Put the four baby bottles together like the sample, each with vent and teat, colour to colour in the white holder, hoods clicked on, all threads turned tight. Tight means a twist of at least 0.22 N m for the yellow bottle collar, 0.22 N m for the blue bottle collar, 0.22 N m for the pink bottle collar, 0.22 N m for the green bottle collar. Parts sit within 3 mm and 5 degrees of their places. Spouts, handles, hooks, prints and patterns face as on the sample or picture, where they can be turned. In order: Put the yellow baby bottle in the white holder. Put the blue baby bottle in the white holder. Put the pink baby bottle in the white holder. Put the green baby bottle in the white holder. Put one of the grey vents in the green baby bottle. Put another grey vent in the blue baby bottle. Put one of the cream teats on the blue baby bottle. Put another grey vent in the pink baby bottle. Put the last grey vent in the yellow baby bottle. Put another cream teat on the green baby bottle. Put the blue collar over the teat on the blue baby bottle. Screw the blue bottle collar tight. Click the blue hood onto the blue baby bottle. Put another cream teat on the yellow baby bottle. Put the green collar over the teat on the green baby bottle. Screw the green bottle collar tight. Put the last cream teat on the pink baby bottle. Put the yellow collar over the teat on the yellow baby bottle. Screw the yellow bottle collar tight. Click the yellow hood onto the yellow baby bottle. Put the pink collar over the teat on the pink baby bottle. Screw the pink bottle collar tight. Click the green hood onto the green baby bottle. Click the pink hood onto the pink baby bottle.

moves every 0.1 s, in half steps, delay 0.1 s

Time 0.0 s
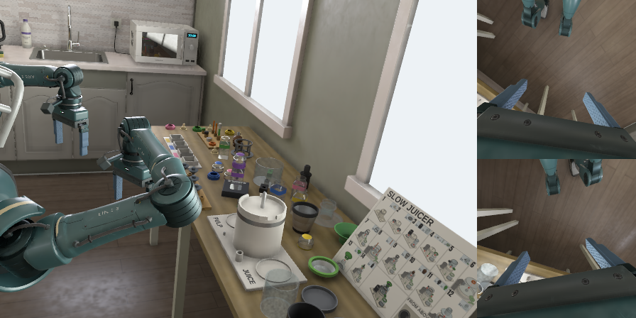C522 R447648495499600499418500558110e483603429 L389631541499600499418500558110e316588548

hold
R500496500 L500496500
R500486500e500486500 L500486500e500486500
R500470500e500470500 L500470500e500470500
R500458500e500460500 L500458500e500460500
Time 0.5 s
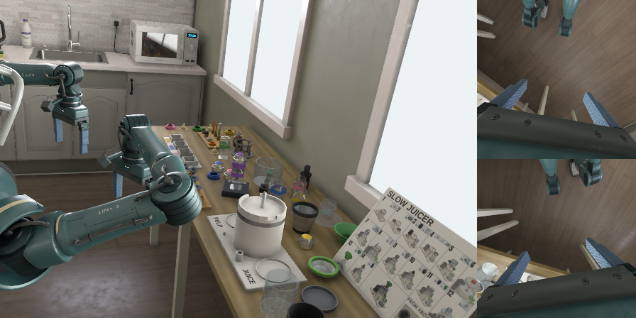C522 R448646495499600499418500558110e483602429 L389628541499600499418500558110e316587548

R500450500e499456501 L500450500e501456499
R500452500e500456500 L500452500e501456499
R500456500e500456500 L500456500e500458500
R500460500e500458500 L500458500e500458500
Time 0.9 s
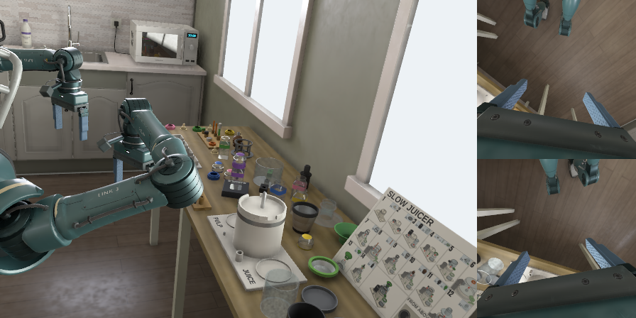C522 R448635495499600500418500558110e483592429 L389618541499600499418500558110e316577548

R500462500e500460500 L500460500e500460500
R500462500e500462500 L500462500e500460500
R500460500e500460500 L500462500e500460500
R500460500e500460500 L500462500e500460500
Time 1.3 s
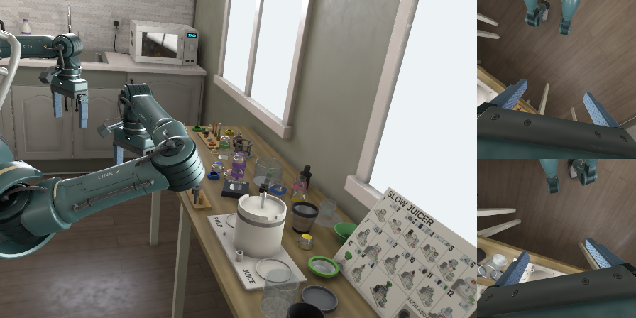C522 R448626495499600499418500558110e483583429 L389609541499600499418500558110e316568548

R500462500e500460500 L500462500e500460500
R500462500e500460500 L500462500e500460500
R500468500e501462499 L500468500e499462501
R500480500e503474500 L500480500e499472504
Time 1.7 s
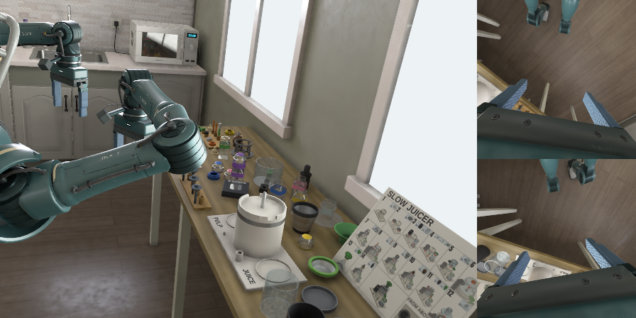C522 R448617495499600499418500558110e483574429 L389600541499600499418500558110e316559548

Re503492500
R500500500
hold
hold
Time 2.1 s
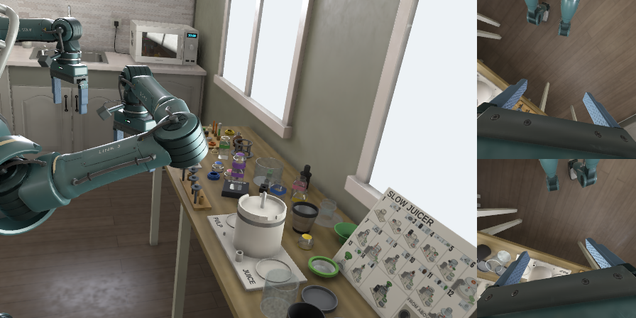C522 R447616495499600499418500558110e483571429 L389599541499600499418500558110e316556549

hold
B501500499
B503502494
B507506486
B512509477
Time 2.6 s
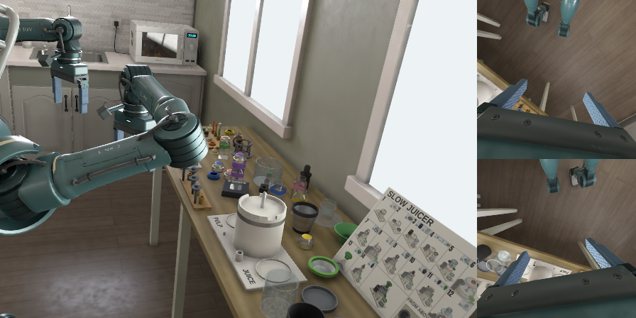C522 R448616494499600500419500558110e483571429 L390599541499600500419500558110e317556549

B517512469
B521514462
B525517455
B528519448
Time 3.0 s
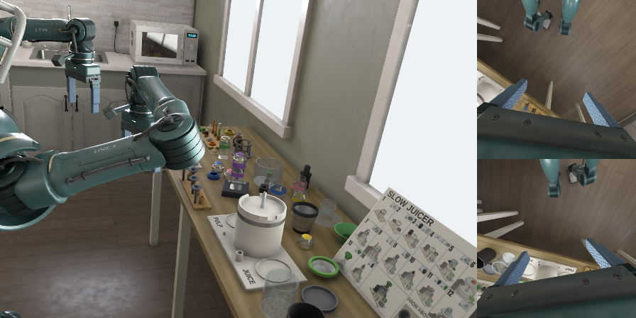C522 R452616495499600500424500565110e481571426 L399599546499600500424500566110e327556561

B532521442
B535523437
B538525432
B540526427
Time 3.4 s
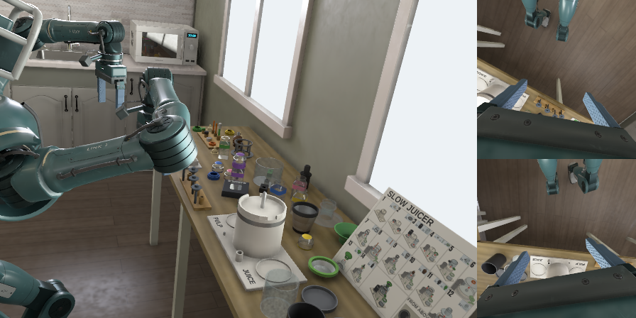C522 R461616494499600500437500578110e478571422 L418599554499600500437500578110e349556581

B542526424
B544527422
B545528420
B545529419
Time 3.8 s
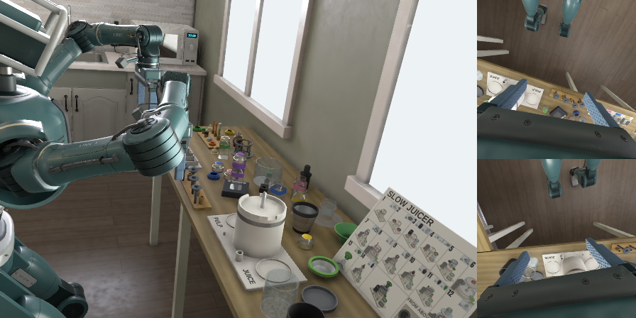C522 R473616490499600500457500590110e472571416 L444599559499600500457500590110e384556601

B545528419
B544528420
B543527422
B542527424
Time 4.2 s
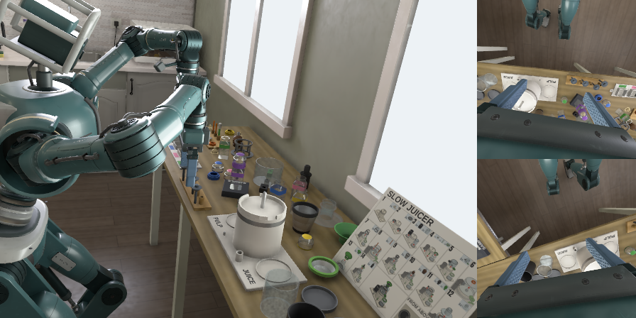C522 R484616484499600500480500598110e465571412 L473599558499600500480500598110e425556613

B540526428
B538524432
B535522437
B531521442
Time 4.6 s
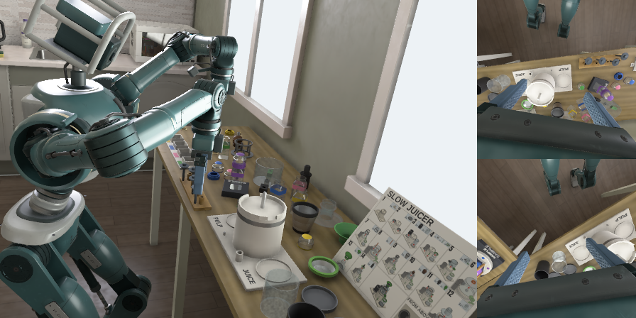C522 R492616476499600500503500600110e457571410 L499599550499600500503500600110e464556615

B528519448
B524516455
B520514463
B516511470
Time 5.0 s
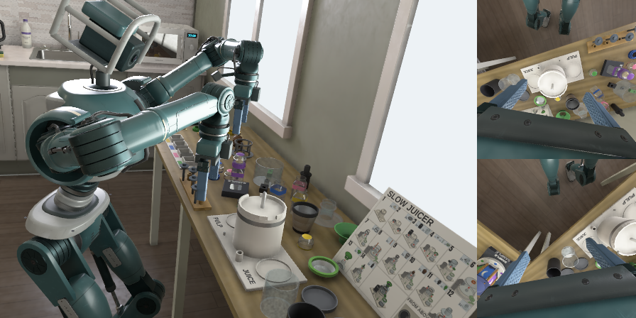C522 R497616469499600500519500598110e452571410 L515599541499600500519500598110e492556611

B512509478
B507506486
hold
hold
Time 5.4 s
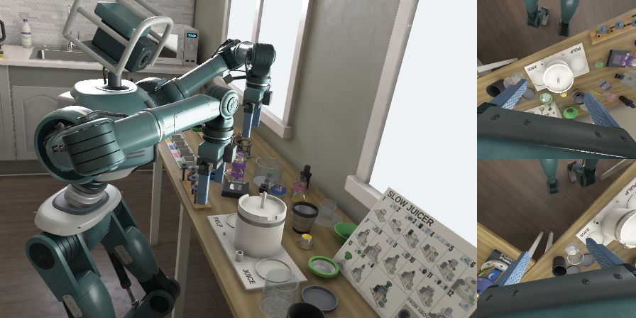C522 R499616466499600500526500597110e449571410 L522599536499600501526500596110e504556608

hold
hold
hold
L511510512500496500500
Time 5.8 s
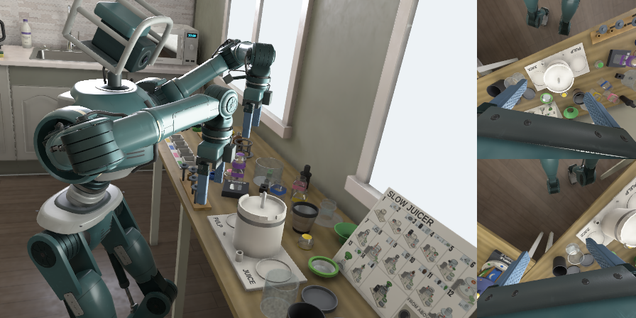C522 R498616466499600500526500597110e449571410 L522599536499600500526500596110e504556608

L521524527500490500500
L537542543499482501500
L550554558500478500460
L556560566500476500460e497534548
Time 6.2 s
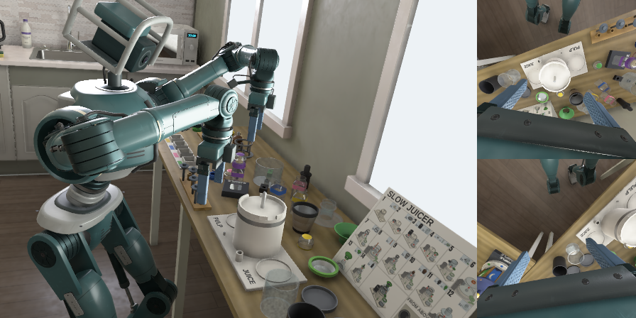C522 R498616466499600500526500597110e449571410 L526604542499600500519500598110e504559612

L557562569500474500460
L557560569499472499467
L558562567501474499500
L558562567501474499500
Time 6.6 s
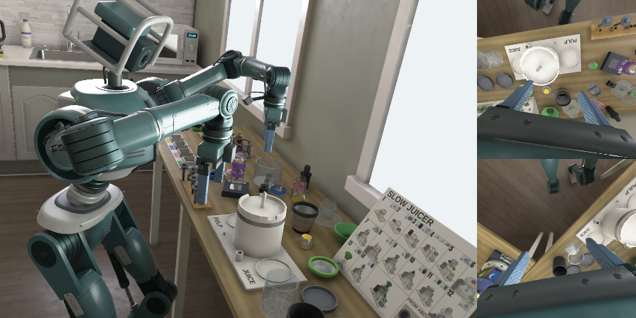C522 R498616466499600500526500597110e449571410 L539617556499600499499501600083e504568623

L558562567500474500500
L557560569500474500500e496530523
L557562569501474499500e495524517
L558560567500474497500e499526513
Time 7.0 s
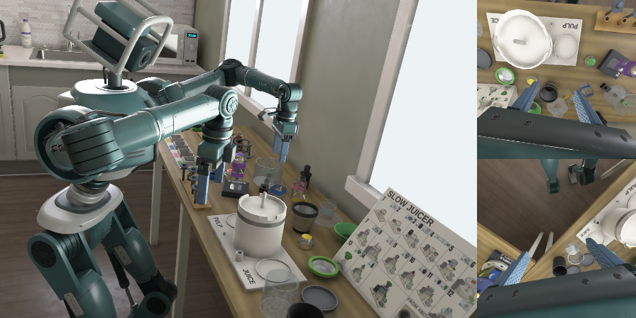C522 R498616466499600500526500597110e449571410 L552631572499600500479500598068e503576629

L558562567500472500500e503528508
L558562567500474500500e509528502
L558562567501474499500e510528498
L557562569501474499500e514530493
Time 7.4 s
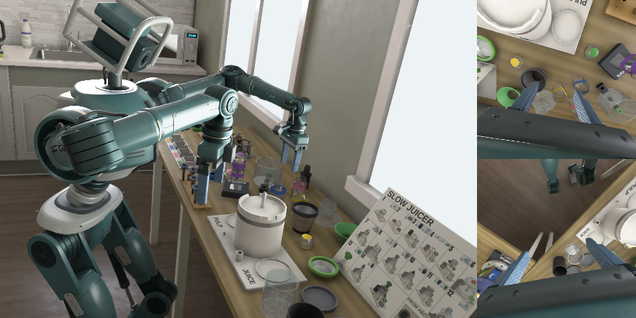C522 R498616466499600500526500597110e449571410 L564645587499600499460500592068e504582630

L556560566501474499500e516530488
L550552558500478497500e519528485
L541542547499482499500e516520482
L527528530500488500500e512514484
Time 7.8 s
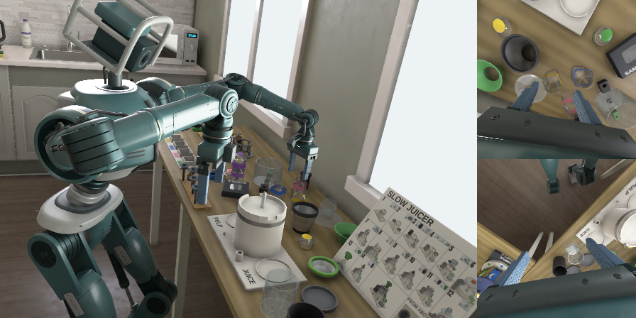C522 R498616466499600500526500597110e449571410 L576658601499600500443500582068e508588628

L515514513501494499500
hold
hold
hold
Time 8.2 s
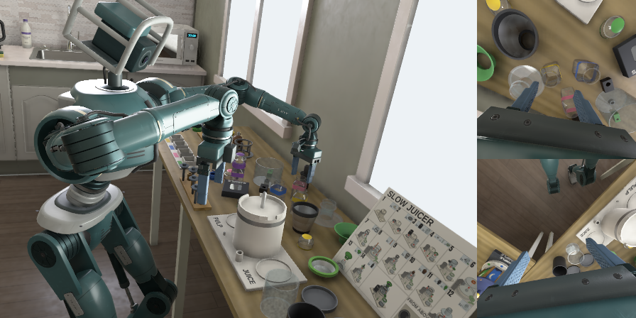C522 R498616466499600500526500597110e449571410 L580662606500600500438500578068e510591625

L500500500
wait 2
L501502499500494500500
L501504496500486500500
L502508494500476500500
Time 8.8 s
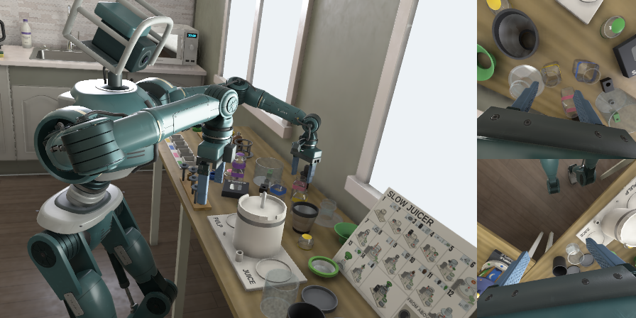C522 R498616466499600500526500597110e449571410 L580662605500600500437500577068e510591625

L504512493500468500500
L505514491499464501500
L505516491499464501500
L505522491500464500500
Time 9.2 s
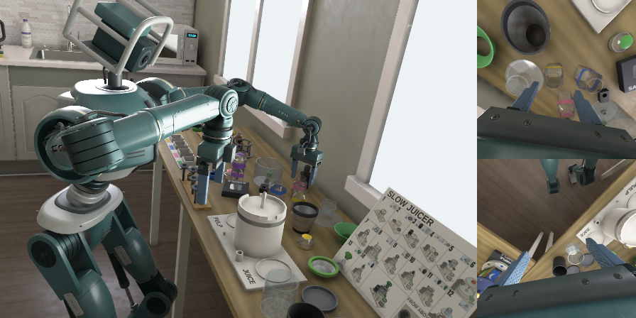C522 R498616466499600500526500597110e449571410 L581665604500600500421500561068e511592624

L504530493500468500500
L504546496500480500500
L503560497500490500500
L501560499
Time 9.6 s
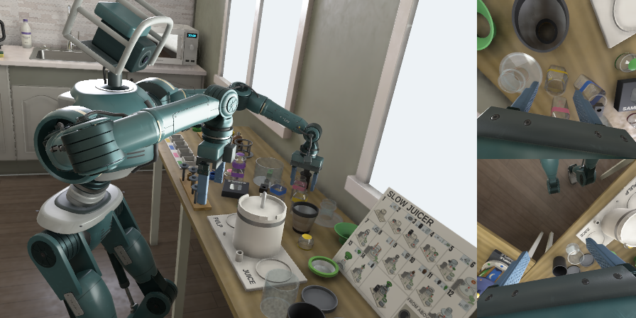C522 R498616466499600500526500597110e449571410 L582672602499600500409500542068e513595621

L500550500
L500534500
L500520500
L500508500
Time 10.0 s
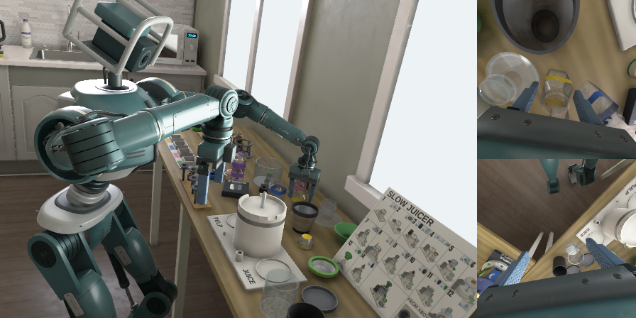C522 R498616466499600500526500597110e449571410 L582683602499600500409499540068e514601619

hold
hold
L500500500500500500477
hold
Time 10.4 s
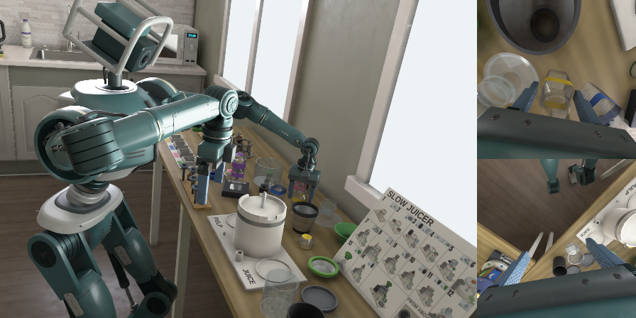C522 R498616466499600500526500597110e449571410 L582684602499600500409500541068e514601619

hold
hold
hold
hold
L500500500500500500494
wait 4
L500482500
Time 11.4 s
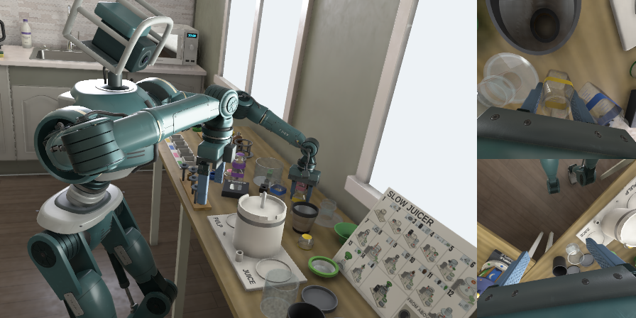C522 R498616466499600500526500597110e449571410 L582684602499600500409499541050e514601619

L500458500500500497500
L500428500
L499406501e491450513
L500396500
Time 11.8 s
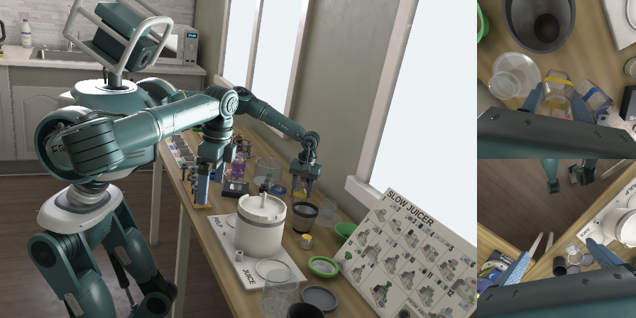C522 R498616466499600500526500597110e449571410 L582675602501600500409501541050e513597621

L497400500
L497428500
L500460500
L501484499
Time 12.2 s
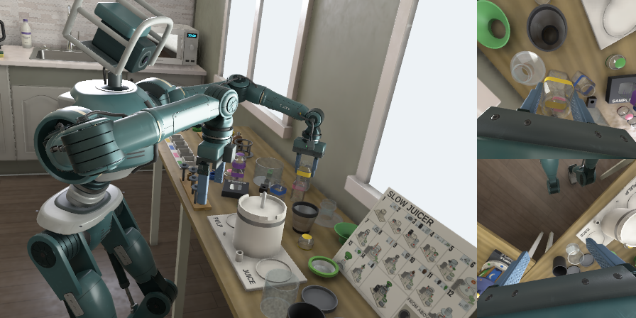C522 R498616466499600500526500597110e449571410 L582655602501600500409501541050e510587624

L501494499
hold
hold
B500500501
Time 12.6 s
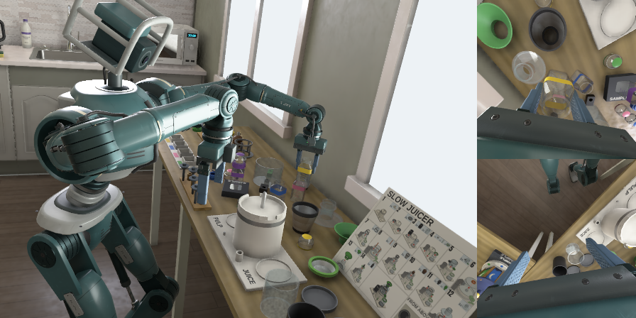C522 R498616466499600500526500597110e449571410 L582653602501600500409501541050e510587623

B498504509
B495510523
B492517539
B489523552
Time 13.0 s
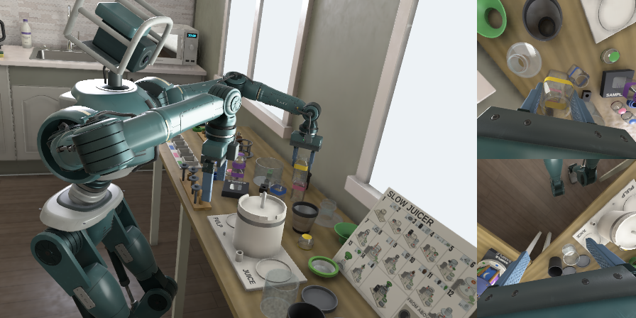C522 R501616472499600501521499598110e453571413 L578653612501600500407500536050e507586628

B486527562
B485529567
B485529568
B486528564
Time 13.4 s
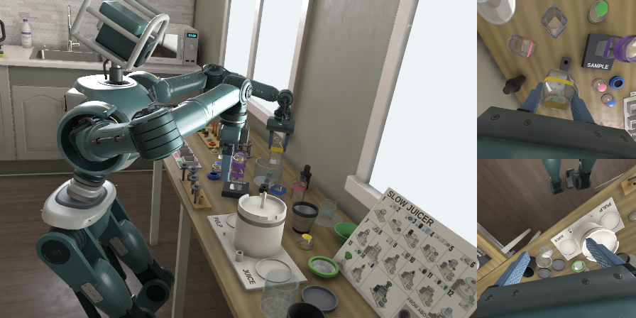C522 R507616503499600500502500600110e470571434 L556653655501600500402501518050e485587655

B487524556
B490519545
B493513531
B497507515
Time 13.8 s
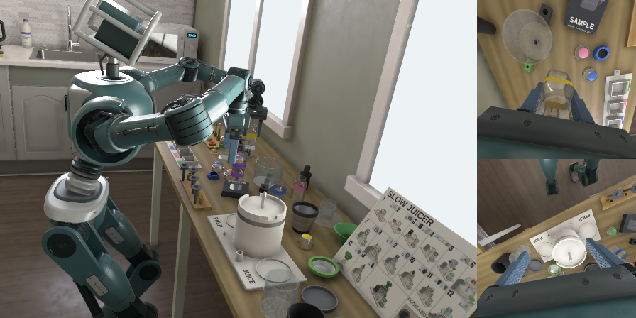C522 R508616529499600500486500599110e484571456 L531653687501600500400501502050e459587677

B500504509
B501507516
B500515531
B499523545
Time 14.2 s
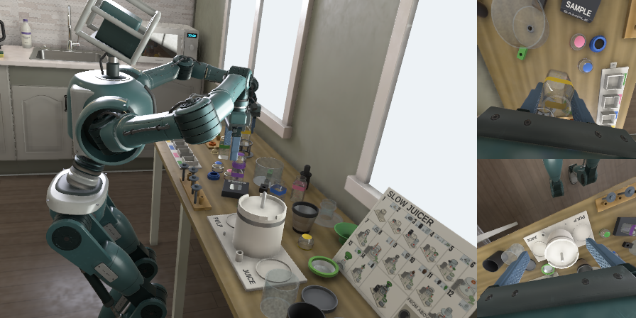C522 R509616536499600500482499598110e488571463 L525653695500600500400500497050e452587682

B498528555
B498531561
B498532564
B498531563
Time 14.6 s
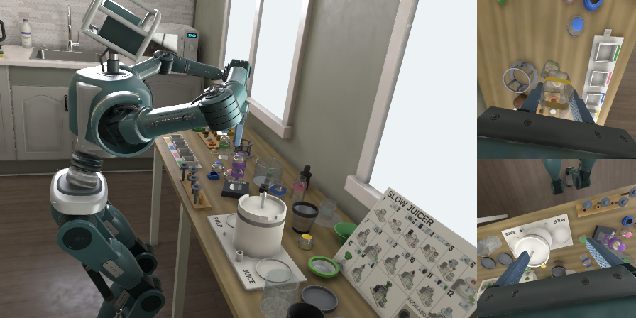C522 R508616566499600500465500594110e499571488 L496653726501600500402501480050e429587699

B498529558
B499525550
B500519538
B500511524
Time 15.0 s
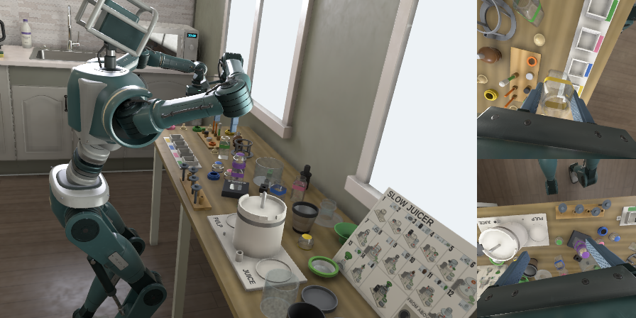C522 R502616595499600499449500586110e507571518 L463653750501600500407501463050e401587713

B500504510
hold
hold
hold
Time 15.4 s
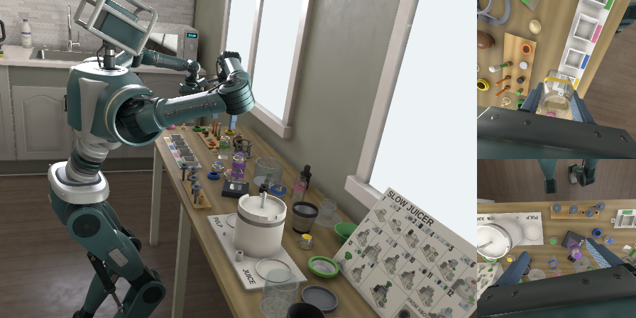C522 R501616599499600500447500585110e508571526 L458653753501600500408501461050e394587715

hold
hold
hold
L492514503500502500500
L481532507
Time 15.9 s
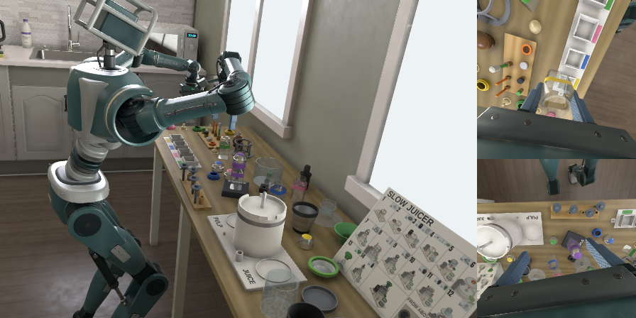C522 R501616599499600500447500585110e508571525 L458653754501600500408501461050e394587715

L467554511499504501500
L458568514500506500500
L460566512500506500500
L465554509500506500500
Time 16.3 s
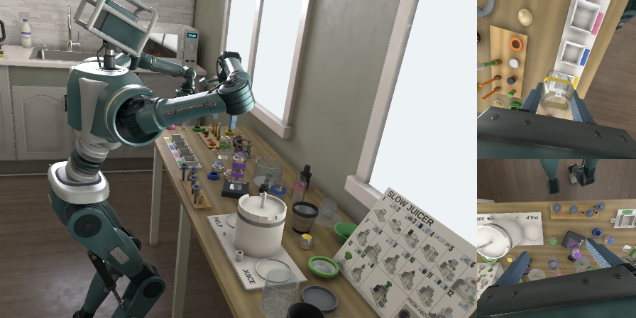C522 R501616599499600500447500585110e508571526 L452664756500600500407500464050e389591717

L478534507
L489518504500502500500
L496506502
hold
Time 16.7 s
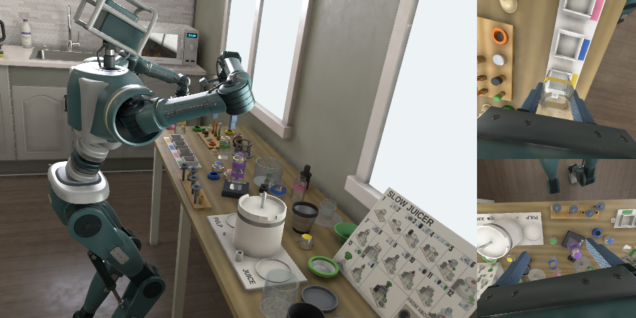C522 R501616599499600500447500585110e508571526 L446672757500600500406500466050e386595718

hold
hold
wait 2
L489508506
L479518511501498501500
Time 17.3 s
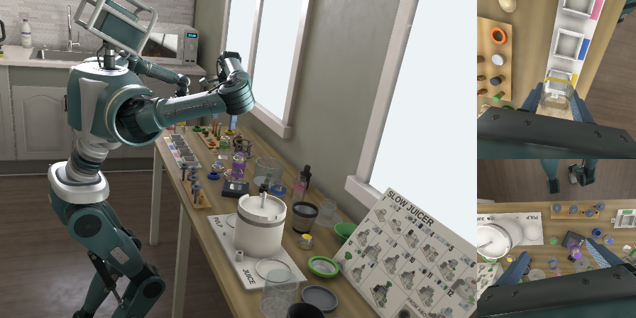C522 R501616599499600500447500585110e508571526 L446672757500600500406500467050e386595718

L481528510
L490532505
L495530503
L499526501
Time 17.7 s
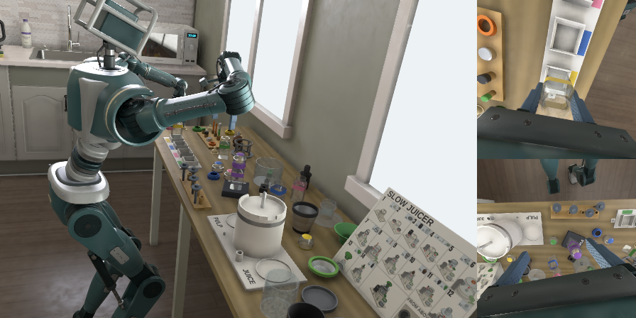C522 R501616599499600500447500585110e508571526 L442679759500600500406500466050e385597718

L500520500
L500514500
hold
L500504500
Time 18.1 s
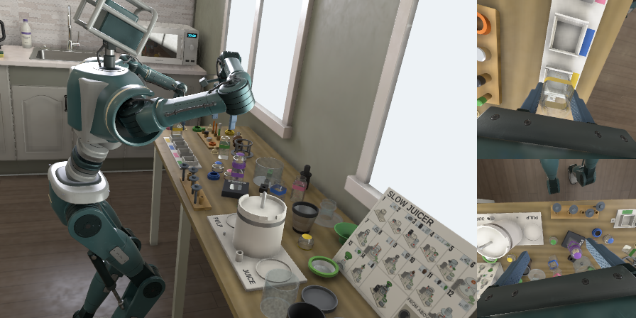C522 R501616599499600500447500585110e508571526 L442682759500600500406500466050e386599718

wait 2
L500502500500500500510
L500500500500500500515
hold
L500498500
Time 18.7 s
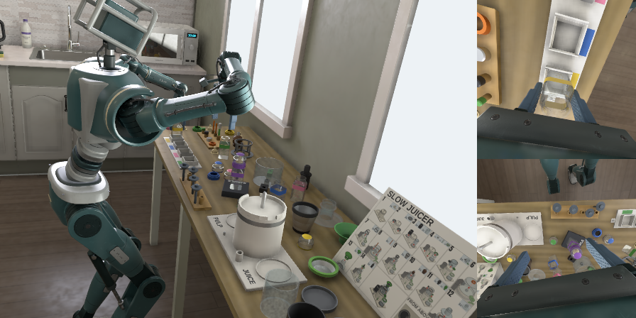C522 R501616599499600500447500585110e508571526 L442682759499600500406499466059e387599718

hold
R501502501 L500496500
R510508504500506500500 L500482500
R522518506500514500500 L500464500
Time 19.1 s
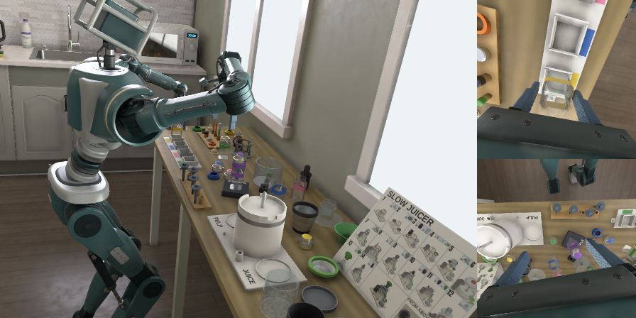C522 R501616599499600500447500585110e508571526 L442682759500600500406500466065e386599718

R536530511500524500500 L500440497e487468499
R549540514500532500460 L498422493
R558544516500536500460 L497428473e462476498
R558546519501536499460 L494446452e453488499
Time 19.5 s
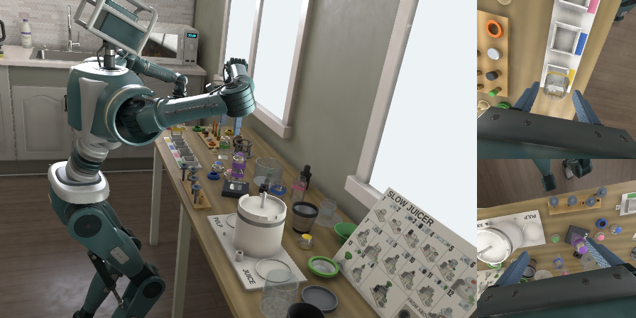C522 R509622602499600499462500593110e510574527 L442669759500600500406500466065e383593718

R558546519501536499500 L491460428
R559546518501536499500 L490468409
R559546518501536499460 L490474400
R559548518501538499500 L490478400499498499500
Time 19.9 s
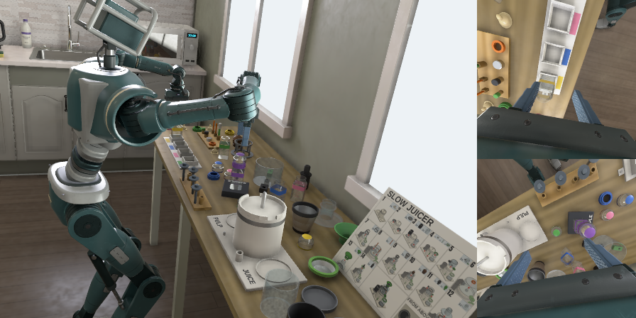C522 R522633606499600500490500599100e512578531 L441659744500600501406500466065e372590717

R559546518500538500500e507514528 L490478400
R556546518500536500500 L490476400
R558546519501536499500 L490476400
R559548518501536499500 L491478399
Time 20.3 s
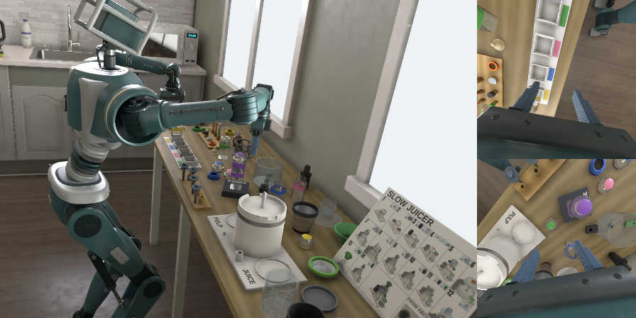C522 R534643609499600500518500598069e514582538 L438654722501600501406501465065e364590716

R559546518501536499500 L491478399e500484497
R559546518500538497500 L490478403
R559546518500538497500 L491480417
R556544518501536499500 L495486434
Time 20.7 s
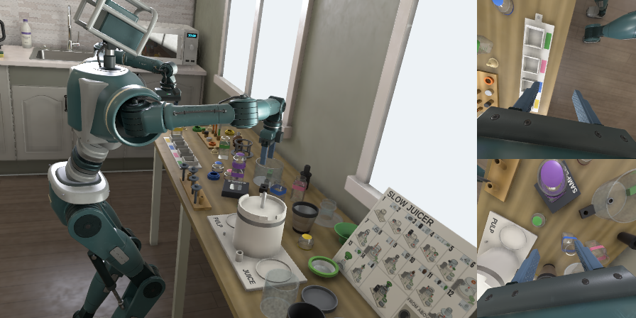C522 R548654613499600500545500589069e515588546 L436649700501600501406501465065e363588716

R549540517500532500500 L497490458
R541532515500526500500 L499494477
R526520510501516499500
R513508503501508499500
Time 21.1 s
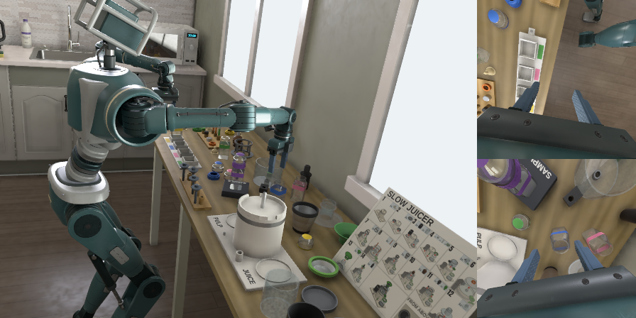C522 R558663617499600499566501575069e515595557 L435646690500600501406501465065e365586716

R504502501
R501500501
hold
hold
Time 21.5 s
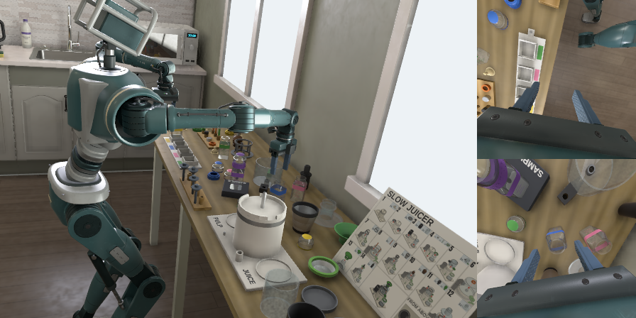C522 R560664617500600500569500573069e515596559 L435646690500600500406500465065e365586716

hold
R507516493
R512534487
R509558487
R505574494
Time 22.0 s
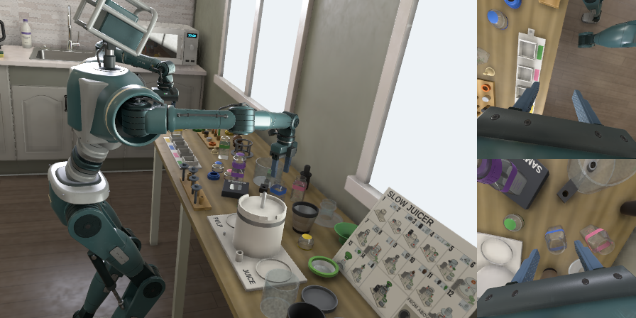C522 R561668616500600500568500573069e515598559 L435646690500600500406500465065e365586716

R504568498
R501552501501500499500
R500534500
R500520500
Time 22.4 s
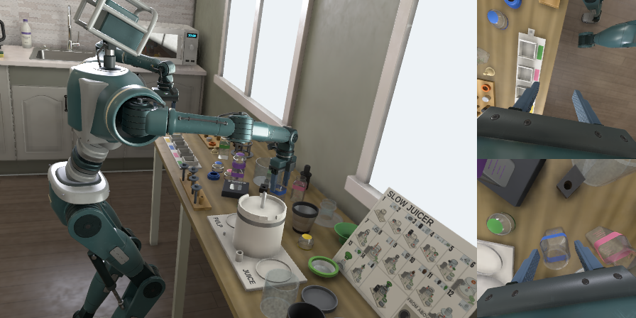C522 R562682615500600500568500573069e514606561 L435646690500600500406500465065e365586716

R500508500
R500502500
R500500500500500500477
hold
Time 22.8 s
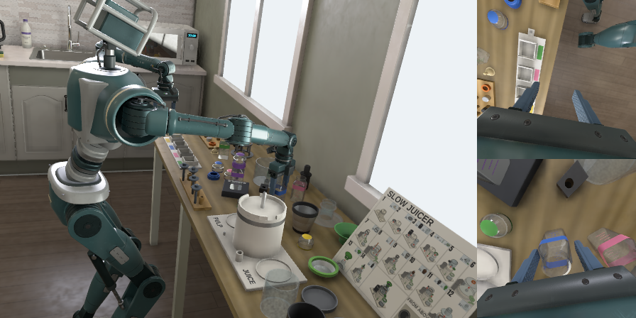C522 R562685615500600500569500573069e514607561 L435646690500600500406500465065e365586716

hold
hold
hold
hold
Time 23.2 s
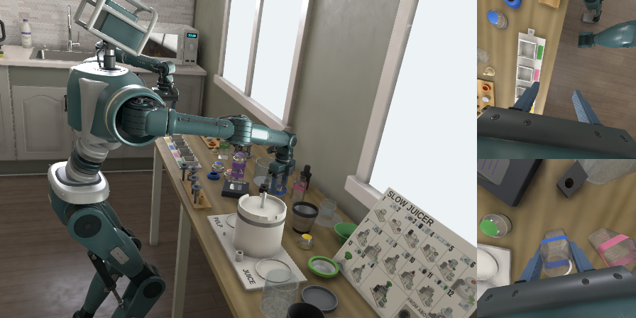C522 R562685615500600500569500573050e514607561 L435646690500600500406500465065e365586716

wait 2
R500482500
R500460500
R499430499 L499500499
R499406499e505444488
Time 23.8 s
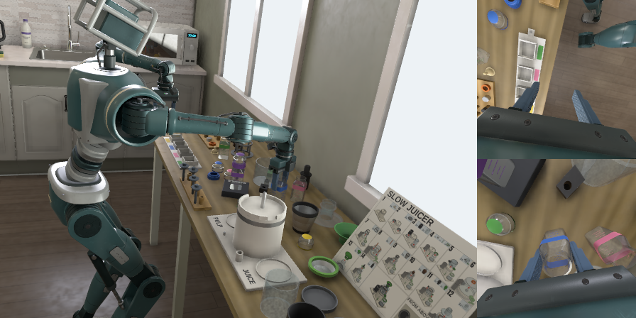C522 R562679615500600500568500573050e515605560 L435646690500600500406500465065e365586716

R499396499
R499402499
R499428499
R500458500
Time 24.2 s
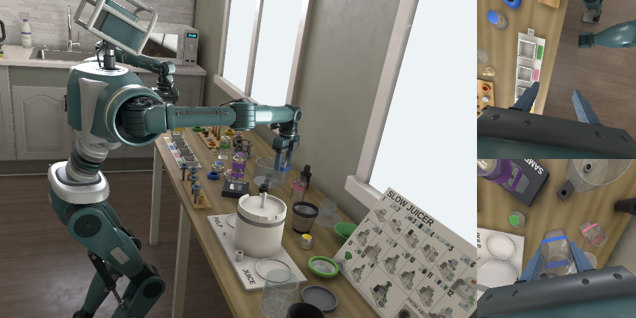C522 R562657615500600501569499573050e515593557 L435646690500600500406500465065e365586716

R500484500
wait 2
R500500500
hold
B500500503
B501502512
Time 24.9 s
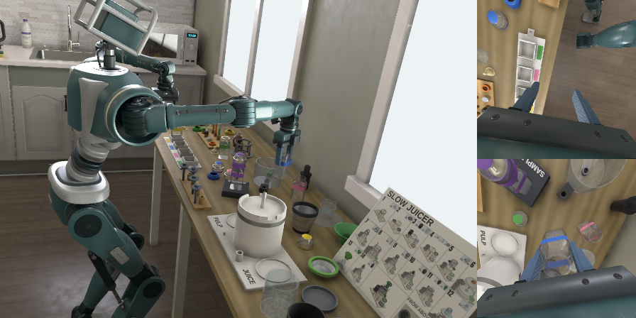C522 R562654615500600500568500573050e515591556 L435646690500600500406500465065e365586716

B503505525
B504508538
B504510549
B505511558
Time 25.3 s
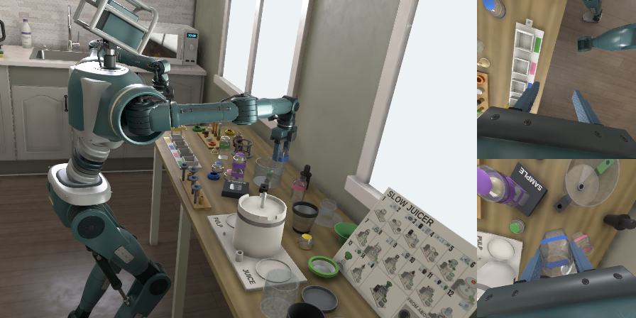C522 R559654628500600500563500578050e516591567 L428646694500600500409500458065e355586715

B506512565
B506514571
B506515573
B507515574
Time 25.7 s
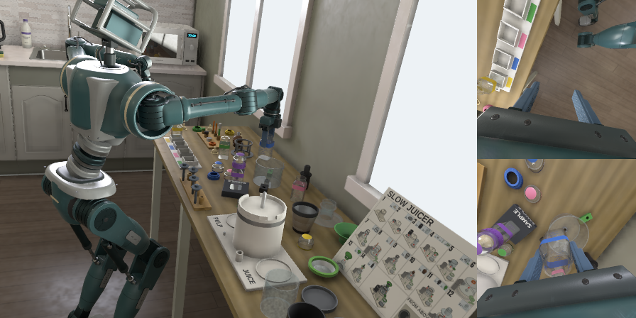C522 R547654665500600500547500588050e517591596 L405646704500600500419500441065e330586710

B507514571
B506513567
B505511560
B504510551
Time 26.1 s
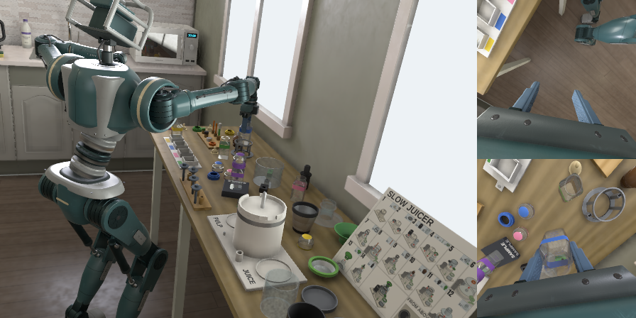C522 R525654703500600500526500596050e510591629 L377646709500600500434500425065e303586699

B503508540
B503505528
B502503516
hold
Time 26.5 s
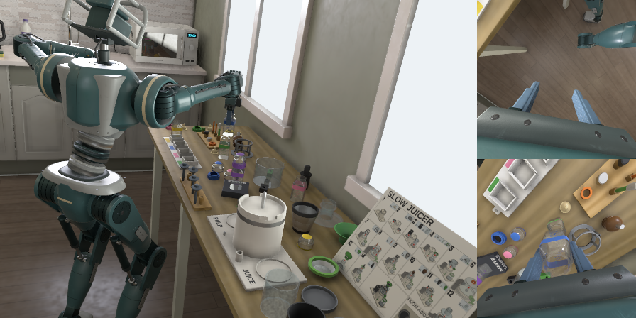C522 R508654722500600500514500599050e503591647 L361646709500600500444500417065e288586690

hold
hold
hold
hold
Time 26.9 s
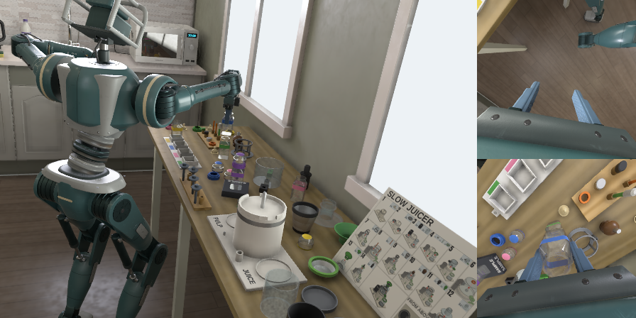C522 R507654723500600500513500599050e502591648 L360646709500600500445500417065e287586689

R490494502500506500500
R476490506500512500500
R461490511500520500500
R448492513500530500500
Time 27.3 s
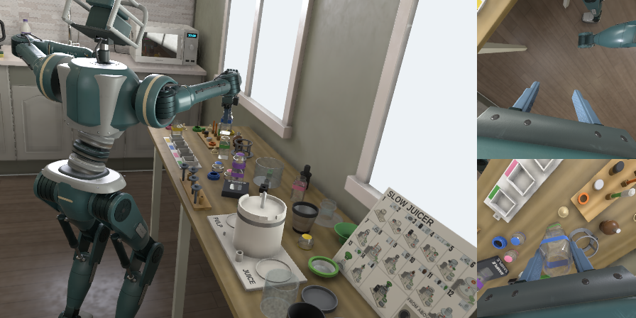C522 R504653723500600500517500599050e502590649 L360646709500600500445500417065e287586689

R441496515500534500500
R437502517500534500500
R437508517501534501500
R437516517501534501500
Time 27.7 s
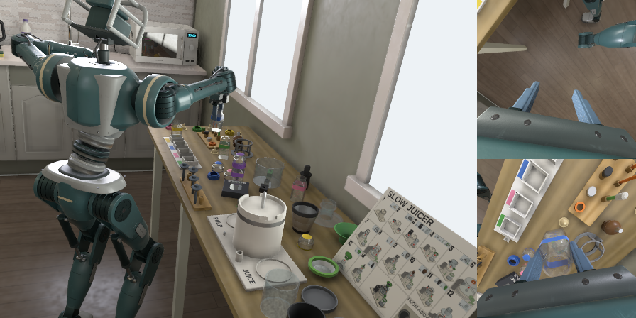C522 R492652727500600500540500591050e497589652 L360646709500600500445500417065e287586689

R437526517499536501500
R439532518499536501500
R439536518501534501500
R440536516503534500500
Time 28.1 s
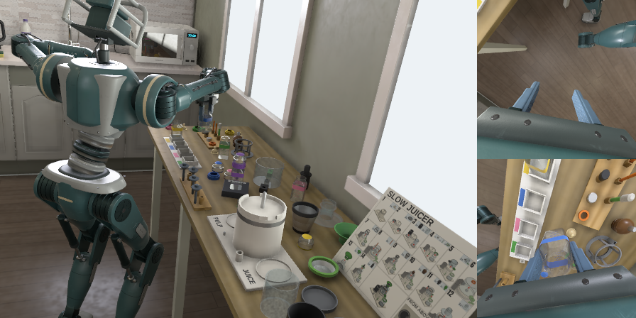C522 R478657731500600500564500577050e491591658 L360646709500600500445500417065e287586689

R439536515500536500500
R437536517500536500500
R439536518500534500500
R440536516500534500500
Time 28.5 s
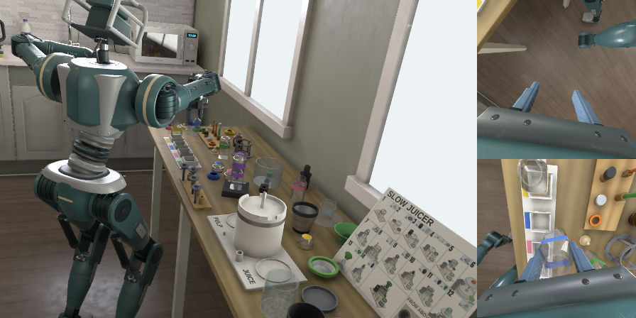C522 R464665734500600500582500557050e482595663 L360646709500600500445500417065e287586689

R447530515501530501500
R458522511501522501500
R475512507500514500500
R489508504500508500500
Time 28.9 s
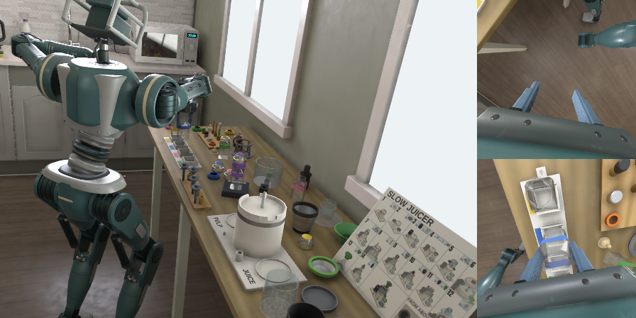C522 R452672737500600500593500538050e473600667 L360646709500600500445500417065e287586689

R496502502
hold
hold
hold
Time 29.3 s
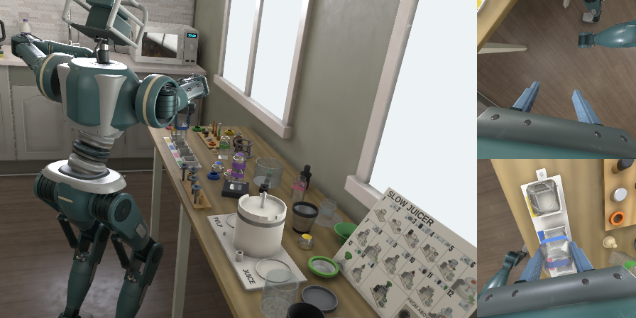C522 R451673738500600500594500534050e471601667 L360646709500600500445500417065e287586689

hold
R502510491
R503522484
R505530488
R502530494
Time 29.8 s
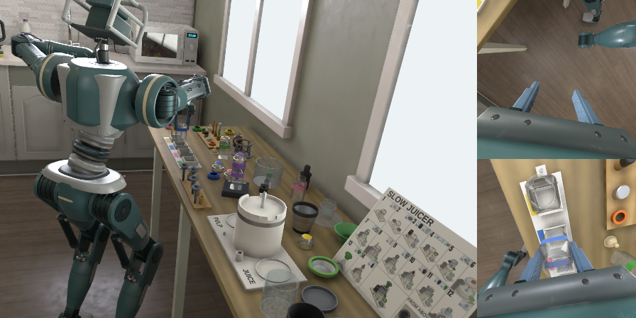C522 R451675736500600500594500535050e473601667 L360646709500600500445500417065e287586689

R501530499
R500526500
R499520499
R500512500
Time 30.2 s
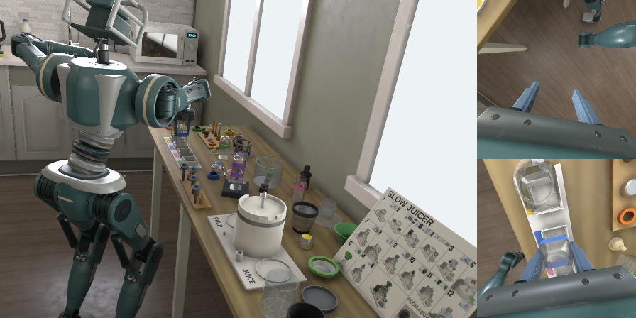C522 R451682736500600500594500535050e473605667 L360646709500600500445500417065e287586689

R500506500
hold
R501506499500500500500
hold
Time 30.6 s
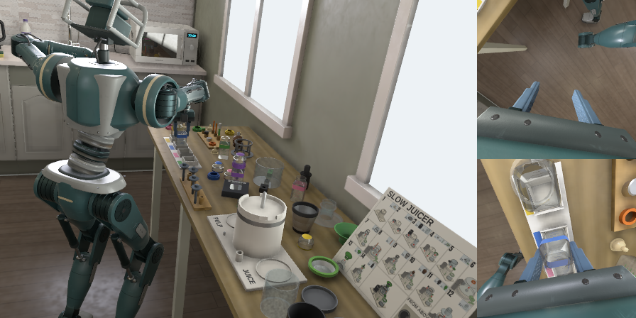C522 R451683736500600500594500535050e472606667 L360646709500600500445500417065e287586689

hold
R501502499500500500510
R501500499499500501515
hold
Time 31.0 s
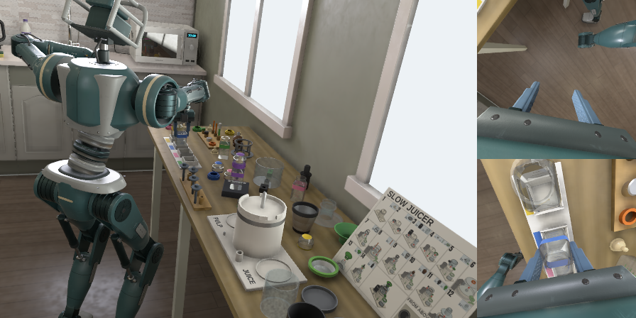C522 R451683735500600500594500535053e473605667 L360646709500600500445500417065e287586689

hold
R499498501
R499496501
R500482500
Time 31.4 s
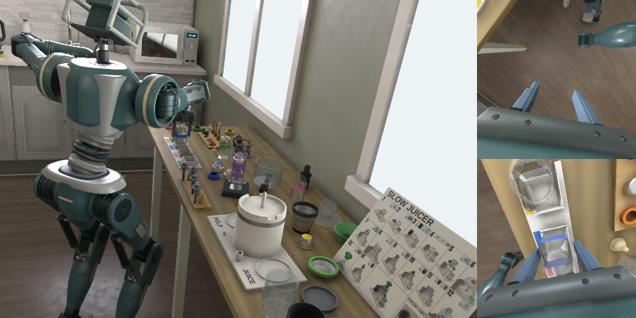C522 R451683735500600500594500535065e472606667 L360646709500600500445500417065e287586689

R501462499
R503438497e511454496 Le500500500
R505422494500502500500e517442493
R522434482500504500500e538450481
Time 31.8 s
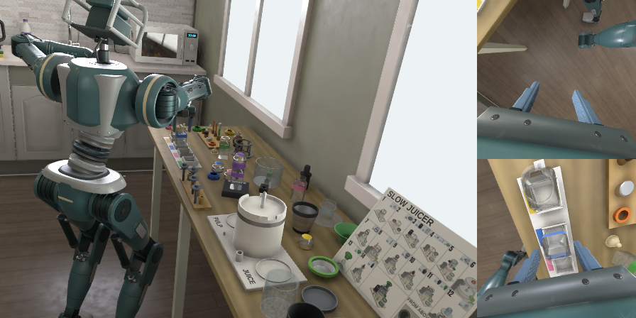C522 R452675735500600500594500535065e474600666 L360646709500600500445500417065e287586689

R542460468500508500503e558464471
R564482452500512500500
R577496440497512500500
R582502434497514500500
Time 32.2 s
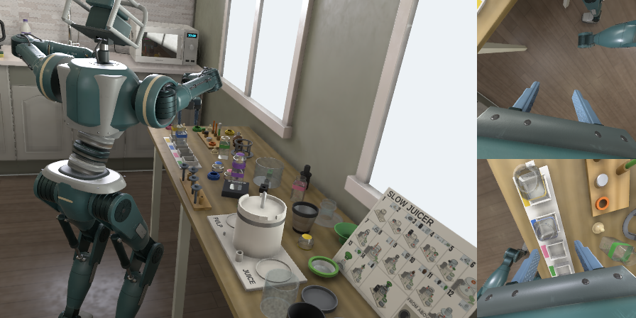C522 R460664729500600501596500529068e486591660 L360646709500600500445500417065e287586689

R585504434500514500500
R585502434500514500500
R582502434499514501500
R584502435500514500500
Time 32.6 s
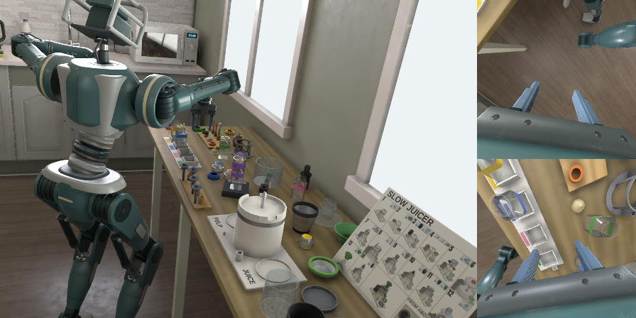C522 R479665714500600500598500519068e504588646 L360646709500600500445500417065e287586689

R584502435500516500500
R584502435497516500500
R582502434497514500500e538496430
R582502434500514500500
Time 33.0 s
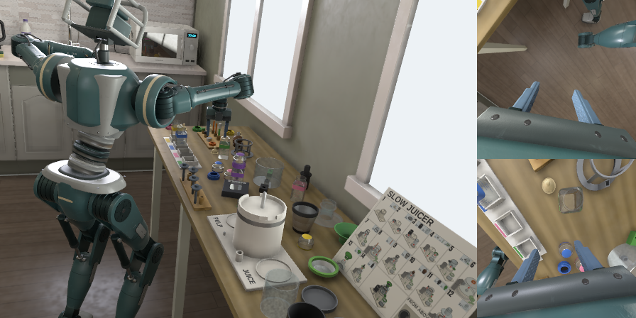C522 R497665700500600500600500507068e515587630 L360646709500600500445500417065e287586689

R584502435500514500500
R584504435499514499500
R584502435499514499500
R582502434500514500500
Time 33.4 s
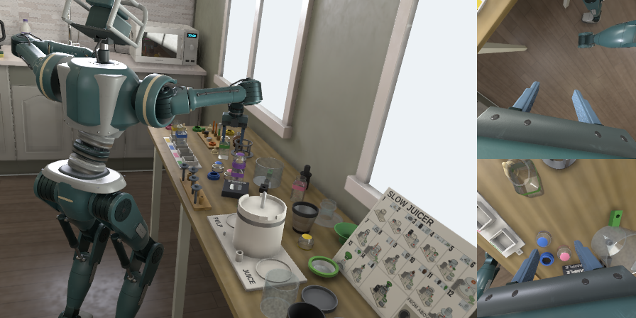C522 R516665685500600500600500496068e522588613 L360646709500600500445500417065e287586689

R582502434500514500500
R583502437500514500500
R583502437500514500500
R584502435500514500500
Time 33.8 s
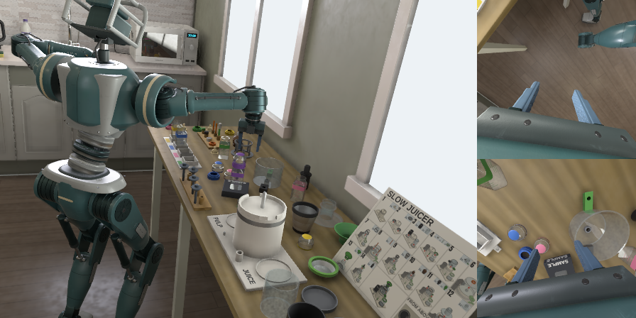C522 R534666670500600500599500485068e526592598 L360646709500600500445500417065e287586689

R584502435500514500500
R584502435499516499500
R584502435499516499500
R583502437500514500500
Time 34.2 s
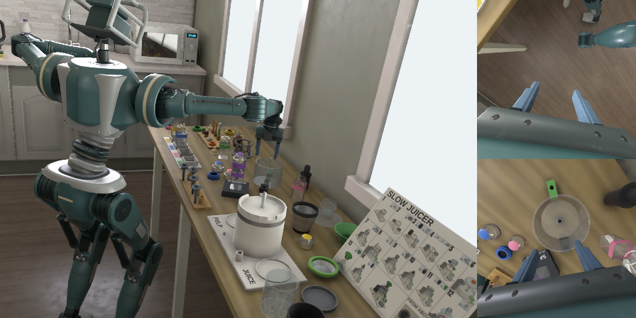C522 R553666656500600500597500474068e526595588 L360646709500600500445500417065e287586689

R584504435500514500500
R584502435500514500500
R581502438499514499500
R572502446499512499500
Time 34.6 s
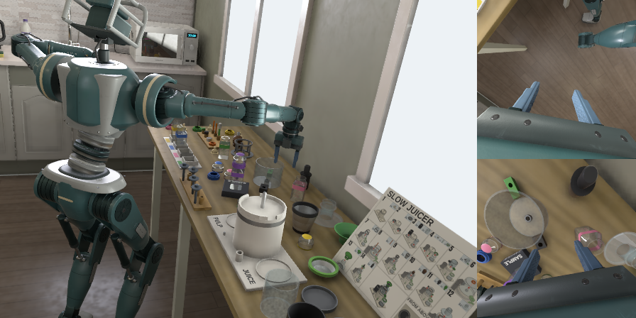C522 R572667641499600500593501464068e526597584 L360646709500600500445500417065e287586689

R557500457500510500500
R535500472
R519500485500502497500
R508500497500502497500
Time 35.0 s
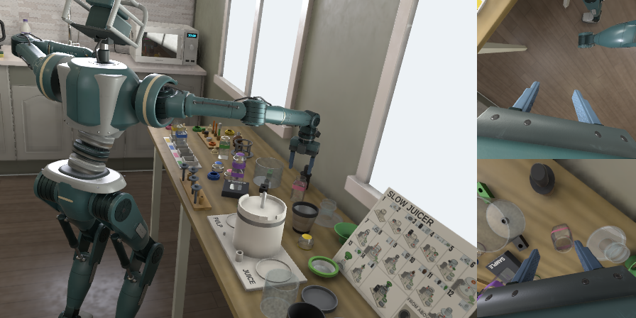C522 R584667631499600500590501457068e526598587 L360646709500600500445500417065e287586689

R503500500
hold
hold
hold
R502512494500494500500
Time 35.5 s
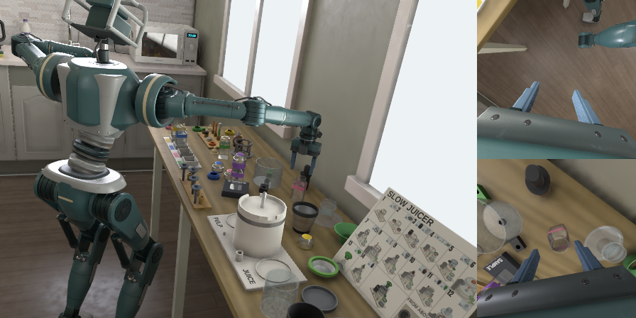C522 R585667631500600500590500456068e526598587 L360646709500600500445500417065e287586689

R505526488500488500500
R505548491500490500500
R503566497
R501564499500498500500
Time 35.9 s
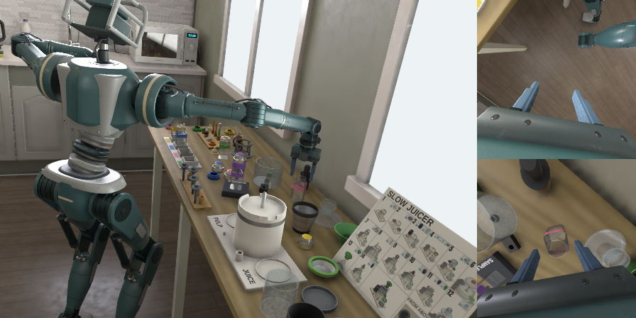C522 R586675629500600500592500462068e526600588 L360646709500600500445500417065e287586689

R501550499
R500532500
R500518500
hold
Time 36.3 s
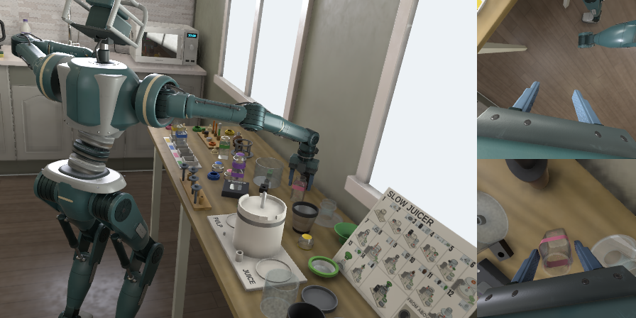C522 R586685629500600500593500462068e526604591 L360646709500600500445500417065e287586689

hold
R500500500500500500478
R500502500
hold
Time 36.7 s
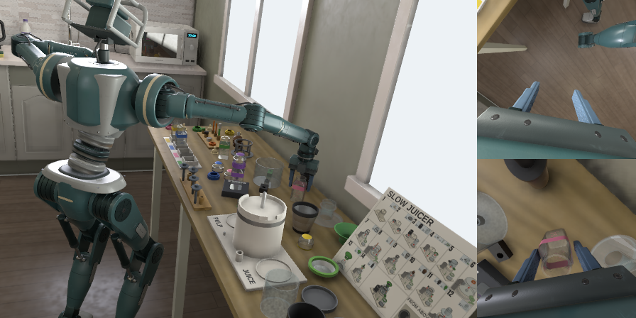C522 R586685629500600500593500462061e526604592 L360646709500600500445500417065e287586689

hold
hold
hold
R500500500500500500495
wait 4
R500482500e503486497
R499462501
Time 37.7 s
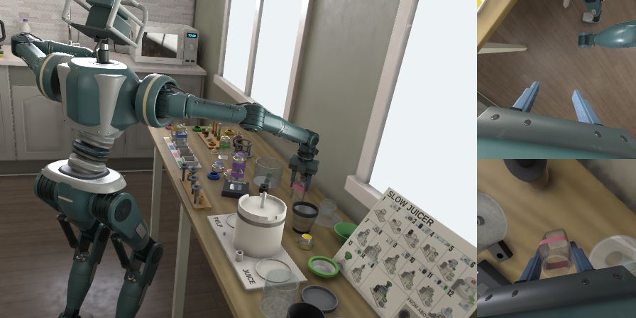C522 R586685629500600500593500462050e526604592 L360646709500600500445500417065e287586689

R495436503
R488418508500498500500
R469416526499494501500
R452426543499490501500
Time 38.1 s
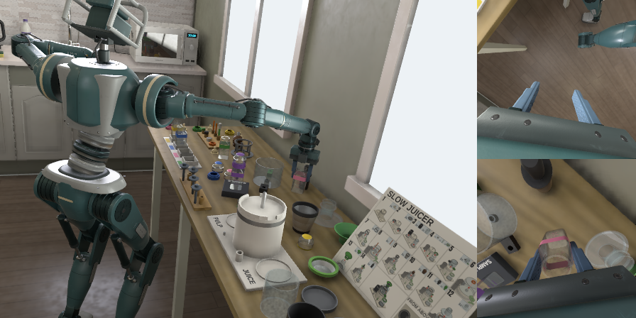C522 R585672630500600500593500463050e526599587 L360646709500600500445500417065e287586689

R442434550500490500500
R438438555500490500500
R431452559499488501500
R425468564499486501500
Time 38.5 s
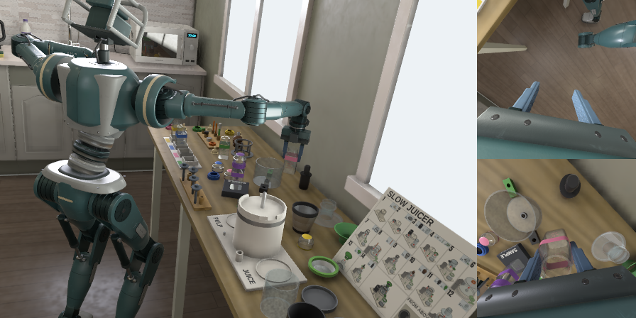C522 R573657641501600500595499470050e525595583 L360646709500600500445500417065e287586689

R422484564500486500500
R419494564501486501500e500482521
R417500563500484503500e500482530
R416500565500484500500
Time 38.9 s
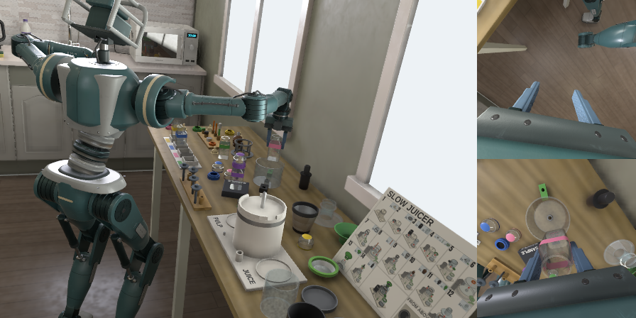C522 R556653655500600500598500480050e526593587 L360646709500600500445500417065e287586689

R416502562500486500500
R416500562501486501500
R416504562501486501500
R416508559500486500500e493486556
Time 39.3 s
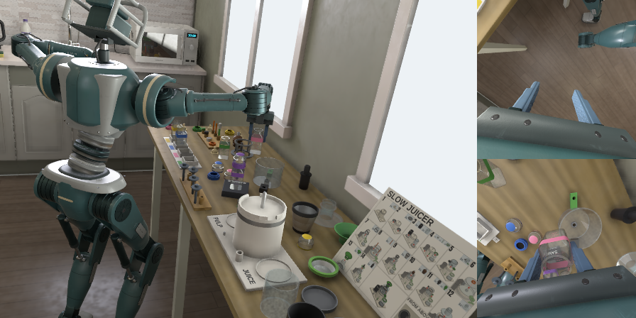C522 R537653669500600500600500492050e525590595 L360646709500600500445500417065e287586689

R416516556500486500500e491486559
R416522556500486500500e488490562
R414526555500486500500e485496565
R414526555501486501500e481498566
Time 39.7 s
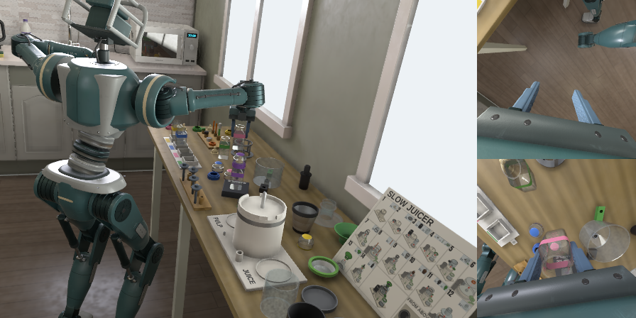C522 R518656682500600499600500503050e523588609 L360646709500600500445500417065e287586689

R414526552501486501500
R414526549500486500500
R412524551500486500500
R412524551500486500500
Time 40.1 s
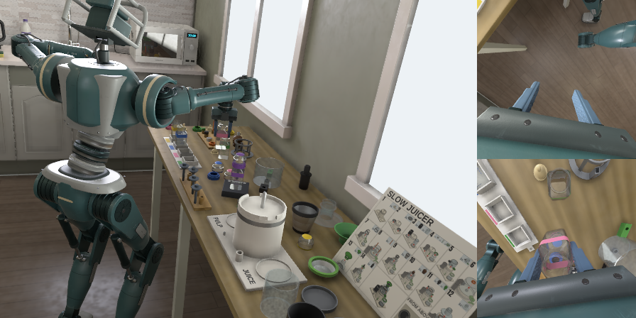C522 R499662694500600500599500514050e519588624 L360646709500600500445500417065e287586689

R412526548500486500500
R412526548501486501500e455510569
R411526546501486501500e450506565
R412524545500486500500e444514566
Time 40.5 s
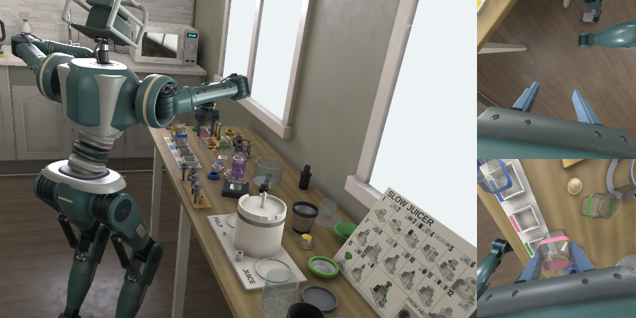C522 R479668705500600499597500524050e509590640 L360646709500600500445500417065e287586689

R424522537501488499500e448514556
R439518529501490499500e458510538
R460510518501494501500e474508523
R479504508e489504509
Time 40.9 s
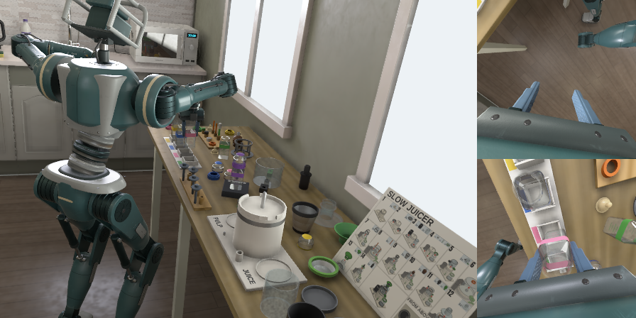C522 R462673713500600500594500533050e498593652 L360646709500600500445500417065e287586689

R495500503e496502504
R499500501
hold
hold
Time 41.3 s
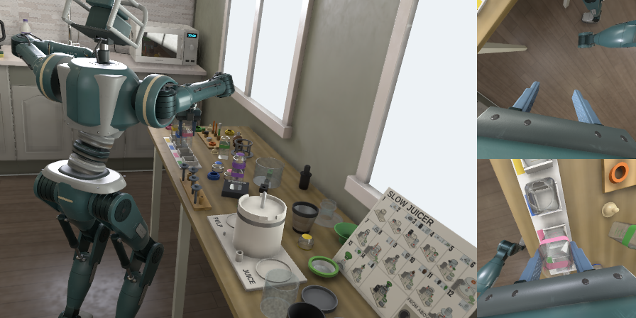C522 R460673714500600500594500534050e497593653 L360646709500600500445500417065e287586689

hold
R501512496
R501524490
R501530493500500497500
R500530497
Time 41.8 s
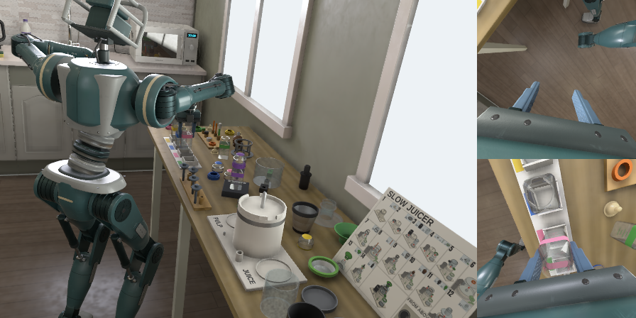C522 R460676713500600500594501534050e497595653 L360646709500600500445500417065e287586689

R499528499
R500524500
R501520499
R501512499
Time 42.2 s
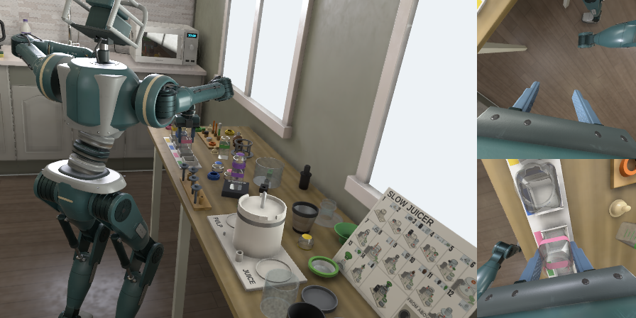C522 R459682713501600500594499534050e496598654 L360646709500600500445500417065e287586689

R501506499
hold
hold
R500500500499500501510
R500500500499500501515
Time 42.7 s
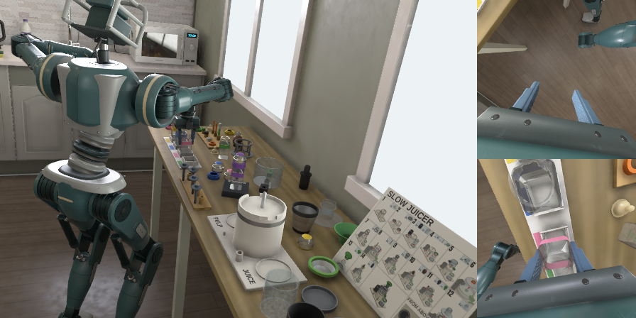C522 R460683713500600500594500534050e496598654 L360646709500600500445500417065e287586689

hold
R499498499
hold
R500496500
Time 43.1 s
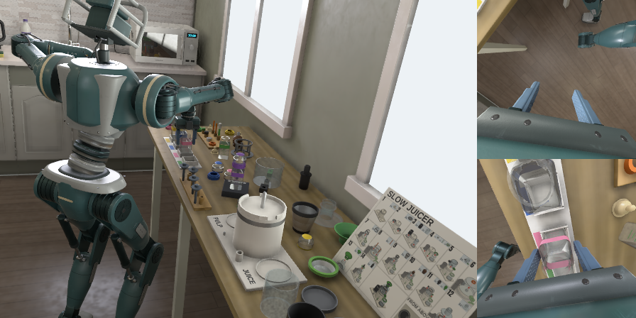C522 R459683713500600500594500534065e496599654 L360646709500600500445500417065e287586689

R501484501
R500464500
R500440500
R504424501
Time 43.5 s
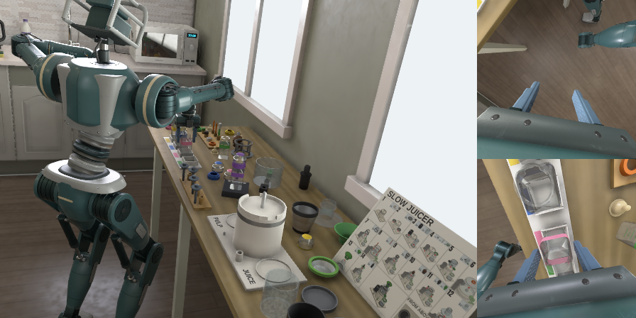C522 R459679713500600500594500534065e497597654 L360646709500600500445500417065e287586689

R520432504500504500500
R542452510500510500503
R567476514499516501500
R588492519500520500500
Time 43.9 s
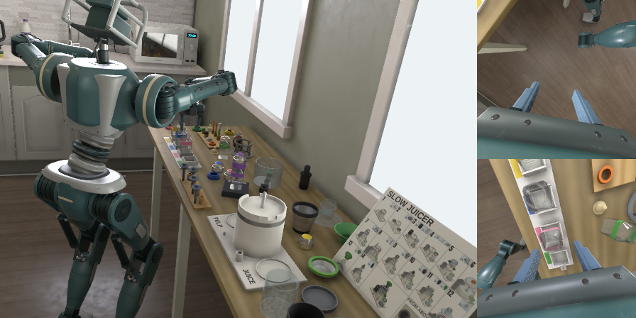C522 R464665714500600500595500531066e499590651 L360646709500600500445500417065e287586689

R598502522500522500500
R599506524500522500500
R598508522500522500500
R596508524500522500500
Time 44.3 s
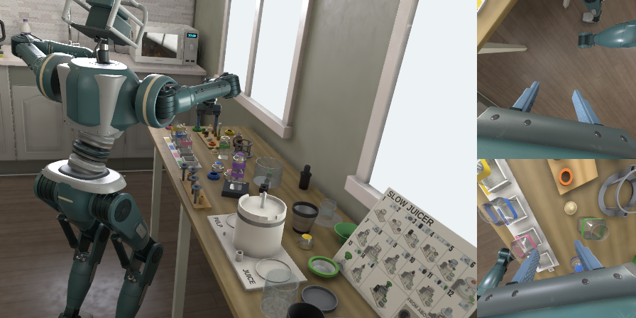C522 R485665719499600500599501515068e503592648 L360646709500600500445500417065e287586689

R583510520501518499500
R563508516500514497500
R539506510499508499500
R519502506500504500500
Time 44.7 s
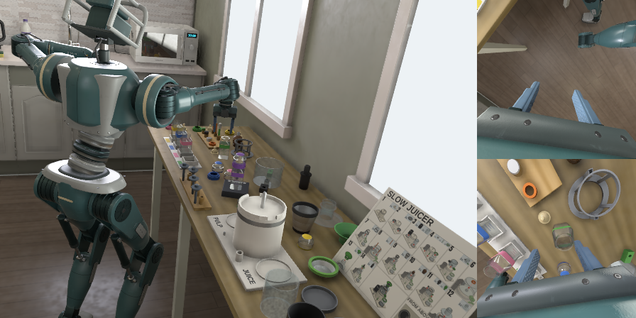C522 R503667723500600499600500501068e502597650 L360646709500600500445500417065e287586689

R509500502501502499500
R503500500
hold
hold
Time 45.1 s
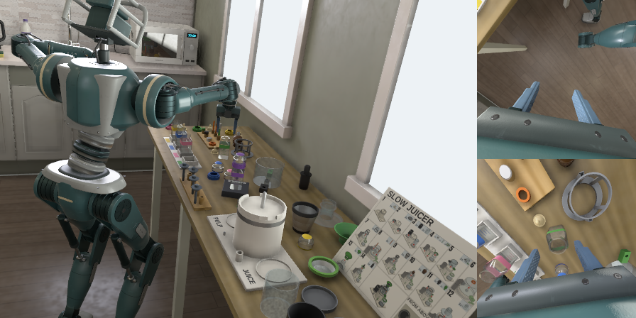C522 R506668723500600499600500499068e501597650 L360646709500600500445500417065e287586689

hold
R502514494500502500500
R504532490501504501500
R502552494
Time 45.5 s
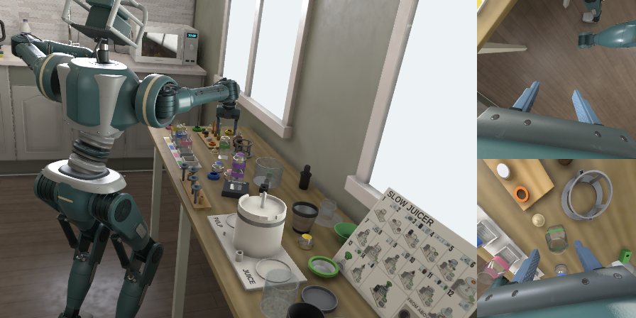C522 R506670723500600500600500498068e501598650 L360646709500600500445500417065e287586689

R501562499
R499558501
R500544500
R500528500
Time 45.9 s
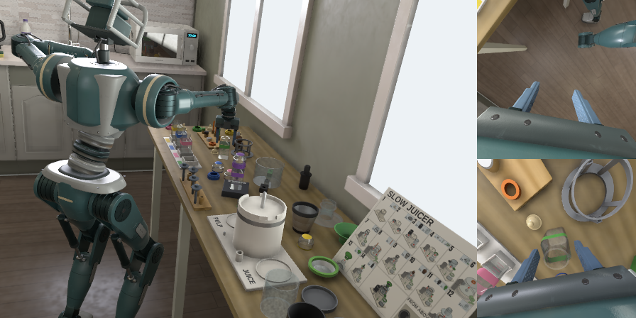C522 R506682722499600500600501497068e501604650 L360646709500600500445500417065e287586689

R500516500
R500506500
R500502500
R500502500500500500478
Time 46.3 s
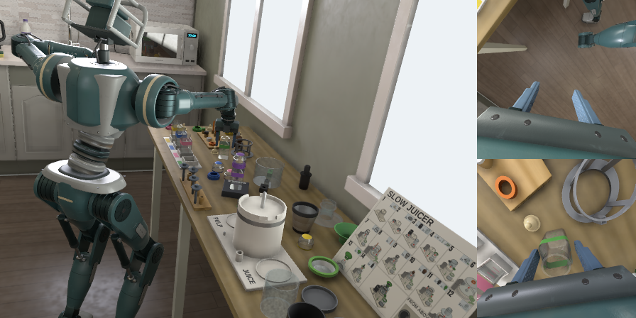C522 R506685722499600500600501497068e500607651 L360646709500600500445500417065e287586689

hold
hold
hold
hold
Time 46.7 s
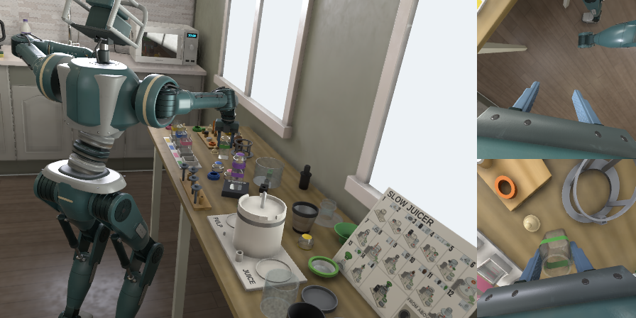C522 R506685722499600500600501497050e500607651 L360646709500600500445500417065e287586689

hold
R500500500500500500496
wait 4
R500486500
R500468500500502497500
R500444500e508458497
R499426499500500500500e509450492
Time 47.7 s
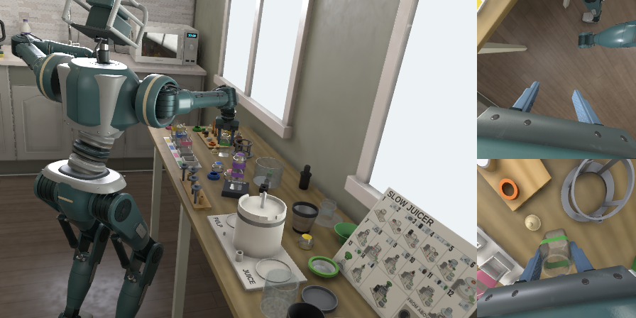C522 R506681722501600500600499496050e501605650 L360646709500600500445500417065e287586689

R499416499
R501420499
R500444500
R499470499
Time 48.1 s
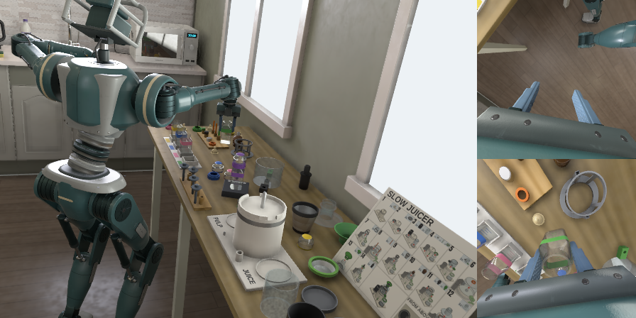C522 R506663722500600500600500497050e503594648 L360646709500600500445500417065e287586689

R499488499
R500496500
hold
hold
hold
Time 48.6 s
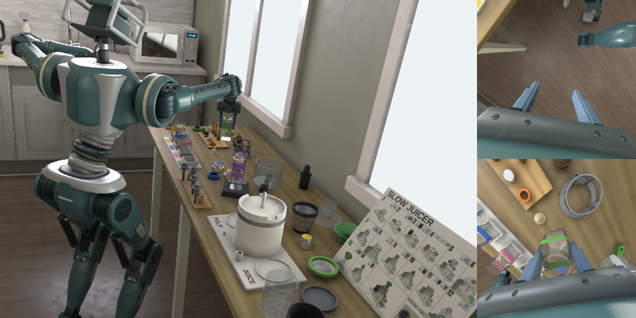C522 R506661722500600500600500497050e503592648 L360646709500600500445500417065e287586689

B500501498
B501504495
B503507491
B504510487
B504513484
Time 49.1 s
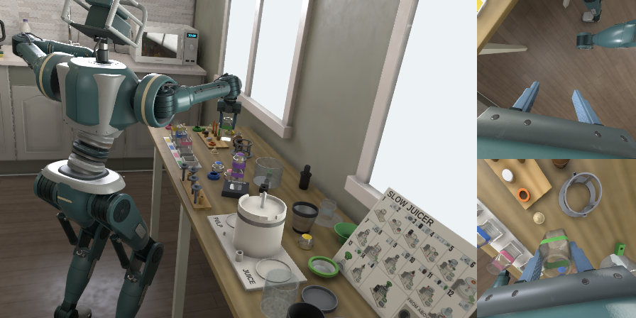C522 R507661721500600500600500495050e502593647 L360646711500600500443500417065e287586692

B505515481
B506518478
B507520474
B508523471
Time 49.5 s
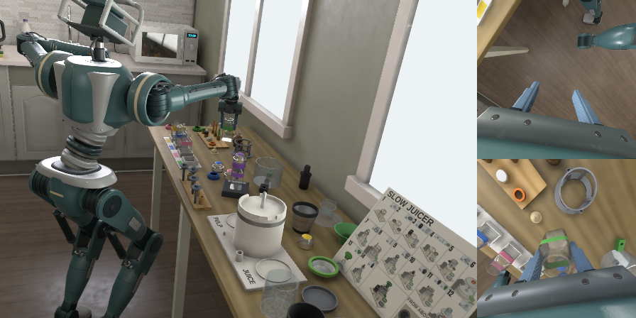C522 R508661719500600500599500489050e500593645 L361646717500600500439500421065e288586702

R500500500 B510525468
B510527466
B511529463
B511531461
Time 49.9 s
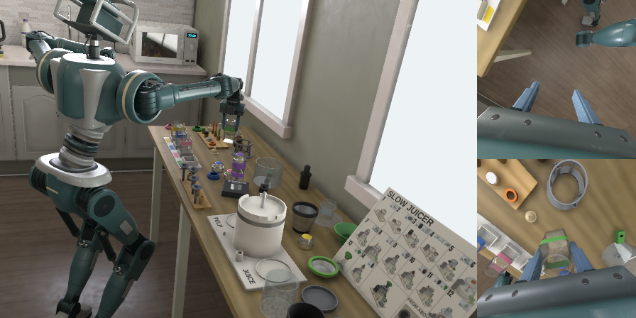C522 R510661715500600500598500480050e495593643 L364646727500600500431500427065e289586720

B512532459
B513533457
B514535455
B514536453
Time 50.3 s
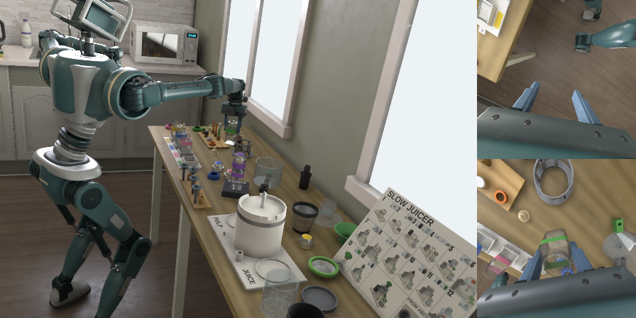C522 R513661710500600500595500468050e488593640 L369646740500600500423500436065e294586742

B514537452
B514537452
B514538452
B515538451
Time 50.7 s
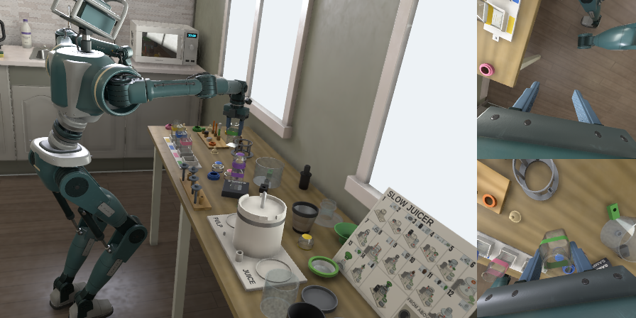C522 R515661703500600500589500454050e480593637 L377646754500600500414500448065e303586767

B515538451
B515538451
B514538451
B514537452
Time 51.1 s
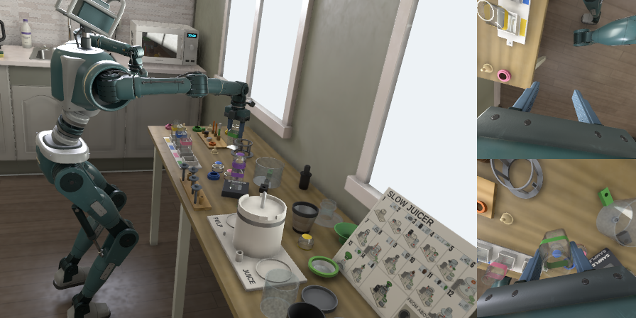C522 R516661696500600500581500441050e471593636 L387646768500600500407500462065e316586792

B514536454
B513536455
B513534456
B512533458
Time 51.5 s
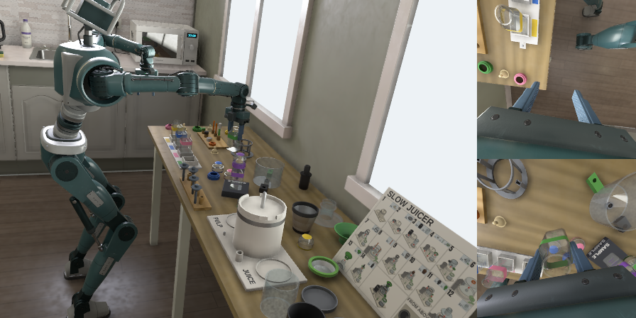C522 R515661689500600500571500430050e463593637 L399646779500600500403500476065e332586813

B512531460
B511530462
B510528464
B509526467
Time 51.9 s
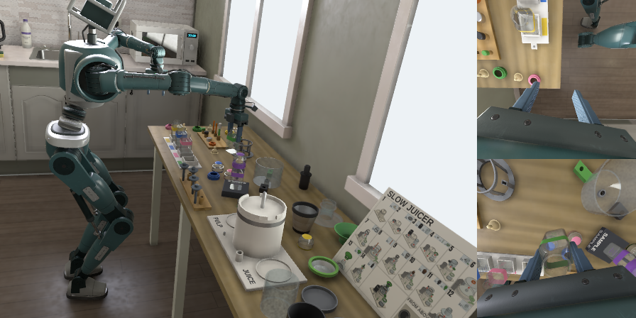C522 R515661683500600500562500422050e456593638 L410646787500600500401500488065e348586829

B509523470
B508521473
B507519476
B506516479
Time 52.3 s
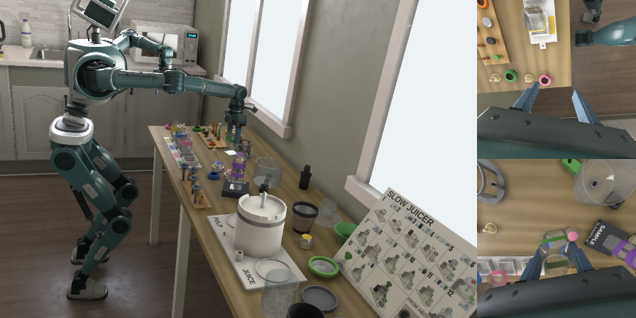C522 R513661679500600500554500416050e451593639 L419646792500600500400500498065e361586840

B505513483
B504511486
B502509490
B501506493
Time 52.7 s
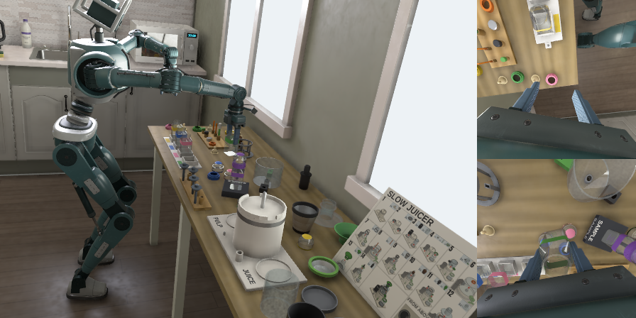C522 R513661676500600500550500413050e448593640 L425646794500600500400500503065e370586845

hold
hold
hold
hold
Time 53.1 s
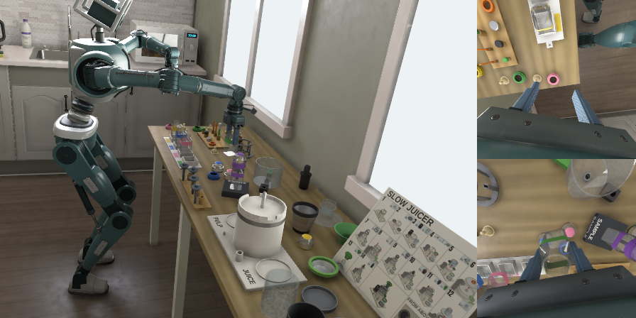C522 R512661676500600500548500413050e447593641 L426646795500600500400500505065e371586847

R493498502500494500500
R485498505500486500500
R475496510500478500500
R467494513500470500500
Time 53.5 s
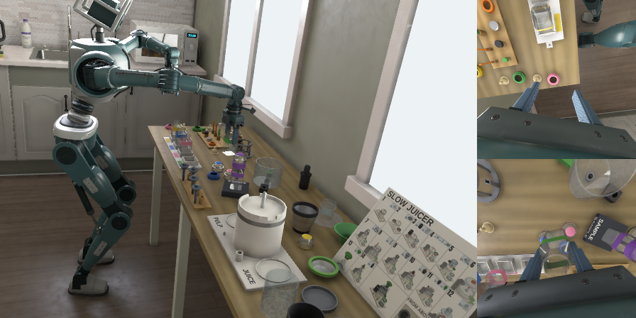C522 R510661676500600500553500415050e446592639 L426646795500600500400500505065e371586847

R462494512500466500500
R460494512500464503500
R460494515500464503500
R460494515500464500500
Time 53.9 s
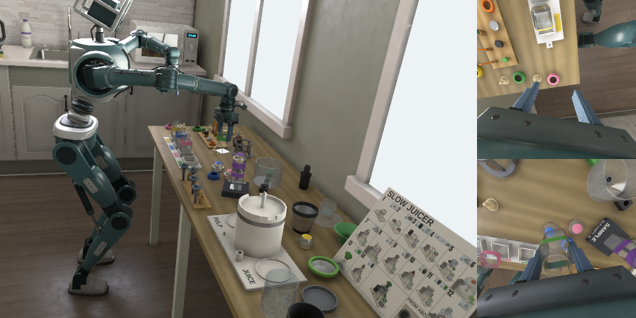C522 R503660679500600500572500431050e444590634 L426646795500600500400500505065e371586847

R461494514500464500500
R461494514500464500500
R460494515500464500500
R460494515499464501500
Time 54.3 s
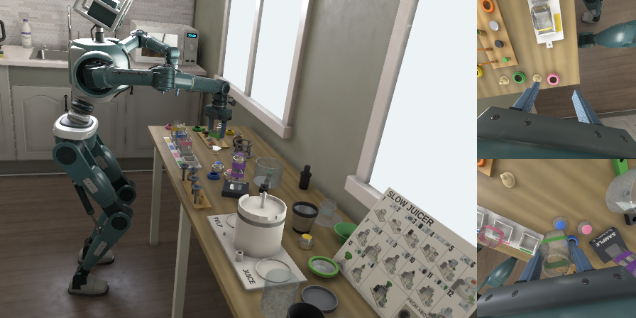C522 R494658683500600500589500454050e442588629 L426646795500600500400500505065e371586847

R461494514499464501500
R461496514500464500500
R458496514500464500500
R460494515499464501500e494490492
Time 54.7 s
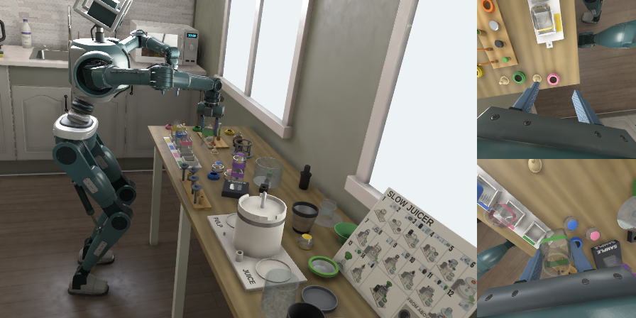C522 R485657686500600500598500480050e441587626 L426646795500600500400500505065e371586847

R461494514499464501500e496488496
R461494514500464500500
R460494515500466500500
R461494514500466500500
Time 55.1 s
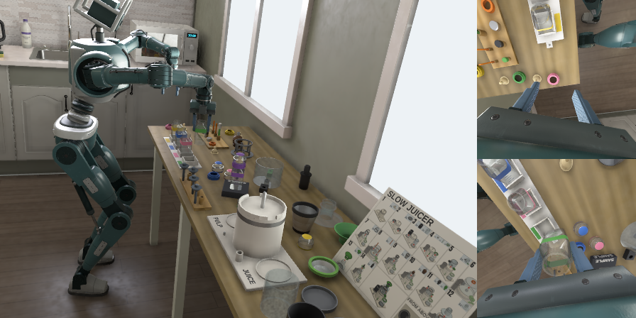C522 R476655689500600500600500508050e440585625 L426646795500600500400500505065e371586847

R468494512499470501500
R474496509500476503500
R483498507501484501500
R492500503500492500500
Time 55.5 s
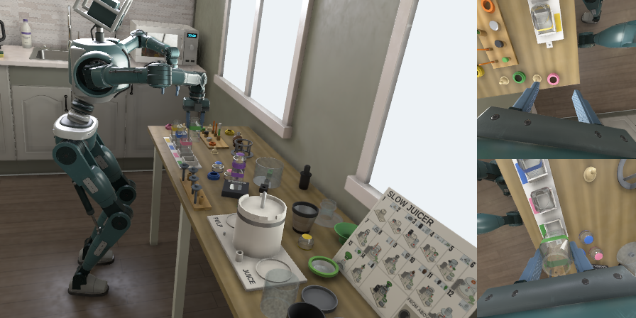C522 R469654692500600500595500531050e439585624 L426646795500600500400500505065e371586847

R496500502
hold
hold
hold
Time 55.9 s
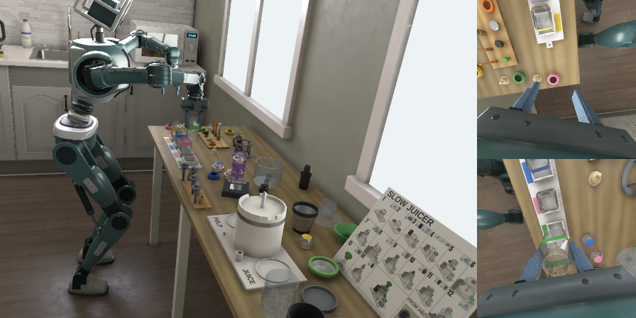C522 R468654692500600500594500534050e439585624 L426646795500600500400500505065e371586847

hold
R500514497
R501532496500498500500
R501558493
R501576493
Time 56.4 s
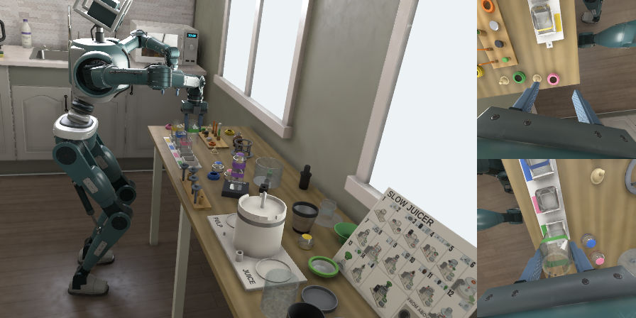C522 R468659692500600500594500535050e440586624 L426646795500600500400500505065e371586847

R501578496e507528507
R501570499
R500556500
R500544500
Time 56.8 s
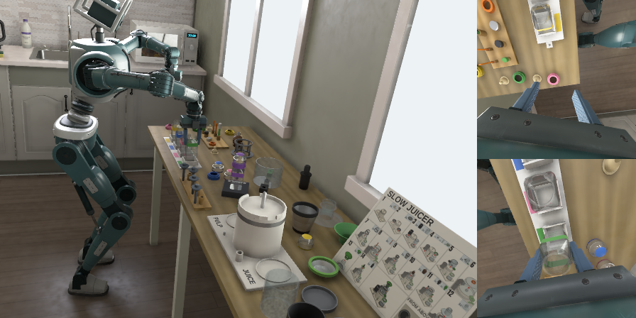C522 R468675691500600500594500535050e441593625 L426646795500600500400500505065e371586847

R500534500
R501528499
R500520497499498499500
R501516499
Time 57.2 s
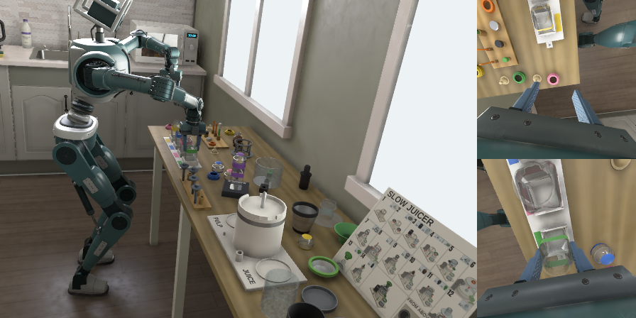C522 R468682691499600501594500535050e442597626 L426646795500600500400500505065e371586847

R500518497499500499500
hold
hold
R501508499
R501500499498500496515
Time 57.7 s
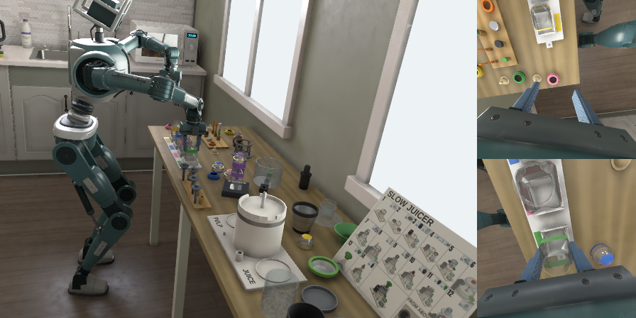C522 R468682691499600501593501535050e442598626 L426646795500600500400500505065e371586847

hold
R503498500
hold
R501496501
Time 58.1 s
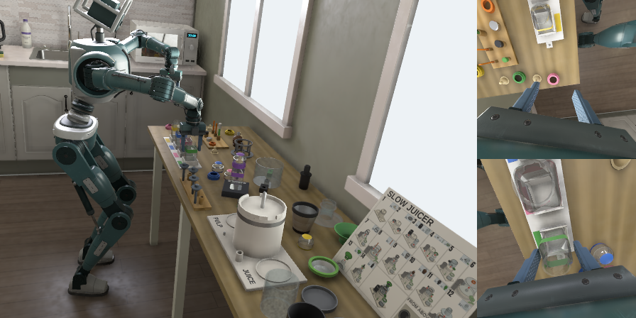C522 R468682691501600500593499536065e442597626 L426646795500600500400500505065e371586847

R500484500
R497466500
R499442499
R498428493
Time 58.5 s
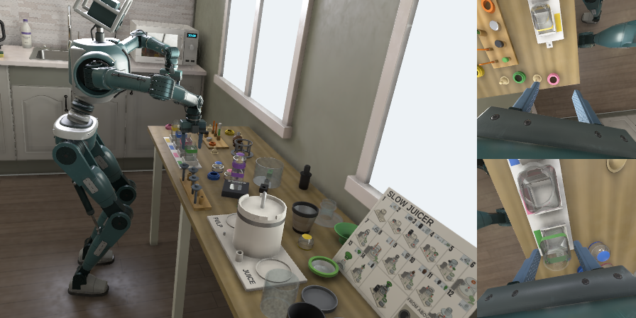C522 R468678691501600500594499535065e442595626 L426646795500600500400500505065e371586847

R501440474500496500500
R506462451500492500463
R511484427499490501500e467490450
R514498411499488501500
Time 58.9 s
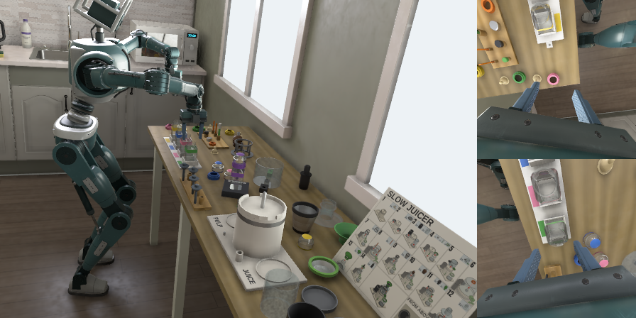C522 R468665685501600500592499538065e438590619 L426646795500600500400500505065e371586847

R514508403500486500500
R514512400500484500500
R515514401499484501500
R515514401497486500500
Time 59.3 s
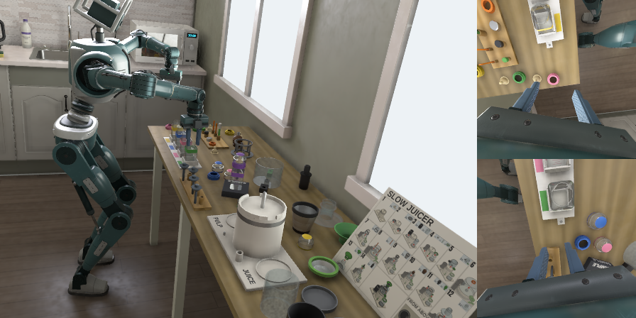C522 R471666664501600500588499548028e428592606 L426646795500600500400500505065e371586847

R515514401499486499500e457506462
R515514404499486499500
R513510418500488500500
R510508437500490500500
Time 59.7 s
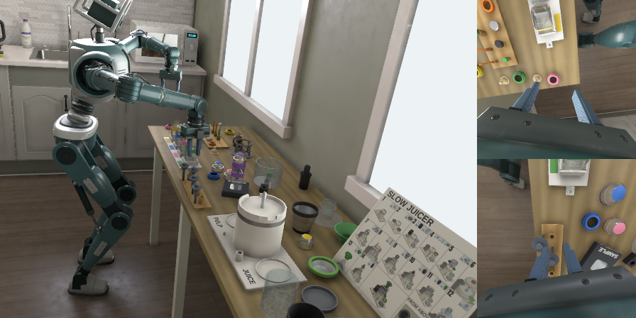C522 R475669643501600500582499557028e418594597 L426646795500600500400500505065e371586847

R506504460
R504502480499498499500
hold
hold
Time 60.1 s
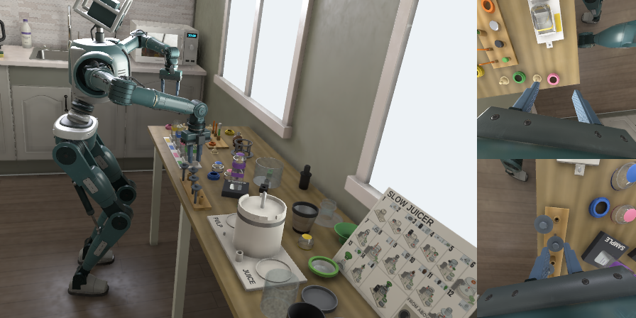C522 R476670633501600500579499561028e414596594 L426646795500600500400500505065e371586847

hold
hold
R500500500
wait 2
R498512496500500503500
R498524493
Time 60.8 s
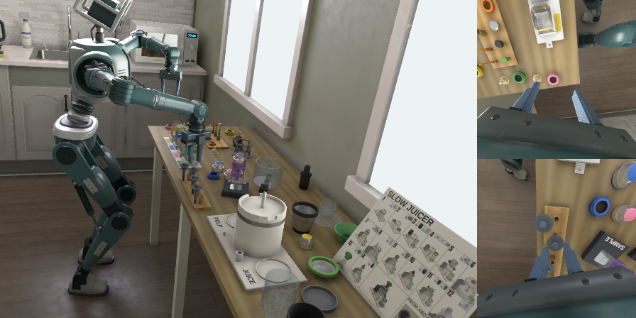C522 R476670633501600500579499561028e414596594 L426646795500600500400500505065e371586847

R500530494500500503500
R500528497
R499522499
R500512500
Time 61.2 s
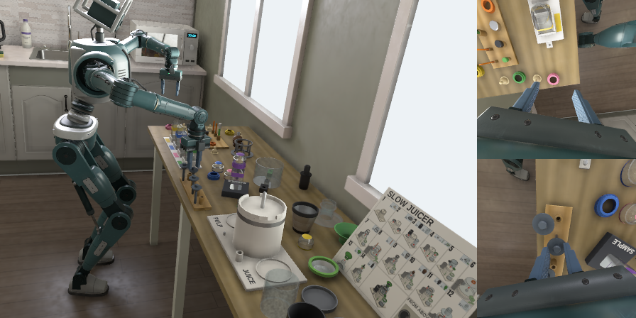C522 R476677632499600500579501561028e415597595 L426646795500600500400500505065e371586847

R500506500
hold
hold
R500500500500500500483
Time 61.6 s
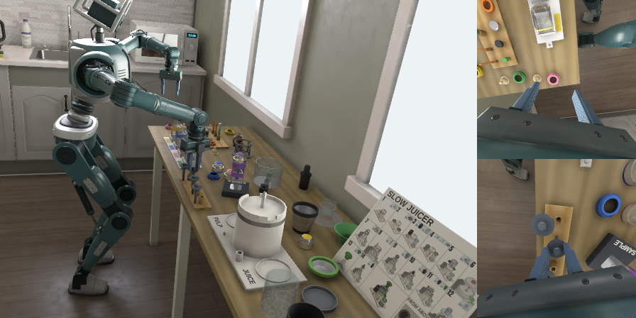C522 R476678632499600500579501561028e416598595 L426646795500600500400500505065e371586847

hold
hold
hold
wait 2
R500484500501500499500
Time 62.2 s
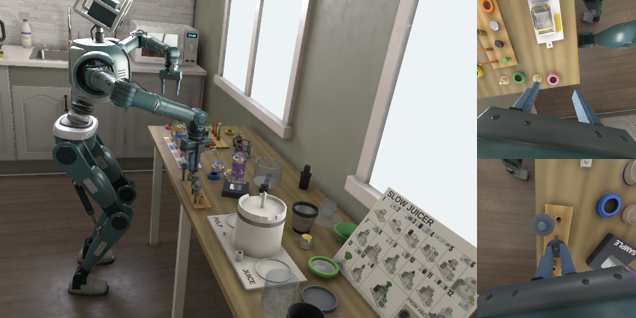C522 R476678632499600500579501561015e416598595 L426646795500600500400500505065e371586847

R500464500
R500442506
R503430518
R505438542e513472512
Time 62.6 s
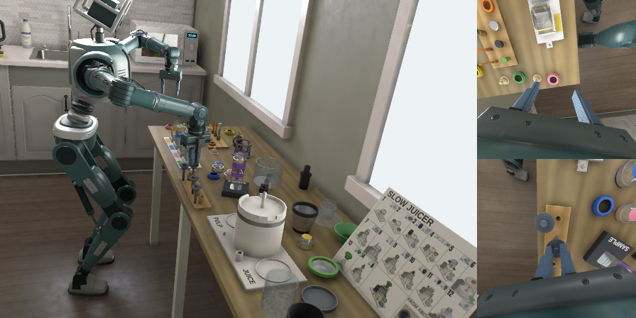C522 R476670632500600500579500561015e414596594 L426646795500600500400500505065e371586847

R508454569
R508464587
R503468596
R496468598
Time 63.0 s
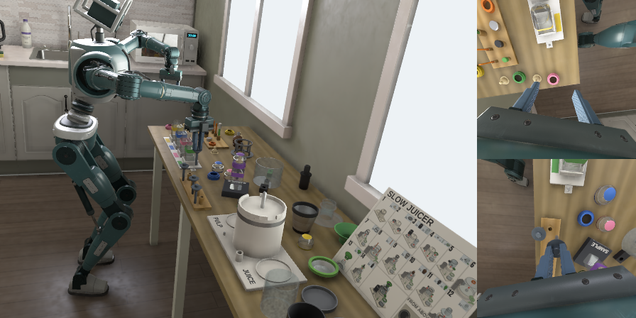C522 R478659646500600500579500561015e420591599 L426646795500600500400500505065e371586847

R489470597
R483470595
R477470595e535474547
R470476594e534474552
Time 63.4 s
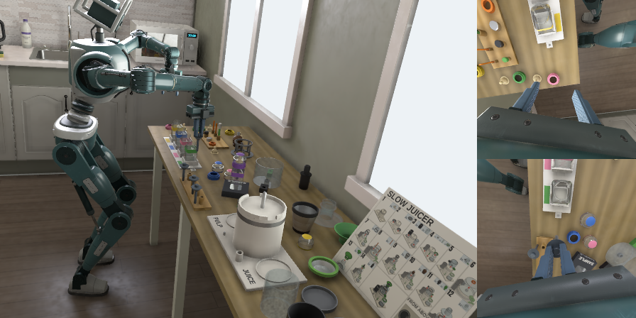C522 R476652667500600500579500561015e429587609 L426646795500600500400500505065e371586847

R464484591e531480552
R464492577e525488544
R470496559e518488534
R479502535e511494523
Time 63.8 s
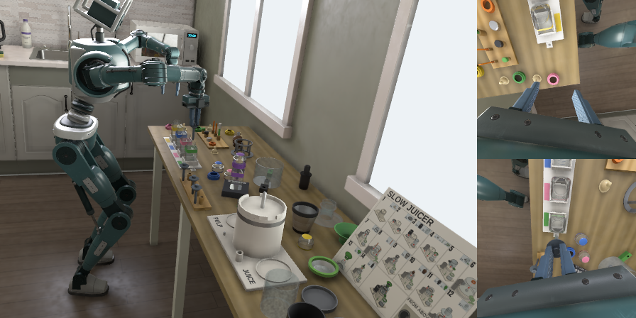C522 R469648687500600500579500561015e436582620 L426646795500600500400500505065e371586847

R490502518e506500511
R496500507
hold
hold
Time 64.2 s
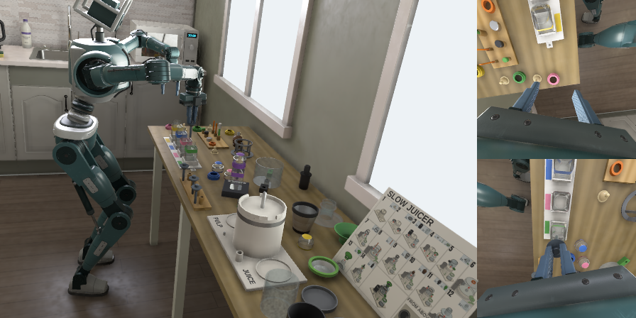C522 R466648692500600500579500561015e438581623 L426646795500600500400500505065e371585847

hold
hold
R507512495
R512528492
R514550493
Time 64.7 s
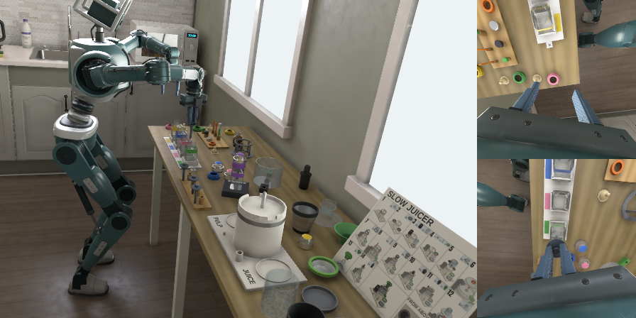C522 R466650692500600500579500561015e438582623 L426646795500600500400500505065e371585847

R510566495
R504568498
R500558500
R500544500
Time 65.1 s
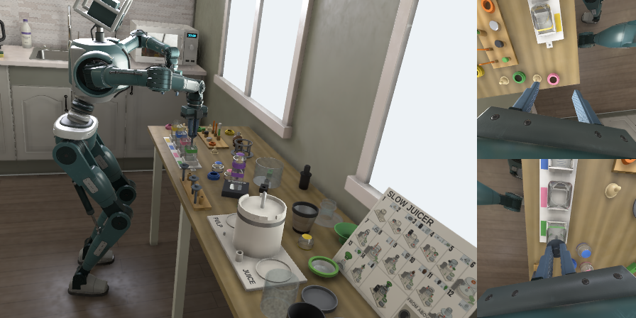C522 R468664691500600500579500561015e440588624 L426646795500600500400500505065e371586847

R500530500
R500520500
R500512500
hold
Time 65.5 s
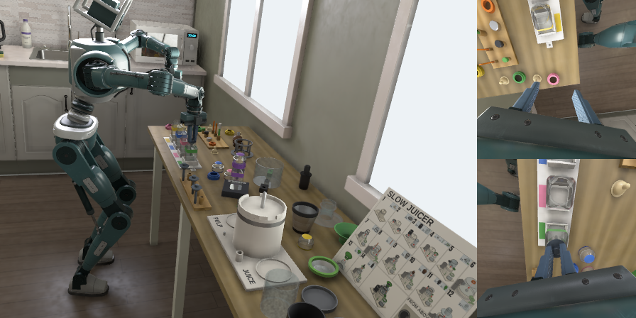C522 R468670691500600500579500561015e441592624 L426646795500600500400500505065e371585847

hold
R500504500500500500510
R500500500500500500513
hold
hold
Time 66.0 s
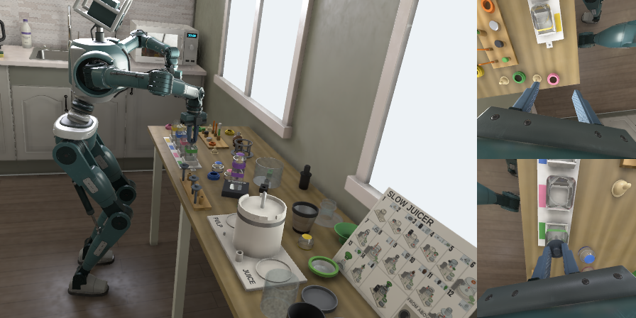C522 R468670691500600500579500561026e441592625 L426646795500600500400500505065e371586847

hold
R501496499
R500480497
R499464492e493476493
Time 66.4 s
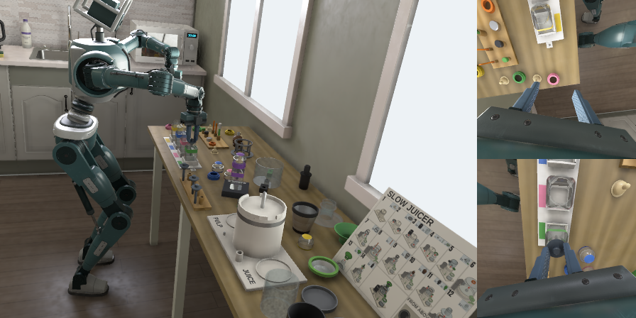C522 R468669691500600500579500561028e441592624 L426646795500600500400500505065e371586847

R504462471500502500500
R508470446500504500500
R511484419500506500500
R514500400500508500500
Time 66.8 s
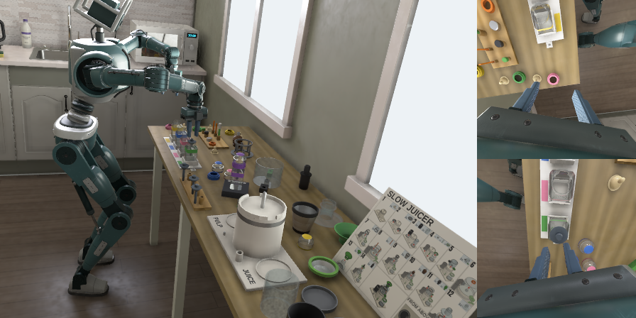C522 R469662684500600500580500560028e437588619 L426646795500600500400500505065e371586847

R515512393499508501500
R515516393499508501500
R518516393500508500500e450514448
R516516391499508499500e450512453
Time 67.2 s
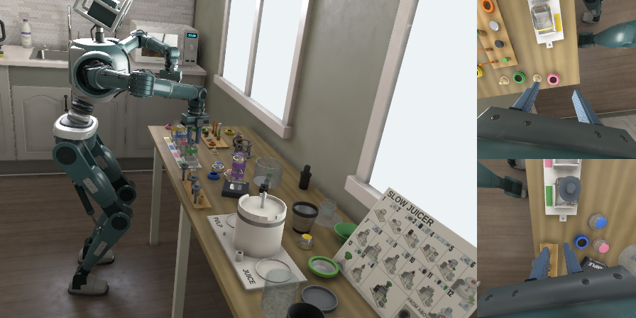C522 R472663661500600500583500555028e426591604 L426646795500600500400500505065e371586847

R516516394499508499500e455508463
R515518396500508500500
R516516394500508500500
R515514396500508500500
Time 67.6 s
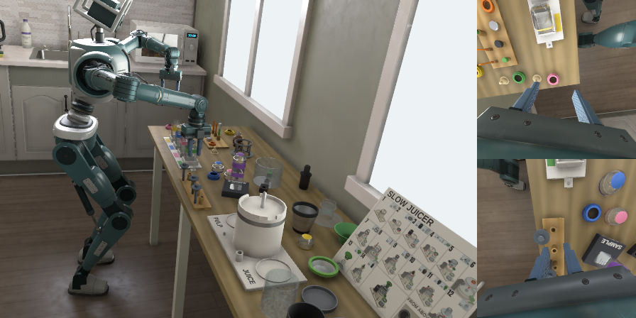C522 R475667638500600500587500550028e416594596 L426646795500600500400500505065e371586847

R513514407500506500500
R511512424497506500500
R508508451
R506502476
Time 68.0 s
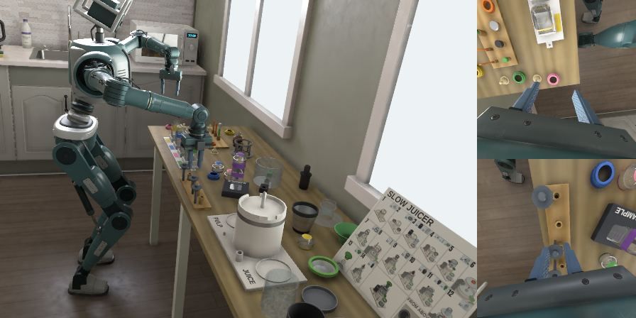C522 R478670617500600500589500545028e410596592 L426646795500600500400500505065e371586847

R502500491
R500500497500502500500
hold
hold
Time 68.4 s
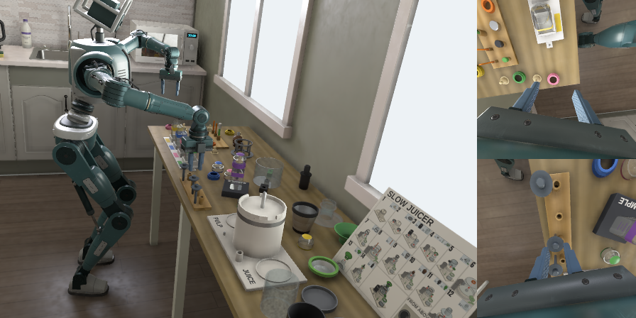C522 R479671614500600499590500545028e410597591 L426646795500600500400500505065e371586847

hold
R498510496
R497522492501500499500
R498528493
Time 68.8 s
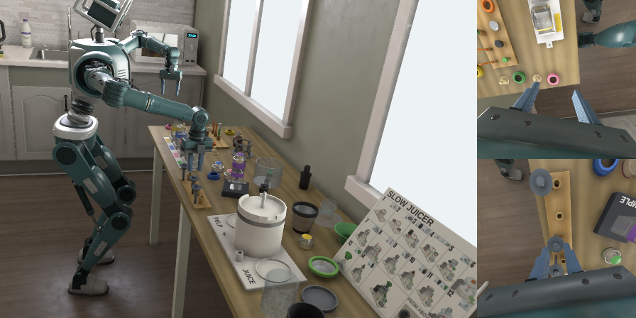C522 R478672613500600500590500544028e410597591 L426646795500600500400500505065e371586847

R500528497
R500522500
R500512500
R500504500
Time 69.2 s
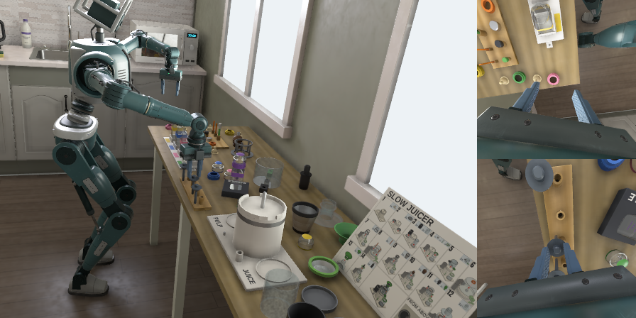C522 R478677612500600500590500544028e410598591 L426646795500600500400500505065e371586847

hold
R500500500500500500484
R500502500
hold
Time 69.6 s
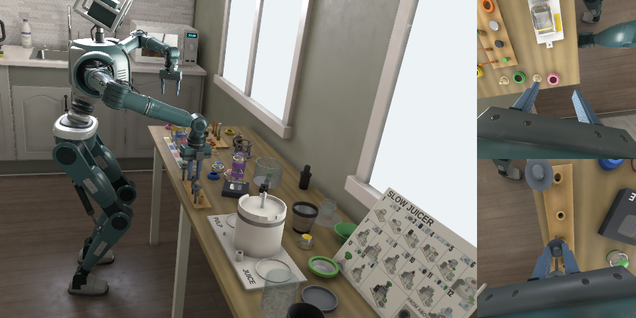C522 R478678612501600500590499544018e410599592 L426646795500600500400500505065e371586847

hold
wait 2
R500482500
R499460501499500501500
R496436510e494482498
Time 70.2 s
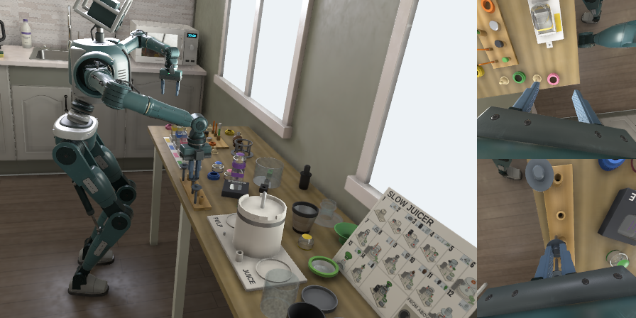C522 R478676612501600500590499544015e410598591 L426646795500600500400500505065e371586847

R496420523e490476496
R489424549
R482438575
R479448591
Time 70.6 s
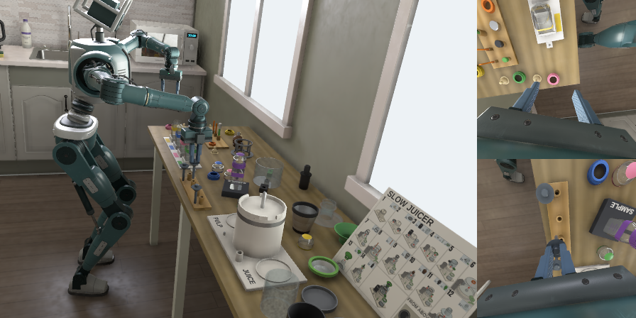C522 R477661618500600500590500544015e408594591 L426646795500600500400500505065e371586847

R477452595
R476462599
R476474602e537476528
R475480604e540472533
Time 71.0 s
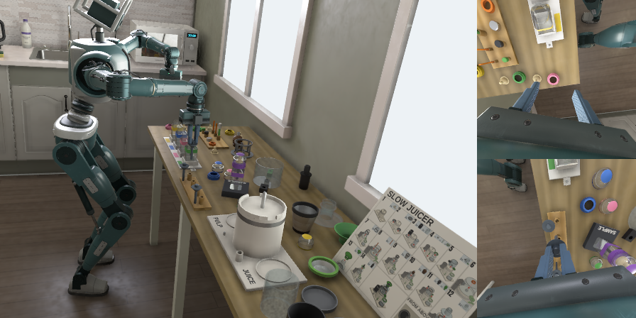C522 R472650639500600499590500544015e413591594 L426646795500600500400500505065e371586847

R475482604e543474538
R475482604e547476544
R477482605e548474551
R477484605e549474559
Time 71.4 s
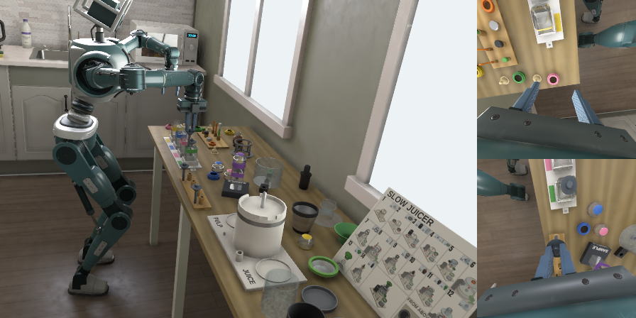C522 R467646662500600499590500544015e422585602 L426646795500600500400500505065e371585847

R477484605e548474564
R477490605e547476571
R475496606
R477504605
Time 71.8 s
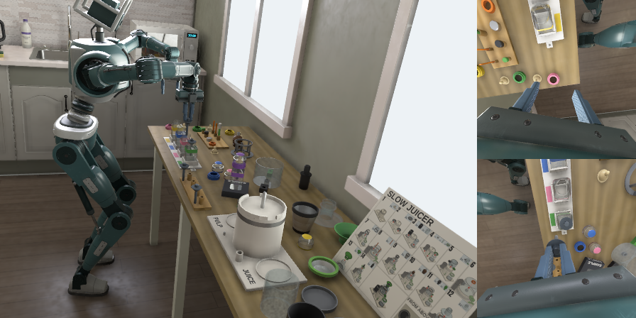C522 R462643686500600499590500544015e433579617 L426646795500600500400500505065e371585847

R477508605
R477512605
R477514605e529496597
R477514605e522496599
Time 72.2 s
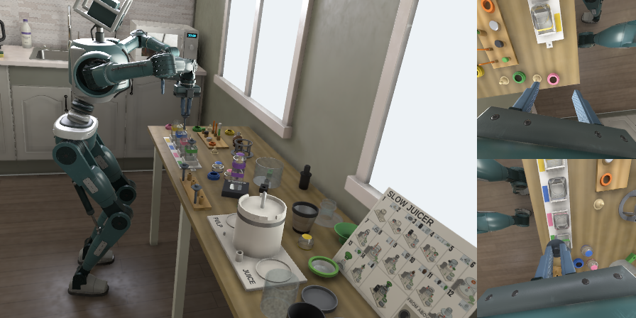C522 R456644709500600499590501544015e442577637 L426646795500600500400500505065e371586847

R476516602e516504597
R479514591e508504585
R483510573
R489506546
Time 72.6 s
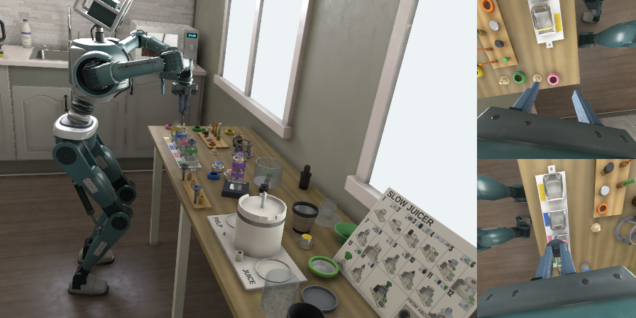C522 R451648731500600499590501544015e446577658 L426646795500600500400500505065e371586847

R494504524
hold
hold
hold
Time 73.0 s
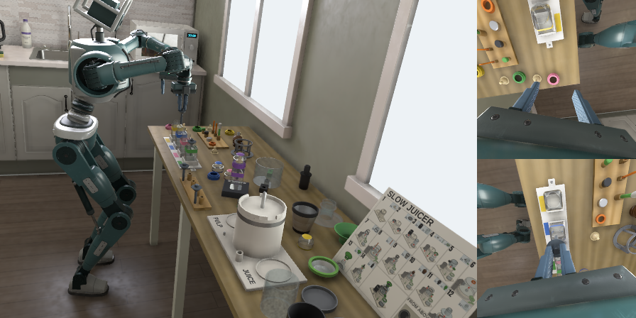C522 R450649738500600500590500544015e446578665 L426646795500600500400500505065e371586847

hold
hold
R503512497
R504530496
R505552494
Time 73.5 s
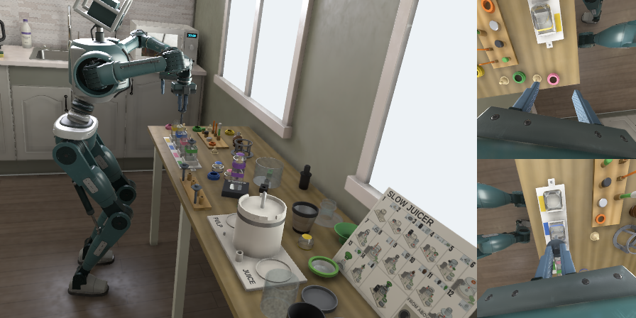C522 R450649738500600500590500544015e446579664 L426646795500600500400500505065e371586847

R507564493
R504564496
R503556497
R501542499
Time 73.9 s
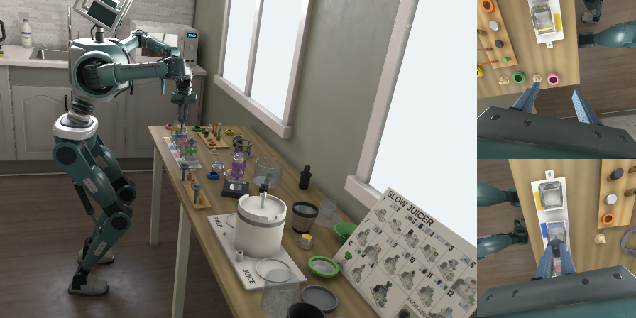C522 R451662737500600500590500544015e448585665 L426646795500600500400500505065e371586847

R501528501
R500518500
R500512500
hold
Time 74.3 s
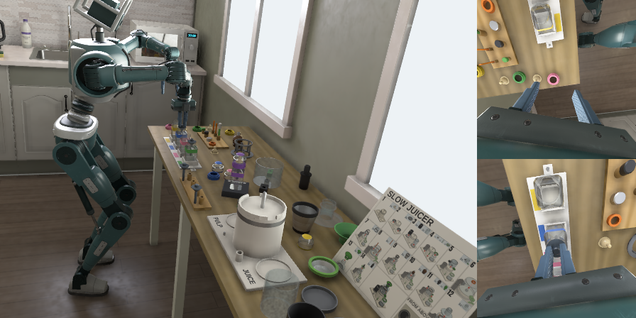C522 R451669736500600500590500544015e448589666 L426646795500600500400500505065e371586847

hold
R500502500500500500510 L500500500500500500461
R500500500500500500513 L500500500
R500498500
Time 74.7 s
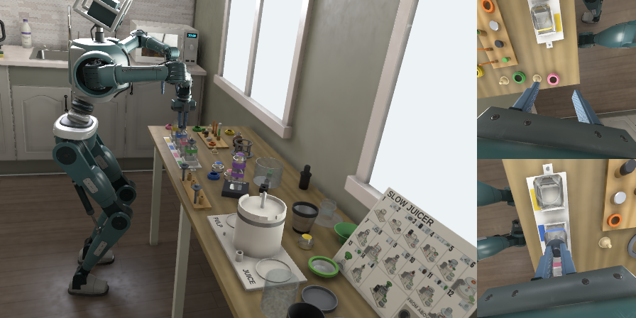C522 R451669736500600500590500544020e448589666 L426646795500600500400500505065e371586847

R500494500 L501502501
R500480497 L515510508
R499464492 L531520514
R498456469 L554534524
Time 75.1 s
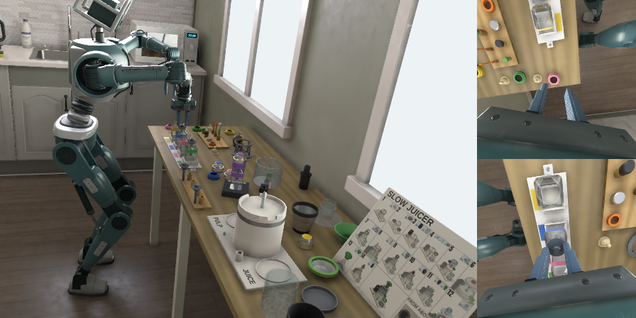C522 R451667736500600500590500544028e448588665 L427647796501600500400501505029e372586847

R495458442 L574546531
R495468415 L581552535
R494476398e484474400 L583554536e553504480
R494480393e475478395 L584556537
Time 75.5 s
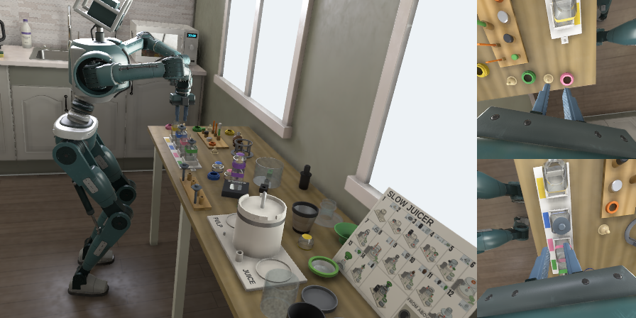C522 R450659724500600500590500544028e447583652 L441656802500600500400500504026e381587844

R492482391e468486394 L586556539
R492482391 L586556539
R492482391 L587554537
R494482393 L587554537
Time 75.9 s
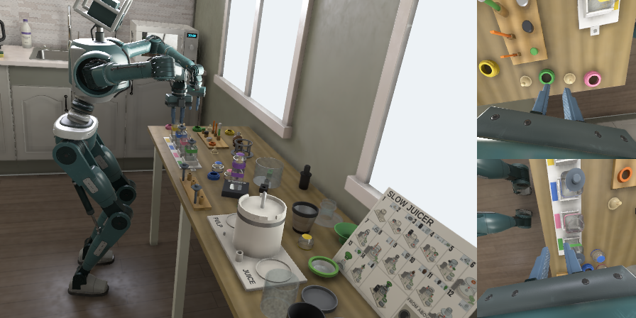C522 R449654701500600500590500544028e440579628 L460669810500600500400500504026e394590838

R494482393 L583554536
R492482391 L573548532
R492482394e418518411 L561538525
R493484406e423520430 L539524516
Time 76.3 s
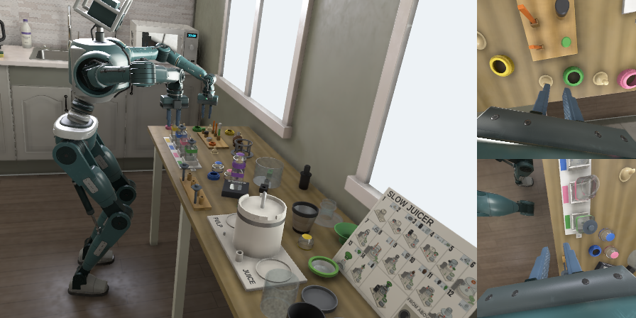C522 R447650677500600500590499544028e425582606 L478680818500600500400500505026e408599828

R495486424e436524446 L522512509
R497492449e458516469
R500496473
R501498490500500500500 L501500501500500500500
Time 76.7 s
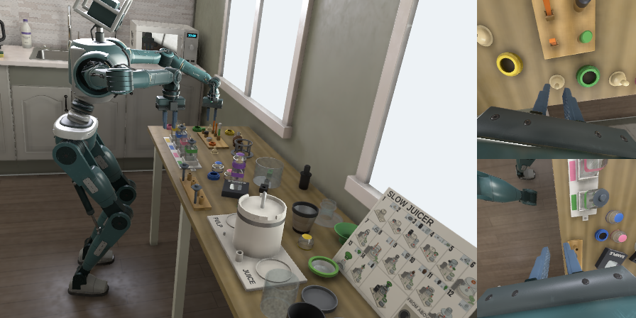C522 R446647660500600500590500544028e411587594 L483684820500600500400500504026e413603824

hold
hold
hold
L496512507
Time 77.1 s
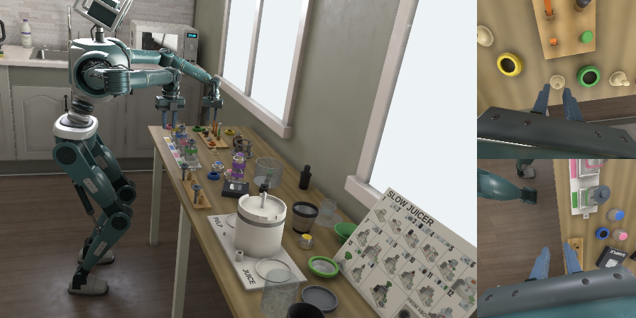C522 R446647659500600500590500544028e410587593 L483684821500600500400500505026e413603823

L495526512
L495536512
L499536504
L501526501
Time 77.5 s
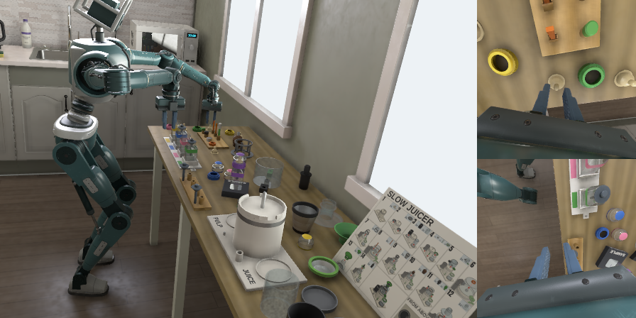C522 R446647659500600500590500544028e410587593 L483690823500600500400500504026e413606823

L500516500
hold
hold
L500500500500500500483
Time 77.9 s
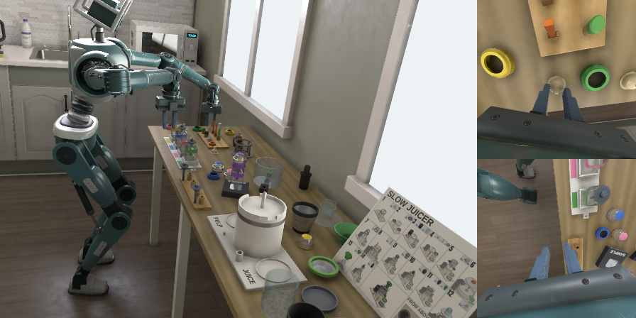C522 R446647659500600500590500544028e410587593 L483693823500600500400500504026e413608822

L500502500
hold
hold
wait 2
L500482500
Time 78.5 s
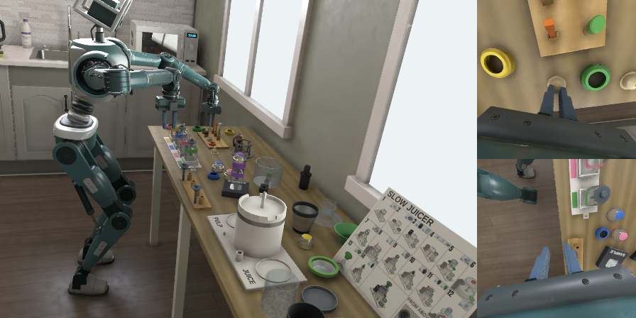C522 R446647659500600500590500544028e410587593 L483693823500600500400500504010e413608822

L499460499
L497438492
L493426481
L482436454e485450516
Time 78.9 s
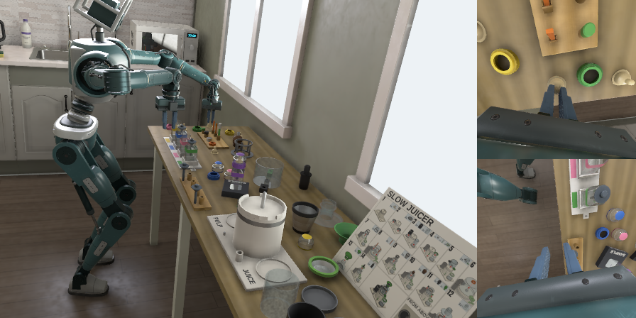C522 R446647659500600500590500544028e410587593 L482685822500600500400500505010e412604825

L471454427
L466464411
L464468404
L464470402
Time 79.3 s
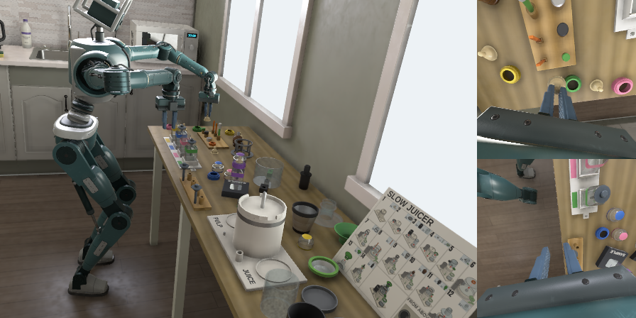C522 R446647659500600500590500544028e410587593 L477673808500600500400500505010e409594828

L464470402
L463470400e510468482
L461470402
L463470403
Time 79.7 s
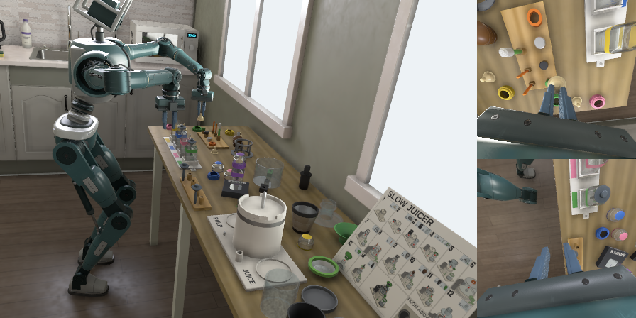C522 R446647659500600500590500544028e410587593 L469667786500600500400500505010e410588826

L464470402
L464470402
L464472402
L463476400e528476450
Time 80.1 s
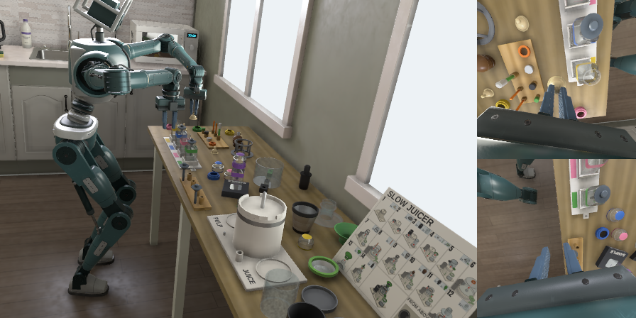C522 R446647659500600500590500544028e410587593 L461660764500600500400500504010e414582819

L463482403e528476444
L466490414
L473496428
L483500453
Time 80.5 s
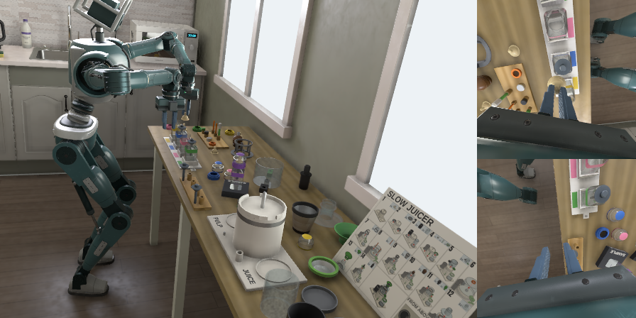C522 R446647659500600500590500544028e410587593 L453656743500600501400500504010e420578807

L491502476
L497500492
hold
hold
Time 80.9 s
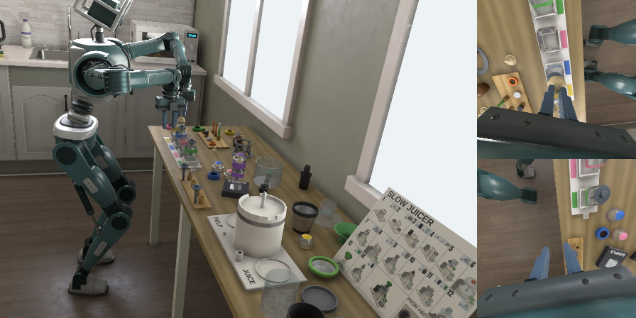C522 R446647659500600500590500544028e410587593 L450656736500600500400500504010e422578802

hold
hold
L507516504
L510530506499500501500
L506536505
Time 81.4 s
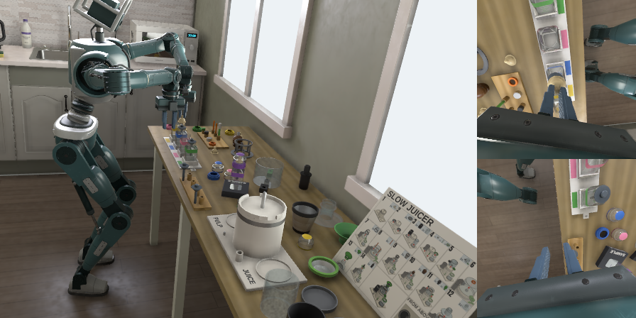C522 R446647659500600500590500544028e410587593 L451658737500600500400500504010e423578802

L503532503
L500524500
L501514499
L500508500
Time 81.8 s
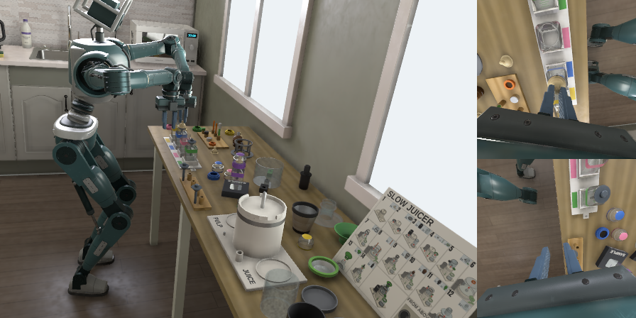C522 R446647659500600500590500544028e410587593 L452664737500600500400500505010e424582802

hold
L500508500500500500500
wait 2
L501504501
R500500500499500501500 L501502501500500500513
L501500501
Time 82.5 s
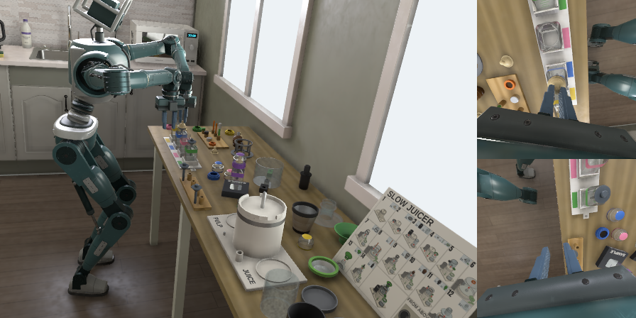C522 R446647659500600500590500544028e410587593 L452664737500600500400500505010e424582802

L500500500
hold
R504500498 L500496500
R512506489 L499482501
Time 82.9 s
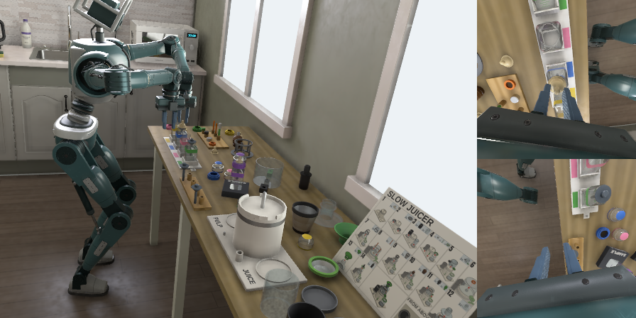C522 R446647659500600500590500544028e410587593 L452664737500600500400500504023e424582802

R524512479500504500500 L498464506
R541518459500508500500 L490456523
R558524444500508500500 L479458545e469470542
R561528434500510500500 L467468570
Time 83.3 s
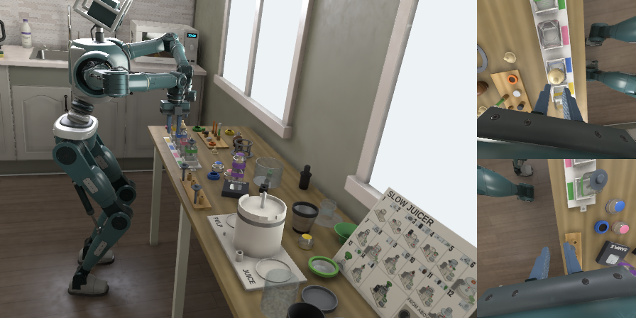C522 R453650652500600500591501541028e409589592 L450656741500600500400500504023e422579805

R561530428501510499500 L460480587
R559530427501512499500 L455486596
R556530424499512499500 L455488599
R552530420499510499500e500502500 L456488598e417502576
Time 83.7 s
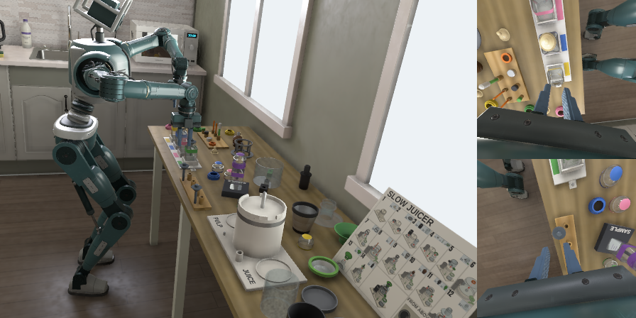C522 R466657636499600501594501533028e407592591 L441651760500600499400500504023e409576822

R547530416499510499500 L455488596
R543528415499512499500 L455488596
R540530415500512500500 L458488596503500500500
R537530413500510500500 L461488586
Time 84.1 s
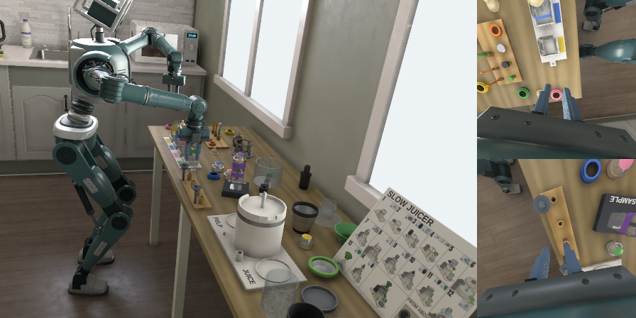C522 R476664617499600500597501525028e408594591 L431648782500600499400501504023e388579839

R532530413499510499500 L469492568
R524524425500510497500 L480494544
R518518441499508499500 L490496523
R510512461499504499500
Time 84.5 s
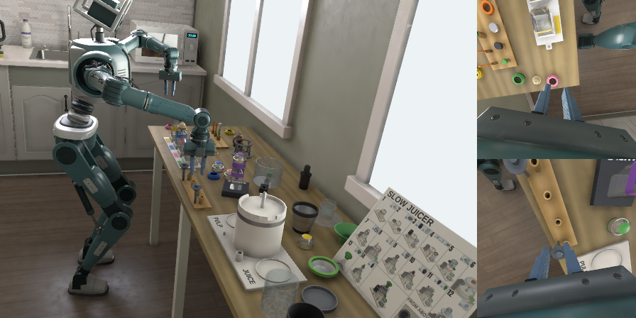C522 R482669600500600500598500517028e410596591 L425647794501600500400501505023e372585846

R505506483500502500500 L500500503
R501502493
hold
hold
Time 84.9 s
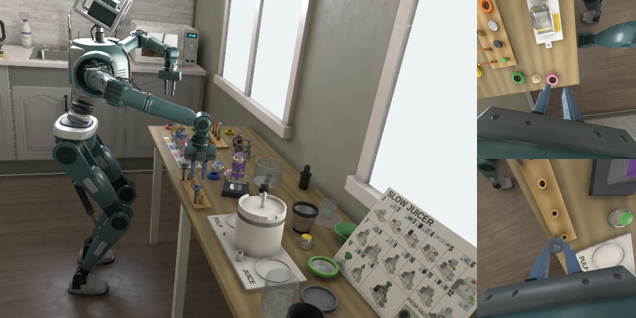C522 R483671596500600500599500516028e411596592 L425647795500600500400500505023e371586847

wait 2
R500510494
R499520489
R499526492e500500503
R498526496e503500503
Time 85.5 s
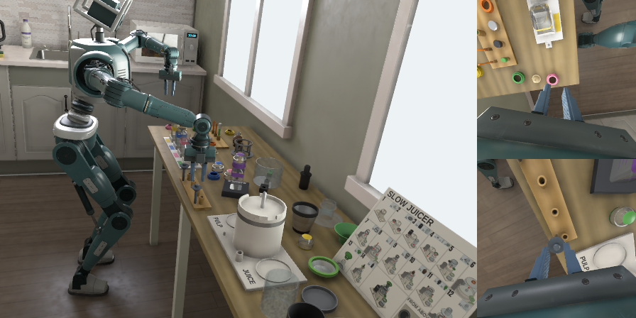C522 R483673595500600500599500516028e411597592 L425647795500600500400500504023e371586847

R501520499e503504503
R500512500e501504501
R500506500
hold
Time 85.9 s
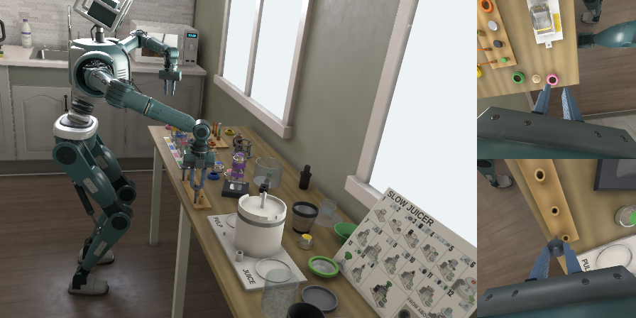C522 R483677594500600500599500516028e412598593 L425647795500600500400500504023e371586847

hold
R500500500499500499484
hold
R500500500
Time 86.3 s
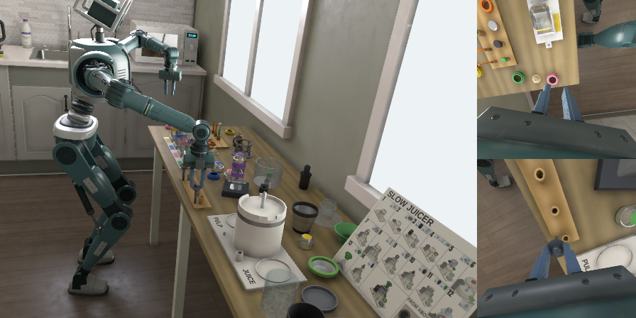C522 R483678594500600500599500516022e412598593 L425647795500600500400500504023e371586847

hold
hold
hold
R500482500
R499462501
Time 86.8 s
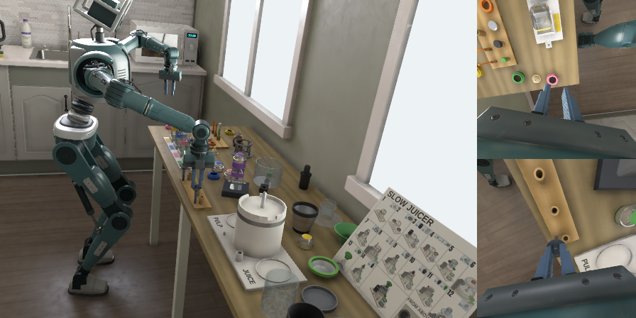C522 R483678594500600499599500516015e412598593 L425647795500600500400500504023e371586847

R498440509
R496428520
R490438547
R483456573501500501500
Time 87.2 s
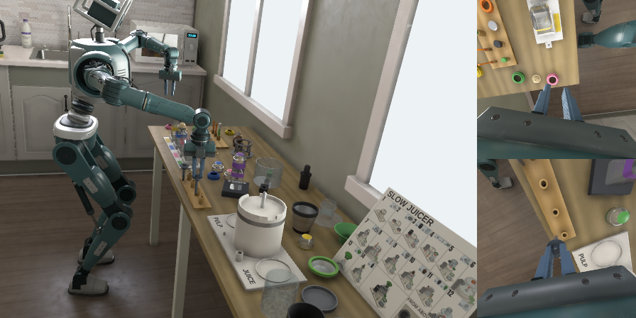C522 R482666596500600499599500516015e409595591 L425647795500600500400500504023e371586847

R481466590e497486500
R480468598e506480505
R479470599
R478472601
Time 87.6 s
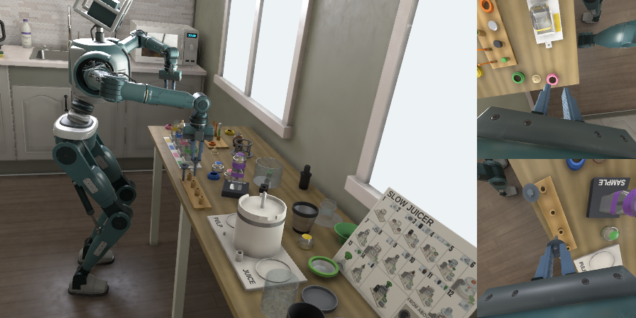C522 R479657615500600500599500516015e408592591 L425647795500600500400500504023e371586847

R479472599
R481472600
R479476602
R479478602e537474530
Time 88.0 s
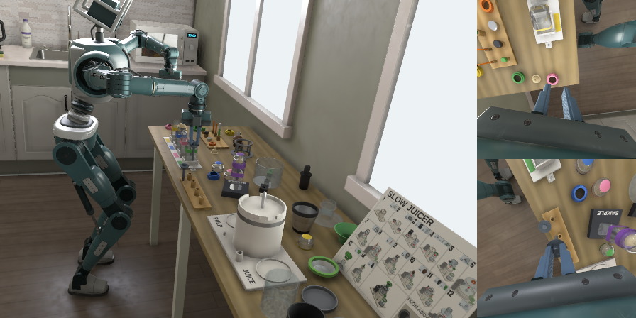C522 R474651637500600500599500516015e413589594 L425647795500600500400500504023e371586847

R478480601e539468537
R478480601
R479480602
R481480603
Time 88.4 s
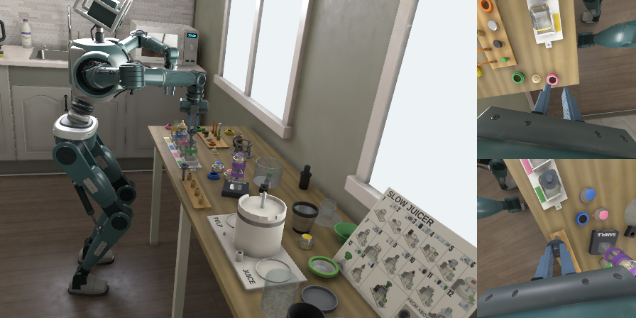C522 R469646660500600500599500516015e422583602 L425647795500600500400500504023e371586847

R479484602
R479488602e544474565
R478494603e541470574
R481500603
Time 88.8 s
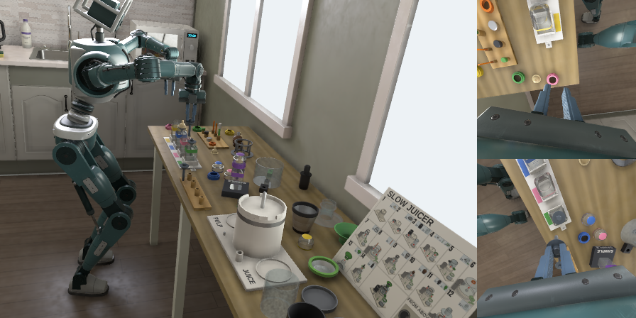C522 R465642683500600500599500516015e432577616 L425647795500600500400500504023e371586847

R479510602
R480518598
R484524585
R487524569
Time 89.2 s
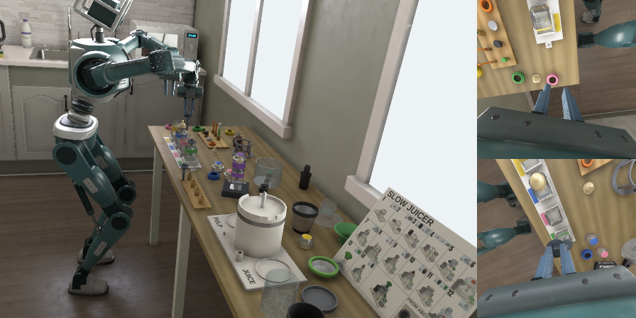C522 R460644705500600500599500516015e441574634 L425647795500600500400500504023e371586847

R491516543
R496508520
R499502507 L500500500
hold
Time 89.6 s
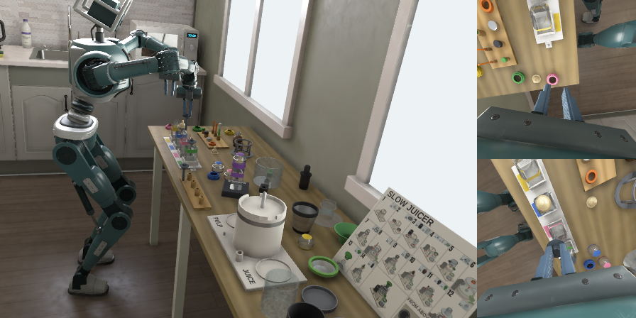C522 R458648716500600500599500516015e444576644 L425647795500600500400500505023e371586847

hold
hold
hold
R503514497
R505530494
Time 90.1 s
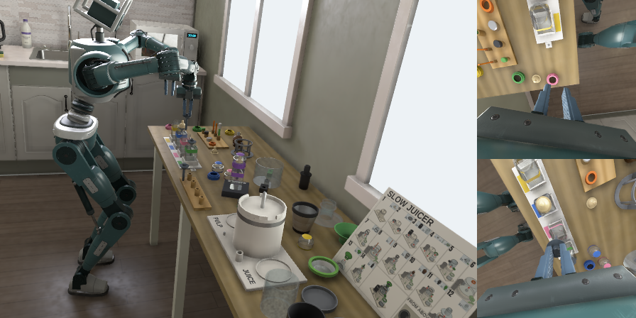C522 R458648716500600501599500516015e444576644 L425647795500600500400500504023e371586847

R506552490e506518502
R506568490499500499500
R505566494
R503556497
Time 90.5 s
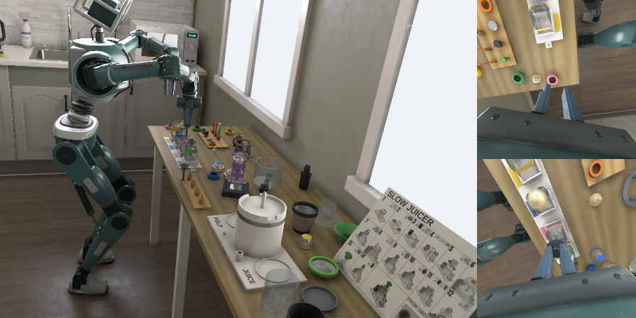C522 R459660714500600500599500516015e445580644 L425647795500600500400500504023e371586847

R501542499
R501530499
R501520501
R501512501
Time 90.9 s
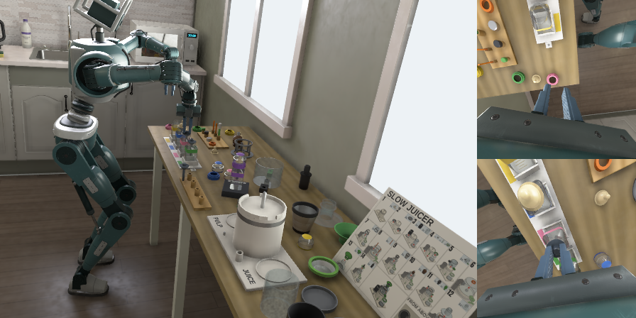C522 R460669714500600500599500516015e447585645 L425647795500600500400500504023e371586847

R500506500
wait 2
R499502499500500500505
R500500500500500500513
R501498499
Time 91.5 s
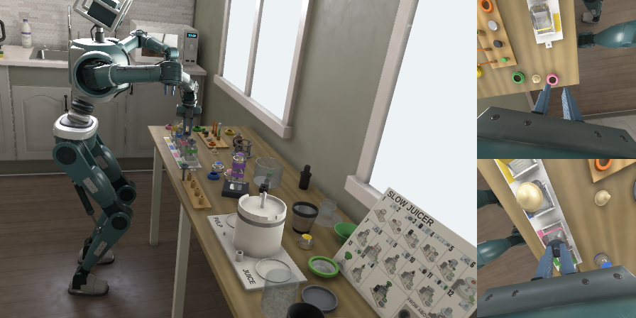C522 R460669714500600500599500516016e447586645 L425647795500600500400500504023e371586847

hold
hold
R500496500
R500482497
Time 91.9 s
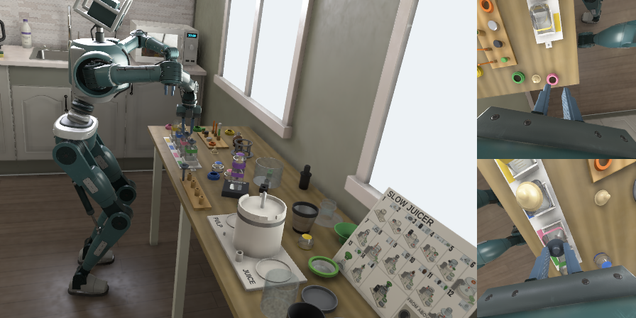C522 R460669714500600500599500516028e447586645 L425647795500600500400500504023e371586847

R499468492
R501464474
R503468452
R505480425
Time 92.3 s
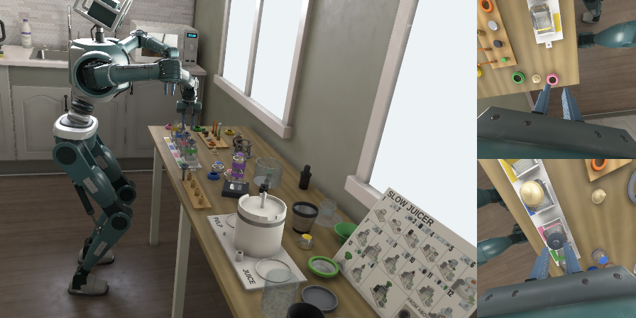C522 R460663711500600500599500516028e445583642 L425647795500600500400500504023e371586847

R508492406e468494418
R509498396499500501500e462500416
R509500396e456508413
R509506396e451510417
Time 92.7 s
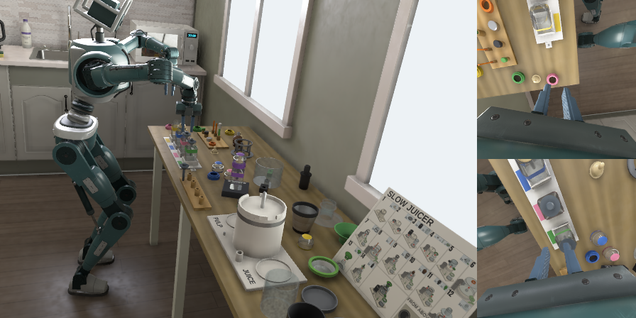C522 R462661692500600500599500516028e439582624 L425647795500600500400500504023e371586847

R509512396e450514427
R508520398e446520428
R508524400e447524437
R508526400e447522445
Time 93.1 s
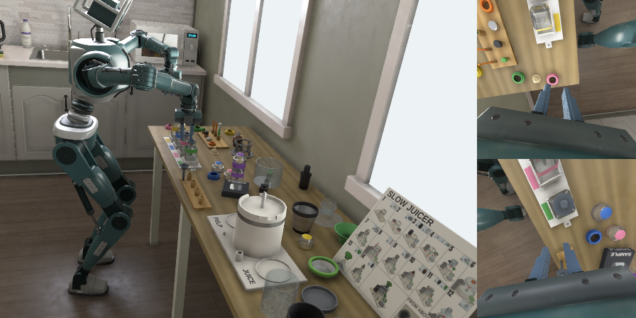C522 R463663669500600500599500516028e427585607 L425647795500600500400500504023e371586847

R510526402500500500500
R508524416
R506520433e464526471
R504512456e476520482
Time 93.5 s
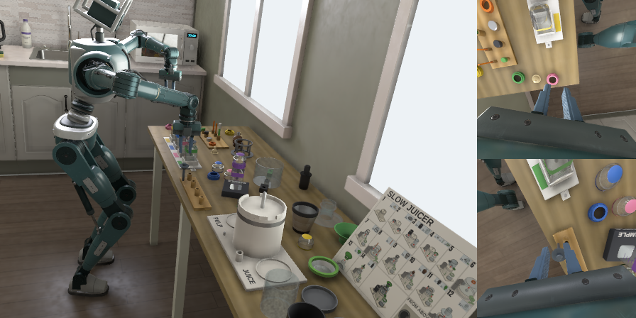C522 R465669648500600500599500516028e416591596 L425647795500600500400500504023e371586847

R501506477e488510492
Re497504497 Le503494497
hold
R500500500
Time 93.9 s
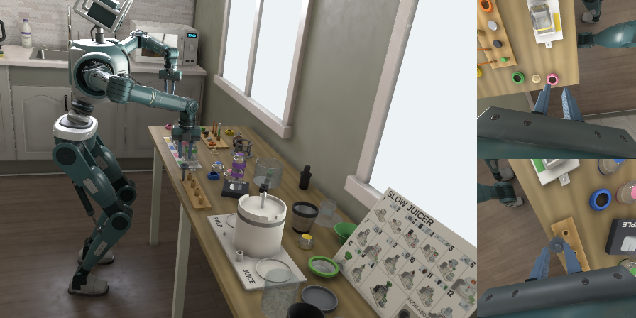C522 R466670641500600500599500516028e412594593 L425647795500600500400500504023e371586847

hold
hold
R502510494
R502520489
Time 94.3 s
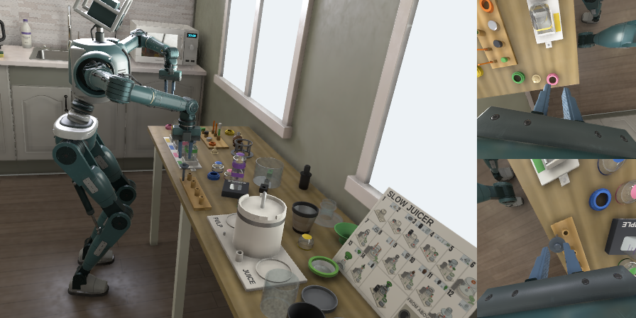C522 R466670641500600500599500516028e412594593 L425647795500600500400500505023e371585847

R502528491
R500528497
R500520500
R500512500
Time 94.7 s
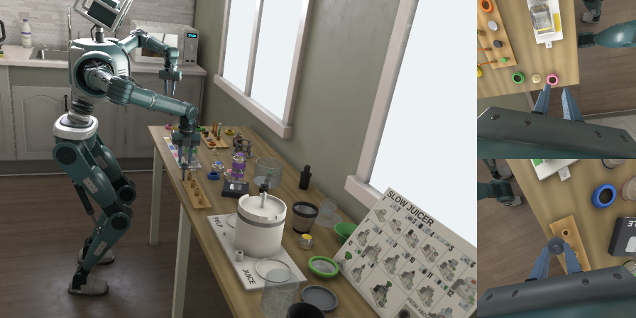C522 R466676640500600500599500516028e413595593 L425647795500600500400500504023e371585847

R500506500
hold
hold
R500500500500500500484
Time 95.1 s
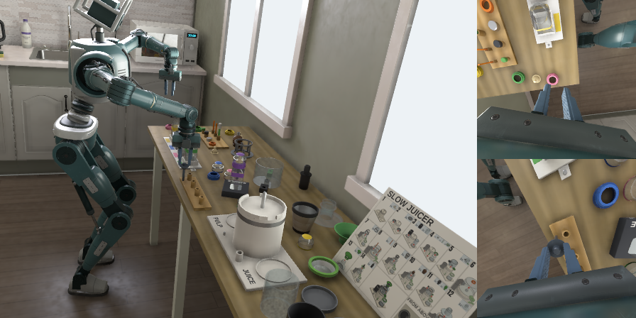C522 R466677640500600500599500516028e413596594 L425647795500600500400500504023e371585847

hold
hold
hold
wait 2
R500484500
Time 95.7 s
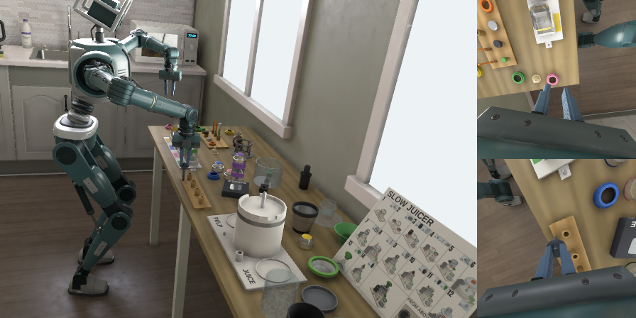C522 R466677640500600500599500516015e413596594 L425647795500600500400500504023e371585847

R500466500
R499444499
R499430499
R500444500
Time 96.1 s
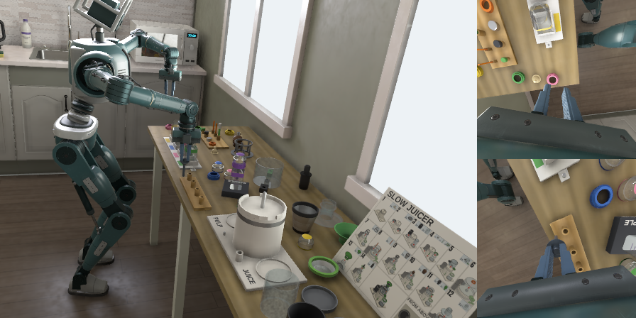C522 R466670640500600500599500516015e411594593 L425647795500600500400500504023e371585847

R500468500
R500486500
hold
hold
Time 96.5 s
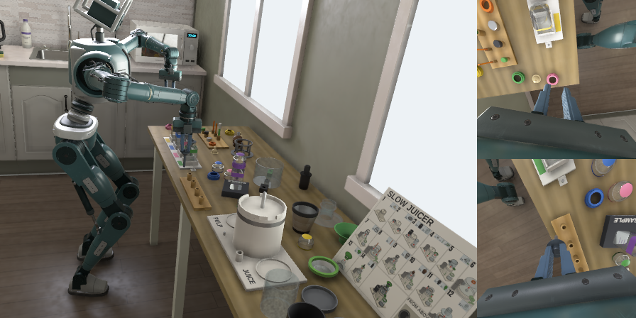C522 R466662639500600500599500516015e410593592 L425647795500600500400500504023e371585847

hold
B500502505
B499508519
B497516537
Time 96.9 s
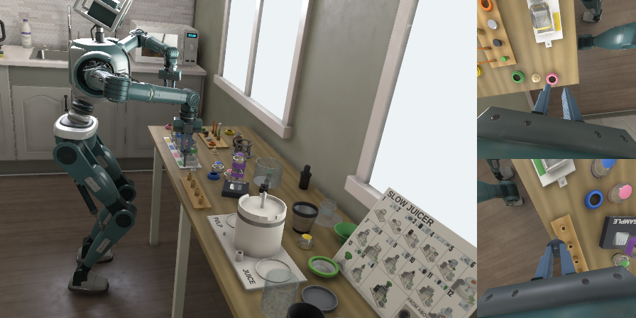C522 R467662641500600500598500517015e410593592 L424647796500600500400500503023e370585847

R499498504500500500500 B496522550
B496523554
B497520548
B498514533
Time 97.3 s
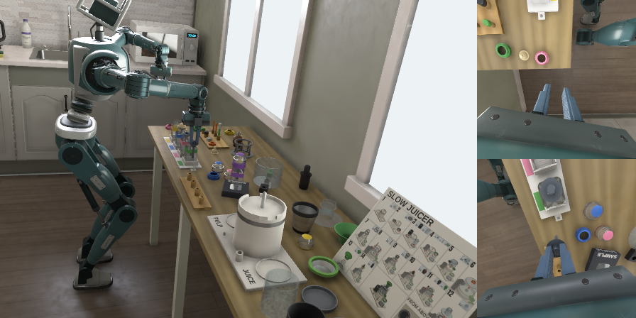C522 R473662669500600500595500532015e423593610 L408647815500600500401500488023e349585856

B499506514
hold
hold
hold
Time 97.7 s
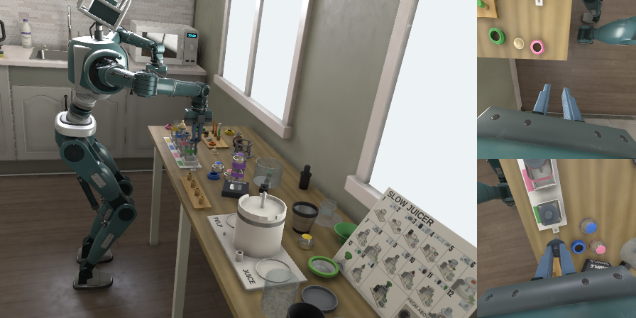C522 R474662676500600500593500536015e429593618 L403647820500600500401500484023e339585860

hold
hold
hold
R499482504
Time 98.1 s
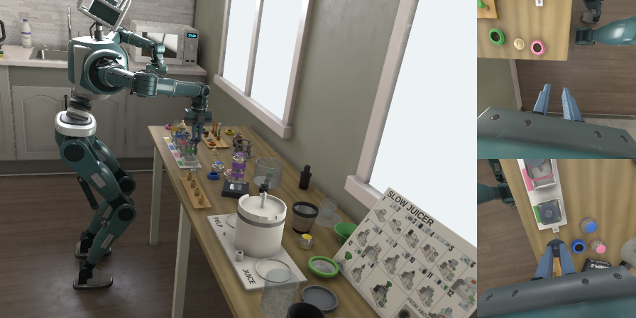C522 R474662676500600500593500536015e428593618 L403647820500600500401500484023e339585860

R496458510
R493432517
R489416525
R483428544
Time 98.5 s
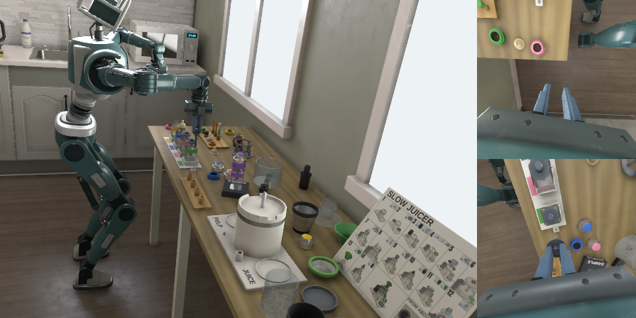C522 R473651679500600500593500535015e428591618 L403647820500600500401500484023e339585860

R476450564
R470470583e535466545
R463480596e540462557
R461486602e542464567
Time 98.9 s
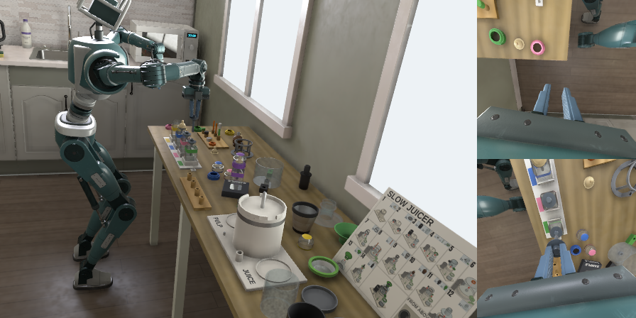C522 R467640694500600500593500536015e434585625 L403647820500600500401500484023e339585860

R461488602
R462488600
R462488600
R461490602e530472590
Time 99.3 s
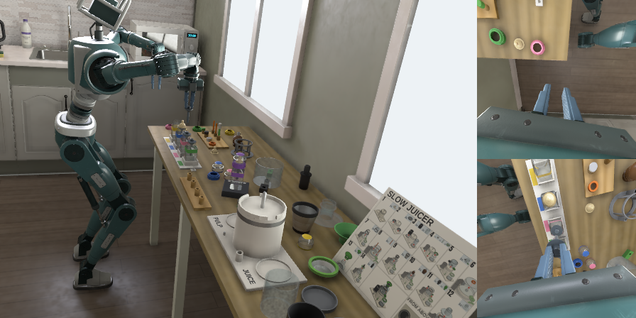C522 R459638716500600500593500536015e443578641 L403647820500600500401500484023e339585860

R462492603e523470595
R464496601
R464502601
R463522596
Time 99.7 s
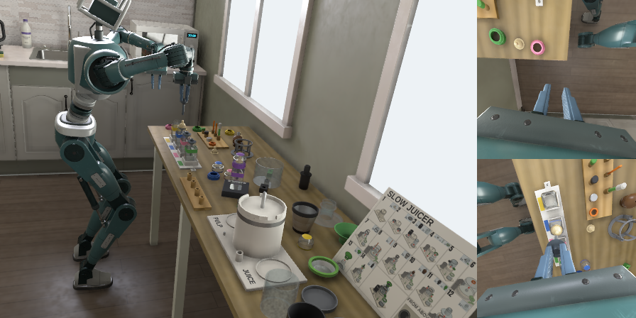C522 R450636739500600500593500536015e449572662 L403647820500600500401500484023e339585860

R467538588
R475546574
R479546557
R488534535
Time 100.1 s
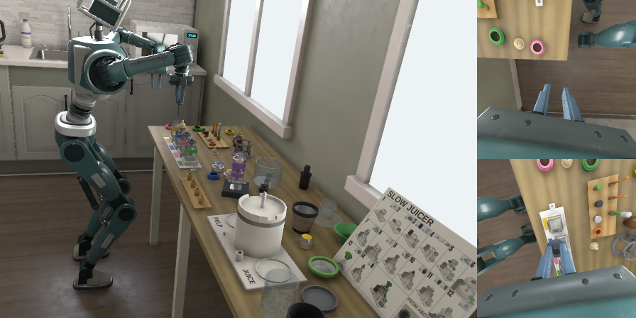C522 R443645757499600500593501536015e451574682 L403647820500600500401500484023e339585860

R495518517
R498506506
hold
hold
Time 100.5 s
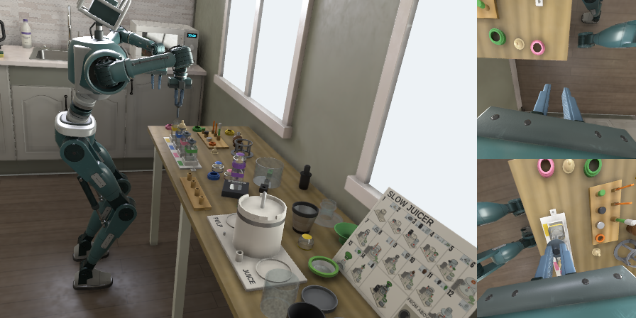C522 R442648761500600500593500536015e451577688 L403647820500600500401500484023e339585860

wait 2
R503514497499500499500
R504530496
R502552494e504516504
R502566494
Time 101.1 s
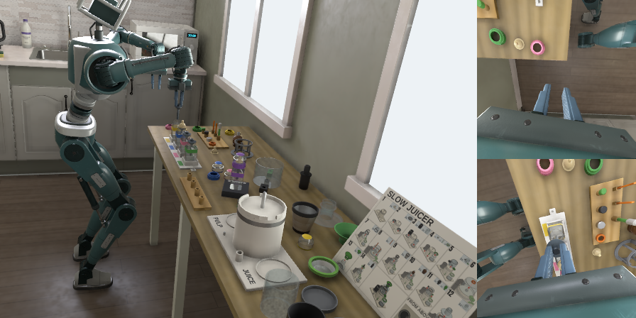C522 R442651761500600500593500536015e451578688 L403647820500600500401500484023e339585860

R501564496
R501556499
R501540499
R500528500
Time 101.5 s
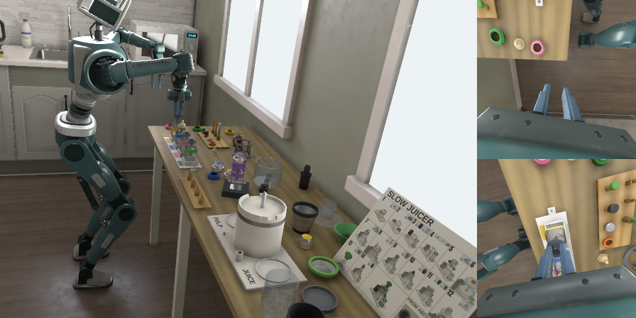C522 R443665760500600500593500536015e452584690 L403647820500600500401500484023e339585860

R500520500
R500512500
hold
hold
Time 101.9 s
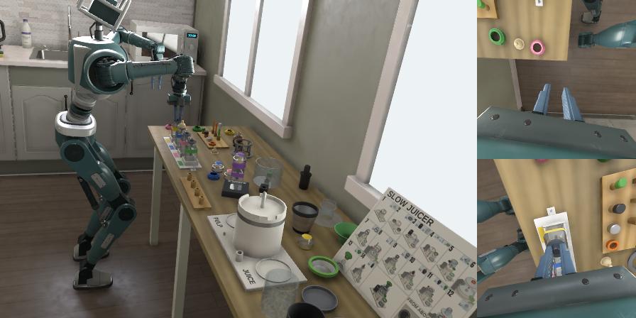C522 R442669760500600500593500536015e453587690 L403647820500600500401500484023e339585860

R501502499500500500510
R501498499500500500513
hold
R500494500
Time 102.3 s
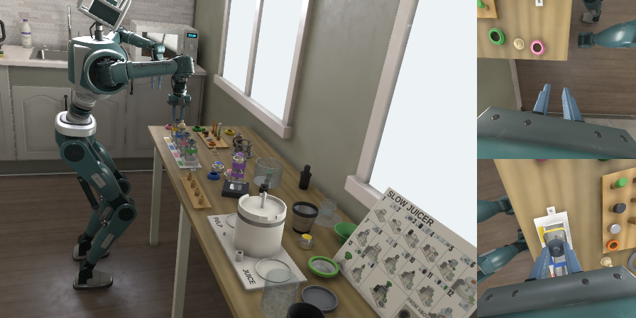C522 R443669759500600500593500536028e453587690 L403647820500600500401500484023e339585860

R503482500
R508466499
R527462500
R551468497500500500497
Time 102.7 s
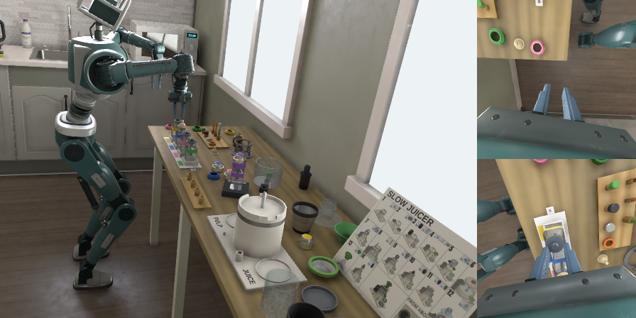C522 R444664759500600500593500536028e453585689 L403647820500600500401500484023e339585860

R578486494
R594506487
R596528479
R589546472
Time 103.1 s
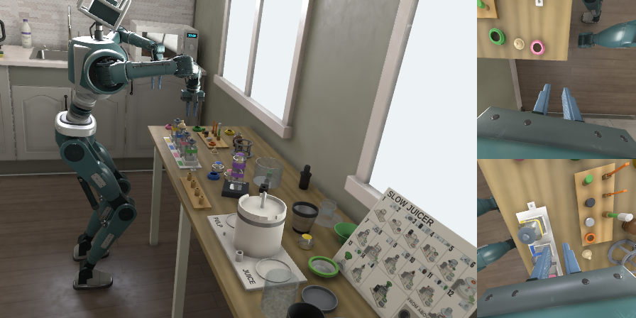C522 R462663757500600500593500536025e453586686 L403647820500600500401500484023e339585860

R584554465
R581554460
R575554454
R571554450
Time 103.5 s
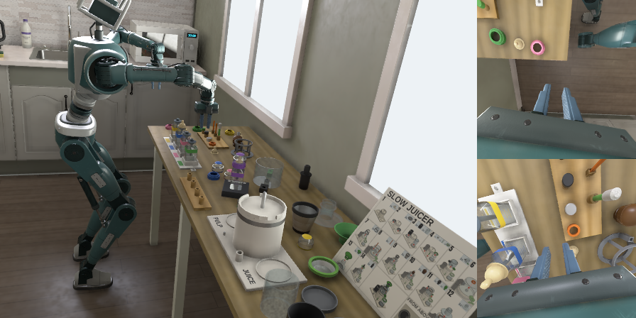C522 R480675749500600500593500536025e455594683 L403647820500600500401500484023e339585860

R561546452e501524487
R546536460
R528522474
R515512486
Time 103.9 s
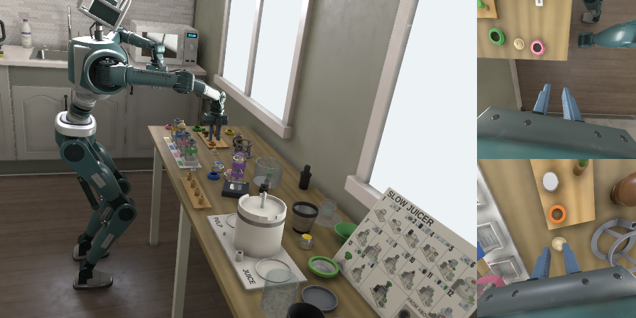C522 R492684739500600500593500536025e455601680 L403647820500600500401500484023e339585860

R507504495
hold
hold
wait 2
R501510493
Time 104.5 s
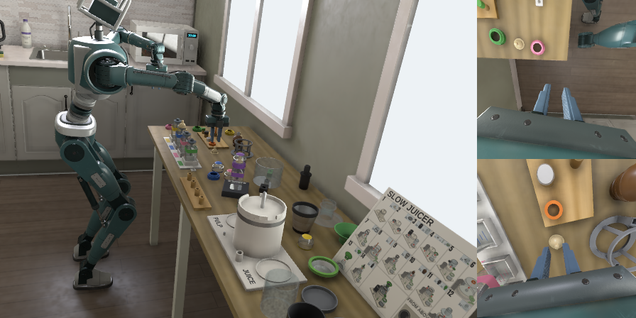C522 R493685738500600500593500536025e455602680 L403647820500600500401500484023e339585860

R501522487
R501532490
R501532496501500499500
R501522499
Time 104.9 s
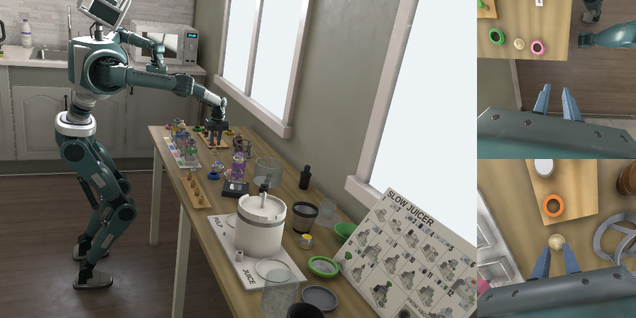C522 R493690736500600500594500535025e455604679 L403647820500600500401500484023e339585860

R500512500
R500506500
R500502500
hold
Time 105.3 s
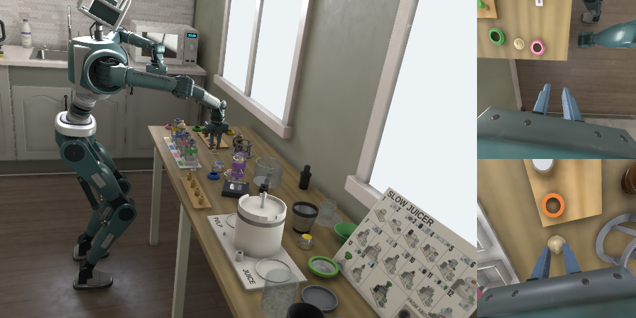C522 R493693736501600500593499536025e455606679 L403647820500600500401500484023e339585860

R500500500500500500484
hold
hold
hold
hold
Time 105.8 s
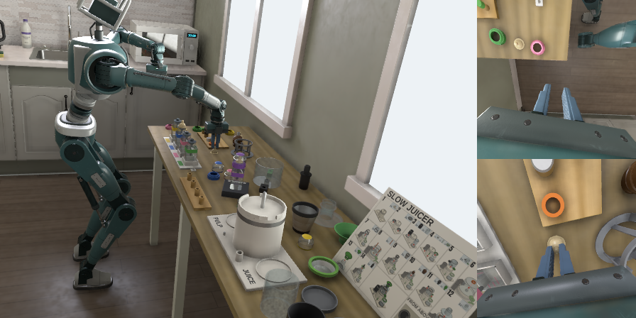C522 R493693736501600500593499536011e455606679 L403647820500600500401500484023e339585860

hold
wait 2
R500484500
R499462499500500503500
R495436493
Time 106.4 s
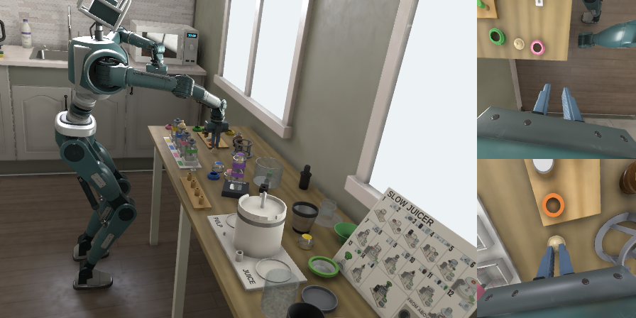C522 R493690736500600500593500536011e455605679 L403647820500600500401500484023e339585860

R491420484
R478422462
R464434438
R457442425
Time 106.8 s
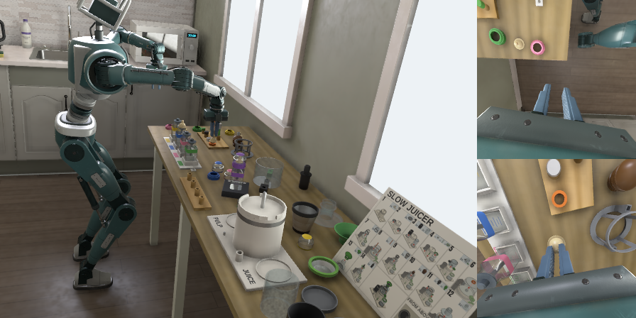C522 R490674730500600500593500536011e455596670 L403647820500600500401500484023e339585860

R456444421
R454446419e468464410
R454448419
R451458417
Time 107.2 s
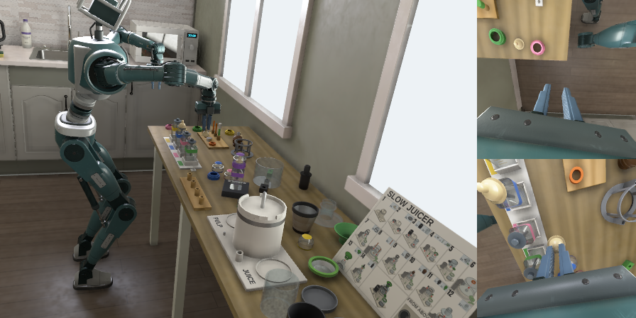C522 R480661713500600501593499536011e450587650 L403647820500600500401500484023e339585860

R450470415
R456484423
R464496436
R476502458
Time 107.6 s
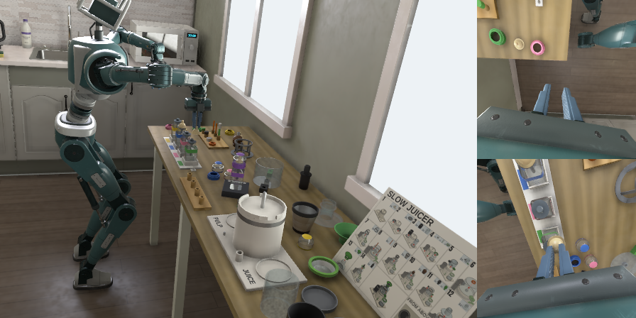C522 R470655696500600501593499536011e439586630 L403647820500600500401500484023e339585860

R489502479
R497500492499500501500
hold
R500500500
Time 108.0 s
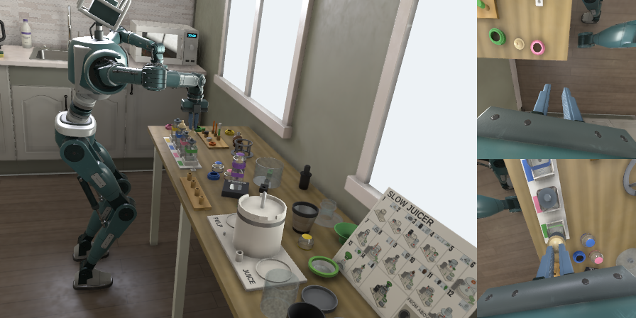C522 R468656691500600500593500536011e435588625 L403647820500600500401500484023e339585860

hold
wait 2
R501516499
R503532497
R503536497
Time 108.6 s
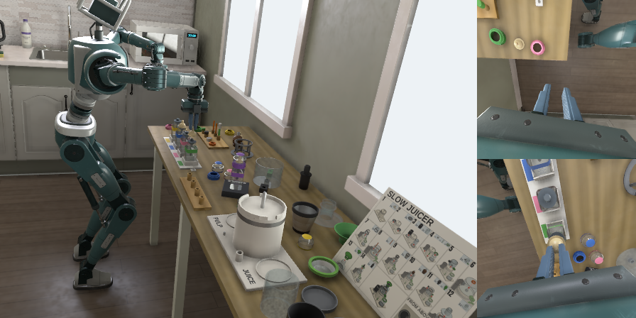C522 R468657691500600500593500536011e435588625 L403647820500600500401500484023e339585860

R501532499e503500503
R500524500e503500503
R500514500
R499512499500500500500
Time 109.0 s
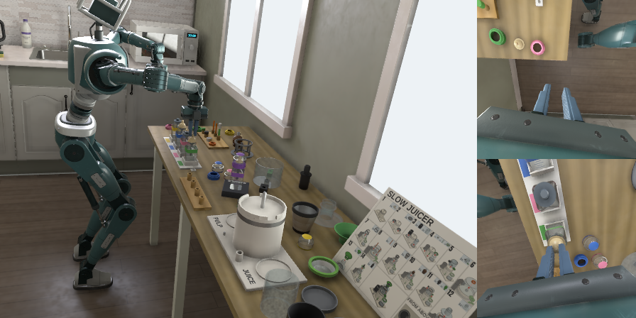C522 R468663691500600500593500536011e436589626 L403647820500600500401500484023e339585860

hold
hold
R500506500
R500500500499500501513
hold
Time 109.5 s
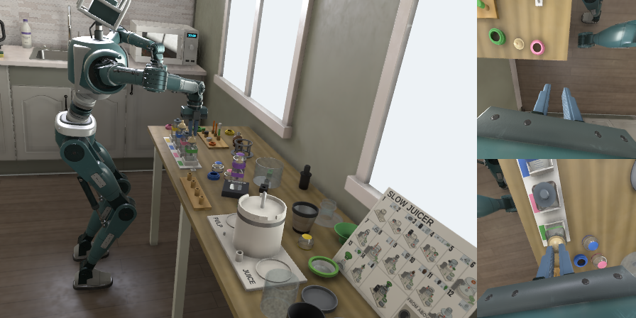C522 R468663691500600500593500536011e436589626 L403647820500600500401500484023e339585860

hold
hold
hold
hold
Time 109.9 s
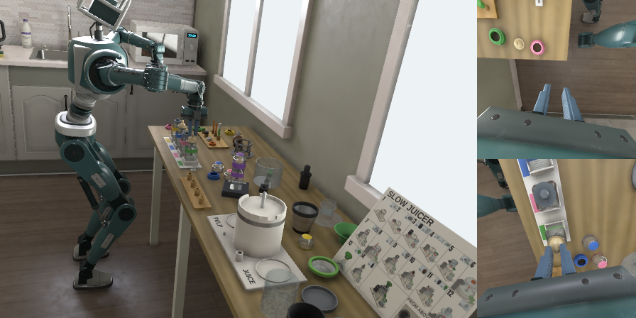C522 R468663691500600500593500536020e436589626 L403647820500600500401500484023e339585860

R500496500
R500482497500502500500
R501466493500506500500
R506464481501514501500
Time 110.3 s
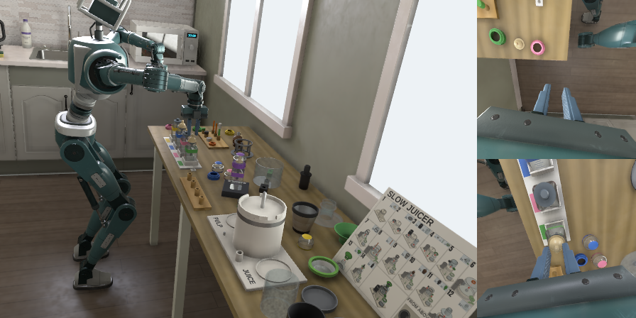C522 R468662691500600500594500535024e436589625 L403647820500600500401500484023e339585860

R512470468501522501500
R517484459500532500500
R523496456499536499540
R526510456500536500540
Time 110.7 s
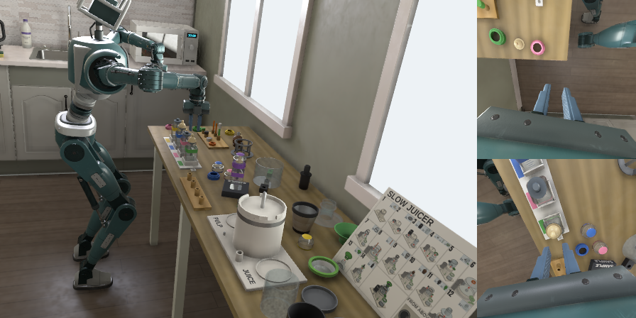C522 R471655684499600500598501519024e432589621 L403647820500600500401500484023e339585860

R527522457500536500537
R530536460500538500500
R532546464500538500500
R535552467500536500500e507504507
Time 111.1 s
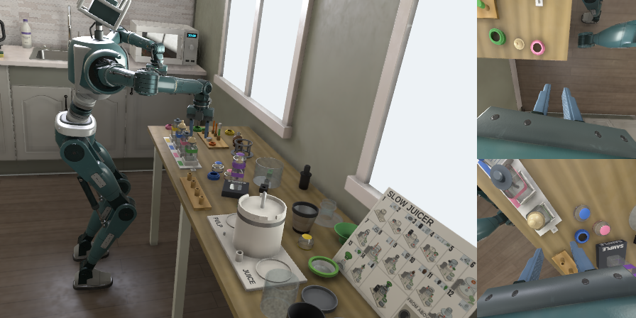C522 R477660675499600500600501491057e429592618 L403647820500600500401500484023e339585860

R538554469500536500500
R541554472499538499500
R542558476499538499500
R545556479501536499500
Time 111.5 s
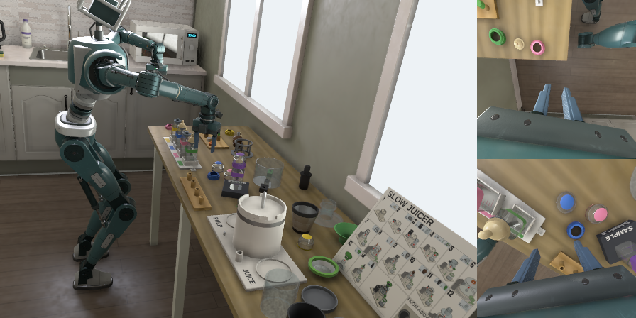C522 R485672668499600500593501462067e432593621 L403647820500600500401500484023e339585860

R546554482501536499500
R544548486500532500500
R538538491500526500500
R524524494499516499500
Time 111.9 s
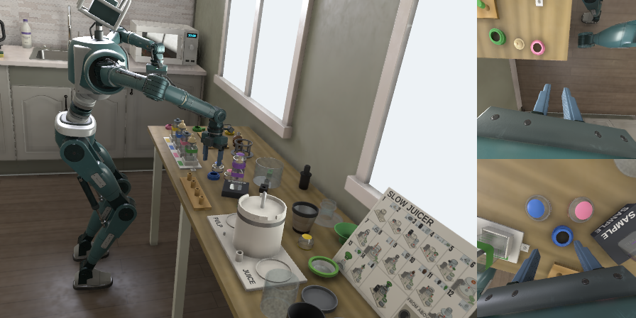C522 R494684664499600500579501439067e438597627 L403647820500600500401500484023e339585860

R511512496499508499500
R504504498
hold
hold
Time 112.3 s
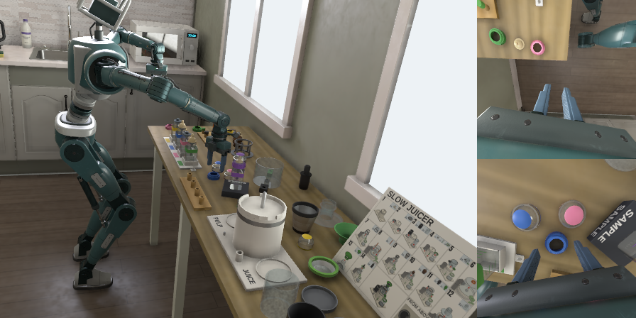C522 R498688663499600500574500433067e440599630 L403647820500600500401500484023e339585860

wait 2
R497516497501500499500
R494532495
R493542496
R499540501
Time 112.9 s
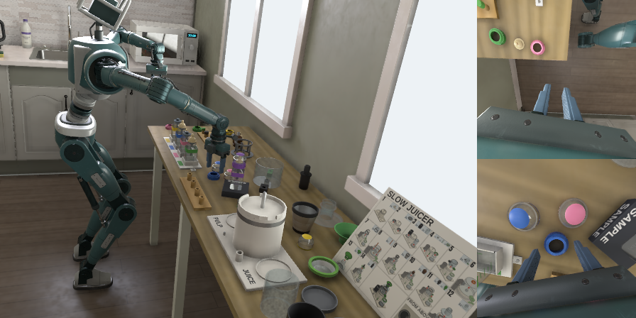C522 R497691662500600500574500433067e440600629 L403647820500600500401500484023e339585860

R501530501
R500518500
R500508500
hold
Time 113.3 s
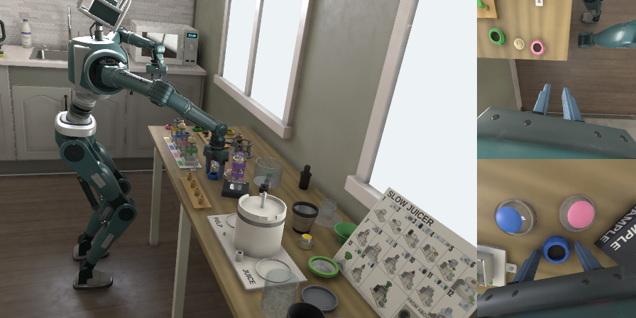C522 R497698662500600500574500433067e441603631 L403647820500600500401500484023e339585860

hold
R500500500500500500481
hold
hold
R500502500
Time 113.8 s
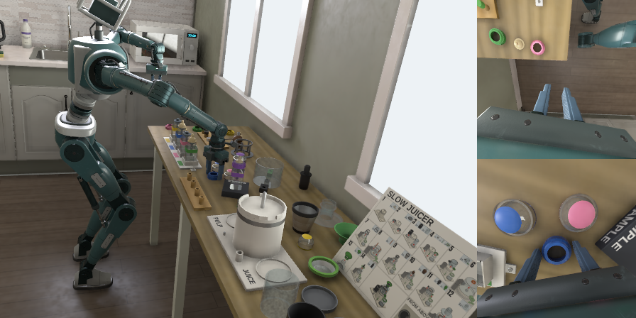C522 R497698662500600500574500433057e441603631 L403647820500600500401500484023e339585860

hold
hold
R500502500500500500495
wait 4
R500482500
R500458500
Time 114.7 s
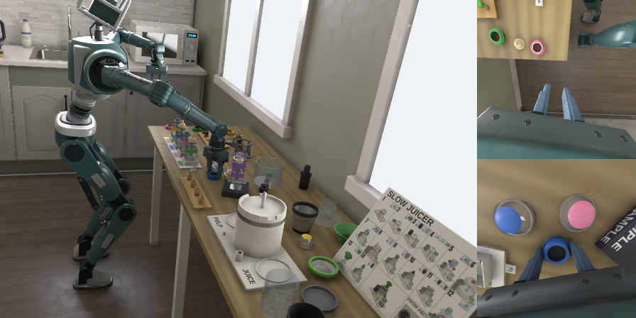C522 R497698662500600500574500433052e441603631 L403647820500600500401500484023e339585860

R501434508500496500500e491468486 Le500500500
R497424521500492500500e494466492
R494432549500480500500e502470504
R490448574500470500500
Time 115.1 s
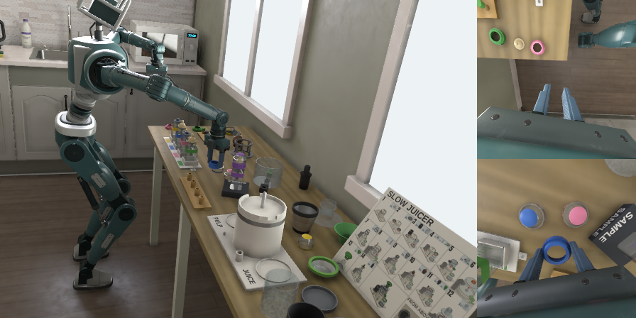C522 R497683666501600500577500437052e439597628 L403647820500600500401500484023e339585860

R487460587499464501500
R484464587499462501500
R480464586500462500500
R475464582500462500500
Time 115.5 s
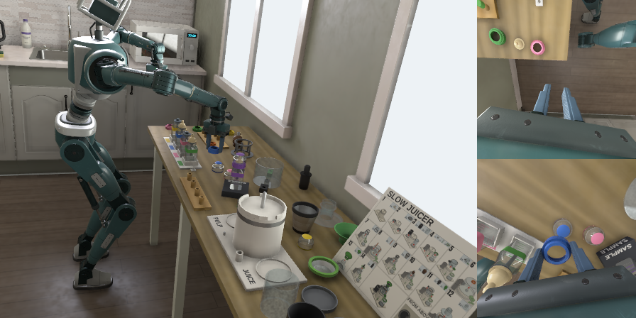C522 R494674684500600500592500460052e443593634 L403647820500600500401500484023e339585860

R469464580500462500500
R466464577500462500500e513476533
R462464573500462500500e514474536
R458466572500464500500
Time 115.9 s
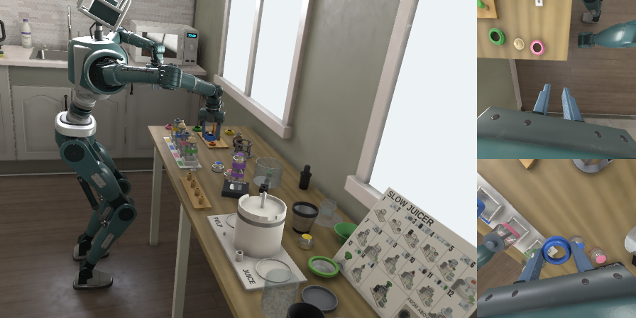C522 R487666702501600500599499489052e446589642 L403647820500600500401500484023e339585860

R452468570501464501500
R449472567501462501500
R444476563500462500500
R440480562500462500500
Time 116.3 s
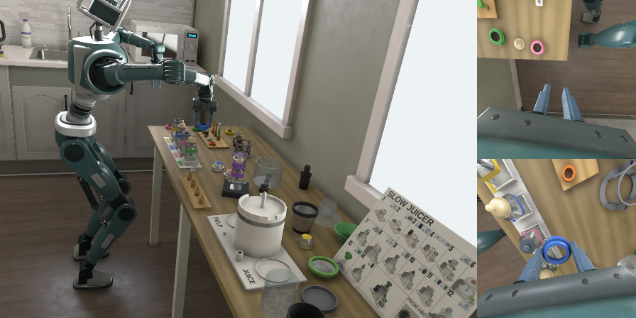C522 R476659717500600501598500518052e449585649 L403647820500600500401500484023e339585860

R434486559499462501500e508482539
R431490557499462501500
R428494554500464500500
R431498548500466500500
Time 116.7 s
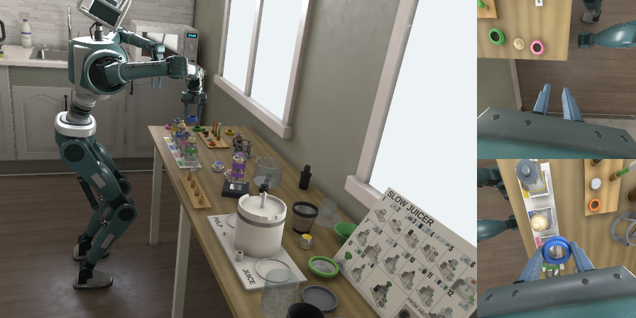C522 R461656730500600500589500545052e451582657 L403647820500600500401500484023e339585860

R448500531500474500500
R468500517500480500500
R488500508501466501500
R497500503499446501500
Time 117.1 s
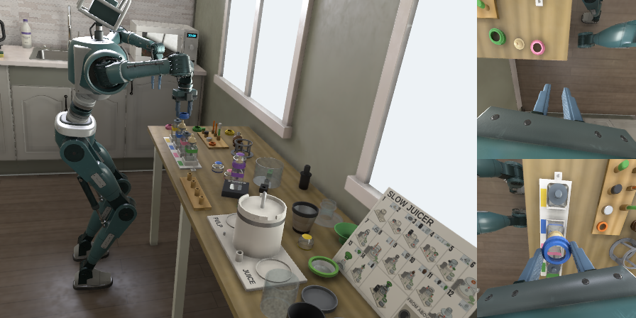C522 R451656737500600500577500563052e452581664 L403647820500600500401500484023e339585860

R500500500500430500500e500500500
R500500500500420500500
R501500499499416499500
R501502499499416499500
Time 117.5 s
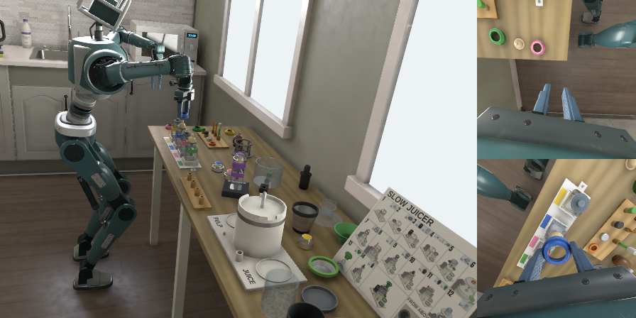C522 R451656737500600500533500594052e452582664 L403647820500600500401500484023e339585860

R500500500500426500500
R499500501499440501500
R500500500499466501500
R500500500500490500500
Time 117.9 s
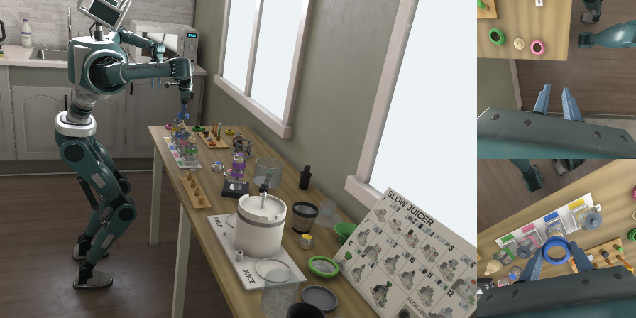C522 R451656737500600500483500598052e453584663 L403647820500600500401500484023e339585860

hold
hold
hold
R499516499
R497532497499500499500e503508505
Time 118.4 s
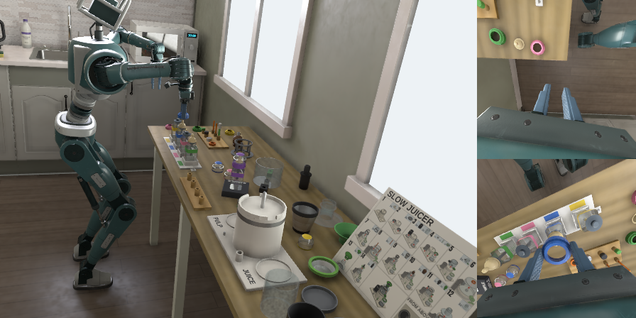C522 R451656737500600500481500598052e453584663 L403647820500600500401500484023e339585860

R497548497e505516507
R499554499e505520507
R501548499
R501534499
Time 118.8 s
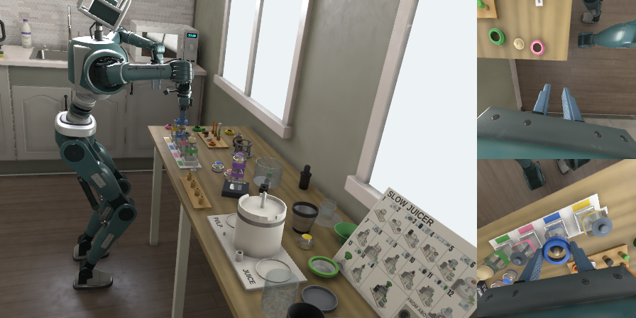C522 R451666736500600500481500598052e454588665 L403647820500600500401500484023e339585860

R500522500
R500512500
R501512499
hold
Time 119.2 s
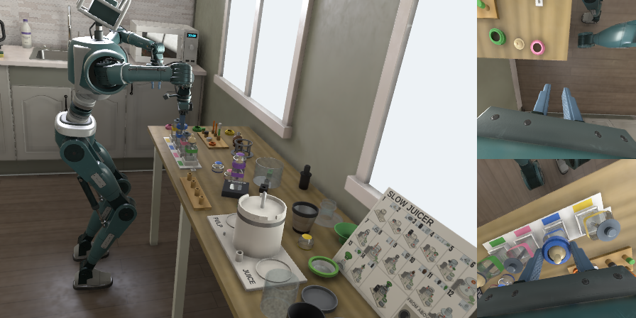C522 R451670736500600500481500598052e454590665 L403647820500600500401500484023e339585860

hold
R499506499
R499502499
R499506499
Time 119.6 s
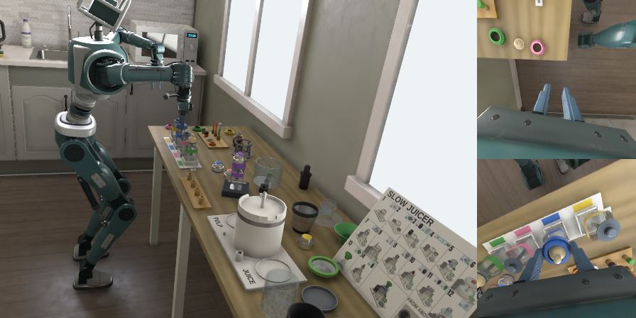C522 R451670737500600500481500598052e454590666 L403647820500600500401500484023e339585860

R499512499
hold
hold
R499512499500526500500
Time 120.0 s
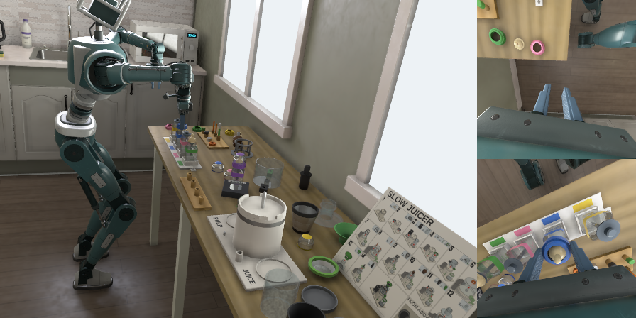C522 R451670737500600500481500598052e454590666 L403647820500600500401500484023e339585860

R499512499500558500500
R499512499500580500500
R499510499500592500500
R499510499500598500500e500496506
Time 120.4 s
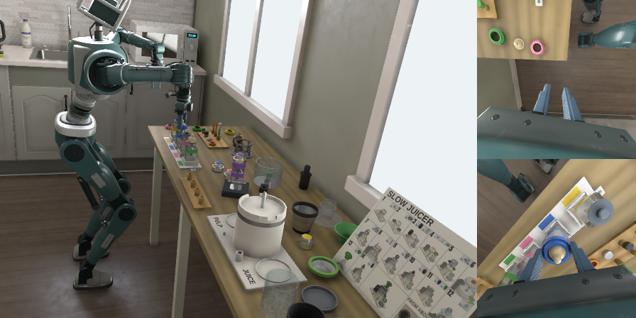C522 R451670737500600500527500596052e454590666 L403647820500600500401500484023e339585860

R499510499500600500500
R499510499500600500500
R499510499500600500500
R497508497501600501500
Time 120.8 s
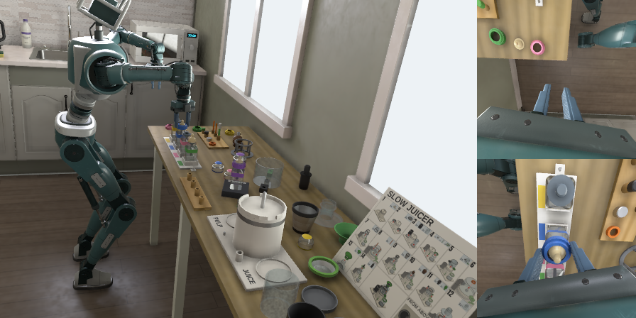C522 R451670737501600500585499552052e454590666 L403647820500600500401500484023e339585860

R497508497501602501500
R497508497500602500500e500496506
R499508499500600500500e500494506
R499506499501600501500e500500503
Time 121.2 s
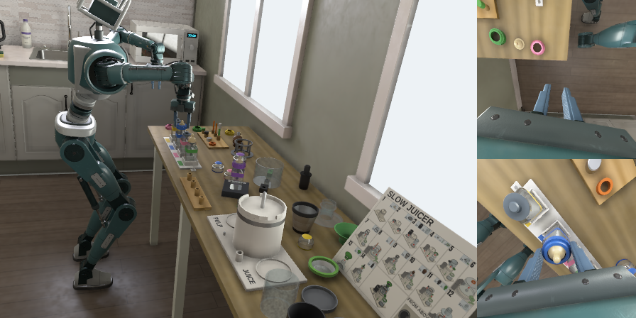C522 R451670737501600500598499479052e454589666 L403647820500600500401500484023e339585860

R497506497501600501500
R497506497501600501500
R499506499500600503500
R499506499500600503500e500496503
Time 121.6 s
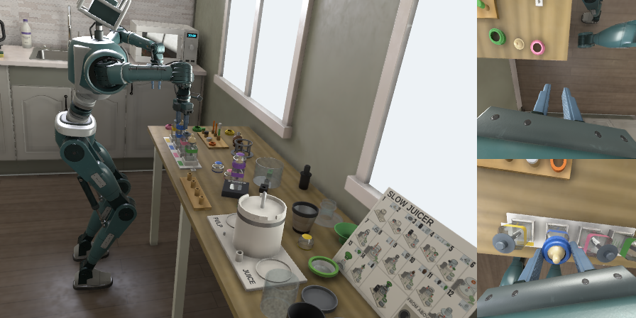C522 R451670737501600500557500418052e454589666 L403647820500600500401500484023e339585860

R497504500501600501500
R497504500500600500500
R497504500500600500500
R497504500501600501500
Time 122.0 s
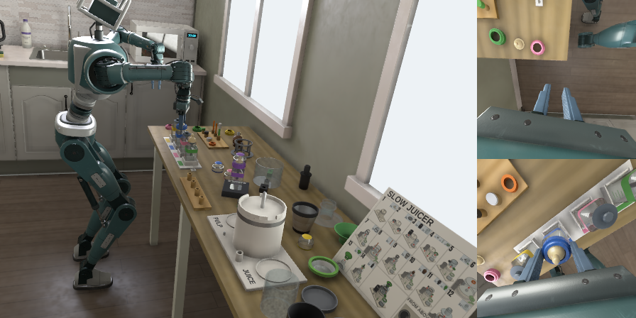C522 R451670737501600500486500401052e454589666 L403647820500600500401500484023e339585860

R499504499503600500500e499496504
R499504499503600500500
R499504499501598501500
R500504500501584501500
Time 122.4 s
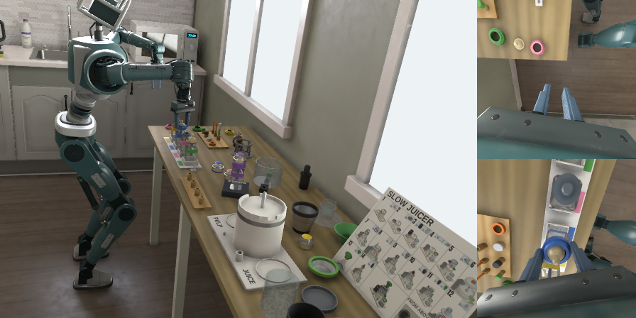C522 R451671736501600500422501437052e454588666 L403647820500600500401500484023e339585860

R499504501500564500510
R499504501500536500509
hold
hold
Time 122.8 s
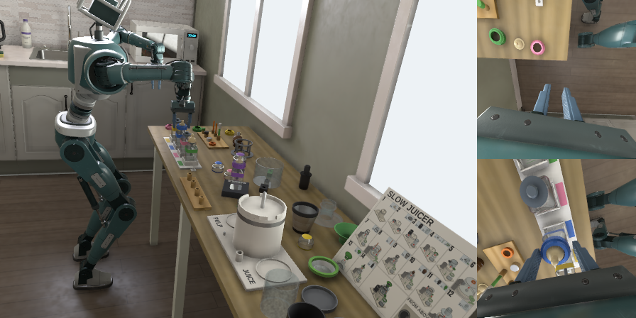C522 R450671737500600500404500472061e454588667 L403647820500600500401500484023e339585860

R500500500500496500500
R500500500500472500500
R500500500500444500500
R500500500499420499500e500496500
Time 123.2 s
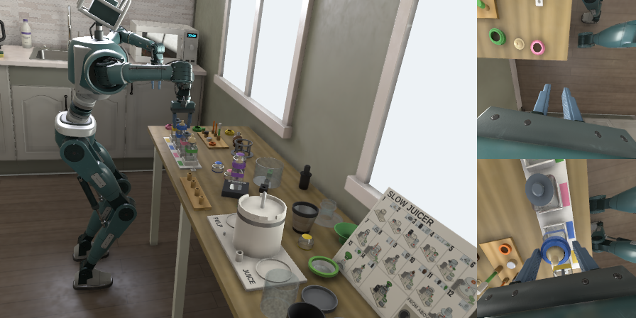C522 R450671737500600500409500458061e454589667 L403647820500600500401500484023e339585860

R500500500499406499500
R500498500499400501500
R500500500499398501500
R500500500499398499500e500500500
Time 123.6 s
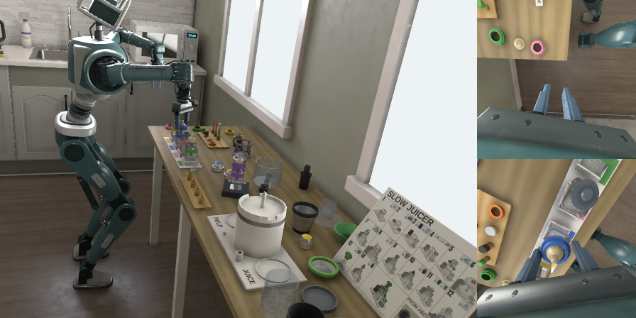C522 R450671737500600500459500409061e454589666 L403647820500600500401500484023e339585860

R500500500499398499500
R500500500497396500500
R500502500499398501500e500500500
R500500500499398501500
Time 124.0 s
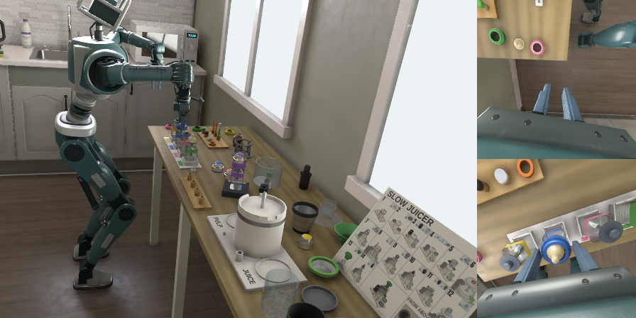C522 R451671737500600500535499406061e454590666 L403647820500600500401500484023e339585860

R500500500499398499500
R500500500500398500500
R500500500499398501500e500500500
R500500500497398500500
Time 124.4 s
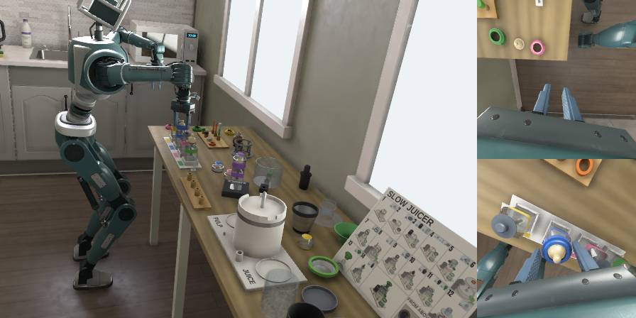C522 R450671737500600500591500458061e454590666 L403647820500600500401500484023e339585860

R500500500499396499500
R500500500500396500500
R500500500499398501500e500498500
R500500500499398501500
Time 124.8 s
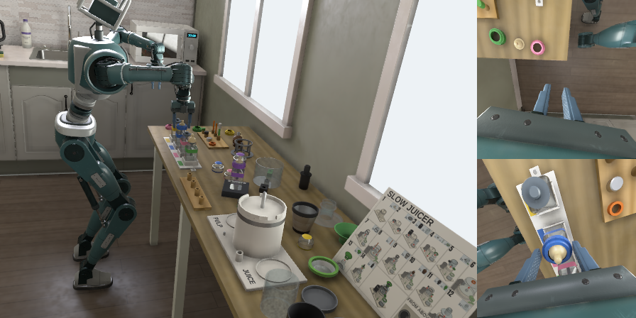C522 R450671736500600500594500535061e454590666 L403647820500600500401500484023e339585860

R500500500499398501500
R500500500499398499500
R500500500499398499500e500500500
R500500500499398501500
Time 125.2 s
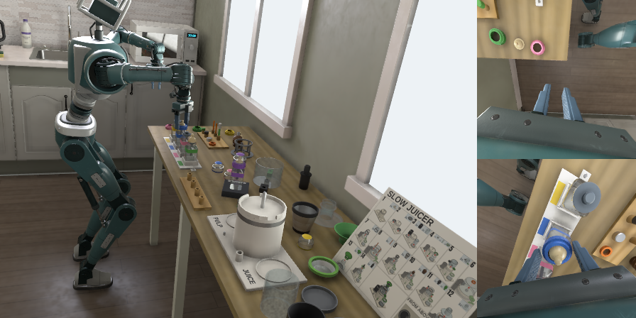C522 R450671737501600500543500591061e454591666 L403647820500600500401500484023e339585860

R500500500499398501500
R500500500500398500500e499494501
R500500500499396499500
R500500500497396500500
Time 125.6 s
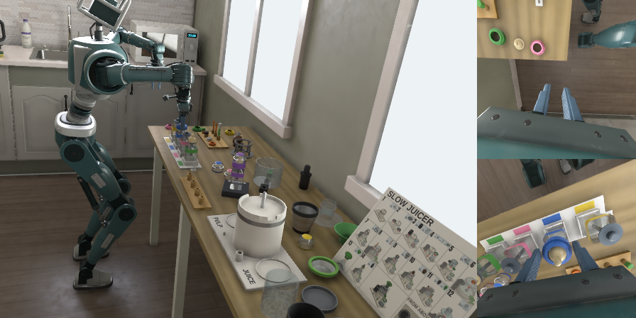C522 R451671736500600500467500594061e454590666 L403647820500600500401500484023e339585860

R500500500497398500500
R500500500499398501500
R500500500499400501500e500498503
R500500500500418500500
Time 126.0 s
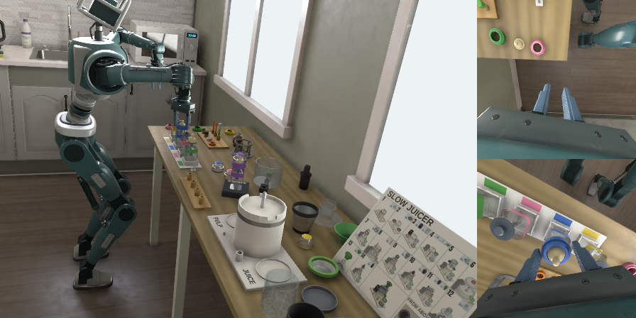C522 R450671737500600500410500543061e454591666 L403647820500600500401500484023e339585860

R500500500500438500500
R500502500500466500500
hold
R500500500500498500500
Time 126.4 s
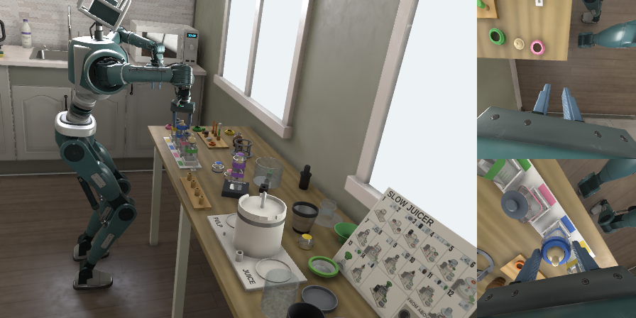C522 R451671737500600500400500506061e454591666 L403647820500600500401500484023e339585860

R500500500500500500487
hold
hold
hold
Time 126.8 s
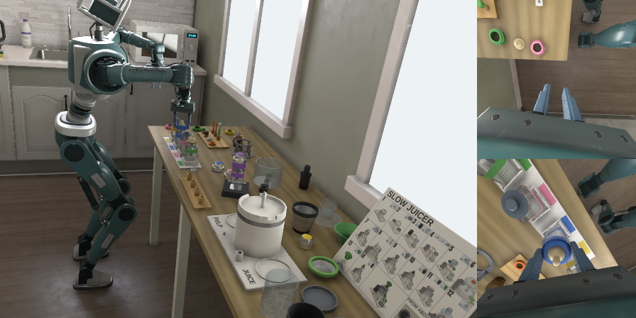C522 R451671737500600500400500506052e454591666 L403647820500600500401500484023e339585860

hold
R500500500500500500495
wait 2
R500500500500528500500
R500500500500558500500
R499500499500580500500
R499500499500590500500
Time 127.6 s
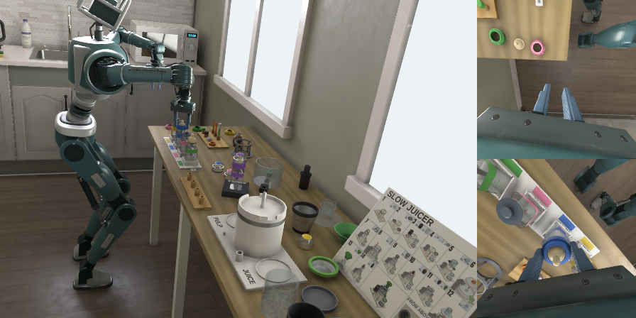C522 R451671737500600500404500527052e454591666 L403647820500600500401500484023e339585860

R499500499500572500500e500496500
R500500500500548500500
R500500500500536500500
R500500500500534500500
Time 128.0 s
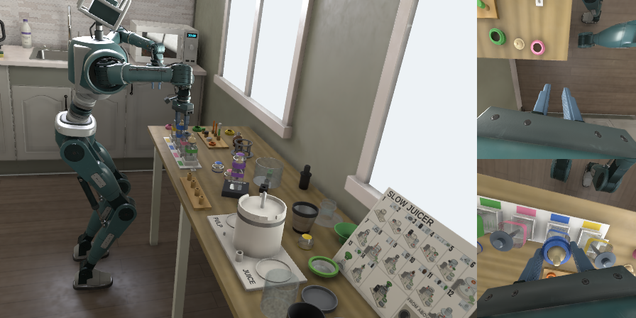C522 R451671737501600500431501572052e454591666 L403647820500600500401500484023e339585860

R500500500500534500500
R500500500500538500500
R500500500501562501500e499492501
R499500499503588500500
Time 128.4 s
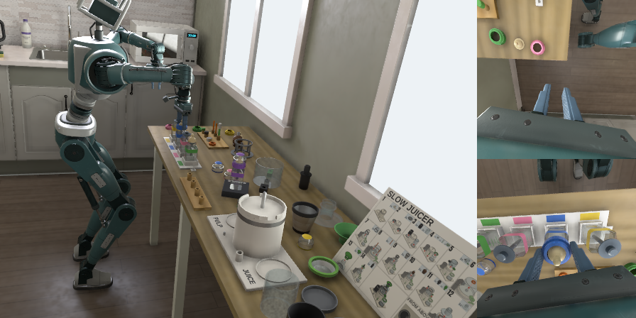C522 R451671737500600500453501588052e454591666 L403647820500600500401500484023e339585860

R499500499501600499500
R500500500500602500500
R500500500501602501500
R500500500500602500500
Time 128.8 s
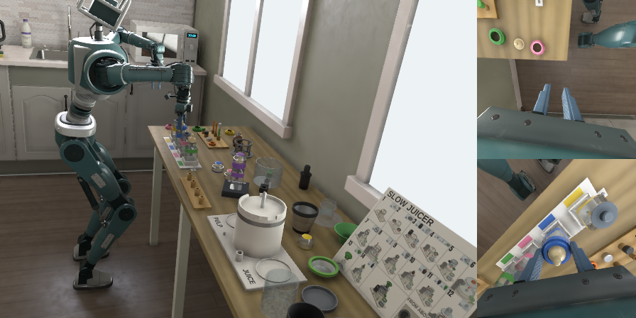C522 R450671737500600500523500597052e454591666 L403647820500600500401500484023e339585860

R500500500500602500500e500496503
R500500500500598500500
R500500497500574500500
R500500497500548500500
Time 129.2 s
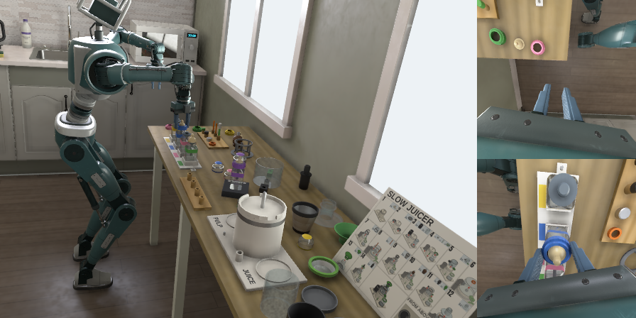C522 R451672737500600500584500554052e454591666 L403647820500600500401500484023e339585860

R499500499500536500500
R499500499500534500500
R499500499499534501500
R500500500499538501500
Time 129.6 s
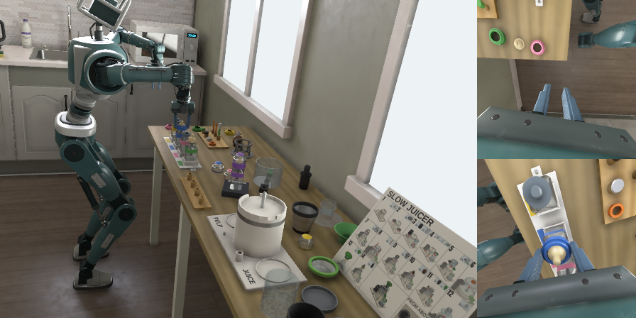C522 R450672737501600501597499525052e454591666 L403647820500600500401500484023e339585860

R500500500499562501500e500492506
R499500499500588500500
R499500499500600500500
R499502499500602500500
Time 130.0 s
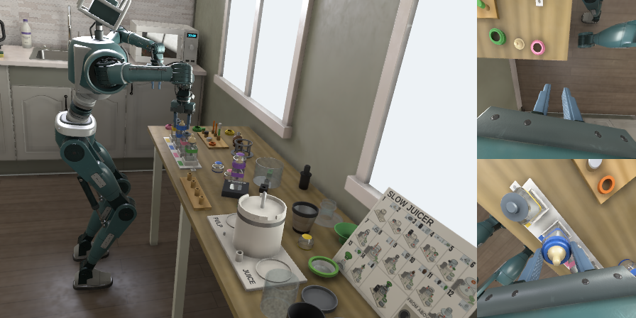C522 R451672737501600500597500478052e454590666 L403647820500600500401500484023e339585860

R500500497500602500500
R499500499501598501500e499492504
R499500499499574501500
R499500499499548501500
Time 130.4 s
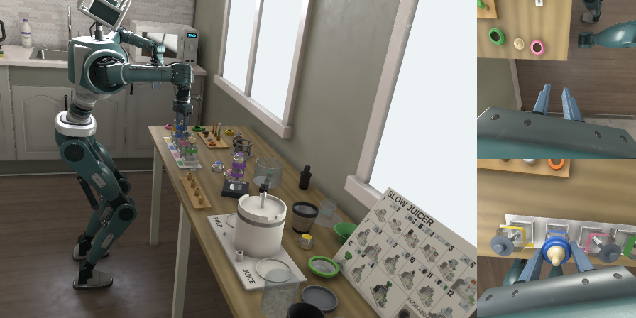C522 R451672737501600501555500416052e454590666 L403647820500600500401500484023e339585860

R499500499499536501500
R499500499499534501500
R499500499499534501500
R499500499500538500500
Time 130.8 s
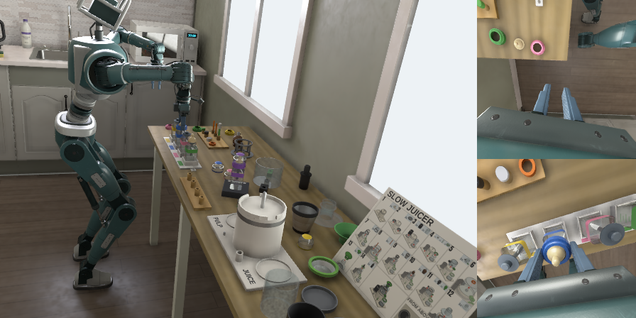C522 R451672737501600500526500403052e454589666 L403647820500600500401500484023e339585860

R499500499500562500500
R500500500501588501500
R499502499500600503500
R500500500500474500500
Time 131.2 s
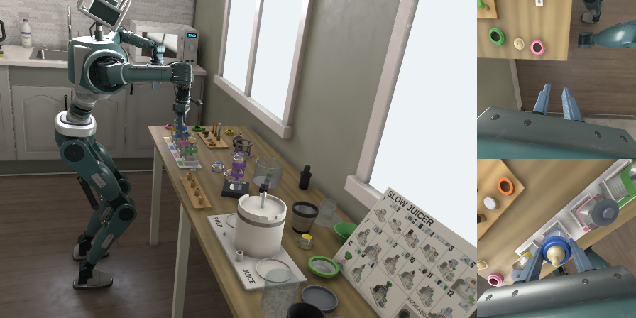C522 R451672737501600500479501402052e454590666 L403647820500600500401500484023e339585860

hold
hold
hold
hold
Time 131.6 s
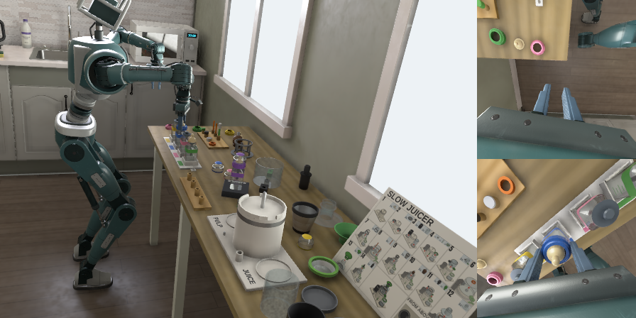C522 R451672737501600500490501401052e454590666 L403647820500600500401500484023e339585860

R500500500500522500500
R500500500501542499500e499490504
R500500500501546499500
R500500500500544500500
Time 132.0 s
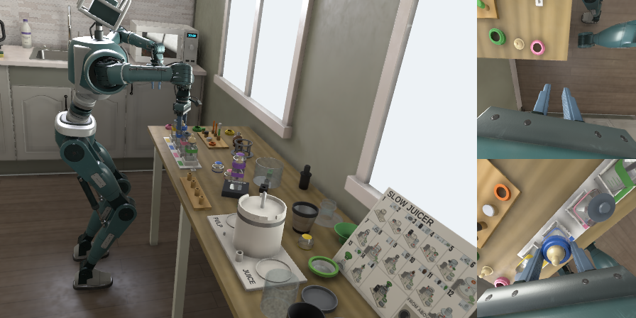C522 R451672737501600500475501403052e454590666 L403647820500600500401500484023e339585860

R501500501500536500500
R500500500501530499500
hold
R503500500501516501500
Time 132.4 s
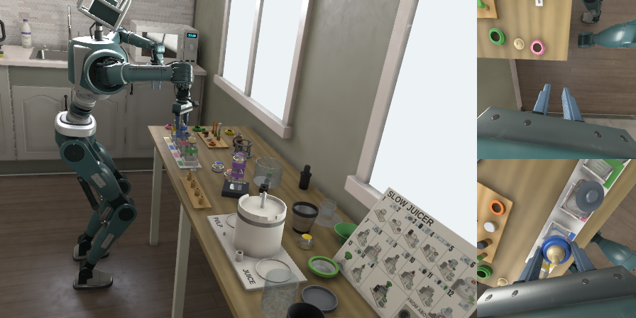C522 R450672737501600500454501411053e454589667 L403647820500600500401500484023e339585860

hold
hold
R500498500499498499500
R500498500499490499515
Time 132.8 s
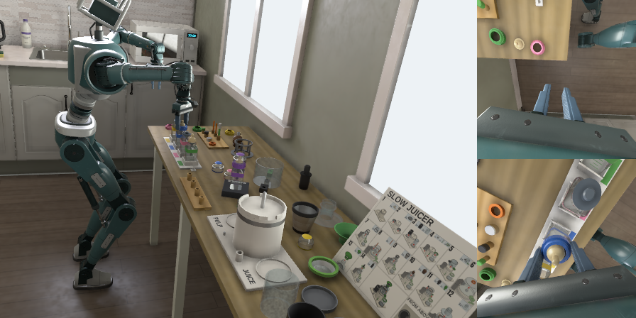C522 R450672737501600501451501413053e454590666 L403647820500600500401500484023e339585860

R500498500499490499500
hold
R499500501
R499498501
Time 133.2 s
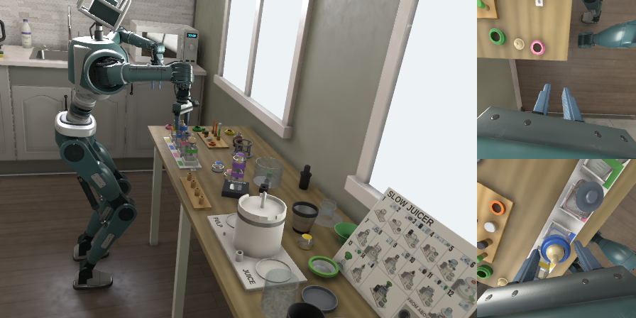C522 R451672737501600500456500410068e454589667 L403647820500600500401500484023e339585860

R500484500500510500500
R499466499500518500500
R500444497500514500500
R507430495
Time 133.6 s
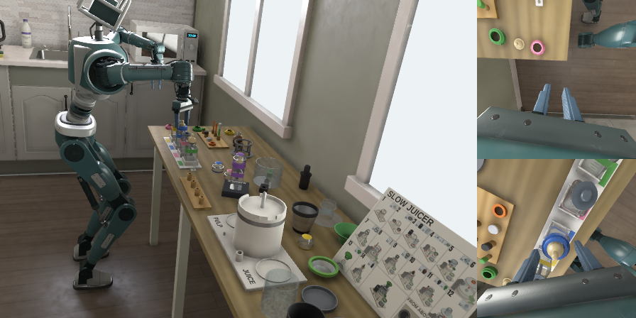C522 R450668737501600500450500414068e454588666 L403647820500600500401500484023e339585860

R523440486
R541462475
R560490460
R573510447
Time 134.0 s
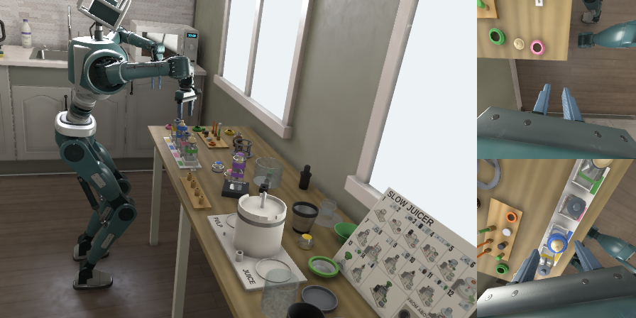C522 R455656734501600500448500415068e452583661 L403647820500600500401500484023e339585860

R577522440
R574526437501500501500e490516459
R571530435
R565536432
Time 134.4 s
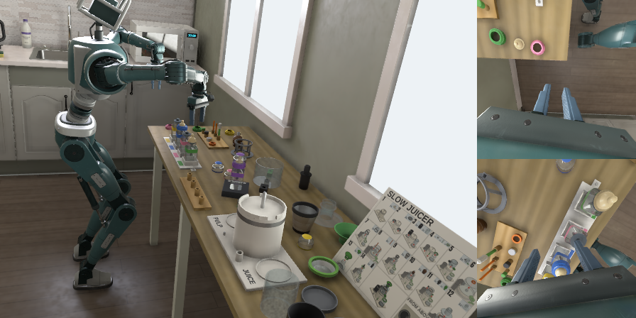C522 R472660721500600500448500415068e450586651 L403647820500600500401500484023e339585860

R561542431
R558544431
R552546429
R549546426
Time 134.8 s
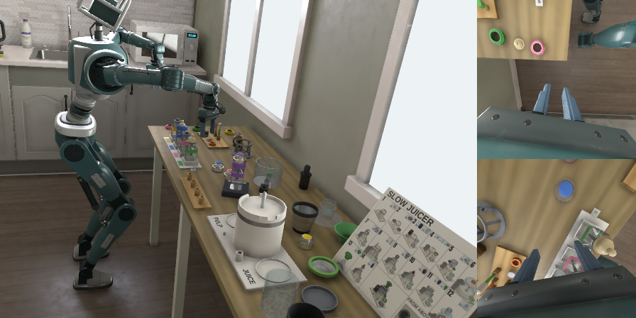C522 R485668706500600500448501415068e448592644 L403647820500600500401500484023e339585860

R548546425
R542546425e492518482
R533540436e493514486
R525532450e495514490
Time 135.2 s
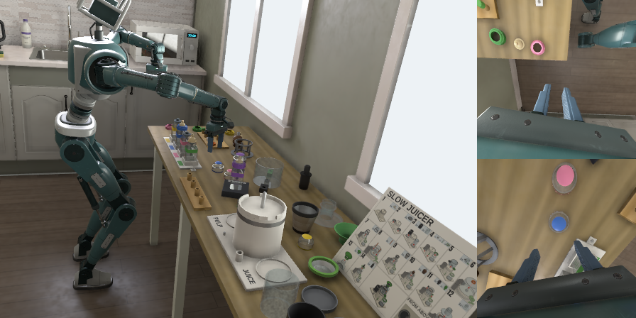C522 R496679689500600500448500415068e446597639 L403647820500600500401500484023e339585860

R515520468e498510496
R508508485
R502504494
hold
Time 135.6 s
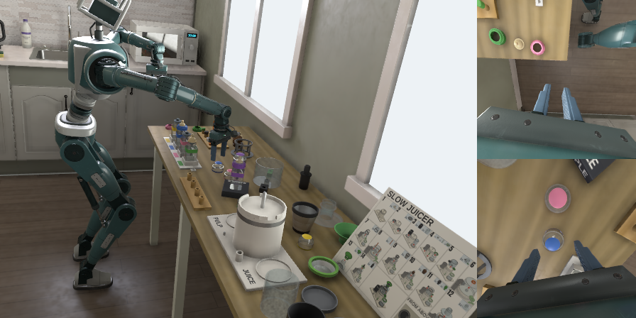C522 R499684681500600500448500415068e445599637 L403647820500600500401500484023e339585860

R500500500
hold
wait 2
R503510508
R508522515499500501500
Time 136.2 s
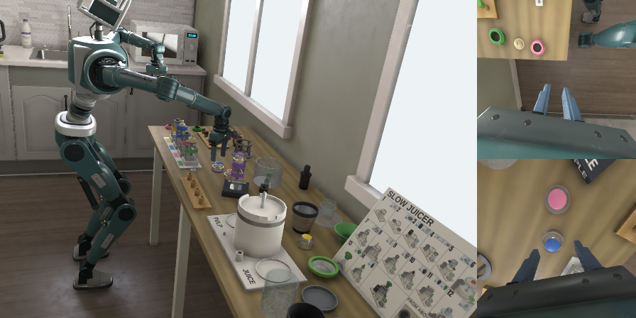C522 R499684681501600500448500415068e445599637 L403647820500600500401500484023e339585860

R508538512
R504548504
R503546500
R500536500
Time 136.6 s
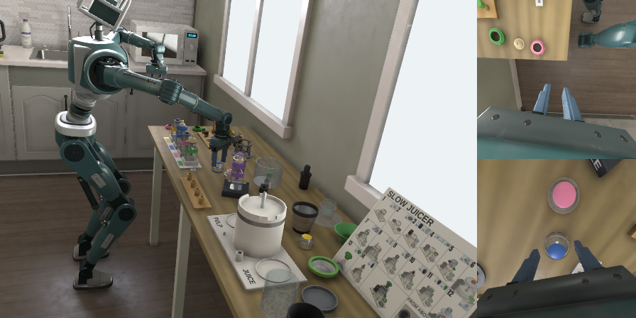C522 R501693683500600499448499415068e447603642 L403647820500600500401500484023e339585860

R499522501
R500512500
hold
R500502500
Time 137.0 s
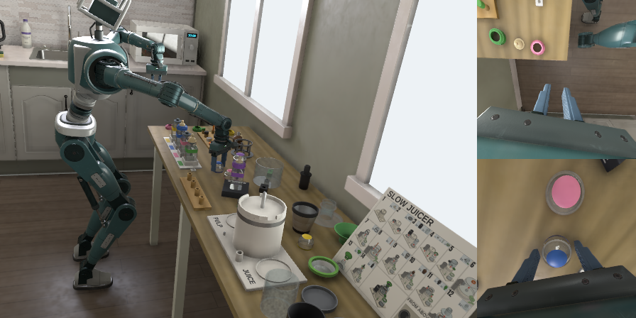C522 R501697683500600500448500415068e448606643 L403647820500600500401500484023e339585860

R500500500500500500478
hold
R500502500
hold
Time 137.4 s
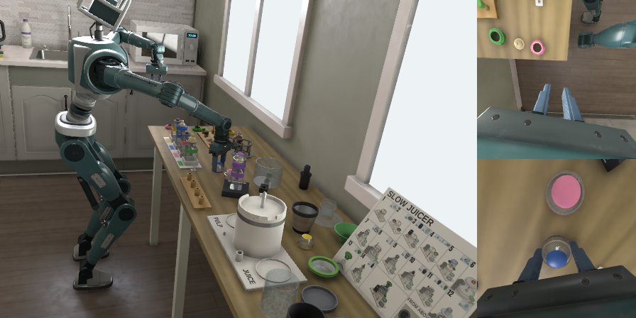C522 R501698683500600500448500415052e448606643 L403647820500600500401500484023e339585860

hold
hold
hold
R500484500
R499462501
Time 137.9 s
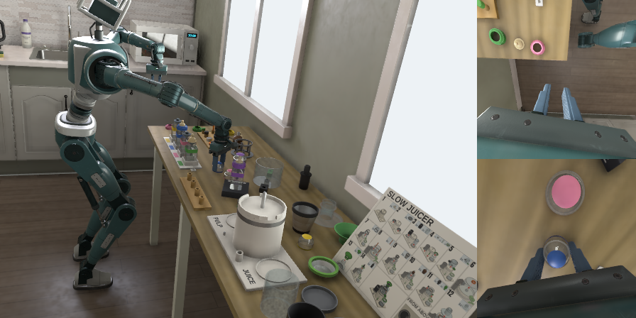C522 R501698683500600500448499415047e448606644 L403647820500600500401500484023e339585860

R498436506501498499500
R492422515501496499500
R480428538500490500500
R467440562499484501500
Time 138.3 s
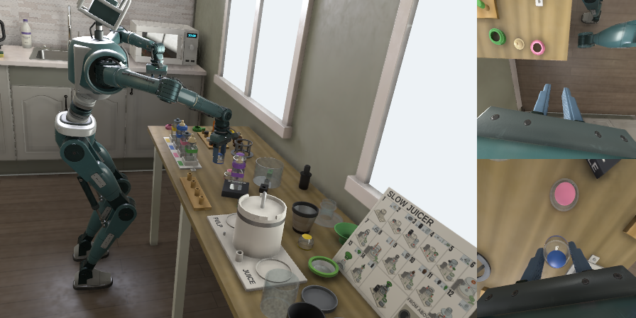C522 R500685685501600500449501414047e447601640 L403647820500600500401500484023e339585860

R458446575499480501500e510468522
R452450578500478500500
R448452577500478500500
R445452574500478500500
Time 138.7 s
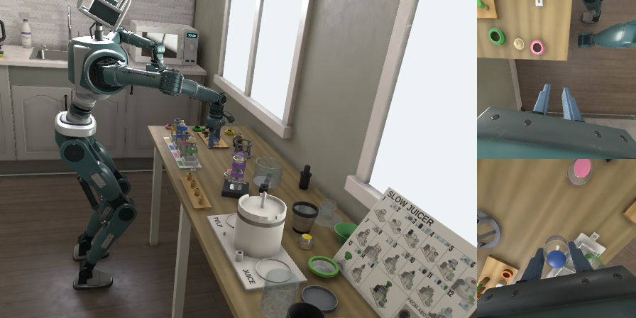C522 R491673700501600500462500408047e448594643 L403647820500600500401500484023e339585860

R441450573501478501500
R436454569500478503500
R432460568499478501500e508472534
R426468565500476500500e508472536
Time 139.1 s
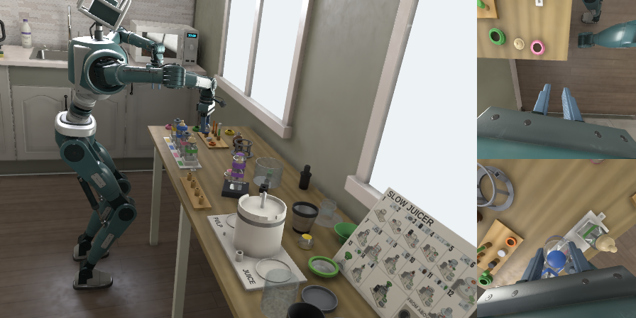C522 R478662716500600500478500402047e450589649 L403647820500600500401500484023e339585860

R422478564500476500500
R420486560500476500500
R428494548500480500500
R440498538501484501500
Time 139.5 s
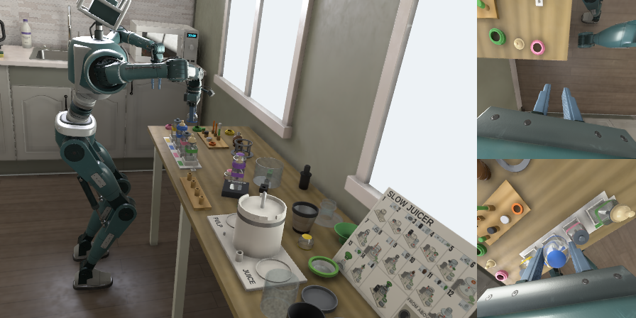C522 R461656730501600500496500400047e451584658 L403647820500600500401500484023e339585860

R460500524501490501500
R479500511499494501500
hold
hold
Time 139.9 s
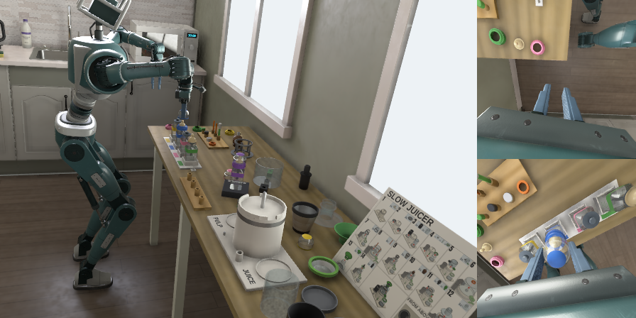C522 R452656736500600500505500400047e452583663 L403647820500600500401500484023e339585860

hold
hold
hold
R500514503
R499528504501500501500
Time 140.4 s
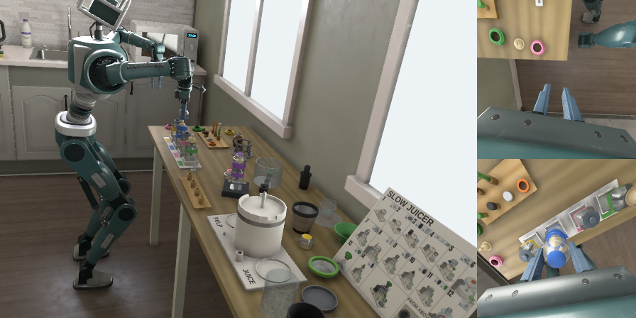C522 R452656736500600500505500400047e452583663 L403647820500600500401500484023e339585860

R499538504
R499542501
R499536501501500499500
R500526500
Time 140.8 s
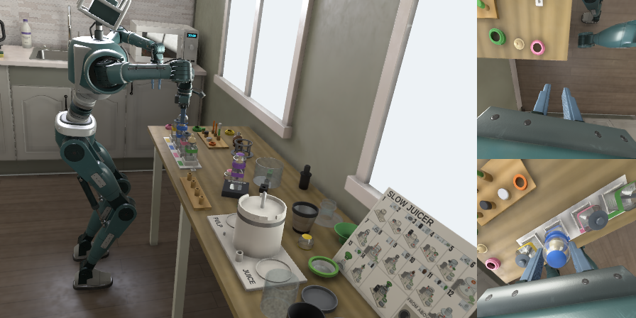C522 R452663737499600500505500400049e453587664 L403647820500600500401500484023e339585860

R500516500
R500512500
R500514500
R500522500500500500504
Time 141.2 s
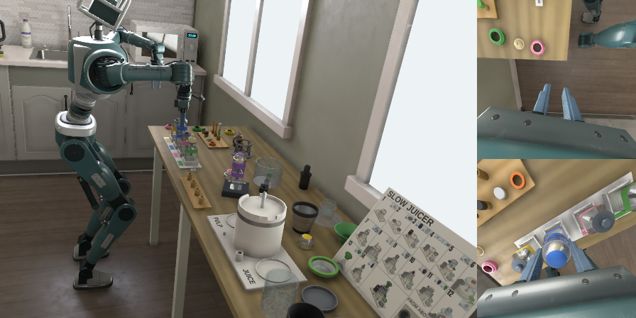C522 R451667737500600501505501400051e454589665 L403647820500600500401500484023e339585860

R500526500e501504508
R500532500e502508504
R500534500
hold
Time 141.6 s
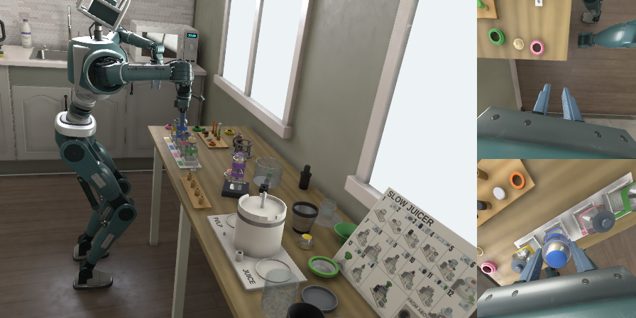C522 R451667737500600500505500400051e454588665 L402647820501600500401501484023e339585860

hold
hold
R500518500
R500504500500500500515
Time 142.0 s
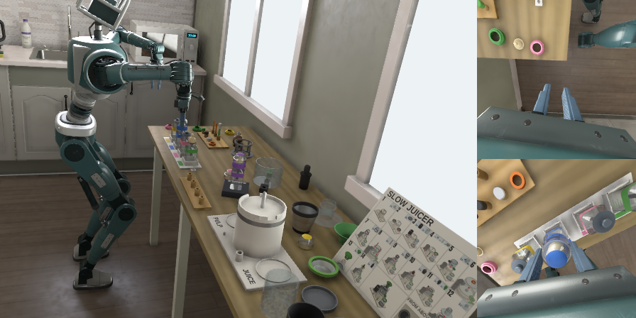C522 R451667737500600500506500400052e454588666 L402647820500600500401501484023e339585860

R499500501
hold
hold
R501496499 L503502500
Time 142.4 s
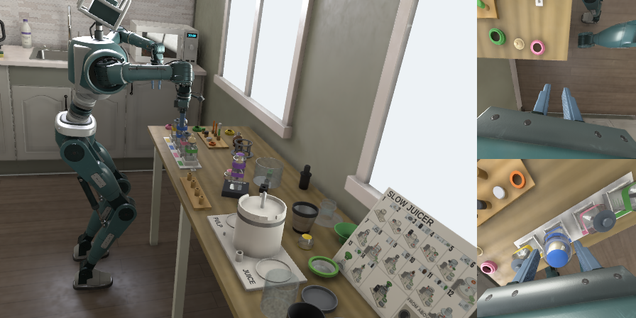C522 R451667737500600500506500400067e454588666 L403647820500600500401500484023e339585860

R501482499 L513512498
R501462499 L527526494
R499442492 L548544491
R499432477 L566556489500500500503
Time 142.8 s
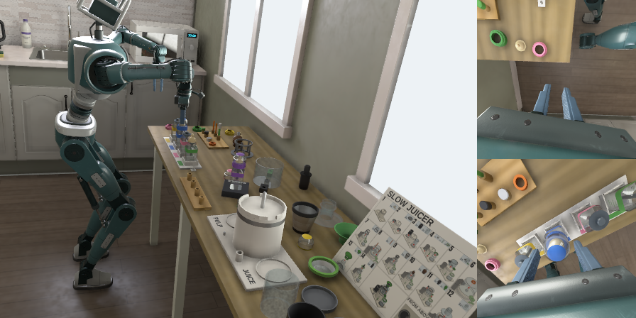C522 R451661737501600500505500400067e453586665 L407651819500600500401500484023e343584859

R500446449500500503500 L574564486
R498468421 L577568485500500500500
R498482402 L578570484
R498488394e455504396 L578568484e584520468
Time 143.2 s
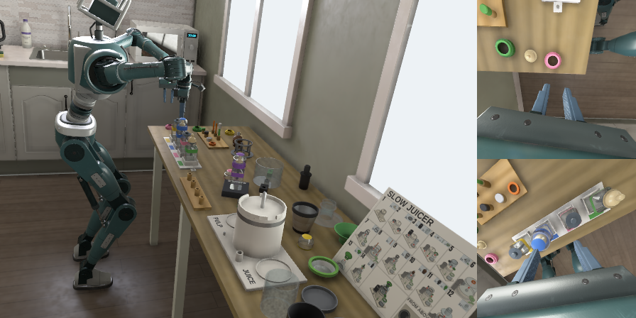C522 R451651723500600501505501400067e449582652 L423665816499600500401499484026e362585856

R496488393e444508397 L577568485e581524465
R496488395 L576566487
R497490407 L567558487
R498492424 L555546490
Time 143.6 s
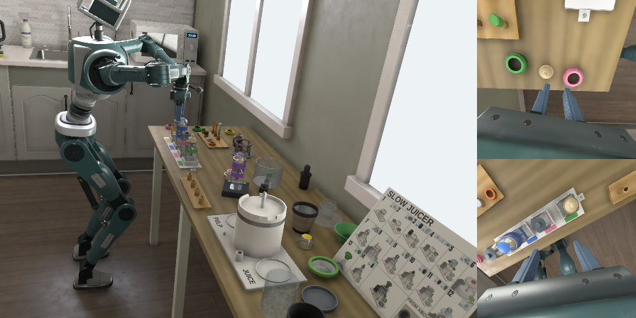C522 R451648700500600501505501400067e437585629 L440680813499600500401499484026e380591848

R498494451 L534530495
R500498476 L518514497
R501500490 L508506499
hold
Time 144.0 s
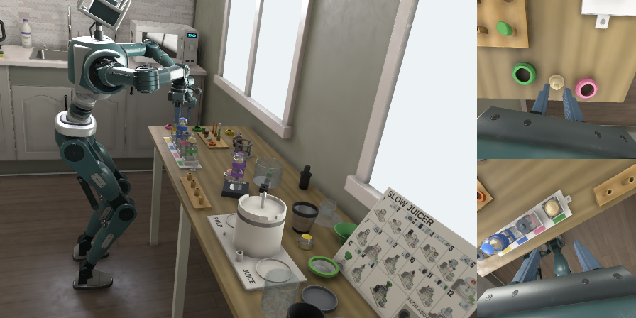C522 R450647691500600500505500400067e429589619 L446685812499600500401500484026e387596843

hold
hold
hold
L496510504
L494520510499500499500
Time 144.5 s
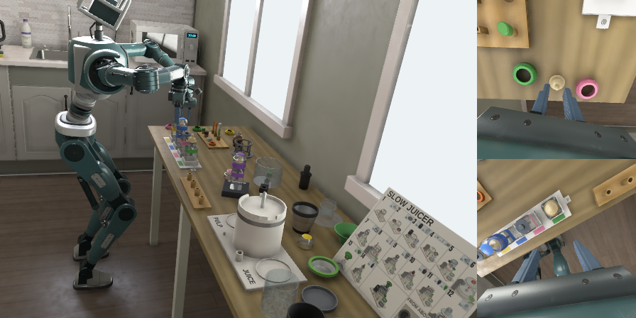C522 R450647690500600500505500400067e429589619 L446686812500600500401500484026e387597843

L495528509
L497530503
L499524499
L500514500
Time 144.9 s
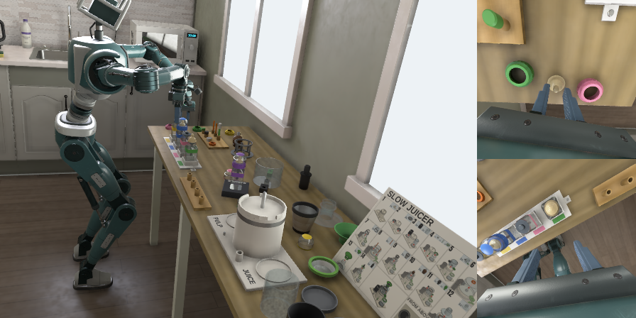C522 R450647690500600500505500400067e429589619 L445692813500600500401500484026e387600844

hold
hold
L500500500500500500482
hold
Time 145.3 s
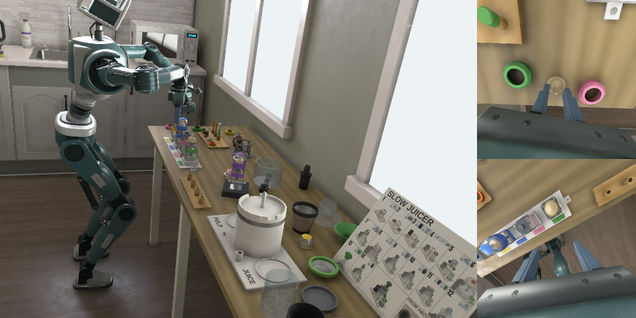C522 R450647690500600500505500400067e429589619 L445693813500600500401500484026e387601844

L500502500
hold
hold
hold
L500482500
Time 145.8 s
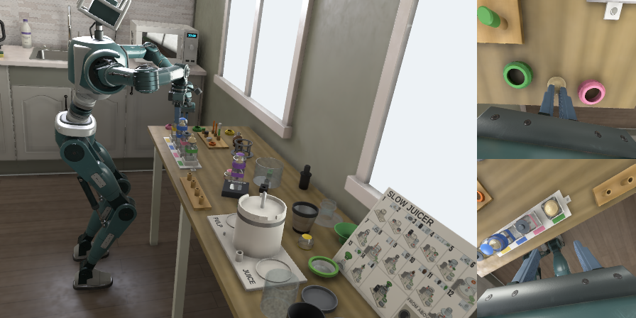C522 R450647690500600500505500400067e429589619 L445693813500600500401500484010e387601844

L499458499
L499432492
L497418479e494450500
L497424452e506454490
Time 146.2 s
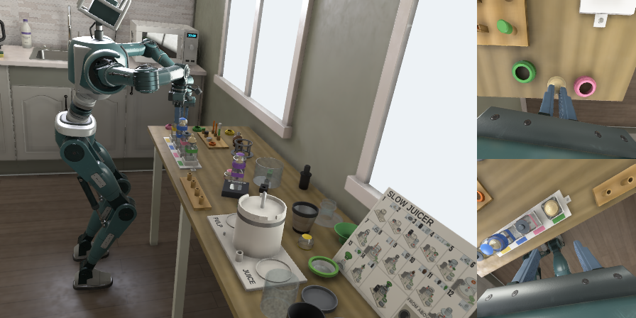C522 R450647690500600500505500400067e429589619 L445682812501600499401500484010e385596845

L497436425e519462479
L496442411
L494444407
R500500500 L496448405
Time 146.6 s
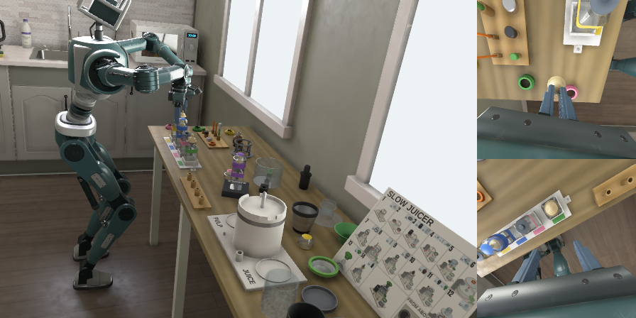C522 R450647690500600500505500400067e429589619 L444667795501600500401501484010e389587841

L496448405
L494456401501500501500
L495466400
L495482410
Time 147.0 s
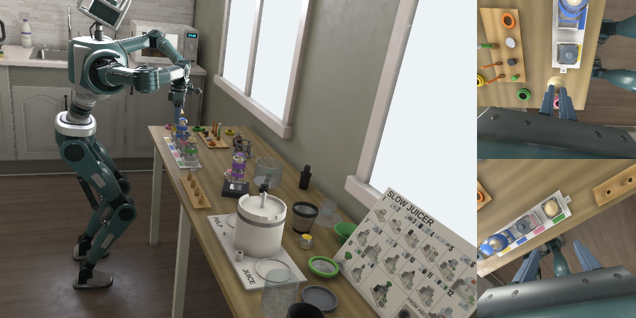C522 R450647690500600500505500400067e429589619 L443657774500600501401500484010e396581831

L497494425e529488449
L497500452
L498500475
hold
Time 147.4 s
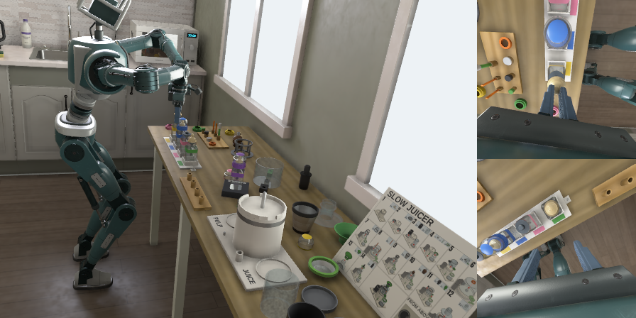C522 R450647690500600500505500400067e429589619 L442655760500600501401500484010e403578820

L501500499
hold
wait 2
L502516504
L502532507499500501500
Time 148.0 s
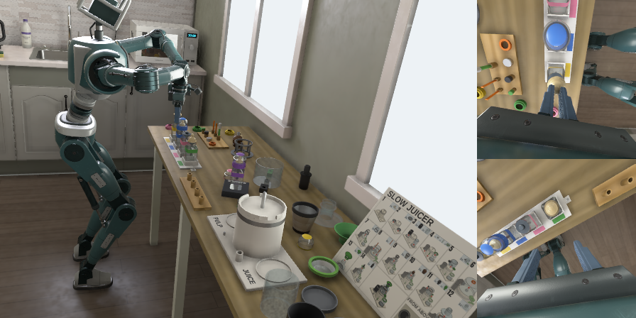C522 R450647690500600500505500400067e429589619 L442655759500600501401500484010e403578819

L502536504
L501532501
L500522500
L500514500
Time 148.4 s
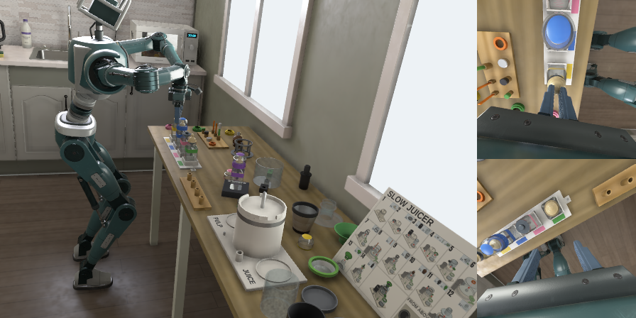C522 R450647690500600500505500400067e429589619 L443662760499600500401499484010e405582819

L500508500
hold
hold
L500504500500500500505
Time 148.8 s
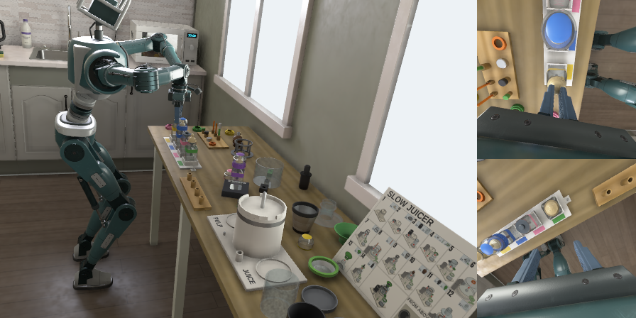C522 R450647690500600500505500400067e429589619 L443664760500600500401500484010e405583819

L500502500499500499513
L500500500
L499494501
L500482503
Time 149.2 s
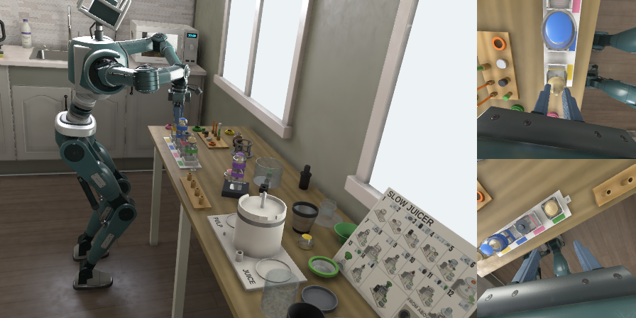C522 R450647690500600500505500400067e429589619 L443664760500600499401500484023e405583820

L503468505500498500500
L510462519500492500500
L517464539501486501540
L526480561500478500540
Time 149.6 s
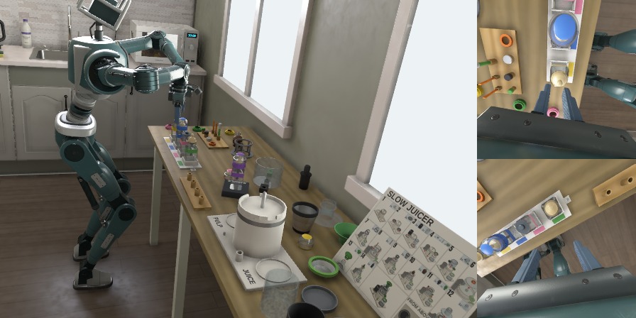C522 R450647690500600500505500400067e429589619 L444657763500600499402500480024e403580821

L533500580500470500538
L536524586500468500500
L536544580500470500500
L534558576500472500500
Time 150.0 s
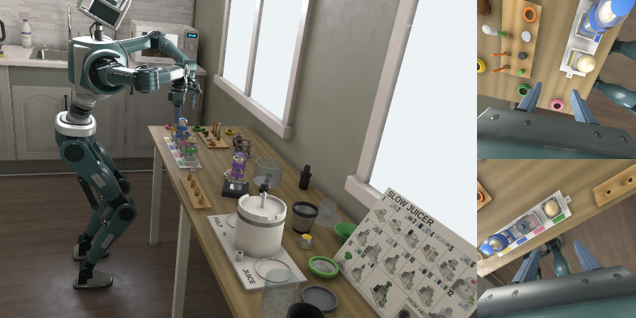C522 R450647690500600500505500400067e429589619 L451659780500600499409500459060e399582828

L533562575500472500500
L531562573500472500500e501534508
L531562573501474499500
L533562572501474499500
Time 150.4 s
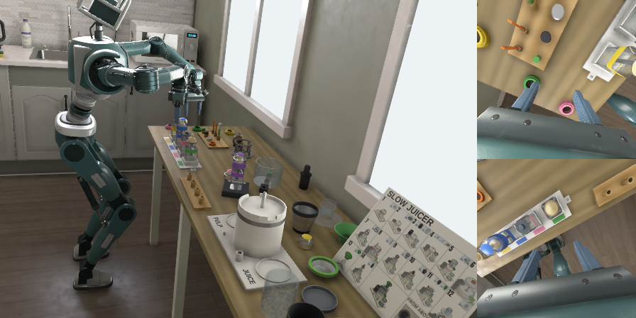C522 R450647690500600500505500400067e429589619 L459673796500600499420499441067e398590832

L530560569500474500500
L525550559500478500500
L520540547501482499500
L515524529501490499500
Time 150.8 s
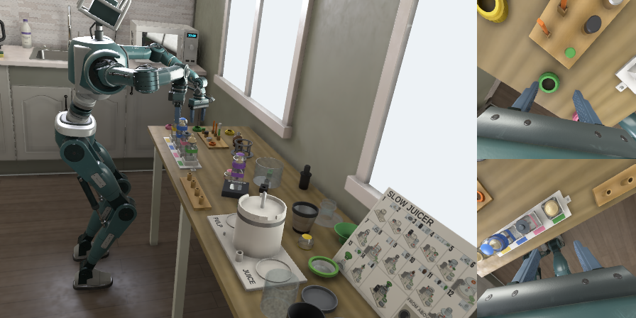C522 R450647690500600500505500400067e429589619 L465685811500600499432499427067e399599832

L508512515500494500500
L503504505
hold
hold
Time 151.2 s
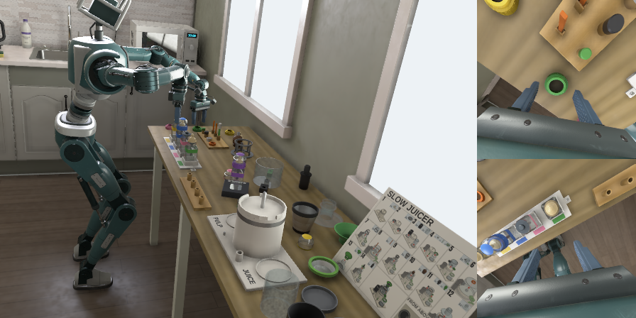C522 R450647690500600500505500400067e429589619 L466687814500600500435499424067e399602831

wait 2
L496516502501500499500
L493532505
L495542503
L499540501
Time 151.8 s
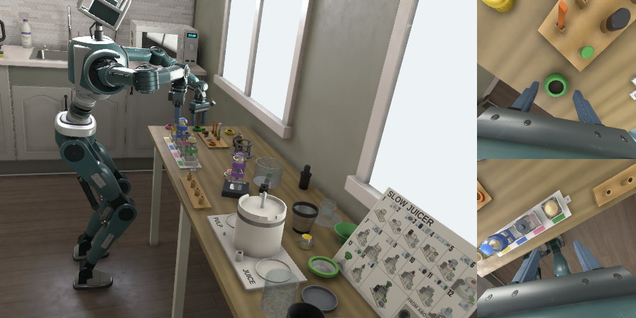C522 R450647690500600500505500400067e429589619 L465691814500600500435500424067e399604831

L500530500
L500518500
hold
hold
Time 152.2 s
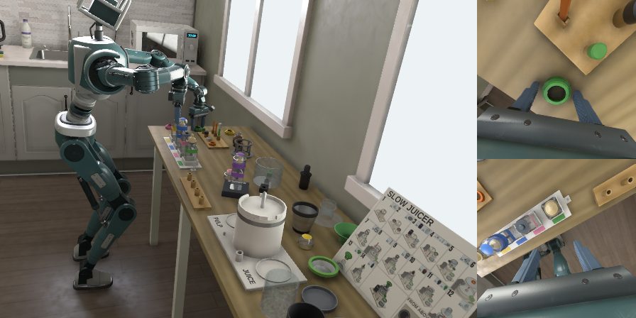C522 R450647690500600500505500400067e429589619 L465698814500600500435500424067e400608830

L501500499500500500481
hold
hold
hold
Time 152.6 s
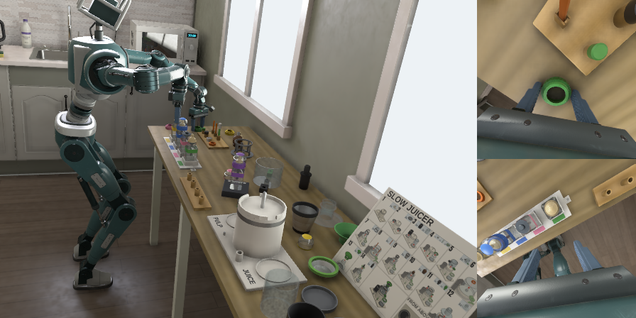C522 R450647690500600500505500400067e429589619 L465698814500600500435500424054e400608830

hold
hold
L499482501500500500494
L499460501
L500430500
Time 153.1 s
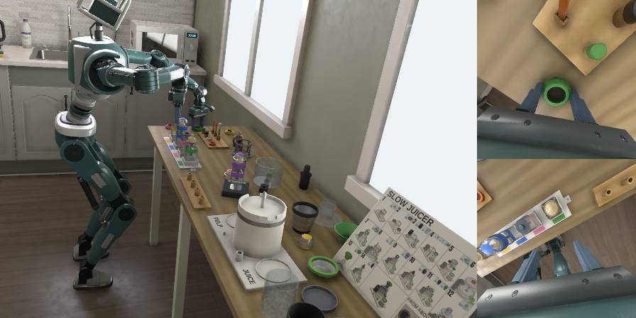C522 R450647690500600500505500400067e429589619 L465697814500600500435500424052e400607830

L500408500
L500396500e489436512
L499394499
L499396499
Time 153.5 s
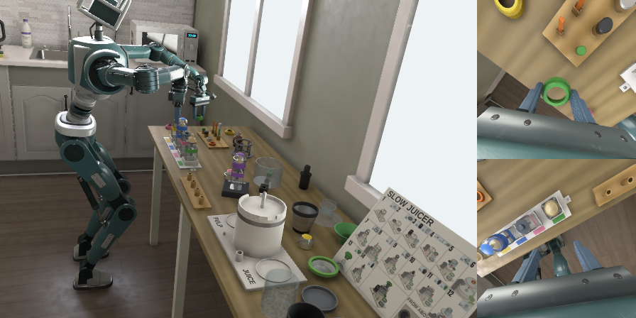C522 R450647690500600500505500400067e429589619 L465678814501600500435501424052e397596834

L500402500
L500430500
L500460500
L500484500
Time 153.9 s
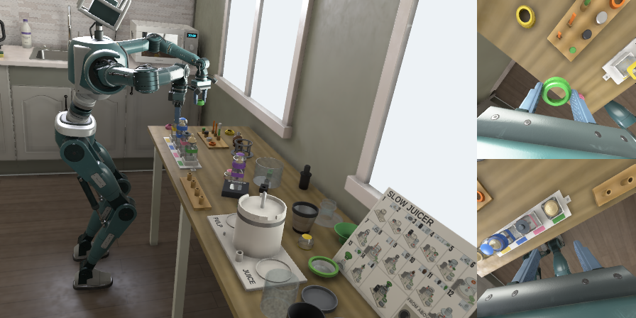C522 R450647690500600500505500400067e429589619 L465657814501600500435501424052e394586835

hold
hold
hold
B500500498
B500501492
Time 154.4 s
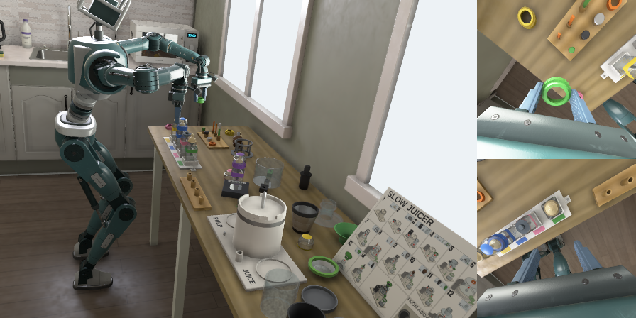C522 R450647690500600500505500400067e429589619 L465655814500600500435500424052e394585835

B499501483
B499502473
B499502464
B498503456
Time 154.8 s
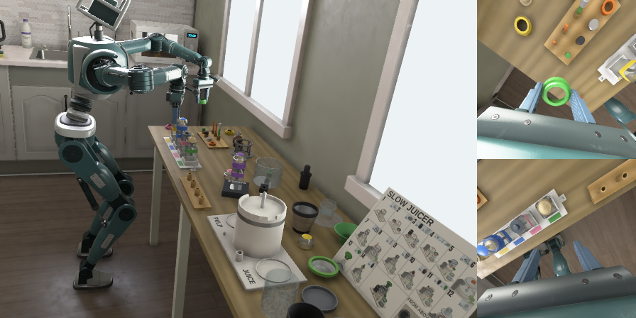C522 R448647686500600500500500400067e423589615 L469656809500600500431500427052e399585833

B498504449
B498504442
B498504436
B498505431
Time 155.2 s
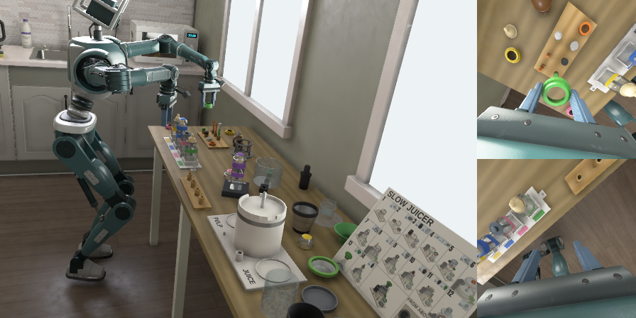C522 R439647672500600500485500401067e404589606 L479656790500600500421500439052e414585824

B498505427
B497505423
B497505421
B497506420
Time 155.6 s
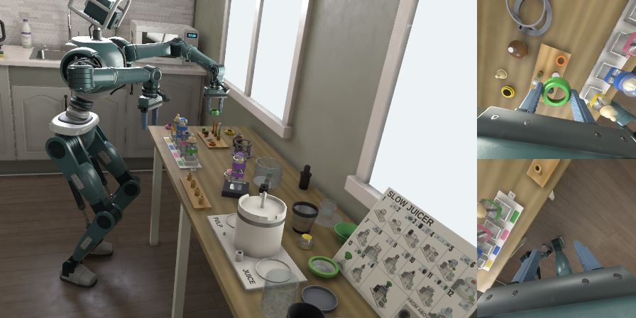C522 R424647654500600500463500407067e374589598 L488656760500600500409500458052e433585808

B497506421
B498505422
B498505424
B498505427
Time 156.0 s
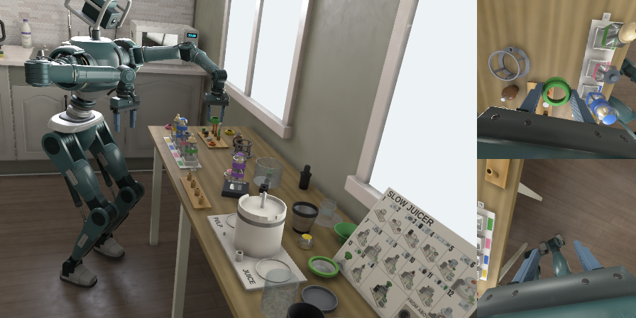C522 R402647639500600500442500419067e340589597 L491655727500600500402500482052e448585787

B497505431
B497505436
B498504443
B499503450
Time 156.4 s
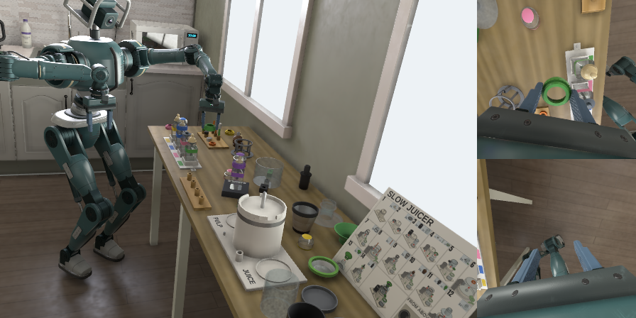C522 R380647631500600500426500433067e311589603 L486655697500600500400500503052e457585765

B499503457
B499502465
B499502473
B499501483
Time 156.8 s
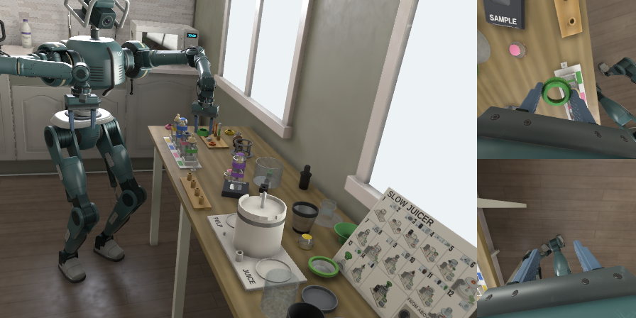C522 R366647628500600500417500444067e294589610 L480655680500600500401500517052e461585751

B499501492
hold
hold
hold
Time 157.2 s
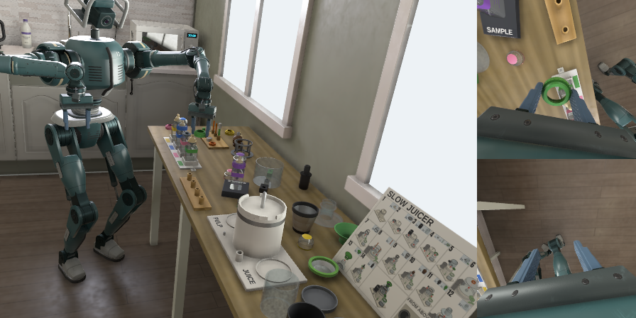C522 R363647628500600500415500447067e289589612 L478655676500600500402500520052e461585747

hold
L499498501500494500500
L498498506500486500500
L495496509500478500500
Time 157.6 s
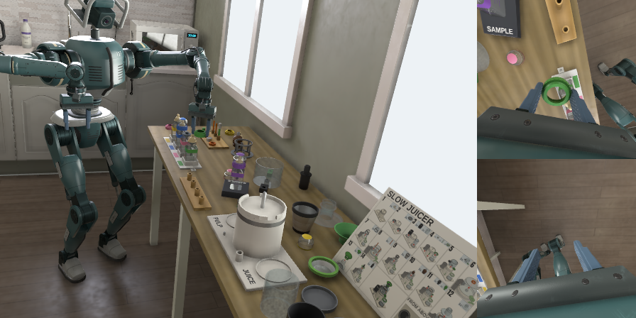C522 R363647628500600500415500447067e290589612 L478655676500600500402500518052e461585748

L492494512500470500500
L491496513500466500500
L491496513500466503500
L491496513500464503500
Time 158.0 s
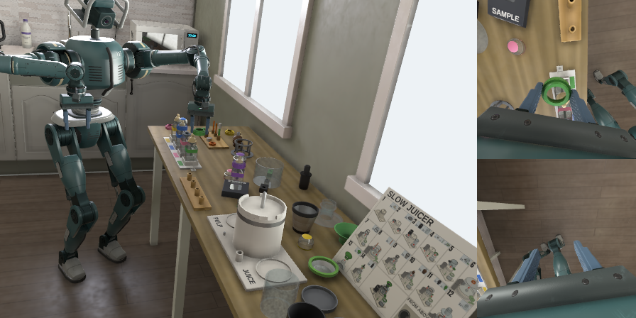C522 R363647628500600500415500447067e290589612 L476654678501600500400501497052e462583750

L491498513500464500500
L490500515500464500500
L492500515500464500500
L492500515500464500500
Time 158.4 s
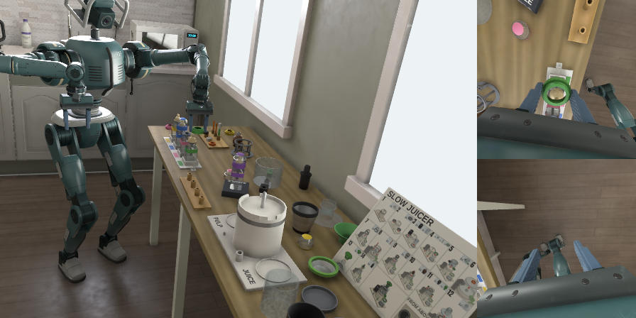C522 R363647628500600500415500447067e290589612 L474654681500600500405500470052e462581754

L491502513500464500500
L491502513500464500500
L491502513500466500500e498486509
L491502513501466501500
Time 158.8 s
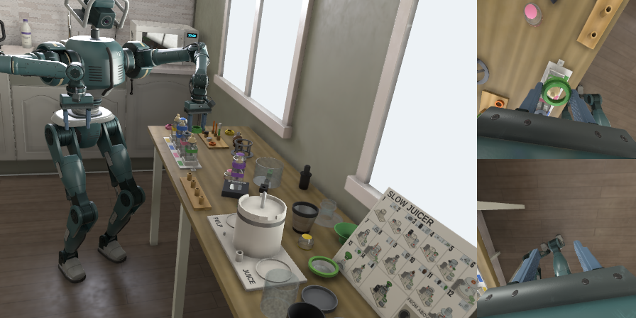C522 R363647628500600500415500447067e290589612 L472654684500600500417500445052e463580757

L491504513501464501500
L491504513500464500500
L491504513500464500500
L491504513499464501500
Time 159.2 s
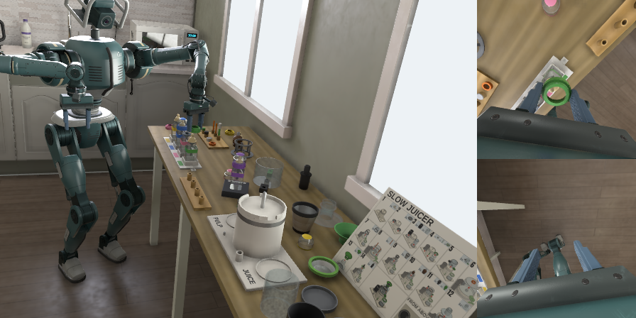C522 R363647628500600500415500447067e290589612 L470655687500600500435500424052e462578759

L491504513499466501500
L492504512500470500500
L494504510500476500500
L498502506500484500500
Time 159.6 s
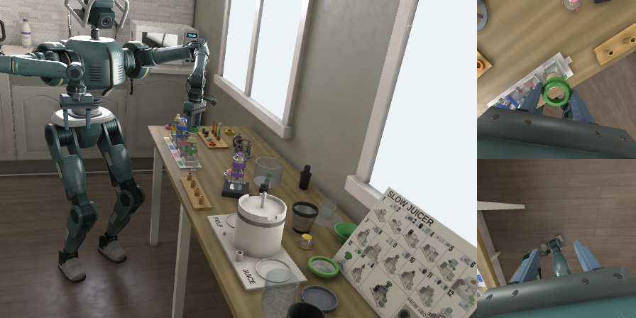C522 R363647628500600500415500447067e290589612 L468656690500600500456500410052e462577761

L499500501500492500500
L499500501
hold
hold
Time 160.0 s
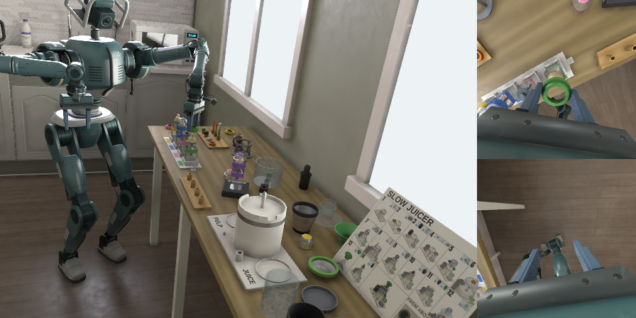C522 R363647628500600500415500447067e290589612 L468656691500600500464500407052e462577762

hold
hold
L501516501
L503532503
L503546503
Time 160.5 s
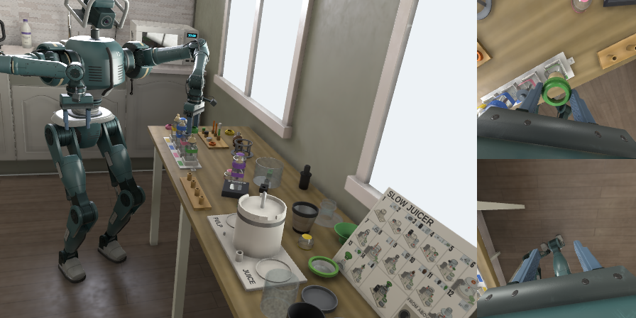C522 R363647628500600500415500447067e290589612 L468659691500600500464500407052e463577762

L503552503
L501546501
L500532500
L500520500
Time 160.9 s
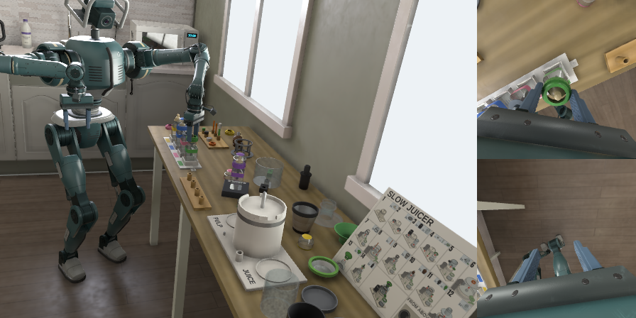C522 R363647628500600500415500447067e290589612 L469669692500600500464500407052e464582760

L500514500
hold
L500508500500500500500
hold
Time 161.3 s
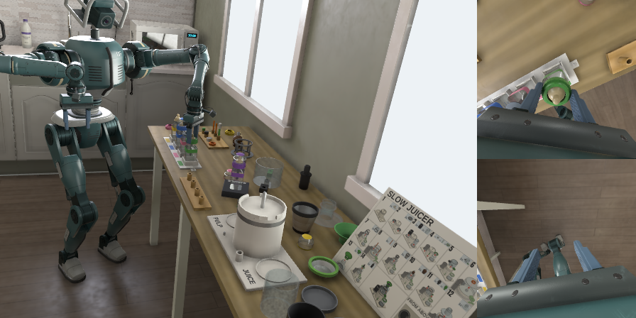C522 R363647628500600500415500447067e290589612 L468670692500600501464501407052e464583759

hold
L501506501499528501500
L501506501499558501500
L501506501500582500500
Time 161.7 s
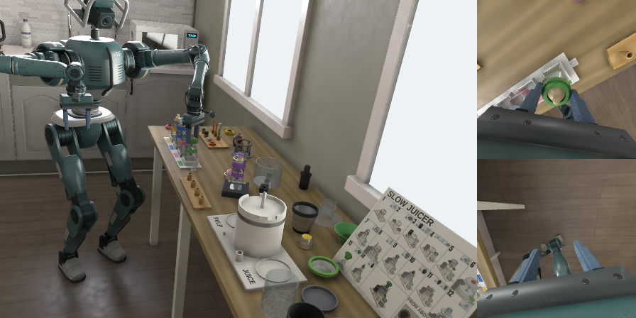C522 R363647628500600500415500447067e290589612 L469670692500600501450501413052e464584759

L501506501500600500500
L501506501500608500500
L500506500500610500500
L501506501500610500500e502506504
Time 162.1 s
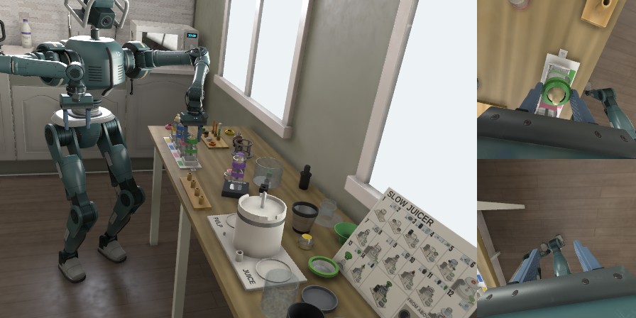C522 R363647628500600500415500447067e290589612 L468670692500600500405500470052e465586761

L501506501500610500500
L501504501501610499500
L501504501501610499500
L501504501501610499500
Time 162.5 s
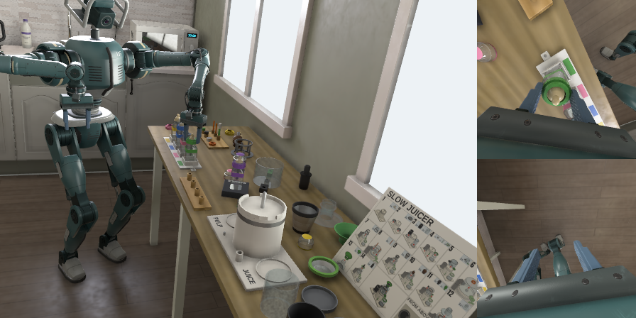C522 R363647628500600500415500447067e290589612 L468670692500600500413500550052e465588762

L503504503501610499500
L504504501501610499500e500502500
L504504501501608499500
L504504501501608496500
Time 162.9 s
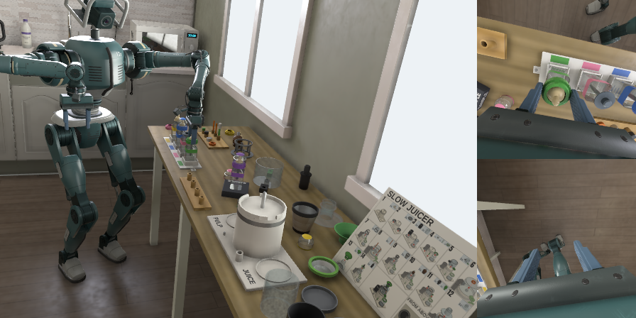C522 R363647628500600500415500447067e290589612 L468671692499600500478500598052e465590762

L504504501500610497500
L503504500500610497500
L503504500500610497500e500500500
L504504498500610497500
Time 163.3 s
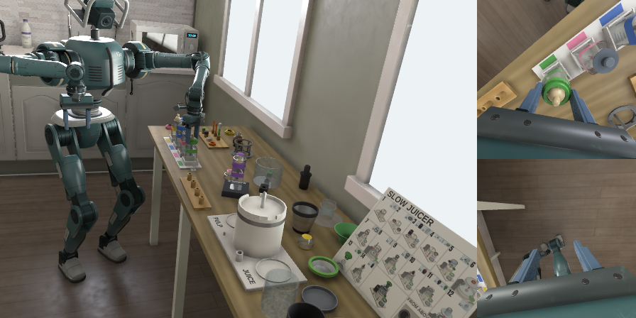C522 R363647628500600500415500447067e290589612 L468671692499600500557500582052e466592763

L504504498500606497500
L504504498500588497500
L503504500500566497510
L503504500500536497509
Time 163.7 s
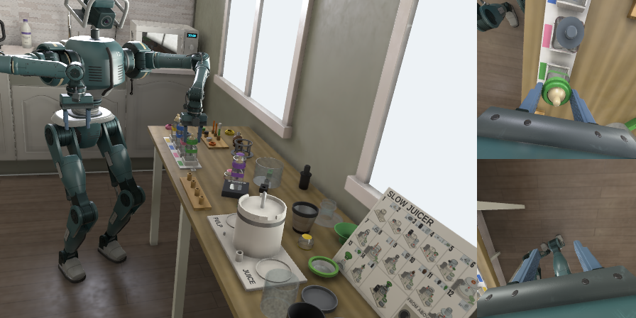C522 R363647628500600500415500447067e290589612 L468671692499600501597501525053e466593763

hold
L501500499499502499500
L500500500499496499500
L500500500500472500500
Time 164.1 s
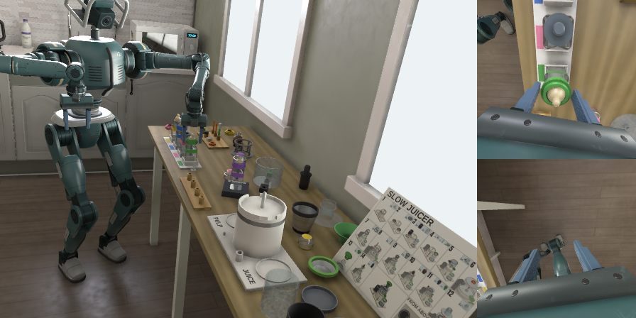C522 R363647628500600500415500447067e290589612 L469671692500600500599500516061e466593763

L500498500500444500500
L500498500500422500500e499488499
L500500500500406500500
L501500499499398501500
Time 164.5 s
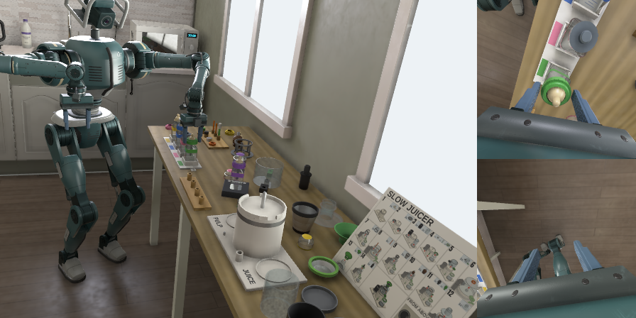C522 R363647628500600500415500447067e290589612 L469671692500600501581499559061e466592763

L500502500499398501500
L500500500500398500500
L500500500500398500500e498490496
L500500500499398501500
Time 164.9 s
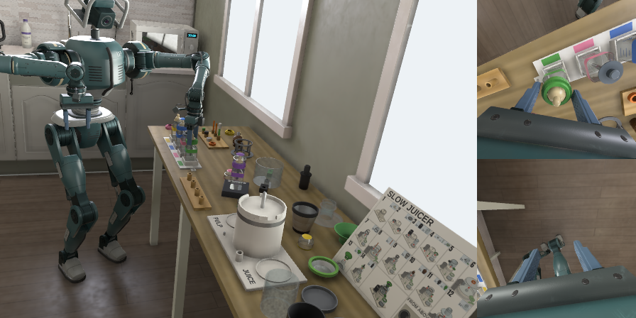C522 R363647628500600500415500447067e290589612 L469671692500600501516499599061e466592762

L500500500499398501500
L500500500500396500500
L500500500500398500500e498490496
L500500500500398500500
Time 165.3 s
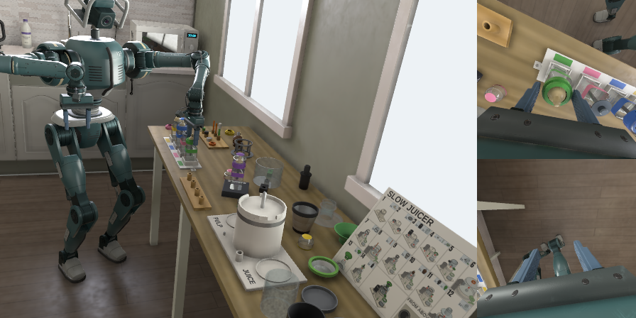C522 R363647628500600500415500447067e290589612 L469671692500600501442499581061e466590762

L500500500500398500500
L500500500500398500500
L500500500499398499500e497486497
L500500500499398499500
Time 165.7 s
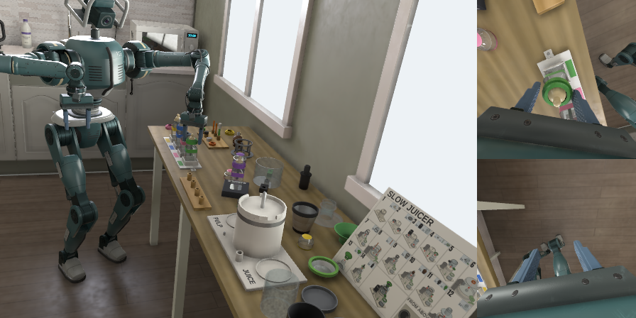C522 R363647628500600500415500447067e290589612 L469671692500600501401500517061e465589761

L500500500499398501500
L500500500499396501500
L500500500500396500500
L500500500500398500500e497488495
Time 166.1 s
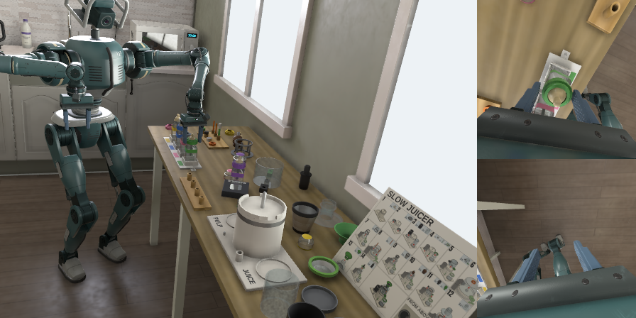C522 R363647628500600500415500447067e290589612 L469671692500600500418500442061e465587761

L500500500500398500500
L500500500499398501500
L500500500499398501500
L500500500500398500500e500500503
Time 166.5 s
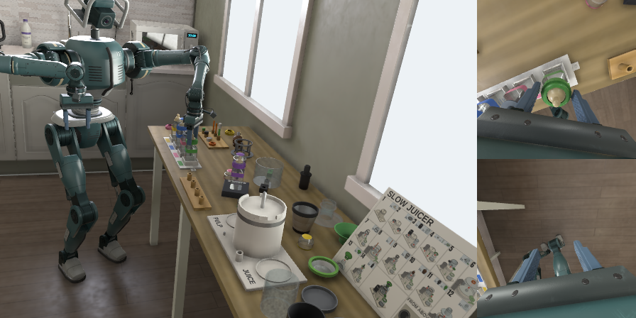C522 R363647628500600500415500447067e290589612 L469671692500600500482500402061e464585760

L500500500500398500500
L500500500500398500500
L500500500500398500500
L500500500500398500500
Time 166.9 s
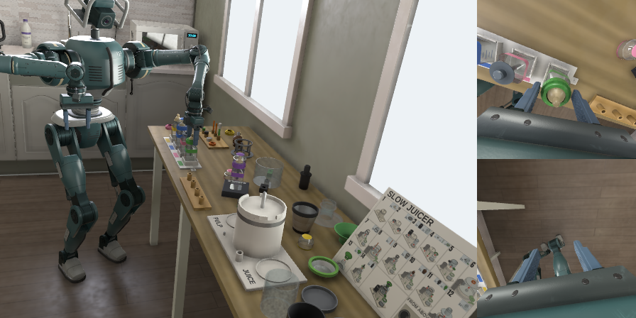C522 R363647628500600500415500447067e290589612 L469671692500600500556500417061e464584760

L500500500499400501500
L500500500499416501500
L500500500500438500500
L500500500500466500500
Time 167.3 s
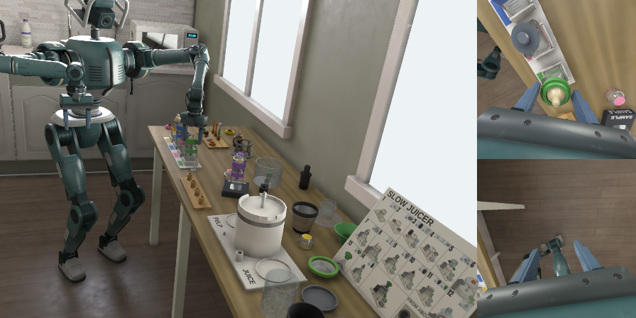C522 R363647628500600500415500447067e290589612 L469671692500600500596500471061e464583759

L500500500500488500500
hold
L500500500500500500488
hold
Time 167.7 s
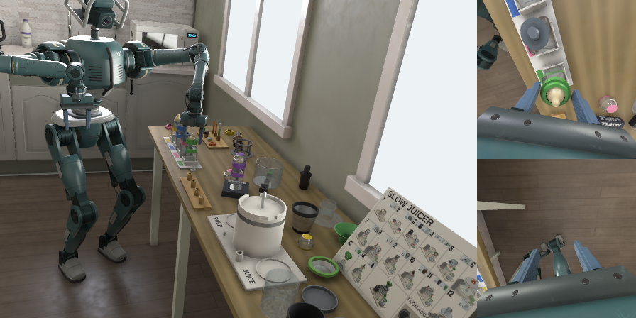C522 R363647628500600500415500447067e290589612 L469671692500600500598500482061e463582759

hold
hold
hold
L500500500500502500496
hold
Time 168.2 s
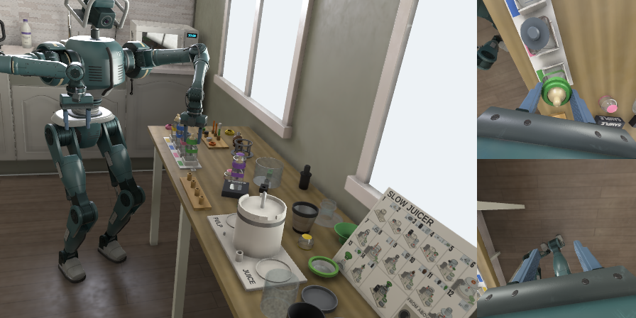C522 R363647628500600500415500447067e290589612 L469671692500600500598500481052e464582759

L500500500500500500500
hold
L500500500500504500500
L500500500500528500500
L500500500500554500500
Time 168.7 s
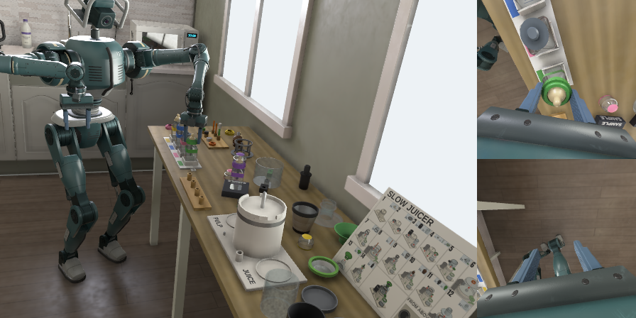C522 R363647628500600500415500447067e290589612 L469671692500600500598500480052e464582759

L500500500500578500500
L500500500501594499500e501506501
L500500500501600499500
L500500500501602499500
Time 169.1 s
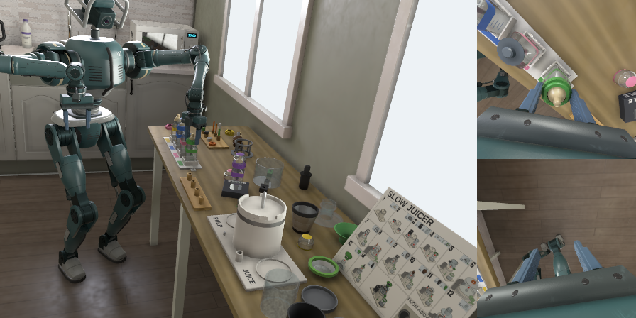C522 R363647628500600500415500447067e290589612 L469671692500600500573500431052e464584759

L501500501501602499500
L501500501501602499500
L501502501501602499500e501506501
L501502501501602499500
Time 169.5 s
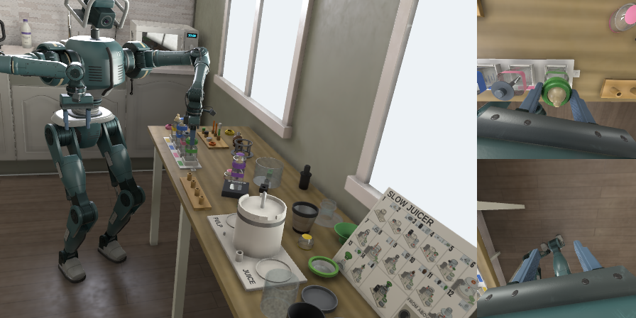C522 R363647628500600500415500447067e290589612 L468671692500600500504500400052e465587761

L501500501501602499500
L503500500500602497500
L503500500500602497500e500502503
L501500501501602499500
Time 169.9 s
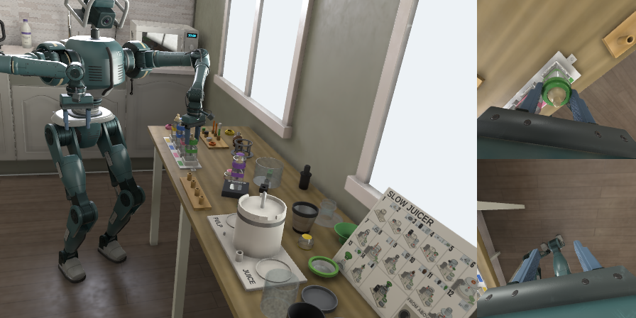C522 R363647628500600500415500447067e290589612 L468672692499600500433499426052e465589761

L501500501501602499500
L503500500500602497500
L503500500500602497500
L503500500500602497500e500500500
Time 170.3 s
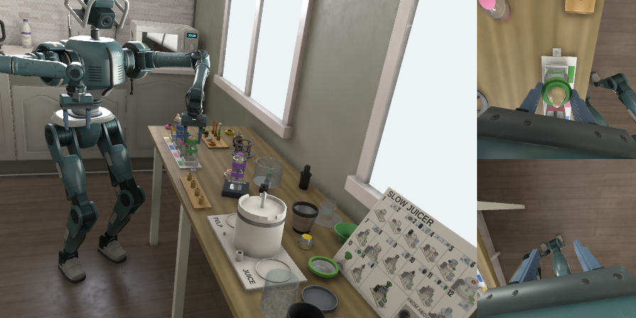C522 R363647628500600500415500447067e290589612 L468672692499600500400499495052e465590762

L503500500500600497500
L501500499500602497500
L501500499500602497500
L501500499500602497500
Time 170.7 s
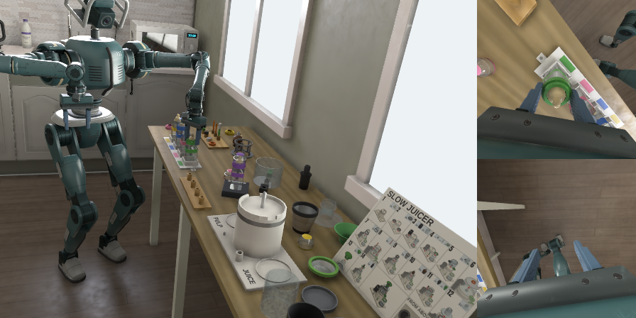C522 R363647628500600500415500447067e290589612 L468672692499600501425499566052e466592762

L501500499499602499500e500500503
L501500499499602499500
L501500499499602499500
L501500499499602499500
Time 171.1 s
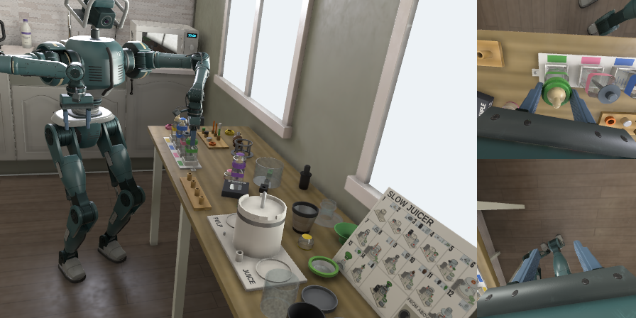C522 R363647628500600500415500447067e290589612 L469672692499600501493499600052e466593762

L500500497499602499500
L500500497499598499500e500500500
L500500497499586499500
L501500499499572499500
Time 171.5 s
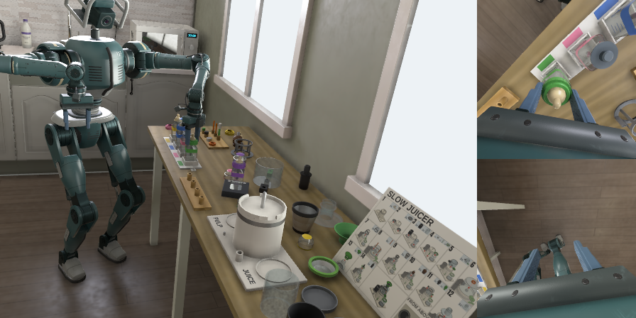C522 R363647628500600500415500447067e290589612 L469672692500600501564499577052e466594763

L501500499499556499500
L501500499499540499500
L499500501500534500500
L497500503501528501500
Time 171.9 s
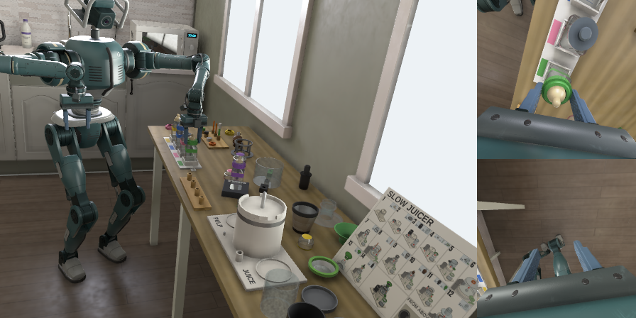C522 R363647628500600500415500447067e290589612 L469672691500600499589500546053e466594763

L499500504503520500500
hold
hold
L500500500503498500500
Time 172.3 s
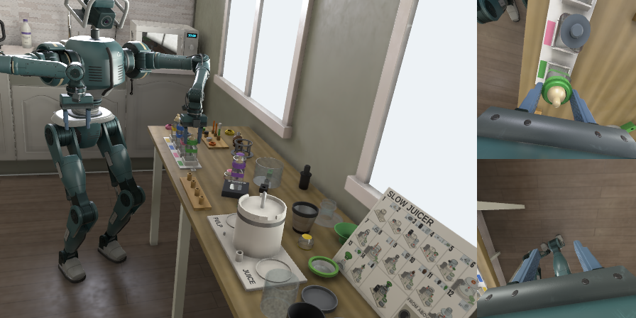C522 R363647628500600500415500447067e290589612 L469672691500600499593500537053e466595764

L500500500503490497515
L500498500501488499500
hold
hold
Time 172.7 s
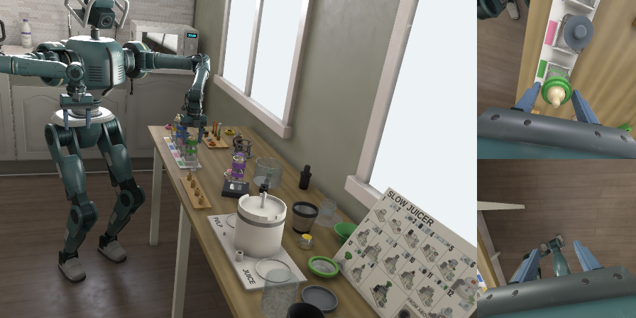C522 R363647628500600500415500447067e290589612 L469672691501600500591499542066e466594763

L500498500500502500500
L500484500500510500500
L500464500500516500500
L501438501500512500500e498468509
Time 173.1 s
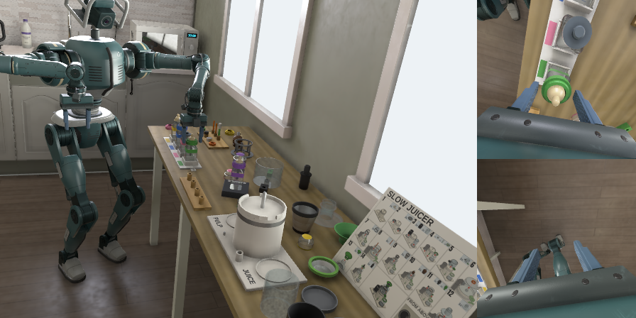C522 R363647628500600500415500447067e290589612 L469670691501600500592499539067e466594763

L507424504500502500500e496462510
L526438515500490500500e497470519
L550464528500480500460
L573484541500472500460
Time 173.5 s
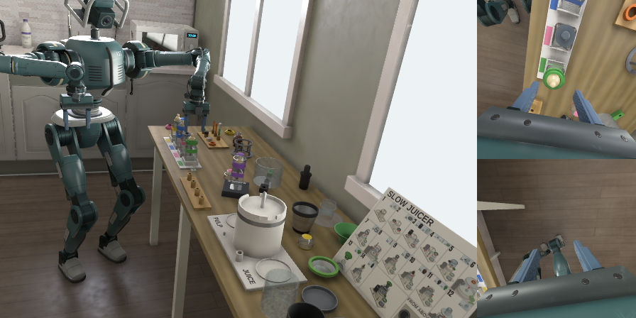C522 R363647628500600500415500447067e290589612 L471657693501600500593499538067e465587766

L587496553500468500462
L589506560500464500500
L584512561500462500500
L579514565501464499500
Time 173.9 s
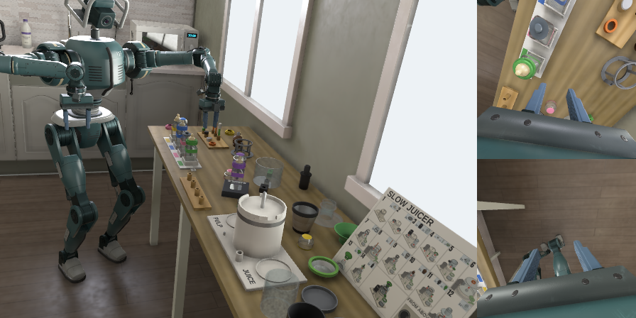C522 R363647628500600500415500447067e290589612 L489655704500600500581500559036e466588774

L574516568501464499500
L569518569500462500500e499508526
L565516571500464500500e496508529
L561516576501464499500e496510529
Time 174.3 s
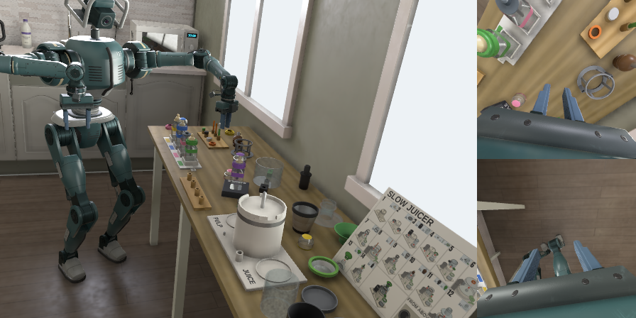C522 R363647628500600500415500447067e290589612 L506659719500600501561499579025e466591781

L554518577500464500500e496512529
L549518581500464500500e493510532
L543516584501462499500e493508532
L539516585501462499500
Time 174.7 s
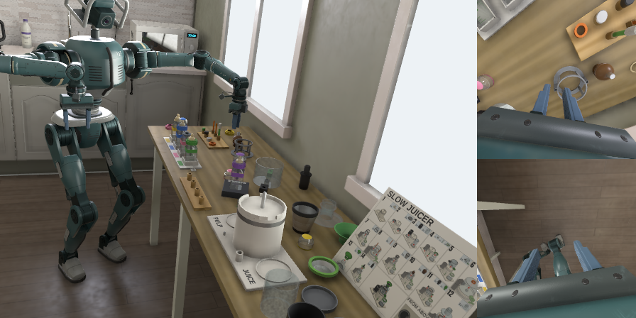C522 R363647628500600500415500447067e290589612 L518662736500600501537499593025e465593787

L537516588499464499500
L531516592499464499500
L524516593500464500500
L519516597500464500500
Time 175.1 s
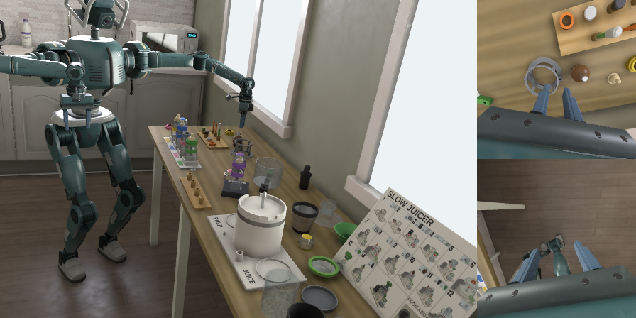C522 R363647628500600500415500447067e290589612 L526666756501600501509499600025e463596794

L516518600500464500500
L509520601500464500500
L503524602500464500500
L500536596501466499500
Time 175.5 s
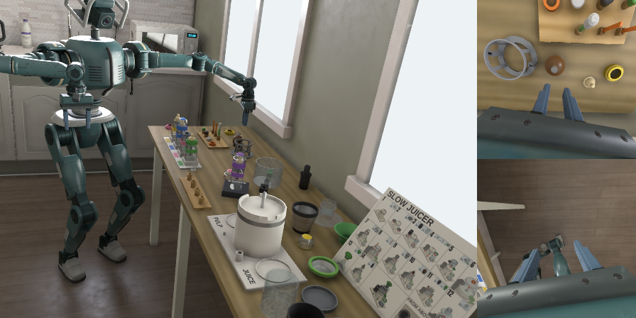C522 R363647628500600500415500447067e290589612 L529670778500600501481499598025e460599803

L498552587501470499500
L497554572500476500500
L496546558500482500500
L497530537500490500500
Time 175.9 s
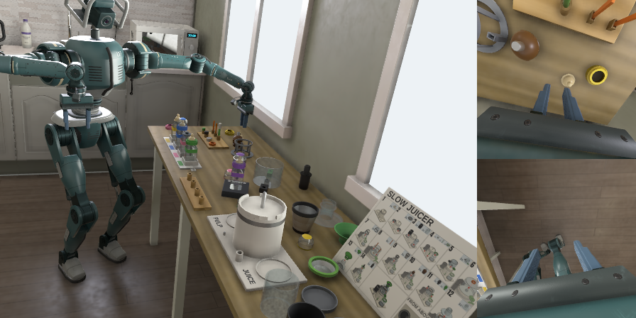C522 R363647628500600500415500447067e290589612 L529680797500600501459499591025e458603808

L498514517500494500500
L499506504
hold
hold
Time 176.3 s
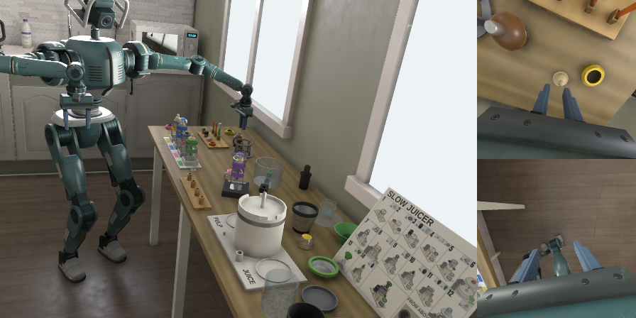C522 R363647628500600500415500447067e290589612 L528684802500600501454499589025e457605808

hold
hold
L495512506
L489524512
L491534510497500500500
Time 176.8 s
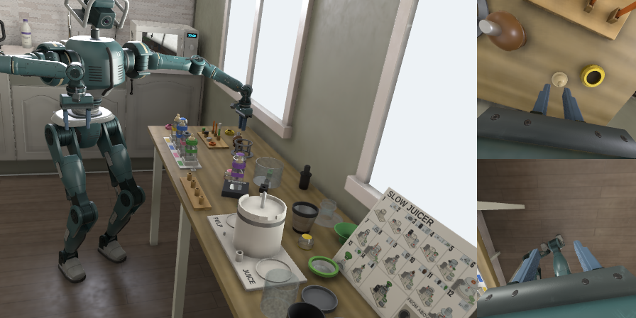C522 R363647628500600500415500447067e290589612 L527686803500600501454499589025e457605809

L496536504
L499528501
L500516500
hold
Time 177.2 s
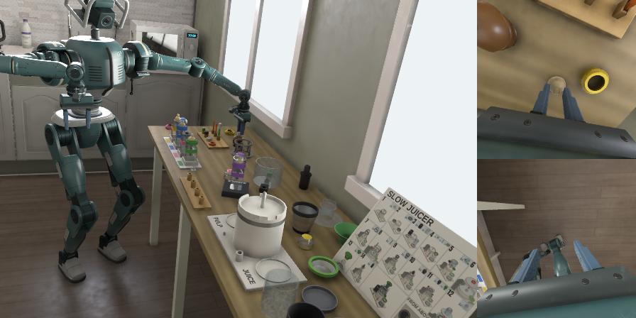C522 R363647628500600500415500447067e290589612 L526692804500600500454500589025e457608808

hold
L500500500500500500484
hold
hold
hold
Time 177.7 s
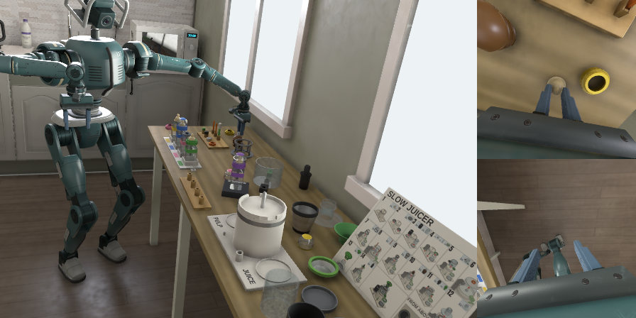C522 R363647628500600500415500447067e290589612 L527693804500600500454500589015e457608808

hold
L500500500500500500497
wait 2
L500484500
L500462500501500501500e496478510
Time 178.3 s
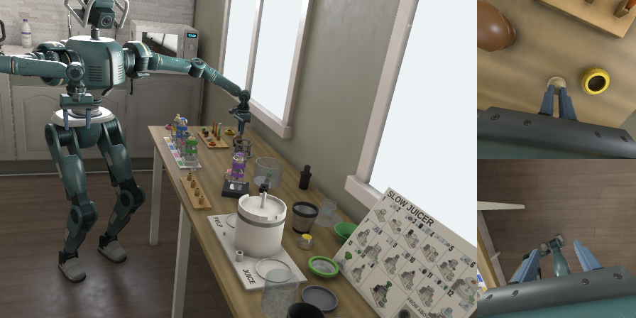C522 R363647628500600500415500447067e290589612 L526693804500600500454500589010e457608808

L501436493e494468516
L500420482e489466522
L499422459
L497432434
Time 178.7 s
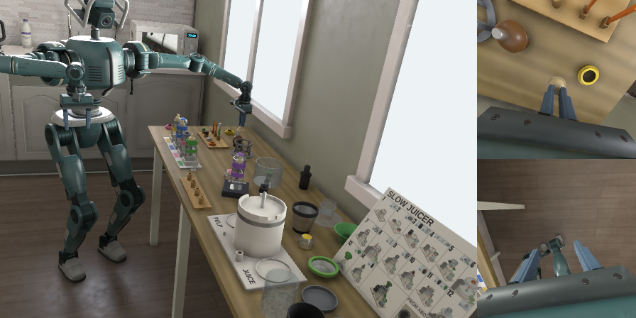C522 R363647628500600500415500447067e290589612 L527678801500600500454500589010e456602811

L496442417
L493454408
L486468402
L481482398
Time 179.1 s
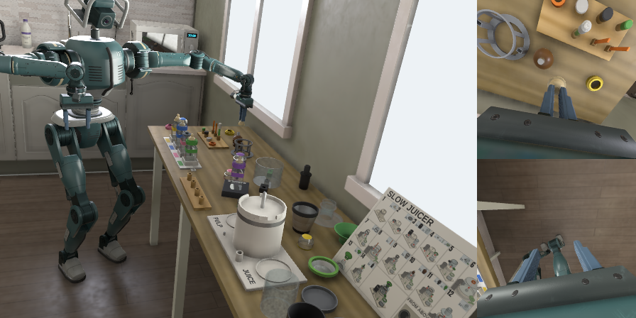C522 R363647628500600500415500447067e290589612 L525666782500600501454499589010e456598810

L474488400
L468488400e511482472
L462486405e513486474
L453486408e507488480
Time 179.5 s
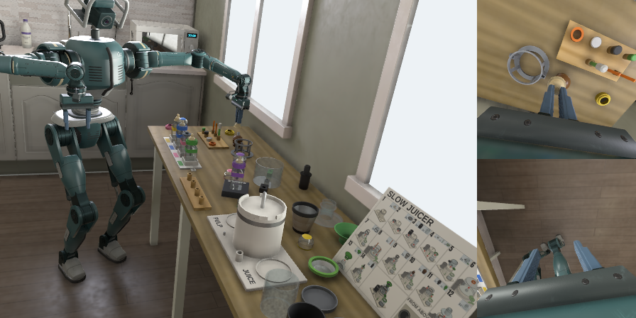C522 R363647628500600500415500447067e290589612 L519663760500600501454499589010e459595804

L445490411
L440488414
L433486422
L428486428
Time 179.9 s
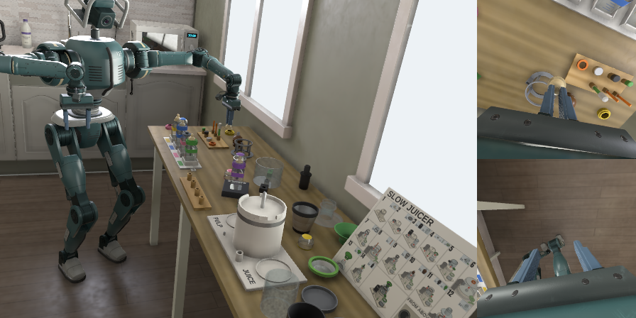C522 R363647628500600500415500447067e290589612 L507660741500600501454499589010e461593799

L421488435
L416488439e503484484
L412488443e503484484
L408490450499500501500e503488484
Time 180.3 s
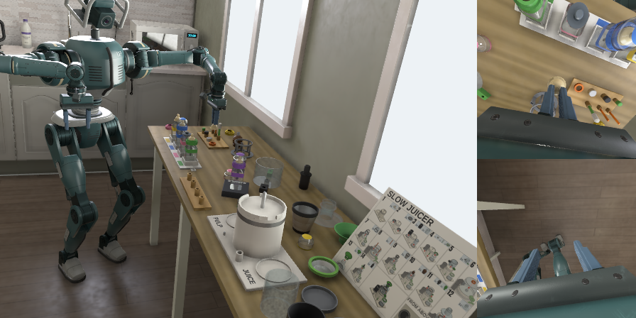C522 R363647628500600500415500447067e290589612 L489657726500600501454499589010e462591796

L407492457e503488484
L407492463
L417496470
L432500477
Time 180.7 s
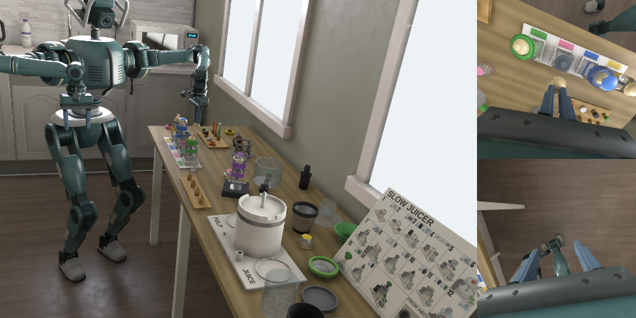C522 R363647628500600500415500447067e290589612 L468656717500600500454500589010e463588792

L455500487
L478500494
L491500498
hold
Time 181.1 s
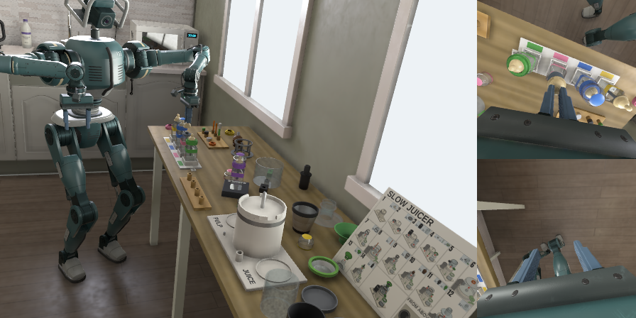C522 R363647628500600500415500447067e290589612 L460656715500600500454500589010e464587789

hold
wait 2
L504516498
L505530497
L504534498
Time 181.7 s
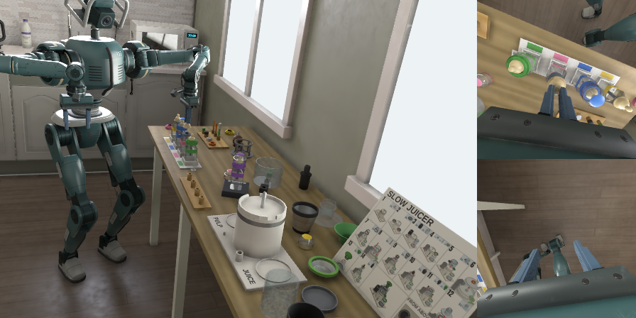C522 R363647628500600500415500447067e290589612 L460657715500600500454500589010e464588788

L500530500
L500522500499500499500
L500514500
L500508500
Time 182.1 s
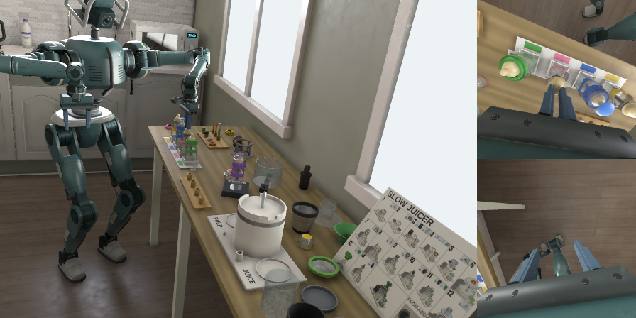C522 R363647628500600500415500447067e290589612 L460663714500600500454500589010e464590787

hold
hold
L500502500501500501505
L501500501501500501513
hold
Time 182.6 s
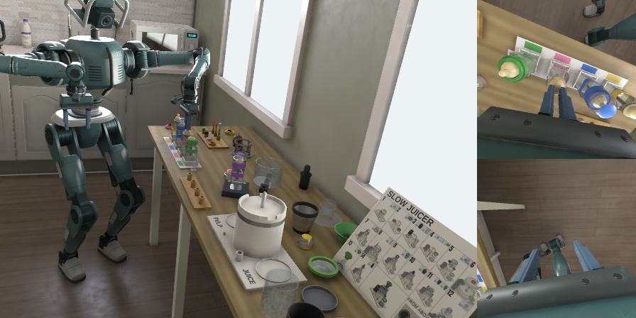C522 R363647628500600500415500447067e290589612 L460664714500600500454500589011e465590787

hold
hold
L500498500
L500490500
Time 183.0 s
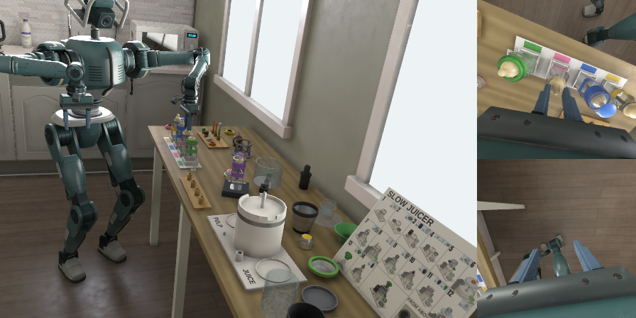C522 R363647628500600500415500447067e290589612 L461664715500600501454499589023e465590787

L500478500
L500466500e496480504
L499460499
L499468499
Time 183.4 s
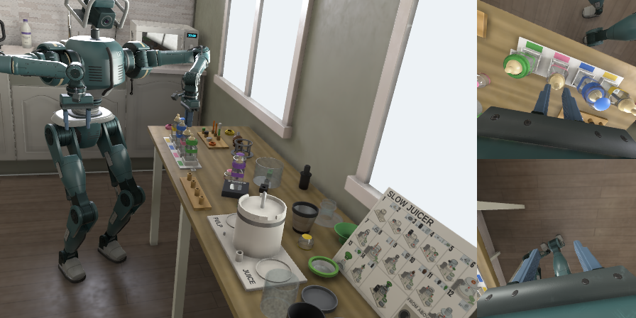C522 R363647628500600500415500447067e290589612 L461658714500600500454500589023e464588788

L500482500
L501492501
hold
hold
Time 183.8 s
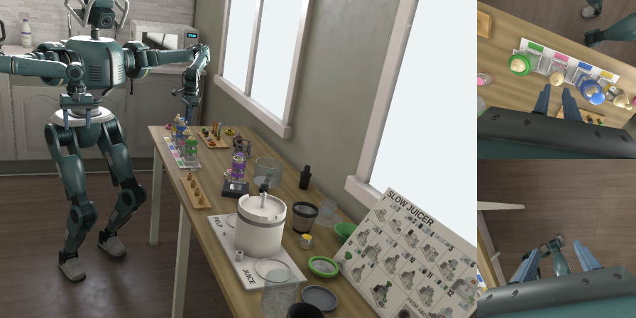C522 R363647628500600500415500447067e290589612 L461655715500600501454499589023e464586788

hold
B497502500
B487507501
B474514502
B462520503
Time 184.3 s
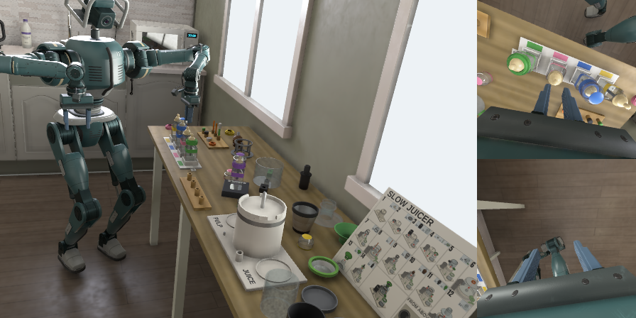C522 R362647630500600501416500446067e289589614 L460655716500600501454499589023e463586791

B454524503
B451526503
B453525503
B459521503
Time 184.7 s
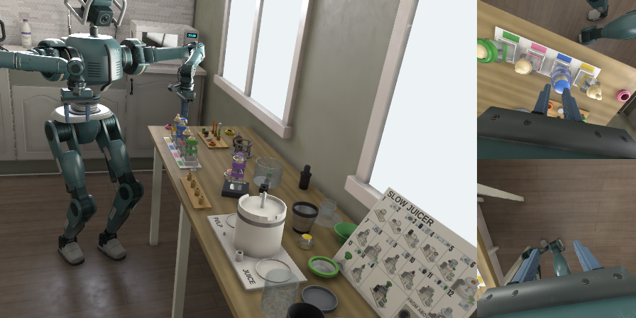C522 R355647650500600500416500446067e282589633 L452655738500600501453499588023e454586812

B469516502
B482509501
hold
hold
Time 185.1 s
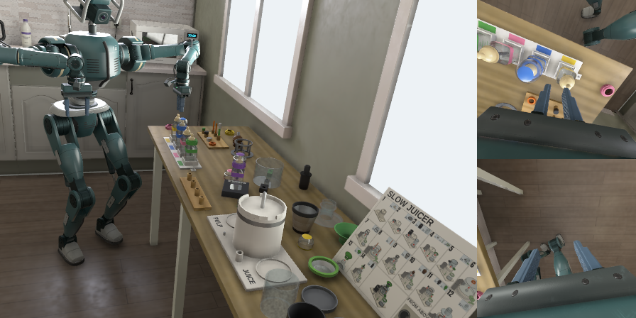C522 R349647666500600500416500445067e277589648 L446654754500600500452500588023e448586827

L513496509500494500500 B500500500
L526492525500486500540
L542498543500478500540
L560510553500470500540
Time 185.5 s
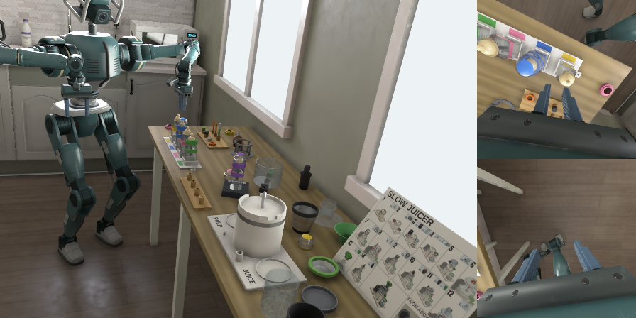C522 R349647666500600500416500445067e276589648 L448654756500600500448500585023e447587830

L569518561500464500540
L569520567500464500540
L569522567500464500540
L571522565500464500540e486510531
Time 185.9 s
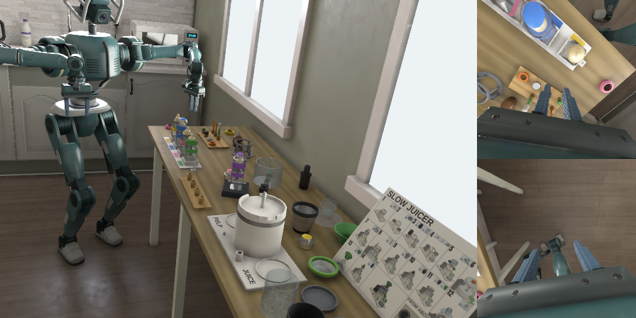C522 R349647666500600500416500445067e276589648 L462657769500600500428500570026e444591841

L571522565501464499500
L571520565501464499500
L569522564500464500500
L570522562499464499500
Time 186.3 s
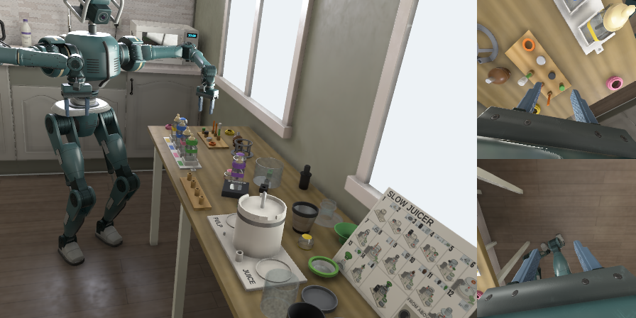C522 R349647666500600500416500445067e276589648 L478662784500600500412499547062e441594847

L569522564501464499500
L571522565501464499500
L569528564500464500500
L568536562500464500500e509502481
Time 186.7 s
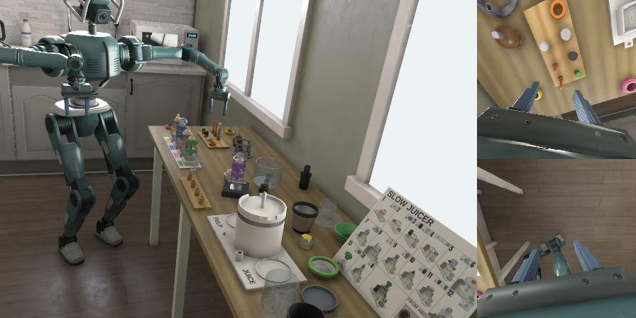C522 R349647666500600500416500445067e276589648 L494667798500600500402500521066e440596849

L560554556501468499500
L552568546500474497500
L542570537500480500500
L533558529500484500500
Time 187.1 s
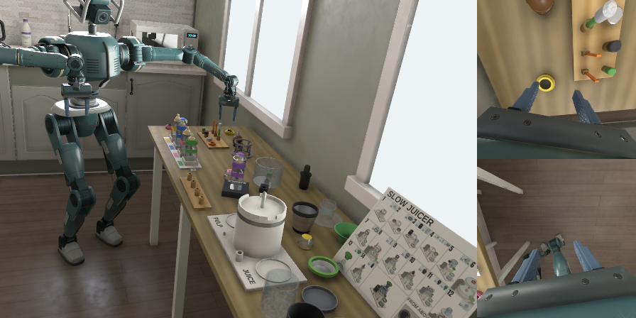C522 R349647666500600500416500445067e276589648 L507678811500600500400500496066e443599843

L519536517500490497500
L509518508500494497500
L504506504
hold
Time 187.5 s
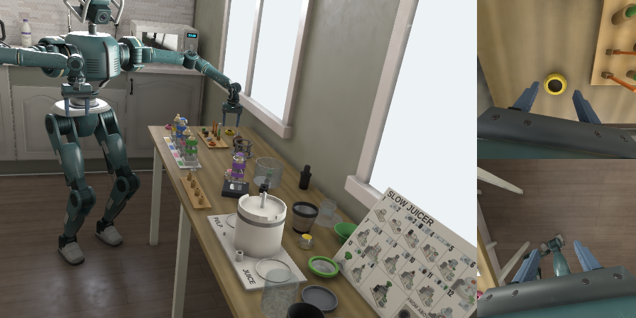C522 R349647666500600500416500445067e276589648 L512687815500600500401500487066e446604838

hold
L500500500
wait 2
L500518503
L499534507500500503500
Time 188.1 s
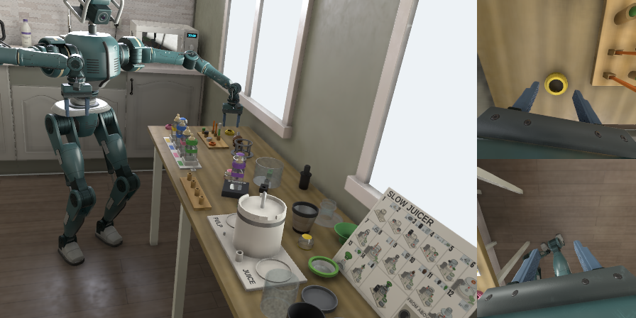C522 R349647666500600500416500445067e276589648 L512688815500600500401500487066e446604837

L500542506
L501540501
L500530500
L500518500
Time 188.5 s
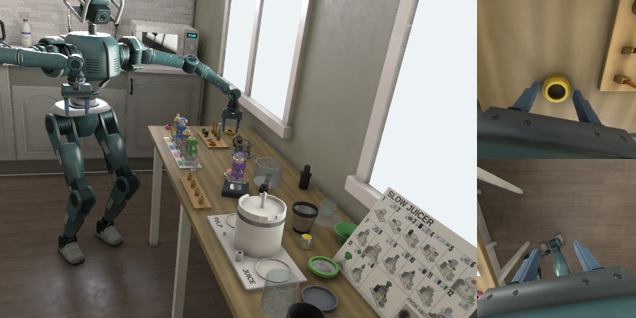C522 R349647666500600500416500445067e276589648 L512696816499600500401499487066e447609834

L500508500
L500502500
hold
L500500500500500500482
L500500500
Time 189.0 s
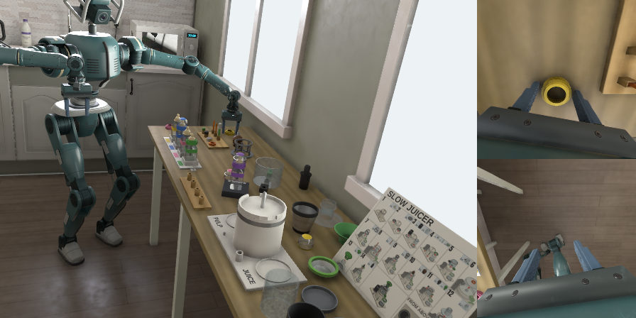C522 R349647666500600500416500445067e276589648 L512698816499600500401499487066e447610833

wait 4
L500502500500500500495
hold
hold
hold
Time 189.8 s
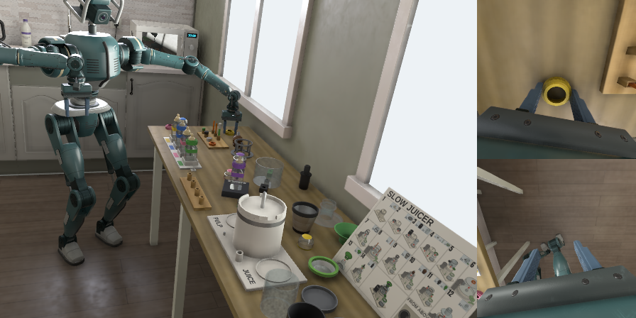C522 R349647666500600500416500445067e276589648 L512698816499600500401499487052e447610833

hold
L500482500501500499500
L499460499
L496434496499498499500
L488416489499494499500
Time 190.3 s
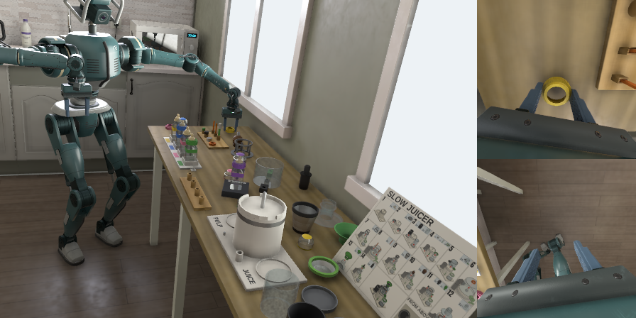C522 R349647666500600500416500445067e276589648 L512692816500600500401500487052e446607835

L472410478500486500500
L454416465500478500500
L442430454500472500500
L434446447499468501500e482476529
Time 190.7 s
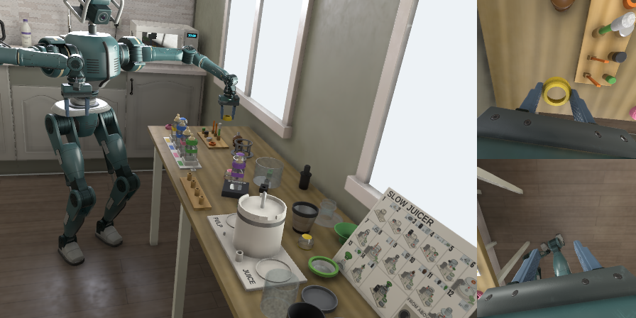C522 R349647666500600500416500445067e276589648 L504673810501600500403501475052e442599846

L430462443500464503500
L427474441500464503500
L427480441499464501500
L427480441499462501500
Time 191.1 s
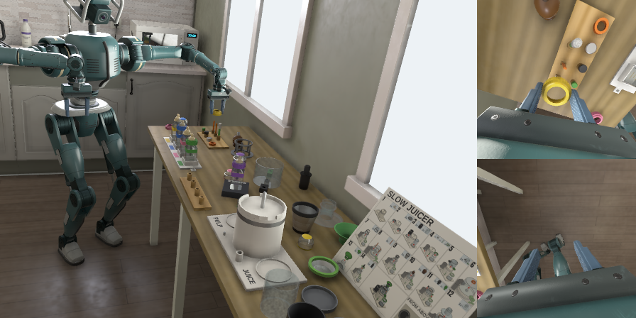C522 R349647666500600500416500445067e276589648 L489665797501600501413501450052e439595851

L427480441499462501500
L427480441499464501500
L428478442499464501500
L428480442499462501500
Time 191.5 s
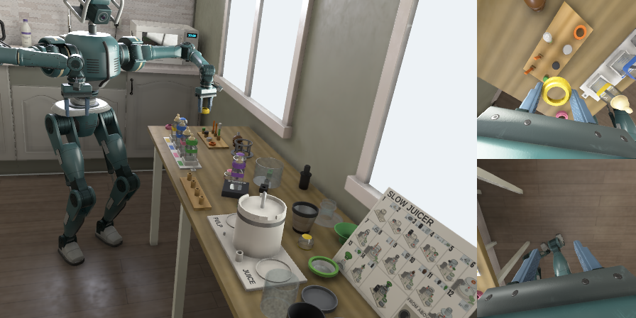C522 R349647666500600500416500445067e276589648 L472661784501600500430501428052e439594851

L427482441499462501500e514482472
L427486441499464501500e515476468
L427490441500464500500
L430496443500464500500
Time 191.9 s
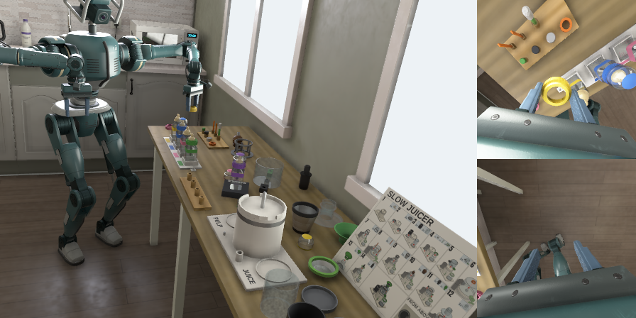C522 R349647666500600500416500445067e276589648 L456657771501600500453501412052e441590845

L439500451499468501500
L451502462499474501500
L469500475499484501500
L485500487499492501500
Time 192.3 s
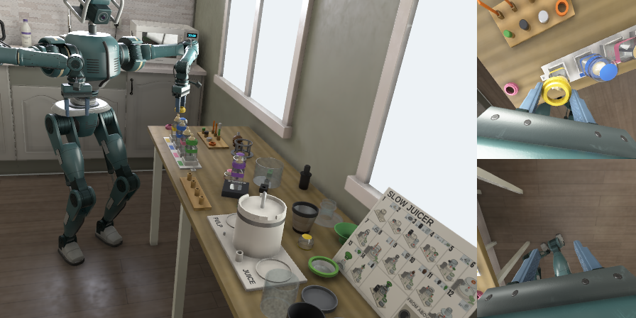C522 R349647666500600500416500445067e276589648 L444657762501600500473501404052e445588836

L494500495
hold
hold
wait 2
L501514499
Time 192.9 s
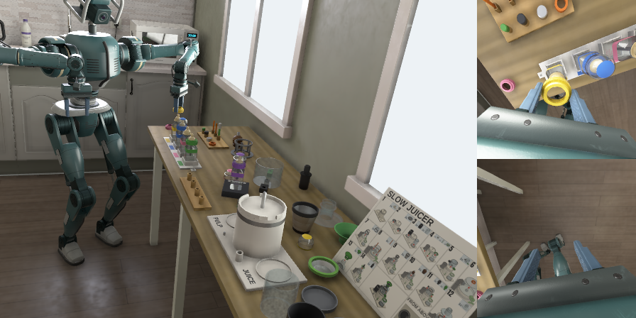C522 R349647666500600500416500445067e276589648 L443657760500600500475500403052e446587834

L501530499
L500546500e504506490
L500550500e505510488
L500542500
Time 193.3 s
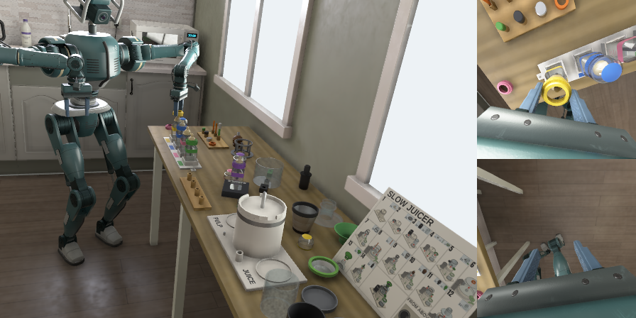C522 R349647666500600500416500445067e276589648 L443663760500600500475500403052e446589833

L500532500
L500520500
L500512500
hold
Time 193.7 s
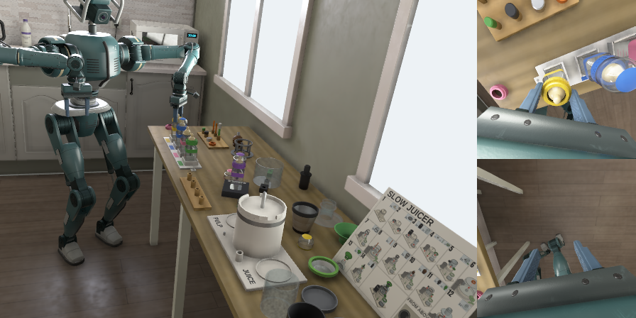C522 R349647666500600500416500445067e276589648 L443670760500600500475500403052e447591831

hold
L501506501500526500500
L501504501500558500500
L501504501501582499500
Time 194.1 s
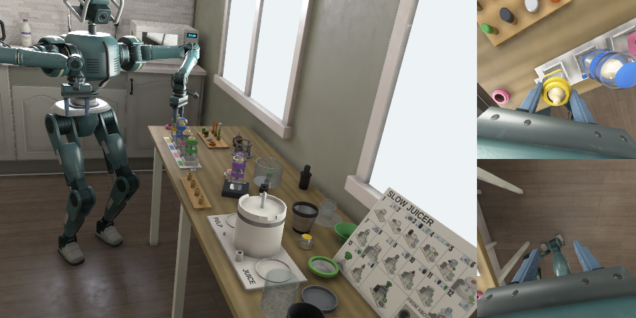C522 R349647666500600500416500445067e276589648 L443670760500600500462500408052e447591831

L501504501501596499500e500496497
L499504501501602499500
L500504503501606499500
L501504501500606500500
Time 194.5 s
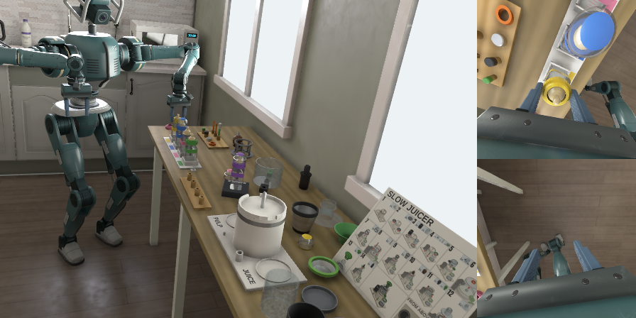C522 R349647666500600500416500445067e276589648 L443670760500600500410500456052e447591831

L501504501500606500500e500496497
L501504501501604499500
L500504500501606499500
L501504501501606499500
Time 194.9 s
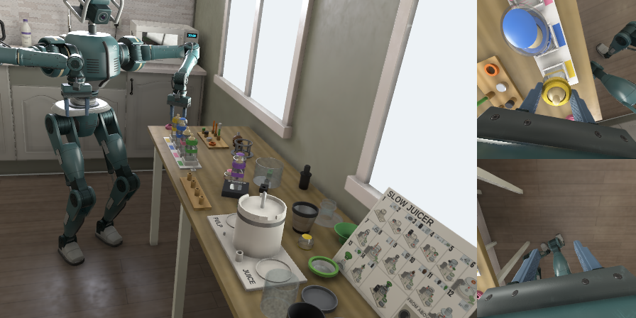C522 R349647666500600500416500445067e276589648 L443670760500600500406500533052e447591831

L501504501501606499500e500496500
L501504501501604499500
L501504501500604497500
L501504501500606497500
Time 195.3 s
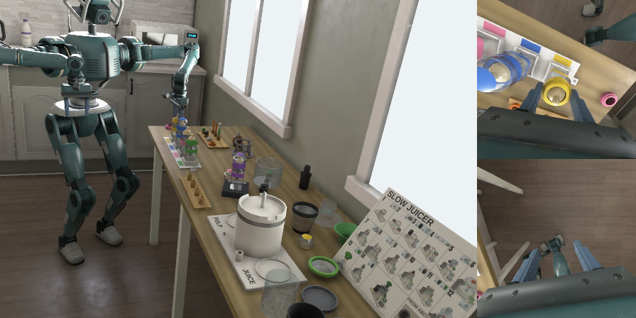C522 R349647666500600500416500445067e276589648 L443671760499600501457499590052e447591831

L501504501501606499500e501500496
L501504501501606499500
L500504500500606497500e500496497
L500504500500606497500
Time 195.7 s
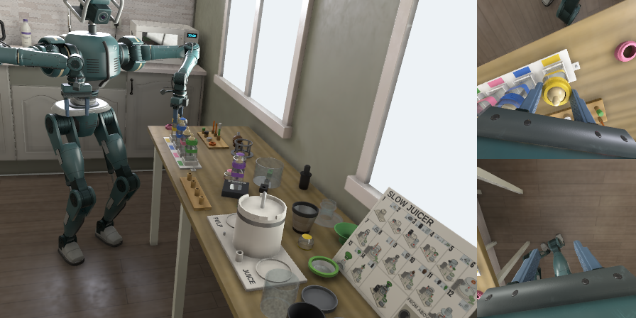C522 R349647666500600500416500445067e276589648 L443671760500600501535500594052e447591831

L501504499500606500500
L503506500500604500500
L500504500499602499500e499496501
L500504500499586499500
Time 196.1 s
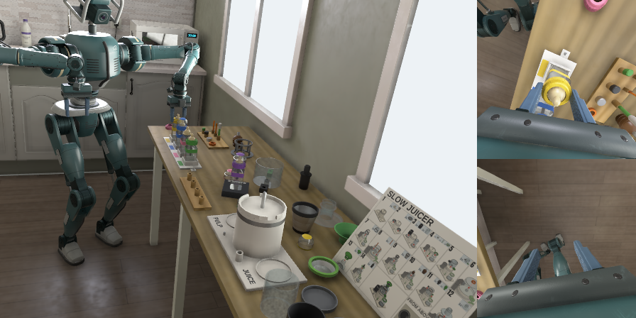C522 R349647666500600500416500445067e276589648 L443671760500600501591500542052e447591831

L500504500500564500510
L500504500500536500509
hold
L501500499499502499500
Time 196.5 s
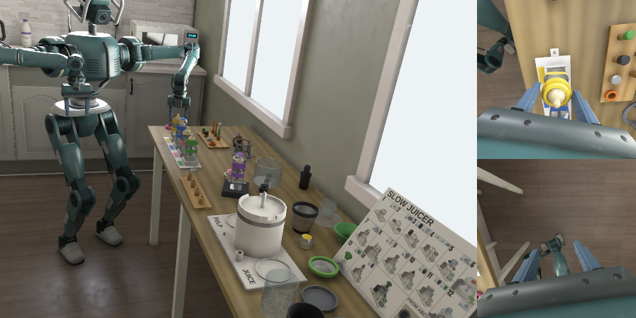C522 R349647666500600500416500445067e276589648 L443671760500600501600500504061e447591831

L501500499499496499500
L500500500500472500500
L500500500500444500500
L500500500500420500500
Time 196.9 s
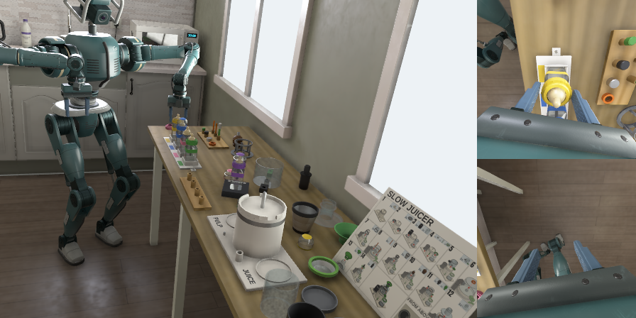C522 R349647666500600500416500445067e276589648 L443671760500600500598500518061e447591831

L500500500500402500500e500496503
L500500500499394501500
L500500500499394501500
L500500500500394500500e501500499
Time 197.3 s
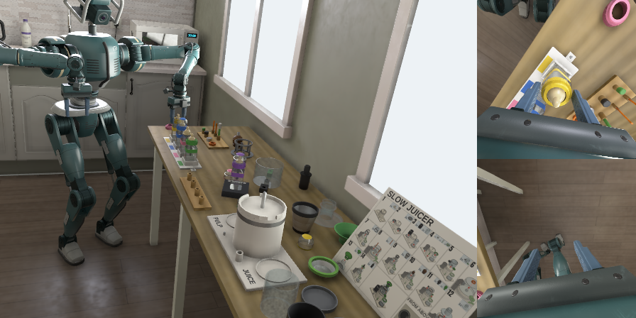C522 R349647666500600500416500445067e276589648 L443671760500600500560500580061e447591831

L500500500500394500500
L500500500500394500500e500496500
L500500500500392500500
L499500499499392499500
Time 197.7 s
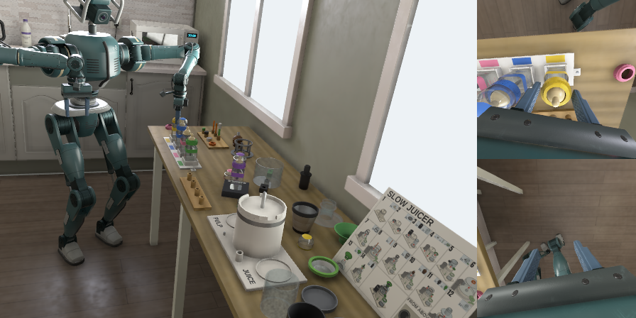C522 R349647666500600500416500445067e276589648 L443671760500600501484499599061e447591831

L500500500497394500500e499496504
L500500500499394501500
L500500500500392500500
L500500500500394500500
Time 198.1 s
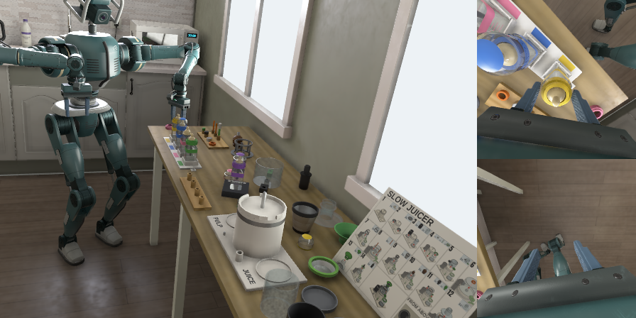C522 R349647666500600500416500445067e276589648 L443671760500600501417500556061e447591831

L500500500499394501500
L500500500499394501500e500498497
L500500500500392500500
L500500500499392499500
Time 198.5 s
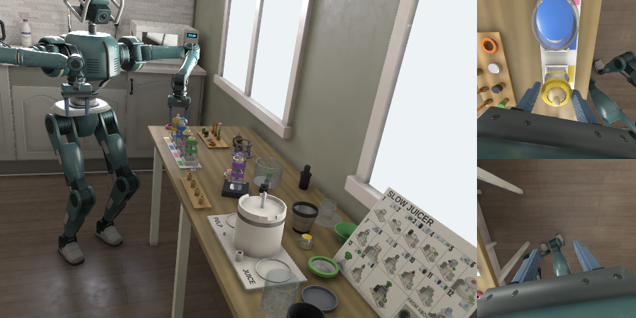C522 R349647666500600500416500445067e276589648 L443671760500600501402500478061e447592831

L499500501500394500500
L500500500500394500500e500496503
L500500500500394500500
L500500500500394500500
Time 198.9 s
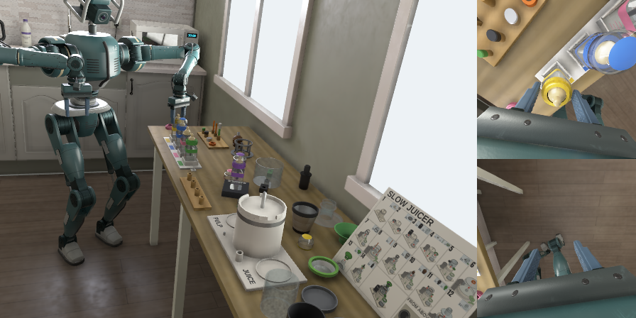C522 R349647666500600500416500445067e276589648 L443671760500600501449501414061e447592831

L500500500499394501500e500498497
L500500500499392501500
L500500500500392500500
L500502500500394500500
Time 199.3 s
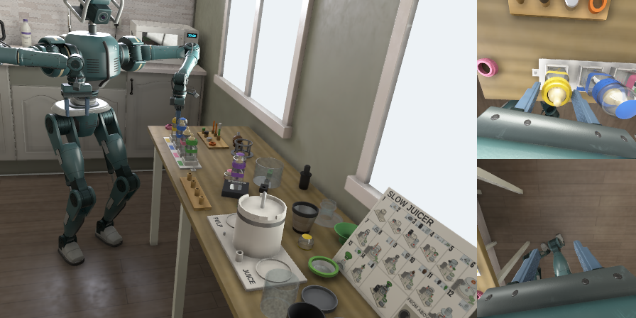C522 R349647666500600500416500445067e276589648 L443671760500600500527500404061e447592831

L500500500500398500500e500498500
L500500500500414500500
L500500500500436500500
L500500500500466500500
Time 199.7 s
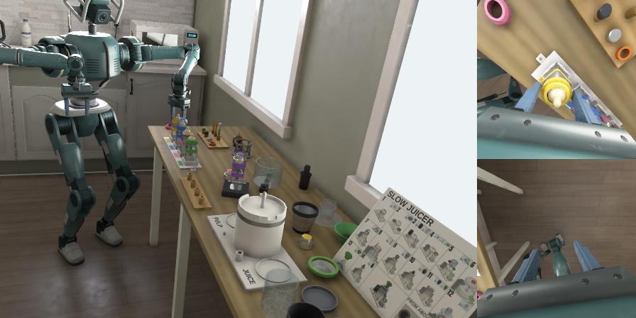C522 R349647666500600500416500445067e276589648 L443671760500600501583500444061e447592831

hold
L500500500500498500500
L500500500500500500488
hold
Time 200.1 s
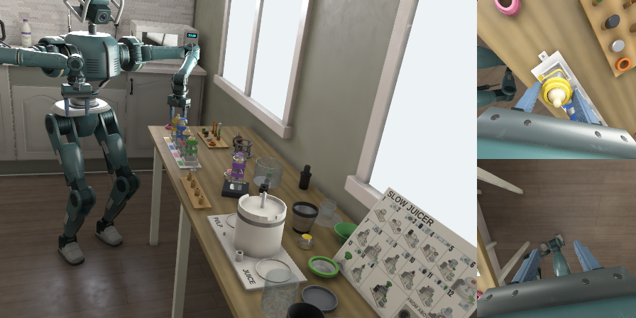C522 R349647666500600500416500445067e276589648 L443671760500600501588500453060e447592831

hold
hold
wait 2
L500500500500528500500
L500500500500558500500
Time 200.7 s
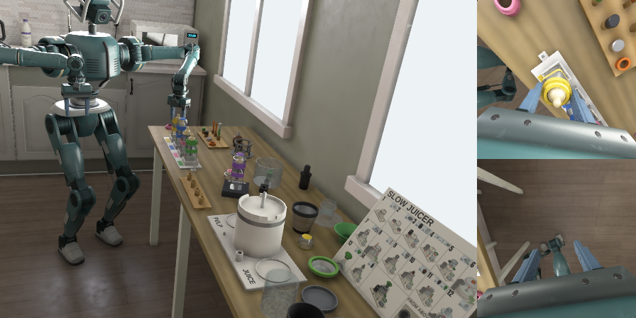C522 R349647666500600500416500445067e276589648 L443671760500600501587500450052e447592831

L500500500500580500500e500496497
L500500500500596500500
L500500500501602499500
L500500500501604499500e500494500
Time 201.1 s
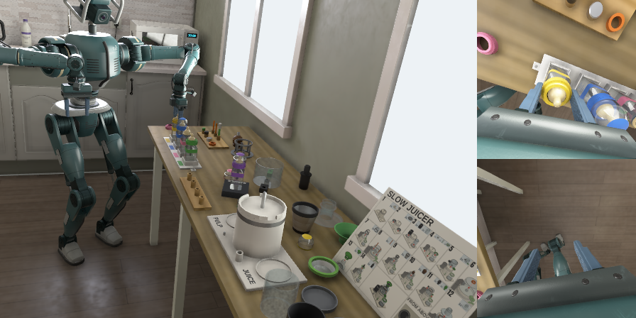C522 R349647666500600500416500445067e276589648 L443672760500600500539500408052e447592831

L500500500500604500500
L500500500501604499500
L500500500501604499500
L500500500501604499500e500496503
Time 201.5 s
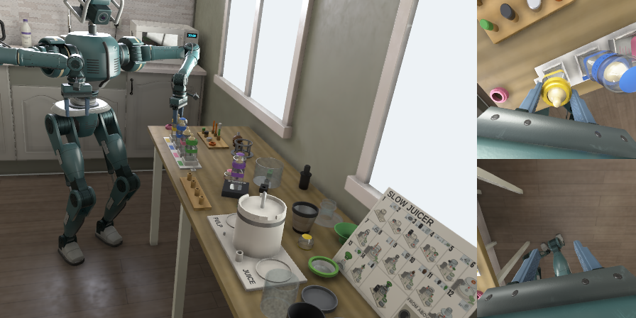C522 R349647666500600500416500445067e276589648 L443672760500600500462500408052e447592831

L501500501500604500500
L501500501500604500500
L500500500501604499500e501496496
L500500500501604499500
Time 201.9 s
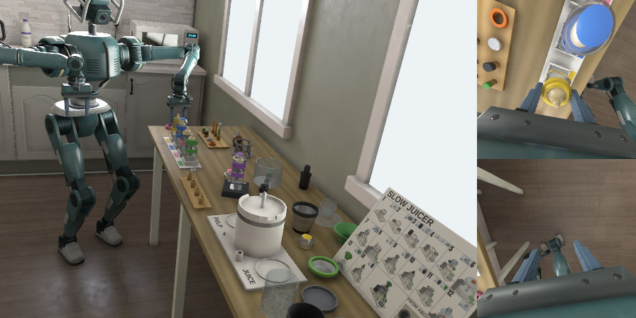C522 R349647666500600500416500445067e276589648 L443672760500600500407500462052e447592831

L500500500501604499500
L501502501500604500500
L501500501500604500500e499496501
L500500500501604499500
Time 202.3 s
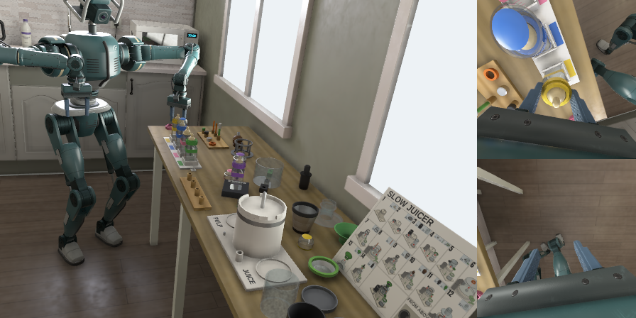C522 R349647666500600500416500445067e276589648 L443672760499600500408499539052e447592831

L500500500501604499500
L501500499501604499500e501496499
L501502499500604500500
L500500500500604500500
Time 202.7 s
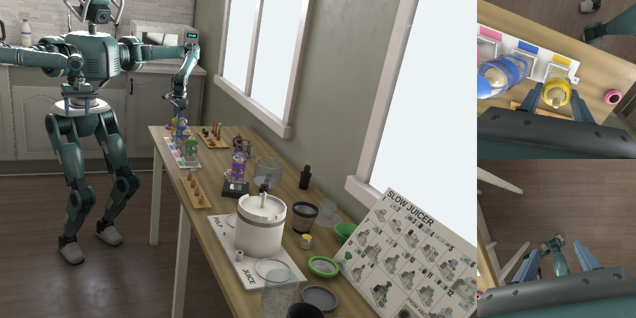C522 R349647666500600500416500445067e276589648 L443672760500600501463499593052e447591831

L500500500499604499500e499496499
L500500500499606499500
L500500500501604499500
L500500500501600499500
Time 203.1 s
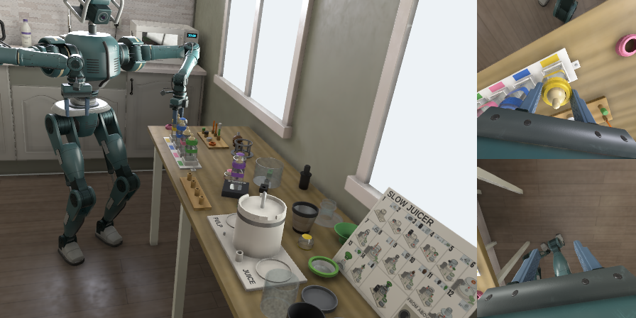C522 R349647666500600500416500445067e276589648 L443672760500600500541500591052e447591831

L500500500500588500500
L500500500500572500500e500496497
L500500500500554500500
L500500500500542500500
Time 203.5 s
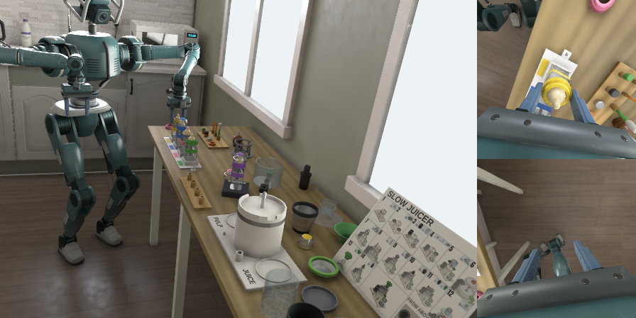C522 R349647666500600500416500445067e276589648 L443672760500600500586500552053e447591831

L500500500500534500500
L500500500501526499500
L500500500501516499500
hold
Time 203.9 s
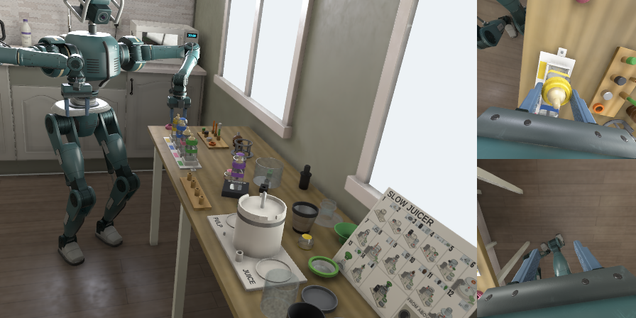C522 R349647666500600500416500445067e276589648 L443672760500600500593500536052e447591831

hold
L500500500500498500500
L500500500500490500515
L500500500501490501500
hold
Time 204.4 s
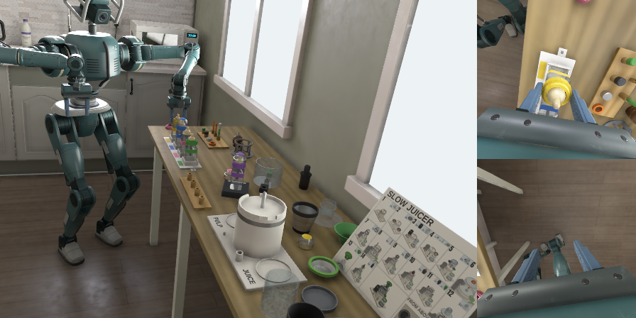C522 R349647666500600500416500445067e276589648 L443672760500600500592500539052e447591831

hold
L499498501
L499482501500508500500
L500462500499516499500
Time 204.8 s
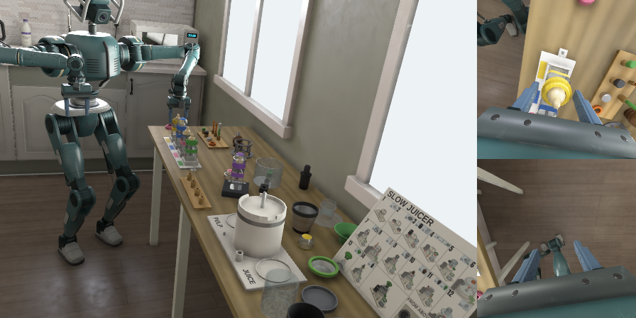C522 R349647666500600500416500445067e276589648 L443672760500600501592500540067e447591830

L501438499499512499500
L500422500e491472513
L500438500e492474509
L500464500e495482506
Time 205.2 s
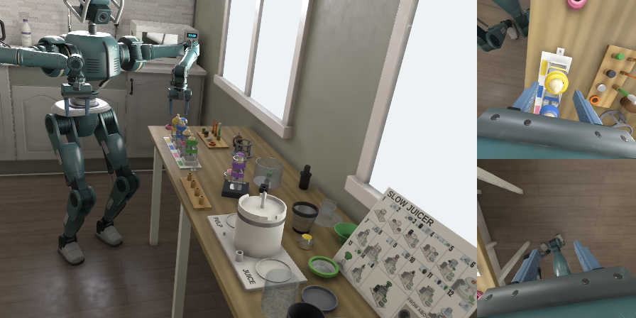C522 R349647666500600500416500445067e276589648 L443659760500600500594500533067e446587833

L500484500501500501500e499494501
hold
hold
hold
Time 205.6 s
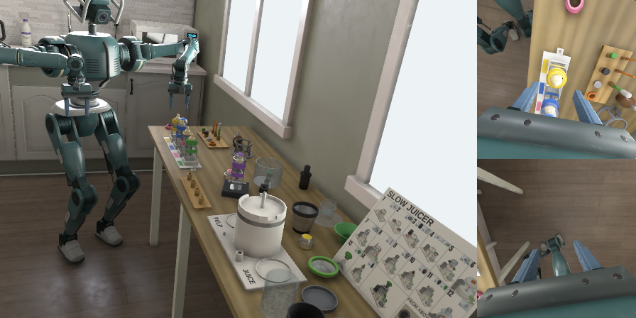C522 R349647666500600500416500445067e276589648 L443654760500600500595500533067e445585834

B502499500
B507496499
B516492497
B525487496
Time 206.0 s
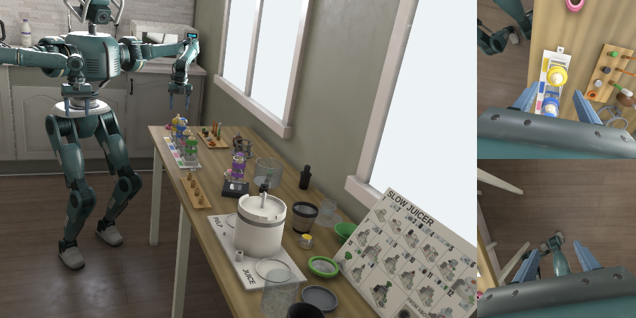C522 R350647664500600500416500445067e277589647 L444654758500600500595500533067e446585832

B533483495
B539480494
B545477493
B550474493
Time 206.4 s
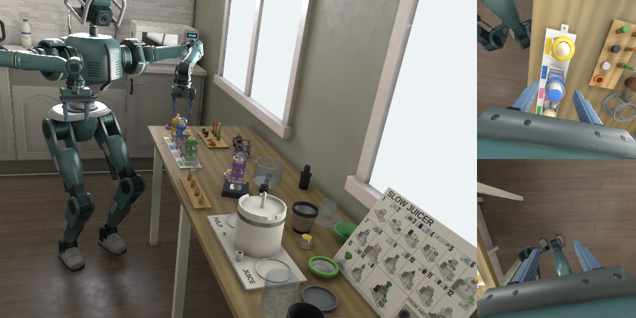C522 R355647647500600500415500447067e281589634 L450654740500600500595500531067e453585816

B555472492
B557470491
B559469491
B560469491
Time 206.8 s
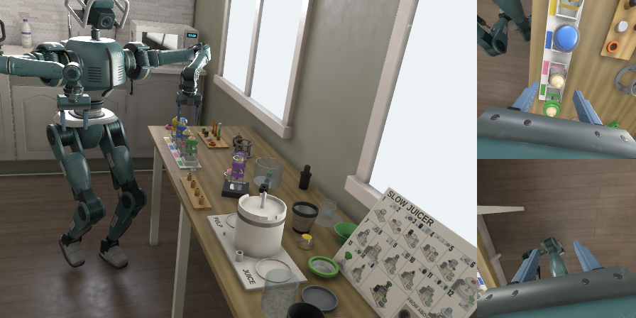C522 R362647621500600500414500449067e288589610 L460655711500600501596500528067e464585789

B559469491
B557470491
B554472492
B550474492
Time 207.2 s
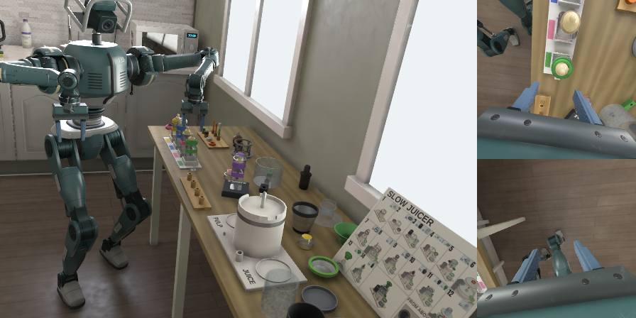C522 R369647593500600500413500451067e295589584 L470654680500600501597500526067e476585757

B545477493
B539480494
B532483495
B524487496
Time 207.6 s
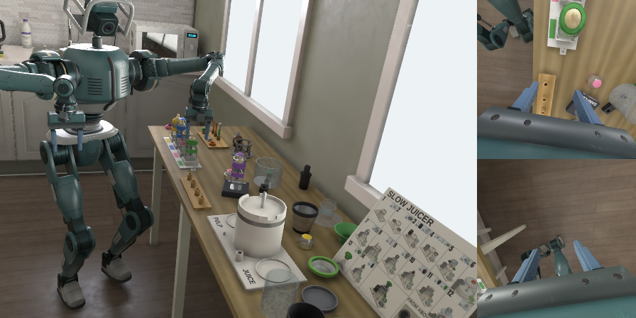C522 R374647572500600501412500453067e299589564 L476655658500600501597500524067e485585733

B516492498
B508496499
B505498499
B509497498
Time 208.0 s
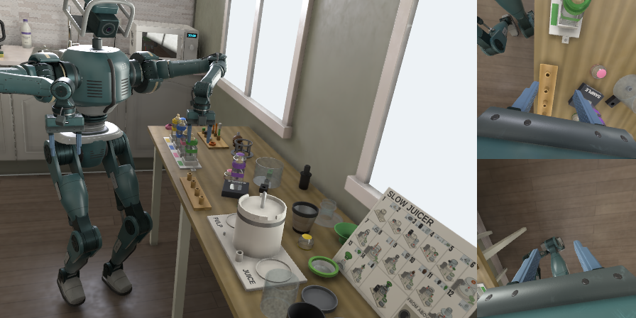C522 R376647566500600501411500454067e301589556 L478655650500600501597500523067e488585723

B517494497
B527490496
B535486495
B543483494
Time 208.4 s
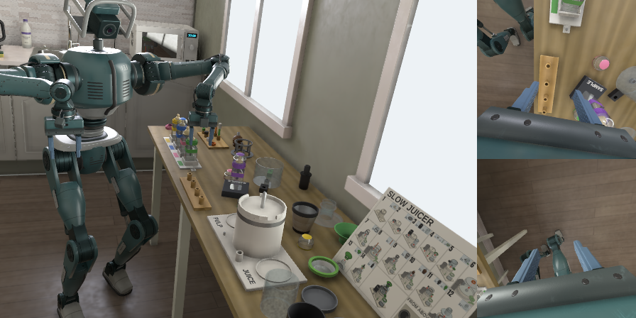C522 R378647557500600500411500455067e303589549 L482654641500600500598500522067e491585716

B549481493
B554480492
B557478491
B560476491
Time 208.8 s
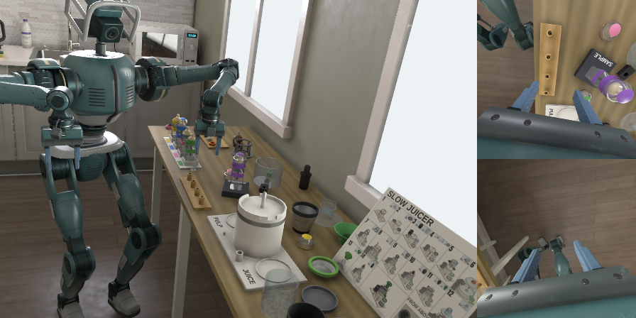C522 R385647535500600500410500457067e310589530 L490654616500600500598500520067e501585692

B563475491
B563476491
B563476490
B561477491
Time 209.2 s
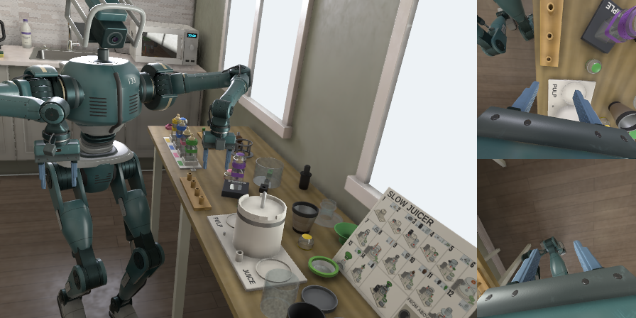C522 R393647507500600500409500459067e317589505 L500655585500600501599500517067e513585661

B557478491
B553479492
B548481493
B541484494
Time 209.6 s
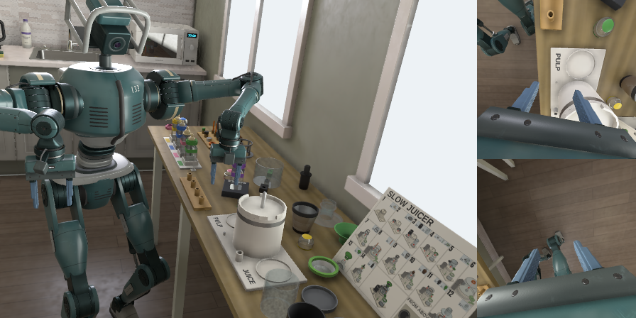C522 R399647481500600500408500462067e323589481 L509654557500600501599500515067e524585632

B534487495
B527490496
B518493497
B509496498
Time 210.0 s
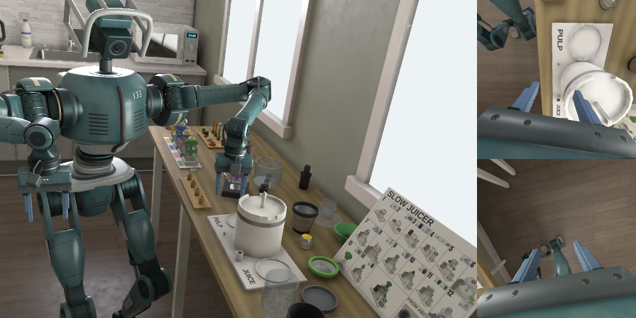C522 R402647467500600501407500463067e327589466 L513655541500600501599500513067e530585614

hold
hold
hold
hold
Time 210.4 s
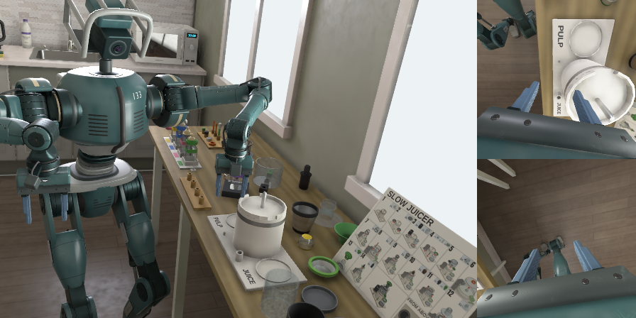C522 R402647466500600500407500463067e327589463 L513654540500600501599500513067e530585611

hold
L506492502500494500500
L512484505500486500500
L519476509499476499500
L526472513497468500500
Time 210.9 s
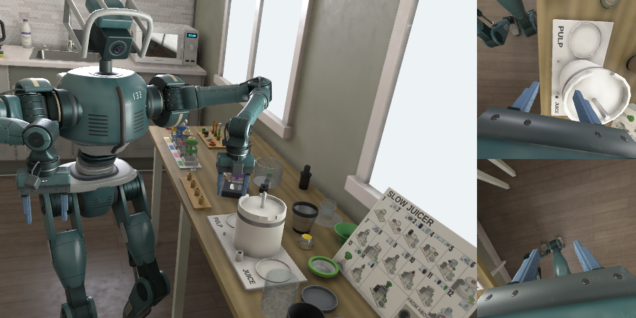C522 R402647466500600500407500463067e327589464 L514653540500600501598500518067e530585612

L531472514497464500500
L532474512499462499500
L530476511500462500500
L530478511500462500500
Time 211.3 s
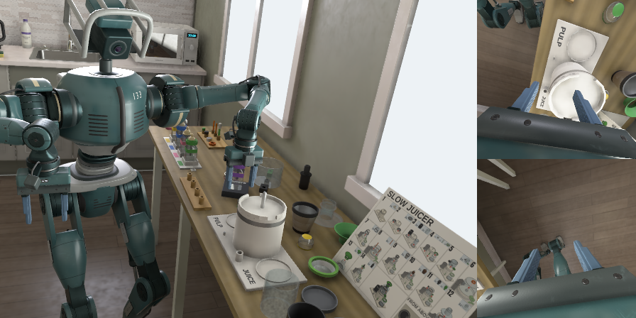C522 R402647466500600500407500463067e327589463 L521647543501600499590500543067e529585617

L530478511499462499500
L530478511499462499500
L530478511499462499500e495492512
L532478509499462499500
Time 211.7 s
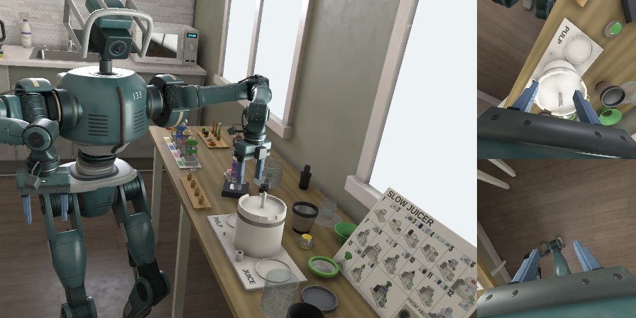C522 R402647466500600500407500463067e327589463 L527642545501600499574500568067e528585621

L532482509499462499500
L530486508499464499500
L532488507499464499500
L532492507500462497500
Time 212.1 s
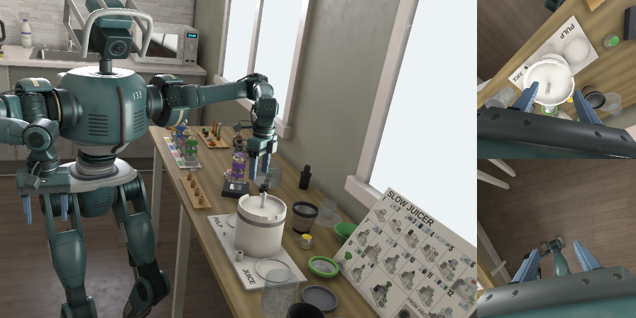C522 R402647466500600500407500463067e327589463 L534638547503600498551500586067e528584623

L532496507501462499500
L532500507500462500500
L533502505499464499500
L533504505500464497500
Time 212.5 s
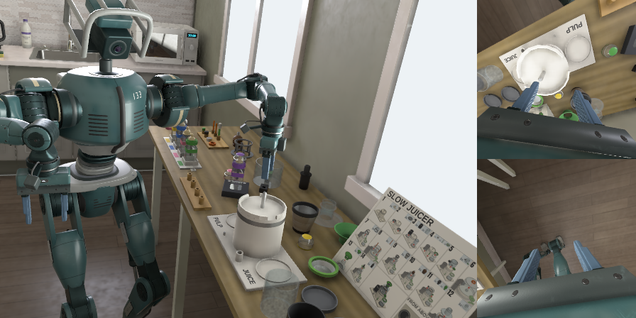C522 R402647466500600500407500463067e327589463 L541637548504600499524500597067e528585623

L531508504500462497500e500494494
L530510502500462497500e500492494
L531510504500462497500
L531514504500462500500
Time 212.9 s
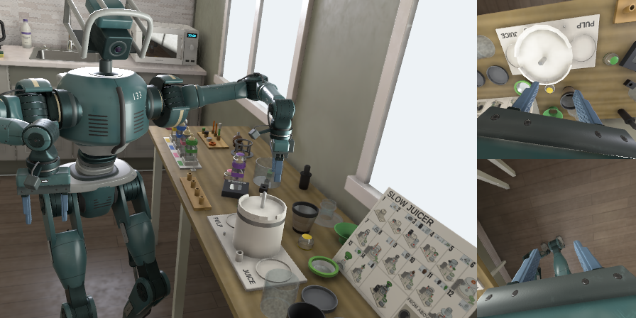C522 R402647466500600500407500463067e327589463 L548638549506600500495500600067e528584622

L533518502500464500500
L531518501500464497500
L531516501500462497500
L531518501501462499500
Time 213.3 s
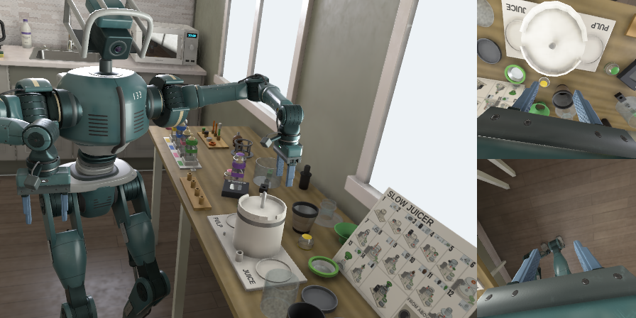C522 R402647466500600500407500463067e327589463 L556642550507600503467500594067e529584620

L533518499501464499500
L533518499500464497500
L533518499500462497500
L531518498501462499500
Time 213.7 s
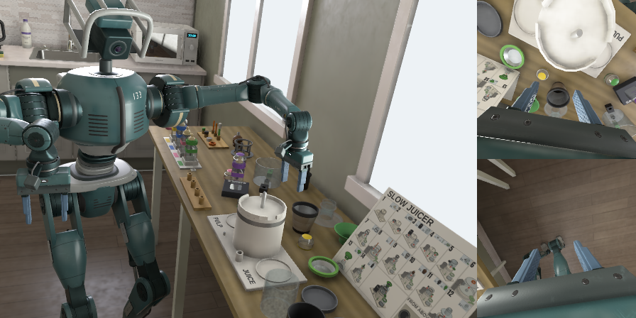C522 R402647466500600500407500463067e327589463 L563646550507600505441500581067e530585616

L530518497500462500500e504494471
L531518498500462500500e503496473
L532516497501464499500
L531518495501464499500
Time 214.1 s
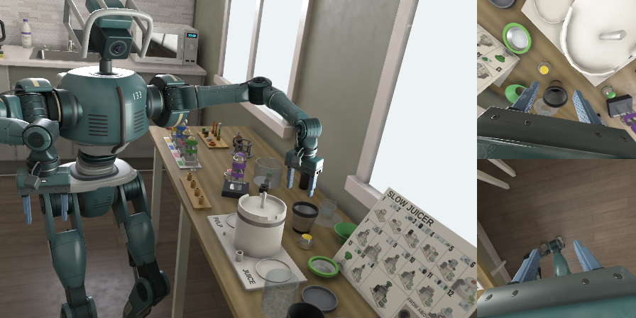C522 R402647466500600500407500463067e327589463 L570650550506600508420500560067e530585610

L532518494501462499500
L531518495501464499500
L528516495501468499500
L522512496501474499500
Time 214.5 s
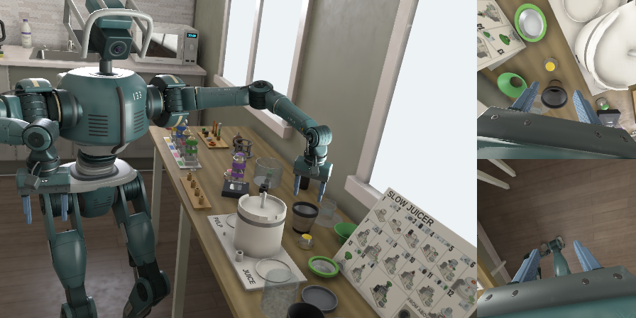C522 R402647466500600500407500463067e327589463 L577654549504599511406500535067e531587603

L514506496500482500500
L507504498500492500500
hold
hold
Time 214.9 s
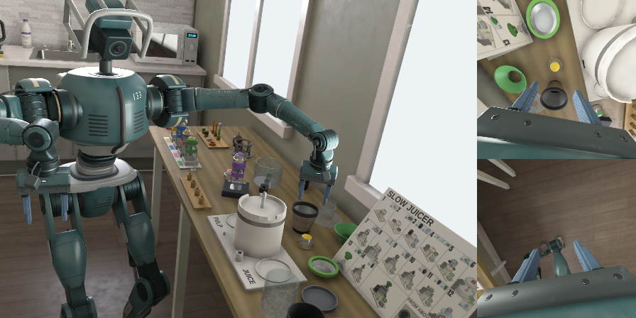C522 R402647466500600500407500463067e327589463 L580655548502599512402500521067e531588598

L500500500500500500500
hold
hold
L503516500
L504538501
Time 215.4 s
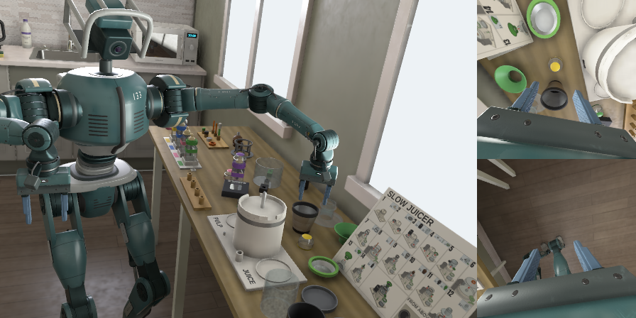C522 R402647466500600500407500463067e327589463 L580656548502599512402500521067e531588598

L507564501
L510584501499500499500
L507598501
L504600501
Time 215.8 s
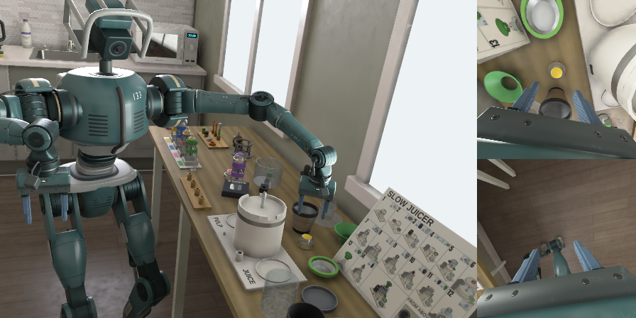C522 R402647466500600500407500463067e327589463 L582671548503599512402500521067e532594596

L503592500
L501582499
L501566499
L500550500
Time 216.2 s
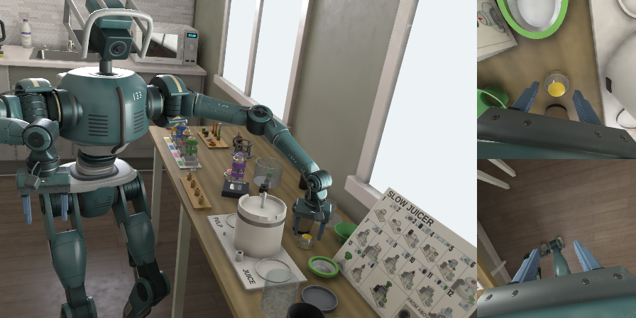C522 R402647466500600500407500463067e327589463 L582691548503599512402500521067e532605590

L500532500
L500516500
L501506499
L500502500
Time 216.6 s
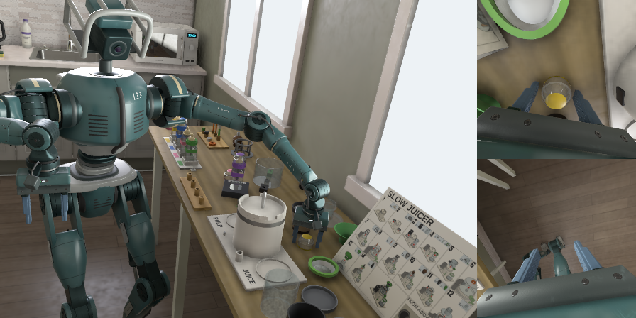C522 R402647466500600500407500463067e327589463 L582697548503599511402500521067e531610588

hold
L501500501500500500478
hold
hold
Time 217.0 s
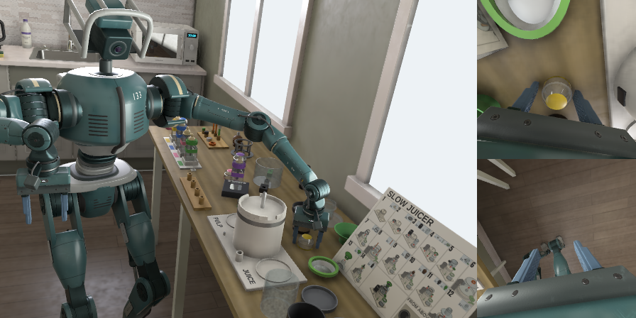C522 R402647466500600500407500463067e327589463 L582697548503599511402500521063e531610588

hold
hold
hold
hold
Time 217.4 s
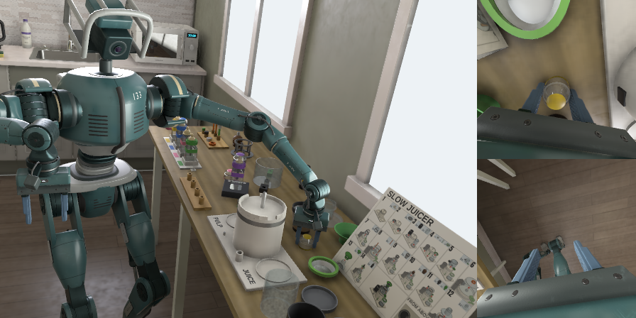C522 R402647466500600500407500463067e327589463 L582697548503599511402500521047e531610588

hold
L500486500
L500470500e503474508
L500446500
L500428500
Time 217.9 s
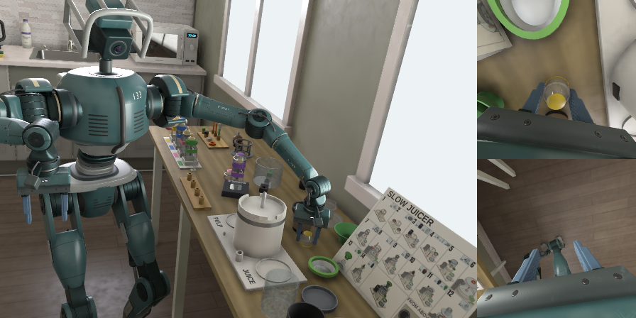C522 R402647466500600500407500463067e327589463 L582693548503599511402500522046e531608589

L499416501
L499412501
L500414500
L500424500501500501500
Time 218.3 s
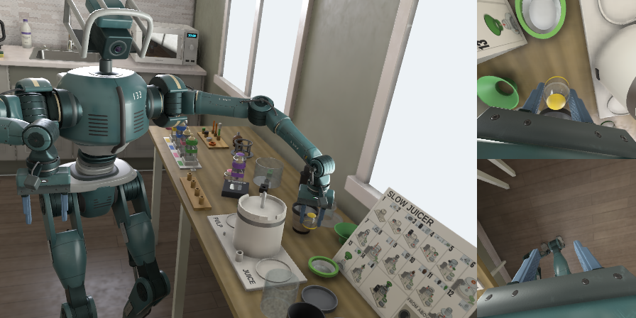C522 R402647466500600500407500463067e327589463 L582674548503599511402501521046e532598594

L500446500
L500472500
L500490500
L500498500
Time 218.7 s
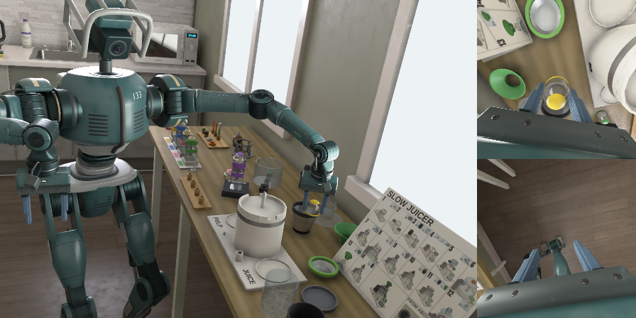C522 R402647466500600500407500463067e327589463 L582664548502599512402500521046e532593596

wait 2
B498501503
B494504512
B488507525
B481511538
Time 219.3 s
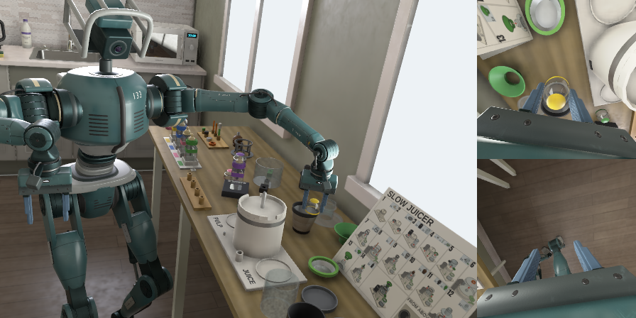C522 R404647467500600501408500462067e329589464 L582664552502599512402500520046e531592599

B475514549
B471516559
B467517566
B465518571
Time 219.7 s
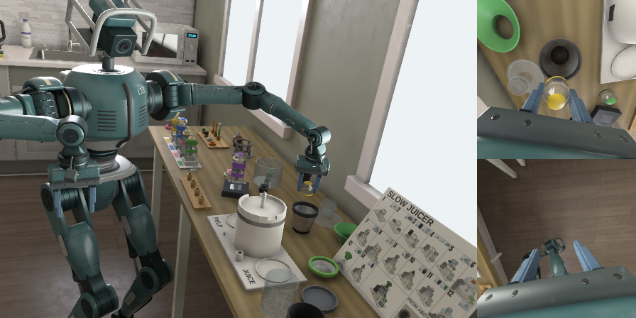C522 R417647480500600501414500449067e344589466 L582664590500599512400500505046e524593629

B463519573
B463519573
B465519571
B468517566
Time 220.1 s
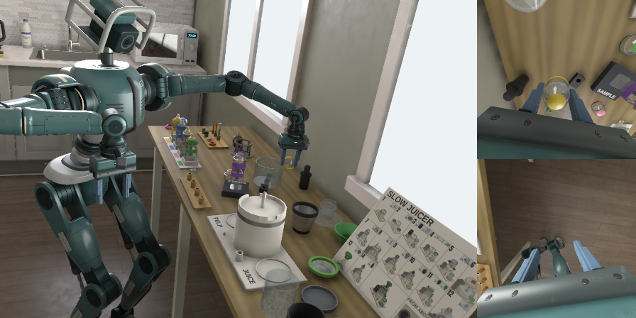C522 R434647503500600500428500431067e365589473 L570664647498599512401500483046e505593673

B471515559
B476513549
B481511538
B487507526
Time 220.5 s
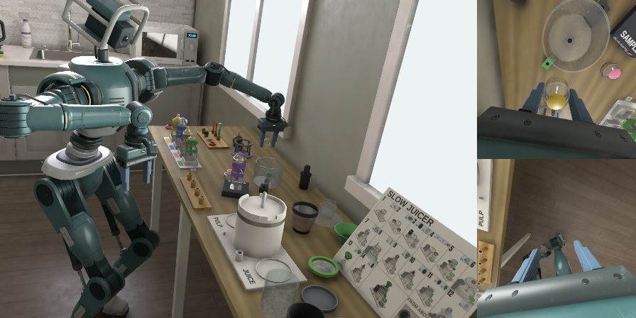C522 R443647525500600500441500419067e381589482 L551664691496599511406500465046e482593704

B494504514
B499502507
B499505510
B497511520
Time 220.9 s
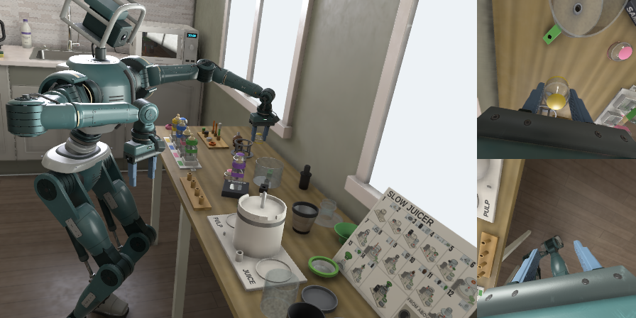C522 R446647531500600500446500416067e386589486 L544664703495599511408500460046e475593713

B495517531
B494522541
B492527549
B491530555
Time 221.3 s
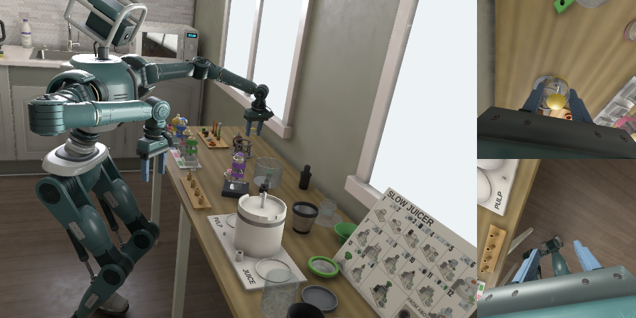C522 R453647544500600500454500411067e398589493 L536664724494599511412500452046e466593728

B490532560
B489533563
B489534565
B489535566
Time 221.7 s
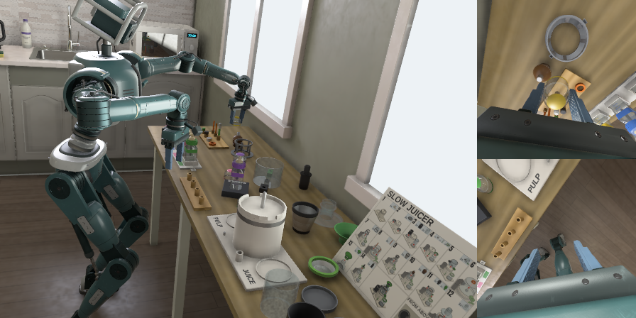C522 R465647573500600500470500404067e420589513 L513664765492599509422500437046e444593756

B490534565
B490532561
B491529555
B492526549
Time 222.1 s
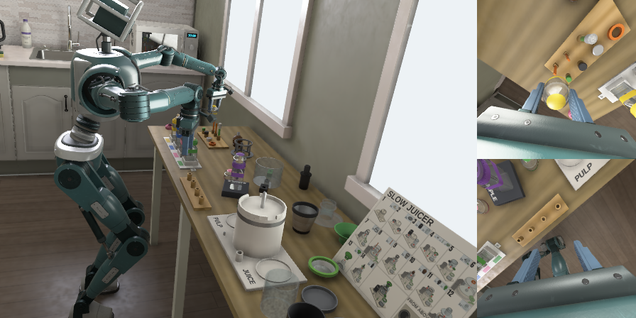C522 R472647606499600500490500401067e439589539 L481664804491599507436500423046e415593781

B494522542
B495517533
B496512523
B498507512
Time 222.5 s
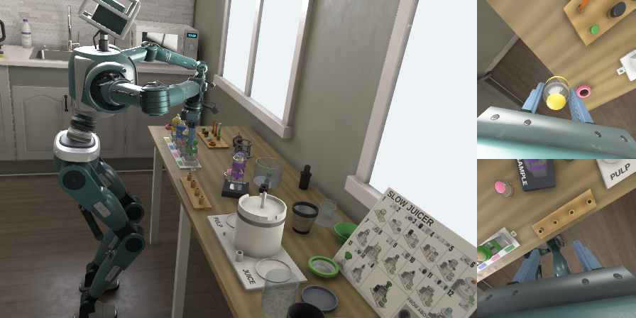C522 R472647629500600500503500400067e449589557 L455664826490599506447500415046e393593795

hold
hold
hold
hold
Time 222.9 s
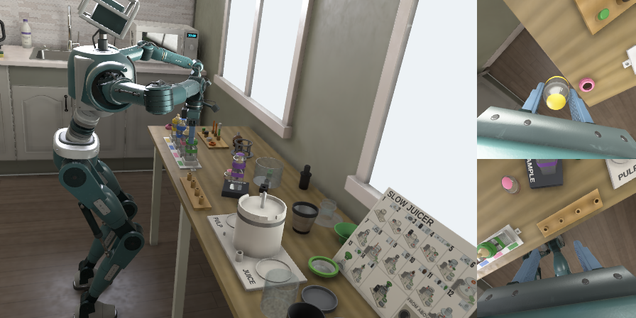C522 R472647632500600500505500400067e450589561 L451664829490599506449500414046e390593797

hold
hold
hold
L499496483
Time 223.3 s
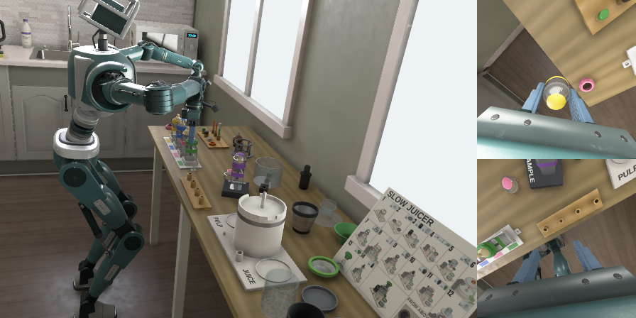C522 R472647632500600500505500400067e450589560 L451664829490599506449500414046e390593797

L498494460
L495488434
L493486411
L494484398
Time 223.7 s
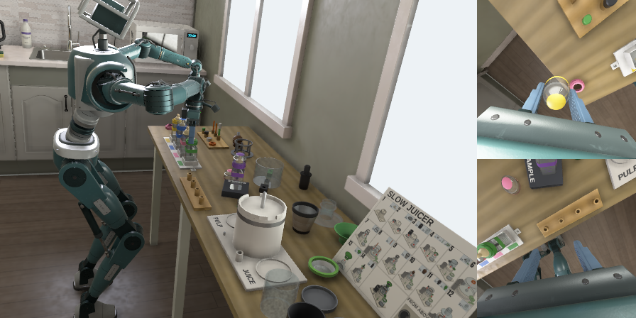C522 R472647632500600500505500400067e450589561 L450662818490599506449500414046e386590798

L494482396
L492482394
L492484394e498478496
L494484396
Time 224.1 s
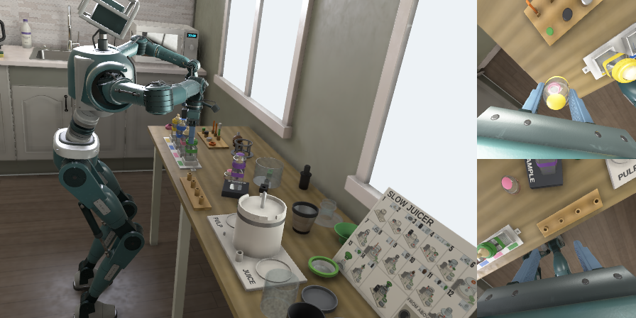C522 R472647632500600500505500400067e450589561 L449658795490599507449501414046e382587799

L492484394
L492490394
L494494396
L496498408e533484484
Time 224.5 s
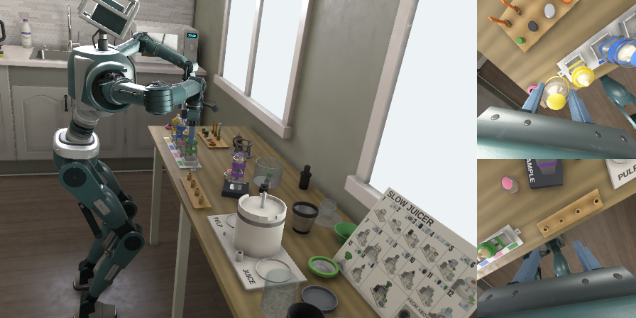C522 R472647632500600500505500400067e450589561 L447656772490599507449501414046e385583797

L496500427
L496500454
L499502477
L499500492
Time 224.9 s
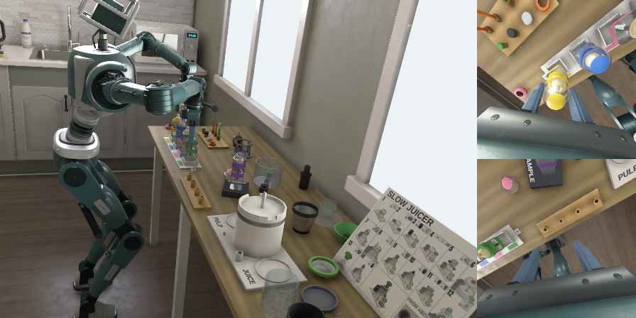C522 R472647632500600500505500400067e450589561 L446655758490599507449500414046e391580794

L500500497
hold
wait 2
L489508509
L480518514
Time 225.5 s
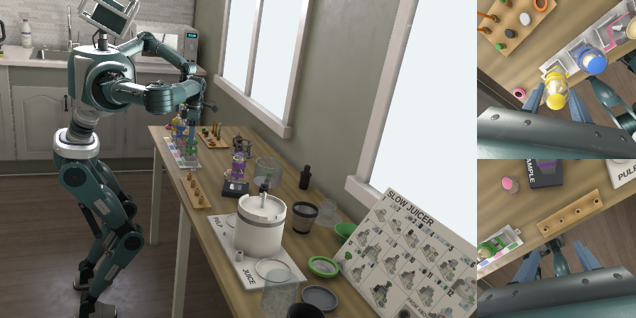C522 R472647632500600500505500400067e450589561 L446656757490599506449500414046e391580793

L482532511
L492542506
L497542503
L499532501
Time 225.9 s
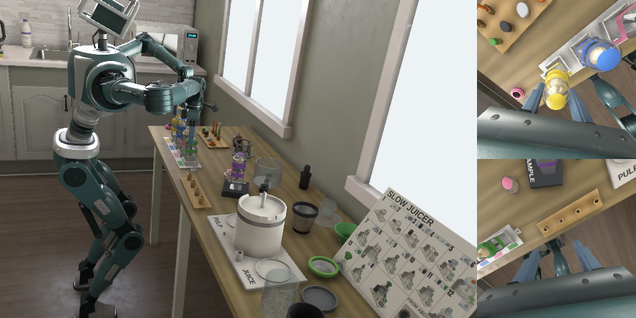C522 R472647632500600500505500400067e450589561 L443662760490599506449500414047e389584795

L500522500
L501514499
L500512500
L500518500
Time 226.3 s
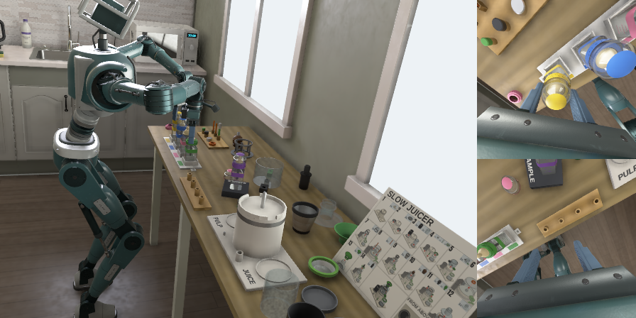C522 R472647632500600500505500400067e450589561 L443667760490599506449500414051e390586795

L500524500
L500528500
L500530500
hold
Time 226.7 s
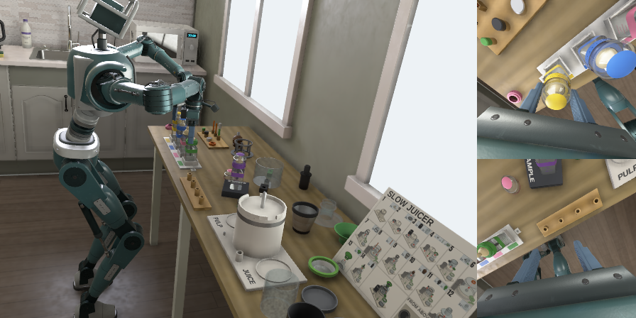C522 R472647632500600500505500400067e450589561 L443667760490599507449500414052e390586795

hold
L500516500e500498500
L499502501497500500515
L500500500
L500500500
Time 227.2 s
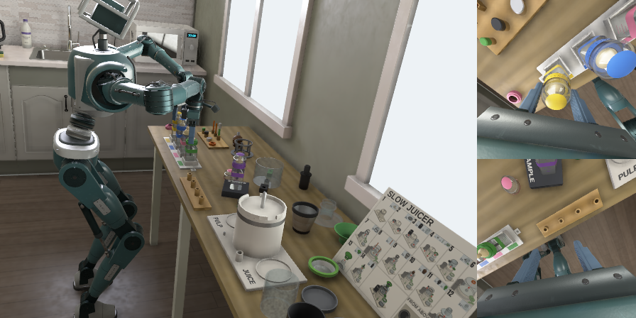C522 R472647632500600500505500400067e450589560 L443667760489599505449499414057e390585795

hold
L500496500
L500482500
L499462501
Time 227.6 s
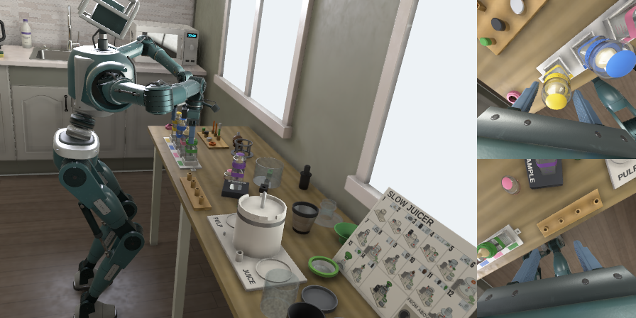C522 R472647632500600500505500400067e450589560 L443667760489599505449499414067e390585795

L498442506
L495434514500498500500
L488452540500492497500
L480476568498488496500
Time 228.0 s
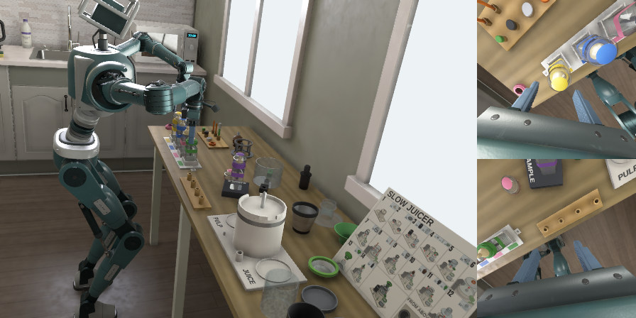C522 R472647632500600500505500400067e450589561 L442654762490599505450500413067e386582796

L474500584497486495500e432514520
L473522591497484495500
L475546585498486496500
L476568575498488496500
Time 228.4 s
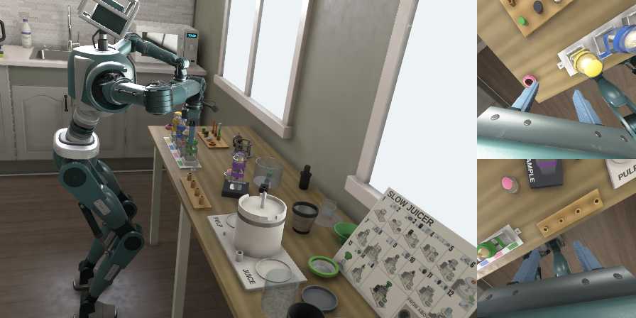C522 R472647632500600500505500400067e450589561 L436656781494600502460499408067e371585801

L479576572498488496500e462544509
L479576569498488496500
L479576569500488494500
L480574568500488494500
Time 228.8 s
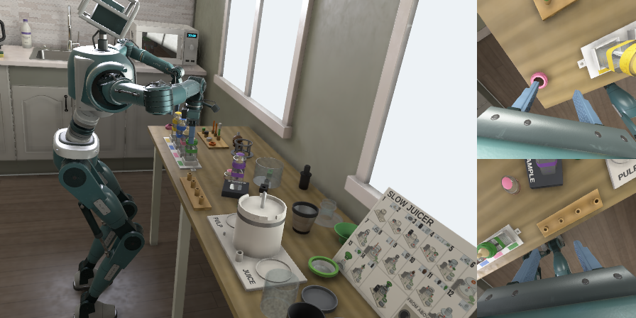C522 R472647632500600500505500400067e450589560 L432673797497600500469499405067e363594803

L484566558500490497500
L486554546500492497500
L492534530500494497500
L497516516
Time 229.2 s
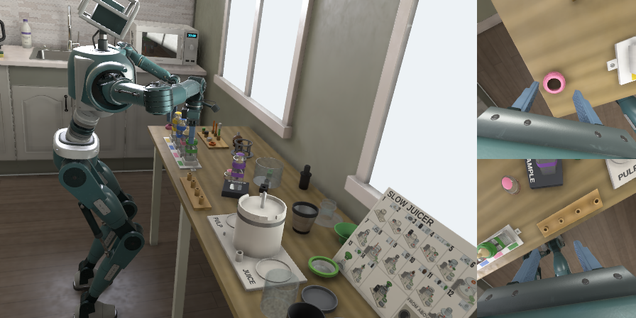C522 R472647632500600500505500400067e450589560 L428686808499600499476499403067e361598803

L500504506
L500502500
hold
hold
hold
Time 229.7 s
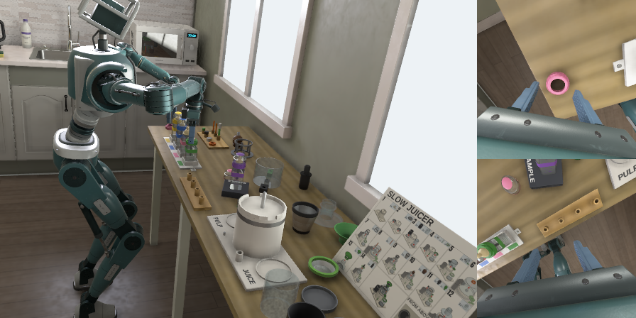C522 R472647632500600500505500400067e450589561 L428687810500600499476499403067e361599803

L498514496501500499500
L497532495
L496540496
L499540499
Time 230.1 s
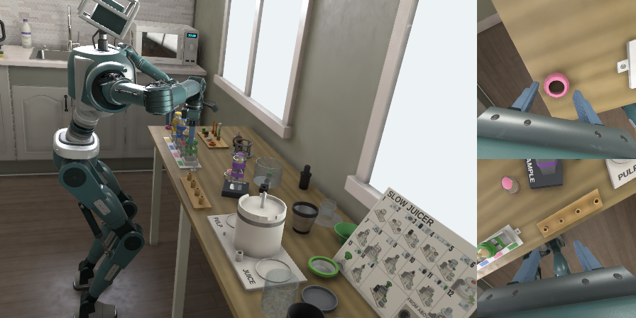C522 R472647632500600500505500400067e450589561 L427692809500600500476500403067e361600803

L500530500
L500518500
hold
hold
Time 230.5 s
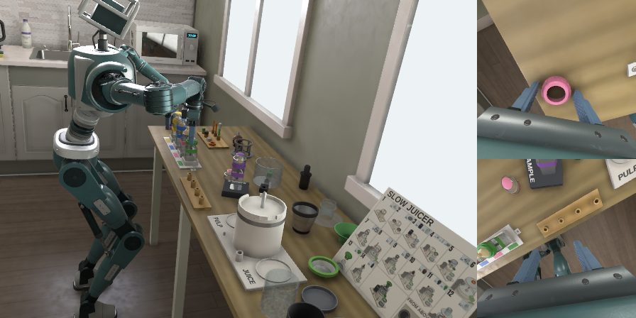C522 R472647632500600500505500400067e450589561 L427698809500600500476500403067e364602803

L501500501500500500481
hold
hold
hold
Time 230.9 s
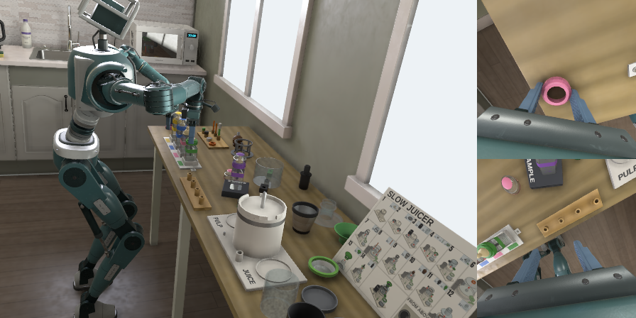C522 R472647632500600500505500400067e450589561 L427698809500600500476500403053e364602803

hold
L500500500500500500495
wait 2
L500482500
L500458497501498499500
L502430491501496499500
L506412481500492500500
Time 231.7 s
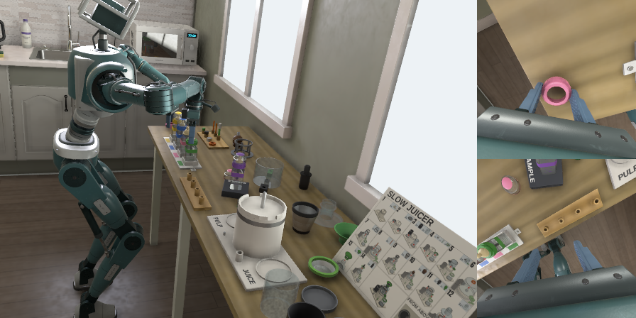C522 R472647632500600500505500400067e450589561 L427693809501600500477500403052e362601803

L514410457499482501500
L522418436499474501500
L525424426499470501500
L525426423499468501500
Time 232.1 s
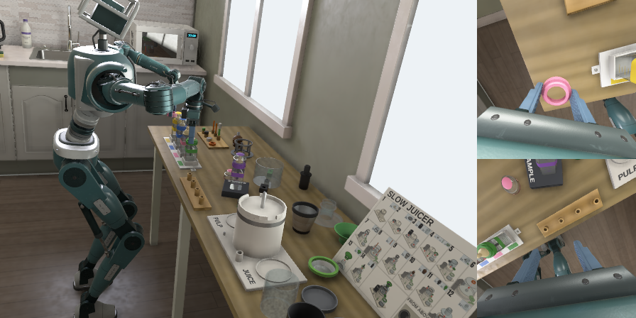C522 R472647632500600500505500400067e450589561 L430674800501600500489501401052e358597803

L526426422500468500500
L528428423500468500500
L529440419499466501500
L530456415497464500500e555464490
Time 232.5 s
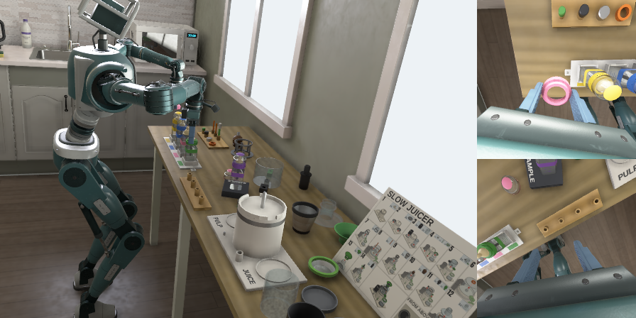C522 R472647632500600500505500400067e450589561 L436658783501600501514501401052e364592803

L531474410499462499500e564468485
L531490410499460499500e570478482
L531500410497460500500e574482477
L533502409497462500500
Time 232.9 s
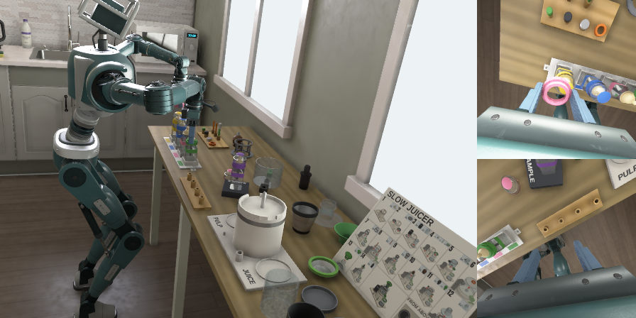C522 R472647632500600500505500400067e450589561 L443651763500600501541501409052e378586800

L533502409500462500500
L531500410500462500500
L531500410499462499500
L531500410499460499500
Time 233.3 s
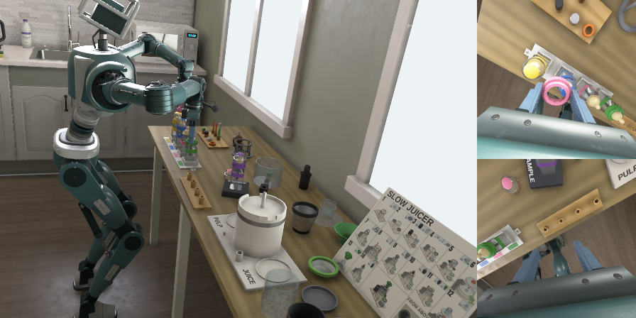C522 R472647632500600500505500400067e450589561 L450652743500600501565501424052e395582792

L533502412499460499500e570486445
L532506413499462499500e567486439
L526516422499468499500
L523524435499474499500
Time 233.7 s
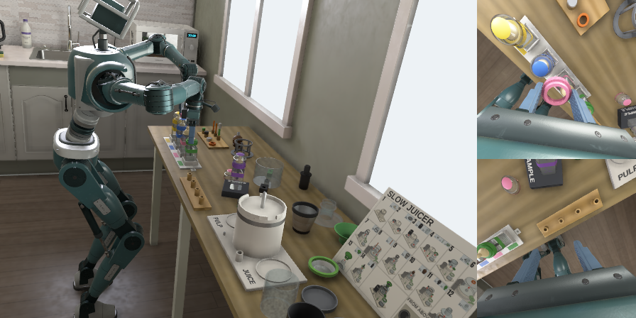C522 R472647632500600500505500400067e450589561 L457652724500600501585500447052e411579780

L516520458500482500500
L509510481500490500500
L502504494
hold
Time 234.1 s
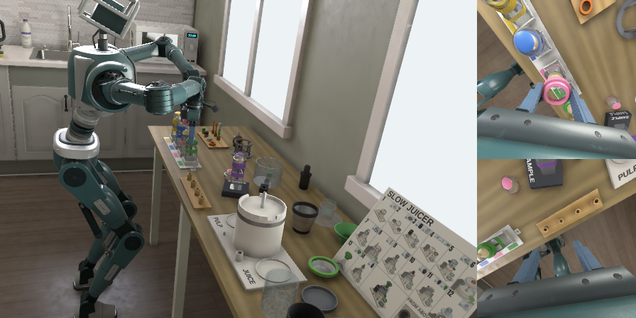C522 R472647632500600500505500400067e450589561 L461656714500600501592500460052e419581772

L500500500
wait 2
L496514502
L495532503499500501500
L496546502
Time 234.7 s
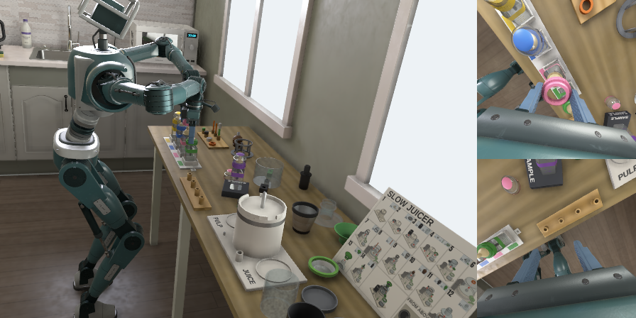C522 R472647632500600500505500400067e450589561 L460657713500600501592500460052e419582772

L499550501
L497544500499500499500
L500532500
L500520500
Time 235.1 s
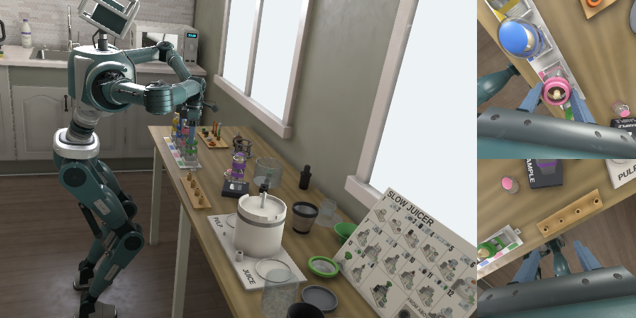C522 R472647632500600500505500400067e450589560 L460668714500600500592500460052e420587773

L500512500
hold
hold
L500506500500528500500
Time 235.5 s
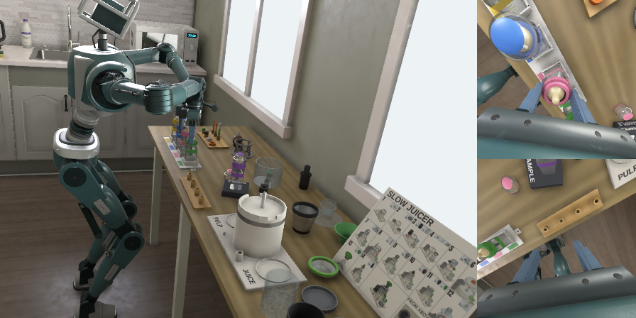C522 R472647632500600500505500400067e450589561 L460670714500600500592500460052e420588772

L500506500500558500500
L500506500500580500500
L499506499500596500500e500502500
L499504499500604497500
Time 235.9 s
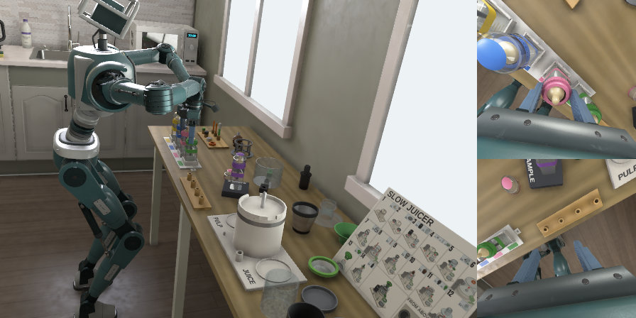C522 R472647632500600500505500400067e450589561 L460670714499600500571500429052e420589773

L499504499500604497500
L501504499500604500500
L501504499500606500500
L500504500499604499500
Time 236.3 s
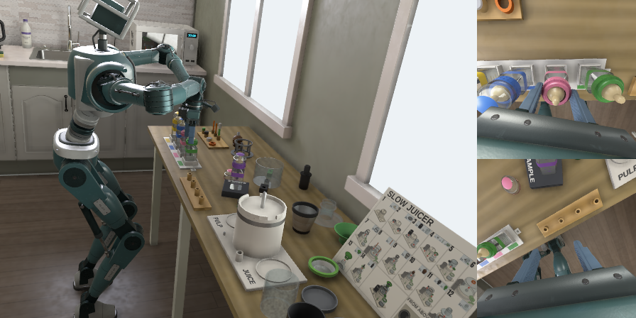C522 R472647632500600500505500400067e450589561 L460670714500600500501500400052e420590773

L500504500499604499500e500500500
L501504499499604499500
L501504499500604500500
L499504499500606500500
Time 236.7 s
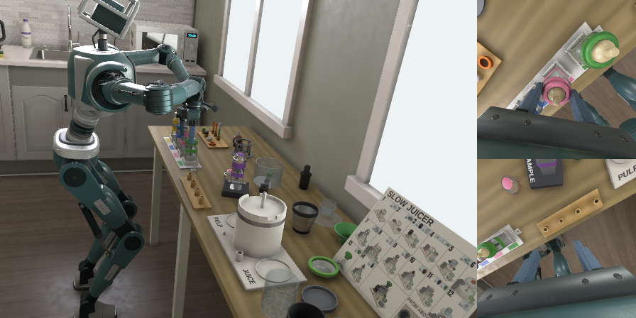C522 R472647632500600500505500400067e450589561 L460670714500600500430500429052e420591773

L499504499499606499500
L499504499499604499500
L500504500500604500500
L500504500500606500500e500502500
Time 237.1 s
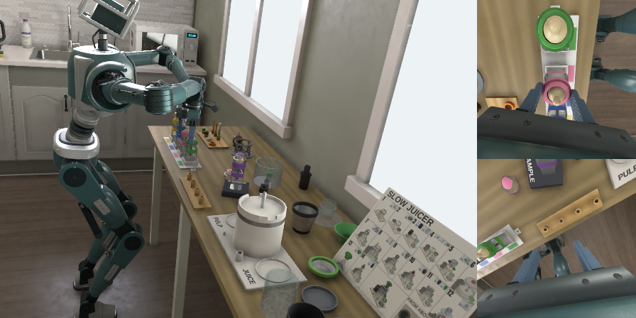C522 R472647632500600500505500400067e450589561 L460670714500600500400500500052e420592774

L500504500500606500500
L499504499501604499500
L500504500500604497500
L501504499499604499500
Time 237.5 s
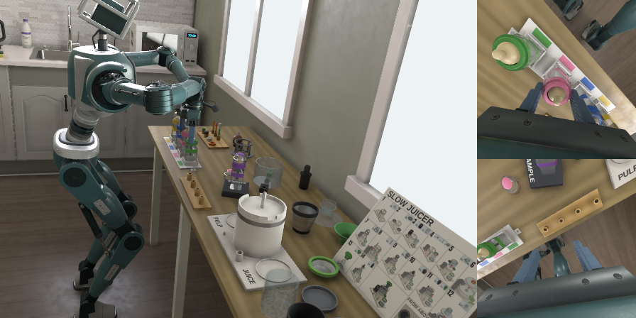C522 R472647632500600500505500400067e450589561 L460671714500600500429500571052e420593774

L501504499500604500500e501500499
L501504499500606500500
L501504499499606499500
L499504499499604499500
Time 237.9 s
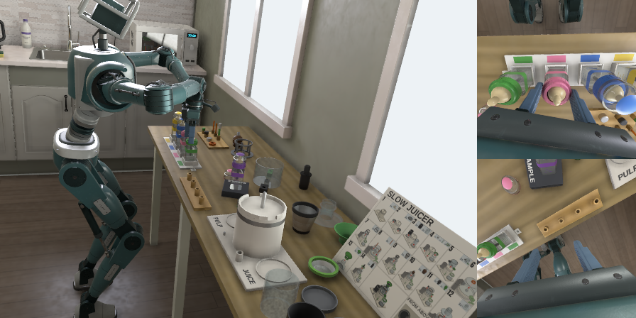C522 R472647632500600500505500400067e450589561 L460671714499600500500500600052e420593774

L500504497500600497500
L500504497499586499500
L501504499500566500510
L501504499500536500509
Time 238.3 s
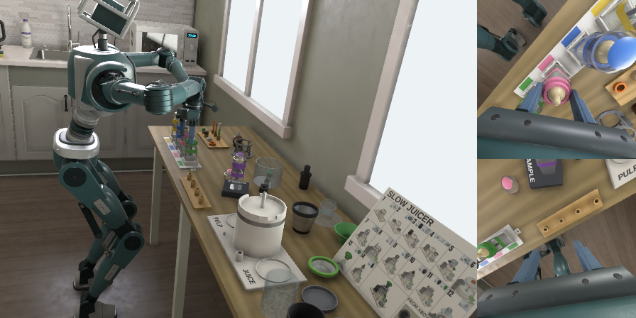C522 R472647632500600500505500400067e450589561 L460671714500600500566500575052e420594774

L500502500
L500500500499502499500
L500498500499496499500
L500498500500472500500e500494500
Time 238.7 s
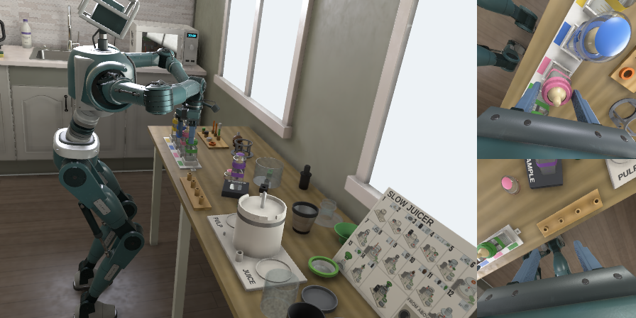C522 R472647632500600500505500400067e450589560 L460671714500600500577500563061e420595774

L500500500500444500500
L500500500500418500500
L500502500499402501500e501494496
L500500500499396501500
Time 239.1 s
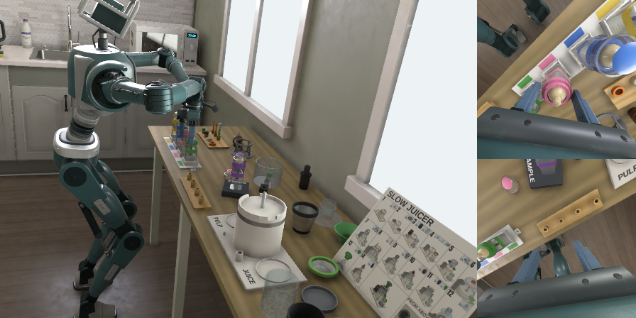C522 R472647632500600500505500400067e450589561 L460671714500600500547500588061e420595774

L500498500499392501500
L500498500500392500500
L500502500500392500500
L499502499500394500500
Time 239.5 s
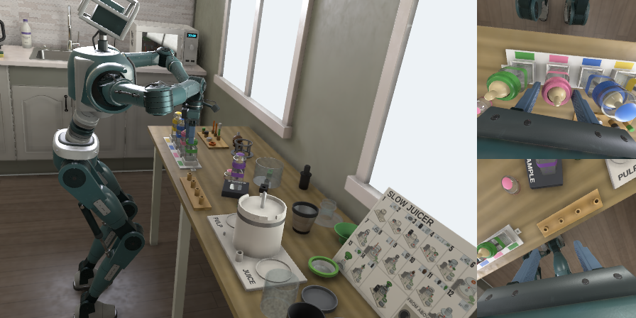C522 R472647632500600500505500400067e450590561 L460671714500600500469500595061e420593774

L500500500499394499500
L500500500497392500500e500492500
L500500500499392501500
L500500500500392500500
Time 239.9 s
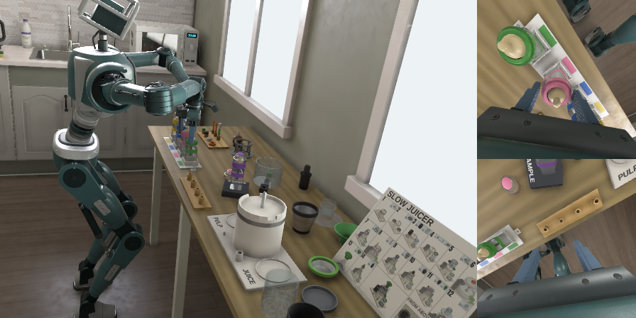C522 R472647632500600500505500400067e450589561 L460671714500600499409500542061e420593774

L500502500500392500500
L500500500499394501500
L500500500499394501500e501492496
L500500500500392500500
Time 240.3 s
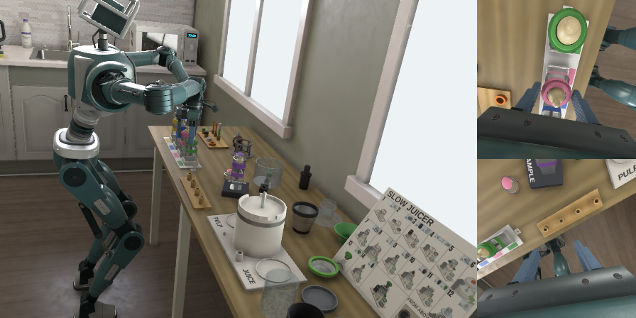C522 R472647632500600500505500400067e450589561 L460671714500600500407500463061e420593773

L500498500500392500500
L500498500500392500500
L500500500500392500500
L500500500500394500500
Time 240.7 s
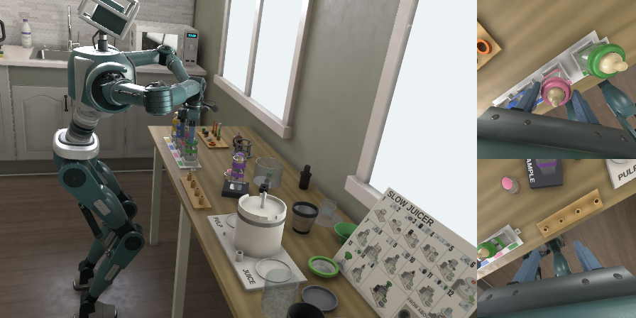C522 R472647632500600500505500400067e450590561 L460671714500600500464500407061e420591773

L500500500499394501500
L500500500497392500500e500494500
L500502500500396500500
L500502500500414500500
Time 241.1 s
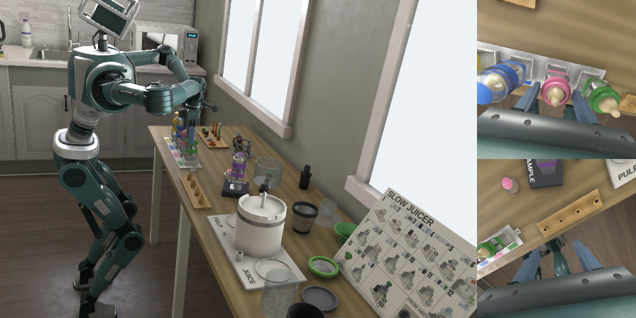C522 R472647632500600500505500400067e450589561 L460671714500600499543499410061e420591773

L500500500500436500500
L500498500500464500500
L500500500
hold
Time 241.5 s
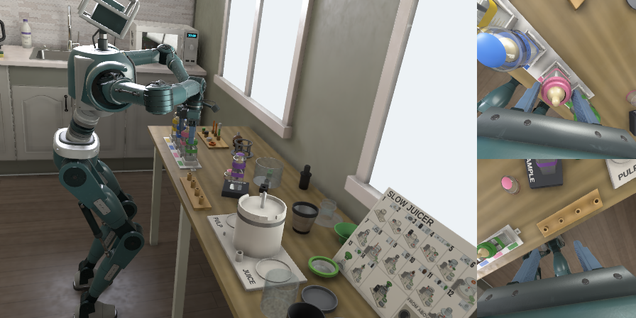C522 R472647632500600500505500400067e450589561 L460671714500600500581500441061e421590773

L500500500500500500488
hold
hold
L500500500
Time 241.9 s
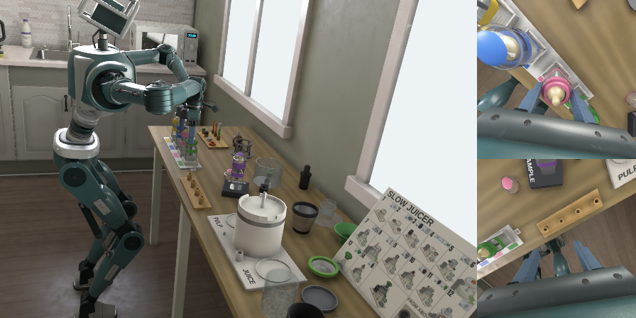C522 R472647632500600500505500400067e450589561 L460671714500600500581500442053e421590773

hold
hold
L500500500500528500500
L500500500500560500500e499500501
L500500500500582500500
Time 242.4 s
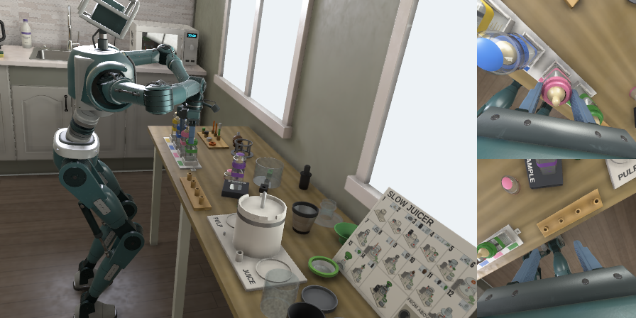C522 R472647632500600500505500400067e450589561 L460671714500600500572500430052e421590773

L500500500500596500500
L501500499499602499500
L501502499500604497500e499500501
L501502499500604497500
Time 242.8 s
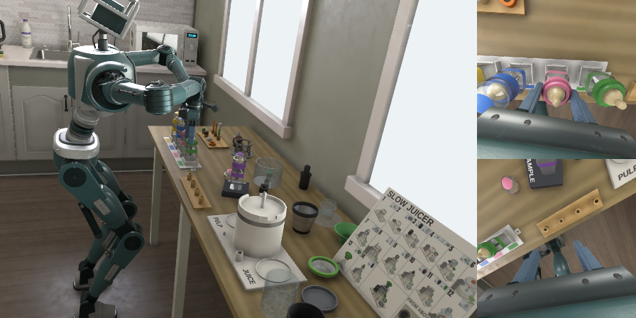C522 R472647632500600500505500400067e450589561 L459671714499600500507500400052e420591773

L501502499499604499500
L503502500499604499500
L501502499500606497500
L501502499500606497500
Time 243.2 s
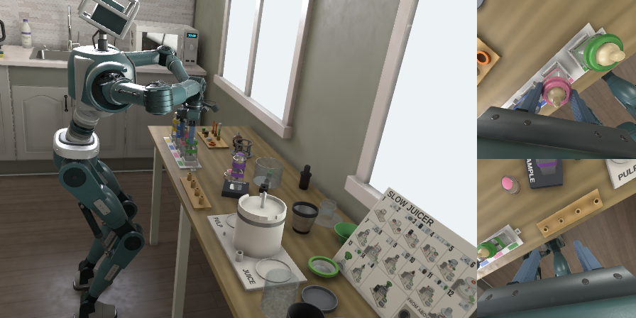C522 R472647632500600500505500400067e450589561 L459671714499600500434499425052e420592773

L501502499500604497500e500498500
L501502499499604499500
L501502499500604500500
L501502499500604497500
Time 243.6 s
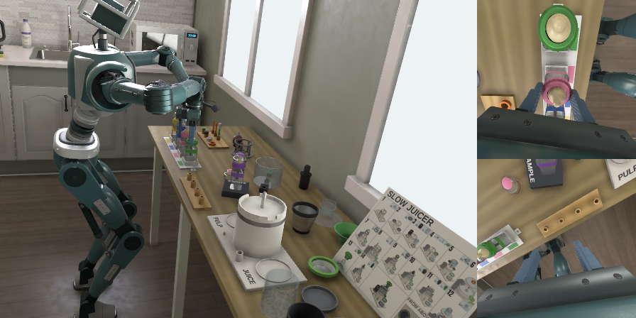C522 R472647632500600500505500400067e450589561 L459672714499600500400499495052e420592773

L501502499500604497500
L503502497499606499500
L503502497499606499500e500502500
L503502497499604499500
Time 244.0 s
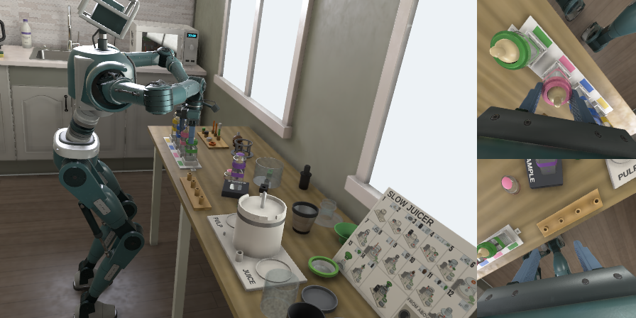C522 R472647632500600500505500400067e450589561 L459672714499600500426499568052e420594774

L503502497499604499500
L501502499497604497500
L500502497497602497500e497498503
L501502496499588499500
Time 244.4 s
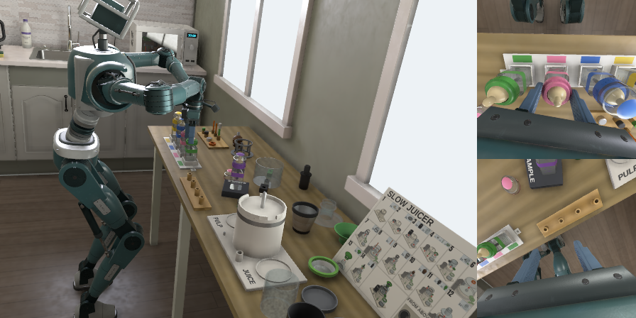C522 R472647632500600500505500400067e450589561 L460672714499600500496500600052e420594774

L501502496499572499500
L500500497499556499500
L500500497499542499500
L500500497499532499500
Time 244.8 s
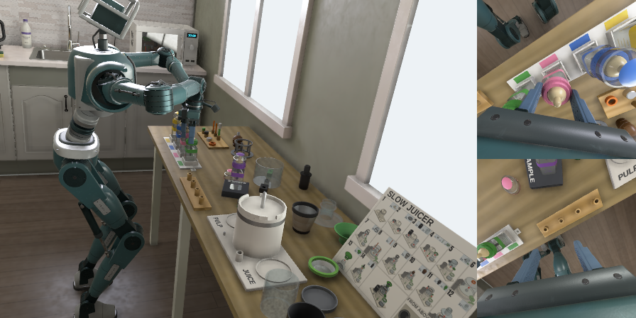C522 R472647632500600500505500400067e450589561 L460672714500600500542500591053e420594773

L500500497500526500500
L500500497500518500500
hold
hold
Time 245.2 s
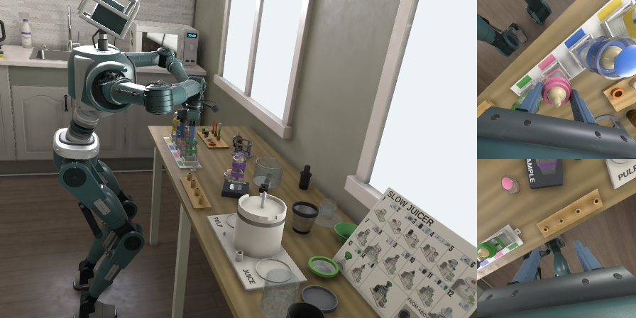C522 R472647632500600500505500400067e450589561 L460672714500600500553500585053e420594774

L500500500500496500500
L500500500500490500515
L500500500500490500500
hold
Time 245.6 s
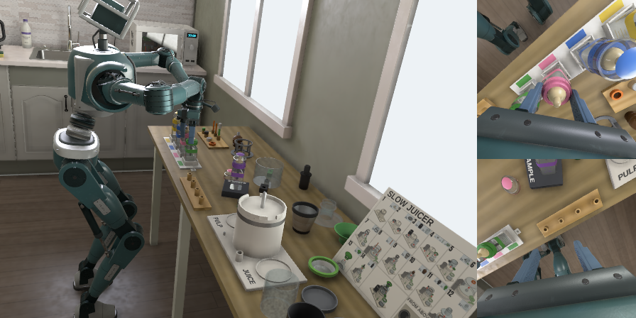C522 R472647632500600500505500400067e450589560 L460672714500600500550500587057e420594774

hold
R501500499 L500496500499502501500
R510504495500494500500 L500482500500508500500
R519510490500486500500 L499464501500514500500
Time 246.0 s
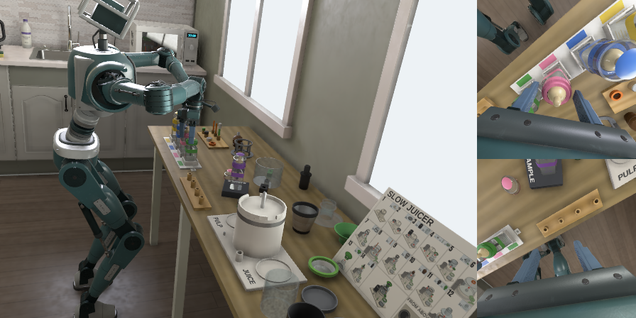C522 R472647632500600500506500400067e450589560 L460671714500600500550500586067e420594774

R533516484500476500500 L497440503
R547522480500468500500 L495422509500500500500
R551524478500464500500 L484430524500488500500
R552524477499464499500 L471450541500478500500e458468535
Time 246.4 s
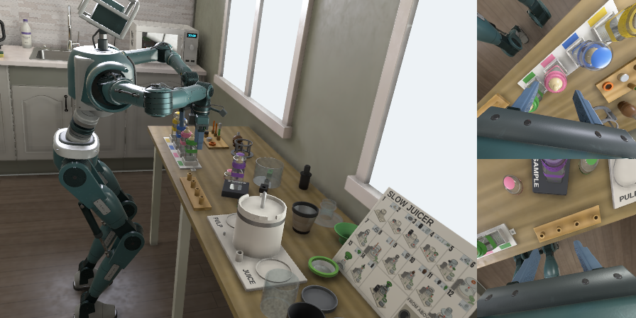C522 R481651628499600500526500403067e450591560 L459657715500600500553500584067e418588776

R554524475499464499500 L461470556500470500500e446478546
R554526475501462499500 L457484564500466500500e438486549
R554526475501462499500 L454492567499464501500
R554524475499462499500 L454492567500464503500
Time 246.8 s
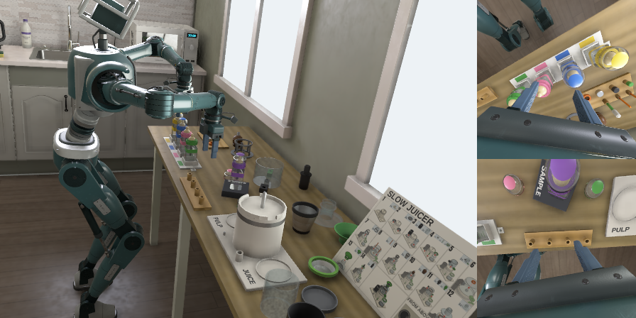C522 R492657623499600500552501414067e451593561 L450651728501600499532500595067e406583785

R554524478499462499500 L453492568501464501500
R554524478500462500500 L455492569500464500500
R554524475501462499500 L454492567500464500500
R554524475500462497500 L454492567501466501500
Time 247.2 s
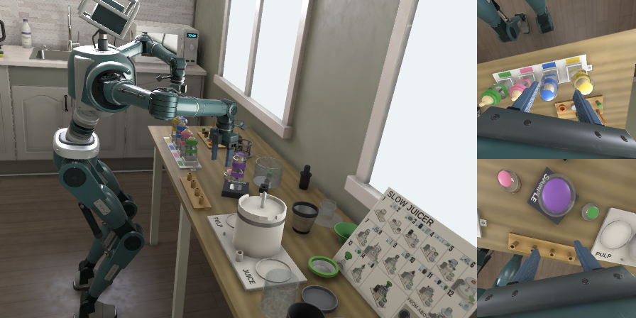C522 R504663618499600500574501433067e454594563 L440649743500600499505501600067e389584795

R554526475499464499500e517502517 L454492567501466501500
R554526475499464499500e520498523 L454492567499466501500
R555524477500462497500 L462494558499470501500e427512513
R555524477500462500500 L470494546501476501500
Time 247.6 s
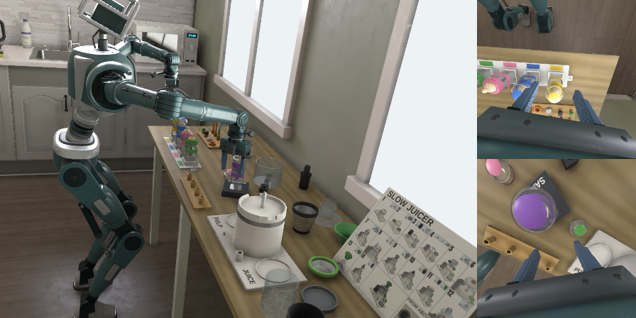C522 R516669612500600500590500456067e458595567 L430648758500600499479501598067e371588801

R552530477500462500500 L482494527501484501500
R548538479499464499500 L491500513500492500500
R539550483499474499500 L498500506
R526556488501482499500
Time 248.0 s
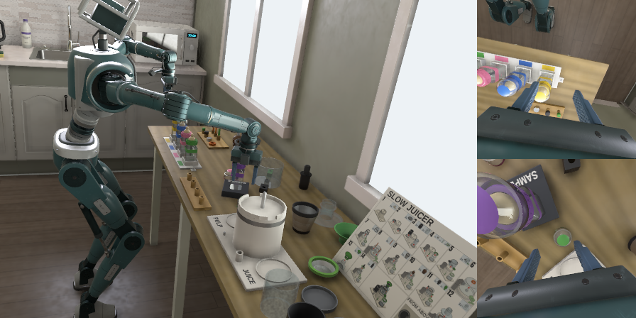C522 R527676607500600499598500482067e463597574 L426647763500600499469501595067e362589802

R514542493501490499500
R505522497
R503508500
R500502500
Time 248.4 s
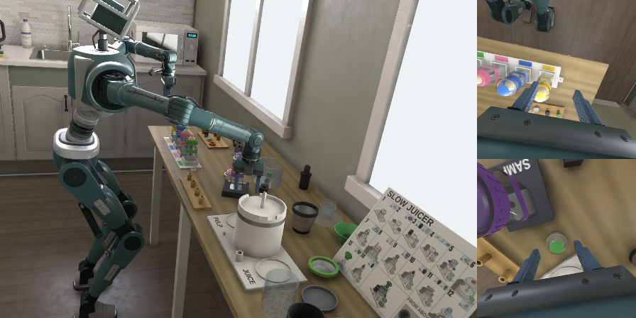C522 R530684606500600500599500488067e466602577 L426647763500600499469501595067e362589802

hold
hold
hold
R498512496
R498524490
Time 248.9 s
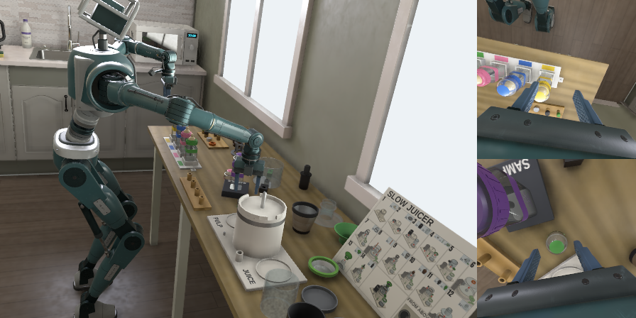C522 R530684606500600500599500488067e466602577 L426647763500600499469501595067e362589802

R497540492499500501500
R498548496
R500544500
R501534501
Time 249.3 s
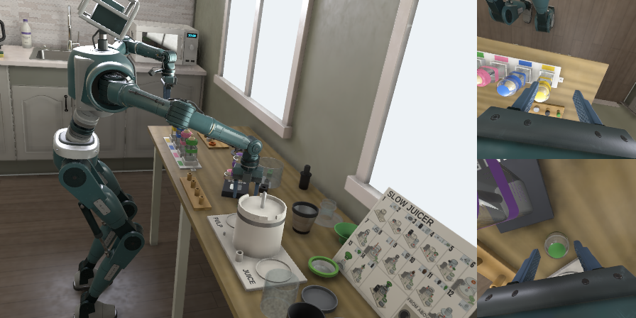C522 R529692604499600500599501488067e466606579 L426647763500600499469501595067e362589802

R500522500
R501512499
R500504500
hold
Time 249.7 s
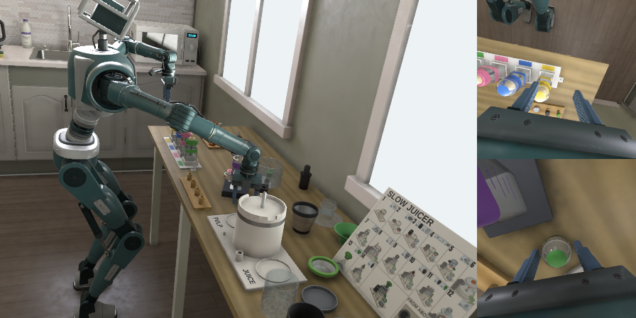C522 R529697604499600500599500488067e467608580 L426647763500600499469501595067e362589802

R500500500
R500500500500500500479
hold
R500502500
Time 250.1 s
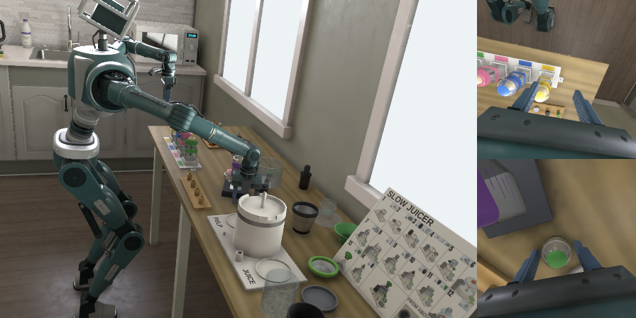C522 R529698604500600500599500488063e467608580 L426647763500600499469501595067e362589802

hold
hold
hold
hold
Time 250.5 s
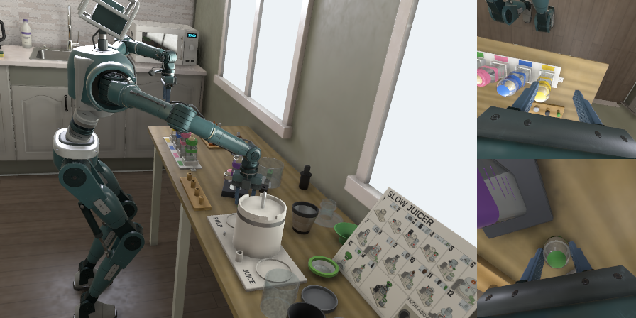C522 R529698604500600500599500488047e467609581 L426647763500600499469501595067e362589802

R500484500
R499462499
R497434500
R490416502
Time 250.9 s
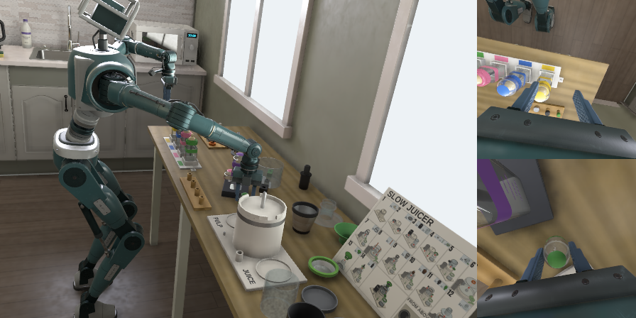C522 R529692604500600499599500488047e466607579 L426647763500600499469501595067e362589802

R475414507
R454426513500500500500
R430450521e463470454
R413470532
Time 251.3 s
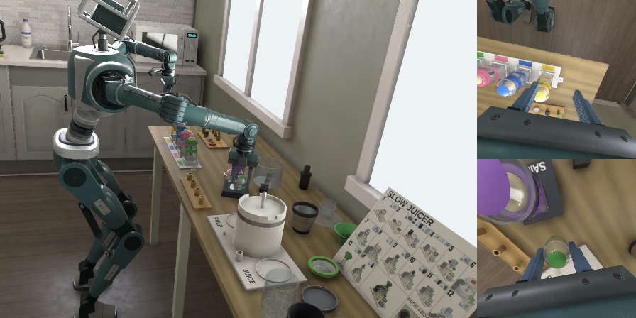C522 R522675607500600500599499488047e461599571 L426647763500600499469501595067e362589802

R406482540
R408484544
R411484552
R414482558
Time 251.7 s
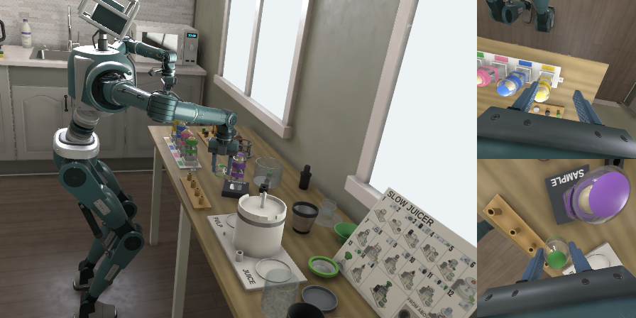C522 R502670616501600499599499488047e453596562 L426647763500600499469501595067e362589802

R419482564
R423482568
R431480575e527484530
R438480582e538476544
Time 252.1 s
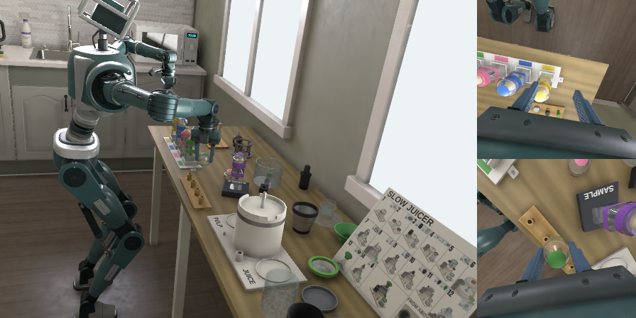C522 R484665630501600499599499488047e453595563 L426647763500600499469501595067e362589802

R447480587
R453480589
R460480593
R468480597
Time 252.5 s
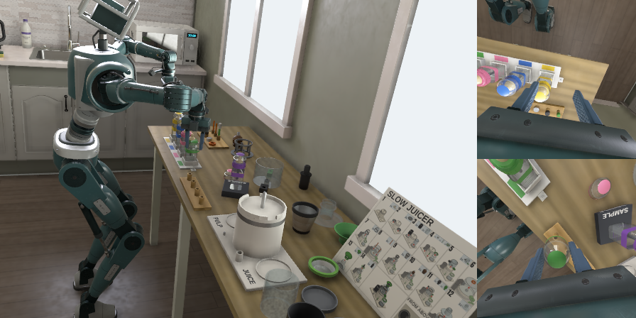C522 R473661650500600499599499488047e463590575 L426647763500600500469500595067e362589802

R476480599e541476595
R483482600e534478600
R492488602e527486602
R496492601
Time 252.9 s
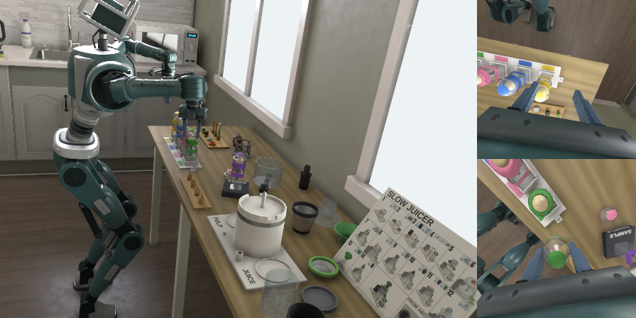C522 R468657672500600499599500488047e472586596 L426647763500600500469500595067e362589802

R500496588
R501498571
R503498545
R503500521
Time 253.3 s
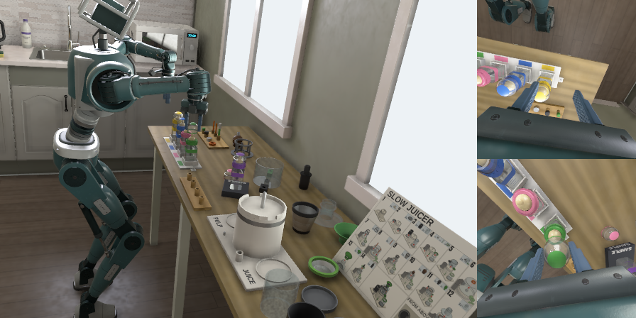C522 R468656690500600500599500488047e475585616 L426647763500600500469500595067e362589802

R502500507
hold
hold
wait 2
R499514499
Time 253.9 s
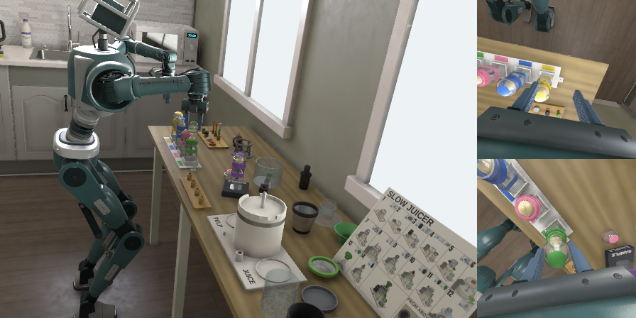C522 R468656691500600500599500488047e476586618 L426647763500600499469501595067e362589802

R497528500
R497538500
R500542500
R500536500501500499500
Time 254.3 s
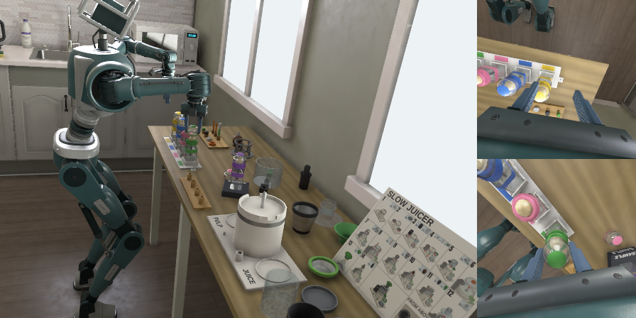C522 R468661691500600500599500488048e476588619 L426647763500600499469501595067e362589802

R500526500
R500516500
R500510500
R500514500
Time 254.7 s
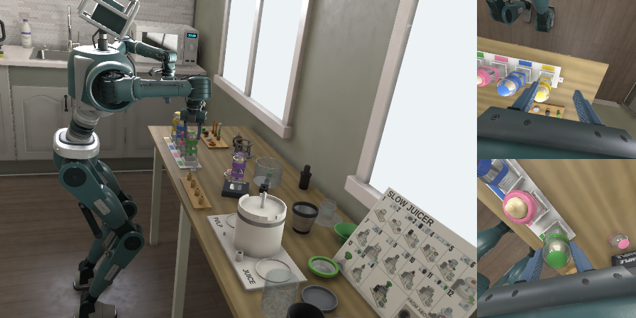C522 R468667691500600500599500488051e476591619 L426647763500600499469501595067e362589802

R501520499
R501528499
R501532499
hold
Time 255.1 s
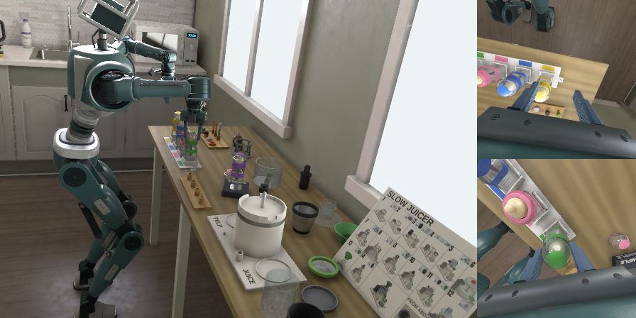C522 R468667691500600500599500488052e477592619 L426647763500600500469501595067e362589802

hold
R501516499
R501504499499500499515
R500500500
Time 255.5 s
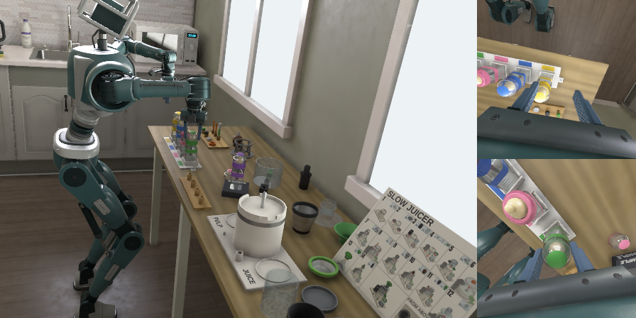C522 R468667691500600500599500488052e477592619 L426647763500600499469501595067e362589802

hold
R500496500
R500496500
R500482500e498484496
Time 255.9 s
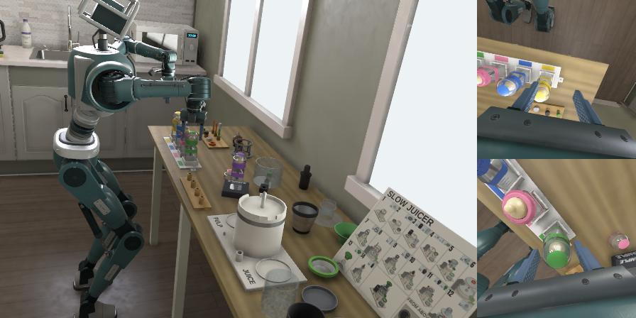C522 R468667691501600500599499488067e477592620 L426647763500600499469501595067e362589802

R501464499e497474492
R505446497e495470490
R515436492
R538450481500502500500
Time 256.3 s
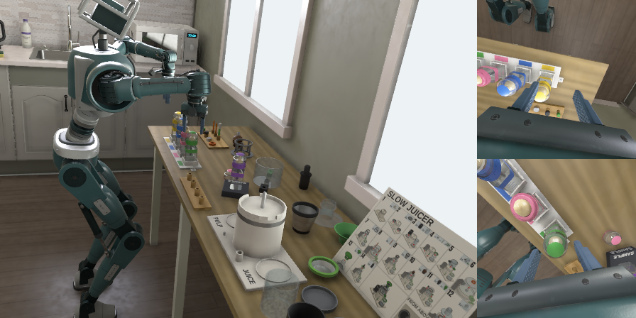C522 R469658691501600500599499488067e476587618 L426647763500600499469501595067e362589802

R562474469500504500500
R578494460499506501500
R587510456499506501500
R582534458500504500500
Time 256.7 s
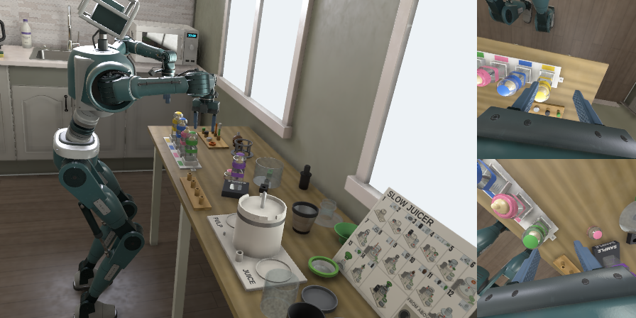C522 R483653684500600500599500485067e475585611 L426647763500600499469501595067e362589802

R574556462500504500500
R569570465500504500500
R567574466501504499500
R566574468501504499500
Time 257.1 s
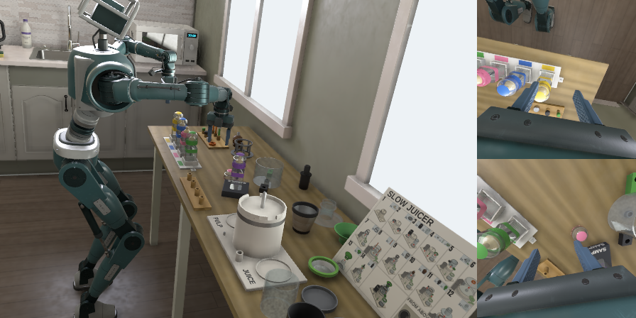C522 R500666675500600500598500482067e476592606 L426647763500600499469501595067e362589802

R563570468499504499500
R554562473499504499500e502528510
R543550479
R528530487
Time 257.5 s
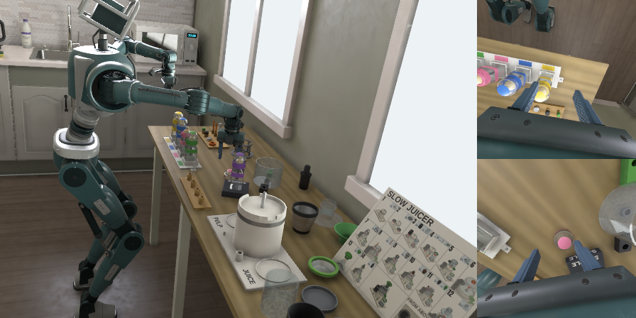C522 R512681668500600499598500479067e476601607 L426647763500600499469501595067e362589802

R515514492
R507504498
hold
R499500501
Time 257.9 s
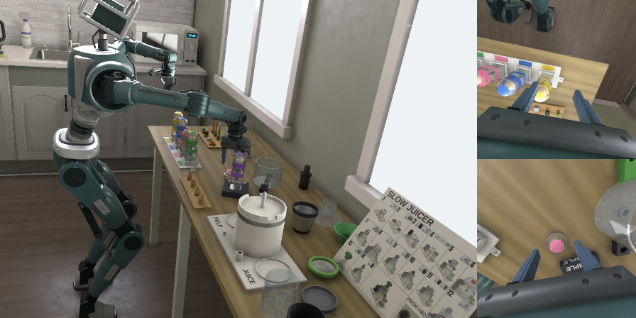C522 R515684667500600499598500479067e476603608 L426647763500600499469501595067e362589802

hold
R500500500
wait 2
R498512496
R498526490501502501500
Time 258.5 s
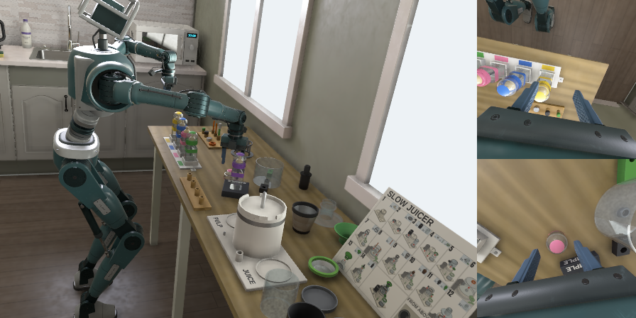C522 R515684667500600499598500479067e476603608 L426647763500600499469501595067e362589802

R499540492
R500548497
R500544500
R500536500
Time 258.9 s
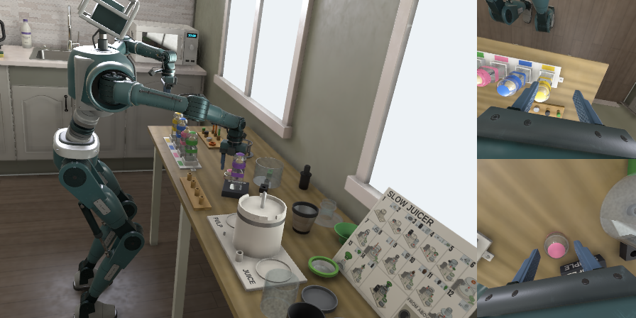C522 R515692666500600500598500478067e476607608 L426647763500600499469501595067e362589802

R500522500
R500512500
hold
R500502500
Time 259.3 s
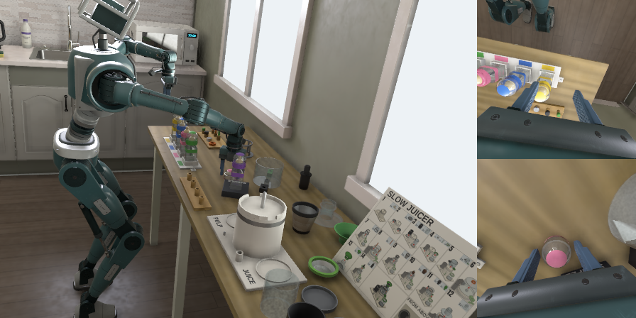C522 R515697665500600500598500478067e476610610 L426647763500600499469501595067e362589802

R500500500501500499479
R500502500
hold
hold
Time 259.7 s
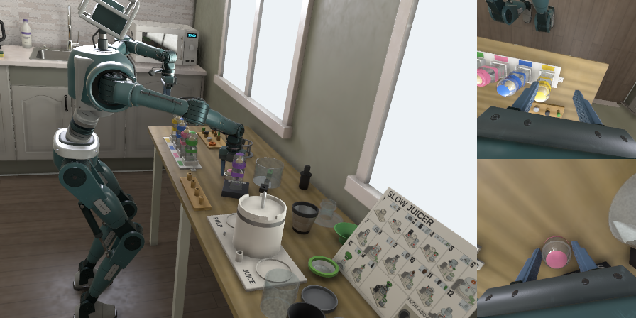C522 R515698666500600501598500478054e476610609 L426647763500600499469501595067e362589802

hold
hold
hold
hold
R500482500
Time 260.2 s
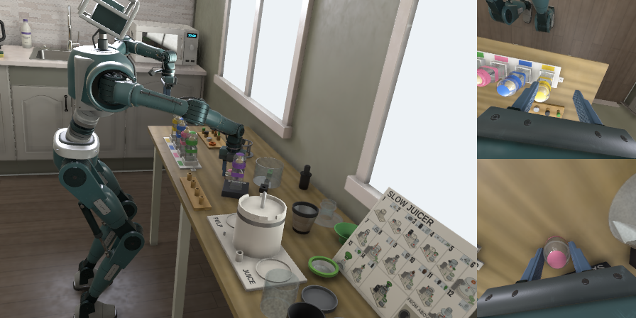C522 R515698666500600501598500478047e476611609 L426647763500600499469501595067e362589802

R499460501
R496434507
R487420518499500501500
R474422541
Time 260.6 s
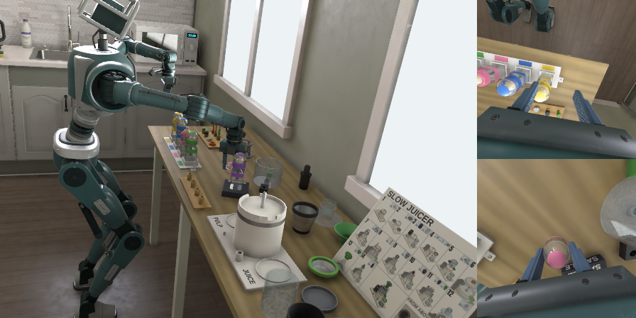C522 R514687667500600501598500478047e476606608 L426647763500600499469501595067e362589802

R458434562
R449444573e502464537
R442446574
R439446572
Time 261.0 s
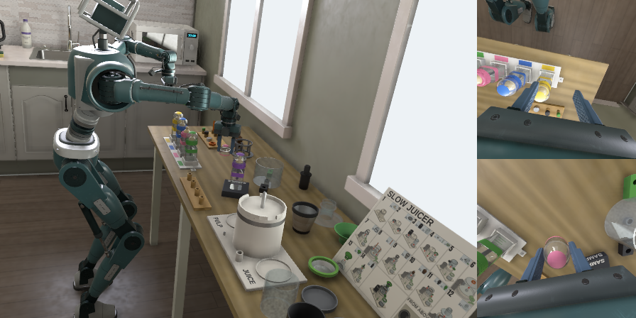C522 R505673680500600500598500478047e477598612 L426647763500600499469501595067e362589802

R436446569
R433446566
R429446562
R426448560
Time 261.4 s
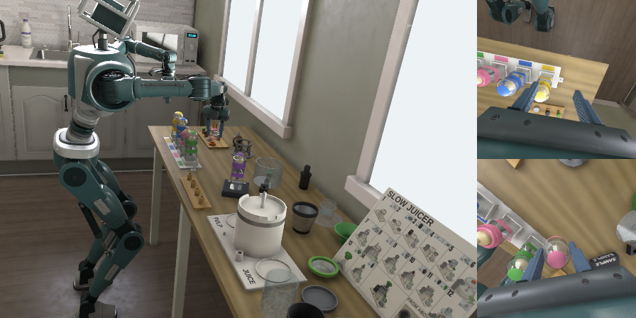C522 R490661696500600500598500478047e476592622 L426647763500600499469501595067e362589802

R423456557
R416478556
R413502553e486490555
R421514544500500500500e485494556
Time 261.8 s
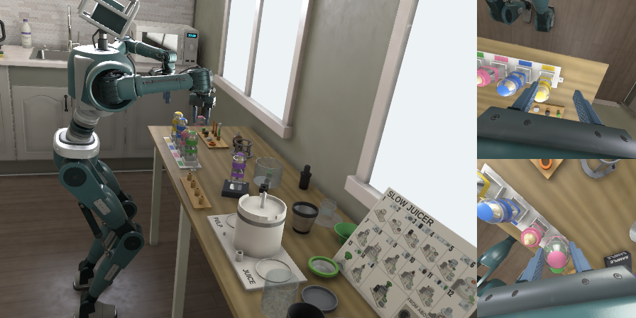C522 R473653708500600500598500478047e474586633 L426647763500600500469501595067e362589802

R434516532
R457512521500500500500
R478508510
R492504503
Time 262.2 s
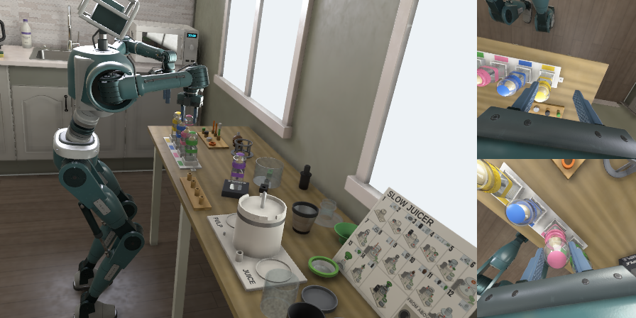C522 R460656715500600500598500478047e472586642 L426647763500600499469501595067e362589802

hold
hold
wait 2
R500512497
R500526494
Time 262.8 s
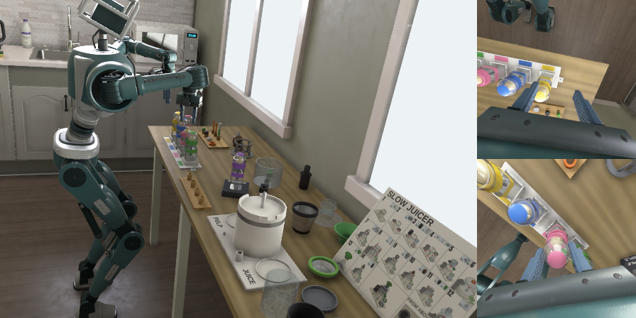C522 R460656715500600500598500478047e472586643 L426647763500600499469501595067e362589802

R500538494
R501542496
R501534499
R500526500
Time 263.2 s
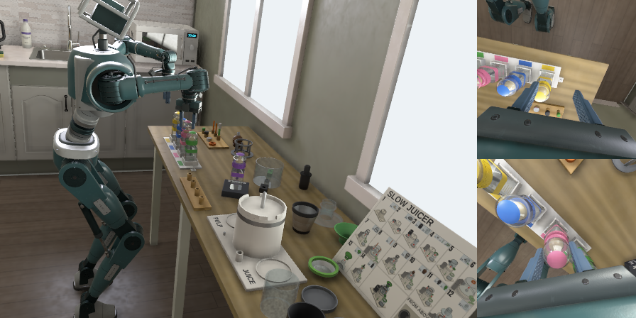C522 R459664714500600500598500478049e472590642 L426647763500600499469501595067e362589802

R500516500
R500512500
R500514500500500500504
R500522500
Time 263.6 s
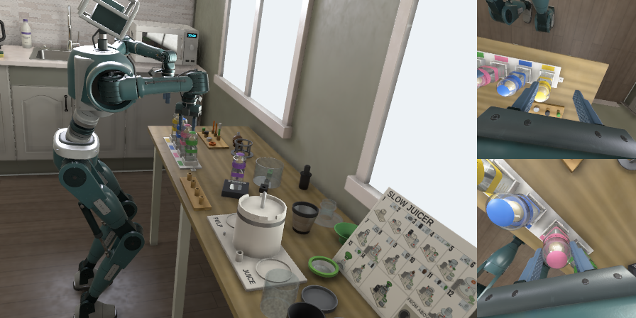C522 R459667714500600500598500478051e472592643 L426647763500600499469501595067e362589802

R501528499
R501532499
R501534499
R501534499499500501504
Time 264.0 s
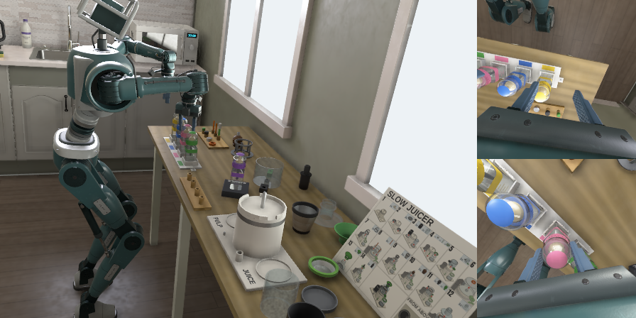C522 R459667714500600501598500478052e472592643 L426646763500600500469500595067e362589802

hold
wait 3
R501516499
R500502500499500501515
R500500500
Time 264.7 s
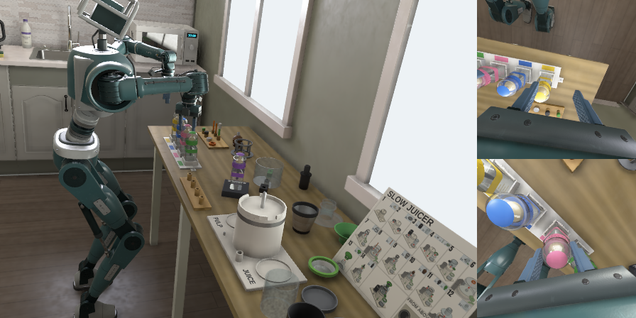C522 R459667714500600500598500478052e472592643 L426647763500600499469501595067e362589802

R500498500
hold
R500496500
R500482500
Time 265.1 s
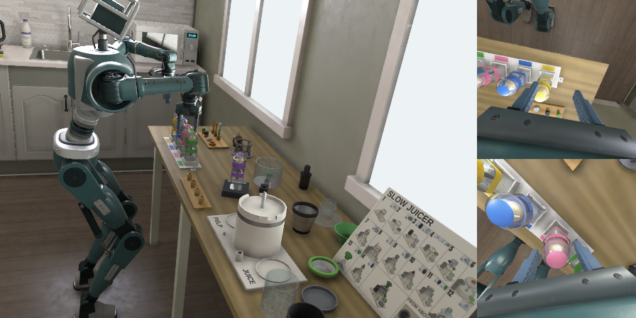C522 R460667714499600500598501478067e472592643 L426647763500600499469501595067e362589802

R500464500500500500533
R500438500
R496418499
R481422494
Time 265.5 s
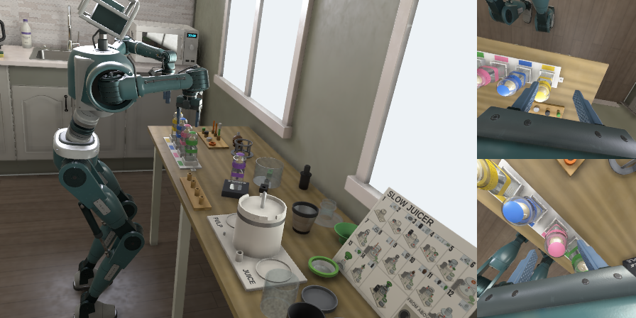C522 R460657714499600500598501478083e472588642 L426647763500600499469501595067e362589802

R465438488499500499500
R443460479
R428478473
R440490477
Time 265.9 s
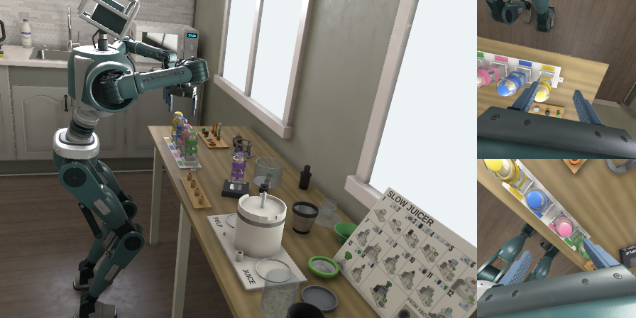C522 R450645711500600500598500478100e471580640 L426647763500600499469501595067e362589802

R467496486
R487500494499500501500
hold
hold
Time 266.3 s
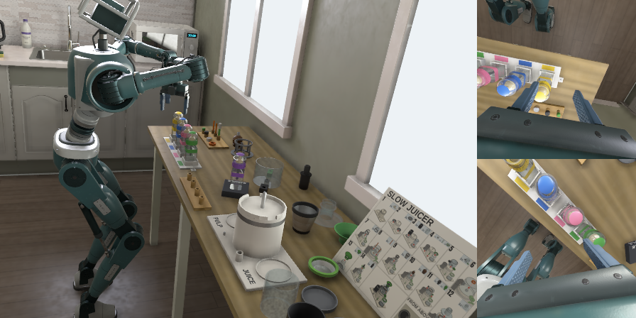C522 R443643708500600499598500478100e470578639 L426647763500600499469501595067e362589802

hold
hold
hold
hold
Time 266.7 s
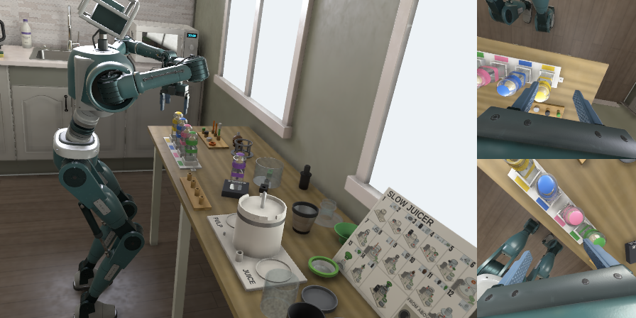C522 R443643708500600499598500478100e470578639 L426647763500600499469501595067e362589802

hold
hold
hold
hold
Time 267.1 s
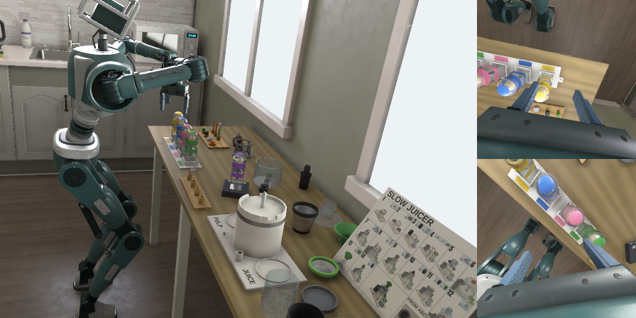C522 R443643708500600499598500478100e470578639 L426647763500600499469501595067e362589802

done
